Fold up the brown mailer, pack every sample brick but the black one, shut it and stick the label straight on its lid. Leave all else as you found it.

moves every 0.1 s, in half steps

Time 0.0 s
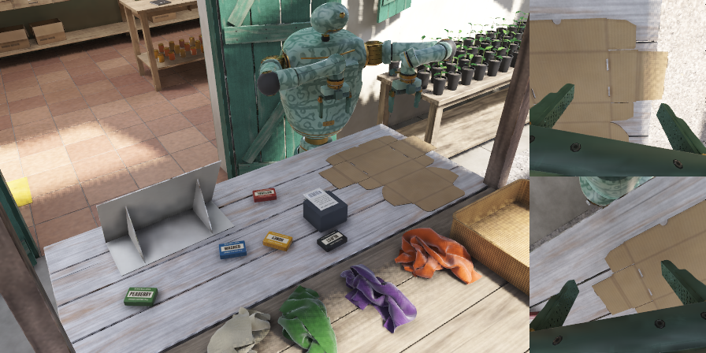C534 R563707672499600500596501527110e496656643 L638709679500600500596500527110e691662728

R500500500500500500463 L500500500500500500463
hold
L498498501
R498498501
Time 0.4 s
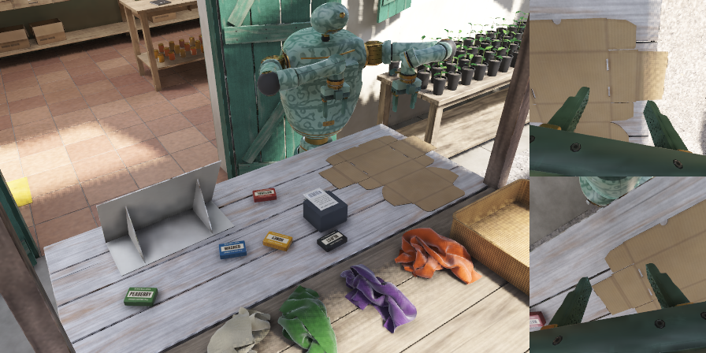C534 R563707672499600500596501527073e496656643 L638709679500600500596501527073e691662728

R498498501500500500464 L500498503500500500464
hold
L500500500
hold
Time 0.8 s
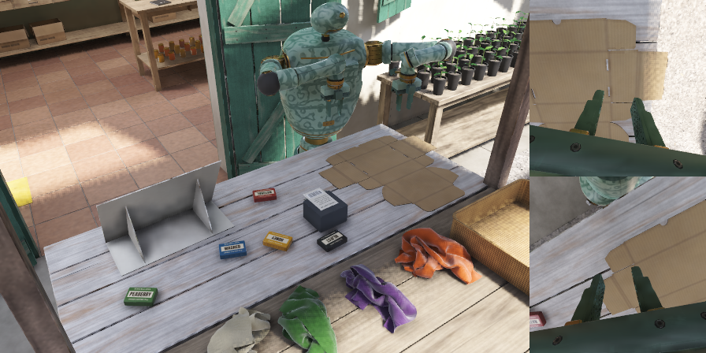C534 R562707672499600500596501527037e496656643 L638709679499600500596501527037e691662728

R500500503500500500463 L500500500500500500463
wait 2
R500498500
L498498501
hold
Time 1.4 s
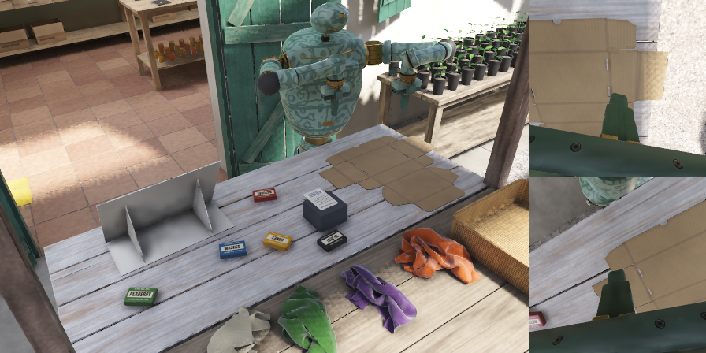C534 R563707672499600500596501527000e496656643 L638709679499600500596501527000e691662728

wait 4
L498500501
L494500502501498504500
L488502505502496509500
L481504505503494510500e501500502
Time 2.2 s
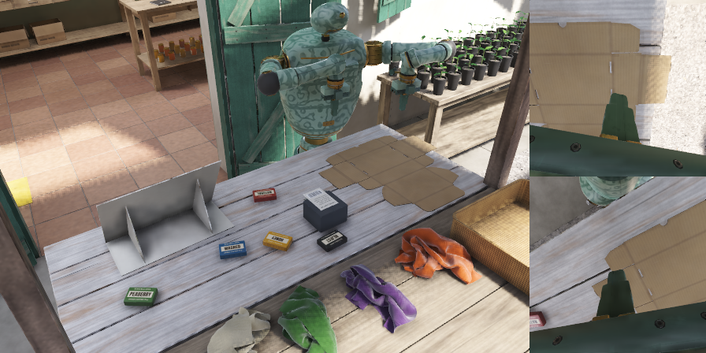C534 R563707672499600500596501527000e496656643 L636709679495600501596504529000e691663728

L475504507506492513500e500498500
L468502508507490518500
L462500510509488524500e500500503
L455498511512484527500e501500502
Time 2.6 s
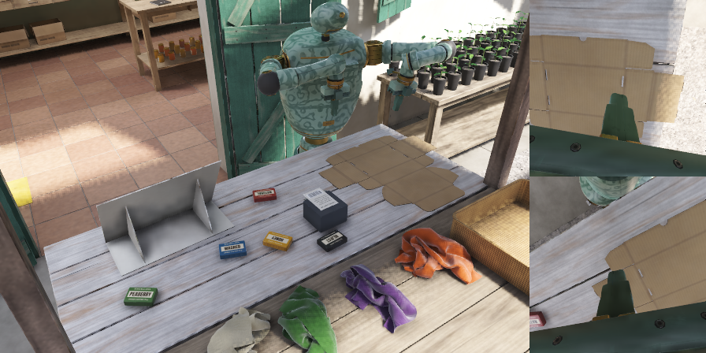C534 R563707672499600500596501527000e496655643 L629709681481598506591516537000e691663728

L448494512513480531500e500500503
L442492511515476534500e501504504
L438484510520472538500e501506502
L434478508523468541500e501510502
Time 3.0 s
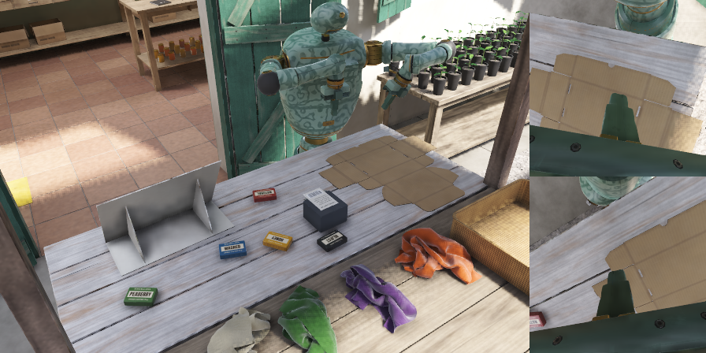C534 R563707672499600500596501527000e496656643 L616707683455589512576531556000e691663728

L429466502528462544500e503508503
L428456497534458547500e503508503
L431448489538452549500e501508504
L437438477545448551500e502506506
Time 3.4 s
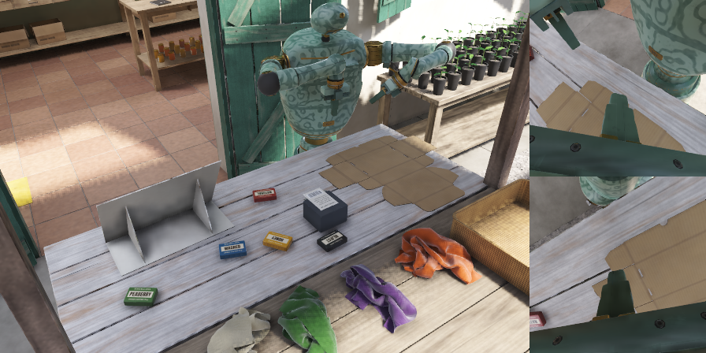C534 R563707672499600500596501527000e496656643 L601698680424564511541533585000e691665728

L445432465552444553500e502506506
L457430450557442554500e504508507
L470428434563438555500e502510506
L487432421571436555500e504510507
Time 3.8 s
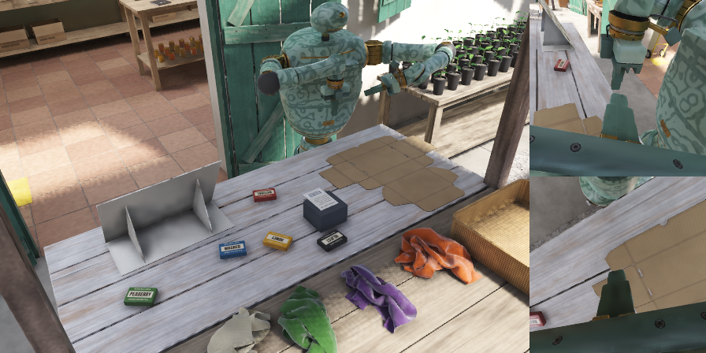C534 R563707672499600500596501527000e496655643 L593683669404528493492498600000e691666729

L506442407578434557500e504510507
L527456398583432556500e502510506
L543476392585432557500e504512507
L559492389589432559500e502510506
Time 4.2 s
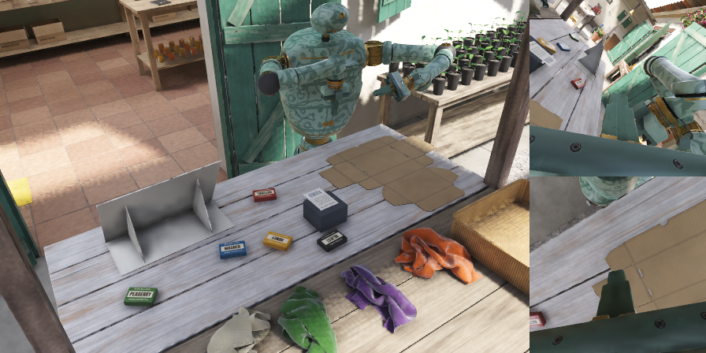C534 R563707672499600500596501527000e496656643 L600676646411504454464433565000e692667730

L575510392592432559500e502506506
L585524399595430562500
L590532411596428566500
L588538428594428568500
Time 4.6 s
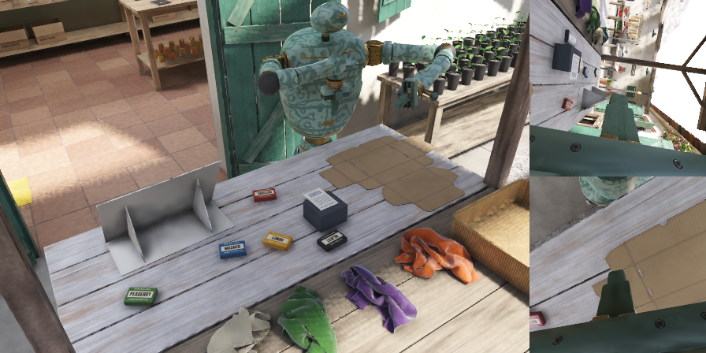C534 R563707672499600500596501527000e496656643 L619681626441513420492401489000e692667730

L583546450589430567500
L578552472583430564500
L573562494584430561500
L561564515580430556500
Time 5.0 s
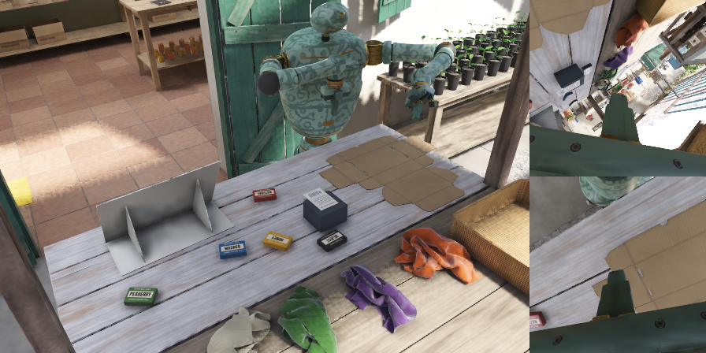C534 R563707672499600500596501527000e496656643 L635694622472545415552433447000e691666728

L551562533575432550500
L542558548570434544500e498490494
L534554560565436538500e498494494
L525546568561440530500e496494493
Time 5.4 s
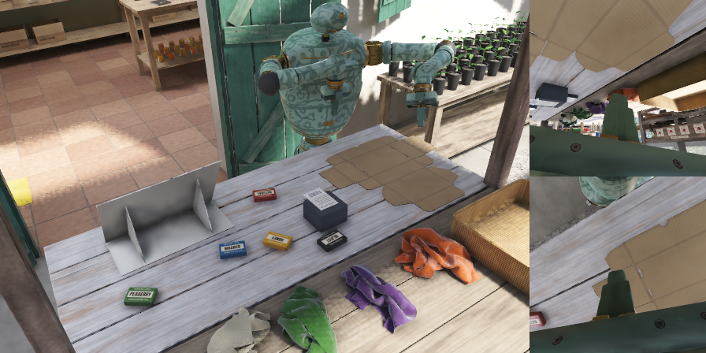C534 R563707672499600500596501527000e496656643 L643706633489576436590481461000e691664727

L519532570557444523500e495490488
L514526574554448518500e496488493
L513518572550454513500e496492493
L510508569543460509500e495492491
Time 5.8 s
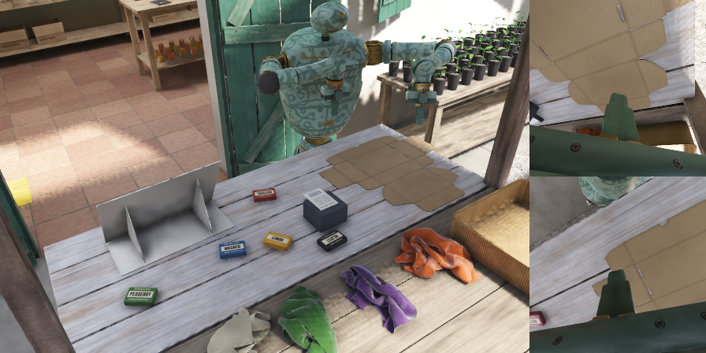C534 R563707672499600500596501527000e496655643 L646711648496594466600502494000e690662726

L506504565539464504500e498492494
L507498556534470501500e496494493
L506494552530474499500e496494493
L506496545524478498500e496496493
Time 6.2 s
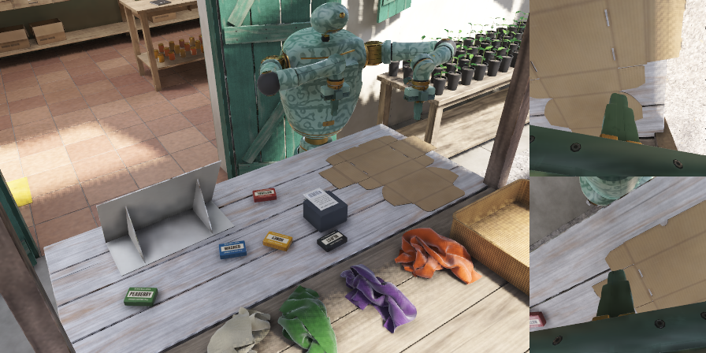C534 R563707672499600500596501527000e496656643 L648711660500599488599501516000e690661725

L505492535519482498500e497492497
L504492530516486497500e497494497
L505492525513488497500e499494498
L502496519510492497500e498500494
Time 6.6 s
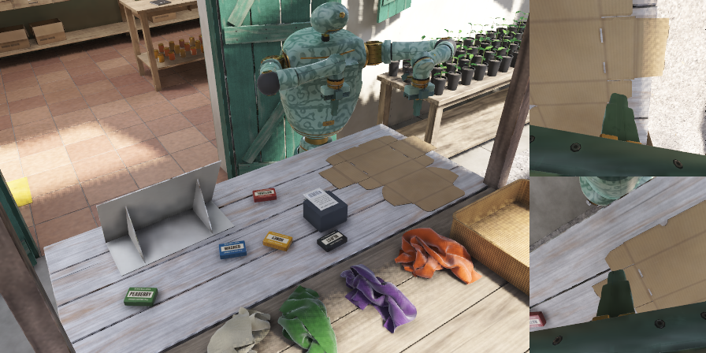C534 R563707672499600500596501527000e496656643 L649709666503600499597497526000e690660725

L502496512507496499500
hold
hold
hold
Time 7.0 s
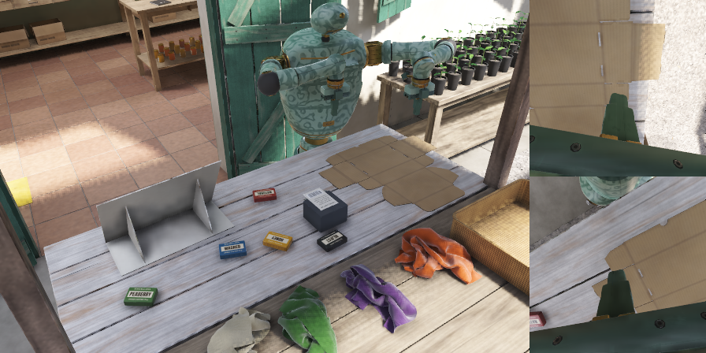C534 R563707672499600500596501527000e496656643 L649709667503600501596497527000e689660725

hold
L487528547
L474558594
L470570618
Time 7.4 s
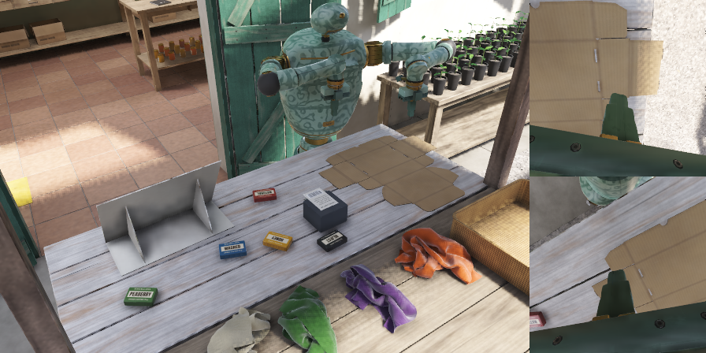C534 R563707672499600500596501527000e496656643 L645717679503600501596497527000e692663730

L471564609502500499500
L481538568
L492512525
L498502504
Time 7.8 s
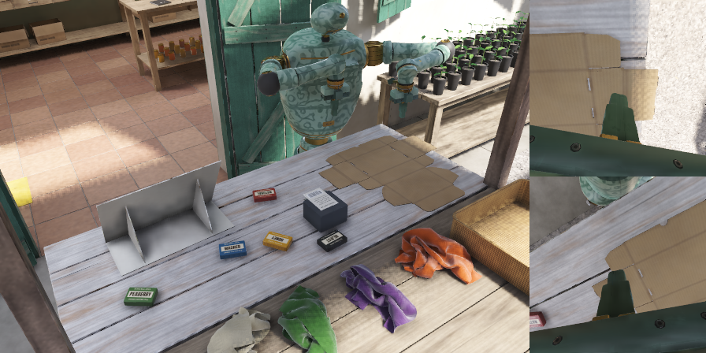C534 R563707672499600500596501527000e496656643 L642724691504600501596496527000e694667738

hold
hold
R500500503
R504502507504502499500
R508504516510506497500e499508498
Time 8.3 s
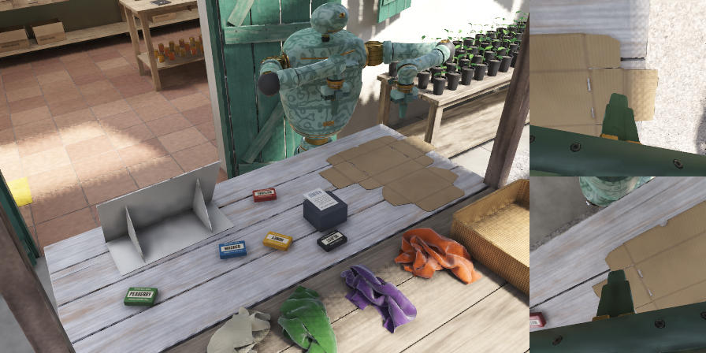C534 R563707672499600502596500527000e496656643 L642724691504600501596496527000e694667738

R513504525516510492500e497510500
R515504534521514491500e496516498
R520504543528516490500e497524497
R526500551535520489500e497526497
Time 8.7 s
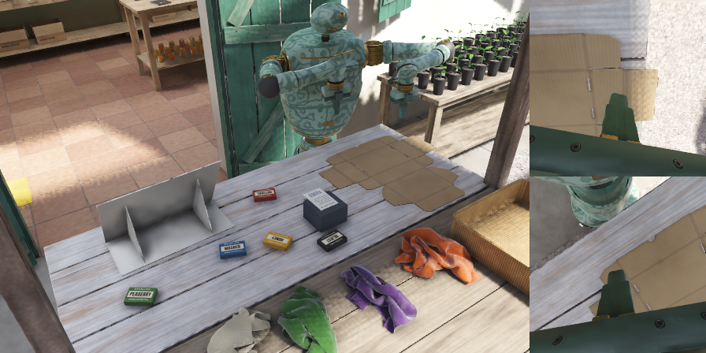C534 R566708679506598517598491517000e496660643 L642724691504600501596496527000e694666738

R531494557542526489500e495532497
R535486565549532491500e492538496
R540476568558538491500e493540498
R546462568565542494500e492544499
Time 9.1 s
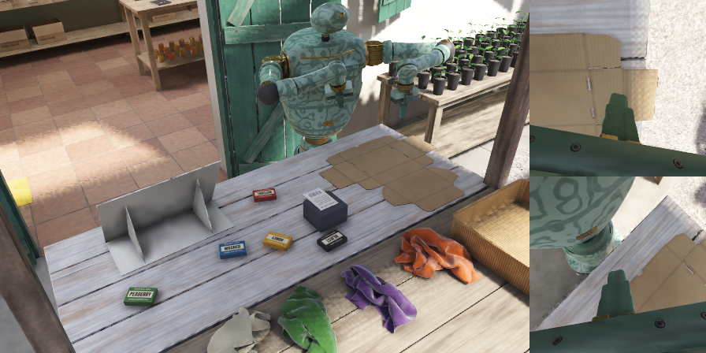C534 R574706693519586547598484489000e495667642 L642724691504600501596496527000e694666738

R549448566573546497500e490548500
R555434558582552502500e488552502
R560420541592556508500e488556505
R562408519600556514500e488560507
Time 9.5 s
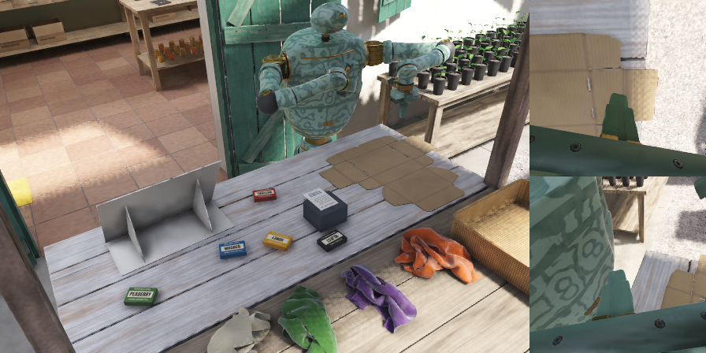C534 R585692705541550576586505450000e494677643 L642724691504600501596496527000e694666738

R566402492610558521500e488562510
R568402463618558527500e485564513
R564412430623556533500e484562516
R560430399630552538500e483560517
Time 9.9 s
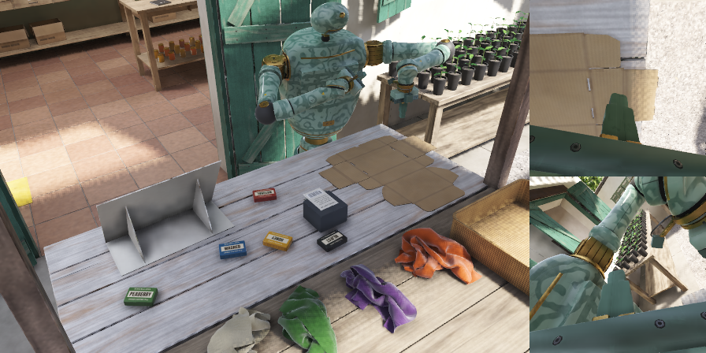C534 R599672698569498573555567450000e491688645 L642724691504600501596496527000e694666738

R553456376637550540500e484554518
R543486364638546542500
R533516364635540545500
R522542373632536544500
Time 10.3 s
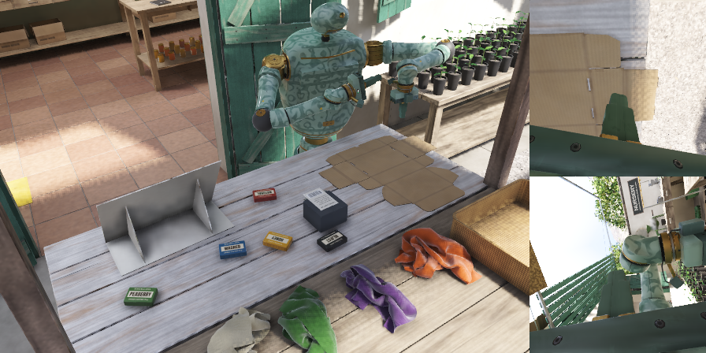C534 R609668671592474528519595526000e488697648 L642724691504600501596496527000e694666738

R510562389626534544500
R496574413616534544500
R485584435609534545500
R472592453605534546500e484468493
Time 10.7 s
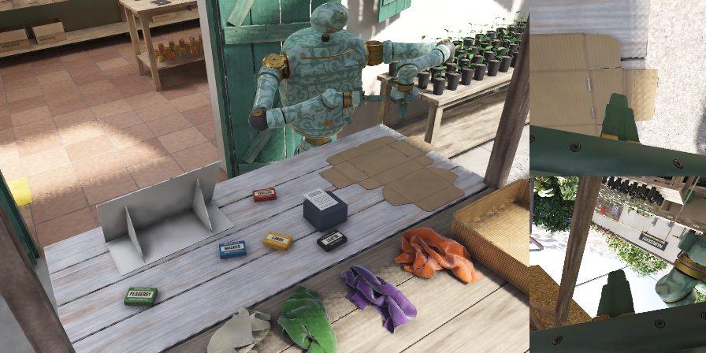C534 R610683652600501491508545589000e484696648 L642724691504600501596496527000e694666738

R457594470596536545500e482460491
R446594485588540547500e484458493
R433592498581540548500
R422586509572542550500
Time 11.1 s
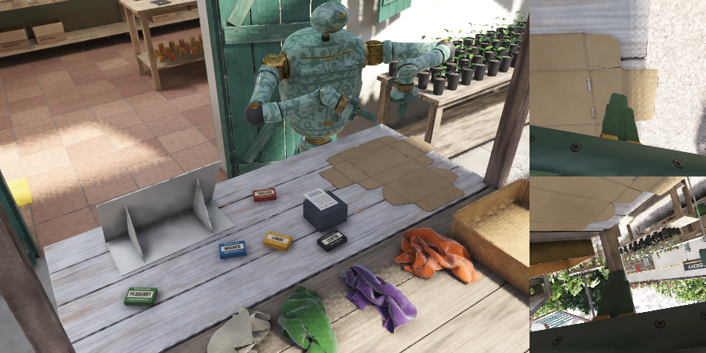C534 R599703647587545480529487595000e480688647 L642724691504600501596496527000e694666738

R413580517565542550500
R408568524555542548500e489464496
R404556527549540547500e487468497
R403544530541538547500e489470499
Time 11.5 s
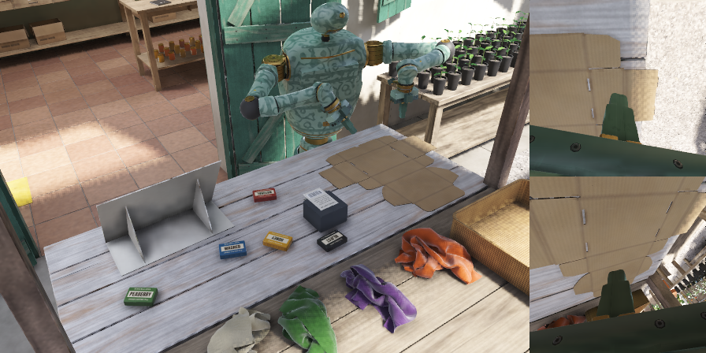C534 R580719651558580484564468570000e476681647 L642724691504600501596496527000e694667738

R406532531534536545500e490470500
R410522530527532542500e493472501
R415516529522528539500e493476501
R422508525516526536500e494478499
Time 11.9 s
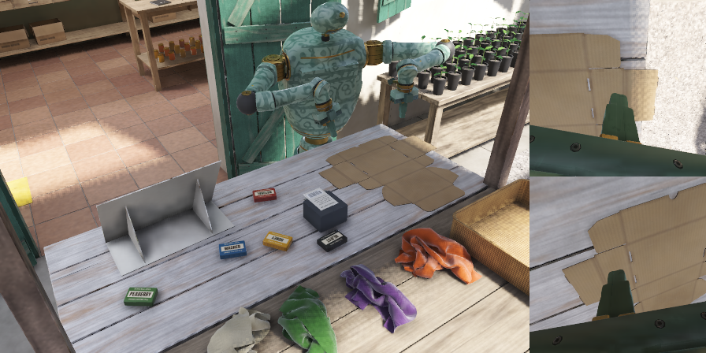C534 R560724657527596492586479546000e474676647 L642724691504600501596496527000e694666738

R430504521514522533500e493480501
R438500520511518530500e496482501
R449496516507514525500e497484500
R459496513505512519500e496488501
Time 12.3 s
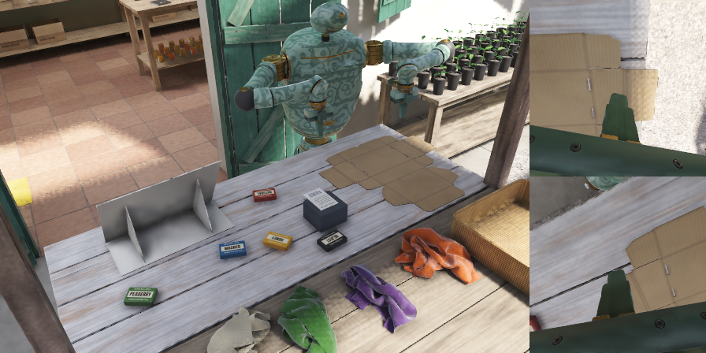C534 R546725661506600497595496532000e472672647 L642724691504600501596496527000e694666738

R469496510504510515500e496490501
R478496508503506510500e500494500
R487498506501502507500e502496499
R494498502e500498500
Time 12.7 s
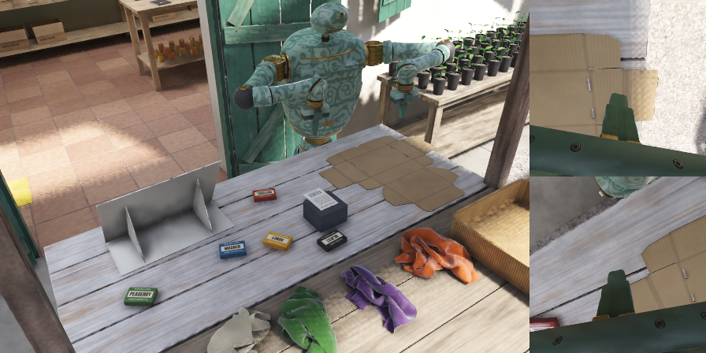C534 R541724662497600499596503527000e471671648 L642724691504600501596496527000e694667738

hold
hold
hold
hold
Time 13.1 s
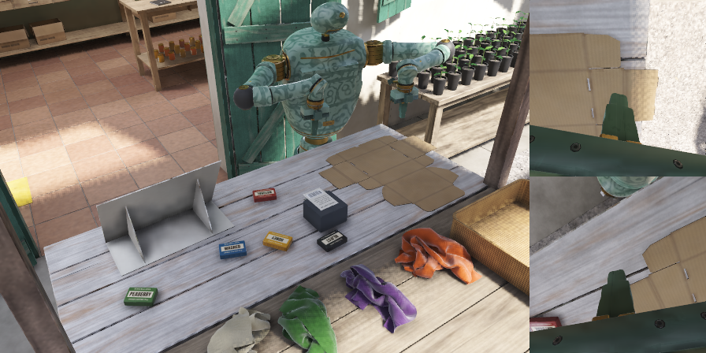C534 R541724662497600499596503527000e471671648 L642724691504600501596496527000e694666738

B500497507
B500489522
B501480540
B502473554
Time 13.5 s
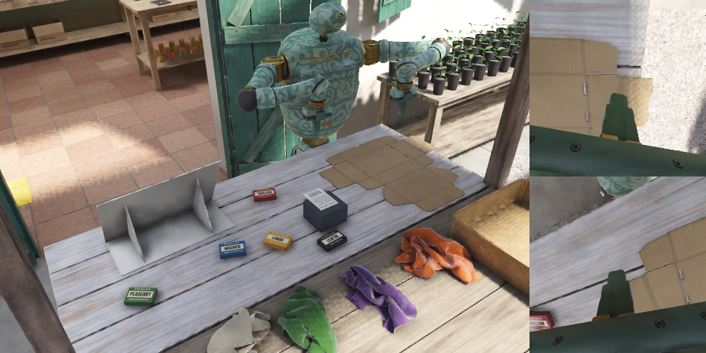C534 R543724660497600498594503535000e474671641 L642724697504600502594496535000e691666746

B502470560
B502470559
B501474551
B501482537
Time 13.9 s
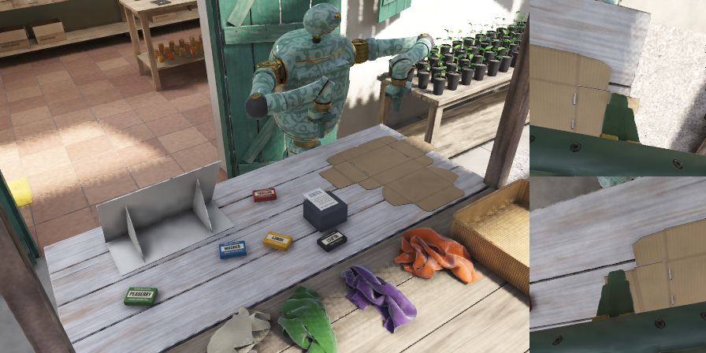C534 R548724655497600498586503550000e484671625 L639724708503600502587496550000e679666765

B500491518
hold
hold
hold
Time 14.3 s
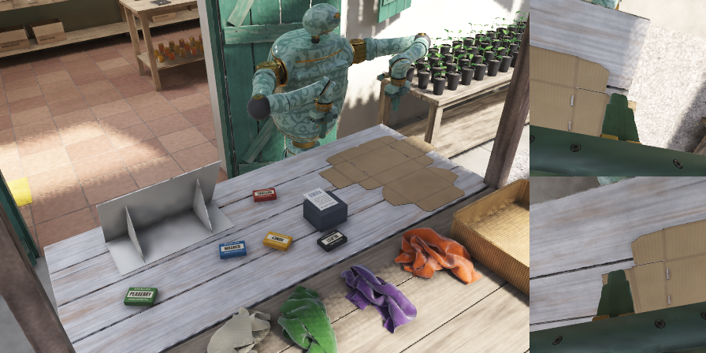C534 R549724655497600498586503552000e486671623 L639724709503600502586496551000e677666768

hold
hold
R498490501e500466503 L498490501e498494501
R500474503e496420508 L498474501e497482505
R500456503499500498500e496394517 L500458503499500498500e492466506
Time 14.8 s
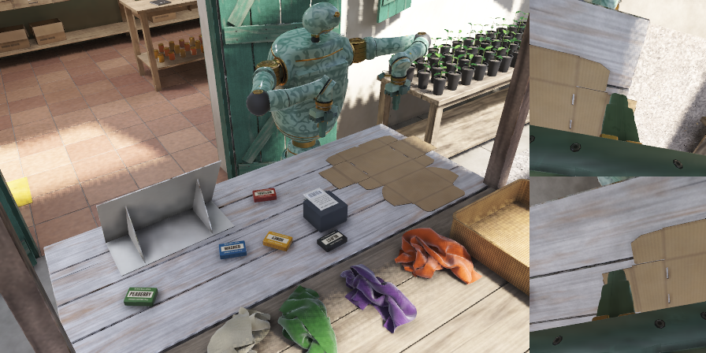C534 R549722655497600498586504552000e485663623 L639721709503600502586496551000e676665768

R500448503e495394519 L500450503e492458506
R498450501e497404521 L498452501e494456505
R500458497e500416518 L499458498e493460504
R502474499e500438516 L502474499501500502500e496474501
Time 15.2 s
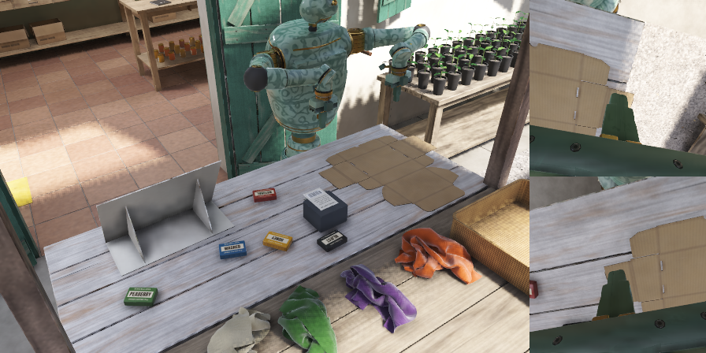C534 R549711655498600497586503552000e485642628 L639711709504600502586496551000e675655770

Re505460509
L500500500
hold
hold
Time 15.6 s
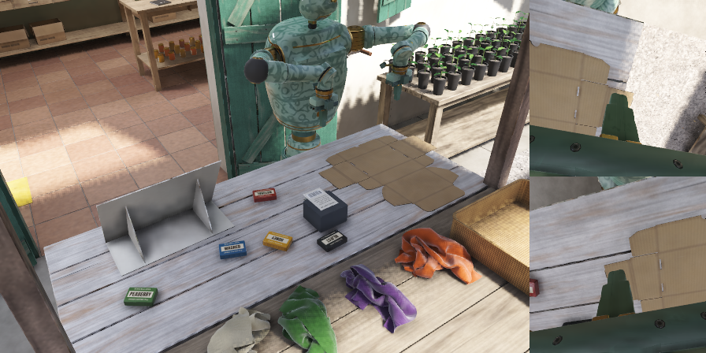C534 R549710655497600497585504552000e485637629 L639710709503600503586496551000e674654770

R498498501
R498506501 L498506501
R497530500501502502500 L500530500
R497554500 L499552498
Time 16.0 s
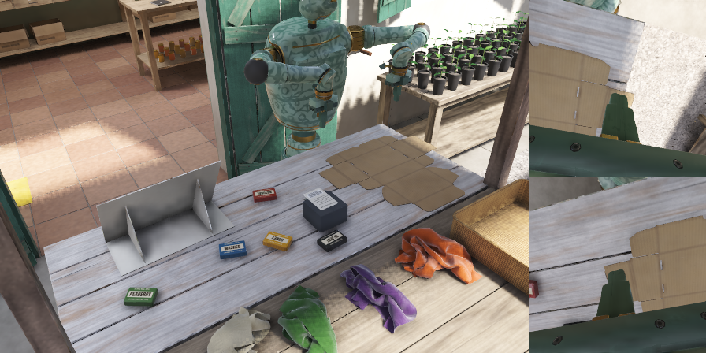C534 R549713655497600498586504551000e486639628 L639713709503600502586496551000e674655769

R497562500 L499560498498500501500
R497554500 L499554498497500500500
R497530500 L500528500
L498508501
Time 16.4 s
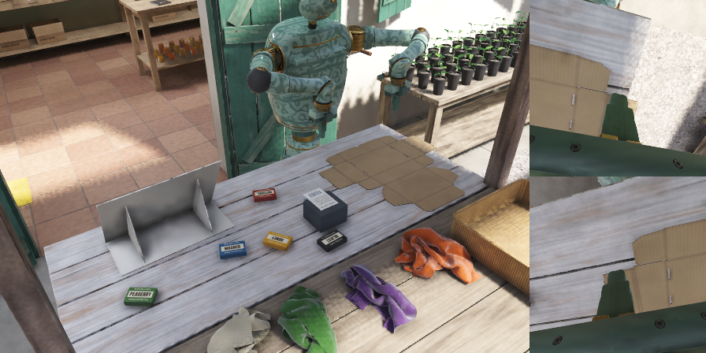C534 R548724655497600498586504551000e487646627 L639724709503600502586496551000e674660769

hold
hold
hold
R507544496 L505542493
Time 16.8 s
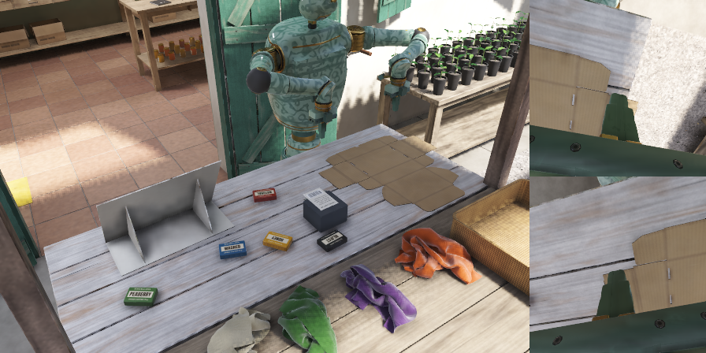C534 R548724655497600498586503551000e487646627 L639724708503600501586496551000e674660769

R512588493 L511586485
R514608489501500502500 L514606483
R514604489 L513602484
R509594492 L510592490
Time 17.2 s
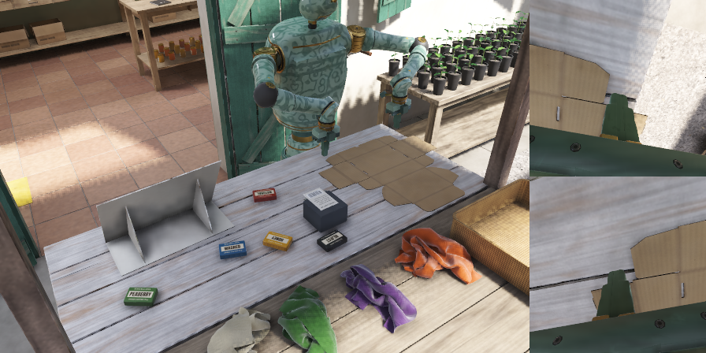C534 R552747653496600499586504551000e492660626 L641746705503600502586496551000e673670766

R506576495 L508576491
R505554496 L505554493
R503534500 L500534497
R501516502 L497514500
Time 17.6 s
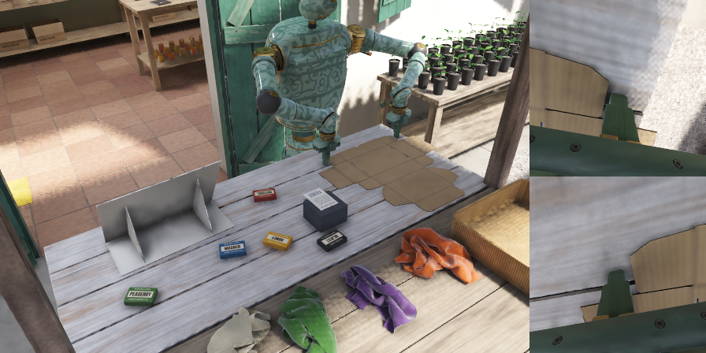C534 R553756652497600499586503551000e494668627 L642756704504600502586496551000e672676763

hold
hold
R504508505 L493504498
R508504506 L489502496
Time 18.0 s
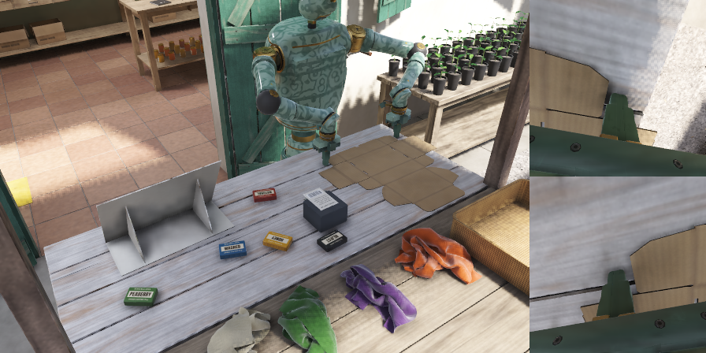C534 R553756652497600498586504551000e495668627 L642756704504600502586496551000e672676763

R515502511 L484500493
R517502512 L484500490
R512502508
L495500497
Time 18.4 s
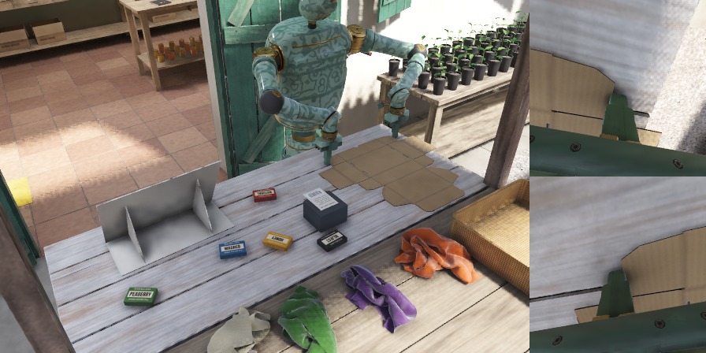C534 R554756654496600498586504551000e497668627 L640756703504600502586495551000e672676761

hold
hold
R500502500 L485500491
R493502495 L475500485
R477500488 L458500477
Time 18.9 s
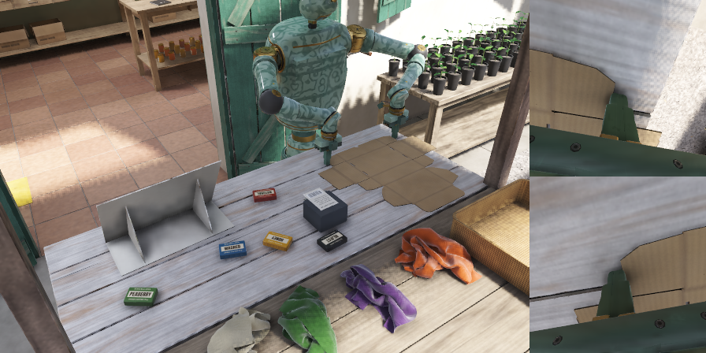C534 R554756653496600498586504551000e496668627 L639756703505600503586494551000e671677759

R464500481 L447500471
R459500479 L442500467
R462500479 L445500470
R470500486 L451500475
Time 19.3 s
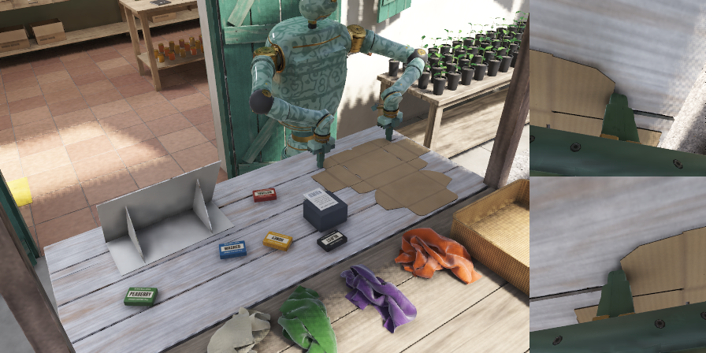C534 R545756648496600498586505551000e486667627 L631756697505600503586494551000e669679751

R481500492 L464500481
R493500498 L476500486
hold
hold
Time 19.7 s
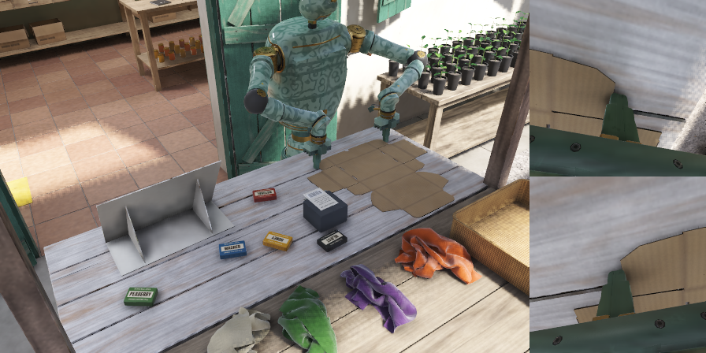C534 R542756646496600498586505551000e483667627 L628756695505600503586494551000e668680747

R505494503 L486492493
R505486503 L485486494
R508476506 L486478496
R510472510 L487472497
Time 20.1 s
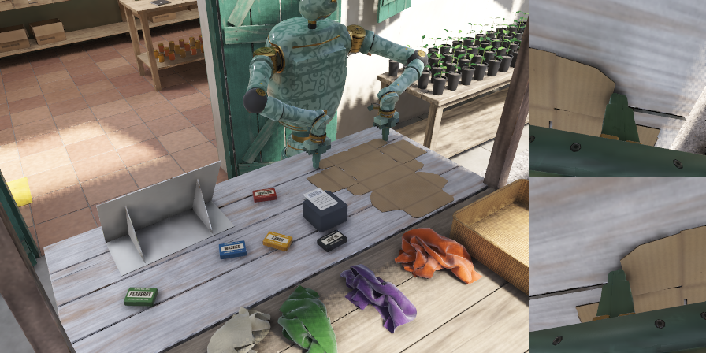C534 R542754646495600498586505551000e482665627 L627754695505600503586494551000e669679747

R515470511 L485470494
R515470509 L486470493
R505474503 L494476499
R493484498 L507486505
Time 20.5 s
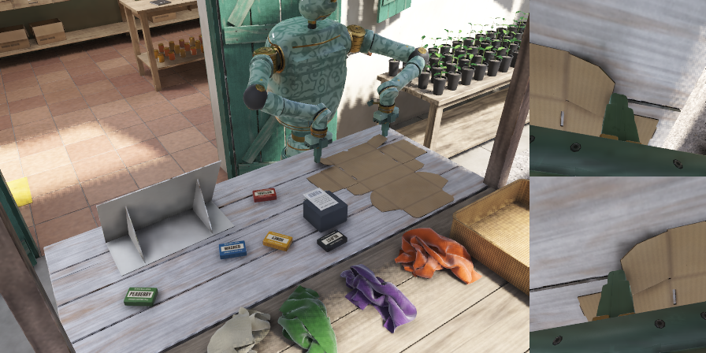C534 R543748647496600498586504551000e482662627 L626748694504600502586495551000e669676747

R478502489 L520502512
R473520486 L525518515
R478534489 L520532512
R491536495 L509536505
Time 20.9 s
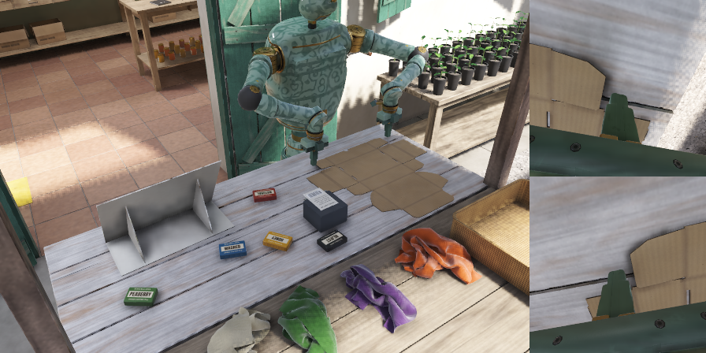C534 R539751644497600499586503551000e477664628 L630751697503600502586496551000e670677752

R505524503 L495526497
R517510512 L482510491
R520504512 L478502489
R519500510 L482500491498500501500
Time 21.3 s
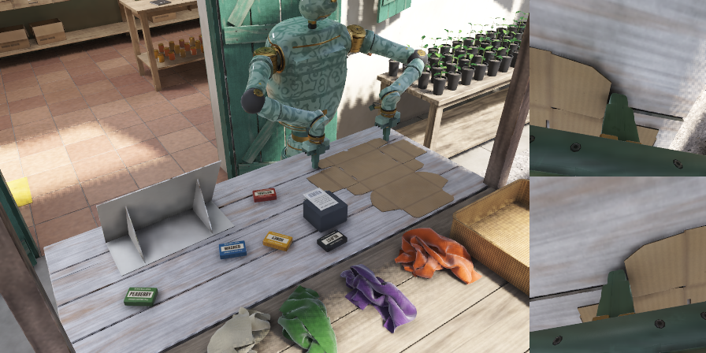C534 R541755646497600499586503551000e481666628 L627755696503600502586496551000e669679749

R514492507504500492500 L486494493495500509500
R512484508510500481500 L486484493490500519500
R513476510514500476500 L484476493486500524500
R515472511514500473500 L481472492485500525500
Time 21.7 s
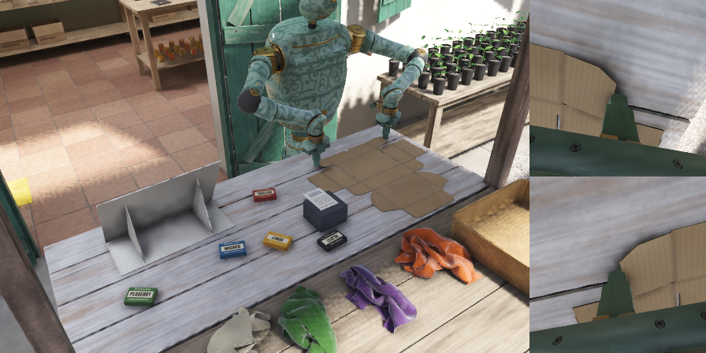C534 R543752647506600504586493551000e475666629 L626752695494600496586507551000e670679754

R520472515514500473500 L475470489485500525500
R524472517517500473500 L471468487483500527500
R532472520515500475500 L466470484486500527500
R537474524512502477500 L461476480488500523500
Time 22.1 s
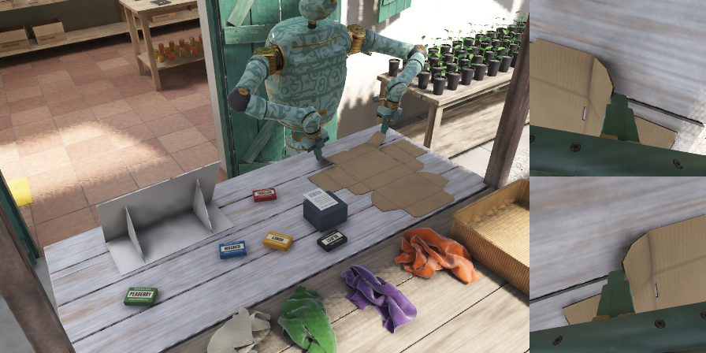C534 R547746649523596515583472549000e467666631 L621746692477596486583527549000e671677760

R538474521507500486500 L463476476493500514500
R537478524503500495500 L459478479497500505500
R542486525 L458484477
R544496526 L457494476
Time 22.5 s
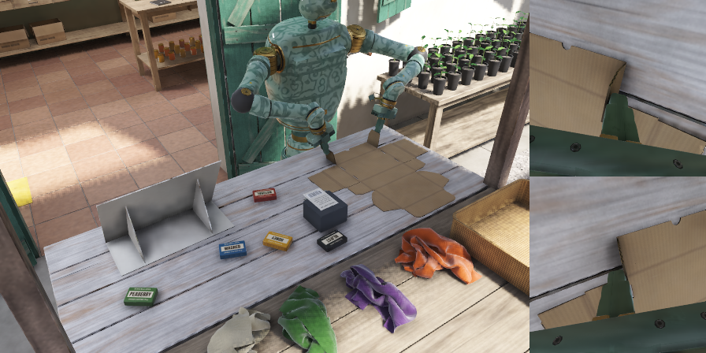C534 R555742654529594518581466548000e472666629 L613742687471594482581534548000e670678755

R545506523 L457506476
R542516523498500501500 L458516477502500499500
R536526522493500511500 L464526481507500489500
R531532519488500523500e596498491 L470532483513500479500
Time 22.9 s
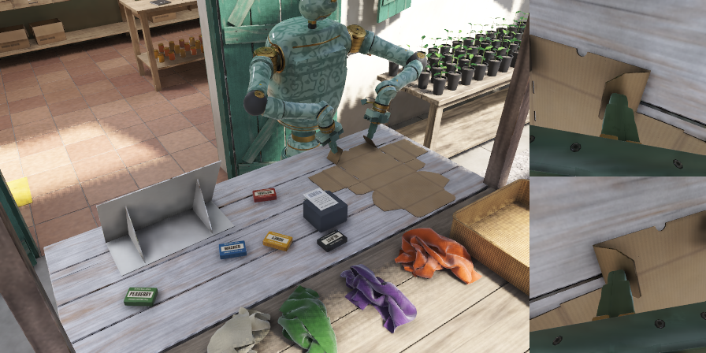C534 R564745659526595516582470548000e485669627 L604745682474595485582530549000e667682744

R521534513483500530500e606492496 L479534487517500470500
R515532509481500531500e602492504 L485534491517500468500
R508528504483500527500 L492530496516500472500
R504522502488500520500 L496522498511500478500
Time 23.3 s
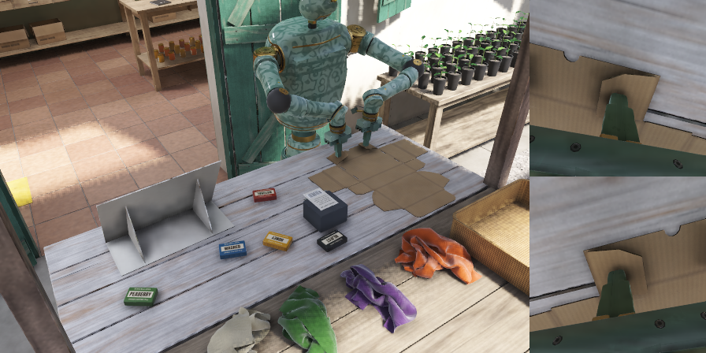C534 R568752661505600503586494551000e506667628 L601752680495600497586506551000e658682727

R501514502493500511500 L498512501505500488500
R498502501 L501500502
R493480498502500496500 L504480505498500504500
R488460495505500491500 L509460508495502512500
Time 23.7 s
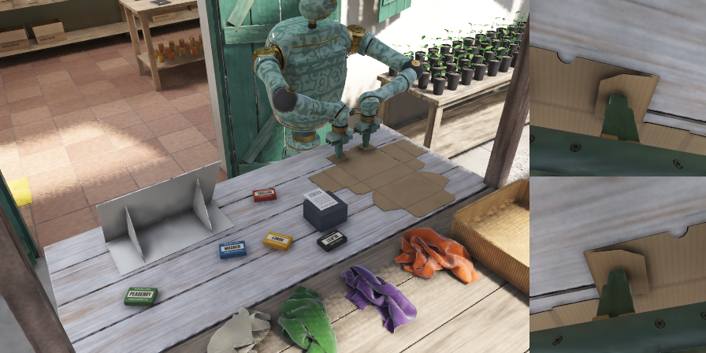C534 R567752661501600501586498551000e509666628 L601752680499600499586501551000e657681724

R478450489508500488500 L521452513493500514500
R469454484508500488500 L531456519493500511500
R459464479 L537464524495500507500
R454476476 L544474526
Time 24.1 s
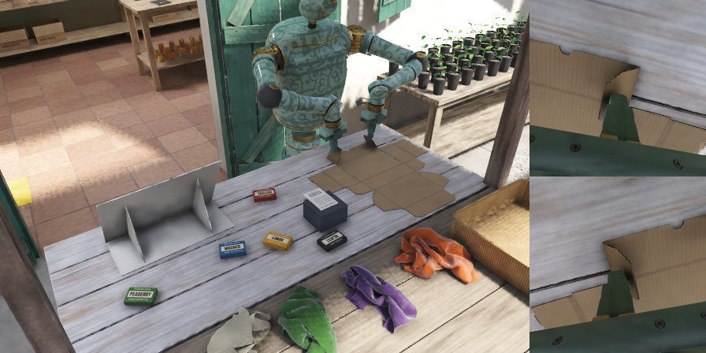C534 R561743658509599506586490551000e494661626 L607743684491599494586510551000e665677735

R449486472498500504500 L551486531503500497500
R451492465497500505500 L557494526505500493500
R479496440497500505500 L562496488505500493500
R509498413498500507500 L568496447503500495500
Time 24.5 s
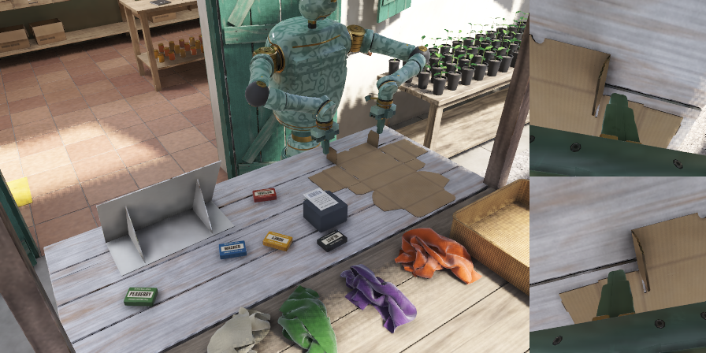C534 R553740649506600504586493551000e485659626 L619741687494600496586507551000e669673743

R524498400498500507500 L573498425503500495500
R527498400497500505500 L573500425503500495500
R528496402497500505500 L571496426502500493500
R528498402497500505500 L573494425501500494500
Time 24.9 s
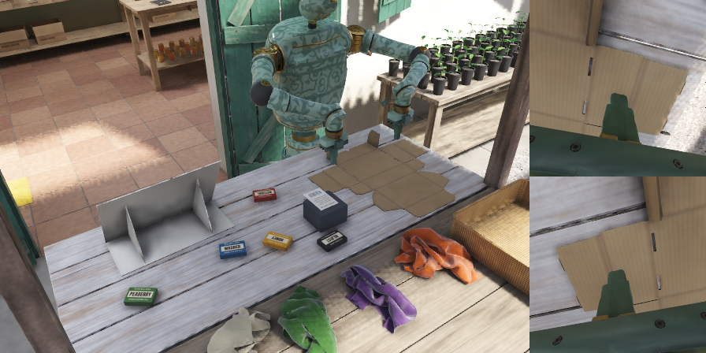C534 R559740627502600502586497551000e490658626 L635741671498600499586502551000e667672736

R527498400495500504500 L574496423501500494500
R527498400495500504500 L573498425502500493500
R527496400495500504500 L573496425502500493500
R526498409495500504500 L567496430501500494500
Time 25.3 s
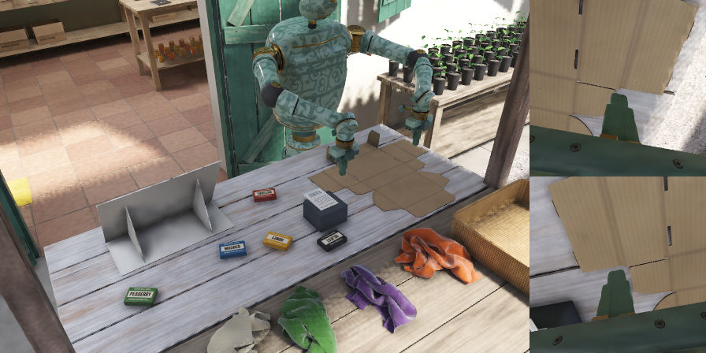C534 R565740606498600500586501551000e500661627 L651740655501600502586498551000e661672725

R516498443 L541498456499500496500
R506498479 L516500484
hold
hold
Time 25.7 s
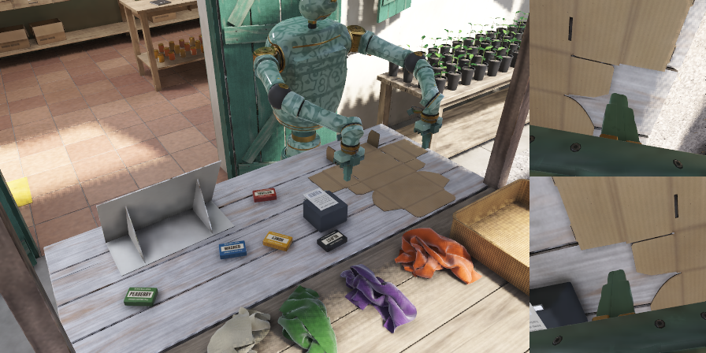C534 R567740598497600499586503551000e506663627 L657740650503600502586497551000e657672720

hold
hold
R504526502 L498526501500498500500
R510554500500498500500 L500552503
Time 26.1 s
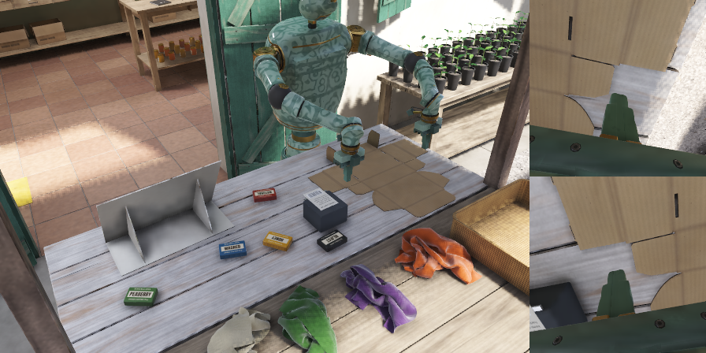C534 R568742598497600499586503551000e506664628 L657742650503600502586497551000e657673720

R514566499500496500500 L501564502500496500500
R513562500498496501500 L503562500499496498500
R507546502 L501546502
R504528502 L498528501
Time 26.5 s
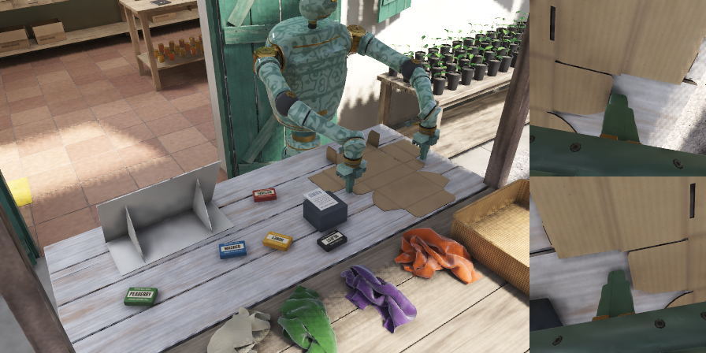C534 R570755598496600499585504553000e512672631 L657755650503600502585497553000e654680719

R504512502 L496512498
R507502505 L492504496
R512502508 L489500493
R517502512 L488498492
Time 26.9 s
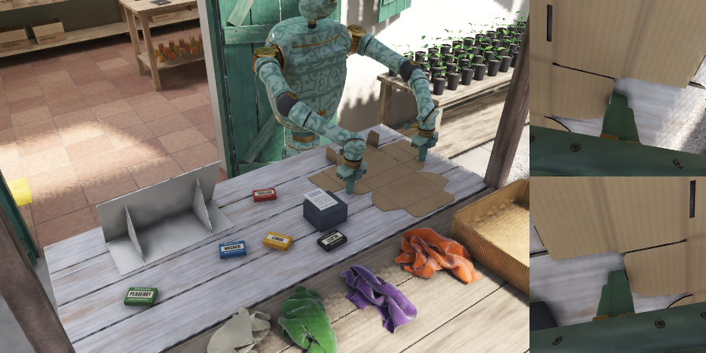C534 R571756598496600498585504553000e514673631 L655757649503600502585496553000e652681718

R513502510 L491498495
R513502510 L492498496
hold
hold
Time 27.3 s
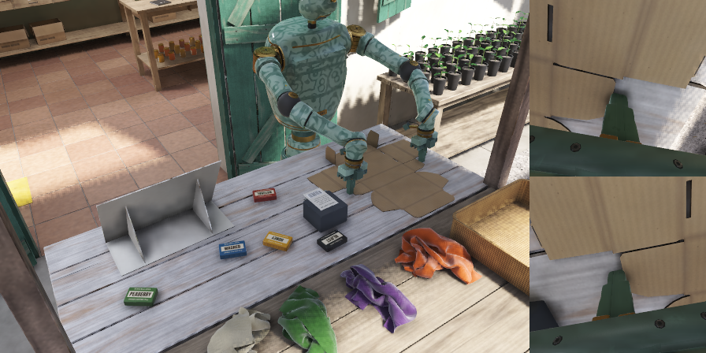C534 R571756598495600497585506552000e514673631 L655756649504600502585495553000e652681717

R513494510 L493490495
R513486510 L492482496
R513474510e498480494 L489474496
R512470511e496476493 L486470496
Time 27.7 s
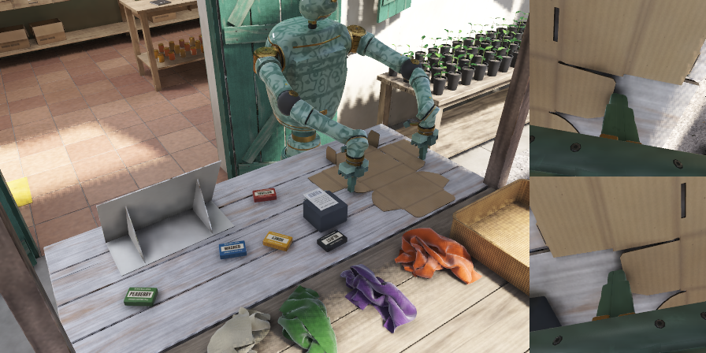C534 R572753599495600497585505553000e514671631 L655753649505600502584495553000e653679718

R515470511 L484470493
R513470510 L486472493
R504474505 L495476497
R492484499 L507484505
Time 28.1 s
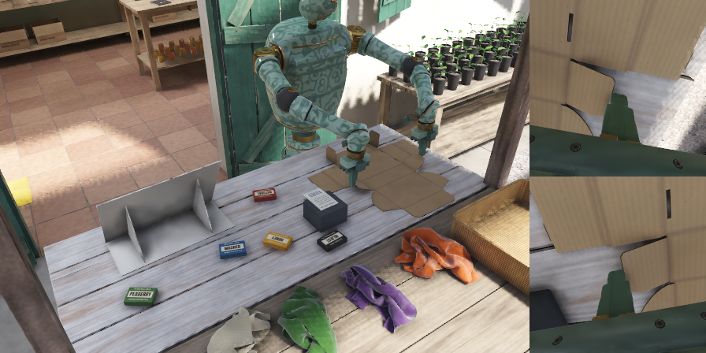C534 R573748600496600498585504553000e513668630 L654748649504600502585496553000e655677718

R478502489 L520502515e511494514
R473518483 L527518517
R480532488 L519532513
R492536496 L508536506
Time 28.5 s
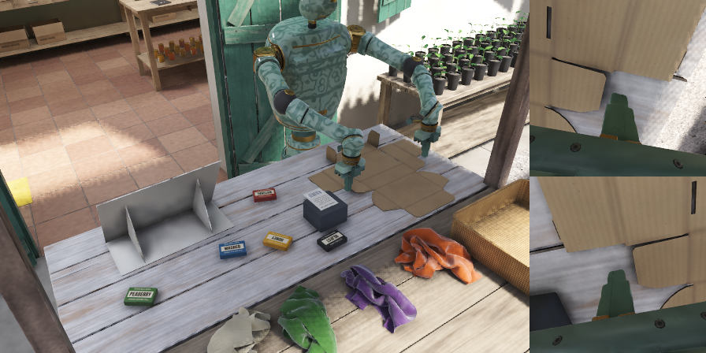C534 R569753597497600499585504553000e511670629 L659753651503600502585496553000e656677720

R507524505 L495524497
R517510512 L484510490
R519502513 L480502488
R515502511500500497500 L482500491498500501500
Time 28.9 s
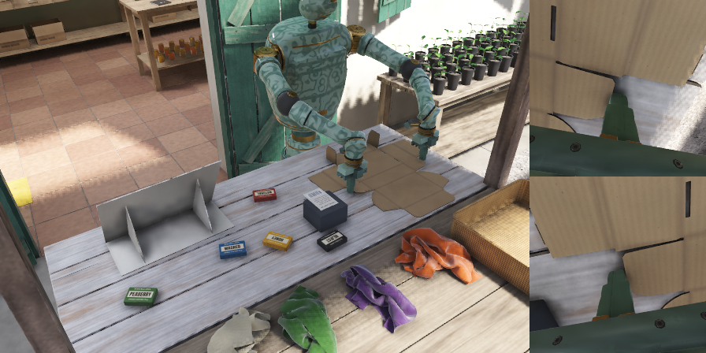C534 R572755599497600498585504553000e513672631 L656755650503600502585496553000e653679718

R512494508505500491500 L486492493495500509500
R512484508510500484500 L486482493490500516500
R515476511513498479500 L484476493487500521500
R519472513515498475500 L481472490485500525500
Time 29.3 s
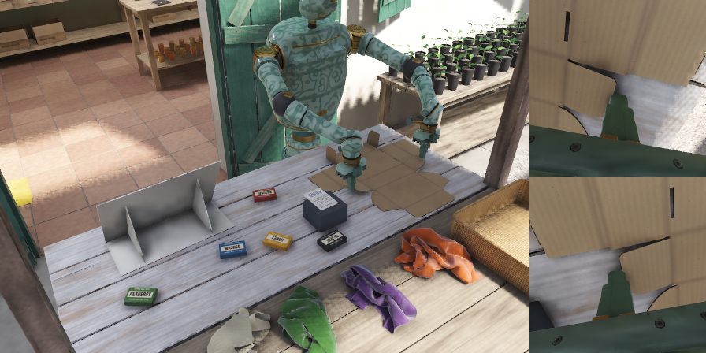C534 R573752599508600505585491553000e509672630 L655752649492600495584509553000e656679721

R521472516517500473500 L476470486483500527500
R526470520517500473500 L472470484483500527500
R533472522515498475500 L466472481485500525500
R539476525515498477500 L461476478487500521500
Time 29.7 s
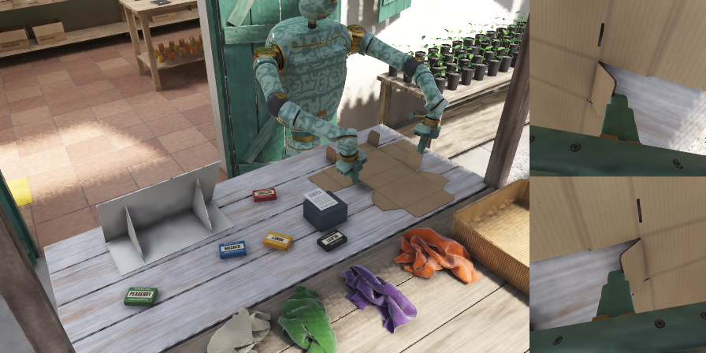C534 R578746603525596516581470551000e504672629 L649745645475596484581530551000e658680725

R537476524509500485500 L464474478490500513500
R537476526 L459476479
R540484527 L457484476
R543494527 L457494473
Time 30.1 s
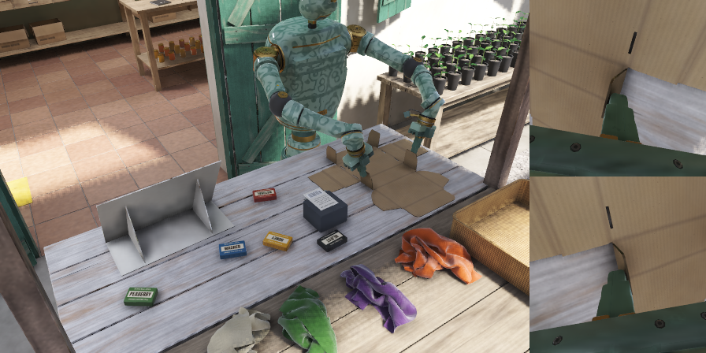C534 R586742608529594518580466549000e506672629 L641742640471594481580534550000e657679723

R543506524e536498506 L458506475
R542516525498500501500 L457516476502500499500
R535526523493500511500 L462526479507500489500
R529532520488500523500 L469530481513500479500
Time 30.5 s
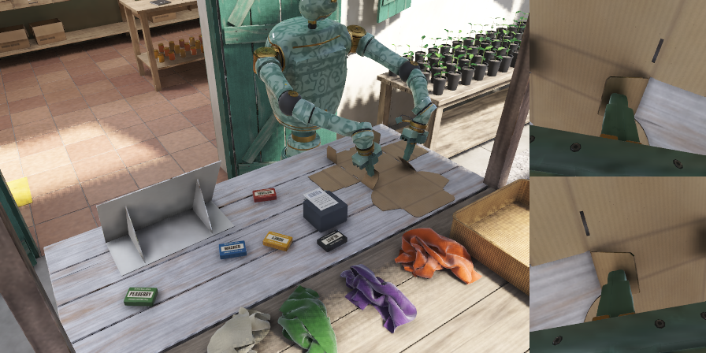C534 R595746613524596516581472551000e515672631 L632746635476596485581528551000e651680716

R520534512483500530500 L479534487517500470500
R515532509481500531500 L486534493519500469500
R507528505483500527500 L492530496517500473500
R503524503487500521500 L496522498513500479500
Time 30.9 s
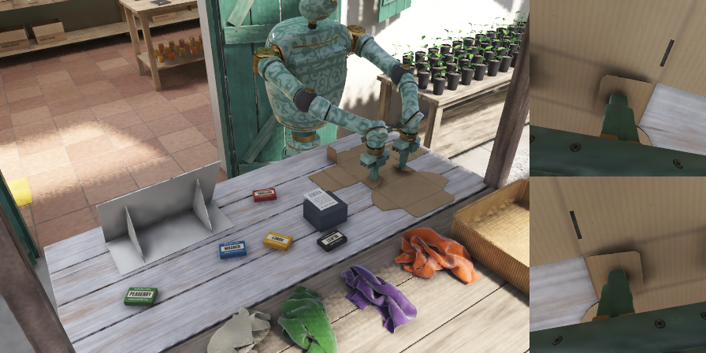C534 R597753615503600503585495553000e531673638 L630753633496600498585504553000e639680705

R498514501492500512500 L500512500507500486500
R498500501 L501500502
R495480497502500496500 L504480505495500504500
R491460495505500491500 L509460508493500511500e545478523
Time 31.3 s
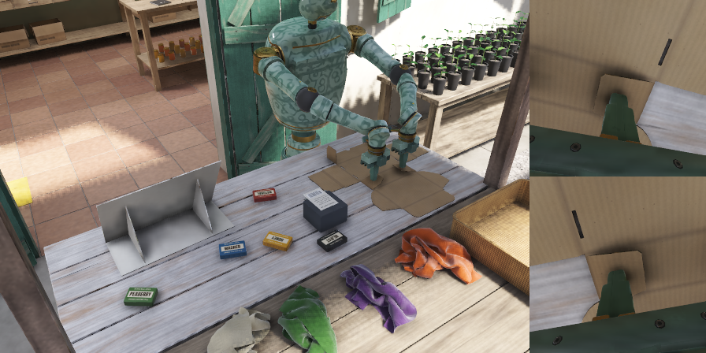C534 R597751615502600502585497553000e533673639 L630751634498600498585503553000e638679704

R480450488507500486500 L520450515493500514500
R468452483507500486500 L531452521493500511500
R458464477 L539464525495500507500
R456472474 L544474528
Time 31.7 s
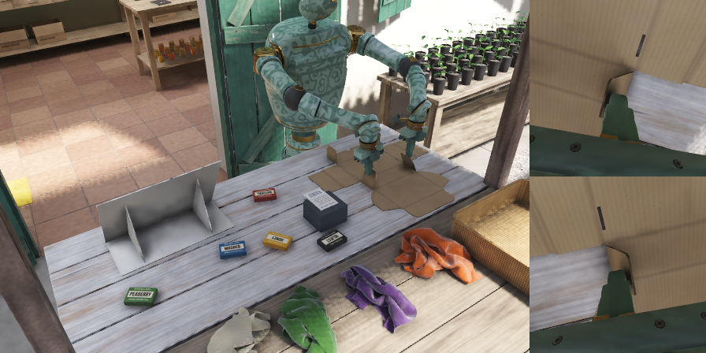C534 R590742610509599505584490552000e520667632 L638742638492599494584510553000e649675711

R450486471500500503500e465482485 L549486532503500497500
R442492470498500507500 L552492538506500495500
R423496485496500508500 L547496560505500493500
R404498503496500508500 L541498585503500495500
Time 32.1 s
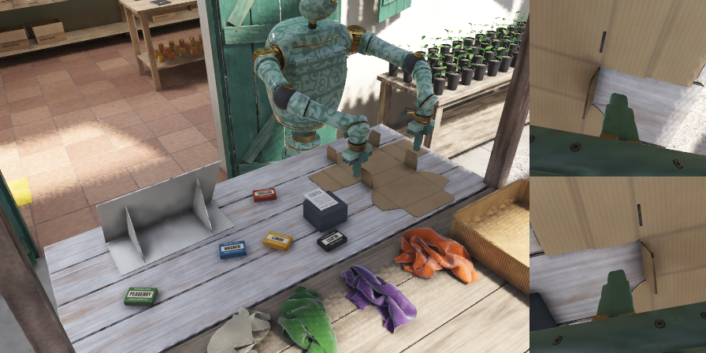C534 R575741605505600503585494553000e510664628 L648741649496600497585506553000e657673720

R396496513497500505500 L537498599503500495500
R395496514497500505500 L536498600505500493500
R396498513498500507500 L537500599505500493500
R396498513498500507500 L536500597506500495500
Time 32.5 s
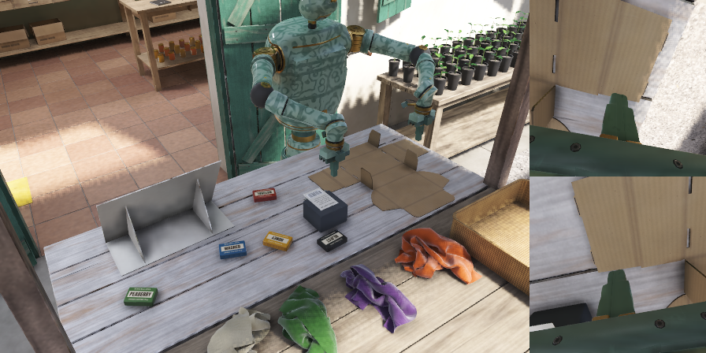C534 R553741608501600500585499553000e489660626 L656740670500600499585500553000e668671738

R395498514496500508500 L536500600506500495500
R401498512498500507500 L533500594505500496500
R437500508 L521500560503500497500
R480500504500500503500 L508500522
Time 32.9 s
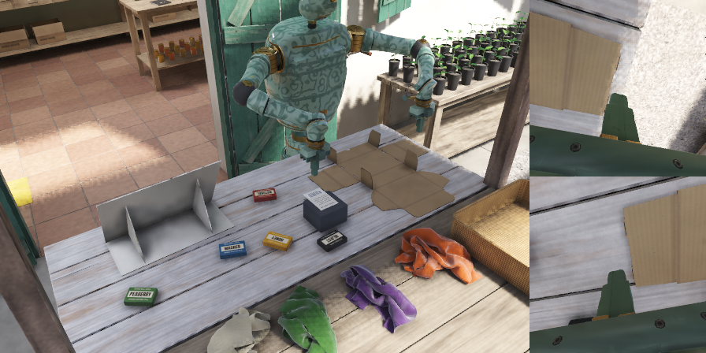C534 R537740610498600499585503553000e473658628 L661740685503600501585497553000e672669754

hold
hold
R498526507 L502526499
R497552513500502500500 L503554497500502500500
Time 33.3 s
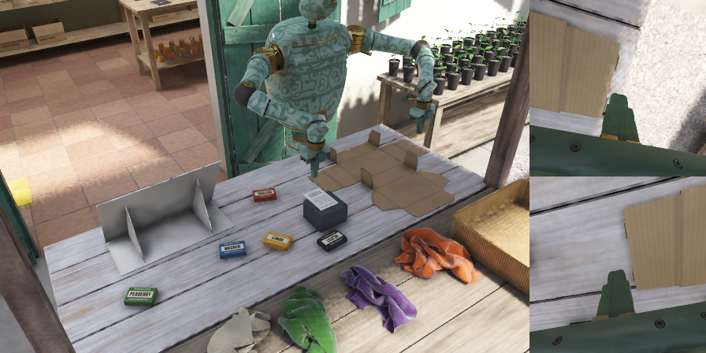C534 R537744610497600499585503553000e474659628 L662744685503600502585497553000e672670754

R500566513e514528499 L503566497
R502562512500502500500e514524499 L504560499499502498500
R500546510 L503546500499502498500
R499528506 L500530500
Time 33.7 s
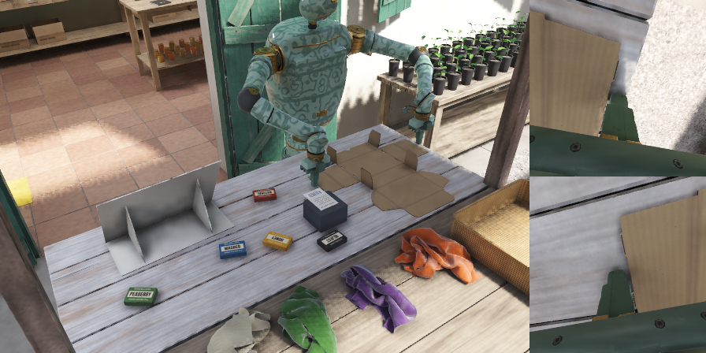C534 R537756612497600499586503552000e477665628 L662756685503600502586497552000e670676752

R503512503 L496512498
R505504503 L495502497
R512504505 L486502493
R518504509 L484502490
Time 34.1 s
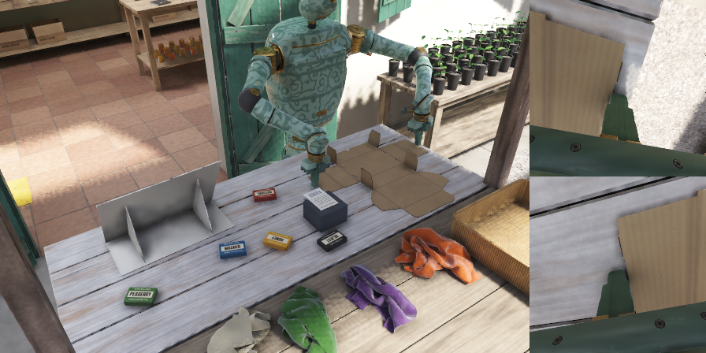C534 R538756613496600498586504551000e477666628 L661756684504600502586496551000e670677751

R515504509 L488502492
R511504507
hold
hold
R511496507 L492494496
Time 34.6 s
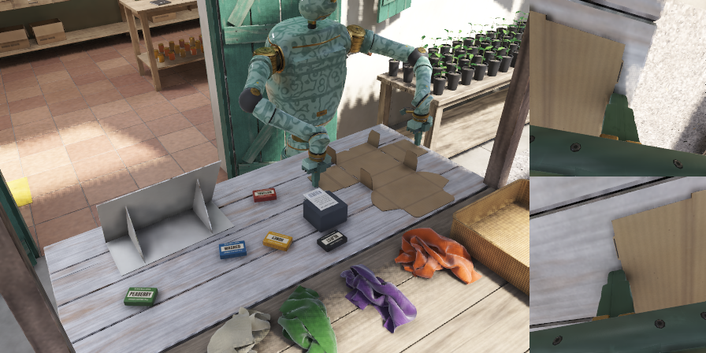C534 R538756613496600498586505551000e478666628 L661756684504600502586495551000e670677750

R511488507 L492486496
R511478507 L491478495
R512470508 L486472493
R513466510 L484468493
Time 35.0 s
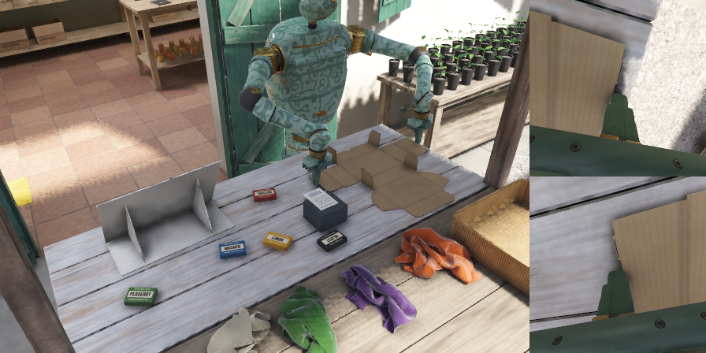C534 R539753613495600498586505551000e478664628 L661753684505600502586495552000e670676750

R516466510 L481466490
R520466512 L478466489e504480492
R520468512 L478468489
R511474507502500496500 L489474496
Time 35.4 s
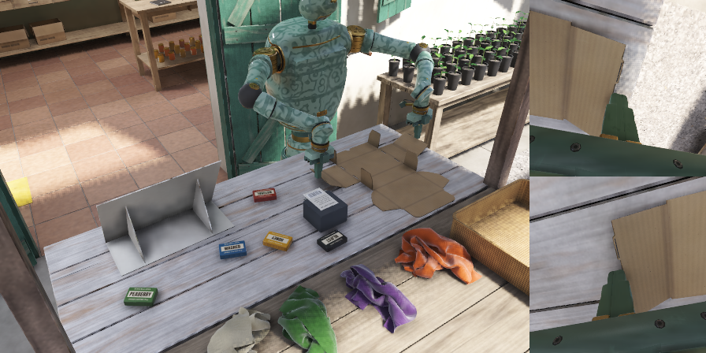C534 R541746615495600498586505551000e478660627 L658746682505600502585495552000e671672749

R493484498 L504484505
R473512486 L525512515
R461540478 L536540522
R470554483 L528554518
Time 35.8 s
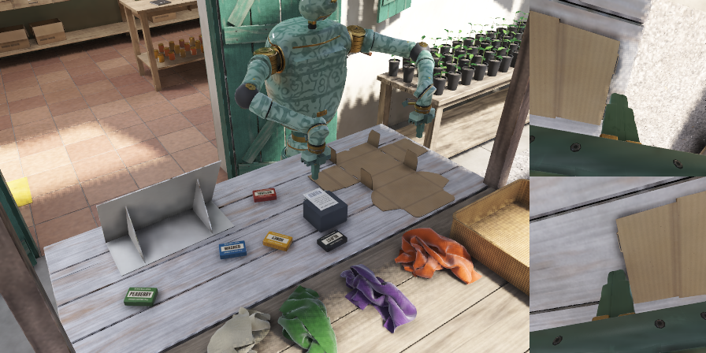C534 R537748612497600499586503551000e474662628 L663748685503600502586496551000e672673753

R491552495 L511552507
R507534505 L493534495
R515516511 L484516490
R520502512 L478502489
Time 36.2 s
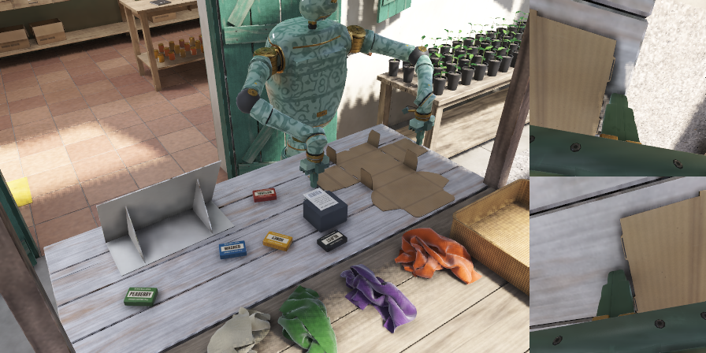C534 R537756612497600499586503551000e476666628 L662756685503600502586497551000e670676751

R517498512 L480498491
R514490507502500496500 L488490495497500505500
R511480507505500488500 L489480493493500511500
R512474508509500482500 L486474493490502516500
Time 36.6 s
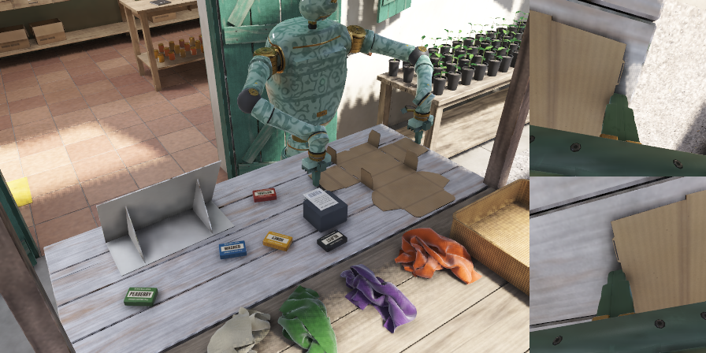C534 R539754613500600500586500551000e476666628 L661754684501600500586499552000e671676751

R512472508512500480500 L485470491487500521500
R516470510513500479500 L482470491486500524500
R519470513512500477500 L481470490488500523500
R523468515511498478500 L475468489488500520500
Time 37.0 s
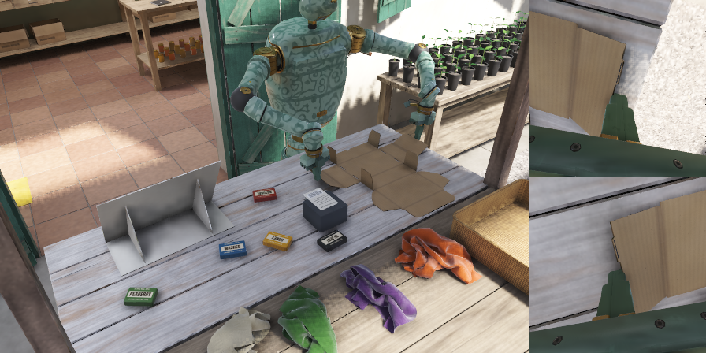C534 R541748614514599508585484550000e470665630 L658748682486599491585516551000e672674756

R527470517512498480500 L473468486490500519500
R532470520512500483500 L468470483490500519500
R535474523510500484500e500494500 L462472479490500516500
R539478525508500488500 L458478477492500512500
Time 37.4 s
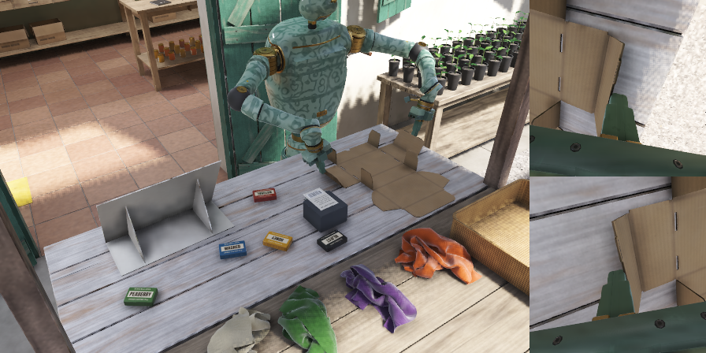C534 R547742618526595516582470548000e468664630 L652742679474595484582530549000e672674758

R542486525504500492500 L458486477496500508500
R540496524502500496500 L458496477498500504500
R536502522 L461502478
R535494520502500496500 L465492480497500505500
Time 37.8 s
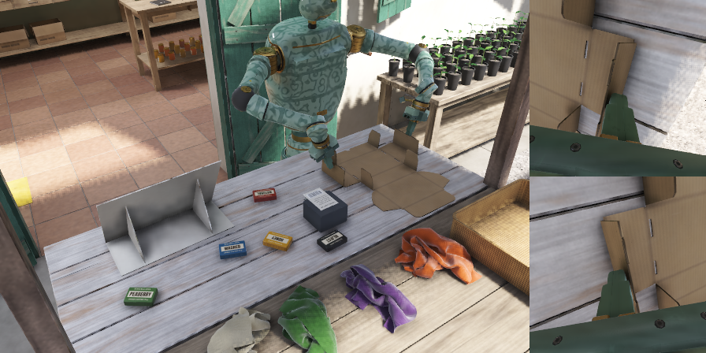C534 R555740623529594518581466548000e472664629 L644741674471594482581534548000e671675754

R534478519504500492500 L468478483496500508500
R539468522507500489500 L461468478495500509500
R546468527507500489500 L453468474493500511500
R555476532507500486500 L443474469492500512500
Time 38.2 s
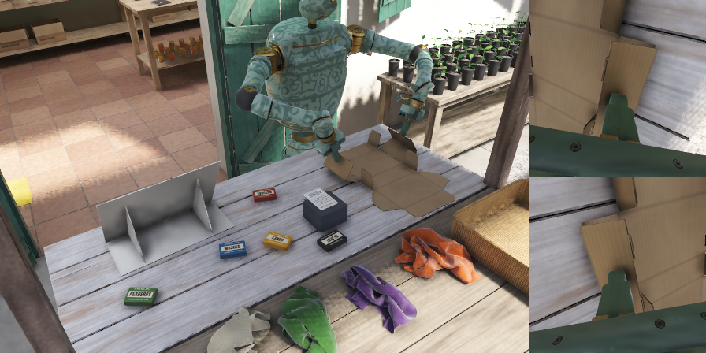C534 R564735628535591521579459546000e475664628 L636735669465591479578541547000e671674750

R563482536507498486500 L438482465492500512500
R563492536507500489500 L437492464493500511500
R562498537505500491500e542506494 L437498464495500509500
R560508536505500491500 L438508465495500509500
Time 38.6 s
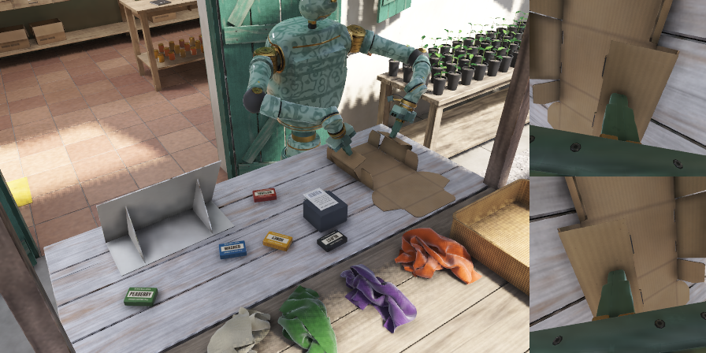C534 R577733636542587526575451544000e483665627 L623733661458587475575549545000e668677743

R556516534504500492500 L443516469495500509500
R547524529503500495500 L452524472496500508500
R539526522503500495500 L461526478497500505500
R530528517503500495500 L472526484497500503500
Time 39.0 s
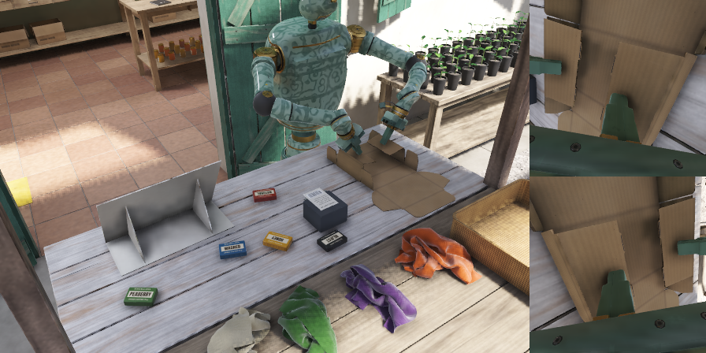C534 R588737642546584528572446543000e492670627 L612737655453584472572554543000e664682737

R517520512 L481518490497500503500e491508489
R492486496498500501500 L507488505500500500500
R464452481497500505500 L536452522503500495500
R438438465493500511500 L562438537507500489500
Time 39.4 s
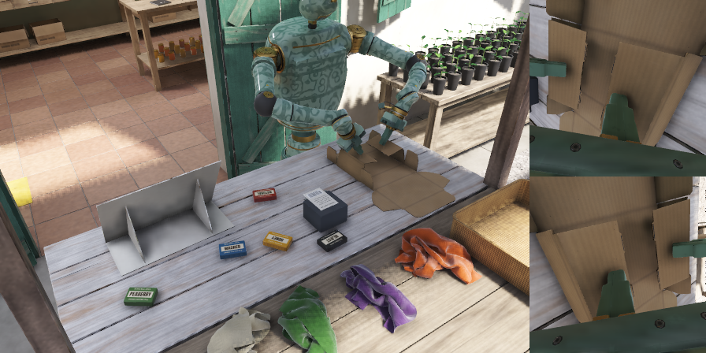C534 R587735641546584528573446543000e491668627 L613735655454584472572554543000e665680737

R423444457491500515500 L574446546509500485500
R427466459493500514500 L572466544507500486500
R434484464495500509500 L566484539507500489500
R439492467495500509500 L560492536506500492500
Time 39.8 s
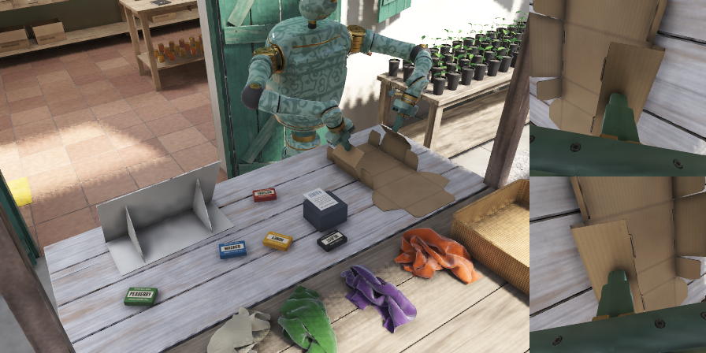C534 R572727633539589523577455545000e479661627 L628727664462589476577545546000e670672746

R438496465495500509500 L560496536507500489500
R430510462493500516500e471484506 L569510539510502484500
R426522460489500522500 L571522543512500480500
R452518472491500515500 L547518529509500485500
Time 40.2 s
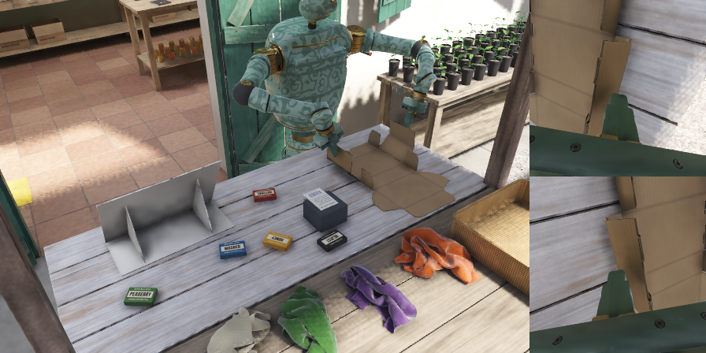C534 R557729624529594518581466548000e472658629 L642729673471594483581533548000e672669753

L516506510
L501500502
R500500500
hold
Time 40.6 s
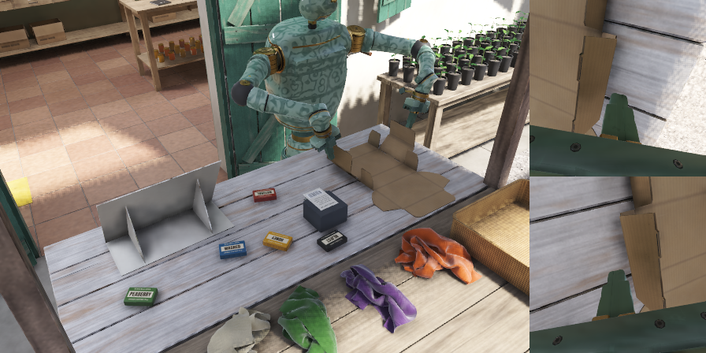C534 R555730623527595516582469548000e472658629 L644730674474595484582531549000e672669753

hold
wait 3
R498472501494474502510 L498470501495524497510
R497446503490450503500 L498442504491550492500
R497436503487440503500 L497430505490562490500
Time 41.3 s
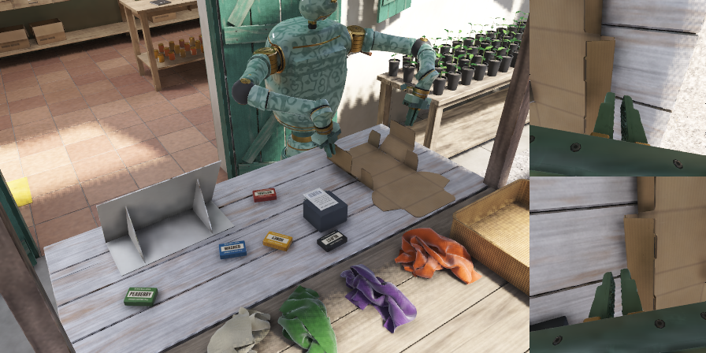C534 R555724623523596517572472563010e472656628 L644724674474595485590530533010e673667753

R498442507487440503513 L488436502491562492515
R501454517488440505500 L463452496491560492500
R505470532488442505520 L435474494492558491518
R508486548488442505500 L410490491492554491500
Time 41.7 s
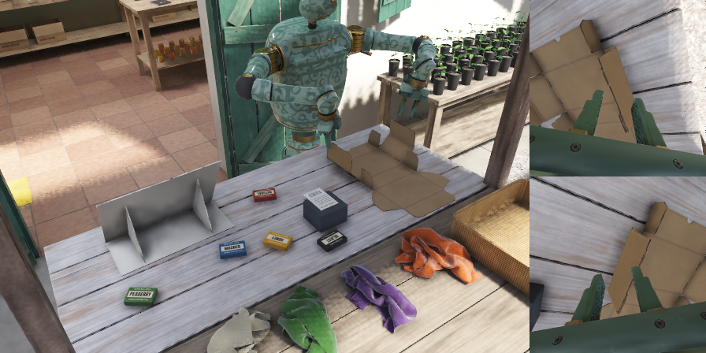C534 R555715626513598515538481590043e476651628 L637714673474596491596525488043e672664748

R511498561487442503521 L397500488491548492517
R513506567487440503500 L392506488492546494500
R515508568488440505520 L392508488492546494518
R515508568488442505500 L392506488492548494500
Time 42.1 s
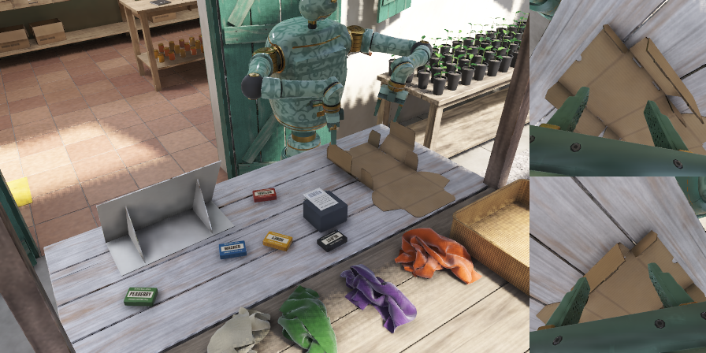C534 R558715640505599510495490599084e483651627 L614714670477597494587517453078e667665734

R516510570487442503520 L392506488492548494518
R515524568487444503500 L395506488492546494500
R512542562490448503500 L395510488493546495513
R509568539494466502500 L405526488493542495500
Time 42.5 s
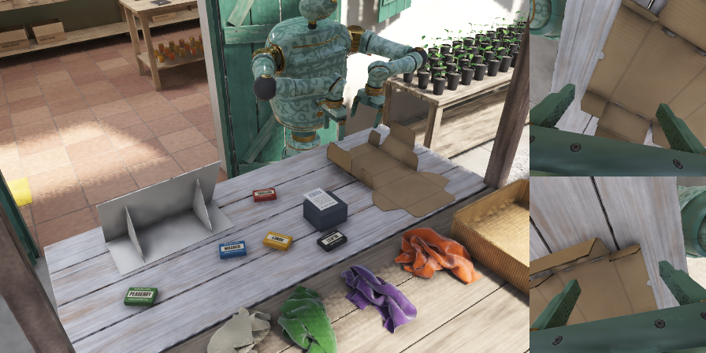C534 R561721654500600502455499589104e494654626 L591716667480598497565511425109e656667717

R504586517498484501500 L419550489493536495500
R499560506 L450578492496522498500
R498520501500500500503 L482590497
L498560501498500501500
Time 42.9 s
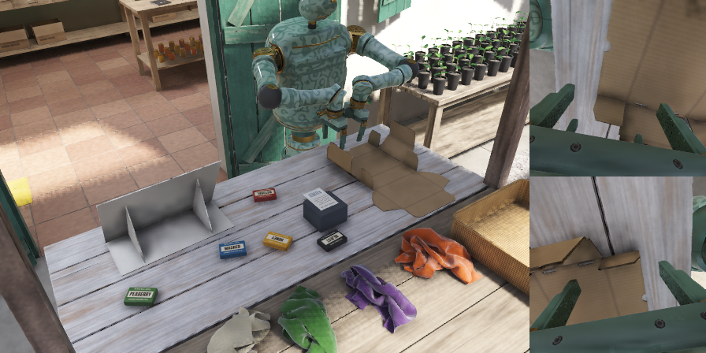C534 R561732656500600501448499586105e496662626 L579731665482598498551507414109e647678710

L503524503
hold
hold
hold
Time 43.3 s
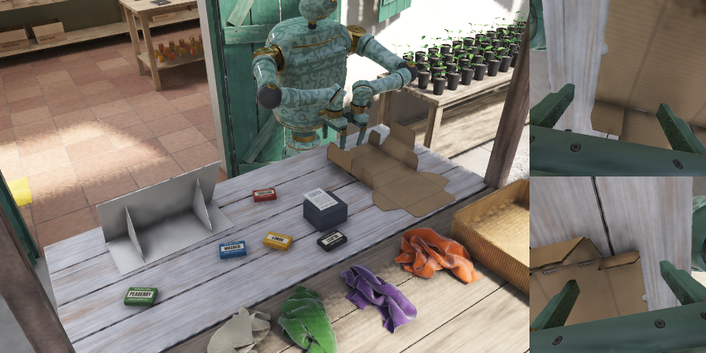C534 R561732657500600501449499586107e496662626 L580734665482598497551507414109e647680711

hold
hold
R497524500 L499532498
R497546497 L497566497
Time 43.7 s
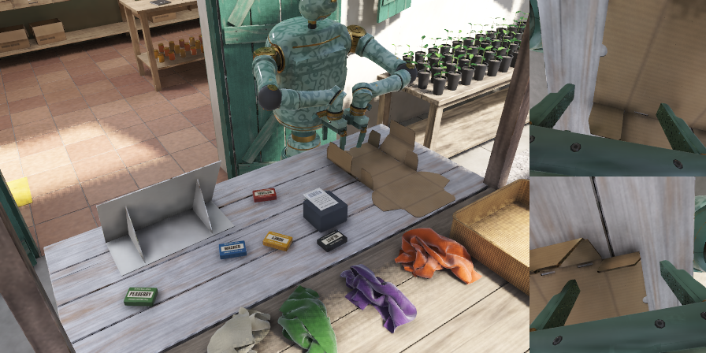C534 R561736657499600501449499586107e496663626 L580739665482598497551507414109e647681712

R496556495 L496582498
R496554495 L496578498
R495554497 L497558500
R496552498 L498534501
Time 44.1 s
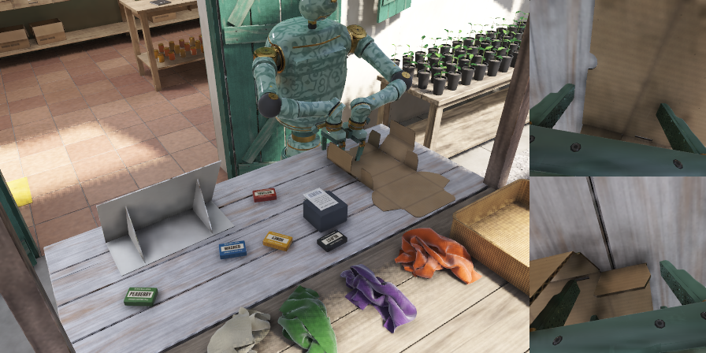C534 R560748656500600501449499586107e496671628 L579753665482598498551507414109e643691714

R497532500 L498518504
L497512505
R500500500
L498508507501500502500
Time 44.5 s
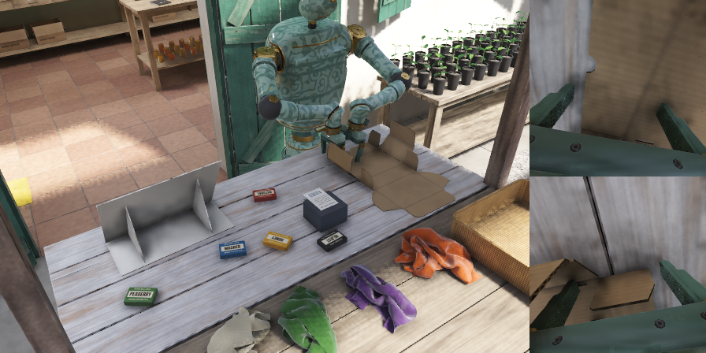C534 R560751656500600501449499586107e495674628 L579755665482598496551505414109e643693715

hold
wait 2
R500498500
hold
R501496502
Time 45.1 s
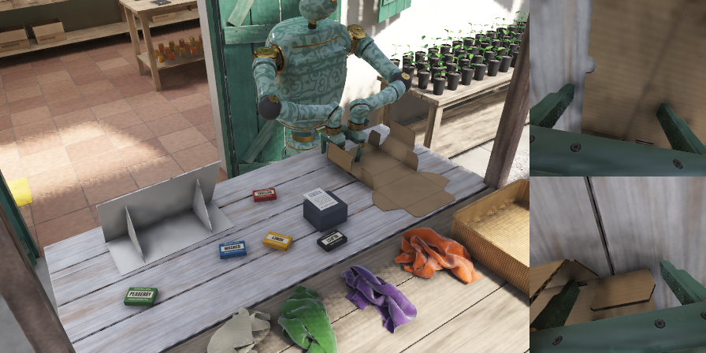C534 R560750655500600501449499586107e495674628 L579755665483598495551505414110e643693715

hold
hold
hold
R504494492 L498512504
R510486484 L498518504
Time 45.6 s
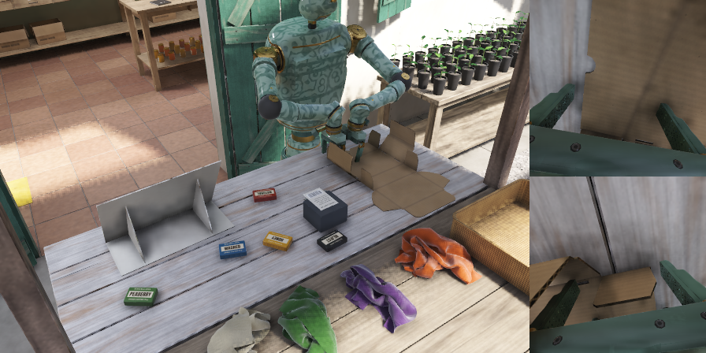C534 R561749654500600501449499586107e496674628 L579755665483598494551504414109e643693715

R510476481 L498520507
R509470482500500500496 L498518507
R512466480 Le494516505
R514464476499502498495
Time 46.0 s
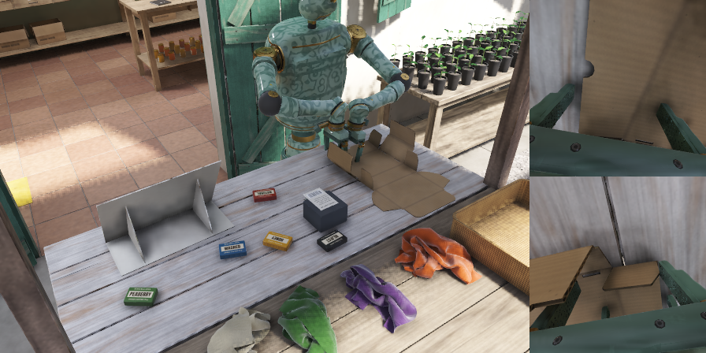C534 R563743651500600501449499586101e496670627 L579755665484598493551502414109e643694716

R516466472 L500518503
R518470465497500500494 L502518499509500505489
R522476461 L503518495
R524484457497500500492 L506518492509502505479
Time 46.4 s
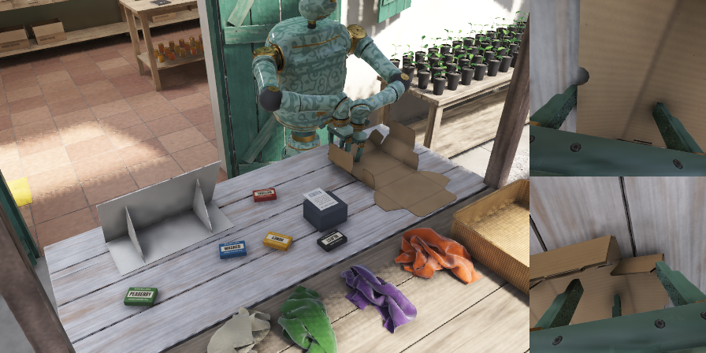C534 R566736646499600502449498586092e497665627 L580755663484598493552503414092e642694715

R523492455 L506518492
R522500454496500498491 L507520489508500504482
R523508455 L509520485
R520516461496500498492 L510520484507502505481
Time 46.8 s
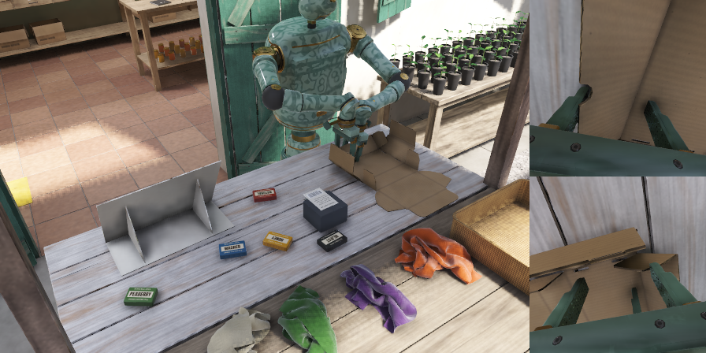C534 R571734638499600502449498586075e500664627 L581755662484598494552503415065e642693715

R516522466 L512520483505502503500
R496502508501500502500 L499502498501500502511
hold
hold
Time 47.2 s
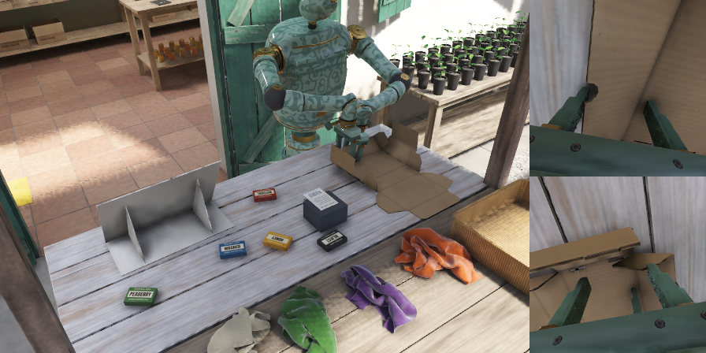C534 R571734638498600503449496586075e501664627 L581755661484598494552503415072e642693714

hold
R499504498
R494500508497500497518 L498498501503500503537
R480490526 L501490502505500503500
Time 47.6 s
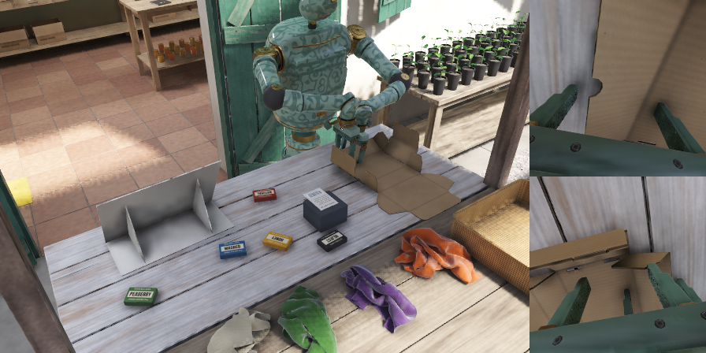C534 R570733640499600502448498586091e500664627 L581755661483598495552505415109e642693714

R472492541495498497534 L503488500507500505500
R470510545495498497500
R475520539496498498500
R488514520
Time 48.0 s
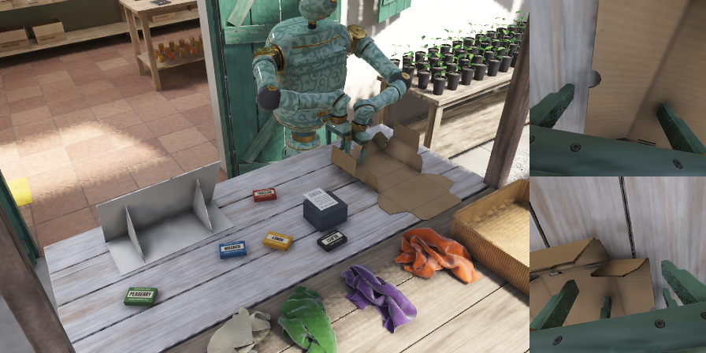C534 R564735648501600499447502585110e496664626 L581753661481598497552508415109e642692714

hold
hold
hold
R498500501
R500502500
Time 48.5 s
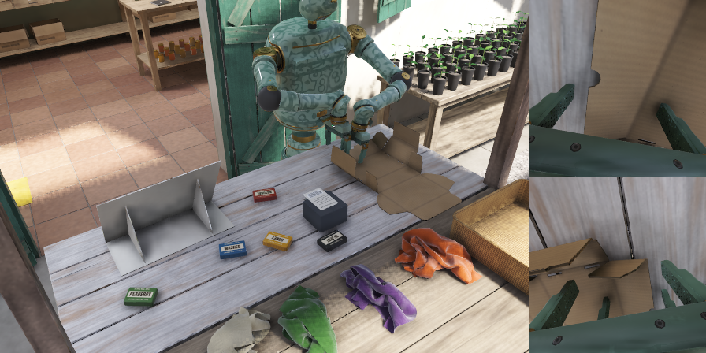C534 R564735648501600499447501585110e496664626 L581753661481598497552508415109e642692714

R500518497 L501502494
R503536495 L502504490
R505546491 L502508493
R505546491 L500510497
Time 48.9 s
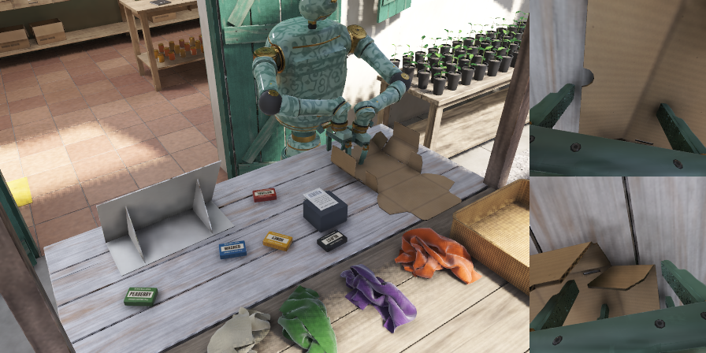C534 R565743646501600499447501585110e497668627 L582754660481598497552508415109e642693714

R503528495500502500500 L497512503
R502510499 L495514507
L495514507
hold
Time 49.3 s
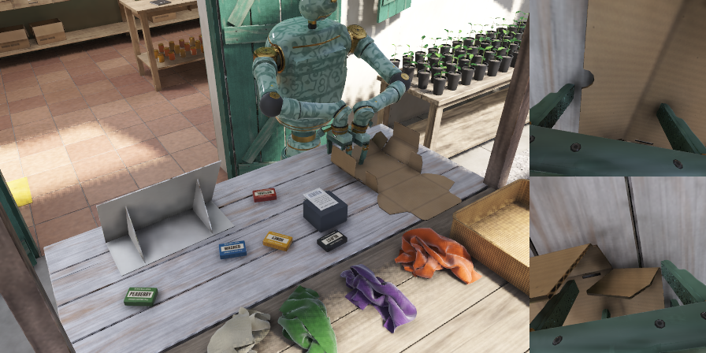C534 R566746646501600499448501585110e497671628 L582755660482598495552505415110e642693714

hold
R501492494500500500496 L495518507
R505486491500500500493 L495522507
R507484486
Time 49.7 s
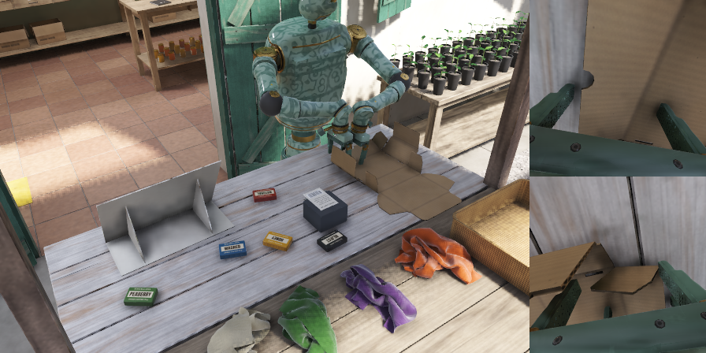C534 R566744645501600499448501585103e497670627 L582755660483598493553503415109e642693714

R509482485500500500496
R512476480
R516474472499500498495
R519478466
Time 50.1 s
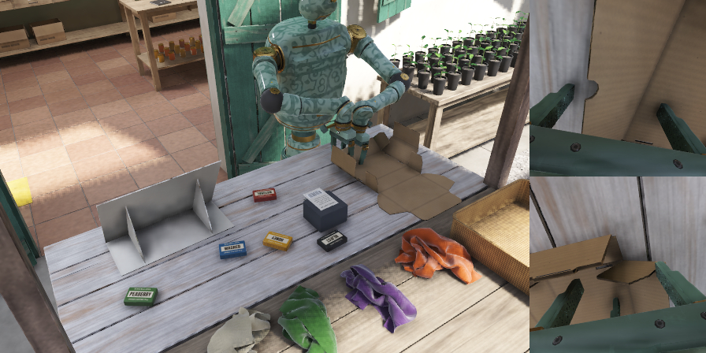C534 R569738641501600500448501585096e498667627 L582755660483598493553503415110e642693714

R521482462499500498493
R521488459
R521494459497500500493
R522500461 L498520504
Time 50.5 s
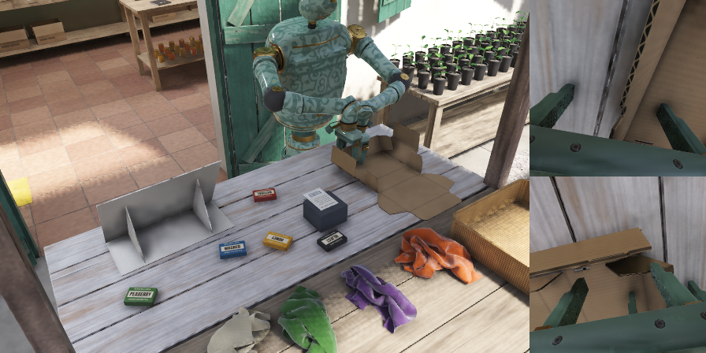C534 R573736634500600500448501585083e501666627 L582755660484598493553503415109e642693714

R522506464499500498492 L500520500509502505489
R517510468 L503522495
R512512474 L502522493511502507484
R507510486 L504522492
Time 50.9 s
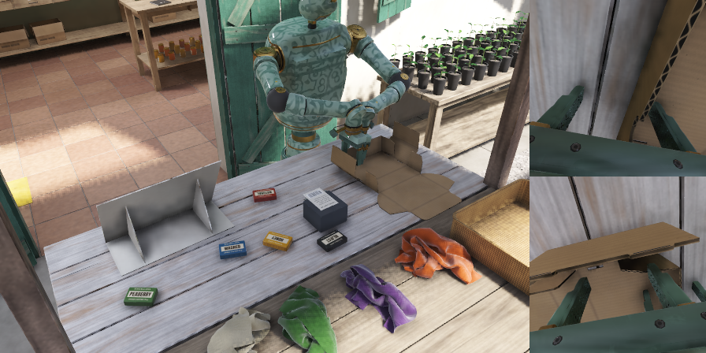C534 R576737628501600500448501585076e504667628 L583755658483598494552504415086e641693714

L502522493509500505486
L505524488
R500506497 L504524492508502506488
L505524488507502505500
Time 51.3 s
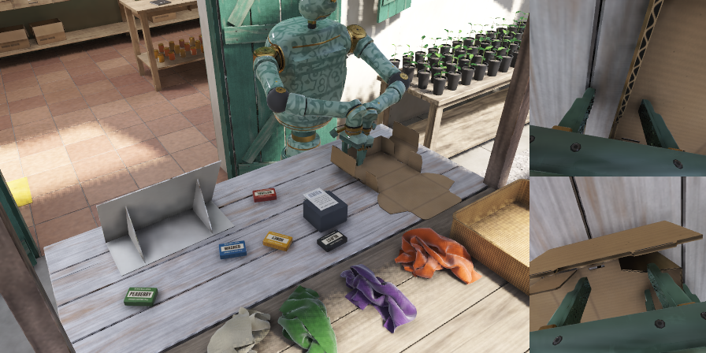C534 R576737628501600500448501585076e505667628 L585755655483598495552505415058e640693713

L504524492507502505490
L505524488
L504524492505500503493
L504524489
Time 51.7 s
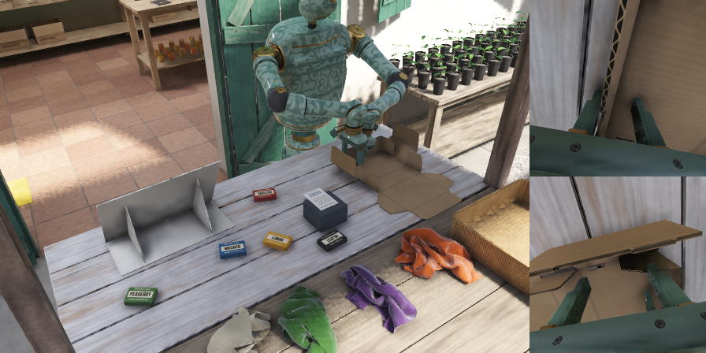C534 R576737628501600499448501585076e505667628 L586755653483598496552506415038e640692712

L501524494
hold
hold
hold
R512482477500500500517
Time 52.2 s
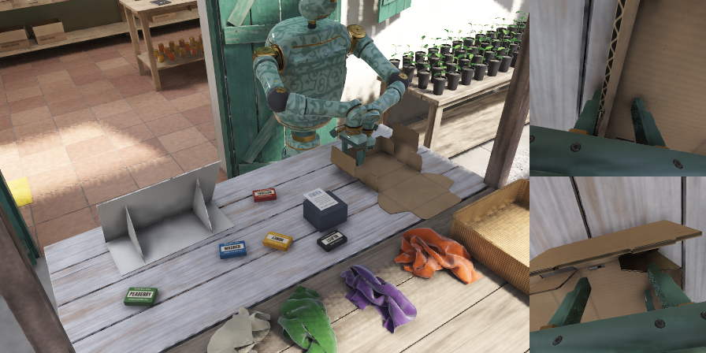C534 R577737628501600499448501585080e505667628 L586755653483598496552506415038e639692712

R526464453500500500525
R540470429
R548490417500498500506
R548508414
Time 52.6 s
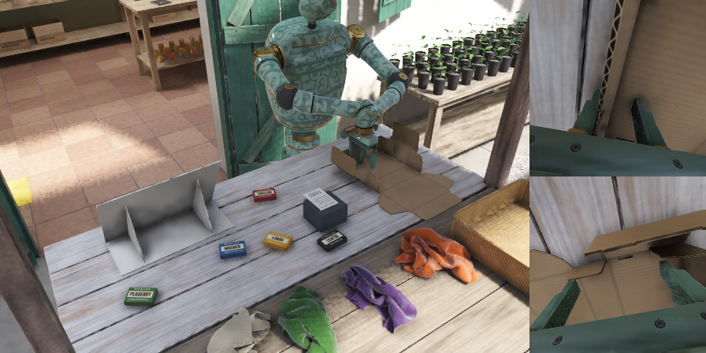C534 R585732613501600500447501585106e513665629 L586755653483598496553506415039e639692711

R543522423
R525546451 L500524497503502503497
R509568480
R502580493
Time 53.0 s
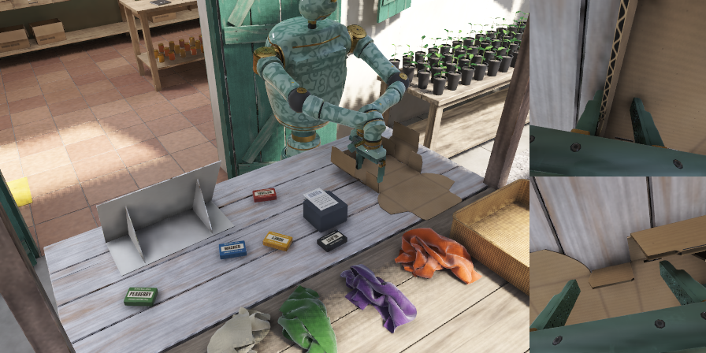C534 R590742605501600500447501585106e525671635 L586755652483598496552505415035e639692711

R500574497
R497542505
R493506514
R489482515
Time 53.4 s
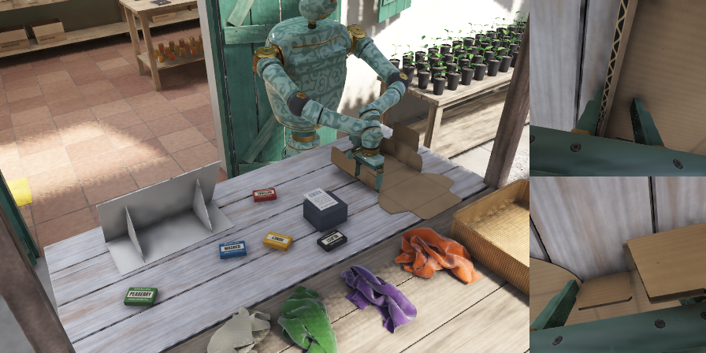C534 R589748607501600499447502585108e524676636 L586755652483598496552505415035e639692711

R489472515500500500496e472476482
R488470520
R486470524503498500493
R483470527
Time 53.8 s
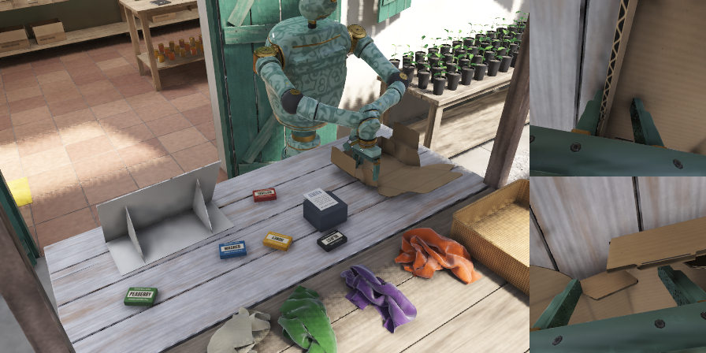C534 R587741610502600497447503585101e518671632 L586755652483598496552505415035e639692711

R481474531504500502495
R478484536
R478488536504498505492
R476494537
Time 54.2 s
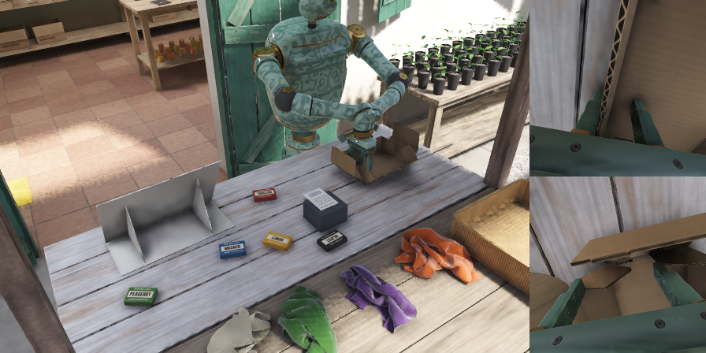C534 R583736617502600497447503584091e511668629 L586755652483598496552505415035e639692711

R476500537504500502492
R478506533
R480510532504500502492
R483514527
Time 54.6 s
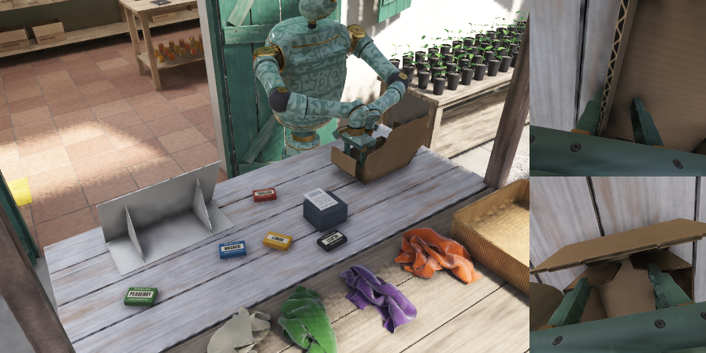C534 R578736624502600498447503585076e506667628 L586755652483598495552505415035e639692712

R487514521503500503491
R490514513
R495512507501500502493
R498512504
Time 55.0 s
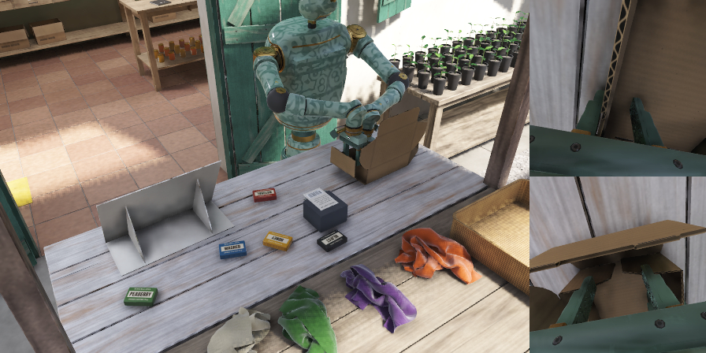C534 R577737627501600498447502585061e504667628 L587755652483598496552505415035e639692711

R503512503503500500496 L498524501
R505514503
R507514502
hold
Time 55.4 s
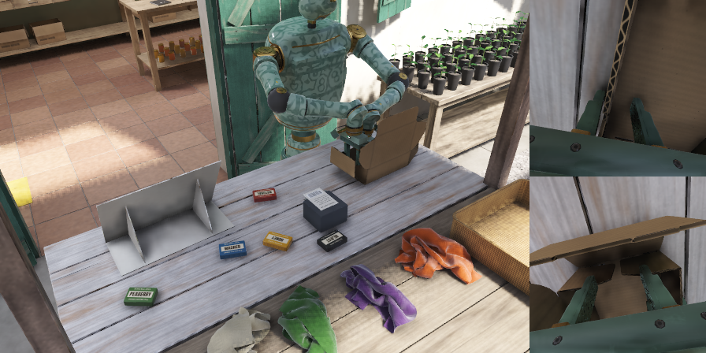C534 R578738628502600499447502585057e505668628 L587755652483598496552505415035e639692711

hold
hold
L498512501
L498496501504500505506
L497454503
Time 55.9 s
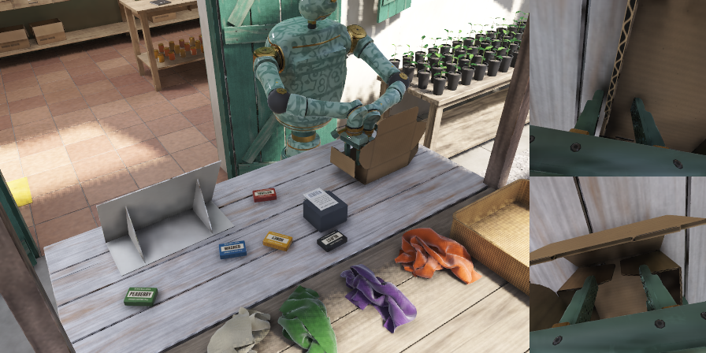C534 R578738628502600499447502585056e505668628 L586754653482598497552507415041e639692711

L497410505503500503516
L502392509503496500500
L512400508503488500497
L528428508505474503500
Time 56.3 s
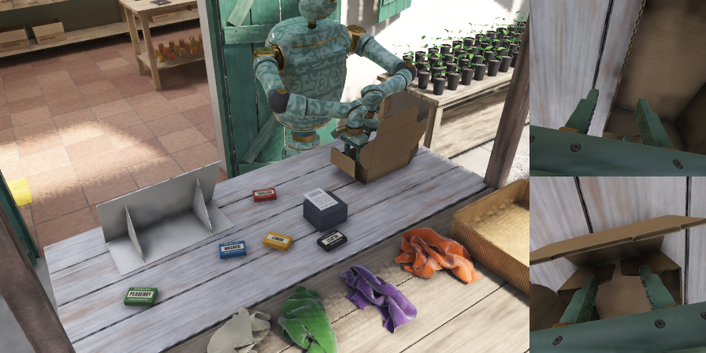C534 R578738628502600499447502585056e505668628 L588733654481598496558508419050e645680710

L542460510508460504494
L556476511511448504500
L565478514511438504495
L568480514511436504500
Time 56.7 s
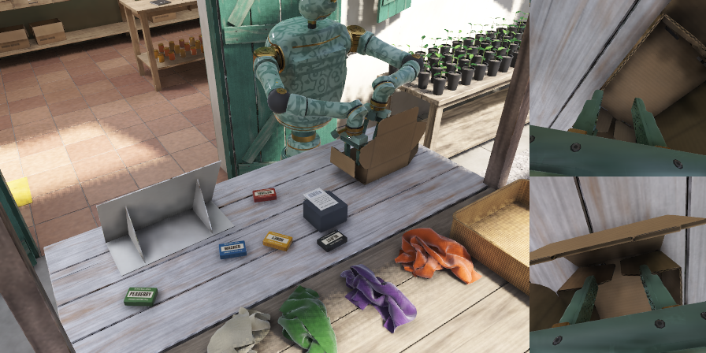C534 R578738628502600499447502585056e505668628 L600727657480598495585514449039e654673716

L568480514509436505495
L570480513509436505500
L568480514511436504494
L568480514511436504500
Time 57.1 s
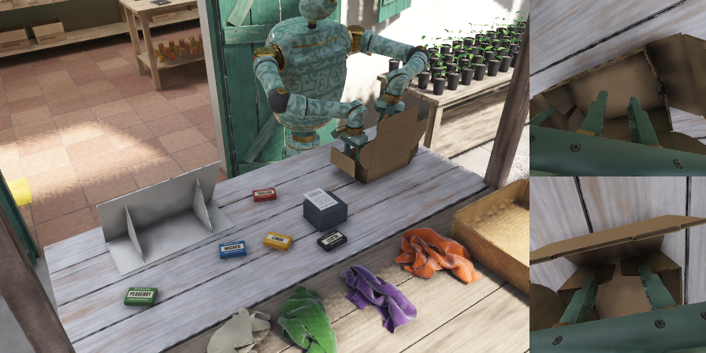C534 R578738628502600499447502585056e505668628 L614722660480598492598520495028e662668725

L570480513511436504496
L571480514509436505500
L575482516508438506513
L584490524505450512500
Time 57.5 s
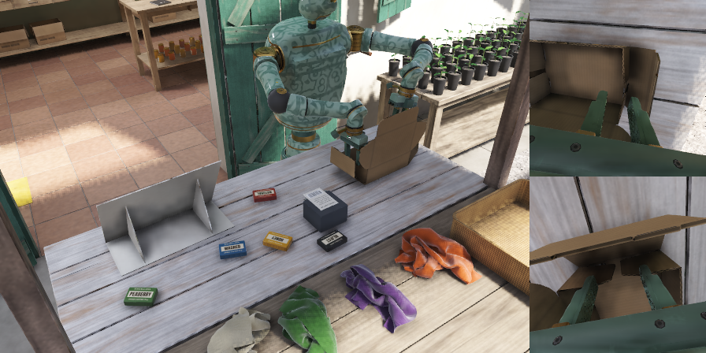C534 R578738628502600499447502585056e505668628 L630718664480597489589523540037e668662735

L594498529501464517532
L596512535494480521500
L589530536488494520515
L560564526488500517500
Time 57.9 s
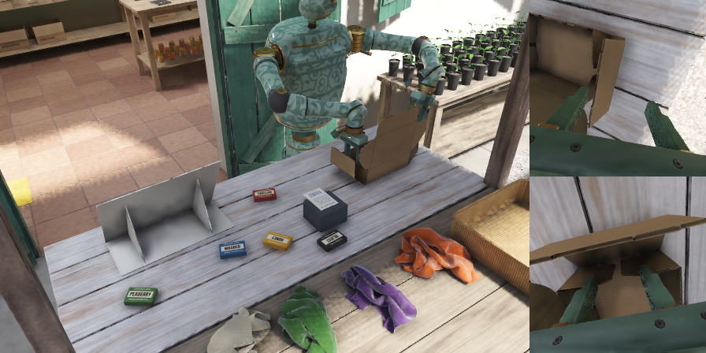C534 R578738628502600499447502585056e505668628 L649722672468593480578538550075e673666752

L533588515492500512500
L511564504497500505500
L503522500
L499502498500500500500
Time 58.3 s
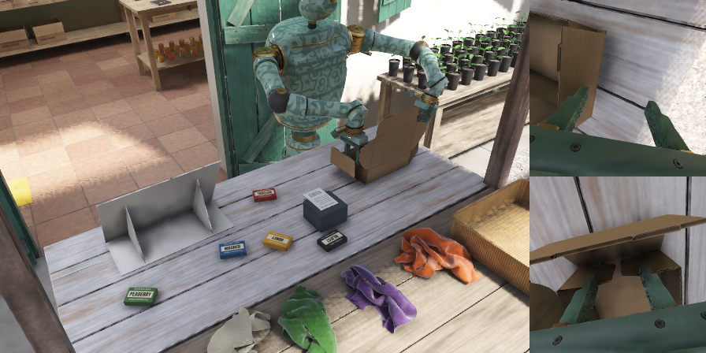C534 R578738628502600499447502585056e505668628 L652733673464591478577542548075e672672756

hold
L496502495
L471502477
L444504460
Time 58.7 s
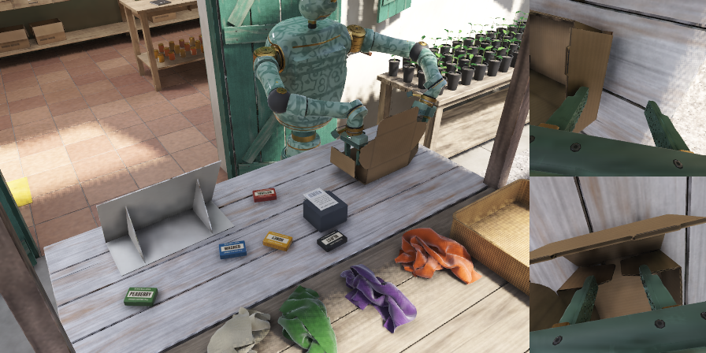C534 R578738628502600499447502585056e505668628 L648733670464591478577542548075e672672755

L437502458
L445502465
L448506468
L448512468
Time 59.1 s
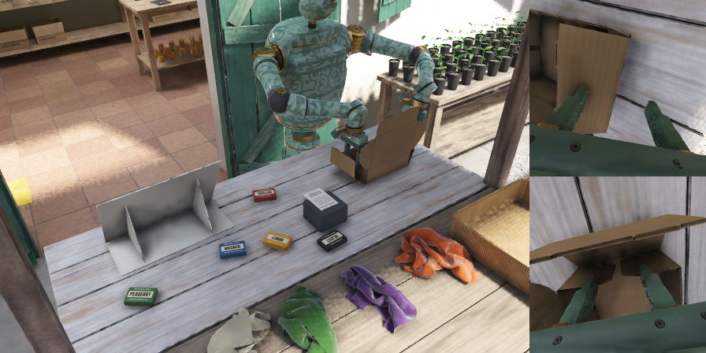C534 R578738628502600499447502585056e505668628 L635734662464591478577542549075e670674746

L445518465
L445522465500500500486
L457524473
L473526483500500497485
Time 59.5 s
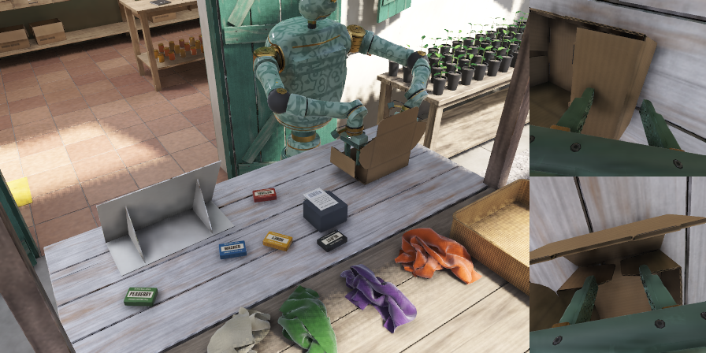C534 R578738628502600499447502585056e505668628 L625739656464591478576542549049e666677737

L488526489500500484500
L498528488500500472494
L505524491499500470500
L505522491496498473490
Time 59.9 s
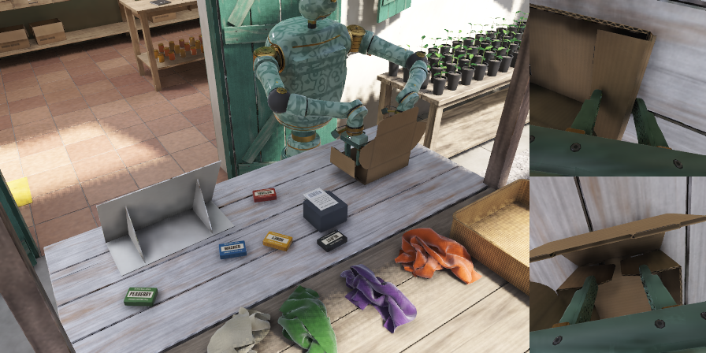C534 R578738628502600499447502585056e505668628 L626743655482596478583527549035e663677732

L508520491494498474493
L507518489493498475497
L508520491493496475500
L508516494491494476492
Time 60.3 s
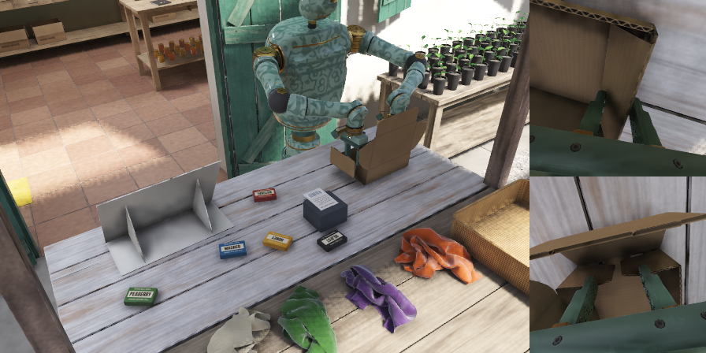C534 R578738628502600499447502585056e505668628 L627747653501596473586513550027e662677729

L508516494492494478500
L506516492492496478490
L512520490487496475490
L513524487481494474500
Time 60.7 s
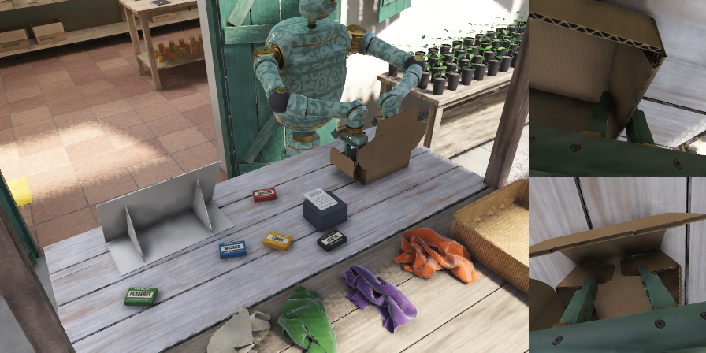C534 R578738628502600499447502585056e505668628 L629748652519592465585502552020e660679727

L511522488481496480500
L507516489481498487489
L505512493489500493500
L499510496495500497500
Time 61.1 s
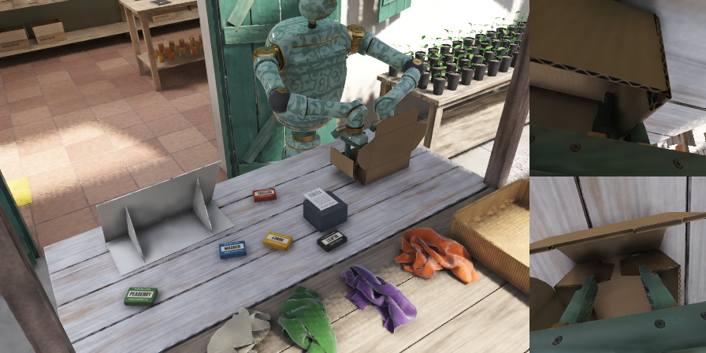C534 R578738628502600499447502585057e505668628 L630750651527585456585500552013e659682728

hold
hold
L499510496500498500492
hold
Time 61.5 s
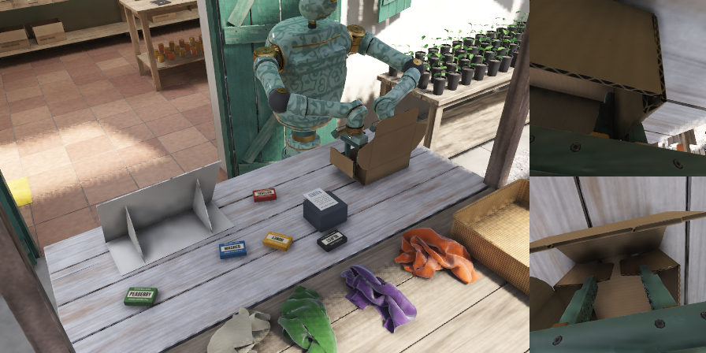C534 R578738628502600499447502585057e505668628 L630750651527585455585500552010e660683729

L499510496502498499497
hold
hold
L503512500501496502500
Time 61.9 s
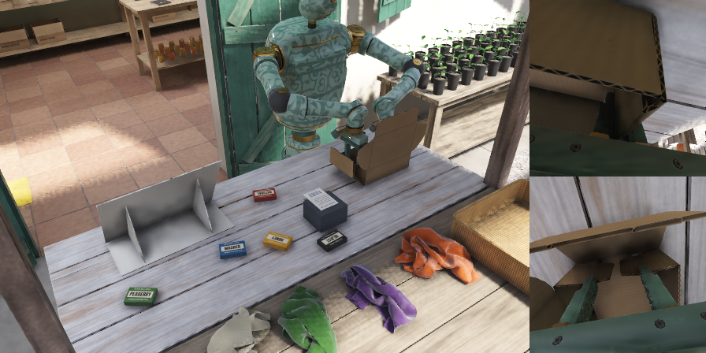C534 R578738628502600499447502585056e506668628 L630750651527585455585500552010e659683728

L507516502
L507522502
L507530502
L506534501
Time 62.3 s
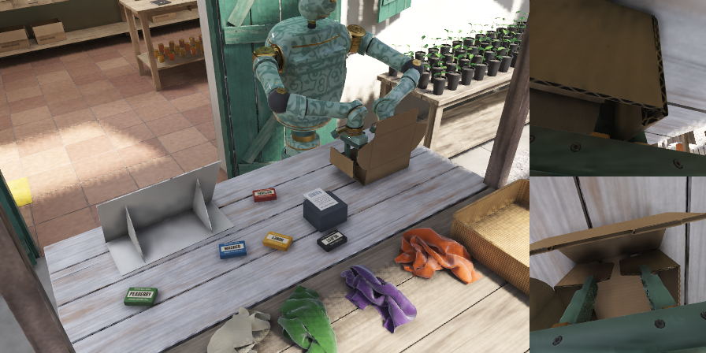C534 R578738628502600499447502585056e505668628 L631751651528585455585500552009e659683729

L504536502
hold
hold
L506530501
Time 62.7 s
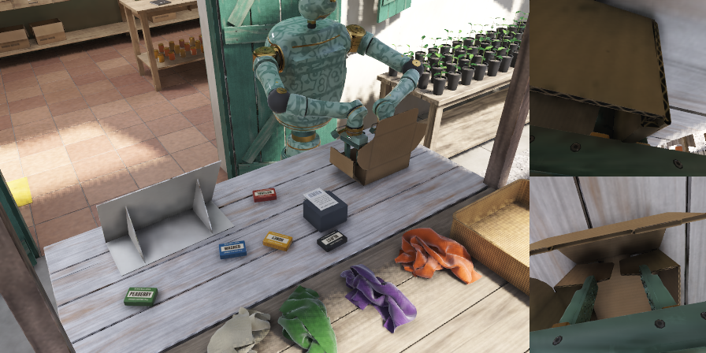C534 R578738628502600499447502585056e506668628 L630752651527586456585500553010e659684729

hold
hold
R498478501501506502500 L507524499e498504501
R496448501503516500496 L507520499
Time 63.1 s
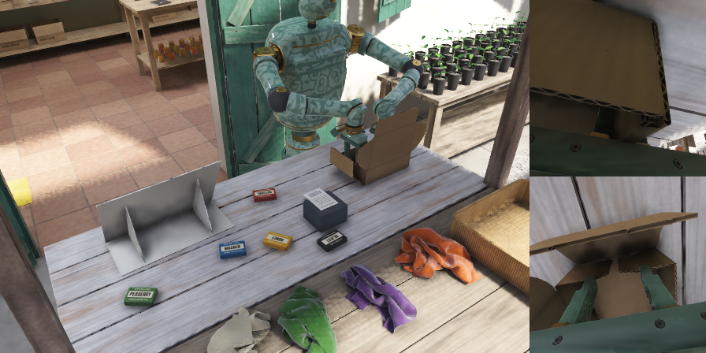C534 R577734628501600500450501587057e505667628 L630752651527586456585500553010e659683728

R495446497504526499500
R495466497506532498493
R495480497506536498500
R495486497507536499497
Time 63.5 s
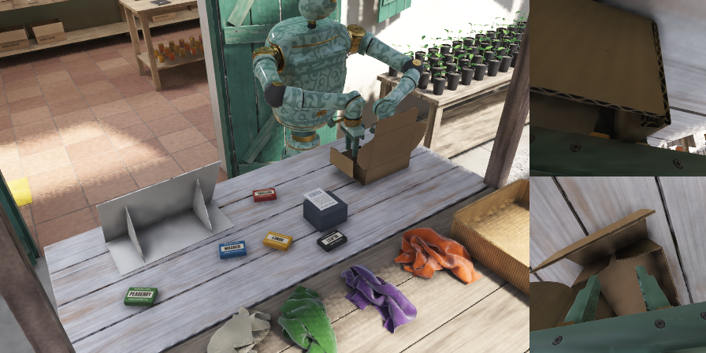C534 R575727628503600503472498596045e502661627 L630752651527586456585500553010e659683728

R495488497507536499500
R495488497506540498495
R492488496507548499500
R489486496509556498494
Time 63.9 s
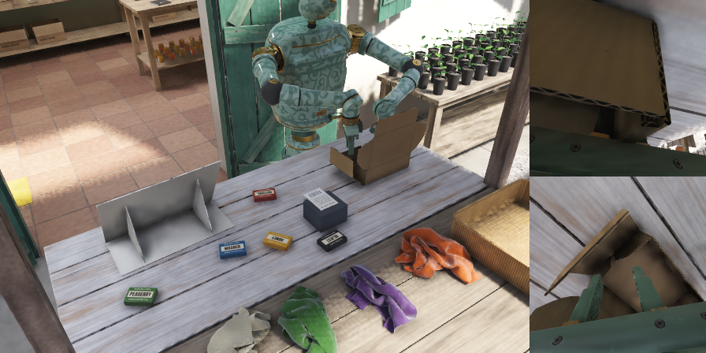C534 R574724627505600507505493600034e499658626 L630752651527586456585500553010e659683728

R491484495510560497500
R491484495510560497496
R489484493510560497500
R486484493510560497500e469480500
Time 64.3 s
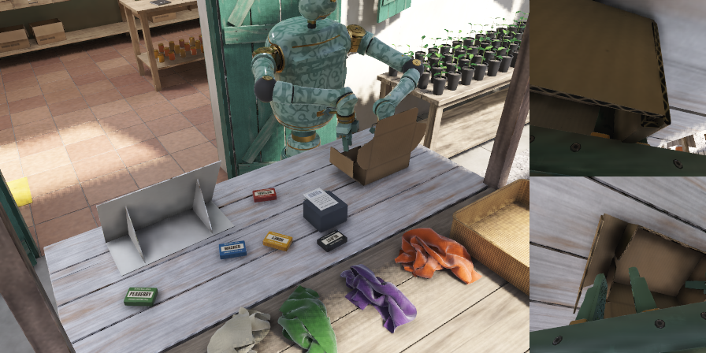C534 R571720626512599510548486587030e494655626 L630752651527586456585500553010e659683728

R484486490512560495500e467480501
R480486485513558494509
R468490474515552490500
R454500463517544486524
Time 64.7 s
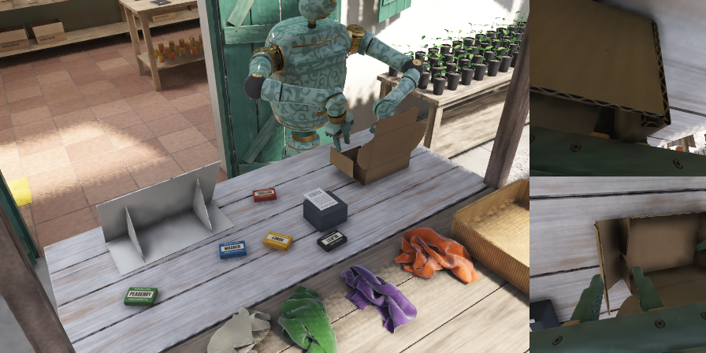C534 R565718622522597513577474559053e484652627 L630752651527586456585500553010e659683728

R442518452517526483500
R440536449515510480513
R450566458512500483500
R464582472507498489500
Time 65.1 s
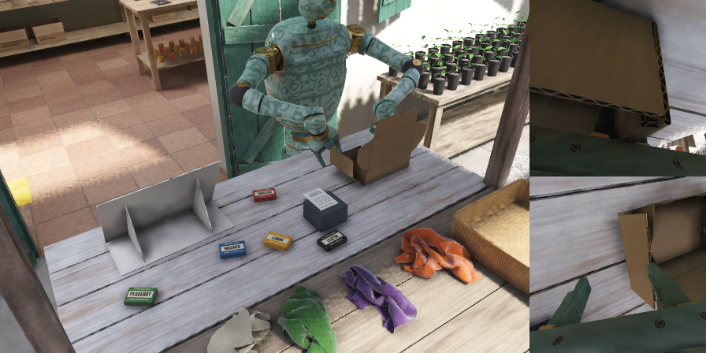C534 R554728613535591521577459549076e470660629 L630752651527586456585500553010e659683728

R483558486503500495500
R495520494
hold
hold
hold
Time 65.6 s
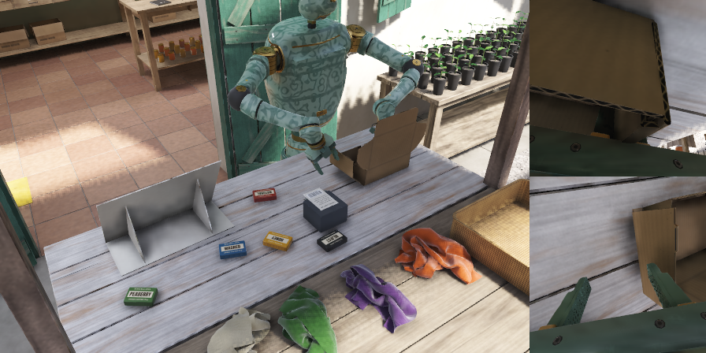C534 R552732612537590522576457548076e468664630 L630752651527586456585500553010e659683728

hold
R503502497
R505504496
hold
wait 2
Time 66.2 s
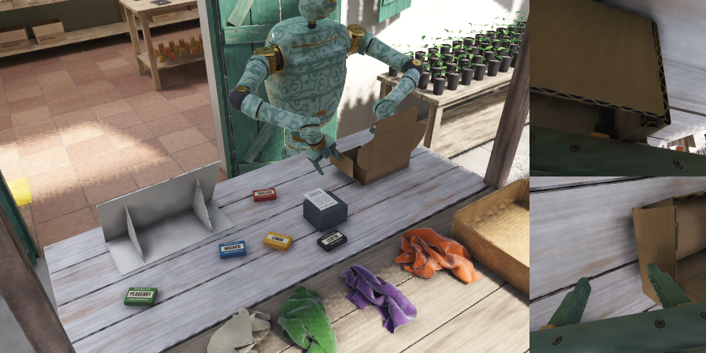C534 R552733612537590522576457548076e469664630 L630752651527586456585500553010e659683728

R530502517500502500500
R555504535500504500500
R562504537
R555504530
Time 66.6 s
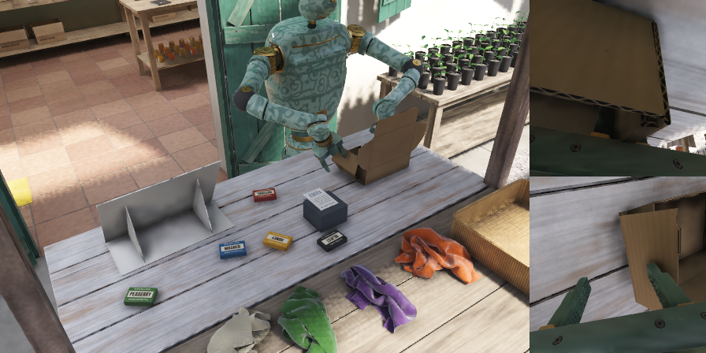C534 R561733618537590521577457547076e474665629 L630752651527586456585500553010e659683728

R553506527e541496490
R554512528
R559518531
R559524531500500500486
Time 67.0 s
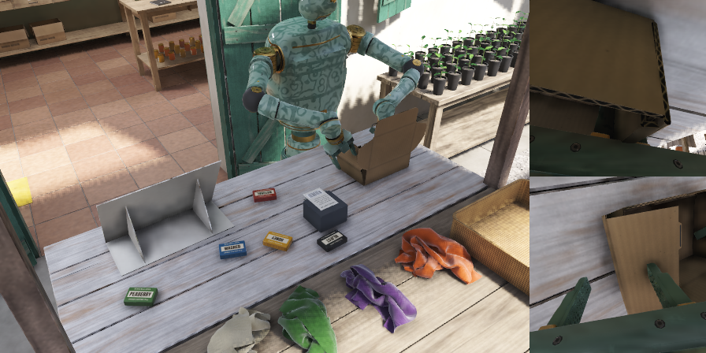C534 R572735624537590521577457547076e483665627 L630752651527586456585500553010e659683728

R546526524
R529526513497500503482
R517528502486500509500
R511528494474502516494
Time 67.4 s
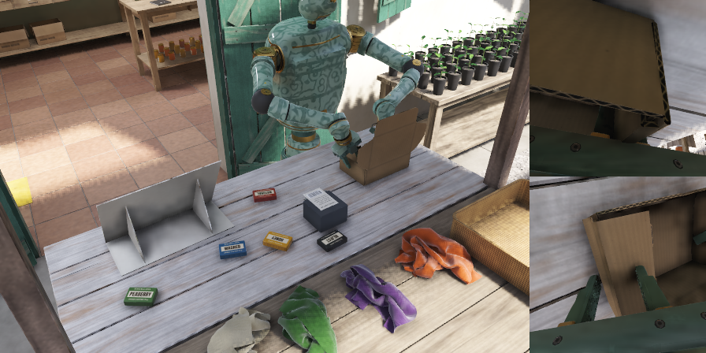C534 R579740628536592517578461548048e491667627 L630752651527586456585500553010e659683728

R505524488470502514500
R503520487474502509493
R501516486475504507500
R500516484474504509495
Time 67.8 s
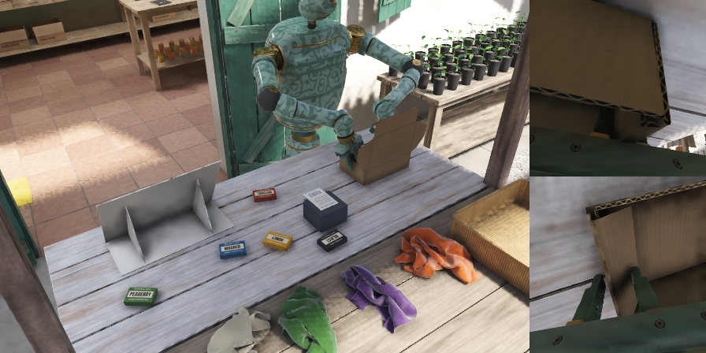C534 R580744626529596498582477553035e497665627 L630752651527586456585500553009e659683728

R501516486475504507500
R501516486477504506495
R501516486475504505500
R499518483474506506493
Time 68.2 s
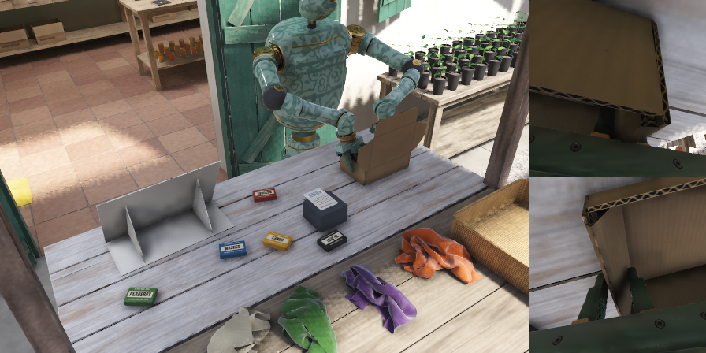C534 R581747625525595479584489554027e501664627 L630752651527586456585500553009e659683728

R496520480470506504500
R497520477467506498496
R499518480471504493500
R501514486476502493489e505516503
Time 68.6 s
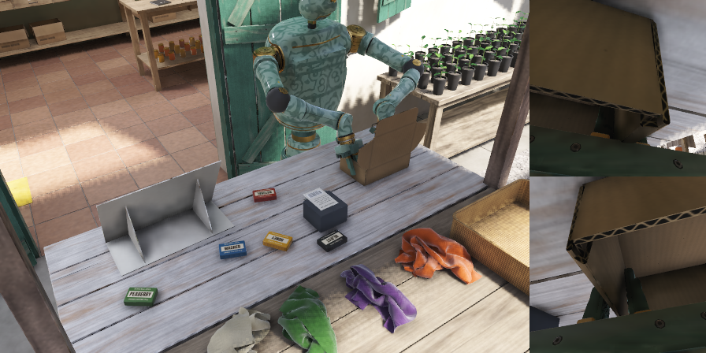C534 R581749622527587459586498552020e504668628 L630752651527586456585500553009e659683728

R500510490486502496500
hold
hold
R499508493500500503497
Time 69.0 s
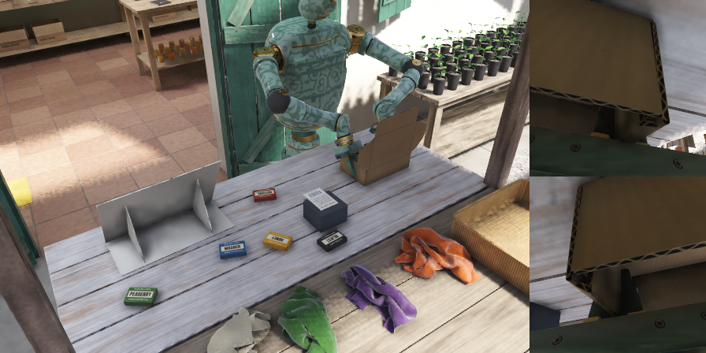C534 R581750621529584454586499552011e504668628 L630753651527586456585500553009e659683728

hold
hold
hold
hold
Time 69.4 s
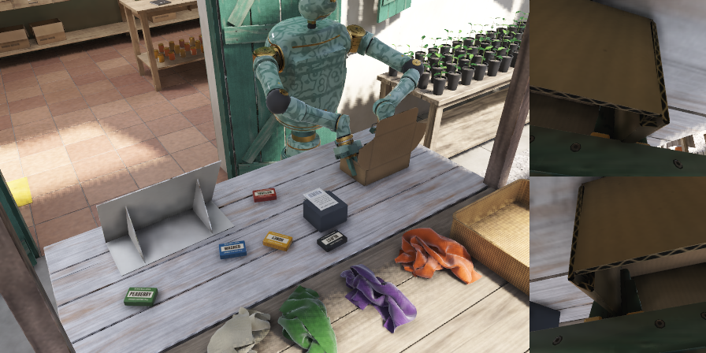C534 R581750621529584454585499552009e504668628 L630753651527586456585500553009e659683728

hold
hold
R502510493
R501514494
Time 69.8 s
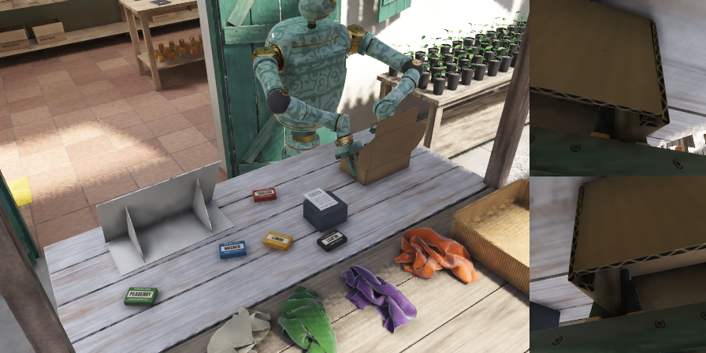C534 R581750621529584454585499552009e504668628 L630753651527586457585500553009e659683728

R501520494
R501528494
R499532496
R499536496
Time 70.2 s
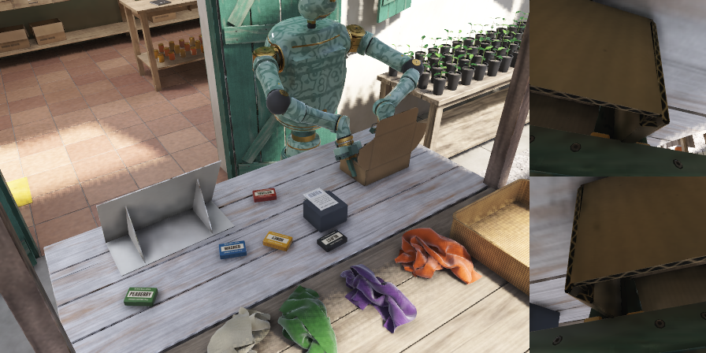C534 R581751621529584454585499552010e504669628 L630753651527586457585500553009e659683728

R499536496
hold
hold
hold
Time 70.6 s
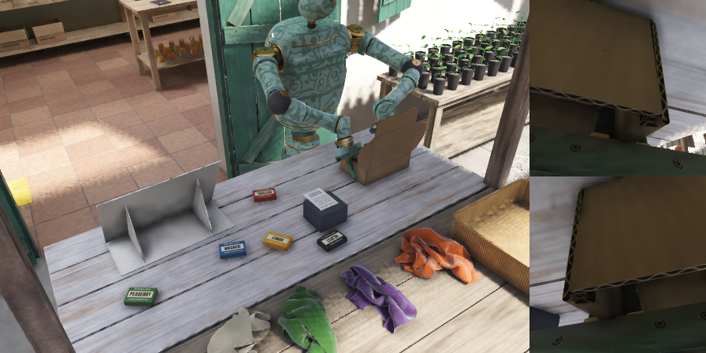C534 R581752621528585455586499552010e505670628 L630753651527586457585500553009e659683728

hold
hold
hold
R501516494 L506510501
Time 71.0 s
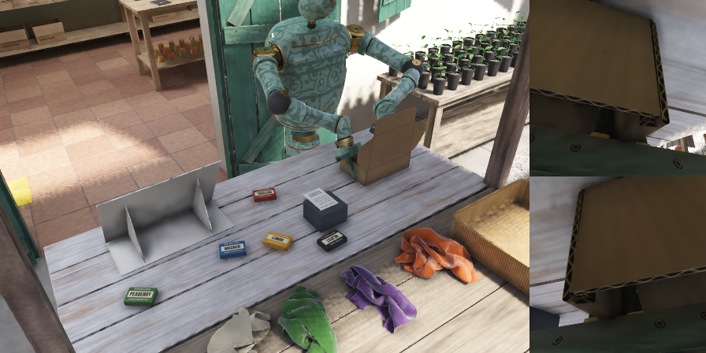C534 R581752621528585455586499552010e505670628 L630753651527586457585500553009e659683728

R501506494 L506504501
R501504494 L506502501
R501502494496502498517 L506502501496500498516
R501500494 L506500501
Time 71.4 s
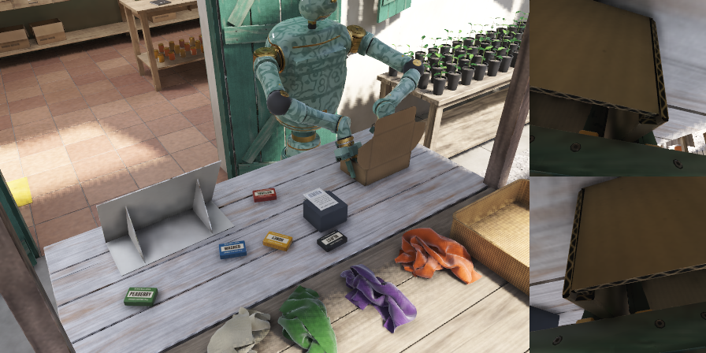C534 R581752621528585455586499552027e504670628 L631752651527585456585500553025e659683728

R499494496 L506494501
R498470501500500500500 L504470499500502500500
R496442508504500502500e495458494 L503440500504504502500
R489430522511500507500e495444494 L493428514511504507500
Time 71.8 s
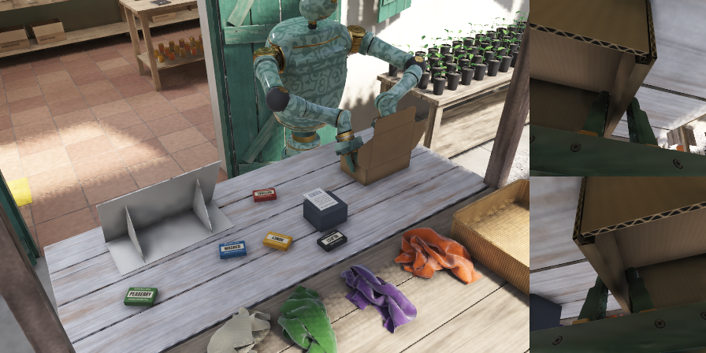C534 R581743622527586456586499551027e503665627 L631744651526587457586500552025e661680729

R481434534519500510500e491440495 L483432530519502510500
R478436539523500512500 L478436536523502512500
R479440538523500512500 L480440535523500512500
R488462526515500509500 L488462523515500509500
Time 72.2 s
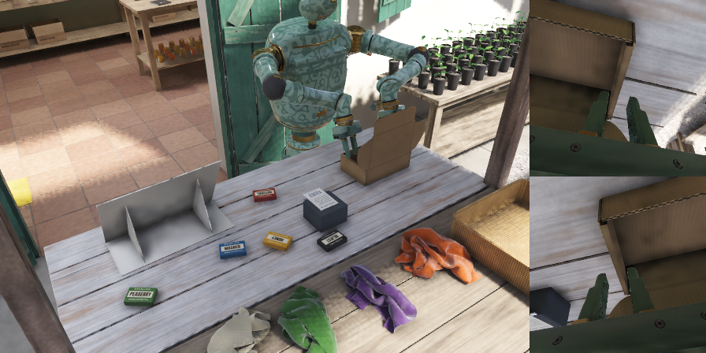C534 R576730629520593469586499551027e500653626 L627730657518594470586500551025e664669729

L495486509
R500500503
hold
hold
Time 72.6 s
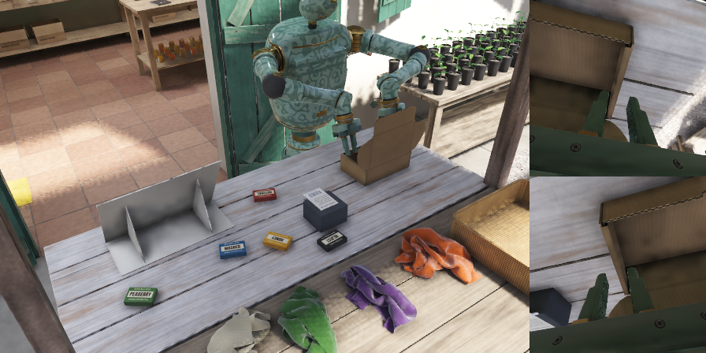C534 R576730629519593470586499551027e500651626 L627730658517594471586500551025e664668729

hold
R498500501
R497500503
hold
hold
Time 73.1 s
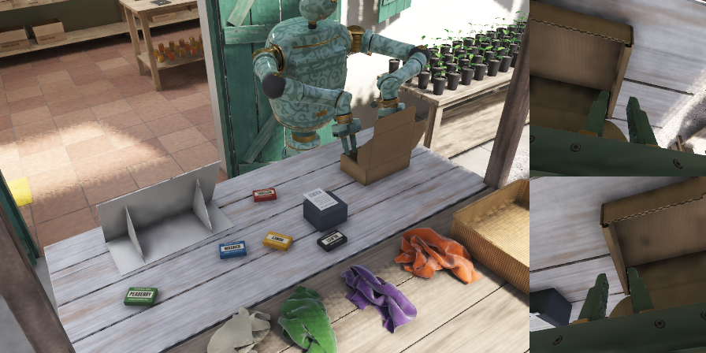C534 R576730630519593470586499551027e500651626 L627730658517594471586500551025e664668729

hold
R453504484501484502507 L507490515497524500503
R406508471501468502514 L514478530493550501506
R385508467500462500500 L515472537491560502500
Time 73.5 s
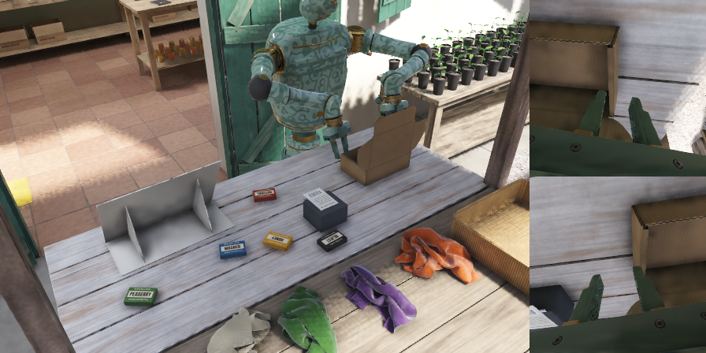C534 R563730625523594473577500564041e488653626 L629727662509593465596502529031e667668735

R385508467500460500507 L516472539493560504500
R388510465498460501500 L518474537493558504500
R388510465498460501507 L518472537491560502505
R388508468501460502500 L516472539493560501500
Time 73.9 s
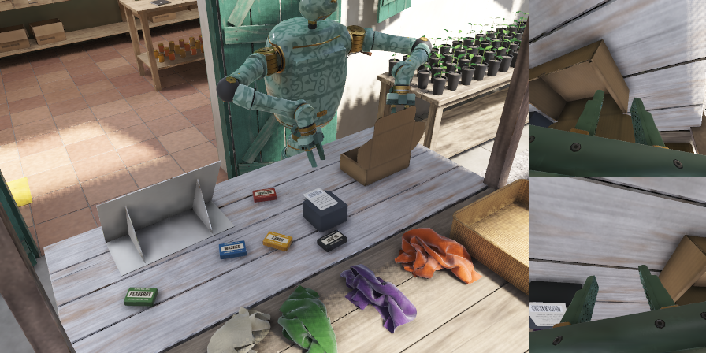C534 R539732617530593480555500584055e458656634 L633721670490591460599504485036e673667753

R387508466501460502506 L517472540493560501503
R388508465498462501500 L517474540493560501500
R387508466498460501508 L517474540491560502503
R385508467498458501500 L517474540491560502500
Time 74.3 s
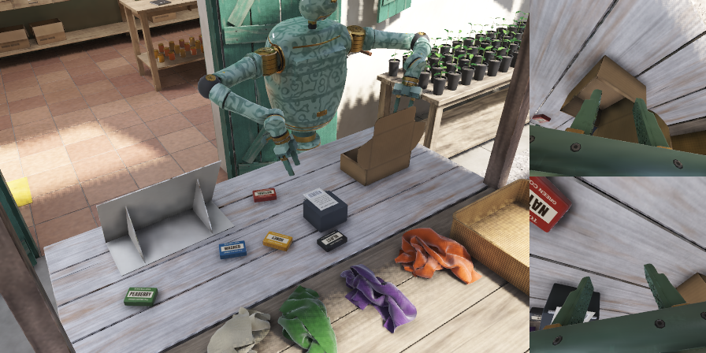C534 R515734609534593489529500596069e438658648 L636715679472589463583504445042e674665766

R387508466498458501507 L519474542493560501500
R387508466498460501500 L519474542493562501500
R388508468501460502507 L517476540493558501500
R388508468501460502500 L512484527496536501500
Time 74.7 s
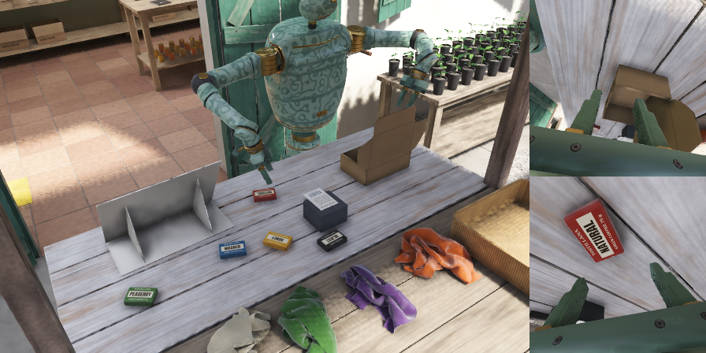C534 R491736602535594500500500600083e431658656 L640710687457587474553501415042e674663773

R397506468498462501500 L502494509498514501503
R432506481498476501500
R476502493498490501500
hold
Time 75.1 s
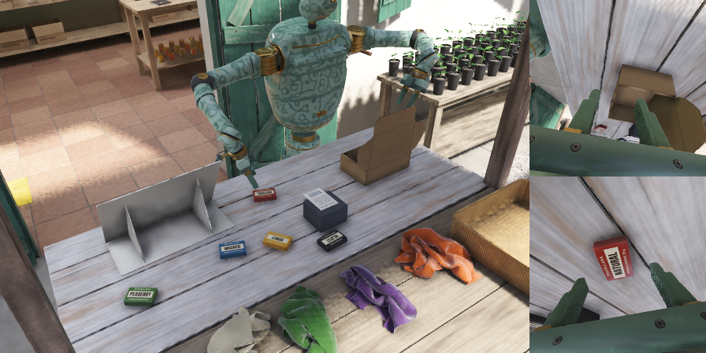C534 R479737598535594504486501599083e430659657 L640710688456586475551501414045e674663773

L501500502
hold
hold
R514528499500502500494
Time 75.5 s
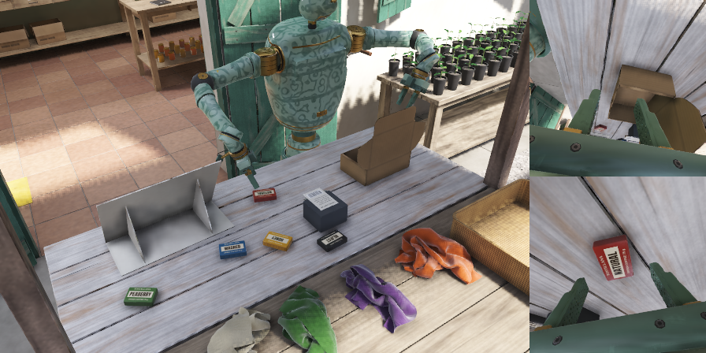C534 R480737598535594504486501599081e430659657 L640710688456586475551501414045e674663773

R527554496
R529566494500500500496
R526560497
R521552501
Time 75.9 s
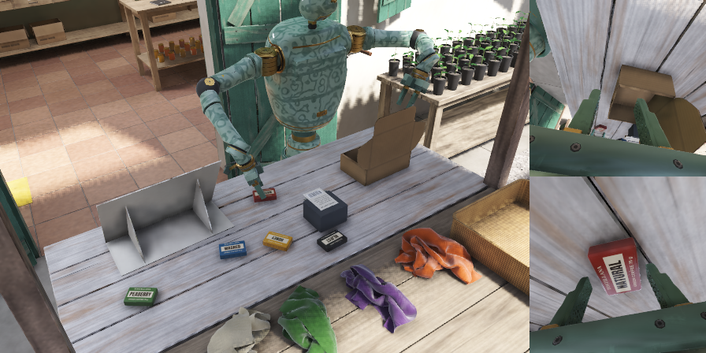C534 R486751597535594504486501599073e436661650 L640710688456586475551501414045e674663773

R515544503
R508526501
R503508500498502501494
hold
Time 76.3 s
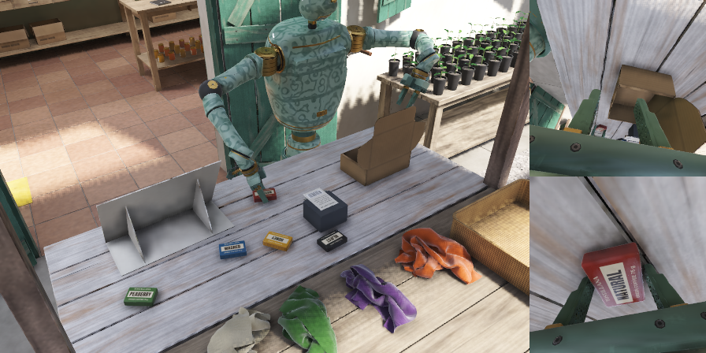C534 R488755597534594504487501599066e438663648 L640710688456586475551501414045e674663773

R500500500500500500494
hold
R502500499499500498494
hold
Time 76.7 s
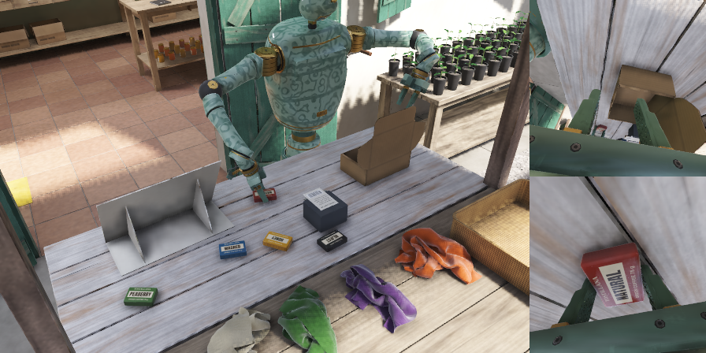C534 R488755597535594504486501599058e439663648 L640710688456586475551501414045e674663773

R500500500500500500494
hold
hold
hold
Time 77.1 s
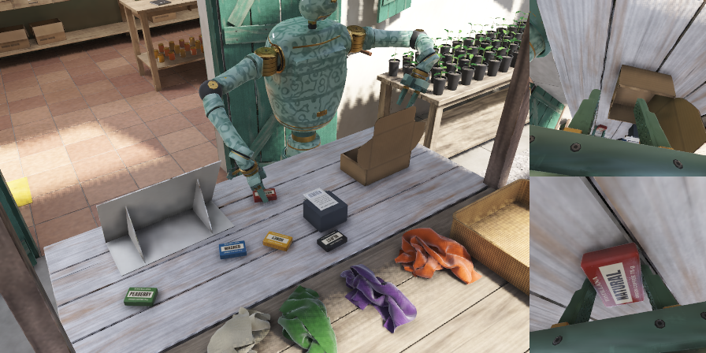C534 R488755597535594504486500599058e439663648 L640710688456586475551501414045e674663773

R501458502
R509418505499502498500
R539412520500510500500
R575432534500518500500
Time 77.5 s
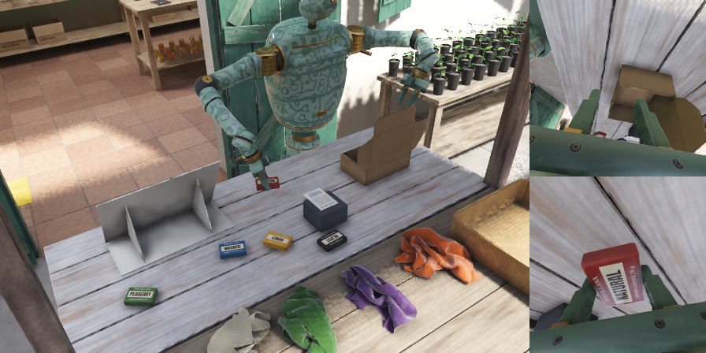C534 R493741600535594502491501600058e434660652 L640710688456586475551501414045e674663773

R603456540502522499500
R614470544502524499500
R619474547502526499500e532490466
R617474549502528499500
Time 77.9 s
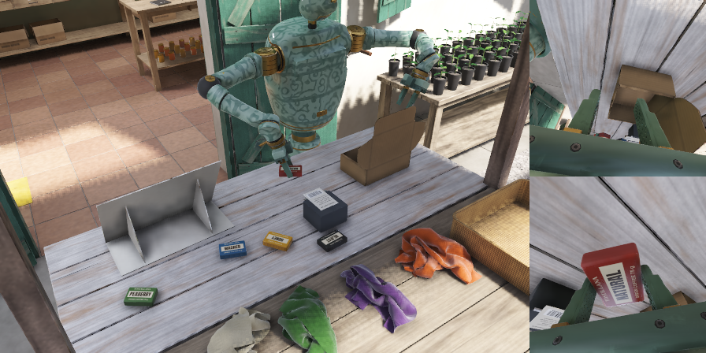C534 R517734610535594496510501600058e438658648 L640710688456586475551501414045e674663773

R618474546499528498500
R616476547500528500500
R617476549502528499500
R616476547502528499500e598482443
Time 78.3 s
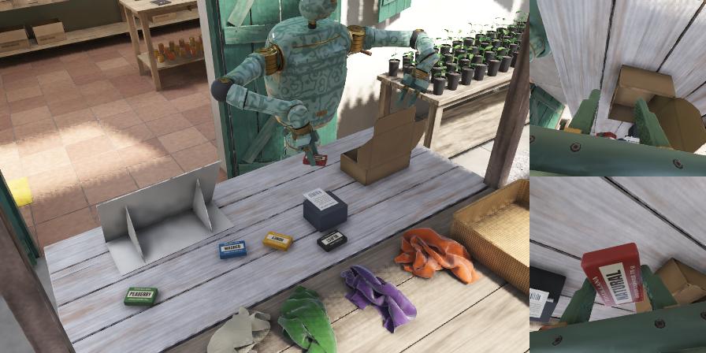C534 R542729621533594489529501596058e452657637 L640710688456586475551501414045e674663773

R618480546500530497500
R619482544499532498500
R621488546500534497500
R618492543500534497500
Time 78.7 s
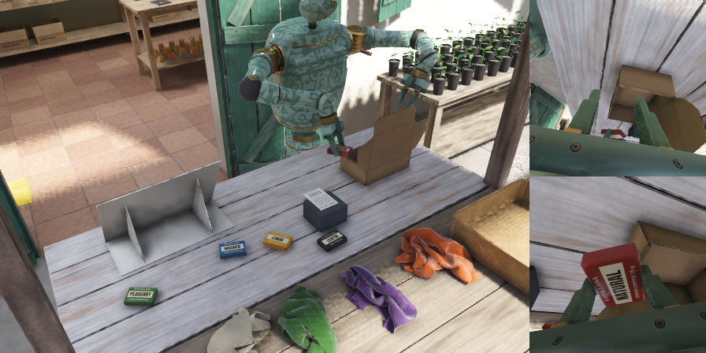C534 R568727630530594482551500586058e479653627 L640710688456586475551501414045e674663773

R618498543502536499500
R618500543502538499500
R620502542500540497500
R620504542499540498500e647494537
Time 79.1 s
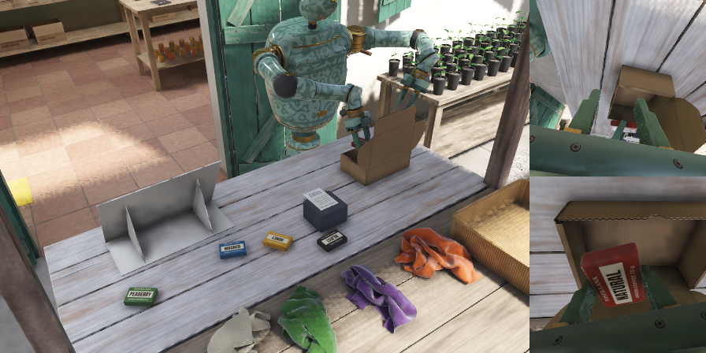C534 R593727640524594474573500568058e511653628 L640710688456586475551501414045e674663773

R617504541499538498500e641498552
R610502539500536497500e623502559
R570500525500524497500
hold
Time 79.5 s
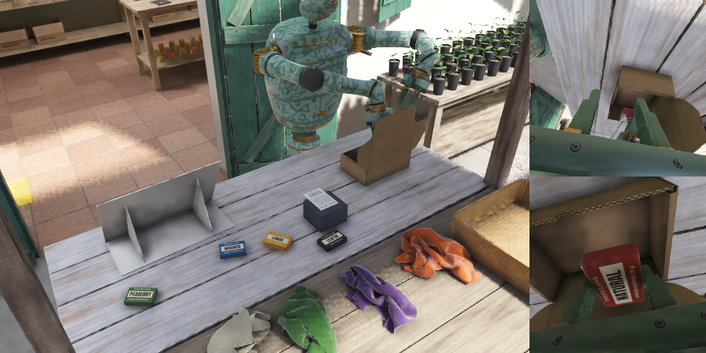C534 R612728647518593469586500552058e536653639 L640710688456586475551501414045e674663773

hold
hold
hold
hold
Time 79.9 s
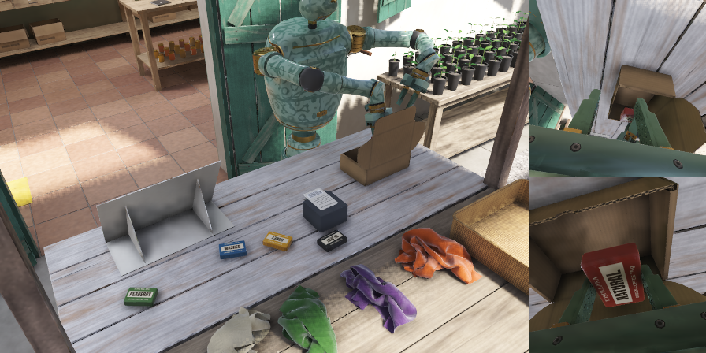C534 R611728647519593470586500552058e536653639 L640710688456586475551501414045e674663773

R499534498
R499566498
R500582500
R500578500
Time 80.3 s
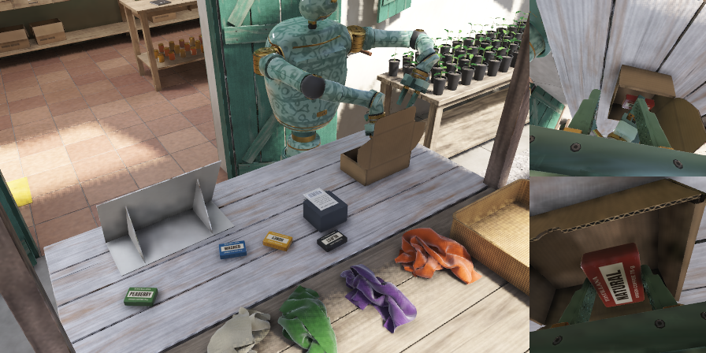C534 R612742646518594470586500552058e537660640 L640710688456586475551501414045e674663773

R497570500
R499558498
R500546500500500500500
R498532501
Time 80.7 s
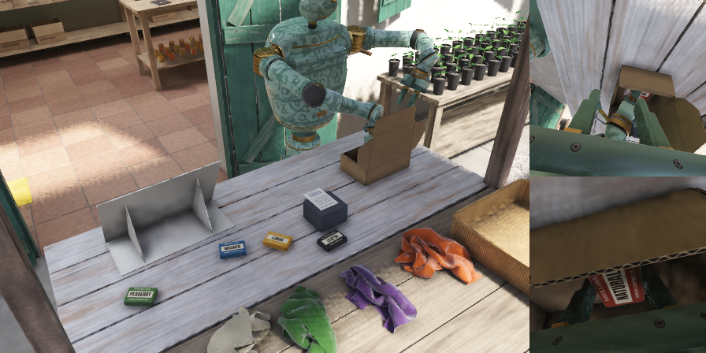C534 R612754646518594470586500552058e539670643 L640710688456586475551501414045e674663773

R498514501
hold
hold
hold
R500500500
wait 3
R500500500500500500511
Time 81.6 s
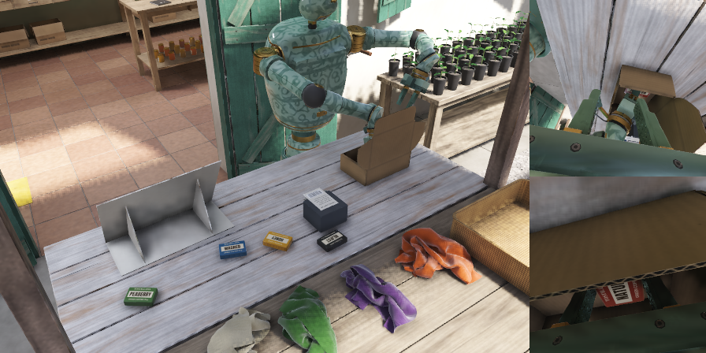C534 R612754646519594470586500552058e539671643 L640710688456586475551501414045e674663773

hold
R498500501
hold
R498484501
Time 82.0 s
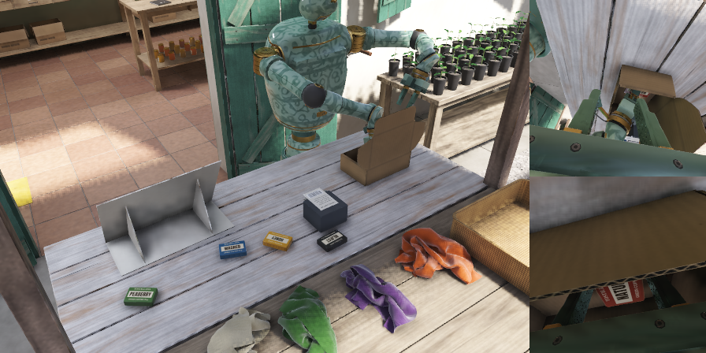C534 R612754646519594470586499551069e539671643 L640710688456586475551501414045e674663773

R498444501
R498408501
R494396502
R477402498
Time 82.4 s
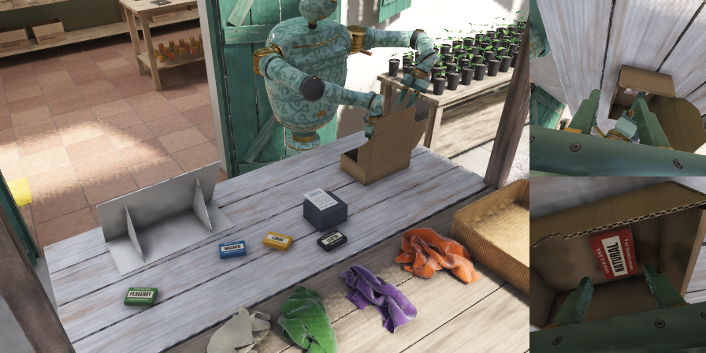C534 R611739646519593470586500552069e537661640 L640710688456586475551501414045e674663773

R440424490
R406446484
R390460482
R383466480
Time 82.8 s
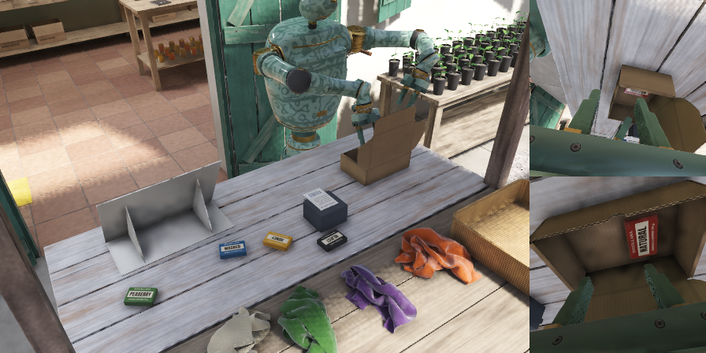C534 R594726643519593470586499552069e521649632 L640710688456586475551501414045e674663773

R383470480e390462474
R399474484
R442486493
hold
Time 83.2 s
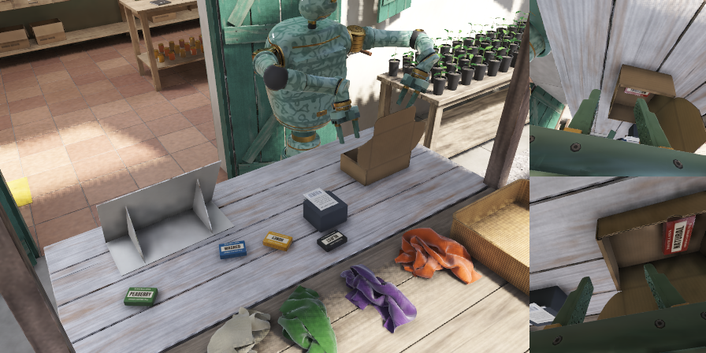C534 R575720640519593470585499552069e502644627 L640710688456586475551501414045e674663773

hold
hold
B500499502
B498495509
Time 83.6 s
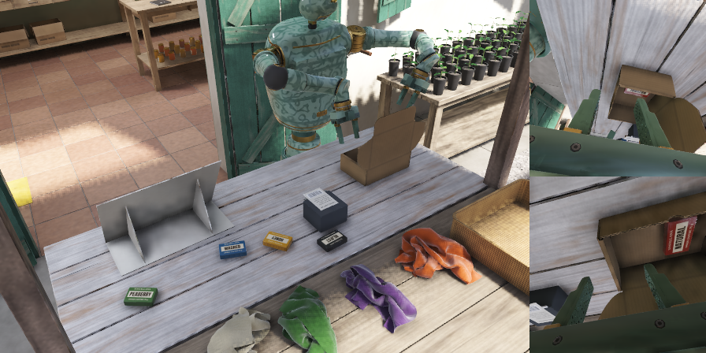C534 R575721640518594470586500552069e503644627 L640710688456586475551501414045e674663773

B497490522
B495484535
B493478546
B492472556
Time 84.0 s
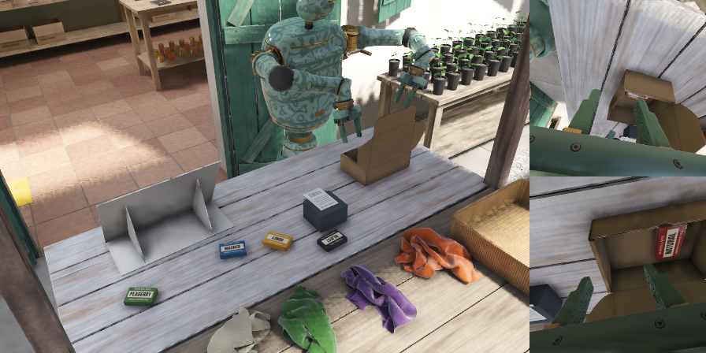C534 R579721642521594472580500560069e508644623 L639710696459586471559501419045e664663785

B491468565
B491465572
B490463576
B490462578
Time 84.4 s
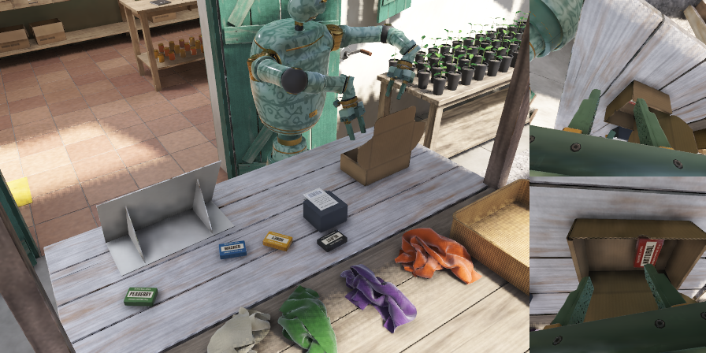C534 R586721649526594477566500575069e520644615 L633710714466586463575501433045e640663806

B490463576
B491465573
B491467568
B492470561
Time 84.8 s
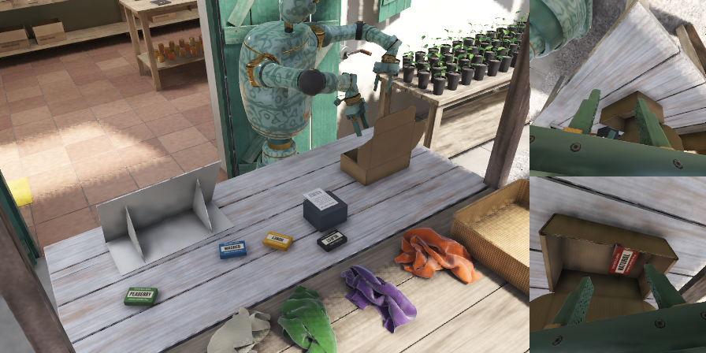C534 R591721657531594483548500588069e535644610 L624710732475586456587501451045e610663823

B493475552
B494480541
B495486529
B497492517
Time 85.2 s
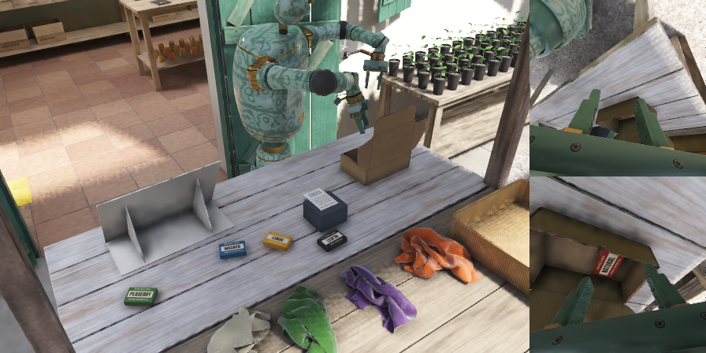C534 R594721662533594487537500593069e544644609 L616710740481586453593501463045e591663829

hold
hold
hold
hold
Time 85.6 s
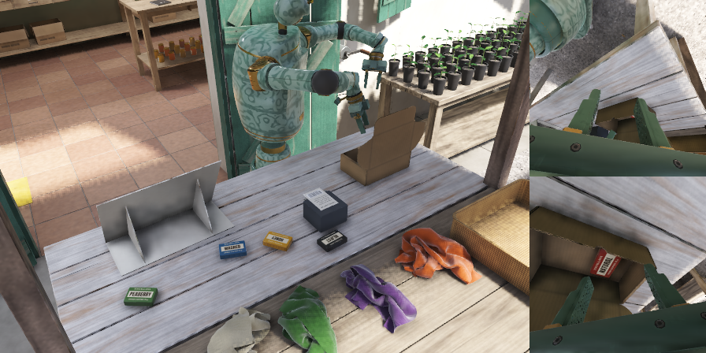C534 R594721663533594487536500593069e545644609 L616710741481586453593501464045e590663829

hold
R467502457501500502500
R437506414501500504503
R421508394502500506500
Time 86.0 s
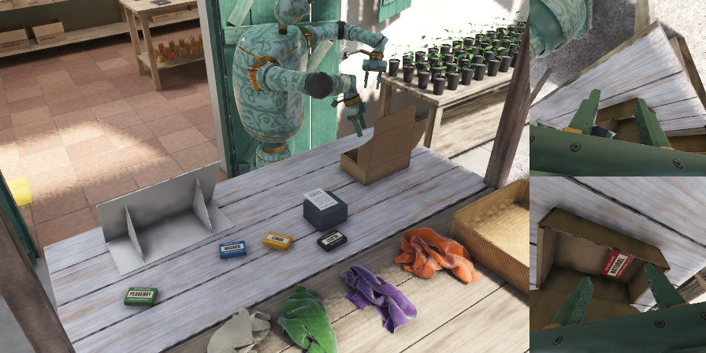C534 R588721654532594488536500593071e536645601 L616710741481586453593501464045e590663829

R422508396502502506500
R425508399501502504500
R423508397502502506500
R423508397502500506500
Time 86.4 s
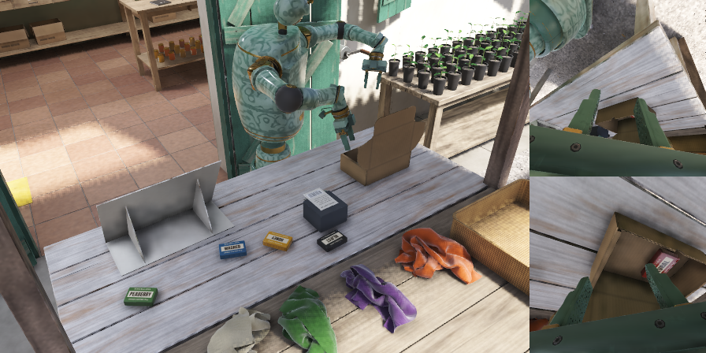C534 R572723632529595490536499593072e508649587 L616710741481586453593501464045e590663829

R422508396502500506500
R422508396501502507500
R423508397501502507503
R422510399502502506500
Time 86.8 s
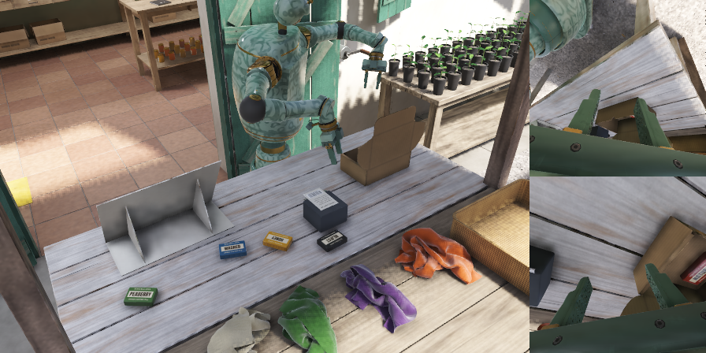C534 R557724610525596491537499593074e478655586 L616710741481586453593501464045e589663829

R421512397504502507500
R420512400502502509500
R420512400502502509500e426524532
R419514401503502510500e440524528
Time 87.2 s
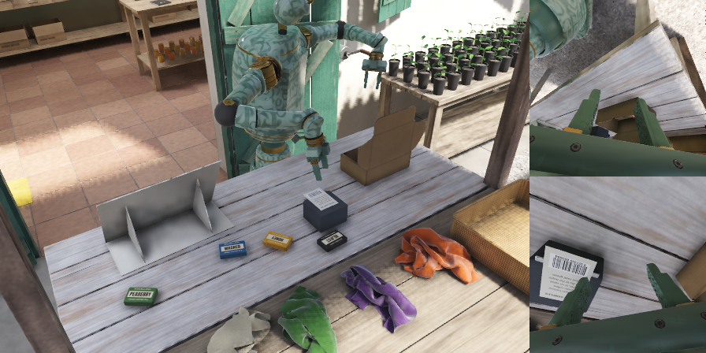C534 R540727588519598493538499592075e458660592 L616710741481586453593501464045e590663829

R423514403503502510503e458516521
R420514400503502510500e470508517
R420514400503502510504e483508511
R419514401503502510500e489504506
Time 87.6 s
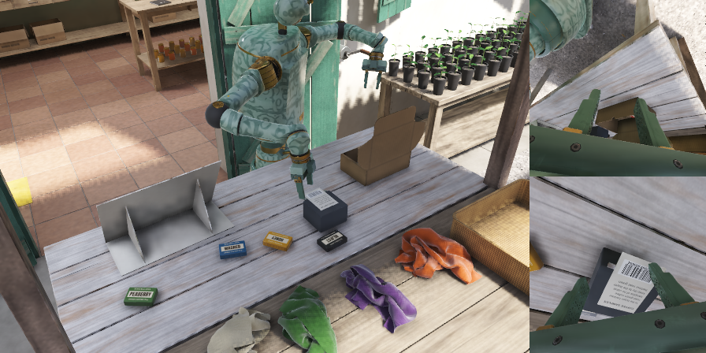C534 R524730566512599496539499592080e450663595 L616710741481586453593501464045e590663829

R420514403503502510500e500498500
R422514401502502512500e512496493
R423512403502502512503e526494484
R422514401503502510500e538492480
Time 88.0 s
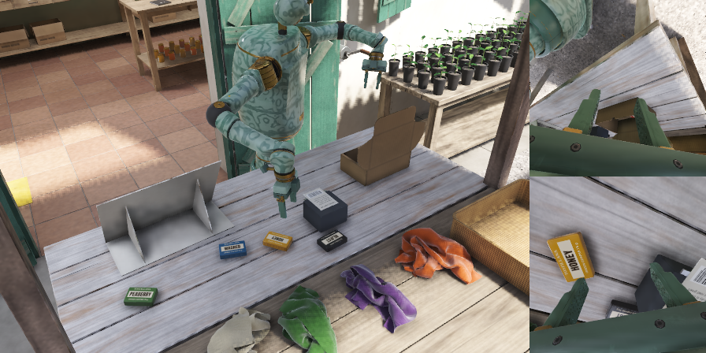C534 R507733545505600499540499591083e452663594 L616710741481586453593501464045e590663829

R427512408503502510500
R456504440
R484500477
R499498496
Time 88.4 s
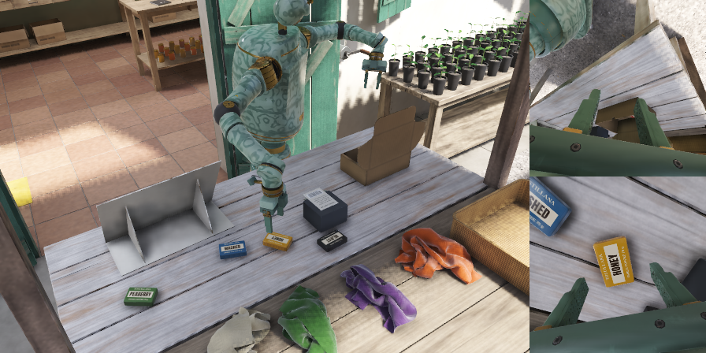C534 R497735532501600501541499591083e459661591 L616710741481586453593501464045e590663829

hold
R502504499498500501493
R503530495
R504554489500502500491
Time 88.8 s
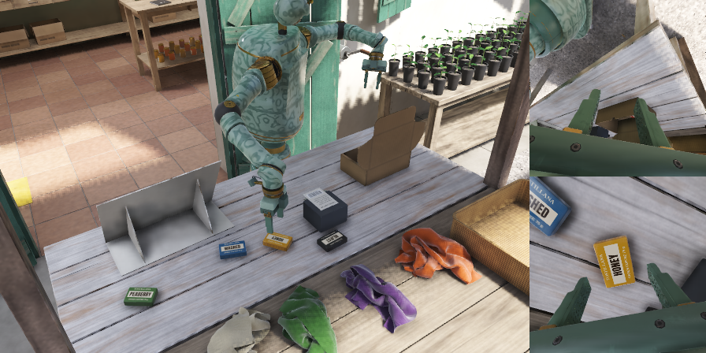C534 R497738531500600500541500591076e461660590 L616710741481586453593501464045e590663829

R504564486
R503560487497502500500
R502552493
R499544498e529516497
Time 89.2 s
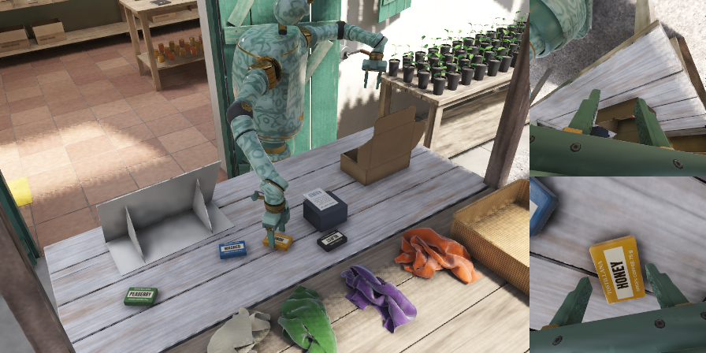C534 R498751529500600500542500591072e471660587 L616710741481586453593501464045e590663829

R499526498
R497510500500500500481
hold
hold
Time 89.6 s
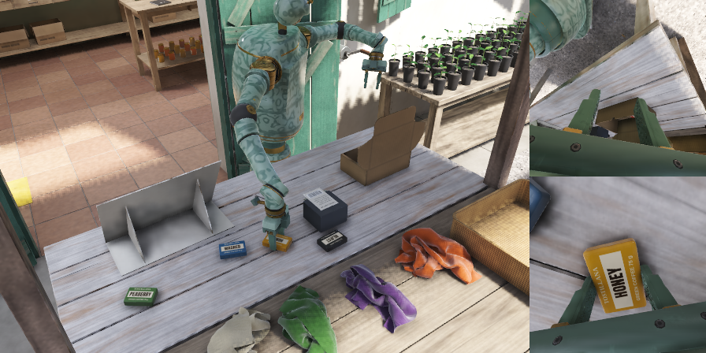C534 R498755529500600500542500591058e473662587 L616710741481586453593501464045e590663829

hold
hold
R498500501500500500494
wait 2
R501458504
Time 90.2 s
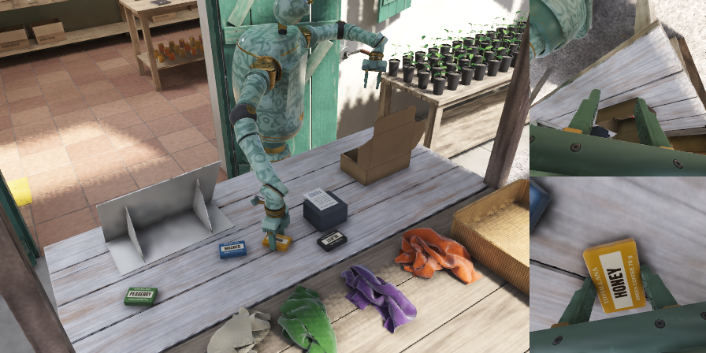C534 R498754530500600500542500591058e473662587 L616710741481586453593501464045e590663829

R505418512
R519410539503506500500
R537424570503512500500
R552442592500516500500
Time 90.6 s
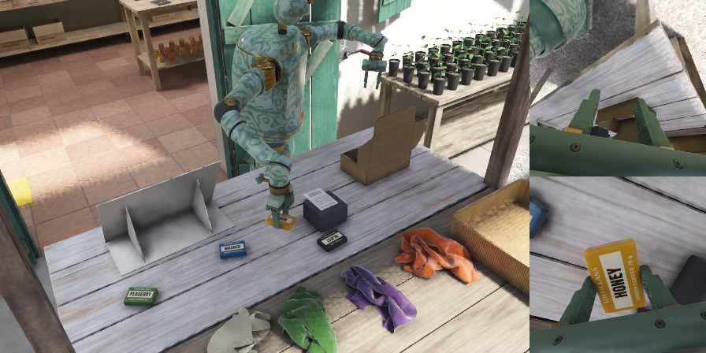C534 R504737540500600500547500588058e459659591 L616710741481586453593501464045e590663829

R559454604500518500500
R562458607501518502500
R562460610503518500500e485498507
R563460611503518500500e494502502
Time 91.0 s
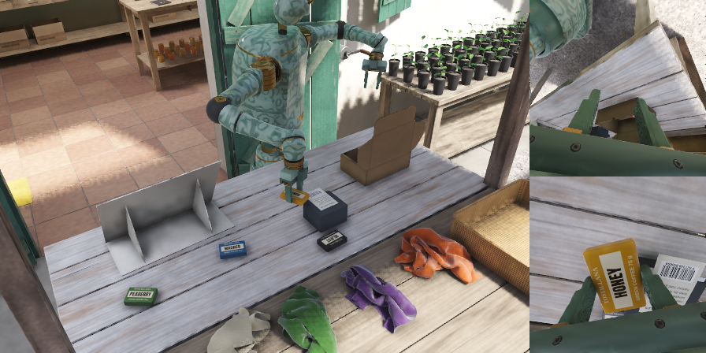C534 R517728563500600499559501581058e452657594 L616710741481586453593501464045e590663829

R562460610502518499500e507500499
R564460610502518499500e520498489
R564462610503518500500
R570468608501518502500
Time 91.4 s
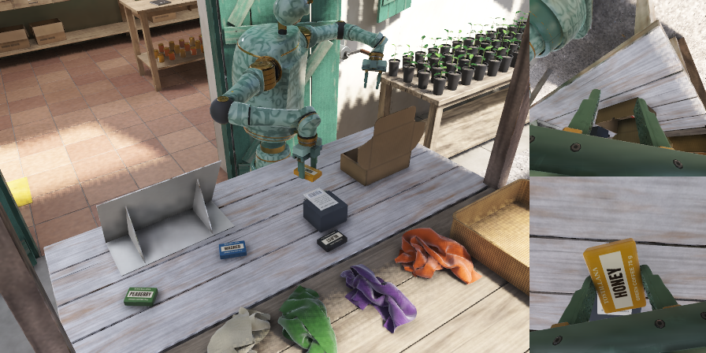C534 R530720586500600499569500572058e456657592 L616710741481586453593501464045e590663829

R575476604501518502500
R584486599502516499500
R593494594502514499500
R599506587502512499500
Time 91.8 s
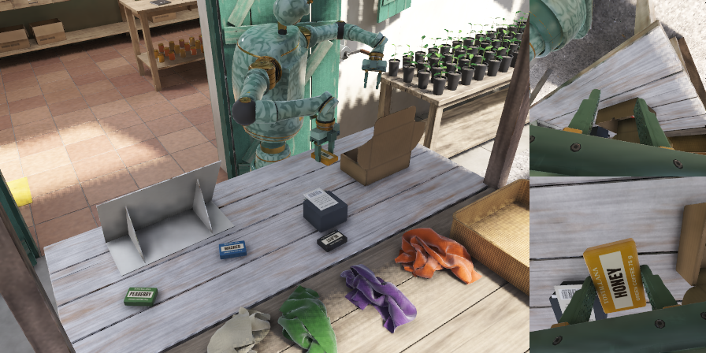C534 R548718607500600500577501564058e475657586 L616710741481586453593501464045e590663829

R603516578502512499500e630498489
R606522573502512499500
R608522569499510498500
R608526572499510498500
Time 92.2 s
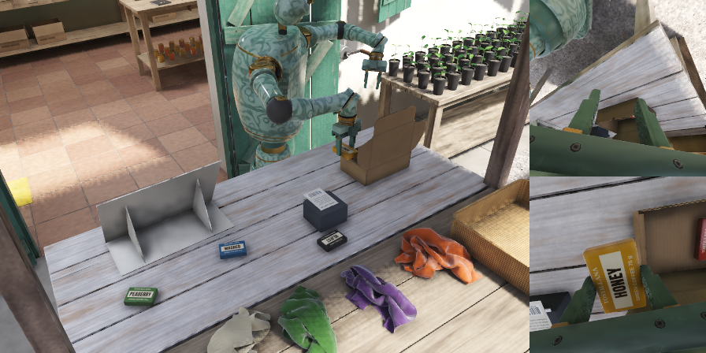C534 R570723623499600500582501558058e504657586 L616710741481586453593501464045e590663829

R608526572500510497500
R610526570500510497500
R602522564500508497500
R564514543
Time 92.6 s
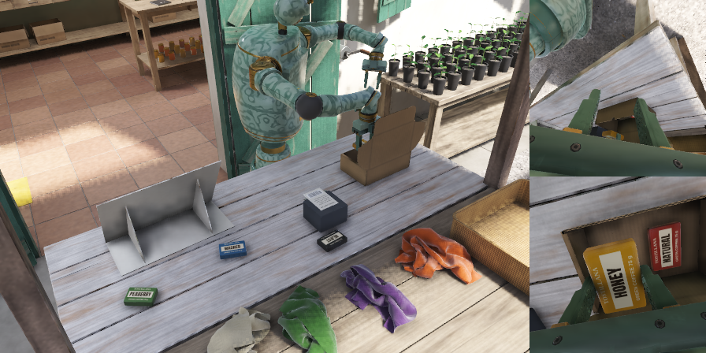C534 R591728637499600500585501552058e530660596 L616710741481586453593501464045e590663829

R524504517502502499500
hold
hold
hold
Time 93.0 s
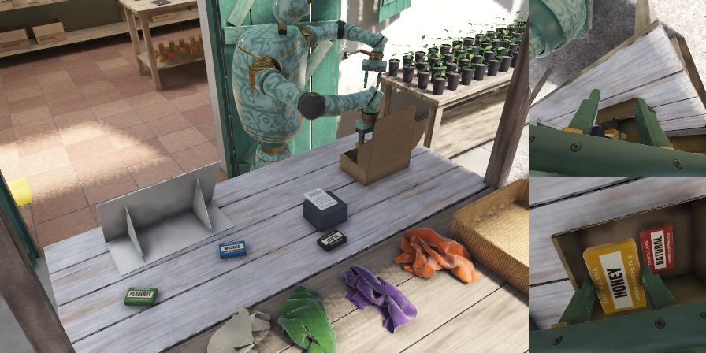C534 R593729638500600500586500552058e533660598 L616710741481586453593501464045e590663829

hold
R497532500
R499566498
R499582498
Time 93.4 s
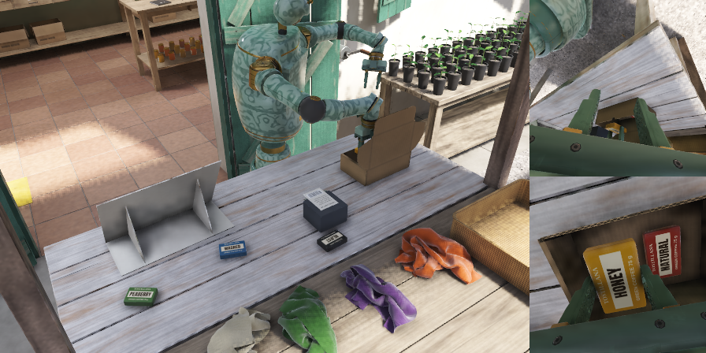C534 R593738638500600501586500551058e533664599 L616710741481586453593501464045e590663829

R499578498499500498500
R497570500
R500560500
R500544500
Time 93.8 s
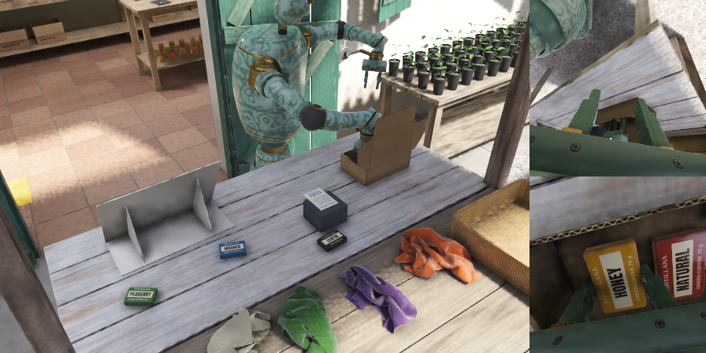C534 R593752638500600500586500552058e534673601 L616710741481586453593501464045e590663829

R498530501
R497516500
hold
hold
hold
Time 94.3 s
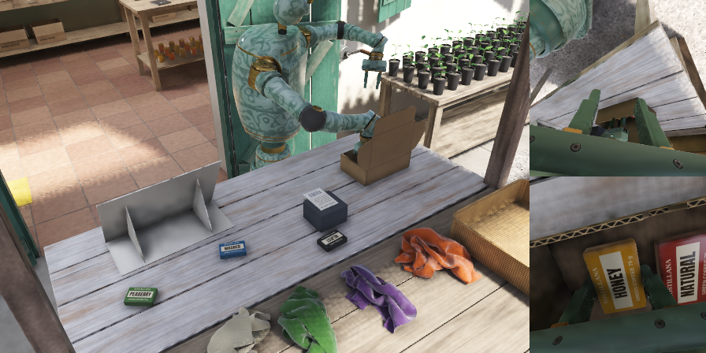C534 R593754638501600500586499552058e534675601 L616710741481586453593501464045e590663829

R497508500500500500511
R497500500
R497462500
R500412500500500500500
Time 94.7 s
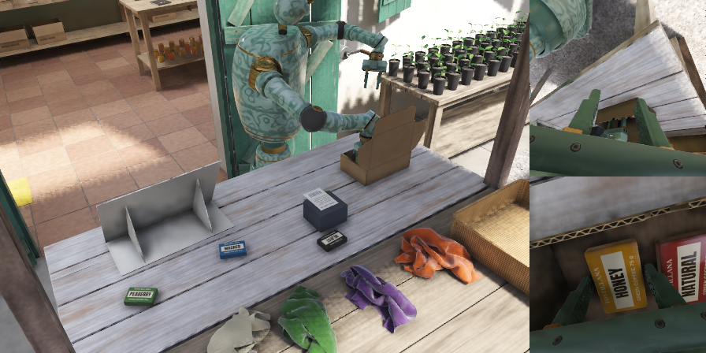C534 R593752638500600500586500552069e533673601 L616710741481586453593501464045e590663829

R497390503500498500500
R489390499500496500500
R466398489497484497500
R441404476496472493503
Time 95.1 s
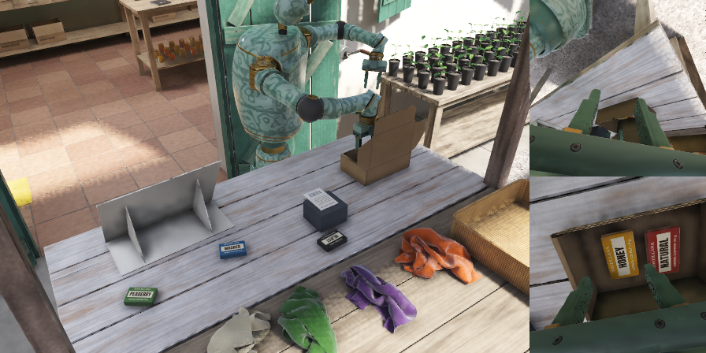C534 R589729637502600499583499556069e529661596 L616710741481586453593501464045e590663829

R432410458496470493500
R431414441498472494500
R439418429498474494500
R444420419496476495500
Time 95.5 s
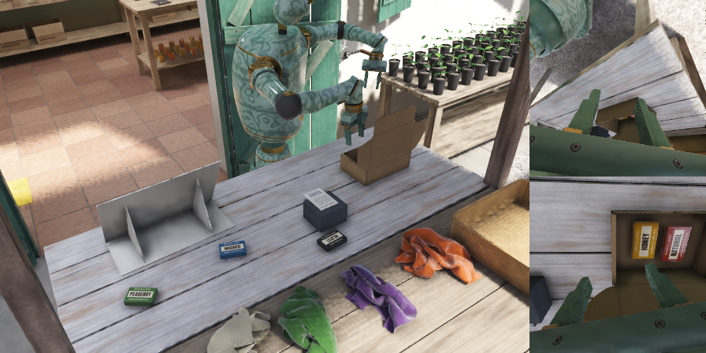C534 R576711625509600498569495572072e509653587 L616710741481586453593501464045e590663829

R453424412496476495500
R467432406496476495503
R496446397498476494500
R526464390498474494500
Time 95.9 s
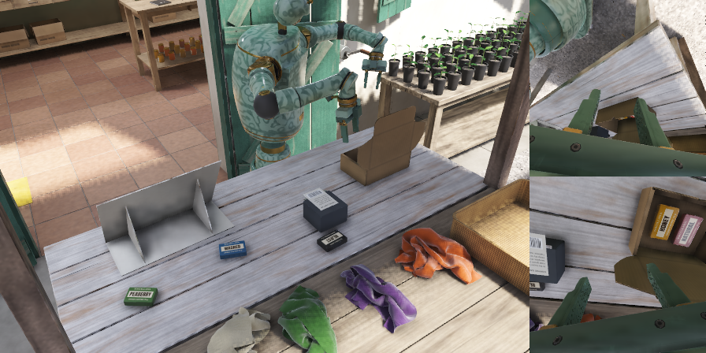C534 R571697604514599498555494583075e493651585 L615710741481586453593501464045e590663829

R552486393495474494500
R565500405495476494500
R544504443496486495500
R516502479
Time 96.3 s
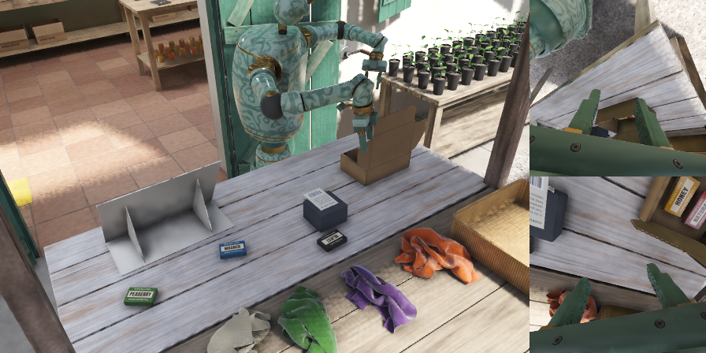C534 R582696586518598499541494591075e499652585 L616710741481586453593501464045e590663829

hold
hold
hold
B498498500
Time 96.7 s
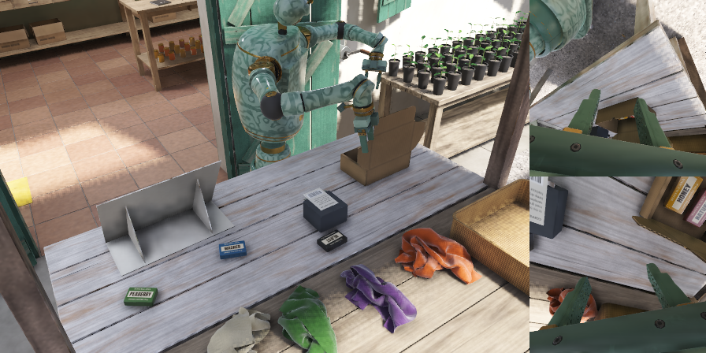C534 R582696586518598498541494591075e499652586 L616710741481586453593501464045e590663829

B495493498
R497498500 B492488497
B489483496
B485479495
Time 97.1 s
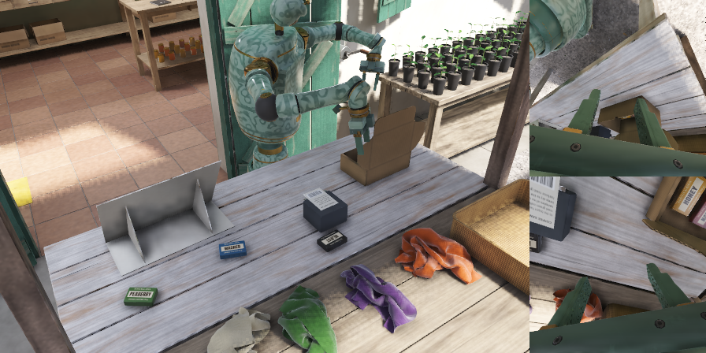C534 R576696582518598498541494591075e494652582 L611710737481586453593501463045e586663825

B482475494
B479470493
B477467492
B475464491
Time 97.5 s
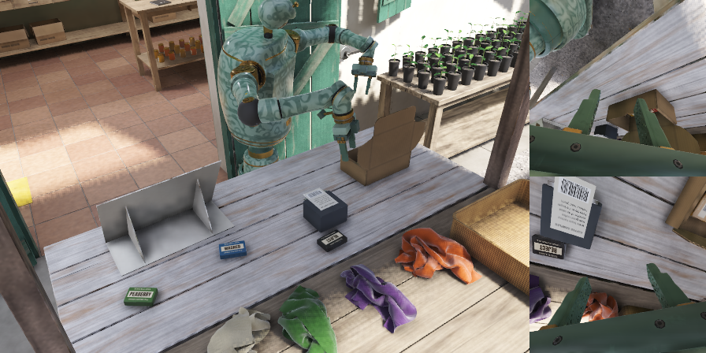C534 R561696572518598497543494590075e478652574 L599710726480586454592501461045e575663815

B474462490
B472459490
B470457489
B469456489
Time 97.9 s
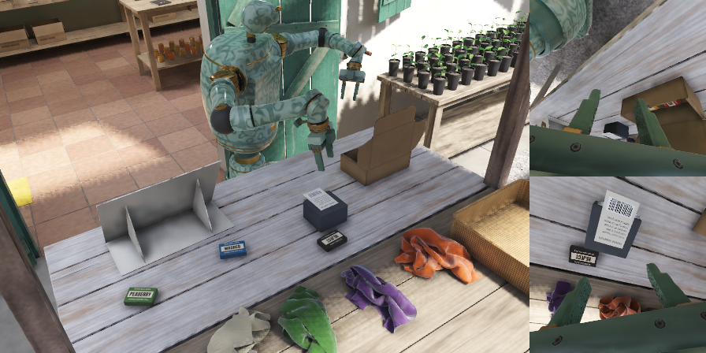C534 R539696558518598497546494589075e456652563 L581710711478586454591501458045e560663801

B469457489
B469456490
B470457490
B471459490
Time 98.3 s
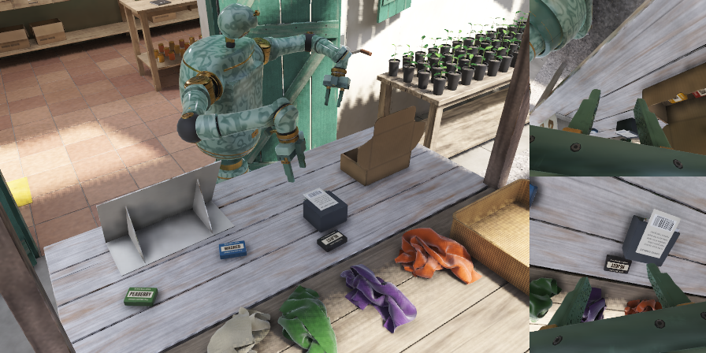C534 R514696544518598496549494587075e432652552 L561710696477586455590501456045e544663786

B472461490
B474463490
B476465491
B479468492
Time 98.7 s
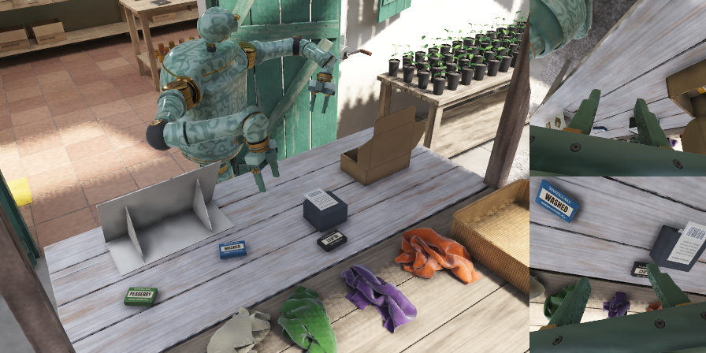C534 R492696533518598496551494586075e410652543 L544710683476586456588501453045e529663774

B482473494
B484477494
B487482495
B490486497
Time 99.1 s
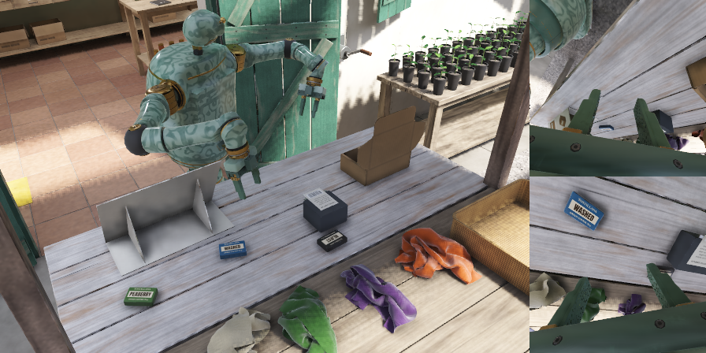C534 R478696526518598496553494585075e397652537 L533710675475586456587501451045e520663766

B493491498
hold
B499497499
B497494499
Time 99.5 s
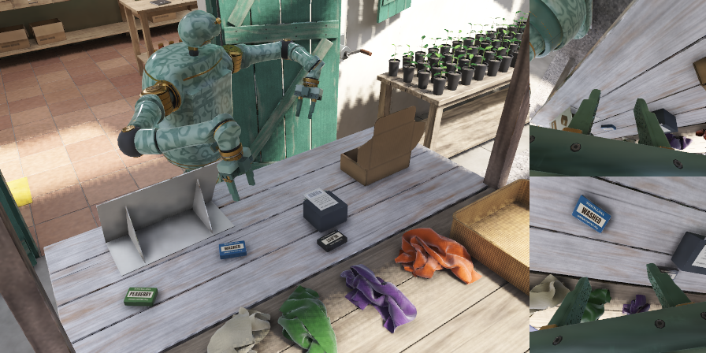C534 R475696524518598495553494585075e393652536 L530710674475586456587501451045e517663764

B494488498
B491483496
B489478495
B487473494
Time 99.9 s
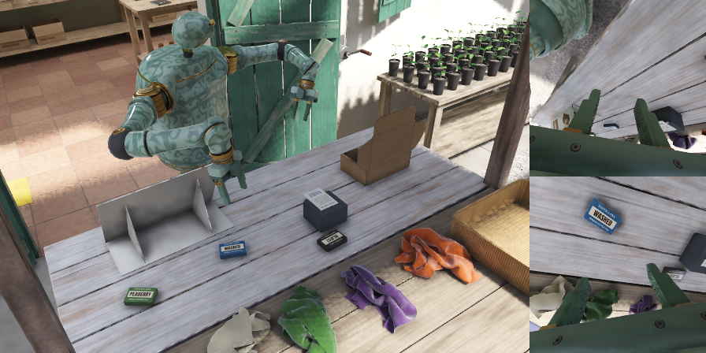C534 R467696519518598495554494584075e386652532 L524710668474586457587501450045e512663759

B485468493
B482465492
B480462491
B479459491
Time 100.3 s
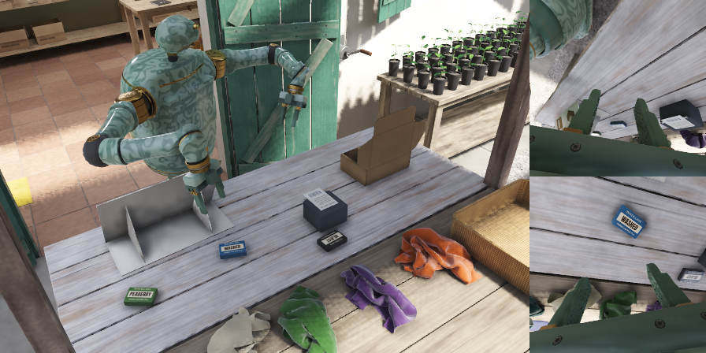C534 R450696509518598495556494583075e369652523 L510710656473586457585501448045e500663747

B478456490
B477454490
B476453489
B476453489
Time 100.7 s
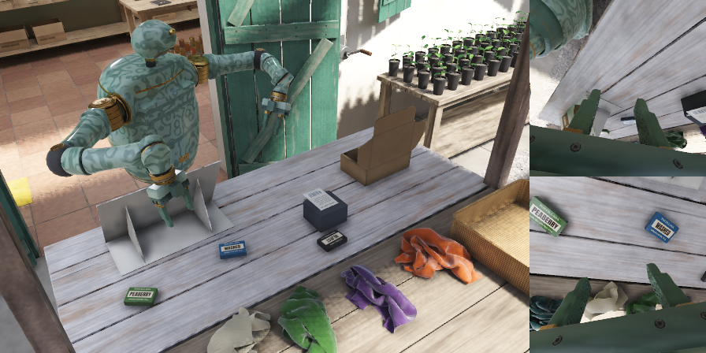C534 R427696495518598494558494581075e346652512 L491710641472586458584501446045e484663733

B476453489
B477454490
B477455490
B478456490
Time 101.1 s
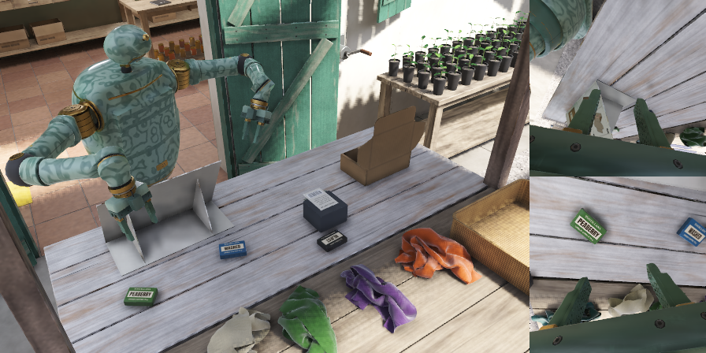C534 R402696483517598494561494579075e322652502 L472710626471586459582501443045e467663718

B479458491
B481462492
B483465492
B485470493
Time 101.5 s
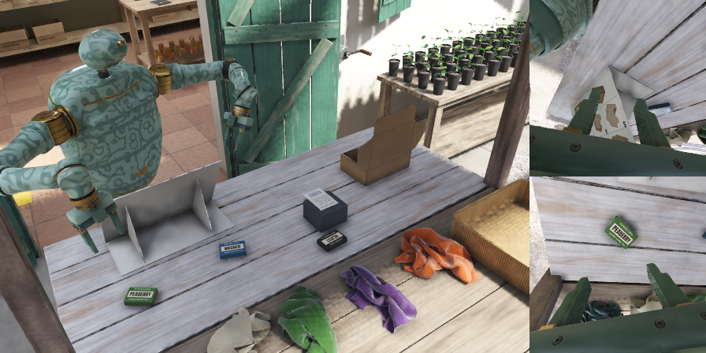C534 R382696472517598493563494577075e302652494 L455710614470586460581501441045e453663706

B487474494
B489479495
B492484496
B495489498
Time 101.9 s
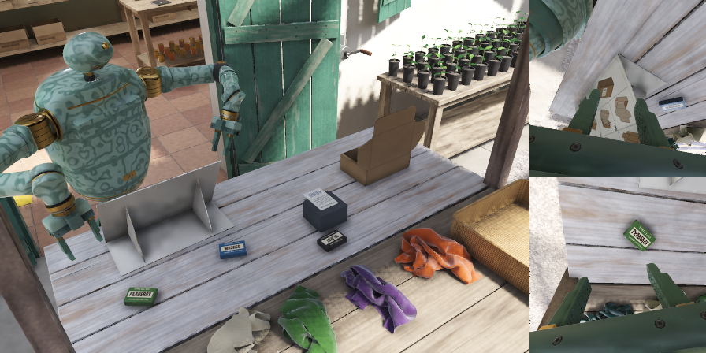C534 R370696467517598493564494577075e291652490 L445710607469586460580501440045e444663699

B497494499
hold
hold
hold
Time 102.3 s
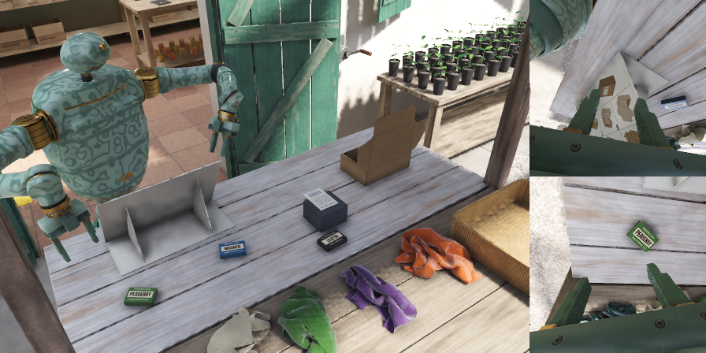C534 R368696466517598493564494576075e289652489 L443710606469586460580501439045e443663698

hold
hold
hold
hold
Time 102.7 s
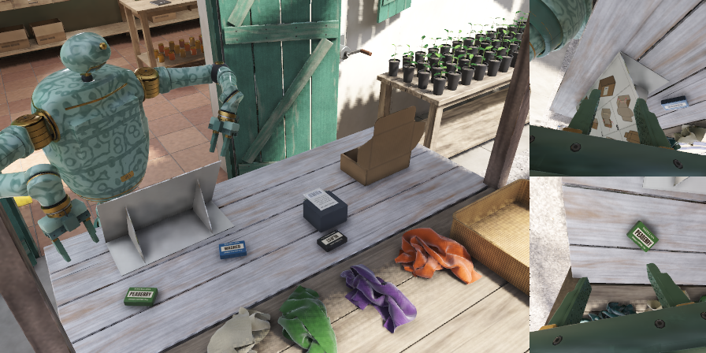C534 R368696466517598493564494576075e289652489 L443710606469586460580501439045e443663698

R518538509496484495503
R537576516494466492504
R544594519491458492500
R545590517490458490500
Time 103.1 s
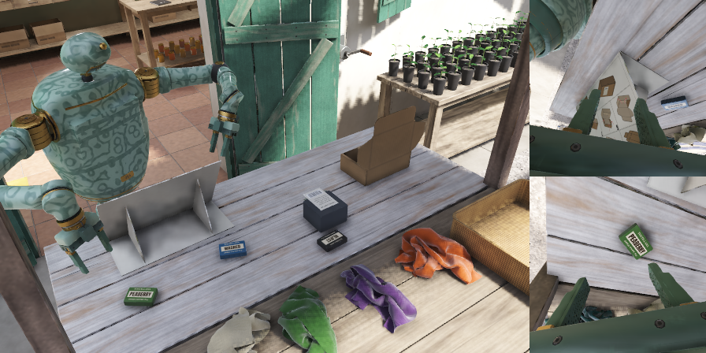C534 R375711469523597493545495589079e291658489 L444710606469586460580501439045e443663698

R545590520491458489500
R543592521491458489504
R545592520491458489500
R542584520492462491500
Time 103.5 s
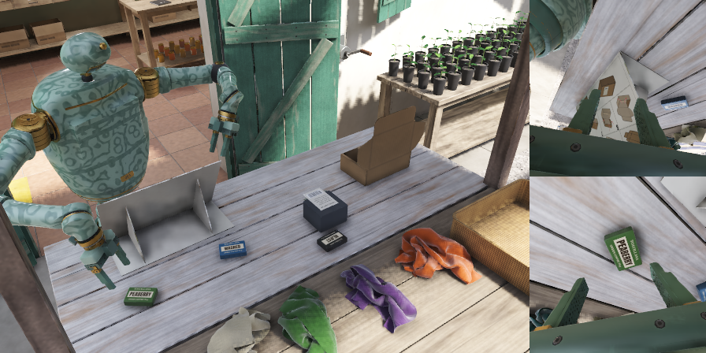C534 R385730474532595497515498599083e295667489 L443710606469586460580501439045e443663698

R526554512495476494500
hold
R498500501499498498500
hold
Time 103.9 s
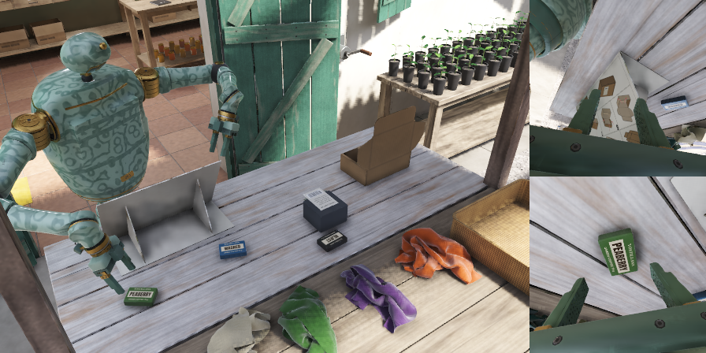C534 R387735475534594498508500600083e297671490 L443710606469586460580501439045e443663698

R501506502500500500493
R510528502
R518554503500500500497
R521564503
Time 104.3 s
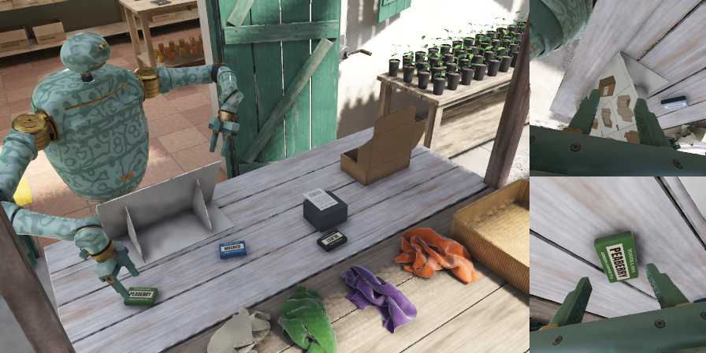C534 R390743476534594498508499600073e300674490 L443710606469586460580501439045e443663698

R521562503
R518552500e529520507
R516542500
R509524498
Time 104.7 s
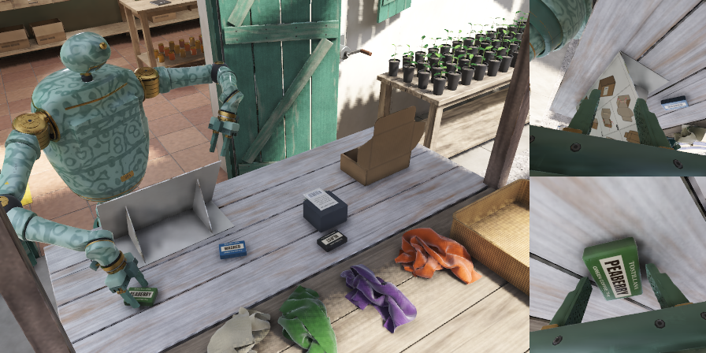C534 R393754476534594498508499600073e306679492 L443710606469586460580501439045e443663698

R500508500498500501481
hold
hold
R500498500
R500498500499500498494
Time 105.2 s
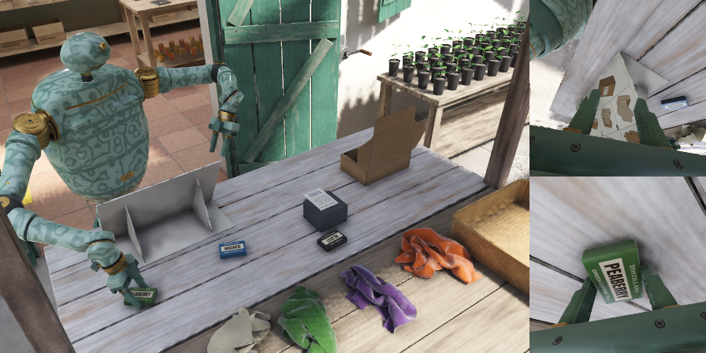C534 R393754476534594497508500600058e307679492 L443710606469586460580501439045e443663698

hold
hold
hold
hold
R496464501 L539524497500494500509
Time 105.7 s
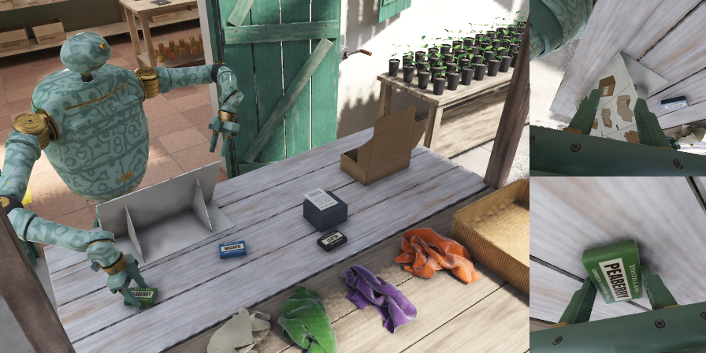C534 R393754476534594497508500600058e307680492 L443710606469586460580501439045e443663698

R489432499 L579550495500490500518
R469424494 L596564494500486500500
R457436491 L597564493499486498509
R466460494503500500500 L597562493500486497500
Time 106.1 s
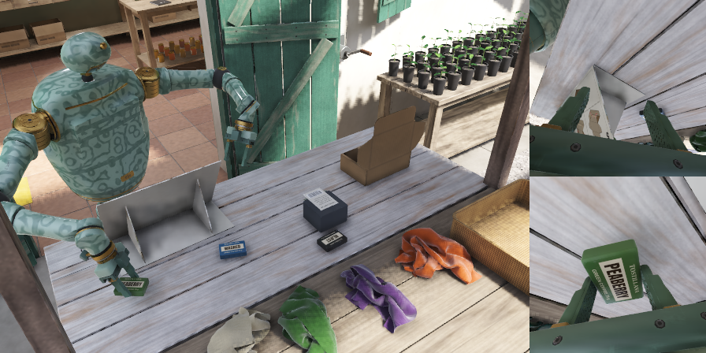C534 R388740475534594496508501600058e299673490 L462722605472586458584501446072e445668693

R486484499 L599562494500486497510
L599564494500486497500
L591560495500486497500
L556536496
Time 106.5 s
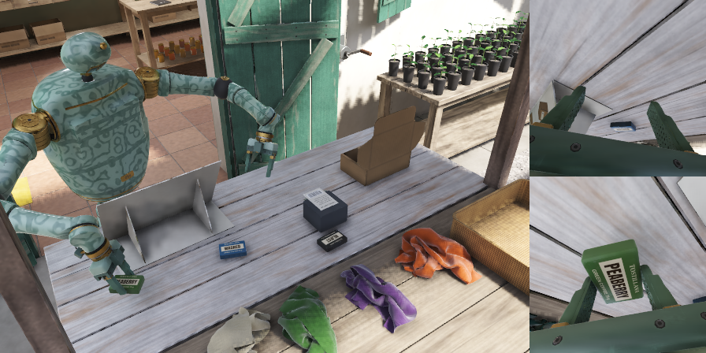C534 R387738475534594497508500600058e297672490 L482735604476586456589501455082e447675682

R497498500 L520512499500496497500
hold
hold
hold
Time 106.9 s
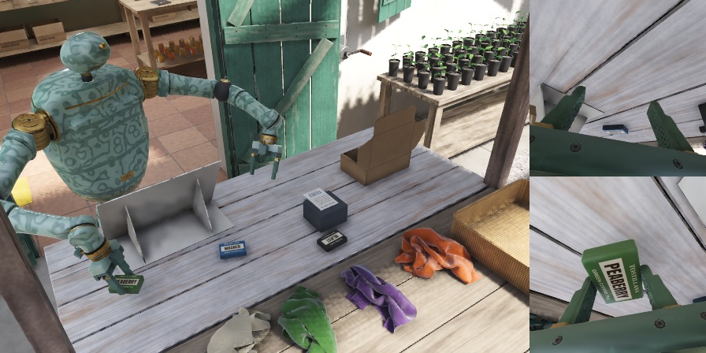C534 R386738474534594498508500600058e297672490 L484737604478587455590500456082e447676680

B500503495
B499509486
B499515475
B499521466
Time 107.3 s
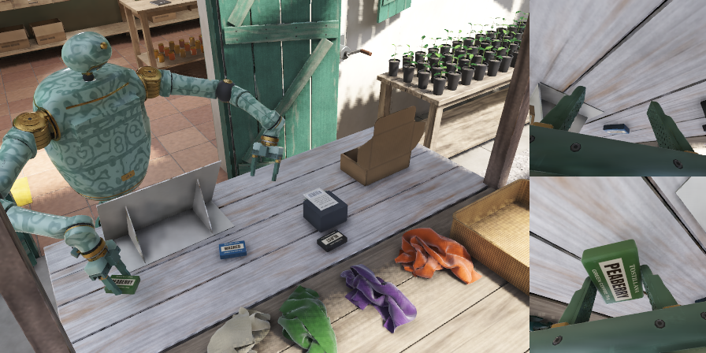C534 R382738475534594496512500599058e294672494 L485737601476587456588500453082e451676678

B499527457
B498533448
B498537440
B498541434
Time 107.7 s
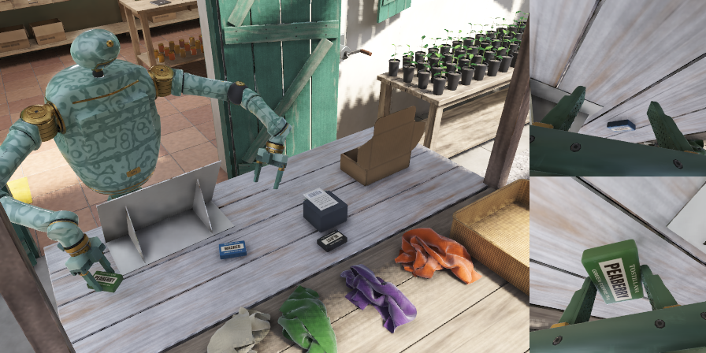C534 R367738479533594491526500596058e283672511 L488737588470587460580500440082e466676669

B499544428
B499547424
B499549421
B499550419
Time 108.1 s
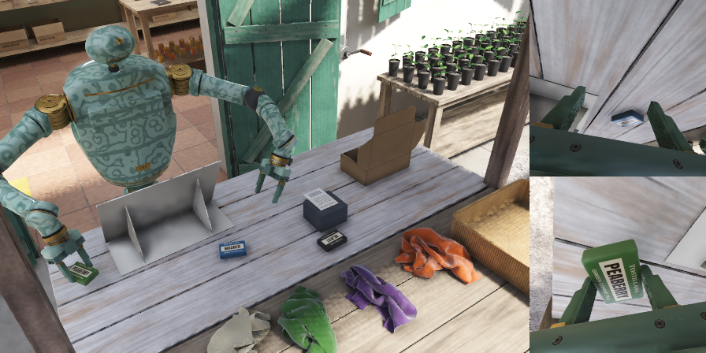C534 R346738488530594484547500588058e270672538 L488737568462587468565500424082e484676652

B499550418
B499550419
B499549422
B499547425
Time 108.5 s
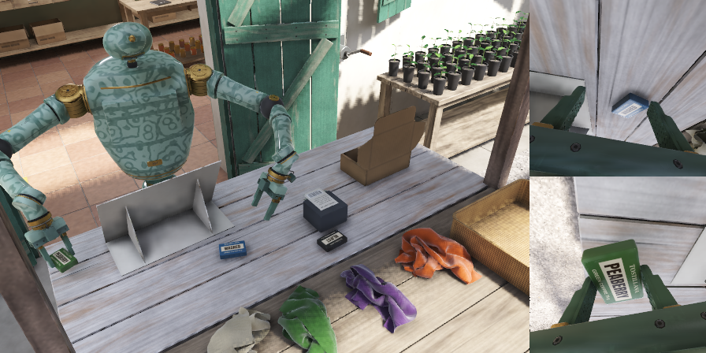C534 R326738504526594477567500574058e265672570 L483737547455587478544500410082e499676629

B499543430
B499540435
B499535443
B498531450
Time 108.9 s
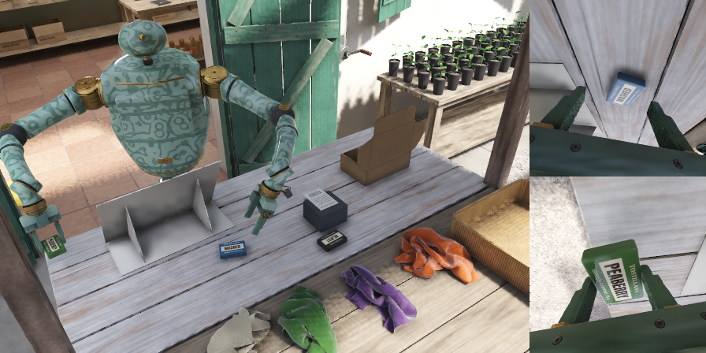C534 R313738519521594473580500560058e266672596 L475737531452587487526500403082e507676608

B498526459
B499520468
B499513478
B499507488
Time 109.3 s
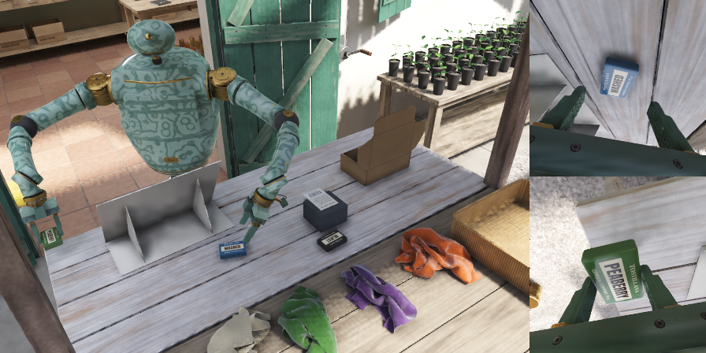C534 R307738528518594471586500552058e268672609 L470737523451587492516500401082e510676598

hold
hold
hold
hold
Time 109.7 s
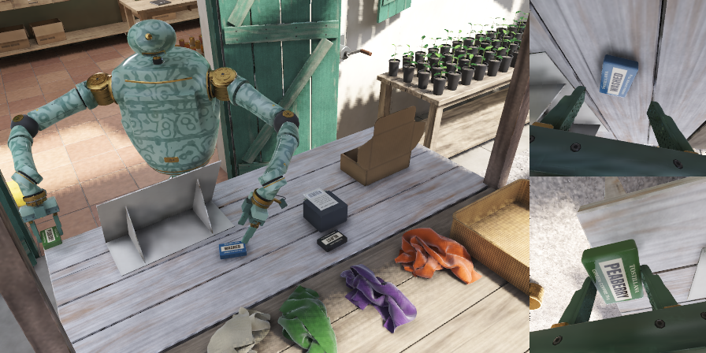C534 R307738529518594471586500551058e268672610 L469737523451587492516500401082e510676597

hold
L486526501500500500493
L470552501500498500490
L462560500
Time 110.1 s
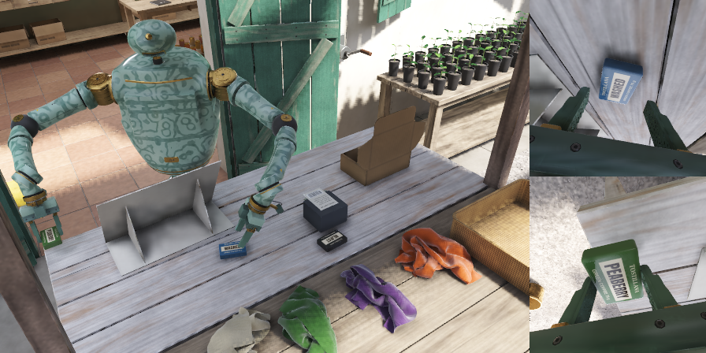C534 R307738529518594471586500551058e268672610 L465744523451587492516500401072e508678596

L467554498
L470548498
L477540498
L487524497
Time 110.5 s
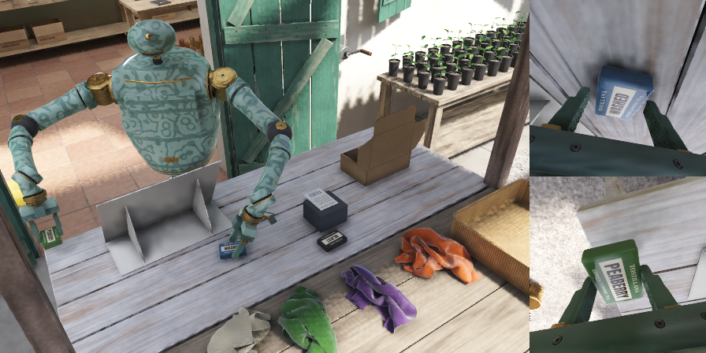C534 R307738529518594471586500551058e268672610 L460754522451587492516501401072e503684594

L494506499498500501481
hold
hold
L501498502
L501498502500500500494
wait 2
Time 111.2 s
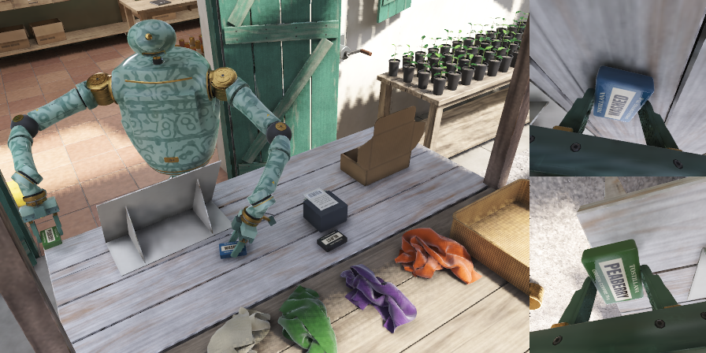C534 R307738529518594471586500551058e268672610 L459754522450586492516500401057e503685594

hold
R512458505500510500500 L498456501500498500500
R526416510500522500500 L497412503500494500500
R533396515500526500500 L493388504500484500500e539442512
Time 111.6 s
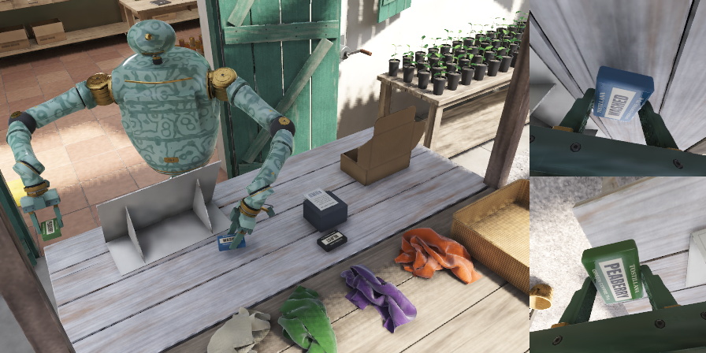C534 R310727530514594469591500542058e267669611 L459742522451587490520500402057e506681595

R533398515500524500500 L487384503500470500500
R530400511500524500500 L480374501501458502500
R533398512500526500500 L476366502501452502500
R534396513500526500500 L475366505501450502500
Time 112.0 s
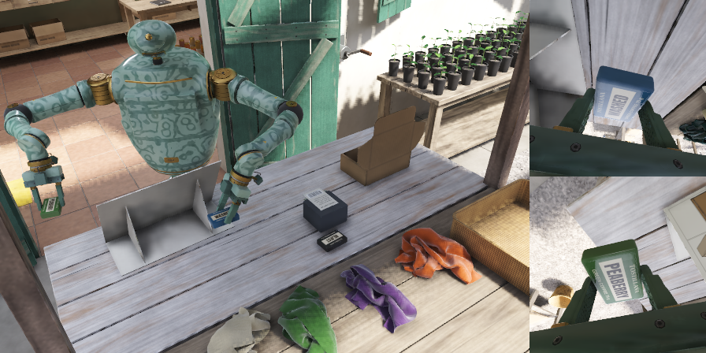C534 R317706533508594467597500524058e267660609 L455715522457587475550499413057e514668599

R531398513500526500500 L477368503501450502500
R533398512500524500500 L473370504501448502500
R531400513500524500500 L465374511501444502500
R531400513500524500500 L445388524501442502500
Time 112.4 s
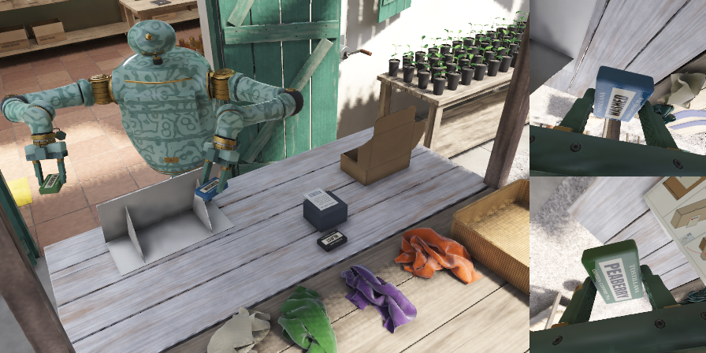C534 R323685535502594466600500506058e271650605 L448688523470587460580499440057e514655598

R529406513499524498500 L427408537501440502500e462424466
R519440508500516500500 L410434548501440502500
R505476503 L398454558503444500500
L390470562503446500500
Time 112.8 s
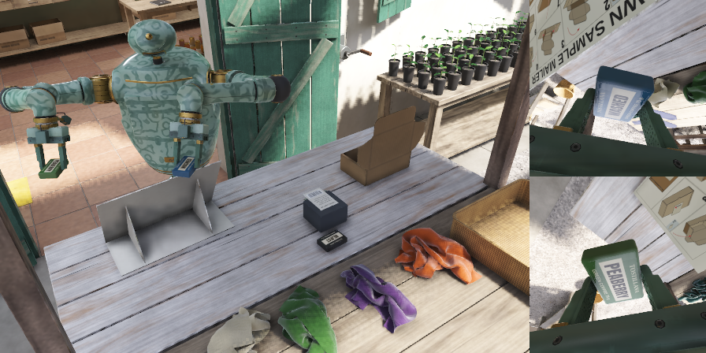C534 R326674536498594466600501496058e274641602 L428675534490587451597499478057e503639589

L396476559501450502500
L436486539500468503500
R503498503499500498500 L480494516501488502500
L503500503501498502500
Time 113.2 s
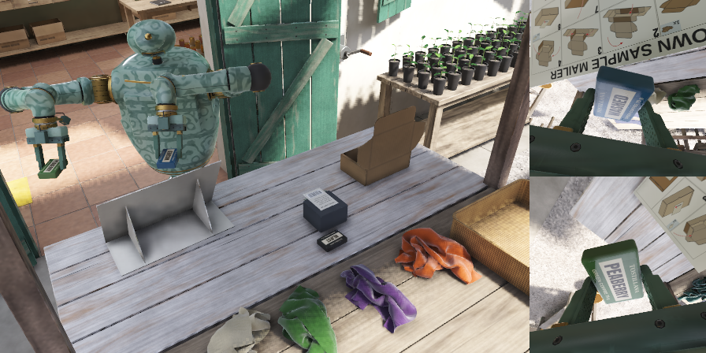C534 R326675537499594465600500497058e274641602 L417672540499587450600499497057e488626584

hold
hold
L498498501 B498503502
B495509505
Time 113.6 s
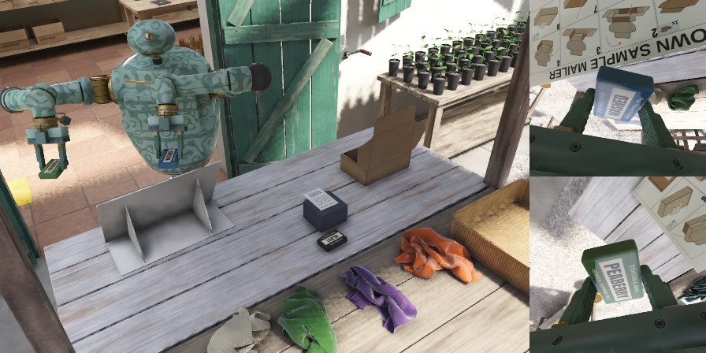C534 R327675537499594466600500497058e274641602 L417673540499587450600499497057e489626584

B492517509
B489524513
B486530517
B483535520
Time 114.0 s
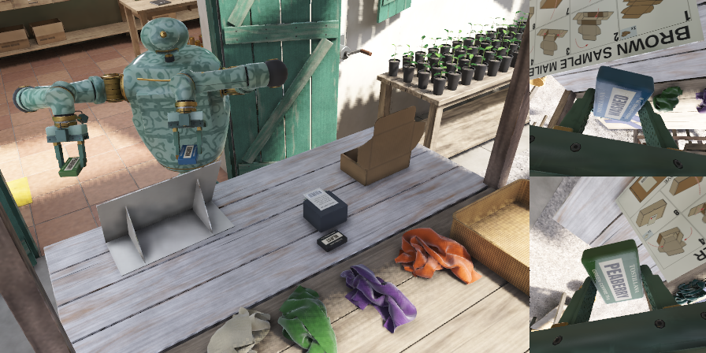C534 R344675539501594466600500501058e286641602 L434673546501587450600500501057e501627592

B481539522
B479543524
R501498502 B477546526
B476547528
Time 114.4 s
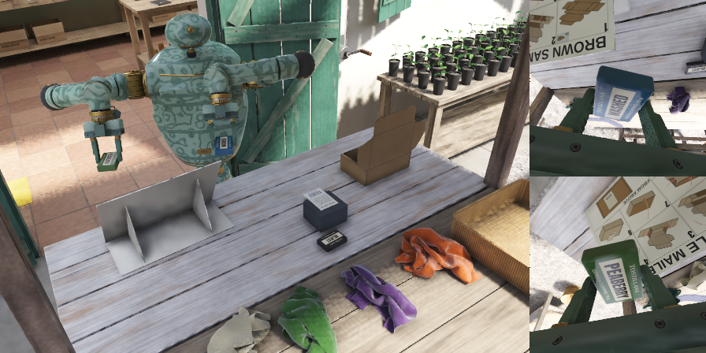C534 R373675544503594466600500509058e310641603 L462673559505587450600500509057e525627608

B476549528
B476548527
B476547527
B477545526
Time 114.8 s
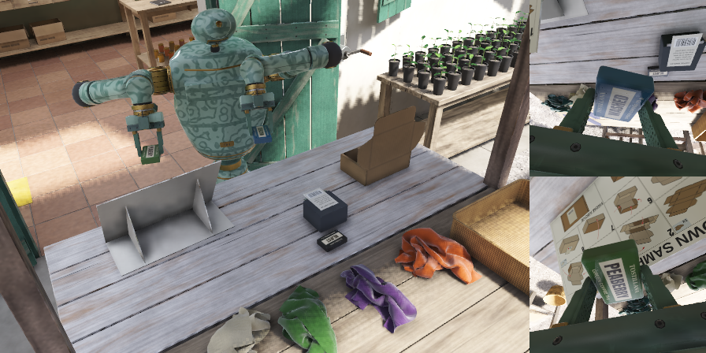C534 R404675553506594466599500517058e336641606 L492673575509587451599500517057e550627629

B479542524
B482538522
B484533519
B487528516
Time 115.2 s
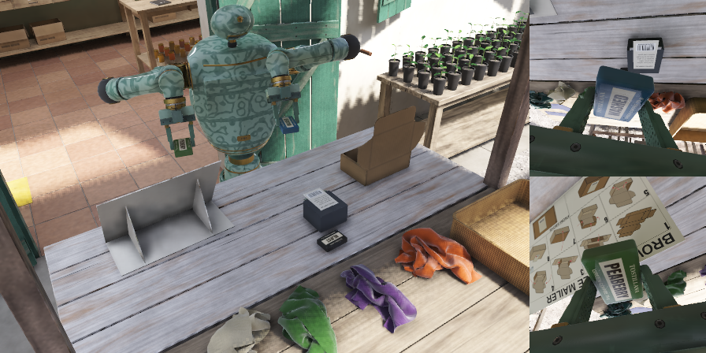C534 R427675561508594466597500523058e357641610 L513673588512587451597500523057e569627647

B489522512
B493515509
B496508505
B499504502
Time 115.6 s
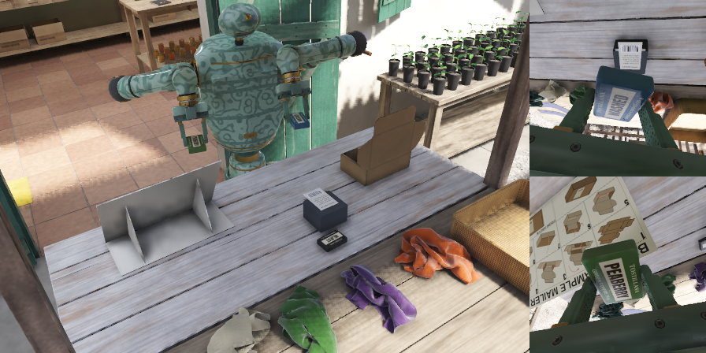C534 R435675564509594466597500525058e366641612 L521672594513586451597500525057e577627655

B499507504
B498516508
B496525513
B494533517
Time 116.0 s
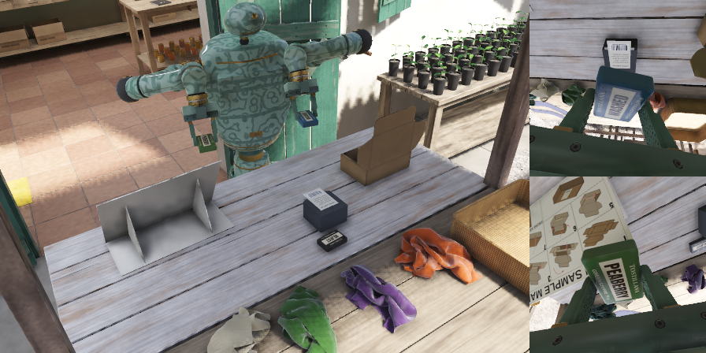C534 R446675567510594467596500528058e374641613 L531672598515587452596499528057e583626660

B493539521
B492545524
B492549526
B491553528
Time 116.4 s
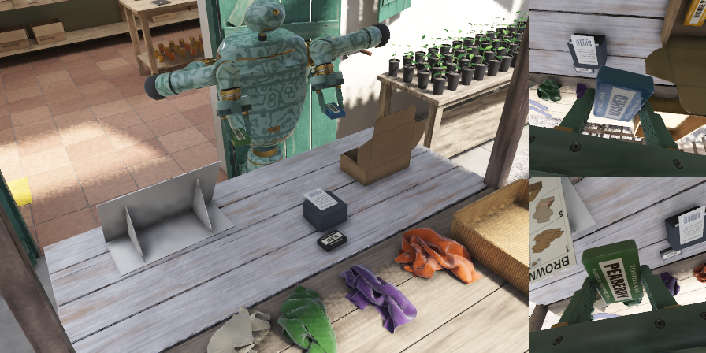C534 R475675574512594468594500535058e398641615 L557672612518587453594500535057e604627677

B490555530
B490557531
B490556530
B490554529
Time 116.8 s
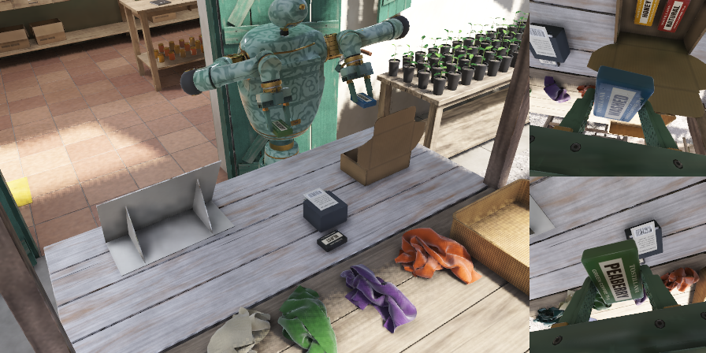C534 R509675587515594469590500543058e428641620 L588673631522587455590500543057e628627700

B491551527
B492546524
B493542522
B494535519
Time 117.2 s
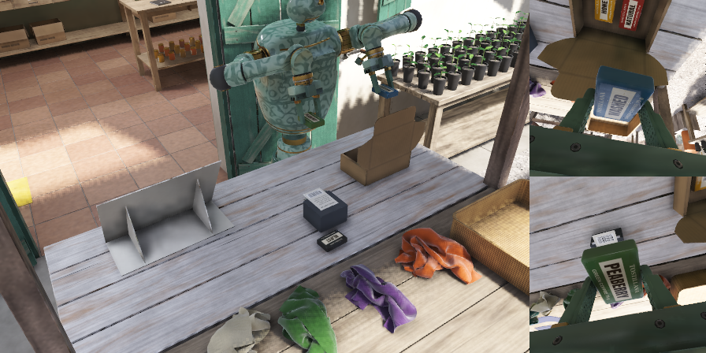C534 R536675599517594470587500549058e454641626 L611673649525587457587500550057e647627722

B496527515
B497519510
B498511506
hold
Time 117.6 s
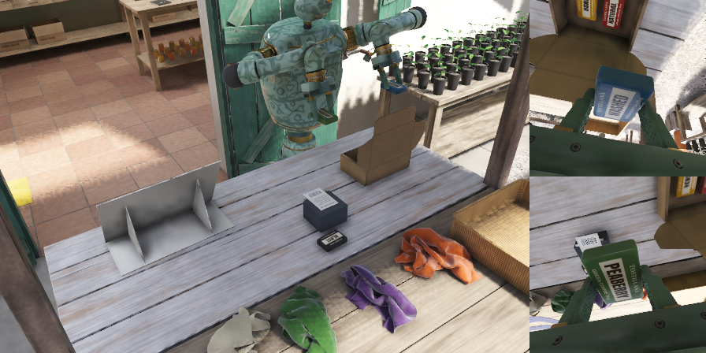C534 R545675604518594470586500552058e465641630 L619673656526587457585500552057e654627731

hold
hold
hold
hold
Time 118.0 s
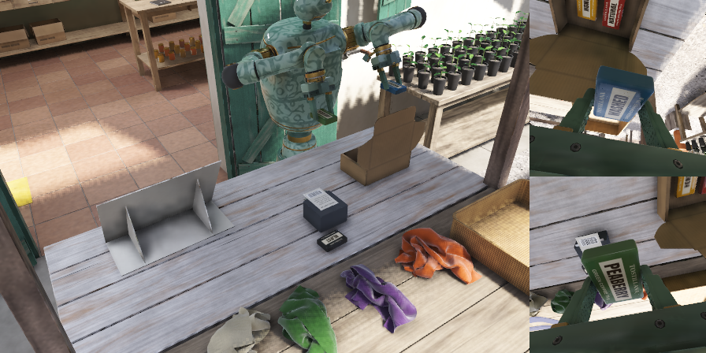C534 R545675603518594471586500552058e465641630 L619673656526587457585500552057e654627731

hold
hold
L480542482
L462584466
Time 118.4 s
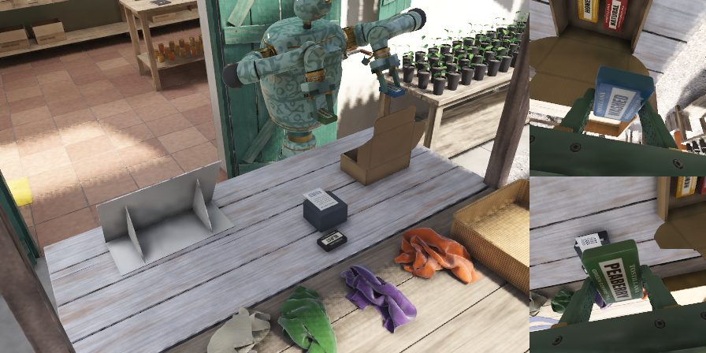C534 R545675604518594470586500552058e465641630 L616679654526587458585500552057e654628729

L452604457
L452602457
L453602458
L454602460
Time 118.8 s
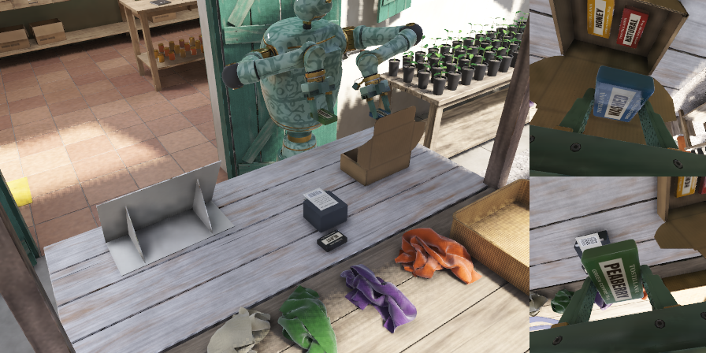C534 R545675603518594470586500552058e465641630 L606701644527587458585499552057e647639715

L453602458
L452602457
L452602457
L454596463
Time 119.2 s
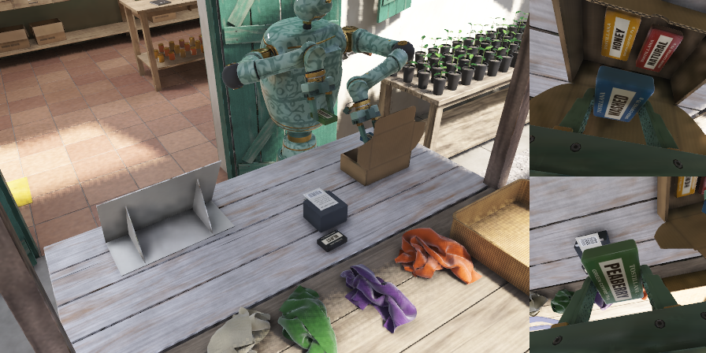C534 R545675603518594470586500552058e465641630 L597723635527587458585499552057e637654703

L471560477
hold
L497500500
hold
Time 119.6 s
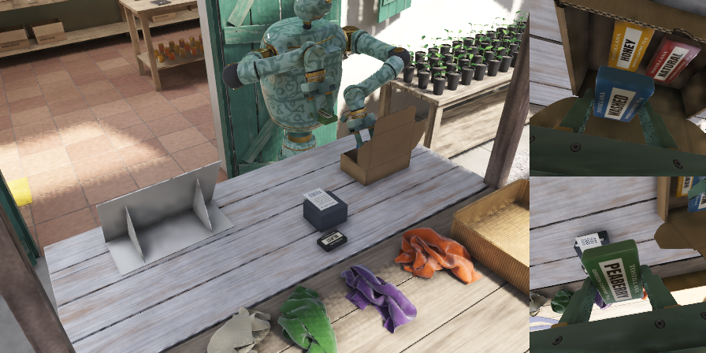C534 R545675604518594470586500552058e465641630 L594728633526586457585500552057e633659701

L498506501
L500536500
L500568500
L501582502
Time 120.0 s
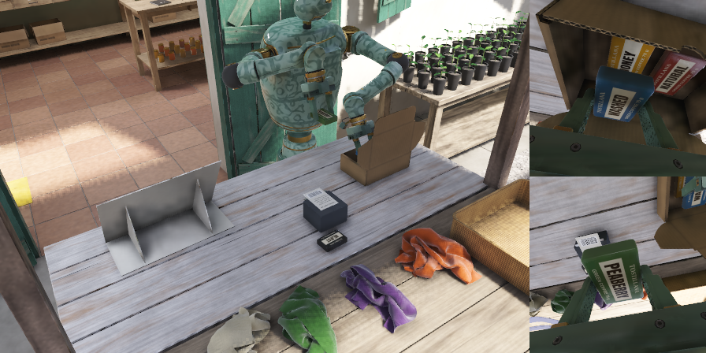C534 R545675603518594471586500552058e465641630 L594738633526587458585499552057e632665700

L501576502
L498558501
L498536501
L500516503
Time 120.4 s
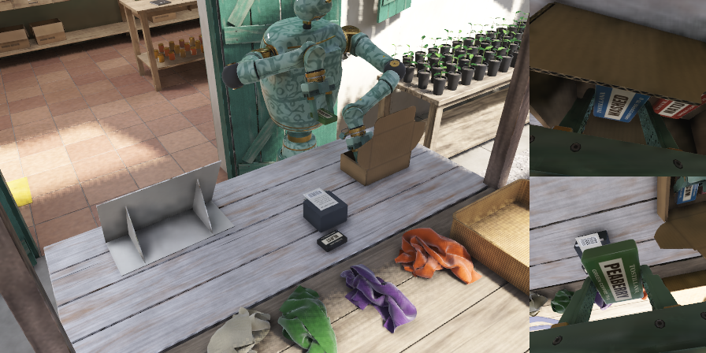C534 R545674604518594470586500552058e465641630 L594748633527586457585499552058e630673701

L500510503
hold
hold
R536528522 L500510503503500503511
R575558544 L500502503
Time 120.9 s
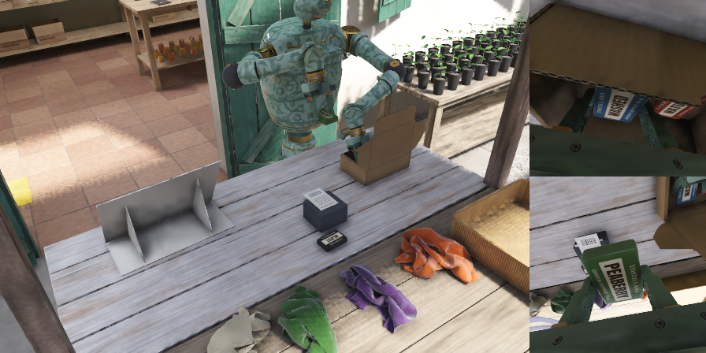C534 R547677605518594471586500552058e467642629 L594748633527586457586499552068e630674701

R594572555 L503458500
R592568559 L505412503500502500500
R588568560 L518398516497506500500
R588568557 L540410529497512500500e563436536
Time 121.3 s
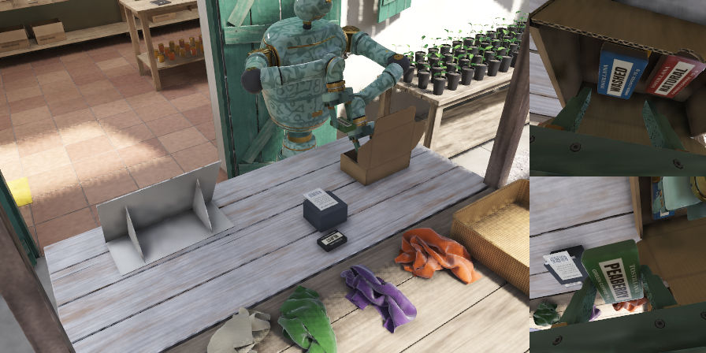C534 R567692617518594471586500552058e485646626 L596735634525586456587500550068e635665702

R591570557500500500500 L569432547497520500497
R594570558 L589450561496526501500
R591568557 L597460568494528502500
R591570557 L600462568494528502497
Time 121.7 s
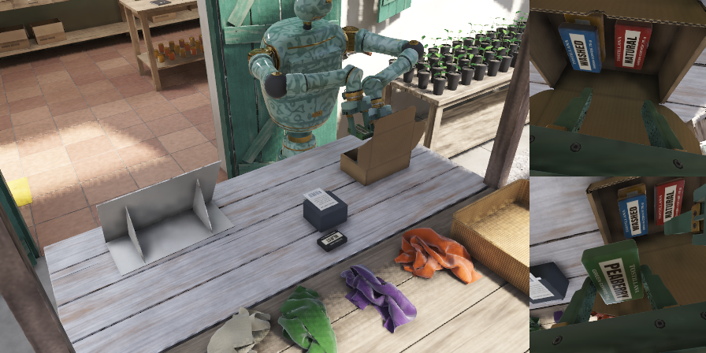C534 R586707630517594471586500552058e505652627 L613723645516585449594503534065e655658721

R590570556499500498500 L597462565494532502500
R590570556 L598462559493536501497
R587566555 L591462544491546502500
R582564552 L583462528490554503496
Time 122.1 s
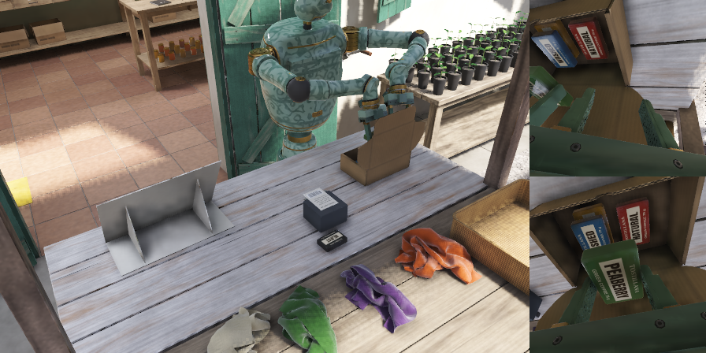C534 R605722642517594471586500552058e526661636 L633715658500582443600505507059e667656751

R552542535 L570464507487558503500
L556470493487558500497
R500500500 L543474480486560499500
L535476474486562501496
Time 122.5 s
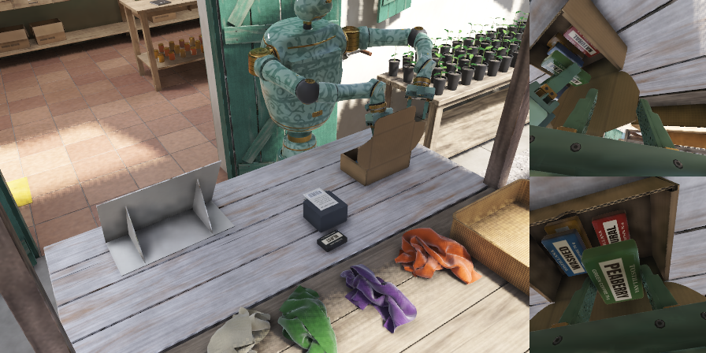C534 R611728646518594471586500552058e533665640 L646709657473577442593506465052e669657761

L534478472487564503500
L531476472487564503496e488514432
L528476472486562501500e481514417
L530474473486560501500e470524400
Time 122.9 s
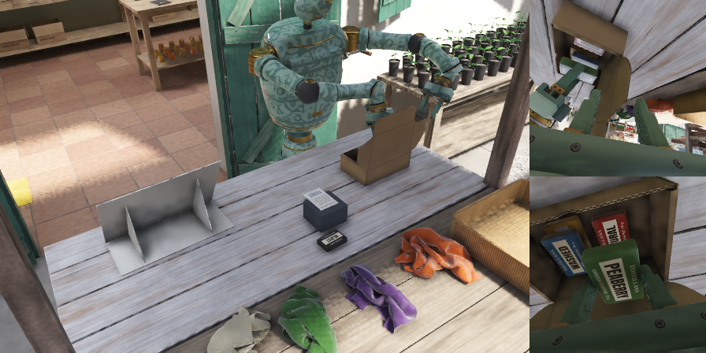C534 R612728646518594471586500552058e533665641 L653704651446571454567503426044e666661747

L520486484491542502500e472520422
L508496494496518501500e485510469
hold
hold
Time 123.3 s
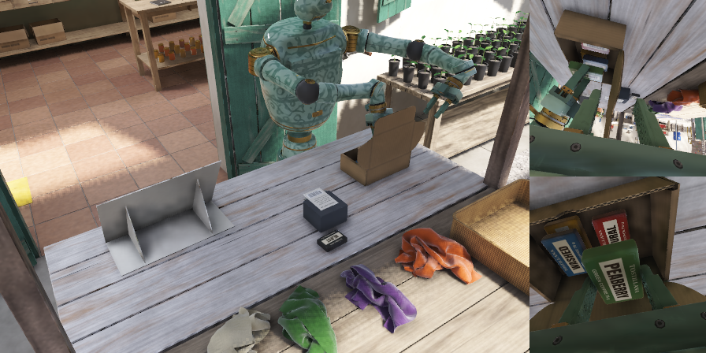C534 R611728646518594471586500552058e533665641 L656702649437568462551500414044e663664737

L498500501
hold
hold
L498500501
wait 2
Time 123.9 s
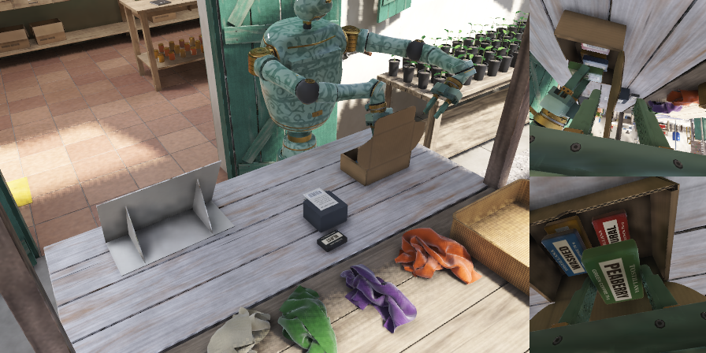C534 R611728646518594471586500552058e533665641 L656703649437568462551500414044e663664737

hold
R500536500
R500574500
R500586500
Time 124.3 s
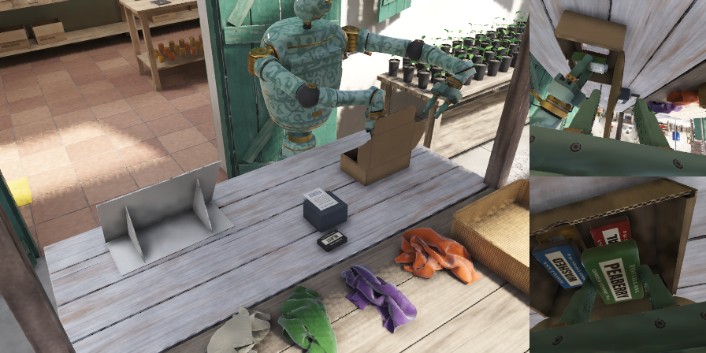C534 R612738646518594471586500552058e533670642 L656703649437568462551500414044e663664737

R498576501
R497556503
R497536500
R499518498
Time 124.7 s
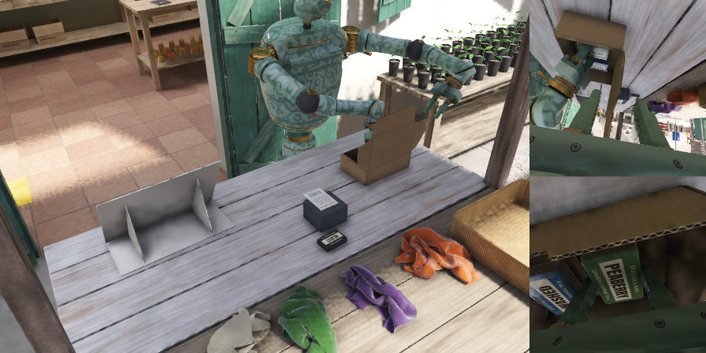C534 R612748646518594471586499552058e533678644 L656702649437568462551500414044e663664737

R498508501
hold
hold
R500500500500500500500
hold
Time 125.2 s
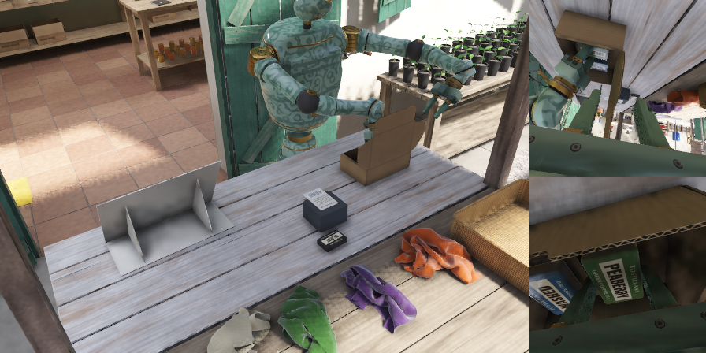C534 R612748646518594471586499552058e533678644 L656703649437568462551500414044e663664737

hold
hold
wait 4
R498498501500500500511
R498502501
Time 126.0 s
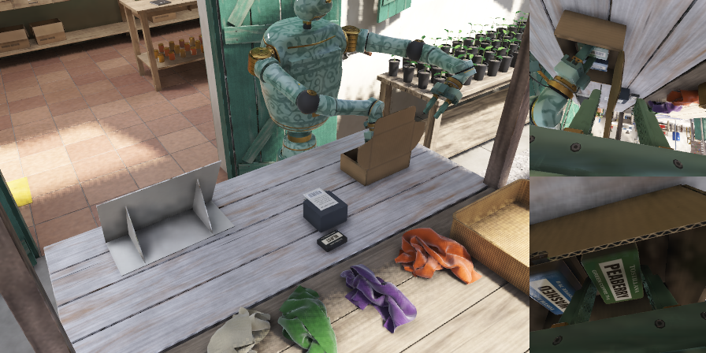C534 R612748646518594471586499552062e533678644 L656703649437568462551500414044e663664737

R498506501
R498504501501500502500
hold
R500470500
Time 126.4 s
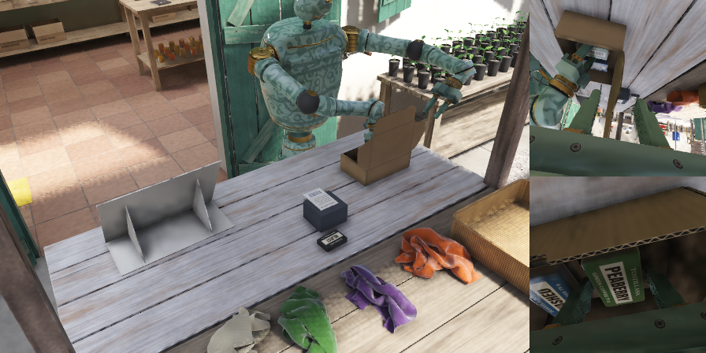C534 R612749646518594471586500552069e533678645 L656703649437568462551500414044e663664737

R500426500
R485402494499496498500
R463404484497490497497
R435424468499484496500
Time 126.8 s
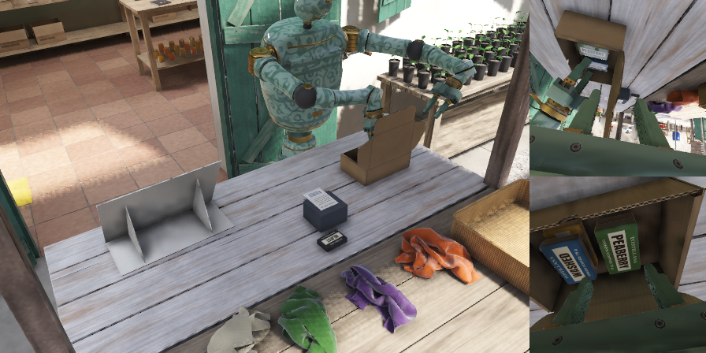C534 R608731645520593471584499555069e528668638 L656703649437568462551500414044e663664737

R411448454499476493500
R394460447499472493500
R389464446499472493500
R392464447498470491500
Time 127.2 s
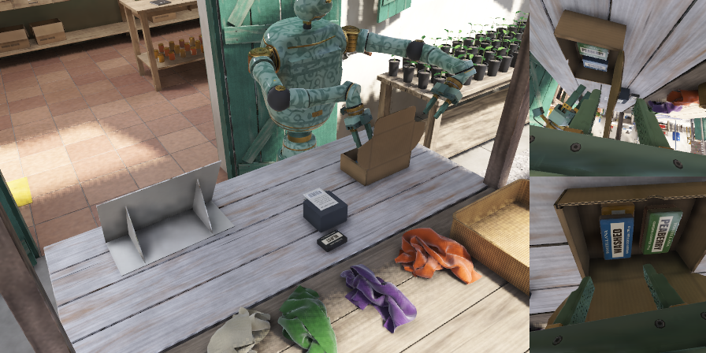C534 R588721634531592475572495569066e501665627 L656703649437568462551500414044e663664737

R397462444497466490494
R409462440497456487500
R426464439497446484496
R451466440496442483500
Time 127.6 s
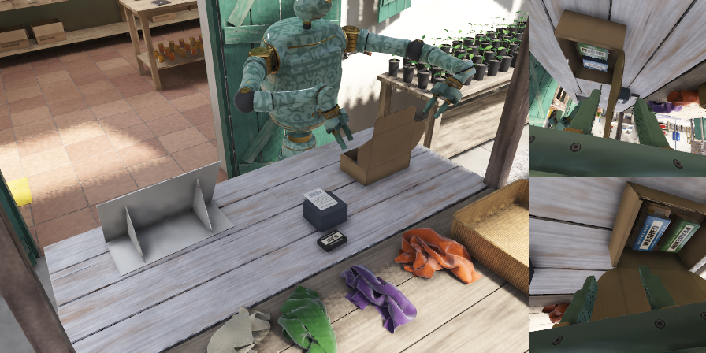C534 R569713621547587485546491588056e471665628 L656703649437568462551500414044e663664737

R471468443495440481497
R491472451493438479500
R502476455493438479496
R509478457493438479500
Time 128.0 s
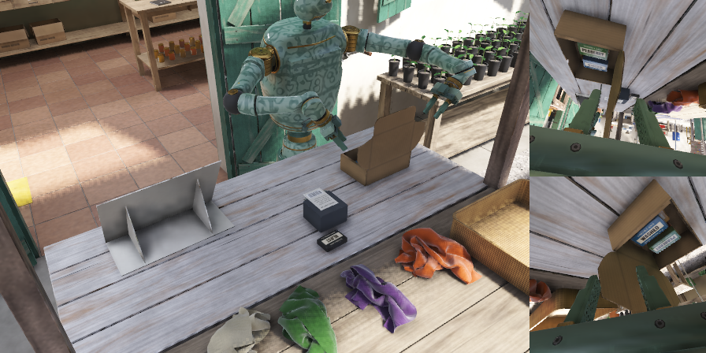C534 R566707609561579506502490600049e464667630 L656703649437568462552500414044e663664737

R510476458493438479496
R510476461493438479500
R510478461493438479500
R507484471494454484500
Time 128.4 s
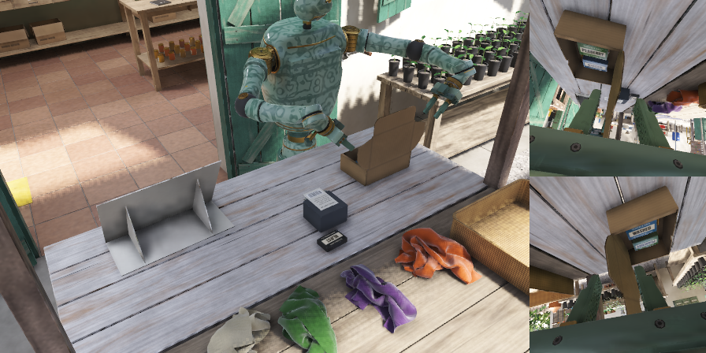C534 R568703600563570533457497590045e476670627 L656703649437568462552500414044e663664737

hold
R499498498499496498500
R498498501
hold
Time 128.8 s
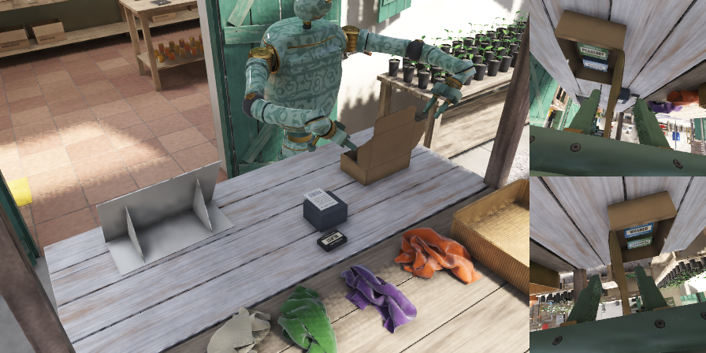C534 R569702599563568538448500585045e481670627 L656703649437568462551500414044e663664737

hold
hold
hold
R498498501 L501496502
hold
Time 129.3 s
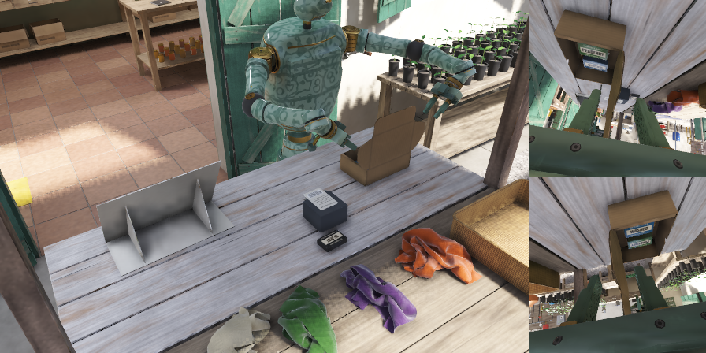C534 R569702599563568538448500586045e481670627 L656703649437568462551500414044e663664737

hold
R501502502 L494504499500500500497
R515516509 L475524489500498500497e496524498
R532532517500500500497 L458546477e490542490
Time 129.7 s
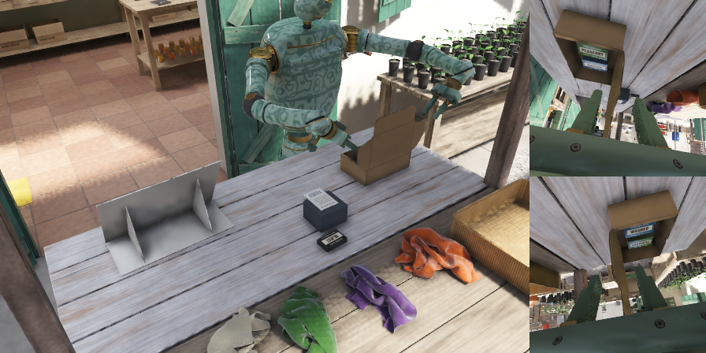C534 R570703599563568538448500586045e482671627 L654704648438568462552500415041e662666737

R541540521500498500500 L449558469500498500500e484544484
R539540520 L452554472
R538538521 L469532484
R536536522 L489510496
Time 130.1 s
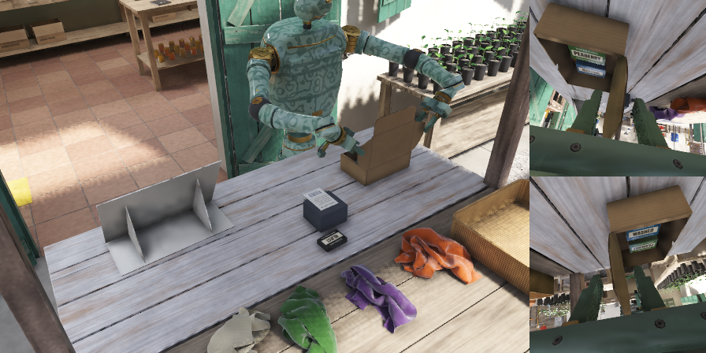C534 R579712604562568539447500585042e487675628 L645715643438568462553500415041e660673734

R524520514
hold
R498500501
L498498501500500500460
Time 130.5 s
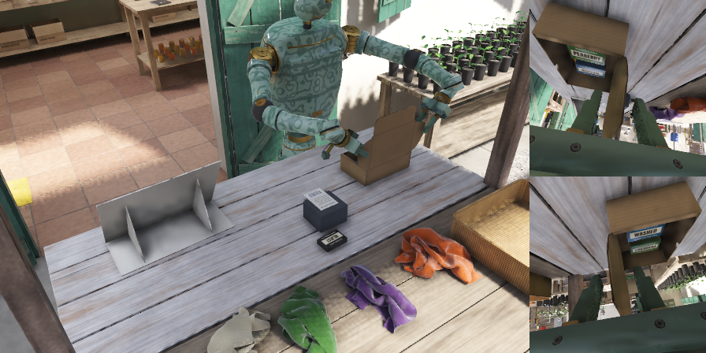C534 R582715605562568538447500585042e489677628 L645715643438568462553500415041e660673734

L500500500500500500460
R500498500 L500500500500500500463
hold
hold
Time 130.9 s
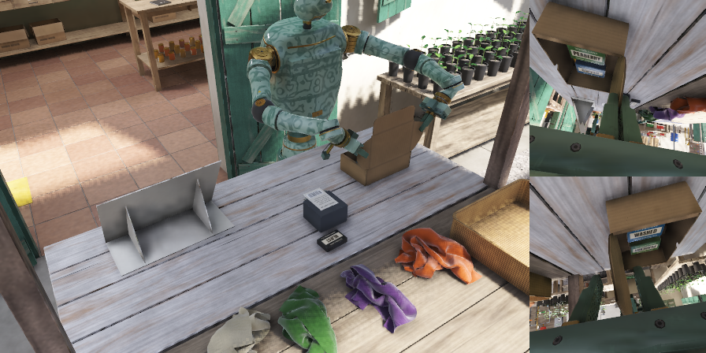C534 R582715605562568538448500585042e489677628 L645715643438568462553500415002e659673733

R498498501500498500460
hold
hold
hold
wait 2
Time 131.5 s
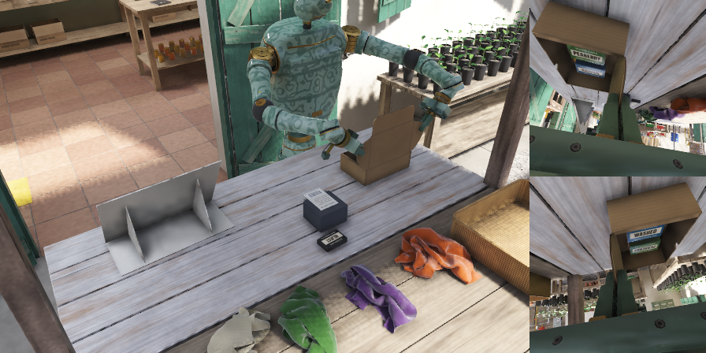C534 R582715605562568539447500585003e490677628 L645715643438568462553500415002e659673733

R497500505497516500500e465498498 L495500507497484500500
R495502512496532498500 L492500512496468498500
R491502518496538498500 L488500517496462498500
R493502516496538498500 L489500515496462498500
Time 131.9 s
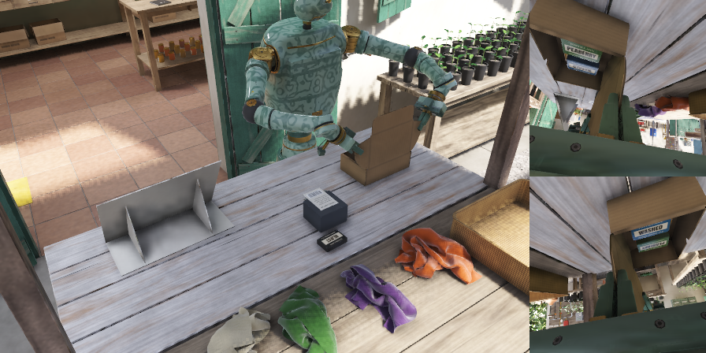C534 R581715607569568525464503593003e479677629 L643715645447568449568498426002e663674744

R494504515497536497500 L489500512494464499500
R494504515497538497500 L487502513494464499500
R496504517499538498500 L487502513496464501500
R497506515499538498500 L486502511496462501500
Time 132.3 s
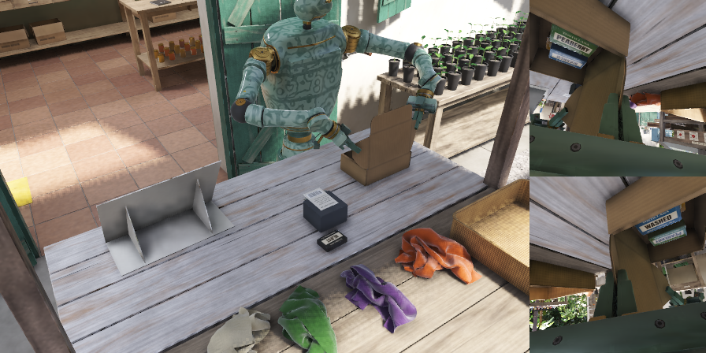C534 R580715611575566503491505599003e468677630 L641715647464566434585494448002e666673755

R497506515496538498500 L486504511496464501500
R497508518495538497500 L483504511494464499500
R497510518493536495500 L482506512494466499500
R498510517495536494500 L480506511493466501500
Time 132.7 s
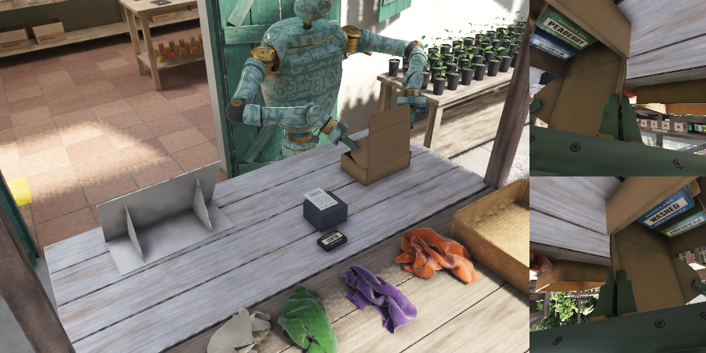C534 R579715615576561480519509598003e464679632 L638716650485562423596491474002e667673761

R501510517495536494500 L482508507493466501500
R503510516496536493500 L483508504491464502500
R503512516496536493500 L483508504491464502500
R504512515496536493500 L483508501491466502500
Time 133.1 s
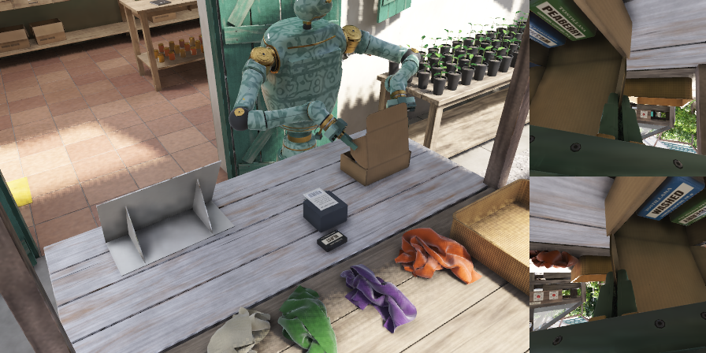C534 R579716619572555457546509589003e467689636 L634717651508555417599490503002e664683761

R504512515496534493500 L483508501491466502500
R507512515497534490500 L484508500490466503500
R507512515497536490500 L483508498489466506500
R507512515497534490500 L485508497489466506500e462552466
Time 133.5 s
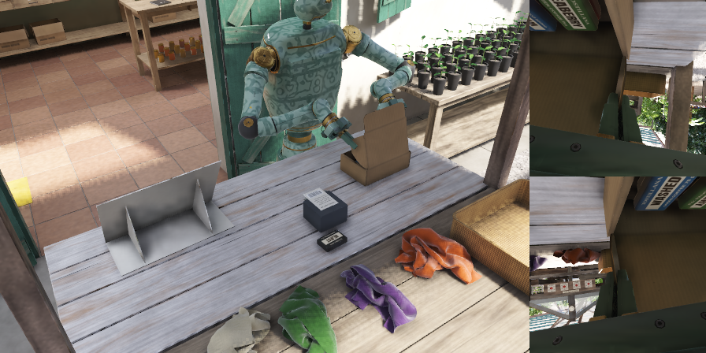C534 R580717622562547438569506573003e475702641 L631718652529547417595493529002e657695756

R509512514497532490500 L485508497490468503500
R507512512497530490500 L485510497490470503500
R507514512494528487500 L486512499487472503500
R506516513491524486500 L487514500483476501500
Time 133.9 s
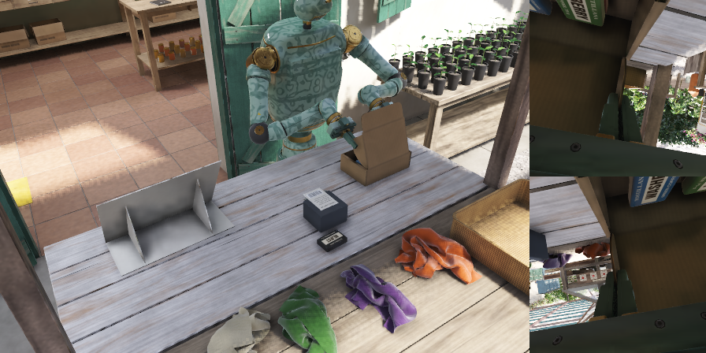C534 R581718625550539423584499554003e484713650 L628719652548539421585500552002e647707750

R501518514487518487500 L488516505482484497500
R499520514485510489500 L489516506482490494500
R498514510491504495500 L493510504
L496504501499498498500e499500496
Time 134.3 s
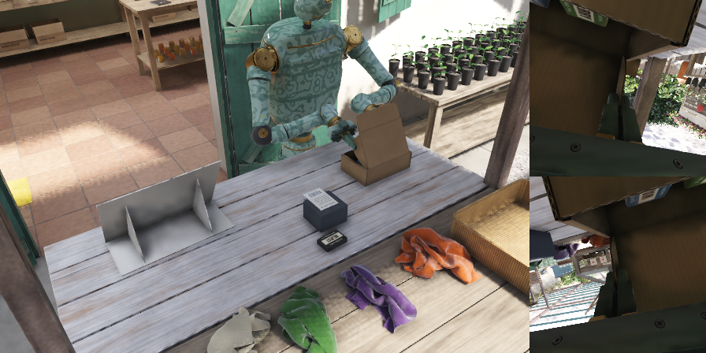C534 R581721627546527415588495546003e486718655 L626722653556527422580504559002e642713751

hold
hold
L499502498503508497514
L497500500509514498515
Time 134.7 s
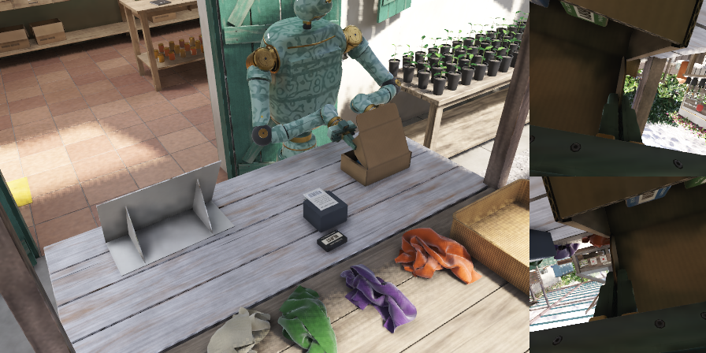C534 R581721627546527415589495546003e486718656 L626722653555527421581504558013e643712751

L495488507530508514500
L493474514551502533500e495496468
L485468520561500540500e477502444
L484462521563504539505e452514426
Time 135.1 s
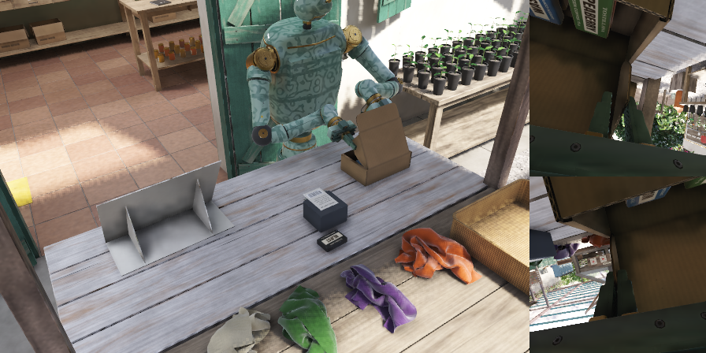C534 R581721627546527415588495546003e486718656 L624718656544559432582503556017e643710745

L485456520561518520500e459500422
L491450515554536502503e513448430
L499446508541550484500e559408452
L507450505531558472503e571396476
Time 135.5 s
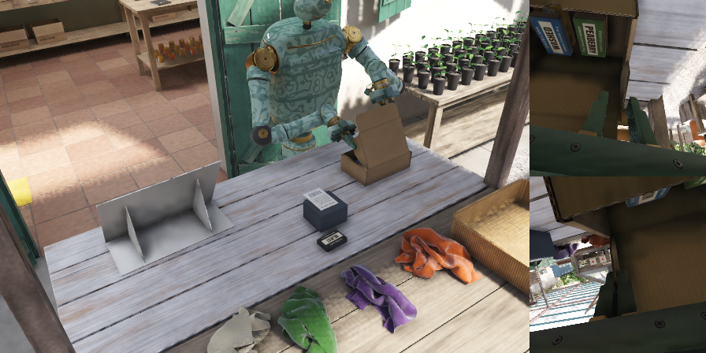C534 R581721627546527415588495547003e486718656 L622707659528583451593489535026e644702732

L508454504526562466500e560402487
L508454504525564467504e544418490
L507454502523564468500e528436490
L507452502523562468503e522438492
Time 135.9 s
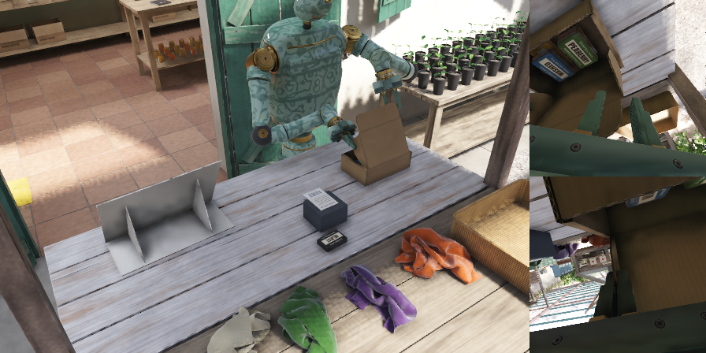C534 R581721627546526415588495547003e486718656 L623698659527585454592464486033e654684730

L507452502522562467500e518442493
L506454501521562469505e515442493
L498454491522564474500
L486454480523564481504
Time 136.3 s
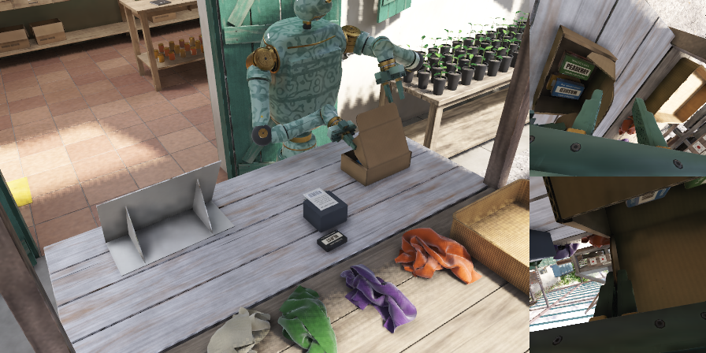C534 R581721627546527415588495547003e486718656 L624688659524587456565452441041e657672728

L463466455520548502500
L443480433517530524504
L431488419516518536500
L427492418515512540503
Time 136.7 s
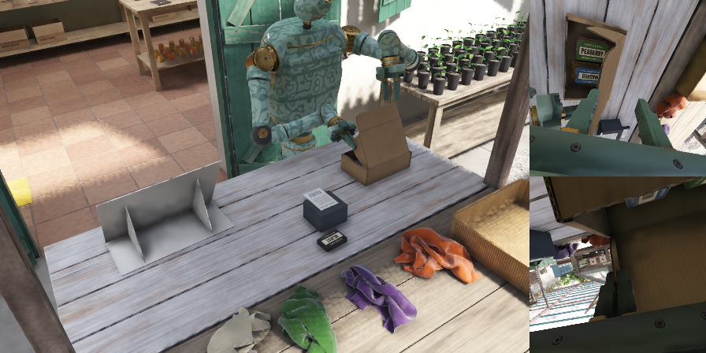C534 R581721627546527415588495547003e486718656 L614683646502594465551469420049e648669715

L427498418514508543500
L430508421515506540500
L440536430517504530500e420516447
L453560446517500517500e425524458
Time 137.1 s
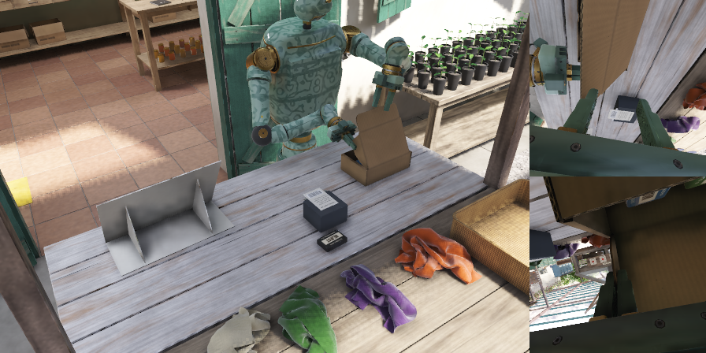C534 R581721627546527415588495547003e486718656 L600685629474594478551494414052e632669701

L473548470509498508500
L490520490503498503500
hold
hold
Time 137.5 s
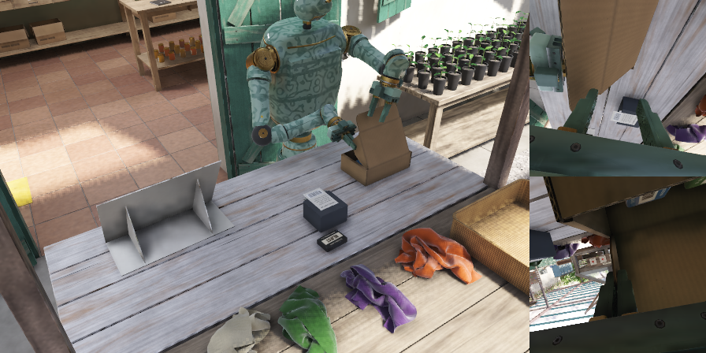C534 R581721627546527415588495547003e486718656 L596691625471594483551500414052e626672698

hold
hold
L503500500
L503500497
hold
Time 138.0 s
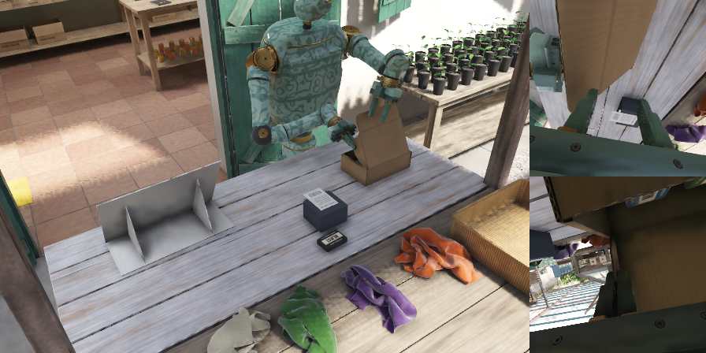C534 R581721627546527415588495547003e486718656 L596692625471594482552500414052e626672698

hold
hold
L490508519
L480518535
L479526538
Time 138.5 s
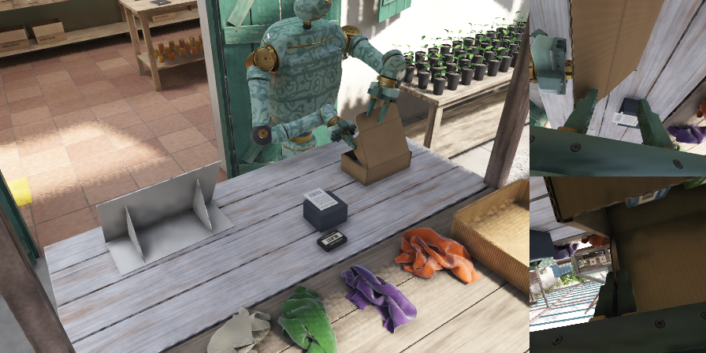C534 R581721627546527415588495547003e486718656 L594693628471594482552500415051e628675700

L481528531
L486536524
L490544519
L493548511
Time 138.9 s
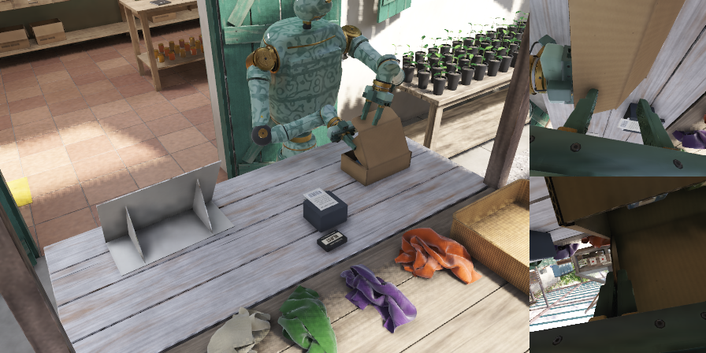C534 R581722628546526415588495547003e486718656 L591700634471594482552500415052e630681703

L498550501
L503546495
L507540489
L509534485e483524501
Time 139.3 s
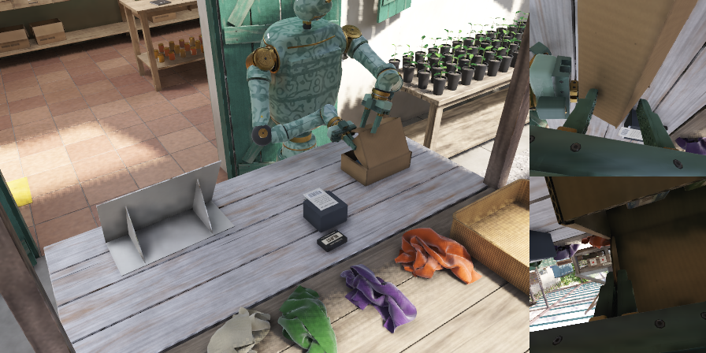C534 R581721627546527415588496547003e486718656 L591708634470594483552501414052e629686705

R502502499501500502514 L509528485499500498493
R496502498500498503500 L497520487500500500500
R488502505498494507505e481488487 L488514489502500499492
R469516525495484509500 L489512493500500500500
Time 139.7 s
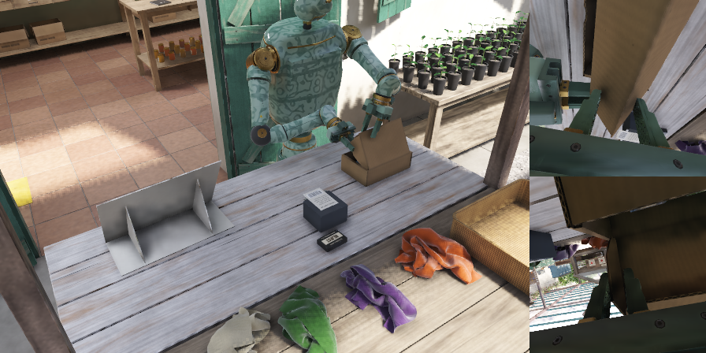C534 R580722627547528416587498549018e484717654 L591711631470594483552501414043e626688704

R452528545493478511504 L493514495499500498490
R445532540495474512500 L496514498489500493500
R448524522495472512503 L496516501477500488495
R450520512493472514500e423442470 L494522508470500483500
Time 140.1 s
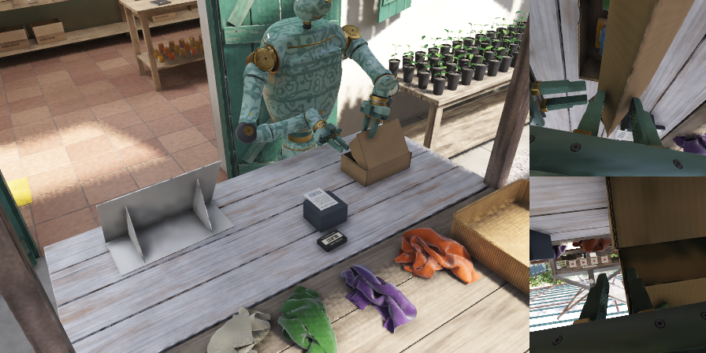C534 R569728635560528425577508564025e468711651 L590713631475594475551491415032e626692706

R451518507491472515500 L490528516469500481500
R455510486487478519500 L488532517466500481500
R459504466479484522500 L490534519468500483500
R476500471484490516500 L493524511480500488500
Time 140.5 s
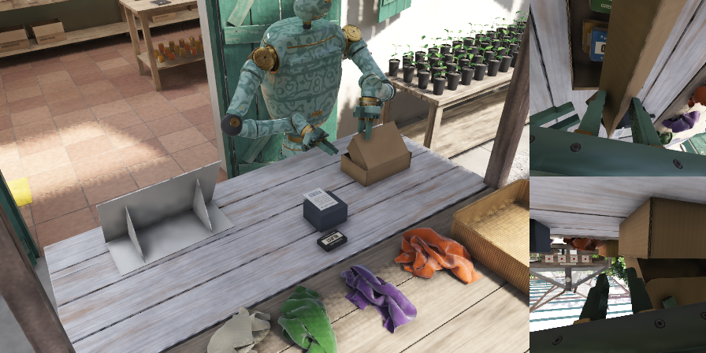C534 R559730633568529433563524574025e455699647 L588718635488588454549465420032e627703715

L498512504
hold
L502504499
R500500500500500500500 L500500500500500500500
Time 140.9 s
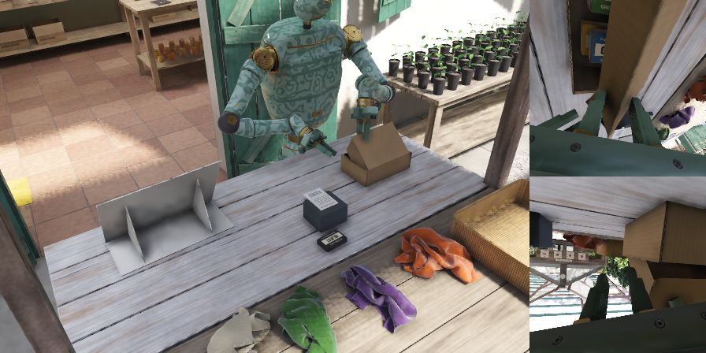C534 R558730631568529433561528574025e453697646 L587719635490587451548461421032e626705717

hold
hold
hold
hold
R485498481489496509500 L498516507488500492500
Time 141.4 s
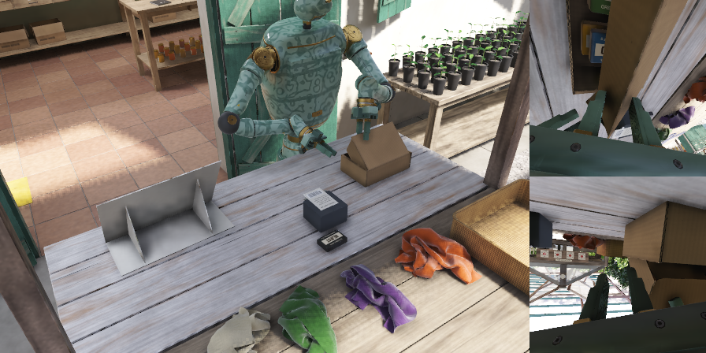C534 R558730631569529433560529574025e453697646 L587719635490586450548460422032e626705717

R470498463480490519503 L495530512475500485500
R460498455475486523500 L491538515469500481500
R460500455475486526500 L493538514469500481500
R461500452473488527500 L495536512470500483500
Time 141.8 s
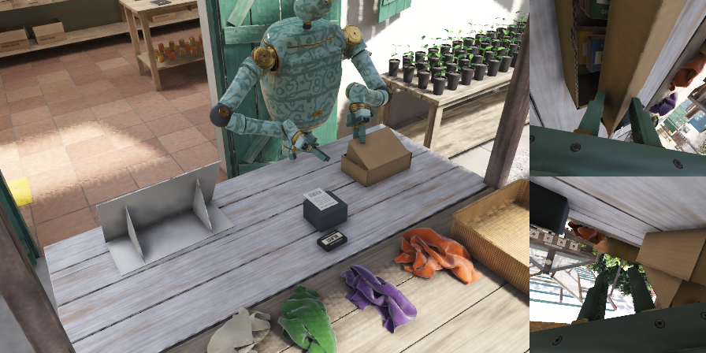C534 R550730621570528434546553572028e446688645 L585727638501573432540438433032e626713726

R463500455473488524500 L495530509476500486504
R470500463480490519500 L495520509495500497500
R476500473486492514500e483470498 L495510512514500507506
R478498477487492513500 L495504512523500512500
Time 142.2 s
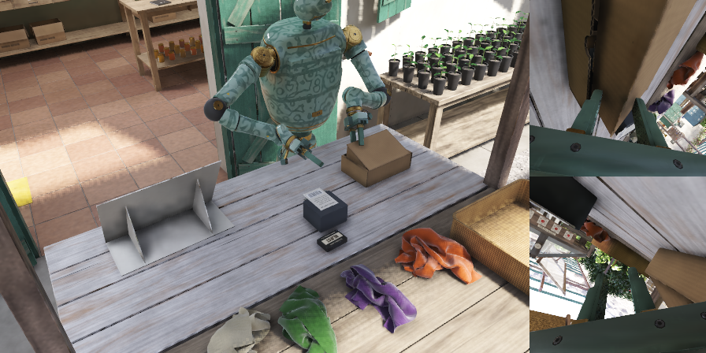C534 R544731614571528436533568566028e441681645 L584730641501573432540437433041e626716731

R480500475486492514500 L493504511525500515514
R472500469481490518500 L492504512527500517500
R464500460477488522503 L490504516531500519522
R460500455475488526500 L487504521534500519500
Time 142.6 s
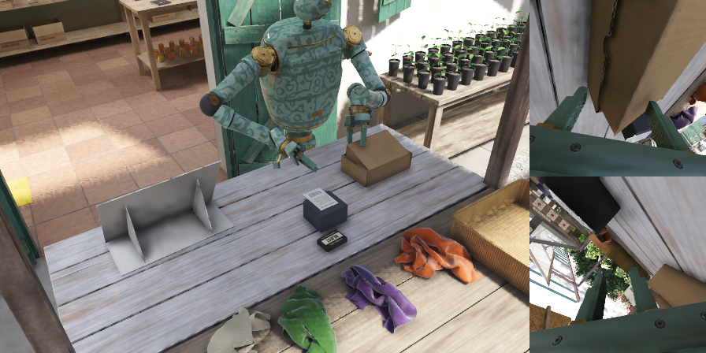C534 R538731606572528437517581556031e438676646 L582731644491585449547458422078e625714727

R459498453475488526500 L486504524532500517500
R460500455473486524500 L490514519528500516500
R460500455473486524500 L493524514521500513500
R460500455475488526500 L495530507512500508500
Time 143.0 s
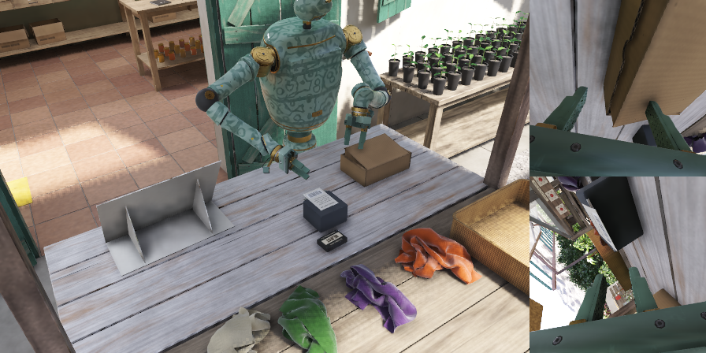C534 R529731596573529438496592539031e434672648 L580734647481592464551478417078e624712723

R460498455475488526500 L498532504
R460498455473486524500 L498528501
R463500458475488523500 L500522500
R476500473486492514500 L500512500
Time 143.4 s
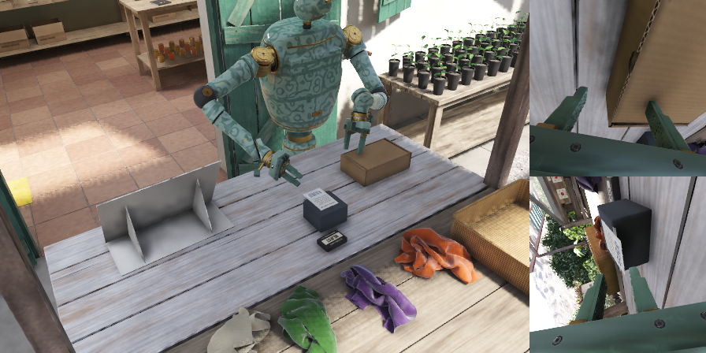C534 R522731586574531440477595520031e432669649 L580739647481592465551479417077e623714725

hold
hold
hold
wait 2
R503500500
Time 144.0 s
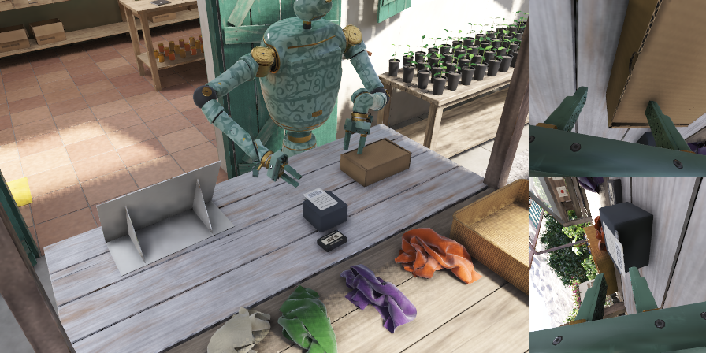C534 R521731586574531440476595520031e432669649 L580740647481592465551478417078e623714726

hold
hold
hold
R520504489 L501462502
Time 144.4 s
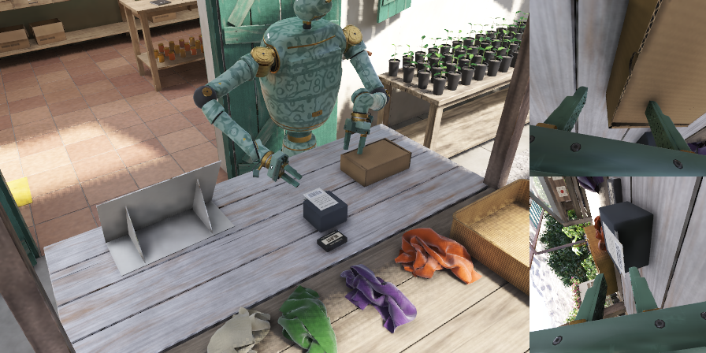C534 R522732586574531440476595520031e432669649 L580739647481592465551479417078e623714726

R538510477e534514472 L504424499504500499481e511468466
R541514471 L521418485512500495500
R534512472498502501500 L538432471520500489460
R531512475 L557448459529498484500
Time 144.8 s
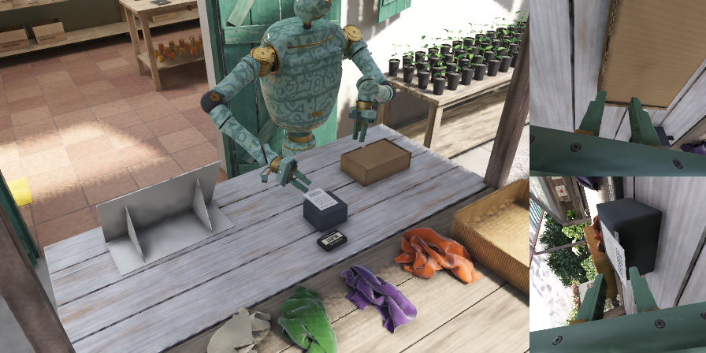C534 R530734580574531440476595519031e439673644 L586723643486596475550485415030e626703715

R528510477 L566462451533498481469
R517506486 L572468449535498479500
R505502496500500500469 L567470453532498482500
L543478470520498489500
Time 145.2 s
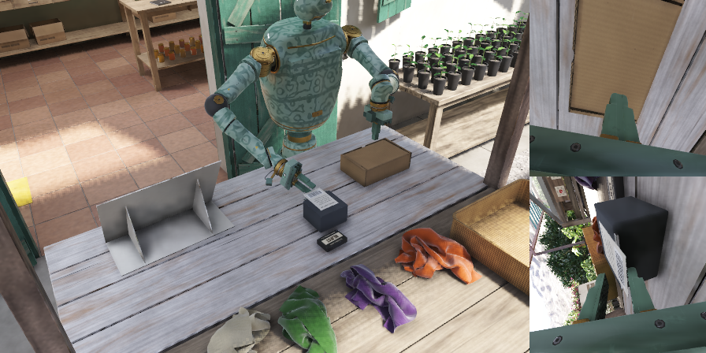C534 R533736577573531440476595519011e443675642 L600717633499600499550500414000e624683701

hold
hold
L501500502499500498500
hold
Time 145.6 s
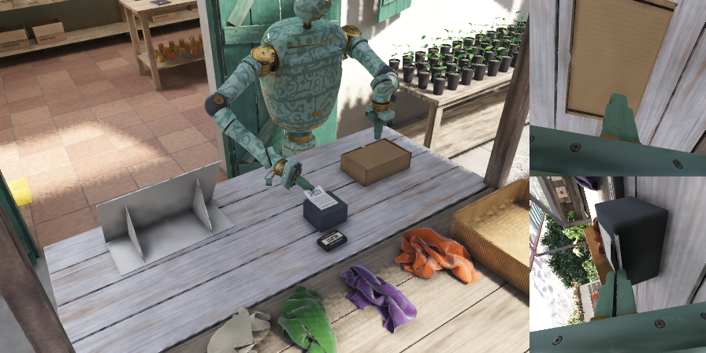C534 R533736577573530439477595520002e443675642 L601717632500600500550500414000e623680699

hold
hold
hold
L498500501
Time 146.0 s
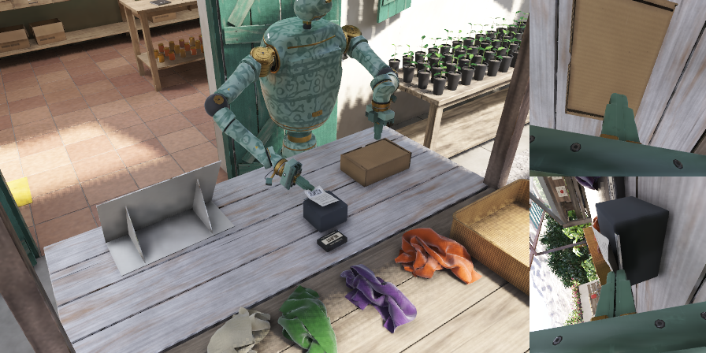C534 R533735577573530439476595519000e443675642 L601717632500600500550500414000e622680699

hold
hold
L500498503
hold
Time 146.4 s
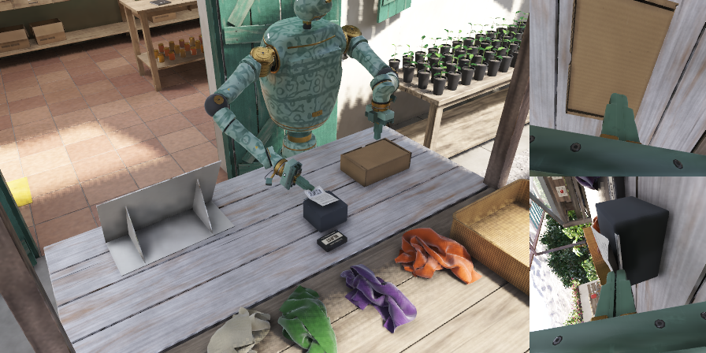C534 R533735577573530439476595519000e443675642 L601717633500600500550500414000e623680699

hold
R498464501
R500426503
R503406503
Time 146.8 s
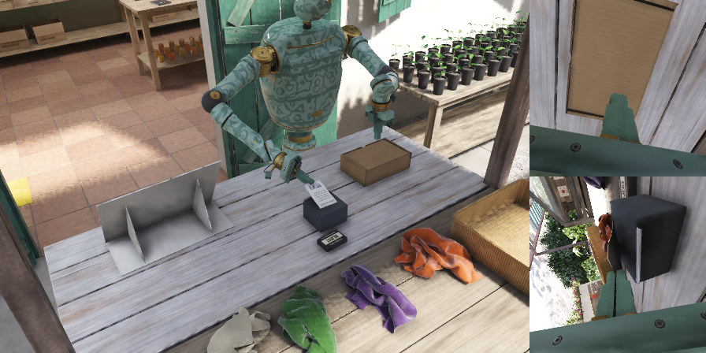C534 R533726578573531439476595519000e440671642 L601717632500600500550500414000e623680699

R510410510502500499500
R534430535e493458498
R558456561e510470487
R575482578
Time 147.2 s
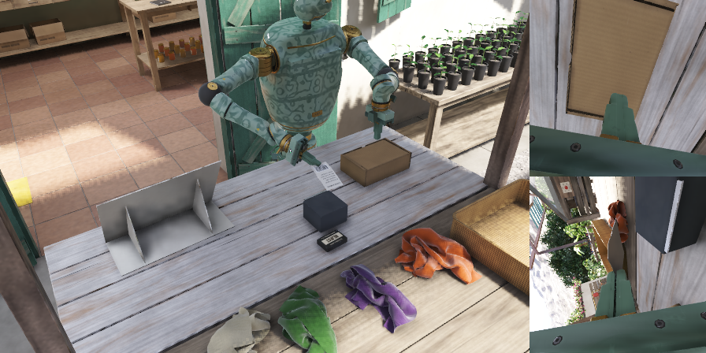C534 R542713587574531440476595520000e439663642 L601717633500600500550500414000e623680699

R582500588
R586508592
R586510592e568524463
R586508592e580528462
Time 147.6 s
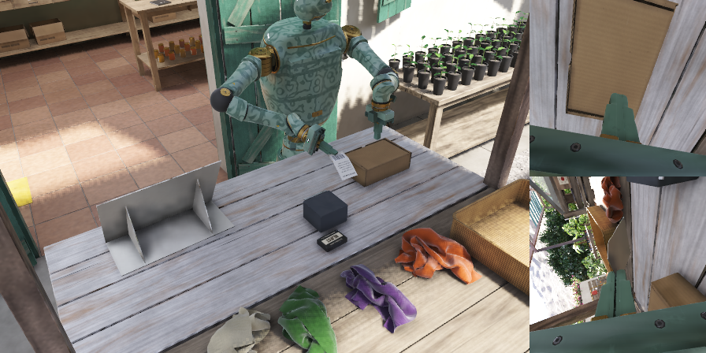C534 R559714606574531440476595520000e451666635 L601717632500600500550500414000e623680699

R586506595498500501500e591536466
R586506595e599544473
R586508592e607550482
R585508591e610556492
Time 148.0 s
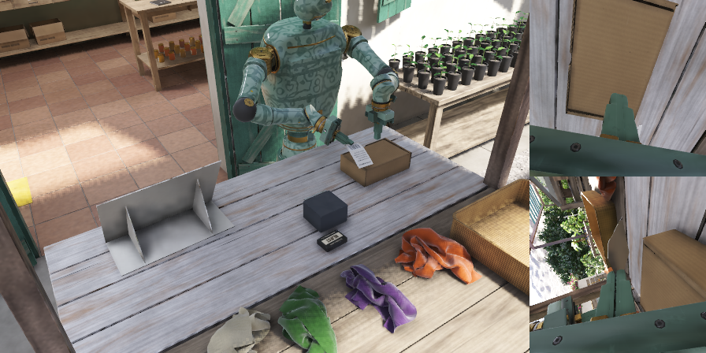C534 R578716627573531439476595520000e472675629 L601717632500600500550500414000e623680699

R585506591e613562505
R583506592e613562518
R579506587e607558529
R548504556e566536524
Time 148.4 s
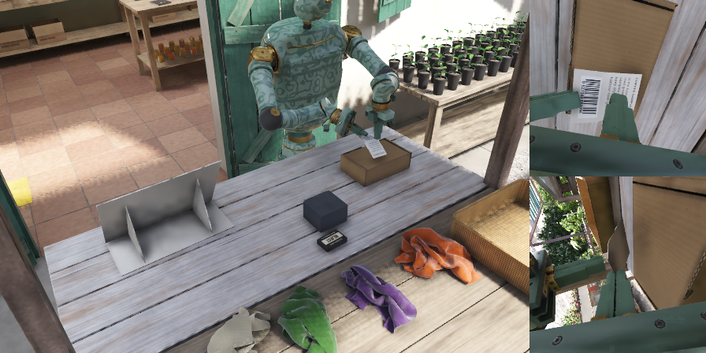C534 R594717645573531439476595520000e496688633 L601717633500600500550500414000e623680699

R516500520 L498500501
hold
hold
hold
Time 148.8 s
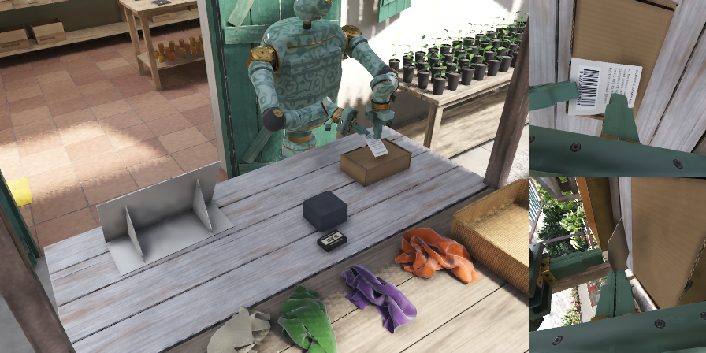C534 R595717646573531439476595520000e498690634 L601717632500600500550500414000e623680699

hold
hold
R497500500
hold
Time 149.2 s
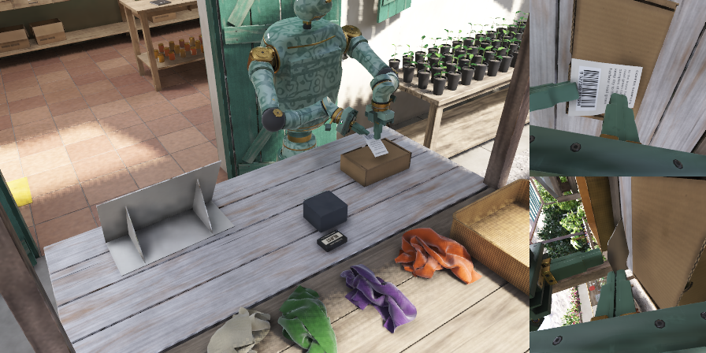C534 R595717646573531439476595520000e498690634 L601717633500600500550500414000e623680699

hold
hold
R499516498
R496532495
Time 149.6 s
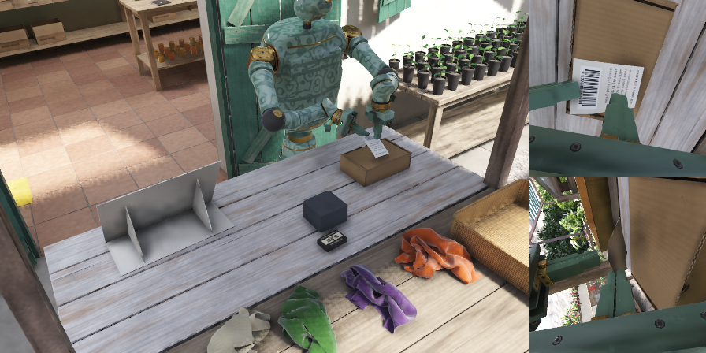C534 R595720646573531439476595520000e498690634 L601717633500600500550500414000e623680699

R495538497
R494534499 L500502500
R497528503 L499518498
R497526505e504508505 L497536497
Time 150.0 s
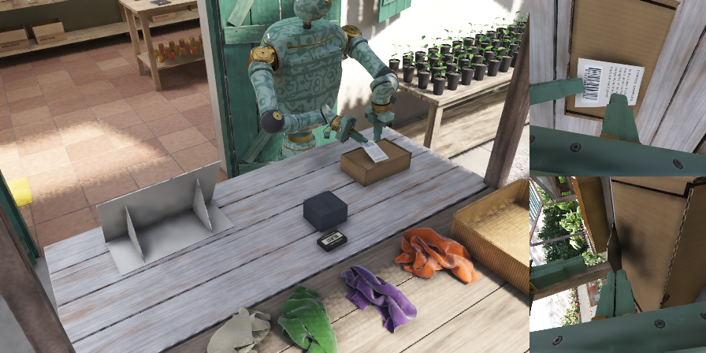C534 R594727645573531439477595520000e497693635 L601719632500600500550500414000e622681699

R495526507 L497544497
R497524505 L497544497
R495524507 L497544497
R497520505 L499542498e484526506
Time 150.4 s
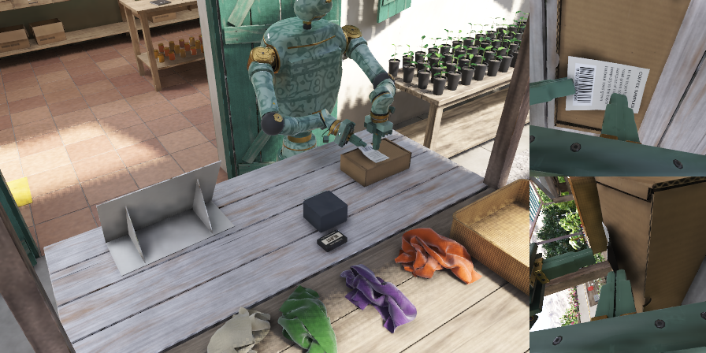C534 R593732647573531439477595520000e497695637 L601729631500600500550500414000e619686700

R498514504 L500540497
L499536498
L499528498
L500522500
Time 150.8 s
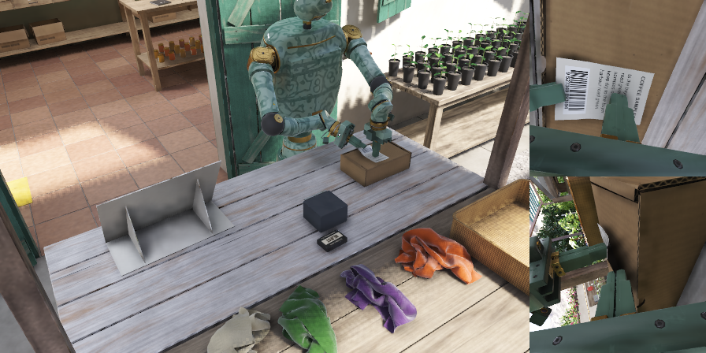C534 R593734647573531439476595520000e497696637 L600737631500600500550500414000e617690701

L500512500
hold
hold
R498496501498500501512
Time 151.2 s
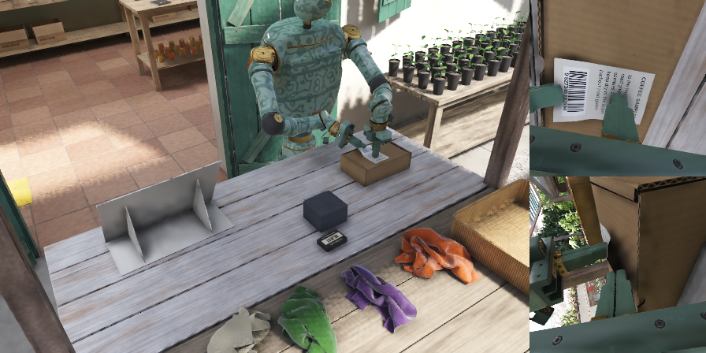C534 R593733647573531439477595520001e497696637 L600737631500600500550500413000e617690701

R498492501
R498492501
R497494503
R492496512
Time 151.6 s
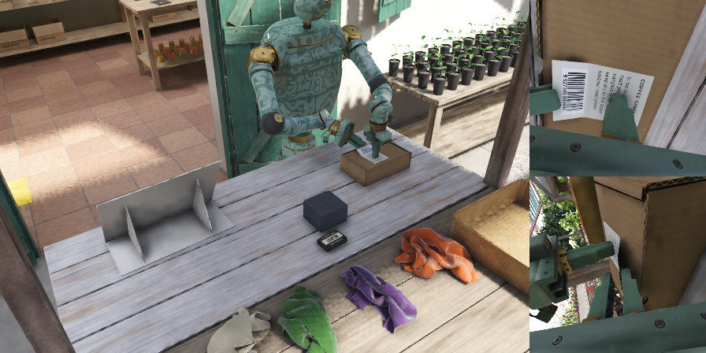C534 R593732647573531439476595519012e497696637 L601738631500600500550500414000e617690701

R488498520
R486500527
R479498525500500500504e493508504 L498498501
R459484497500492500500 L500488503
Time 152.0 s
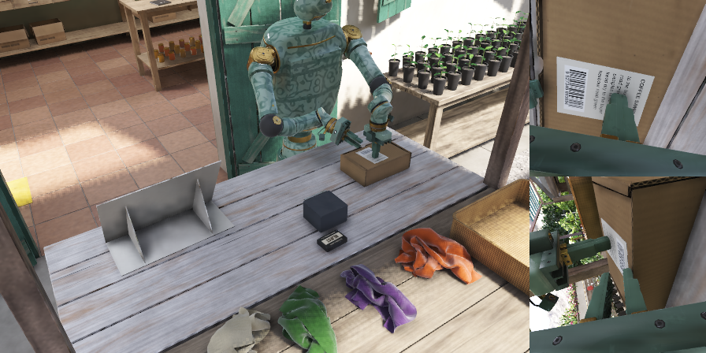C534 R588732652574531440476595520016e495698638 L600737631500600500550500414000e617690701

R439472467500482500505 L496476508500500500510
R428464453502476499500 L483474524500500500509
R425462450500476500504e391396468 L475486542500500500512
R427462452500476500500e388398486 L482504538
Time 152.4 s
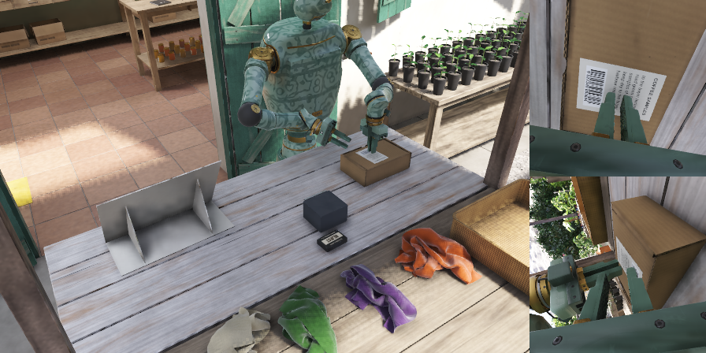C534 R573724642583531453473595515025e476681630 L597733637500600499550499414012e620692703

R427462452500476500504e383404506 L491520523
R427464452502478499500e376428529 L494524508
R425464450502478499504e371448551 L497520503
R425464453500476500500
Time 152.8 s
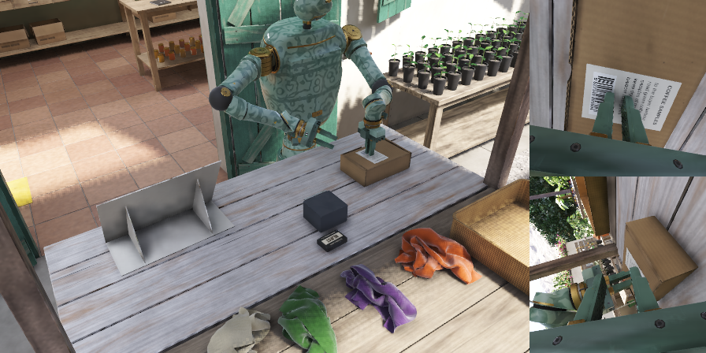C534 R558717631590530468472595510033e449665635 L596738638500600500550500414012e620695705

R429464457500476500500 L501500502
R456480474501486502500 L501488502
L501474502500500500533
L505472493
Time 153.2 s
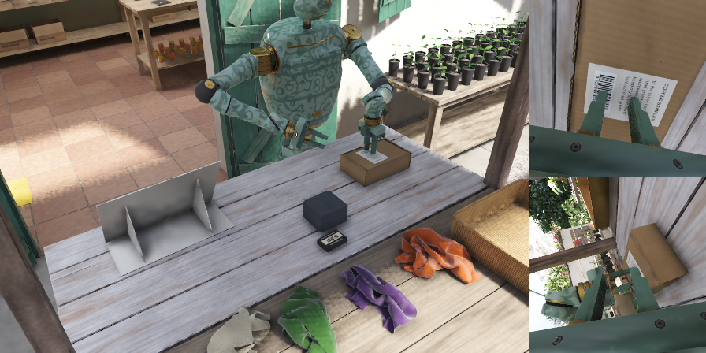C534 R550713626592531475470595508033e435661645 L597734638500600500550500414043e621694705

L505482488500500500539
L505494488
L505504491
L505514496
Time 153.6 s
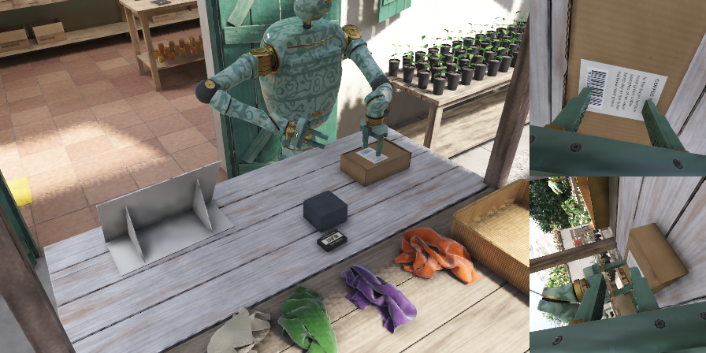C534 R550713626592531475470595508033e436661645 L598734636500600500550500414068e620692703

L502520499
L500518500
L498514501
L498510501496500498500
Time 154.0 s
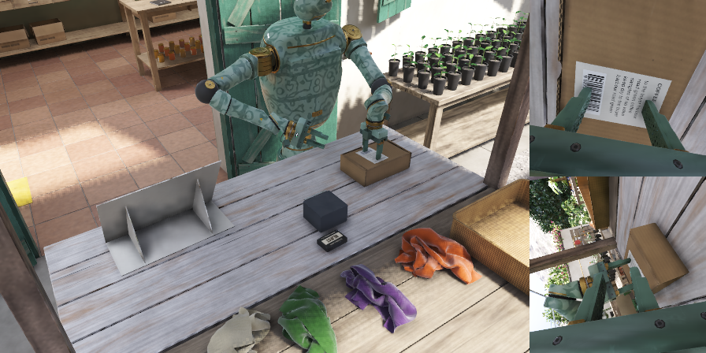C534 R550713626592531475470595508033e436661645 L598738636501600500550499414068e619694704

L498504501492500496500
L500504503492500496500
L500504503492500496500
L500504500495500497500
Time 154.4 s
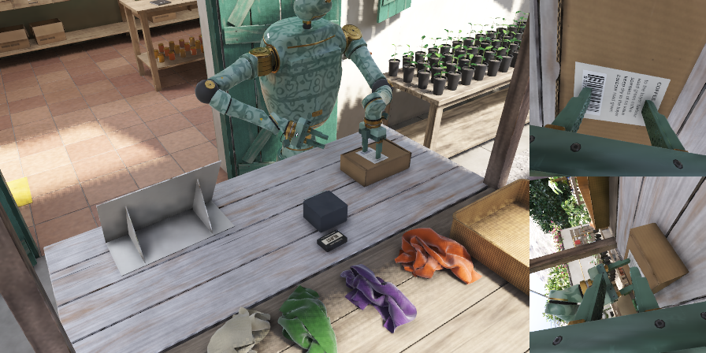C534 R550713626592531475470595508033e436661645 L598737636503600494550493414068e620695706

hold
hold
L505460509498500501500
L514420520495500504495
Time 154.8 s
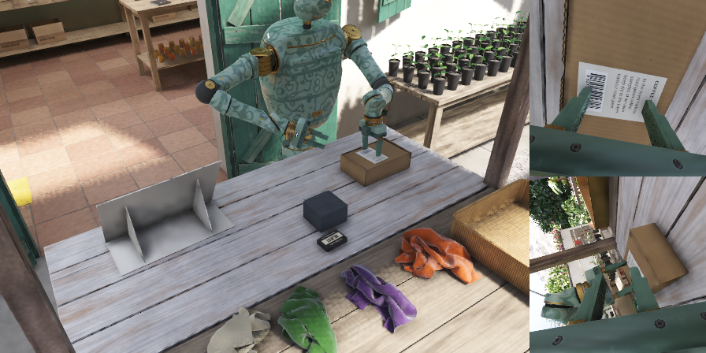C534 R550713626592531475470595508033e436661645 L598732637503600493550493414068e621695706

L541424547492500512500
L565454576491502520494
L578472591492502525500e593526597
L579478593492502528495e580528607
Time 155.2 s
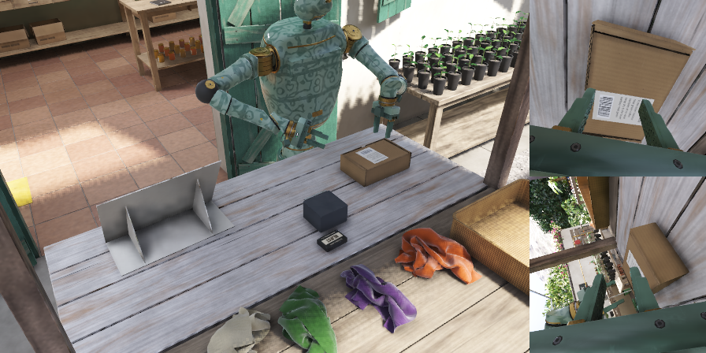C534 R550713626592531475470595508033e436661645 L612722652488598486550494414054e639695719

L579480593492502528500e571522615
L580478595490502526496e561512618
L581478596492502525500e552506620
L581478596493502526495e541502619
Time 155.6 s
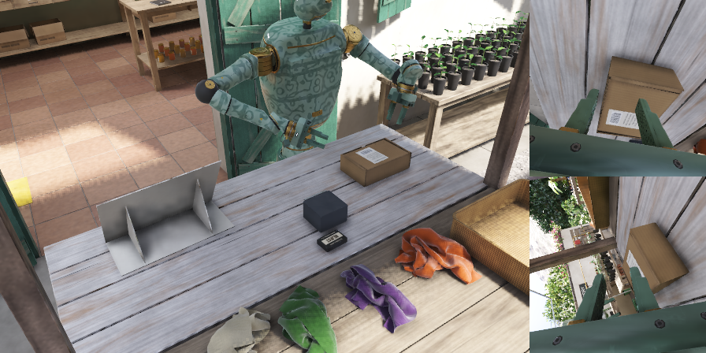C534 R550713626592531475470595508033e436661645 L629718672470593479550497414045e652699744

L580478595492502528500
L574478587492500525500
L546486556494500515500
L518494522
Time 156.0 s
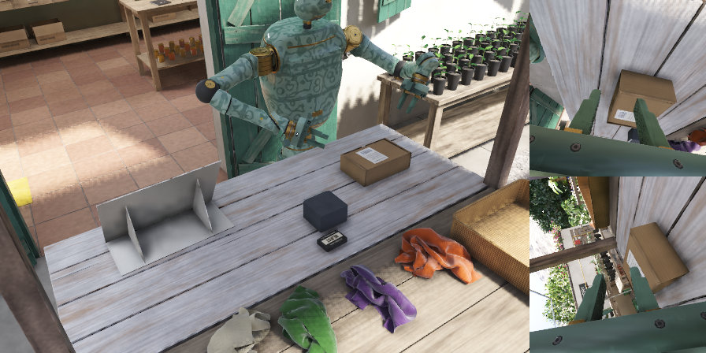C534 R550713627592531475470595508033e436661645 L641714687457586474550499414045e657697765

hold
R499500498
hold
hold
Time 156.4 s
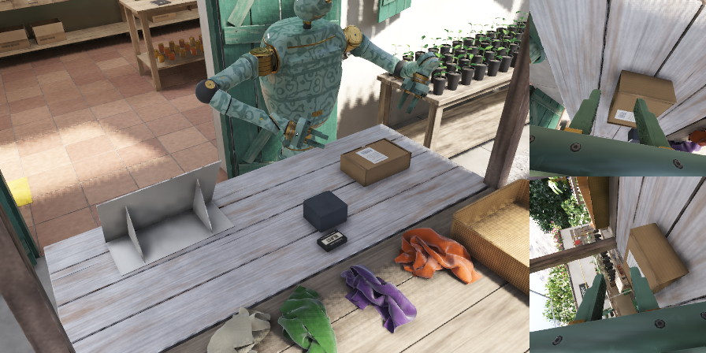C534 R550713626592531475470595508033e436661645 L641714687457587474550500414045e657697766

hold
hold
hold
hold
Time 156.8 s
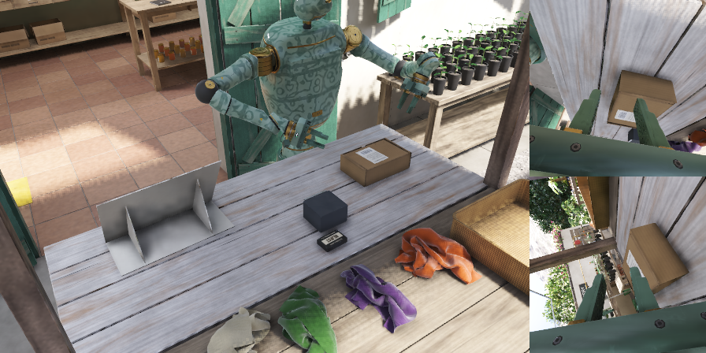C534 R550713626592531475470595508033e436661645 L641714687457587475550500414045e657697766

hold
hold
hold
hold
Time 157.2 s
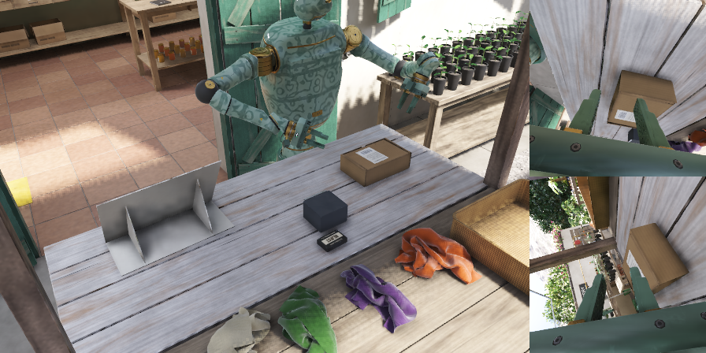C534 R550713626592531475470595508033e436661645 L641714687457587475550500414045e657697766

done
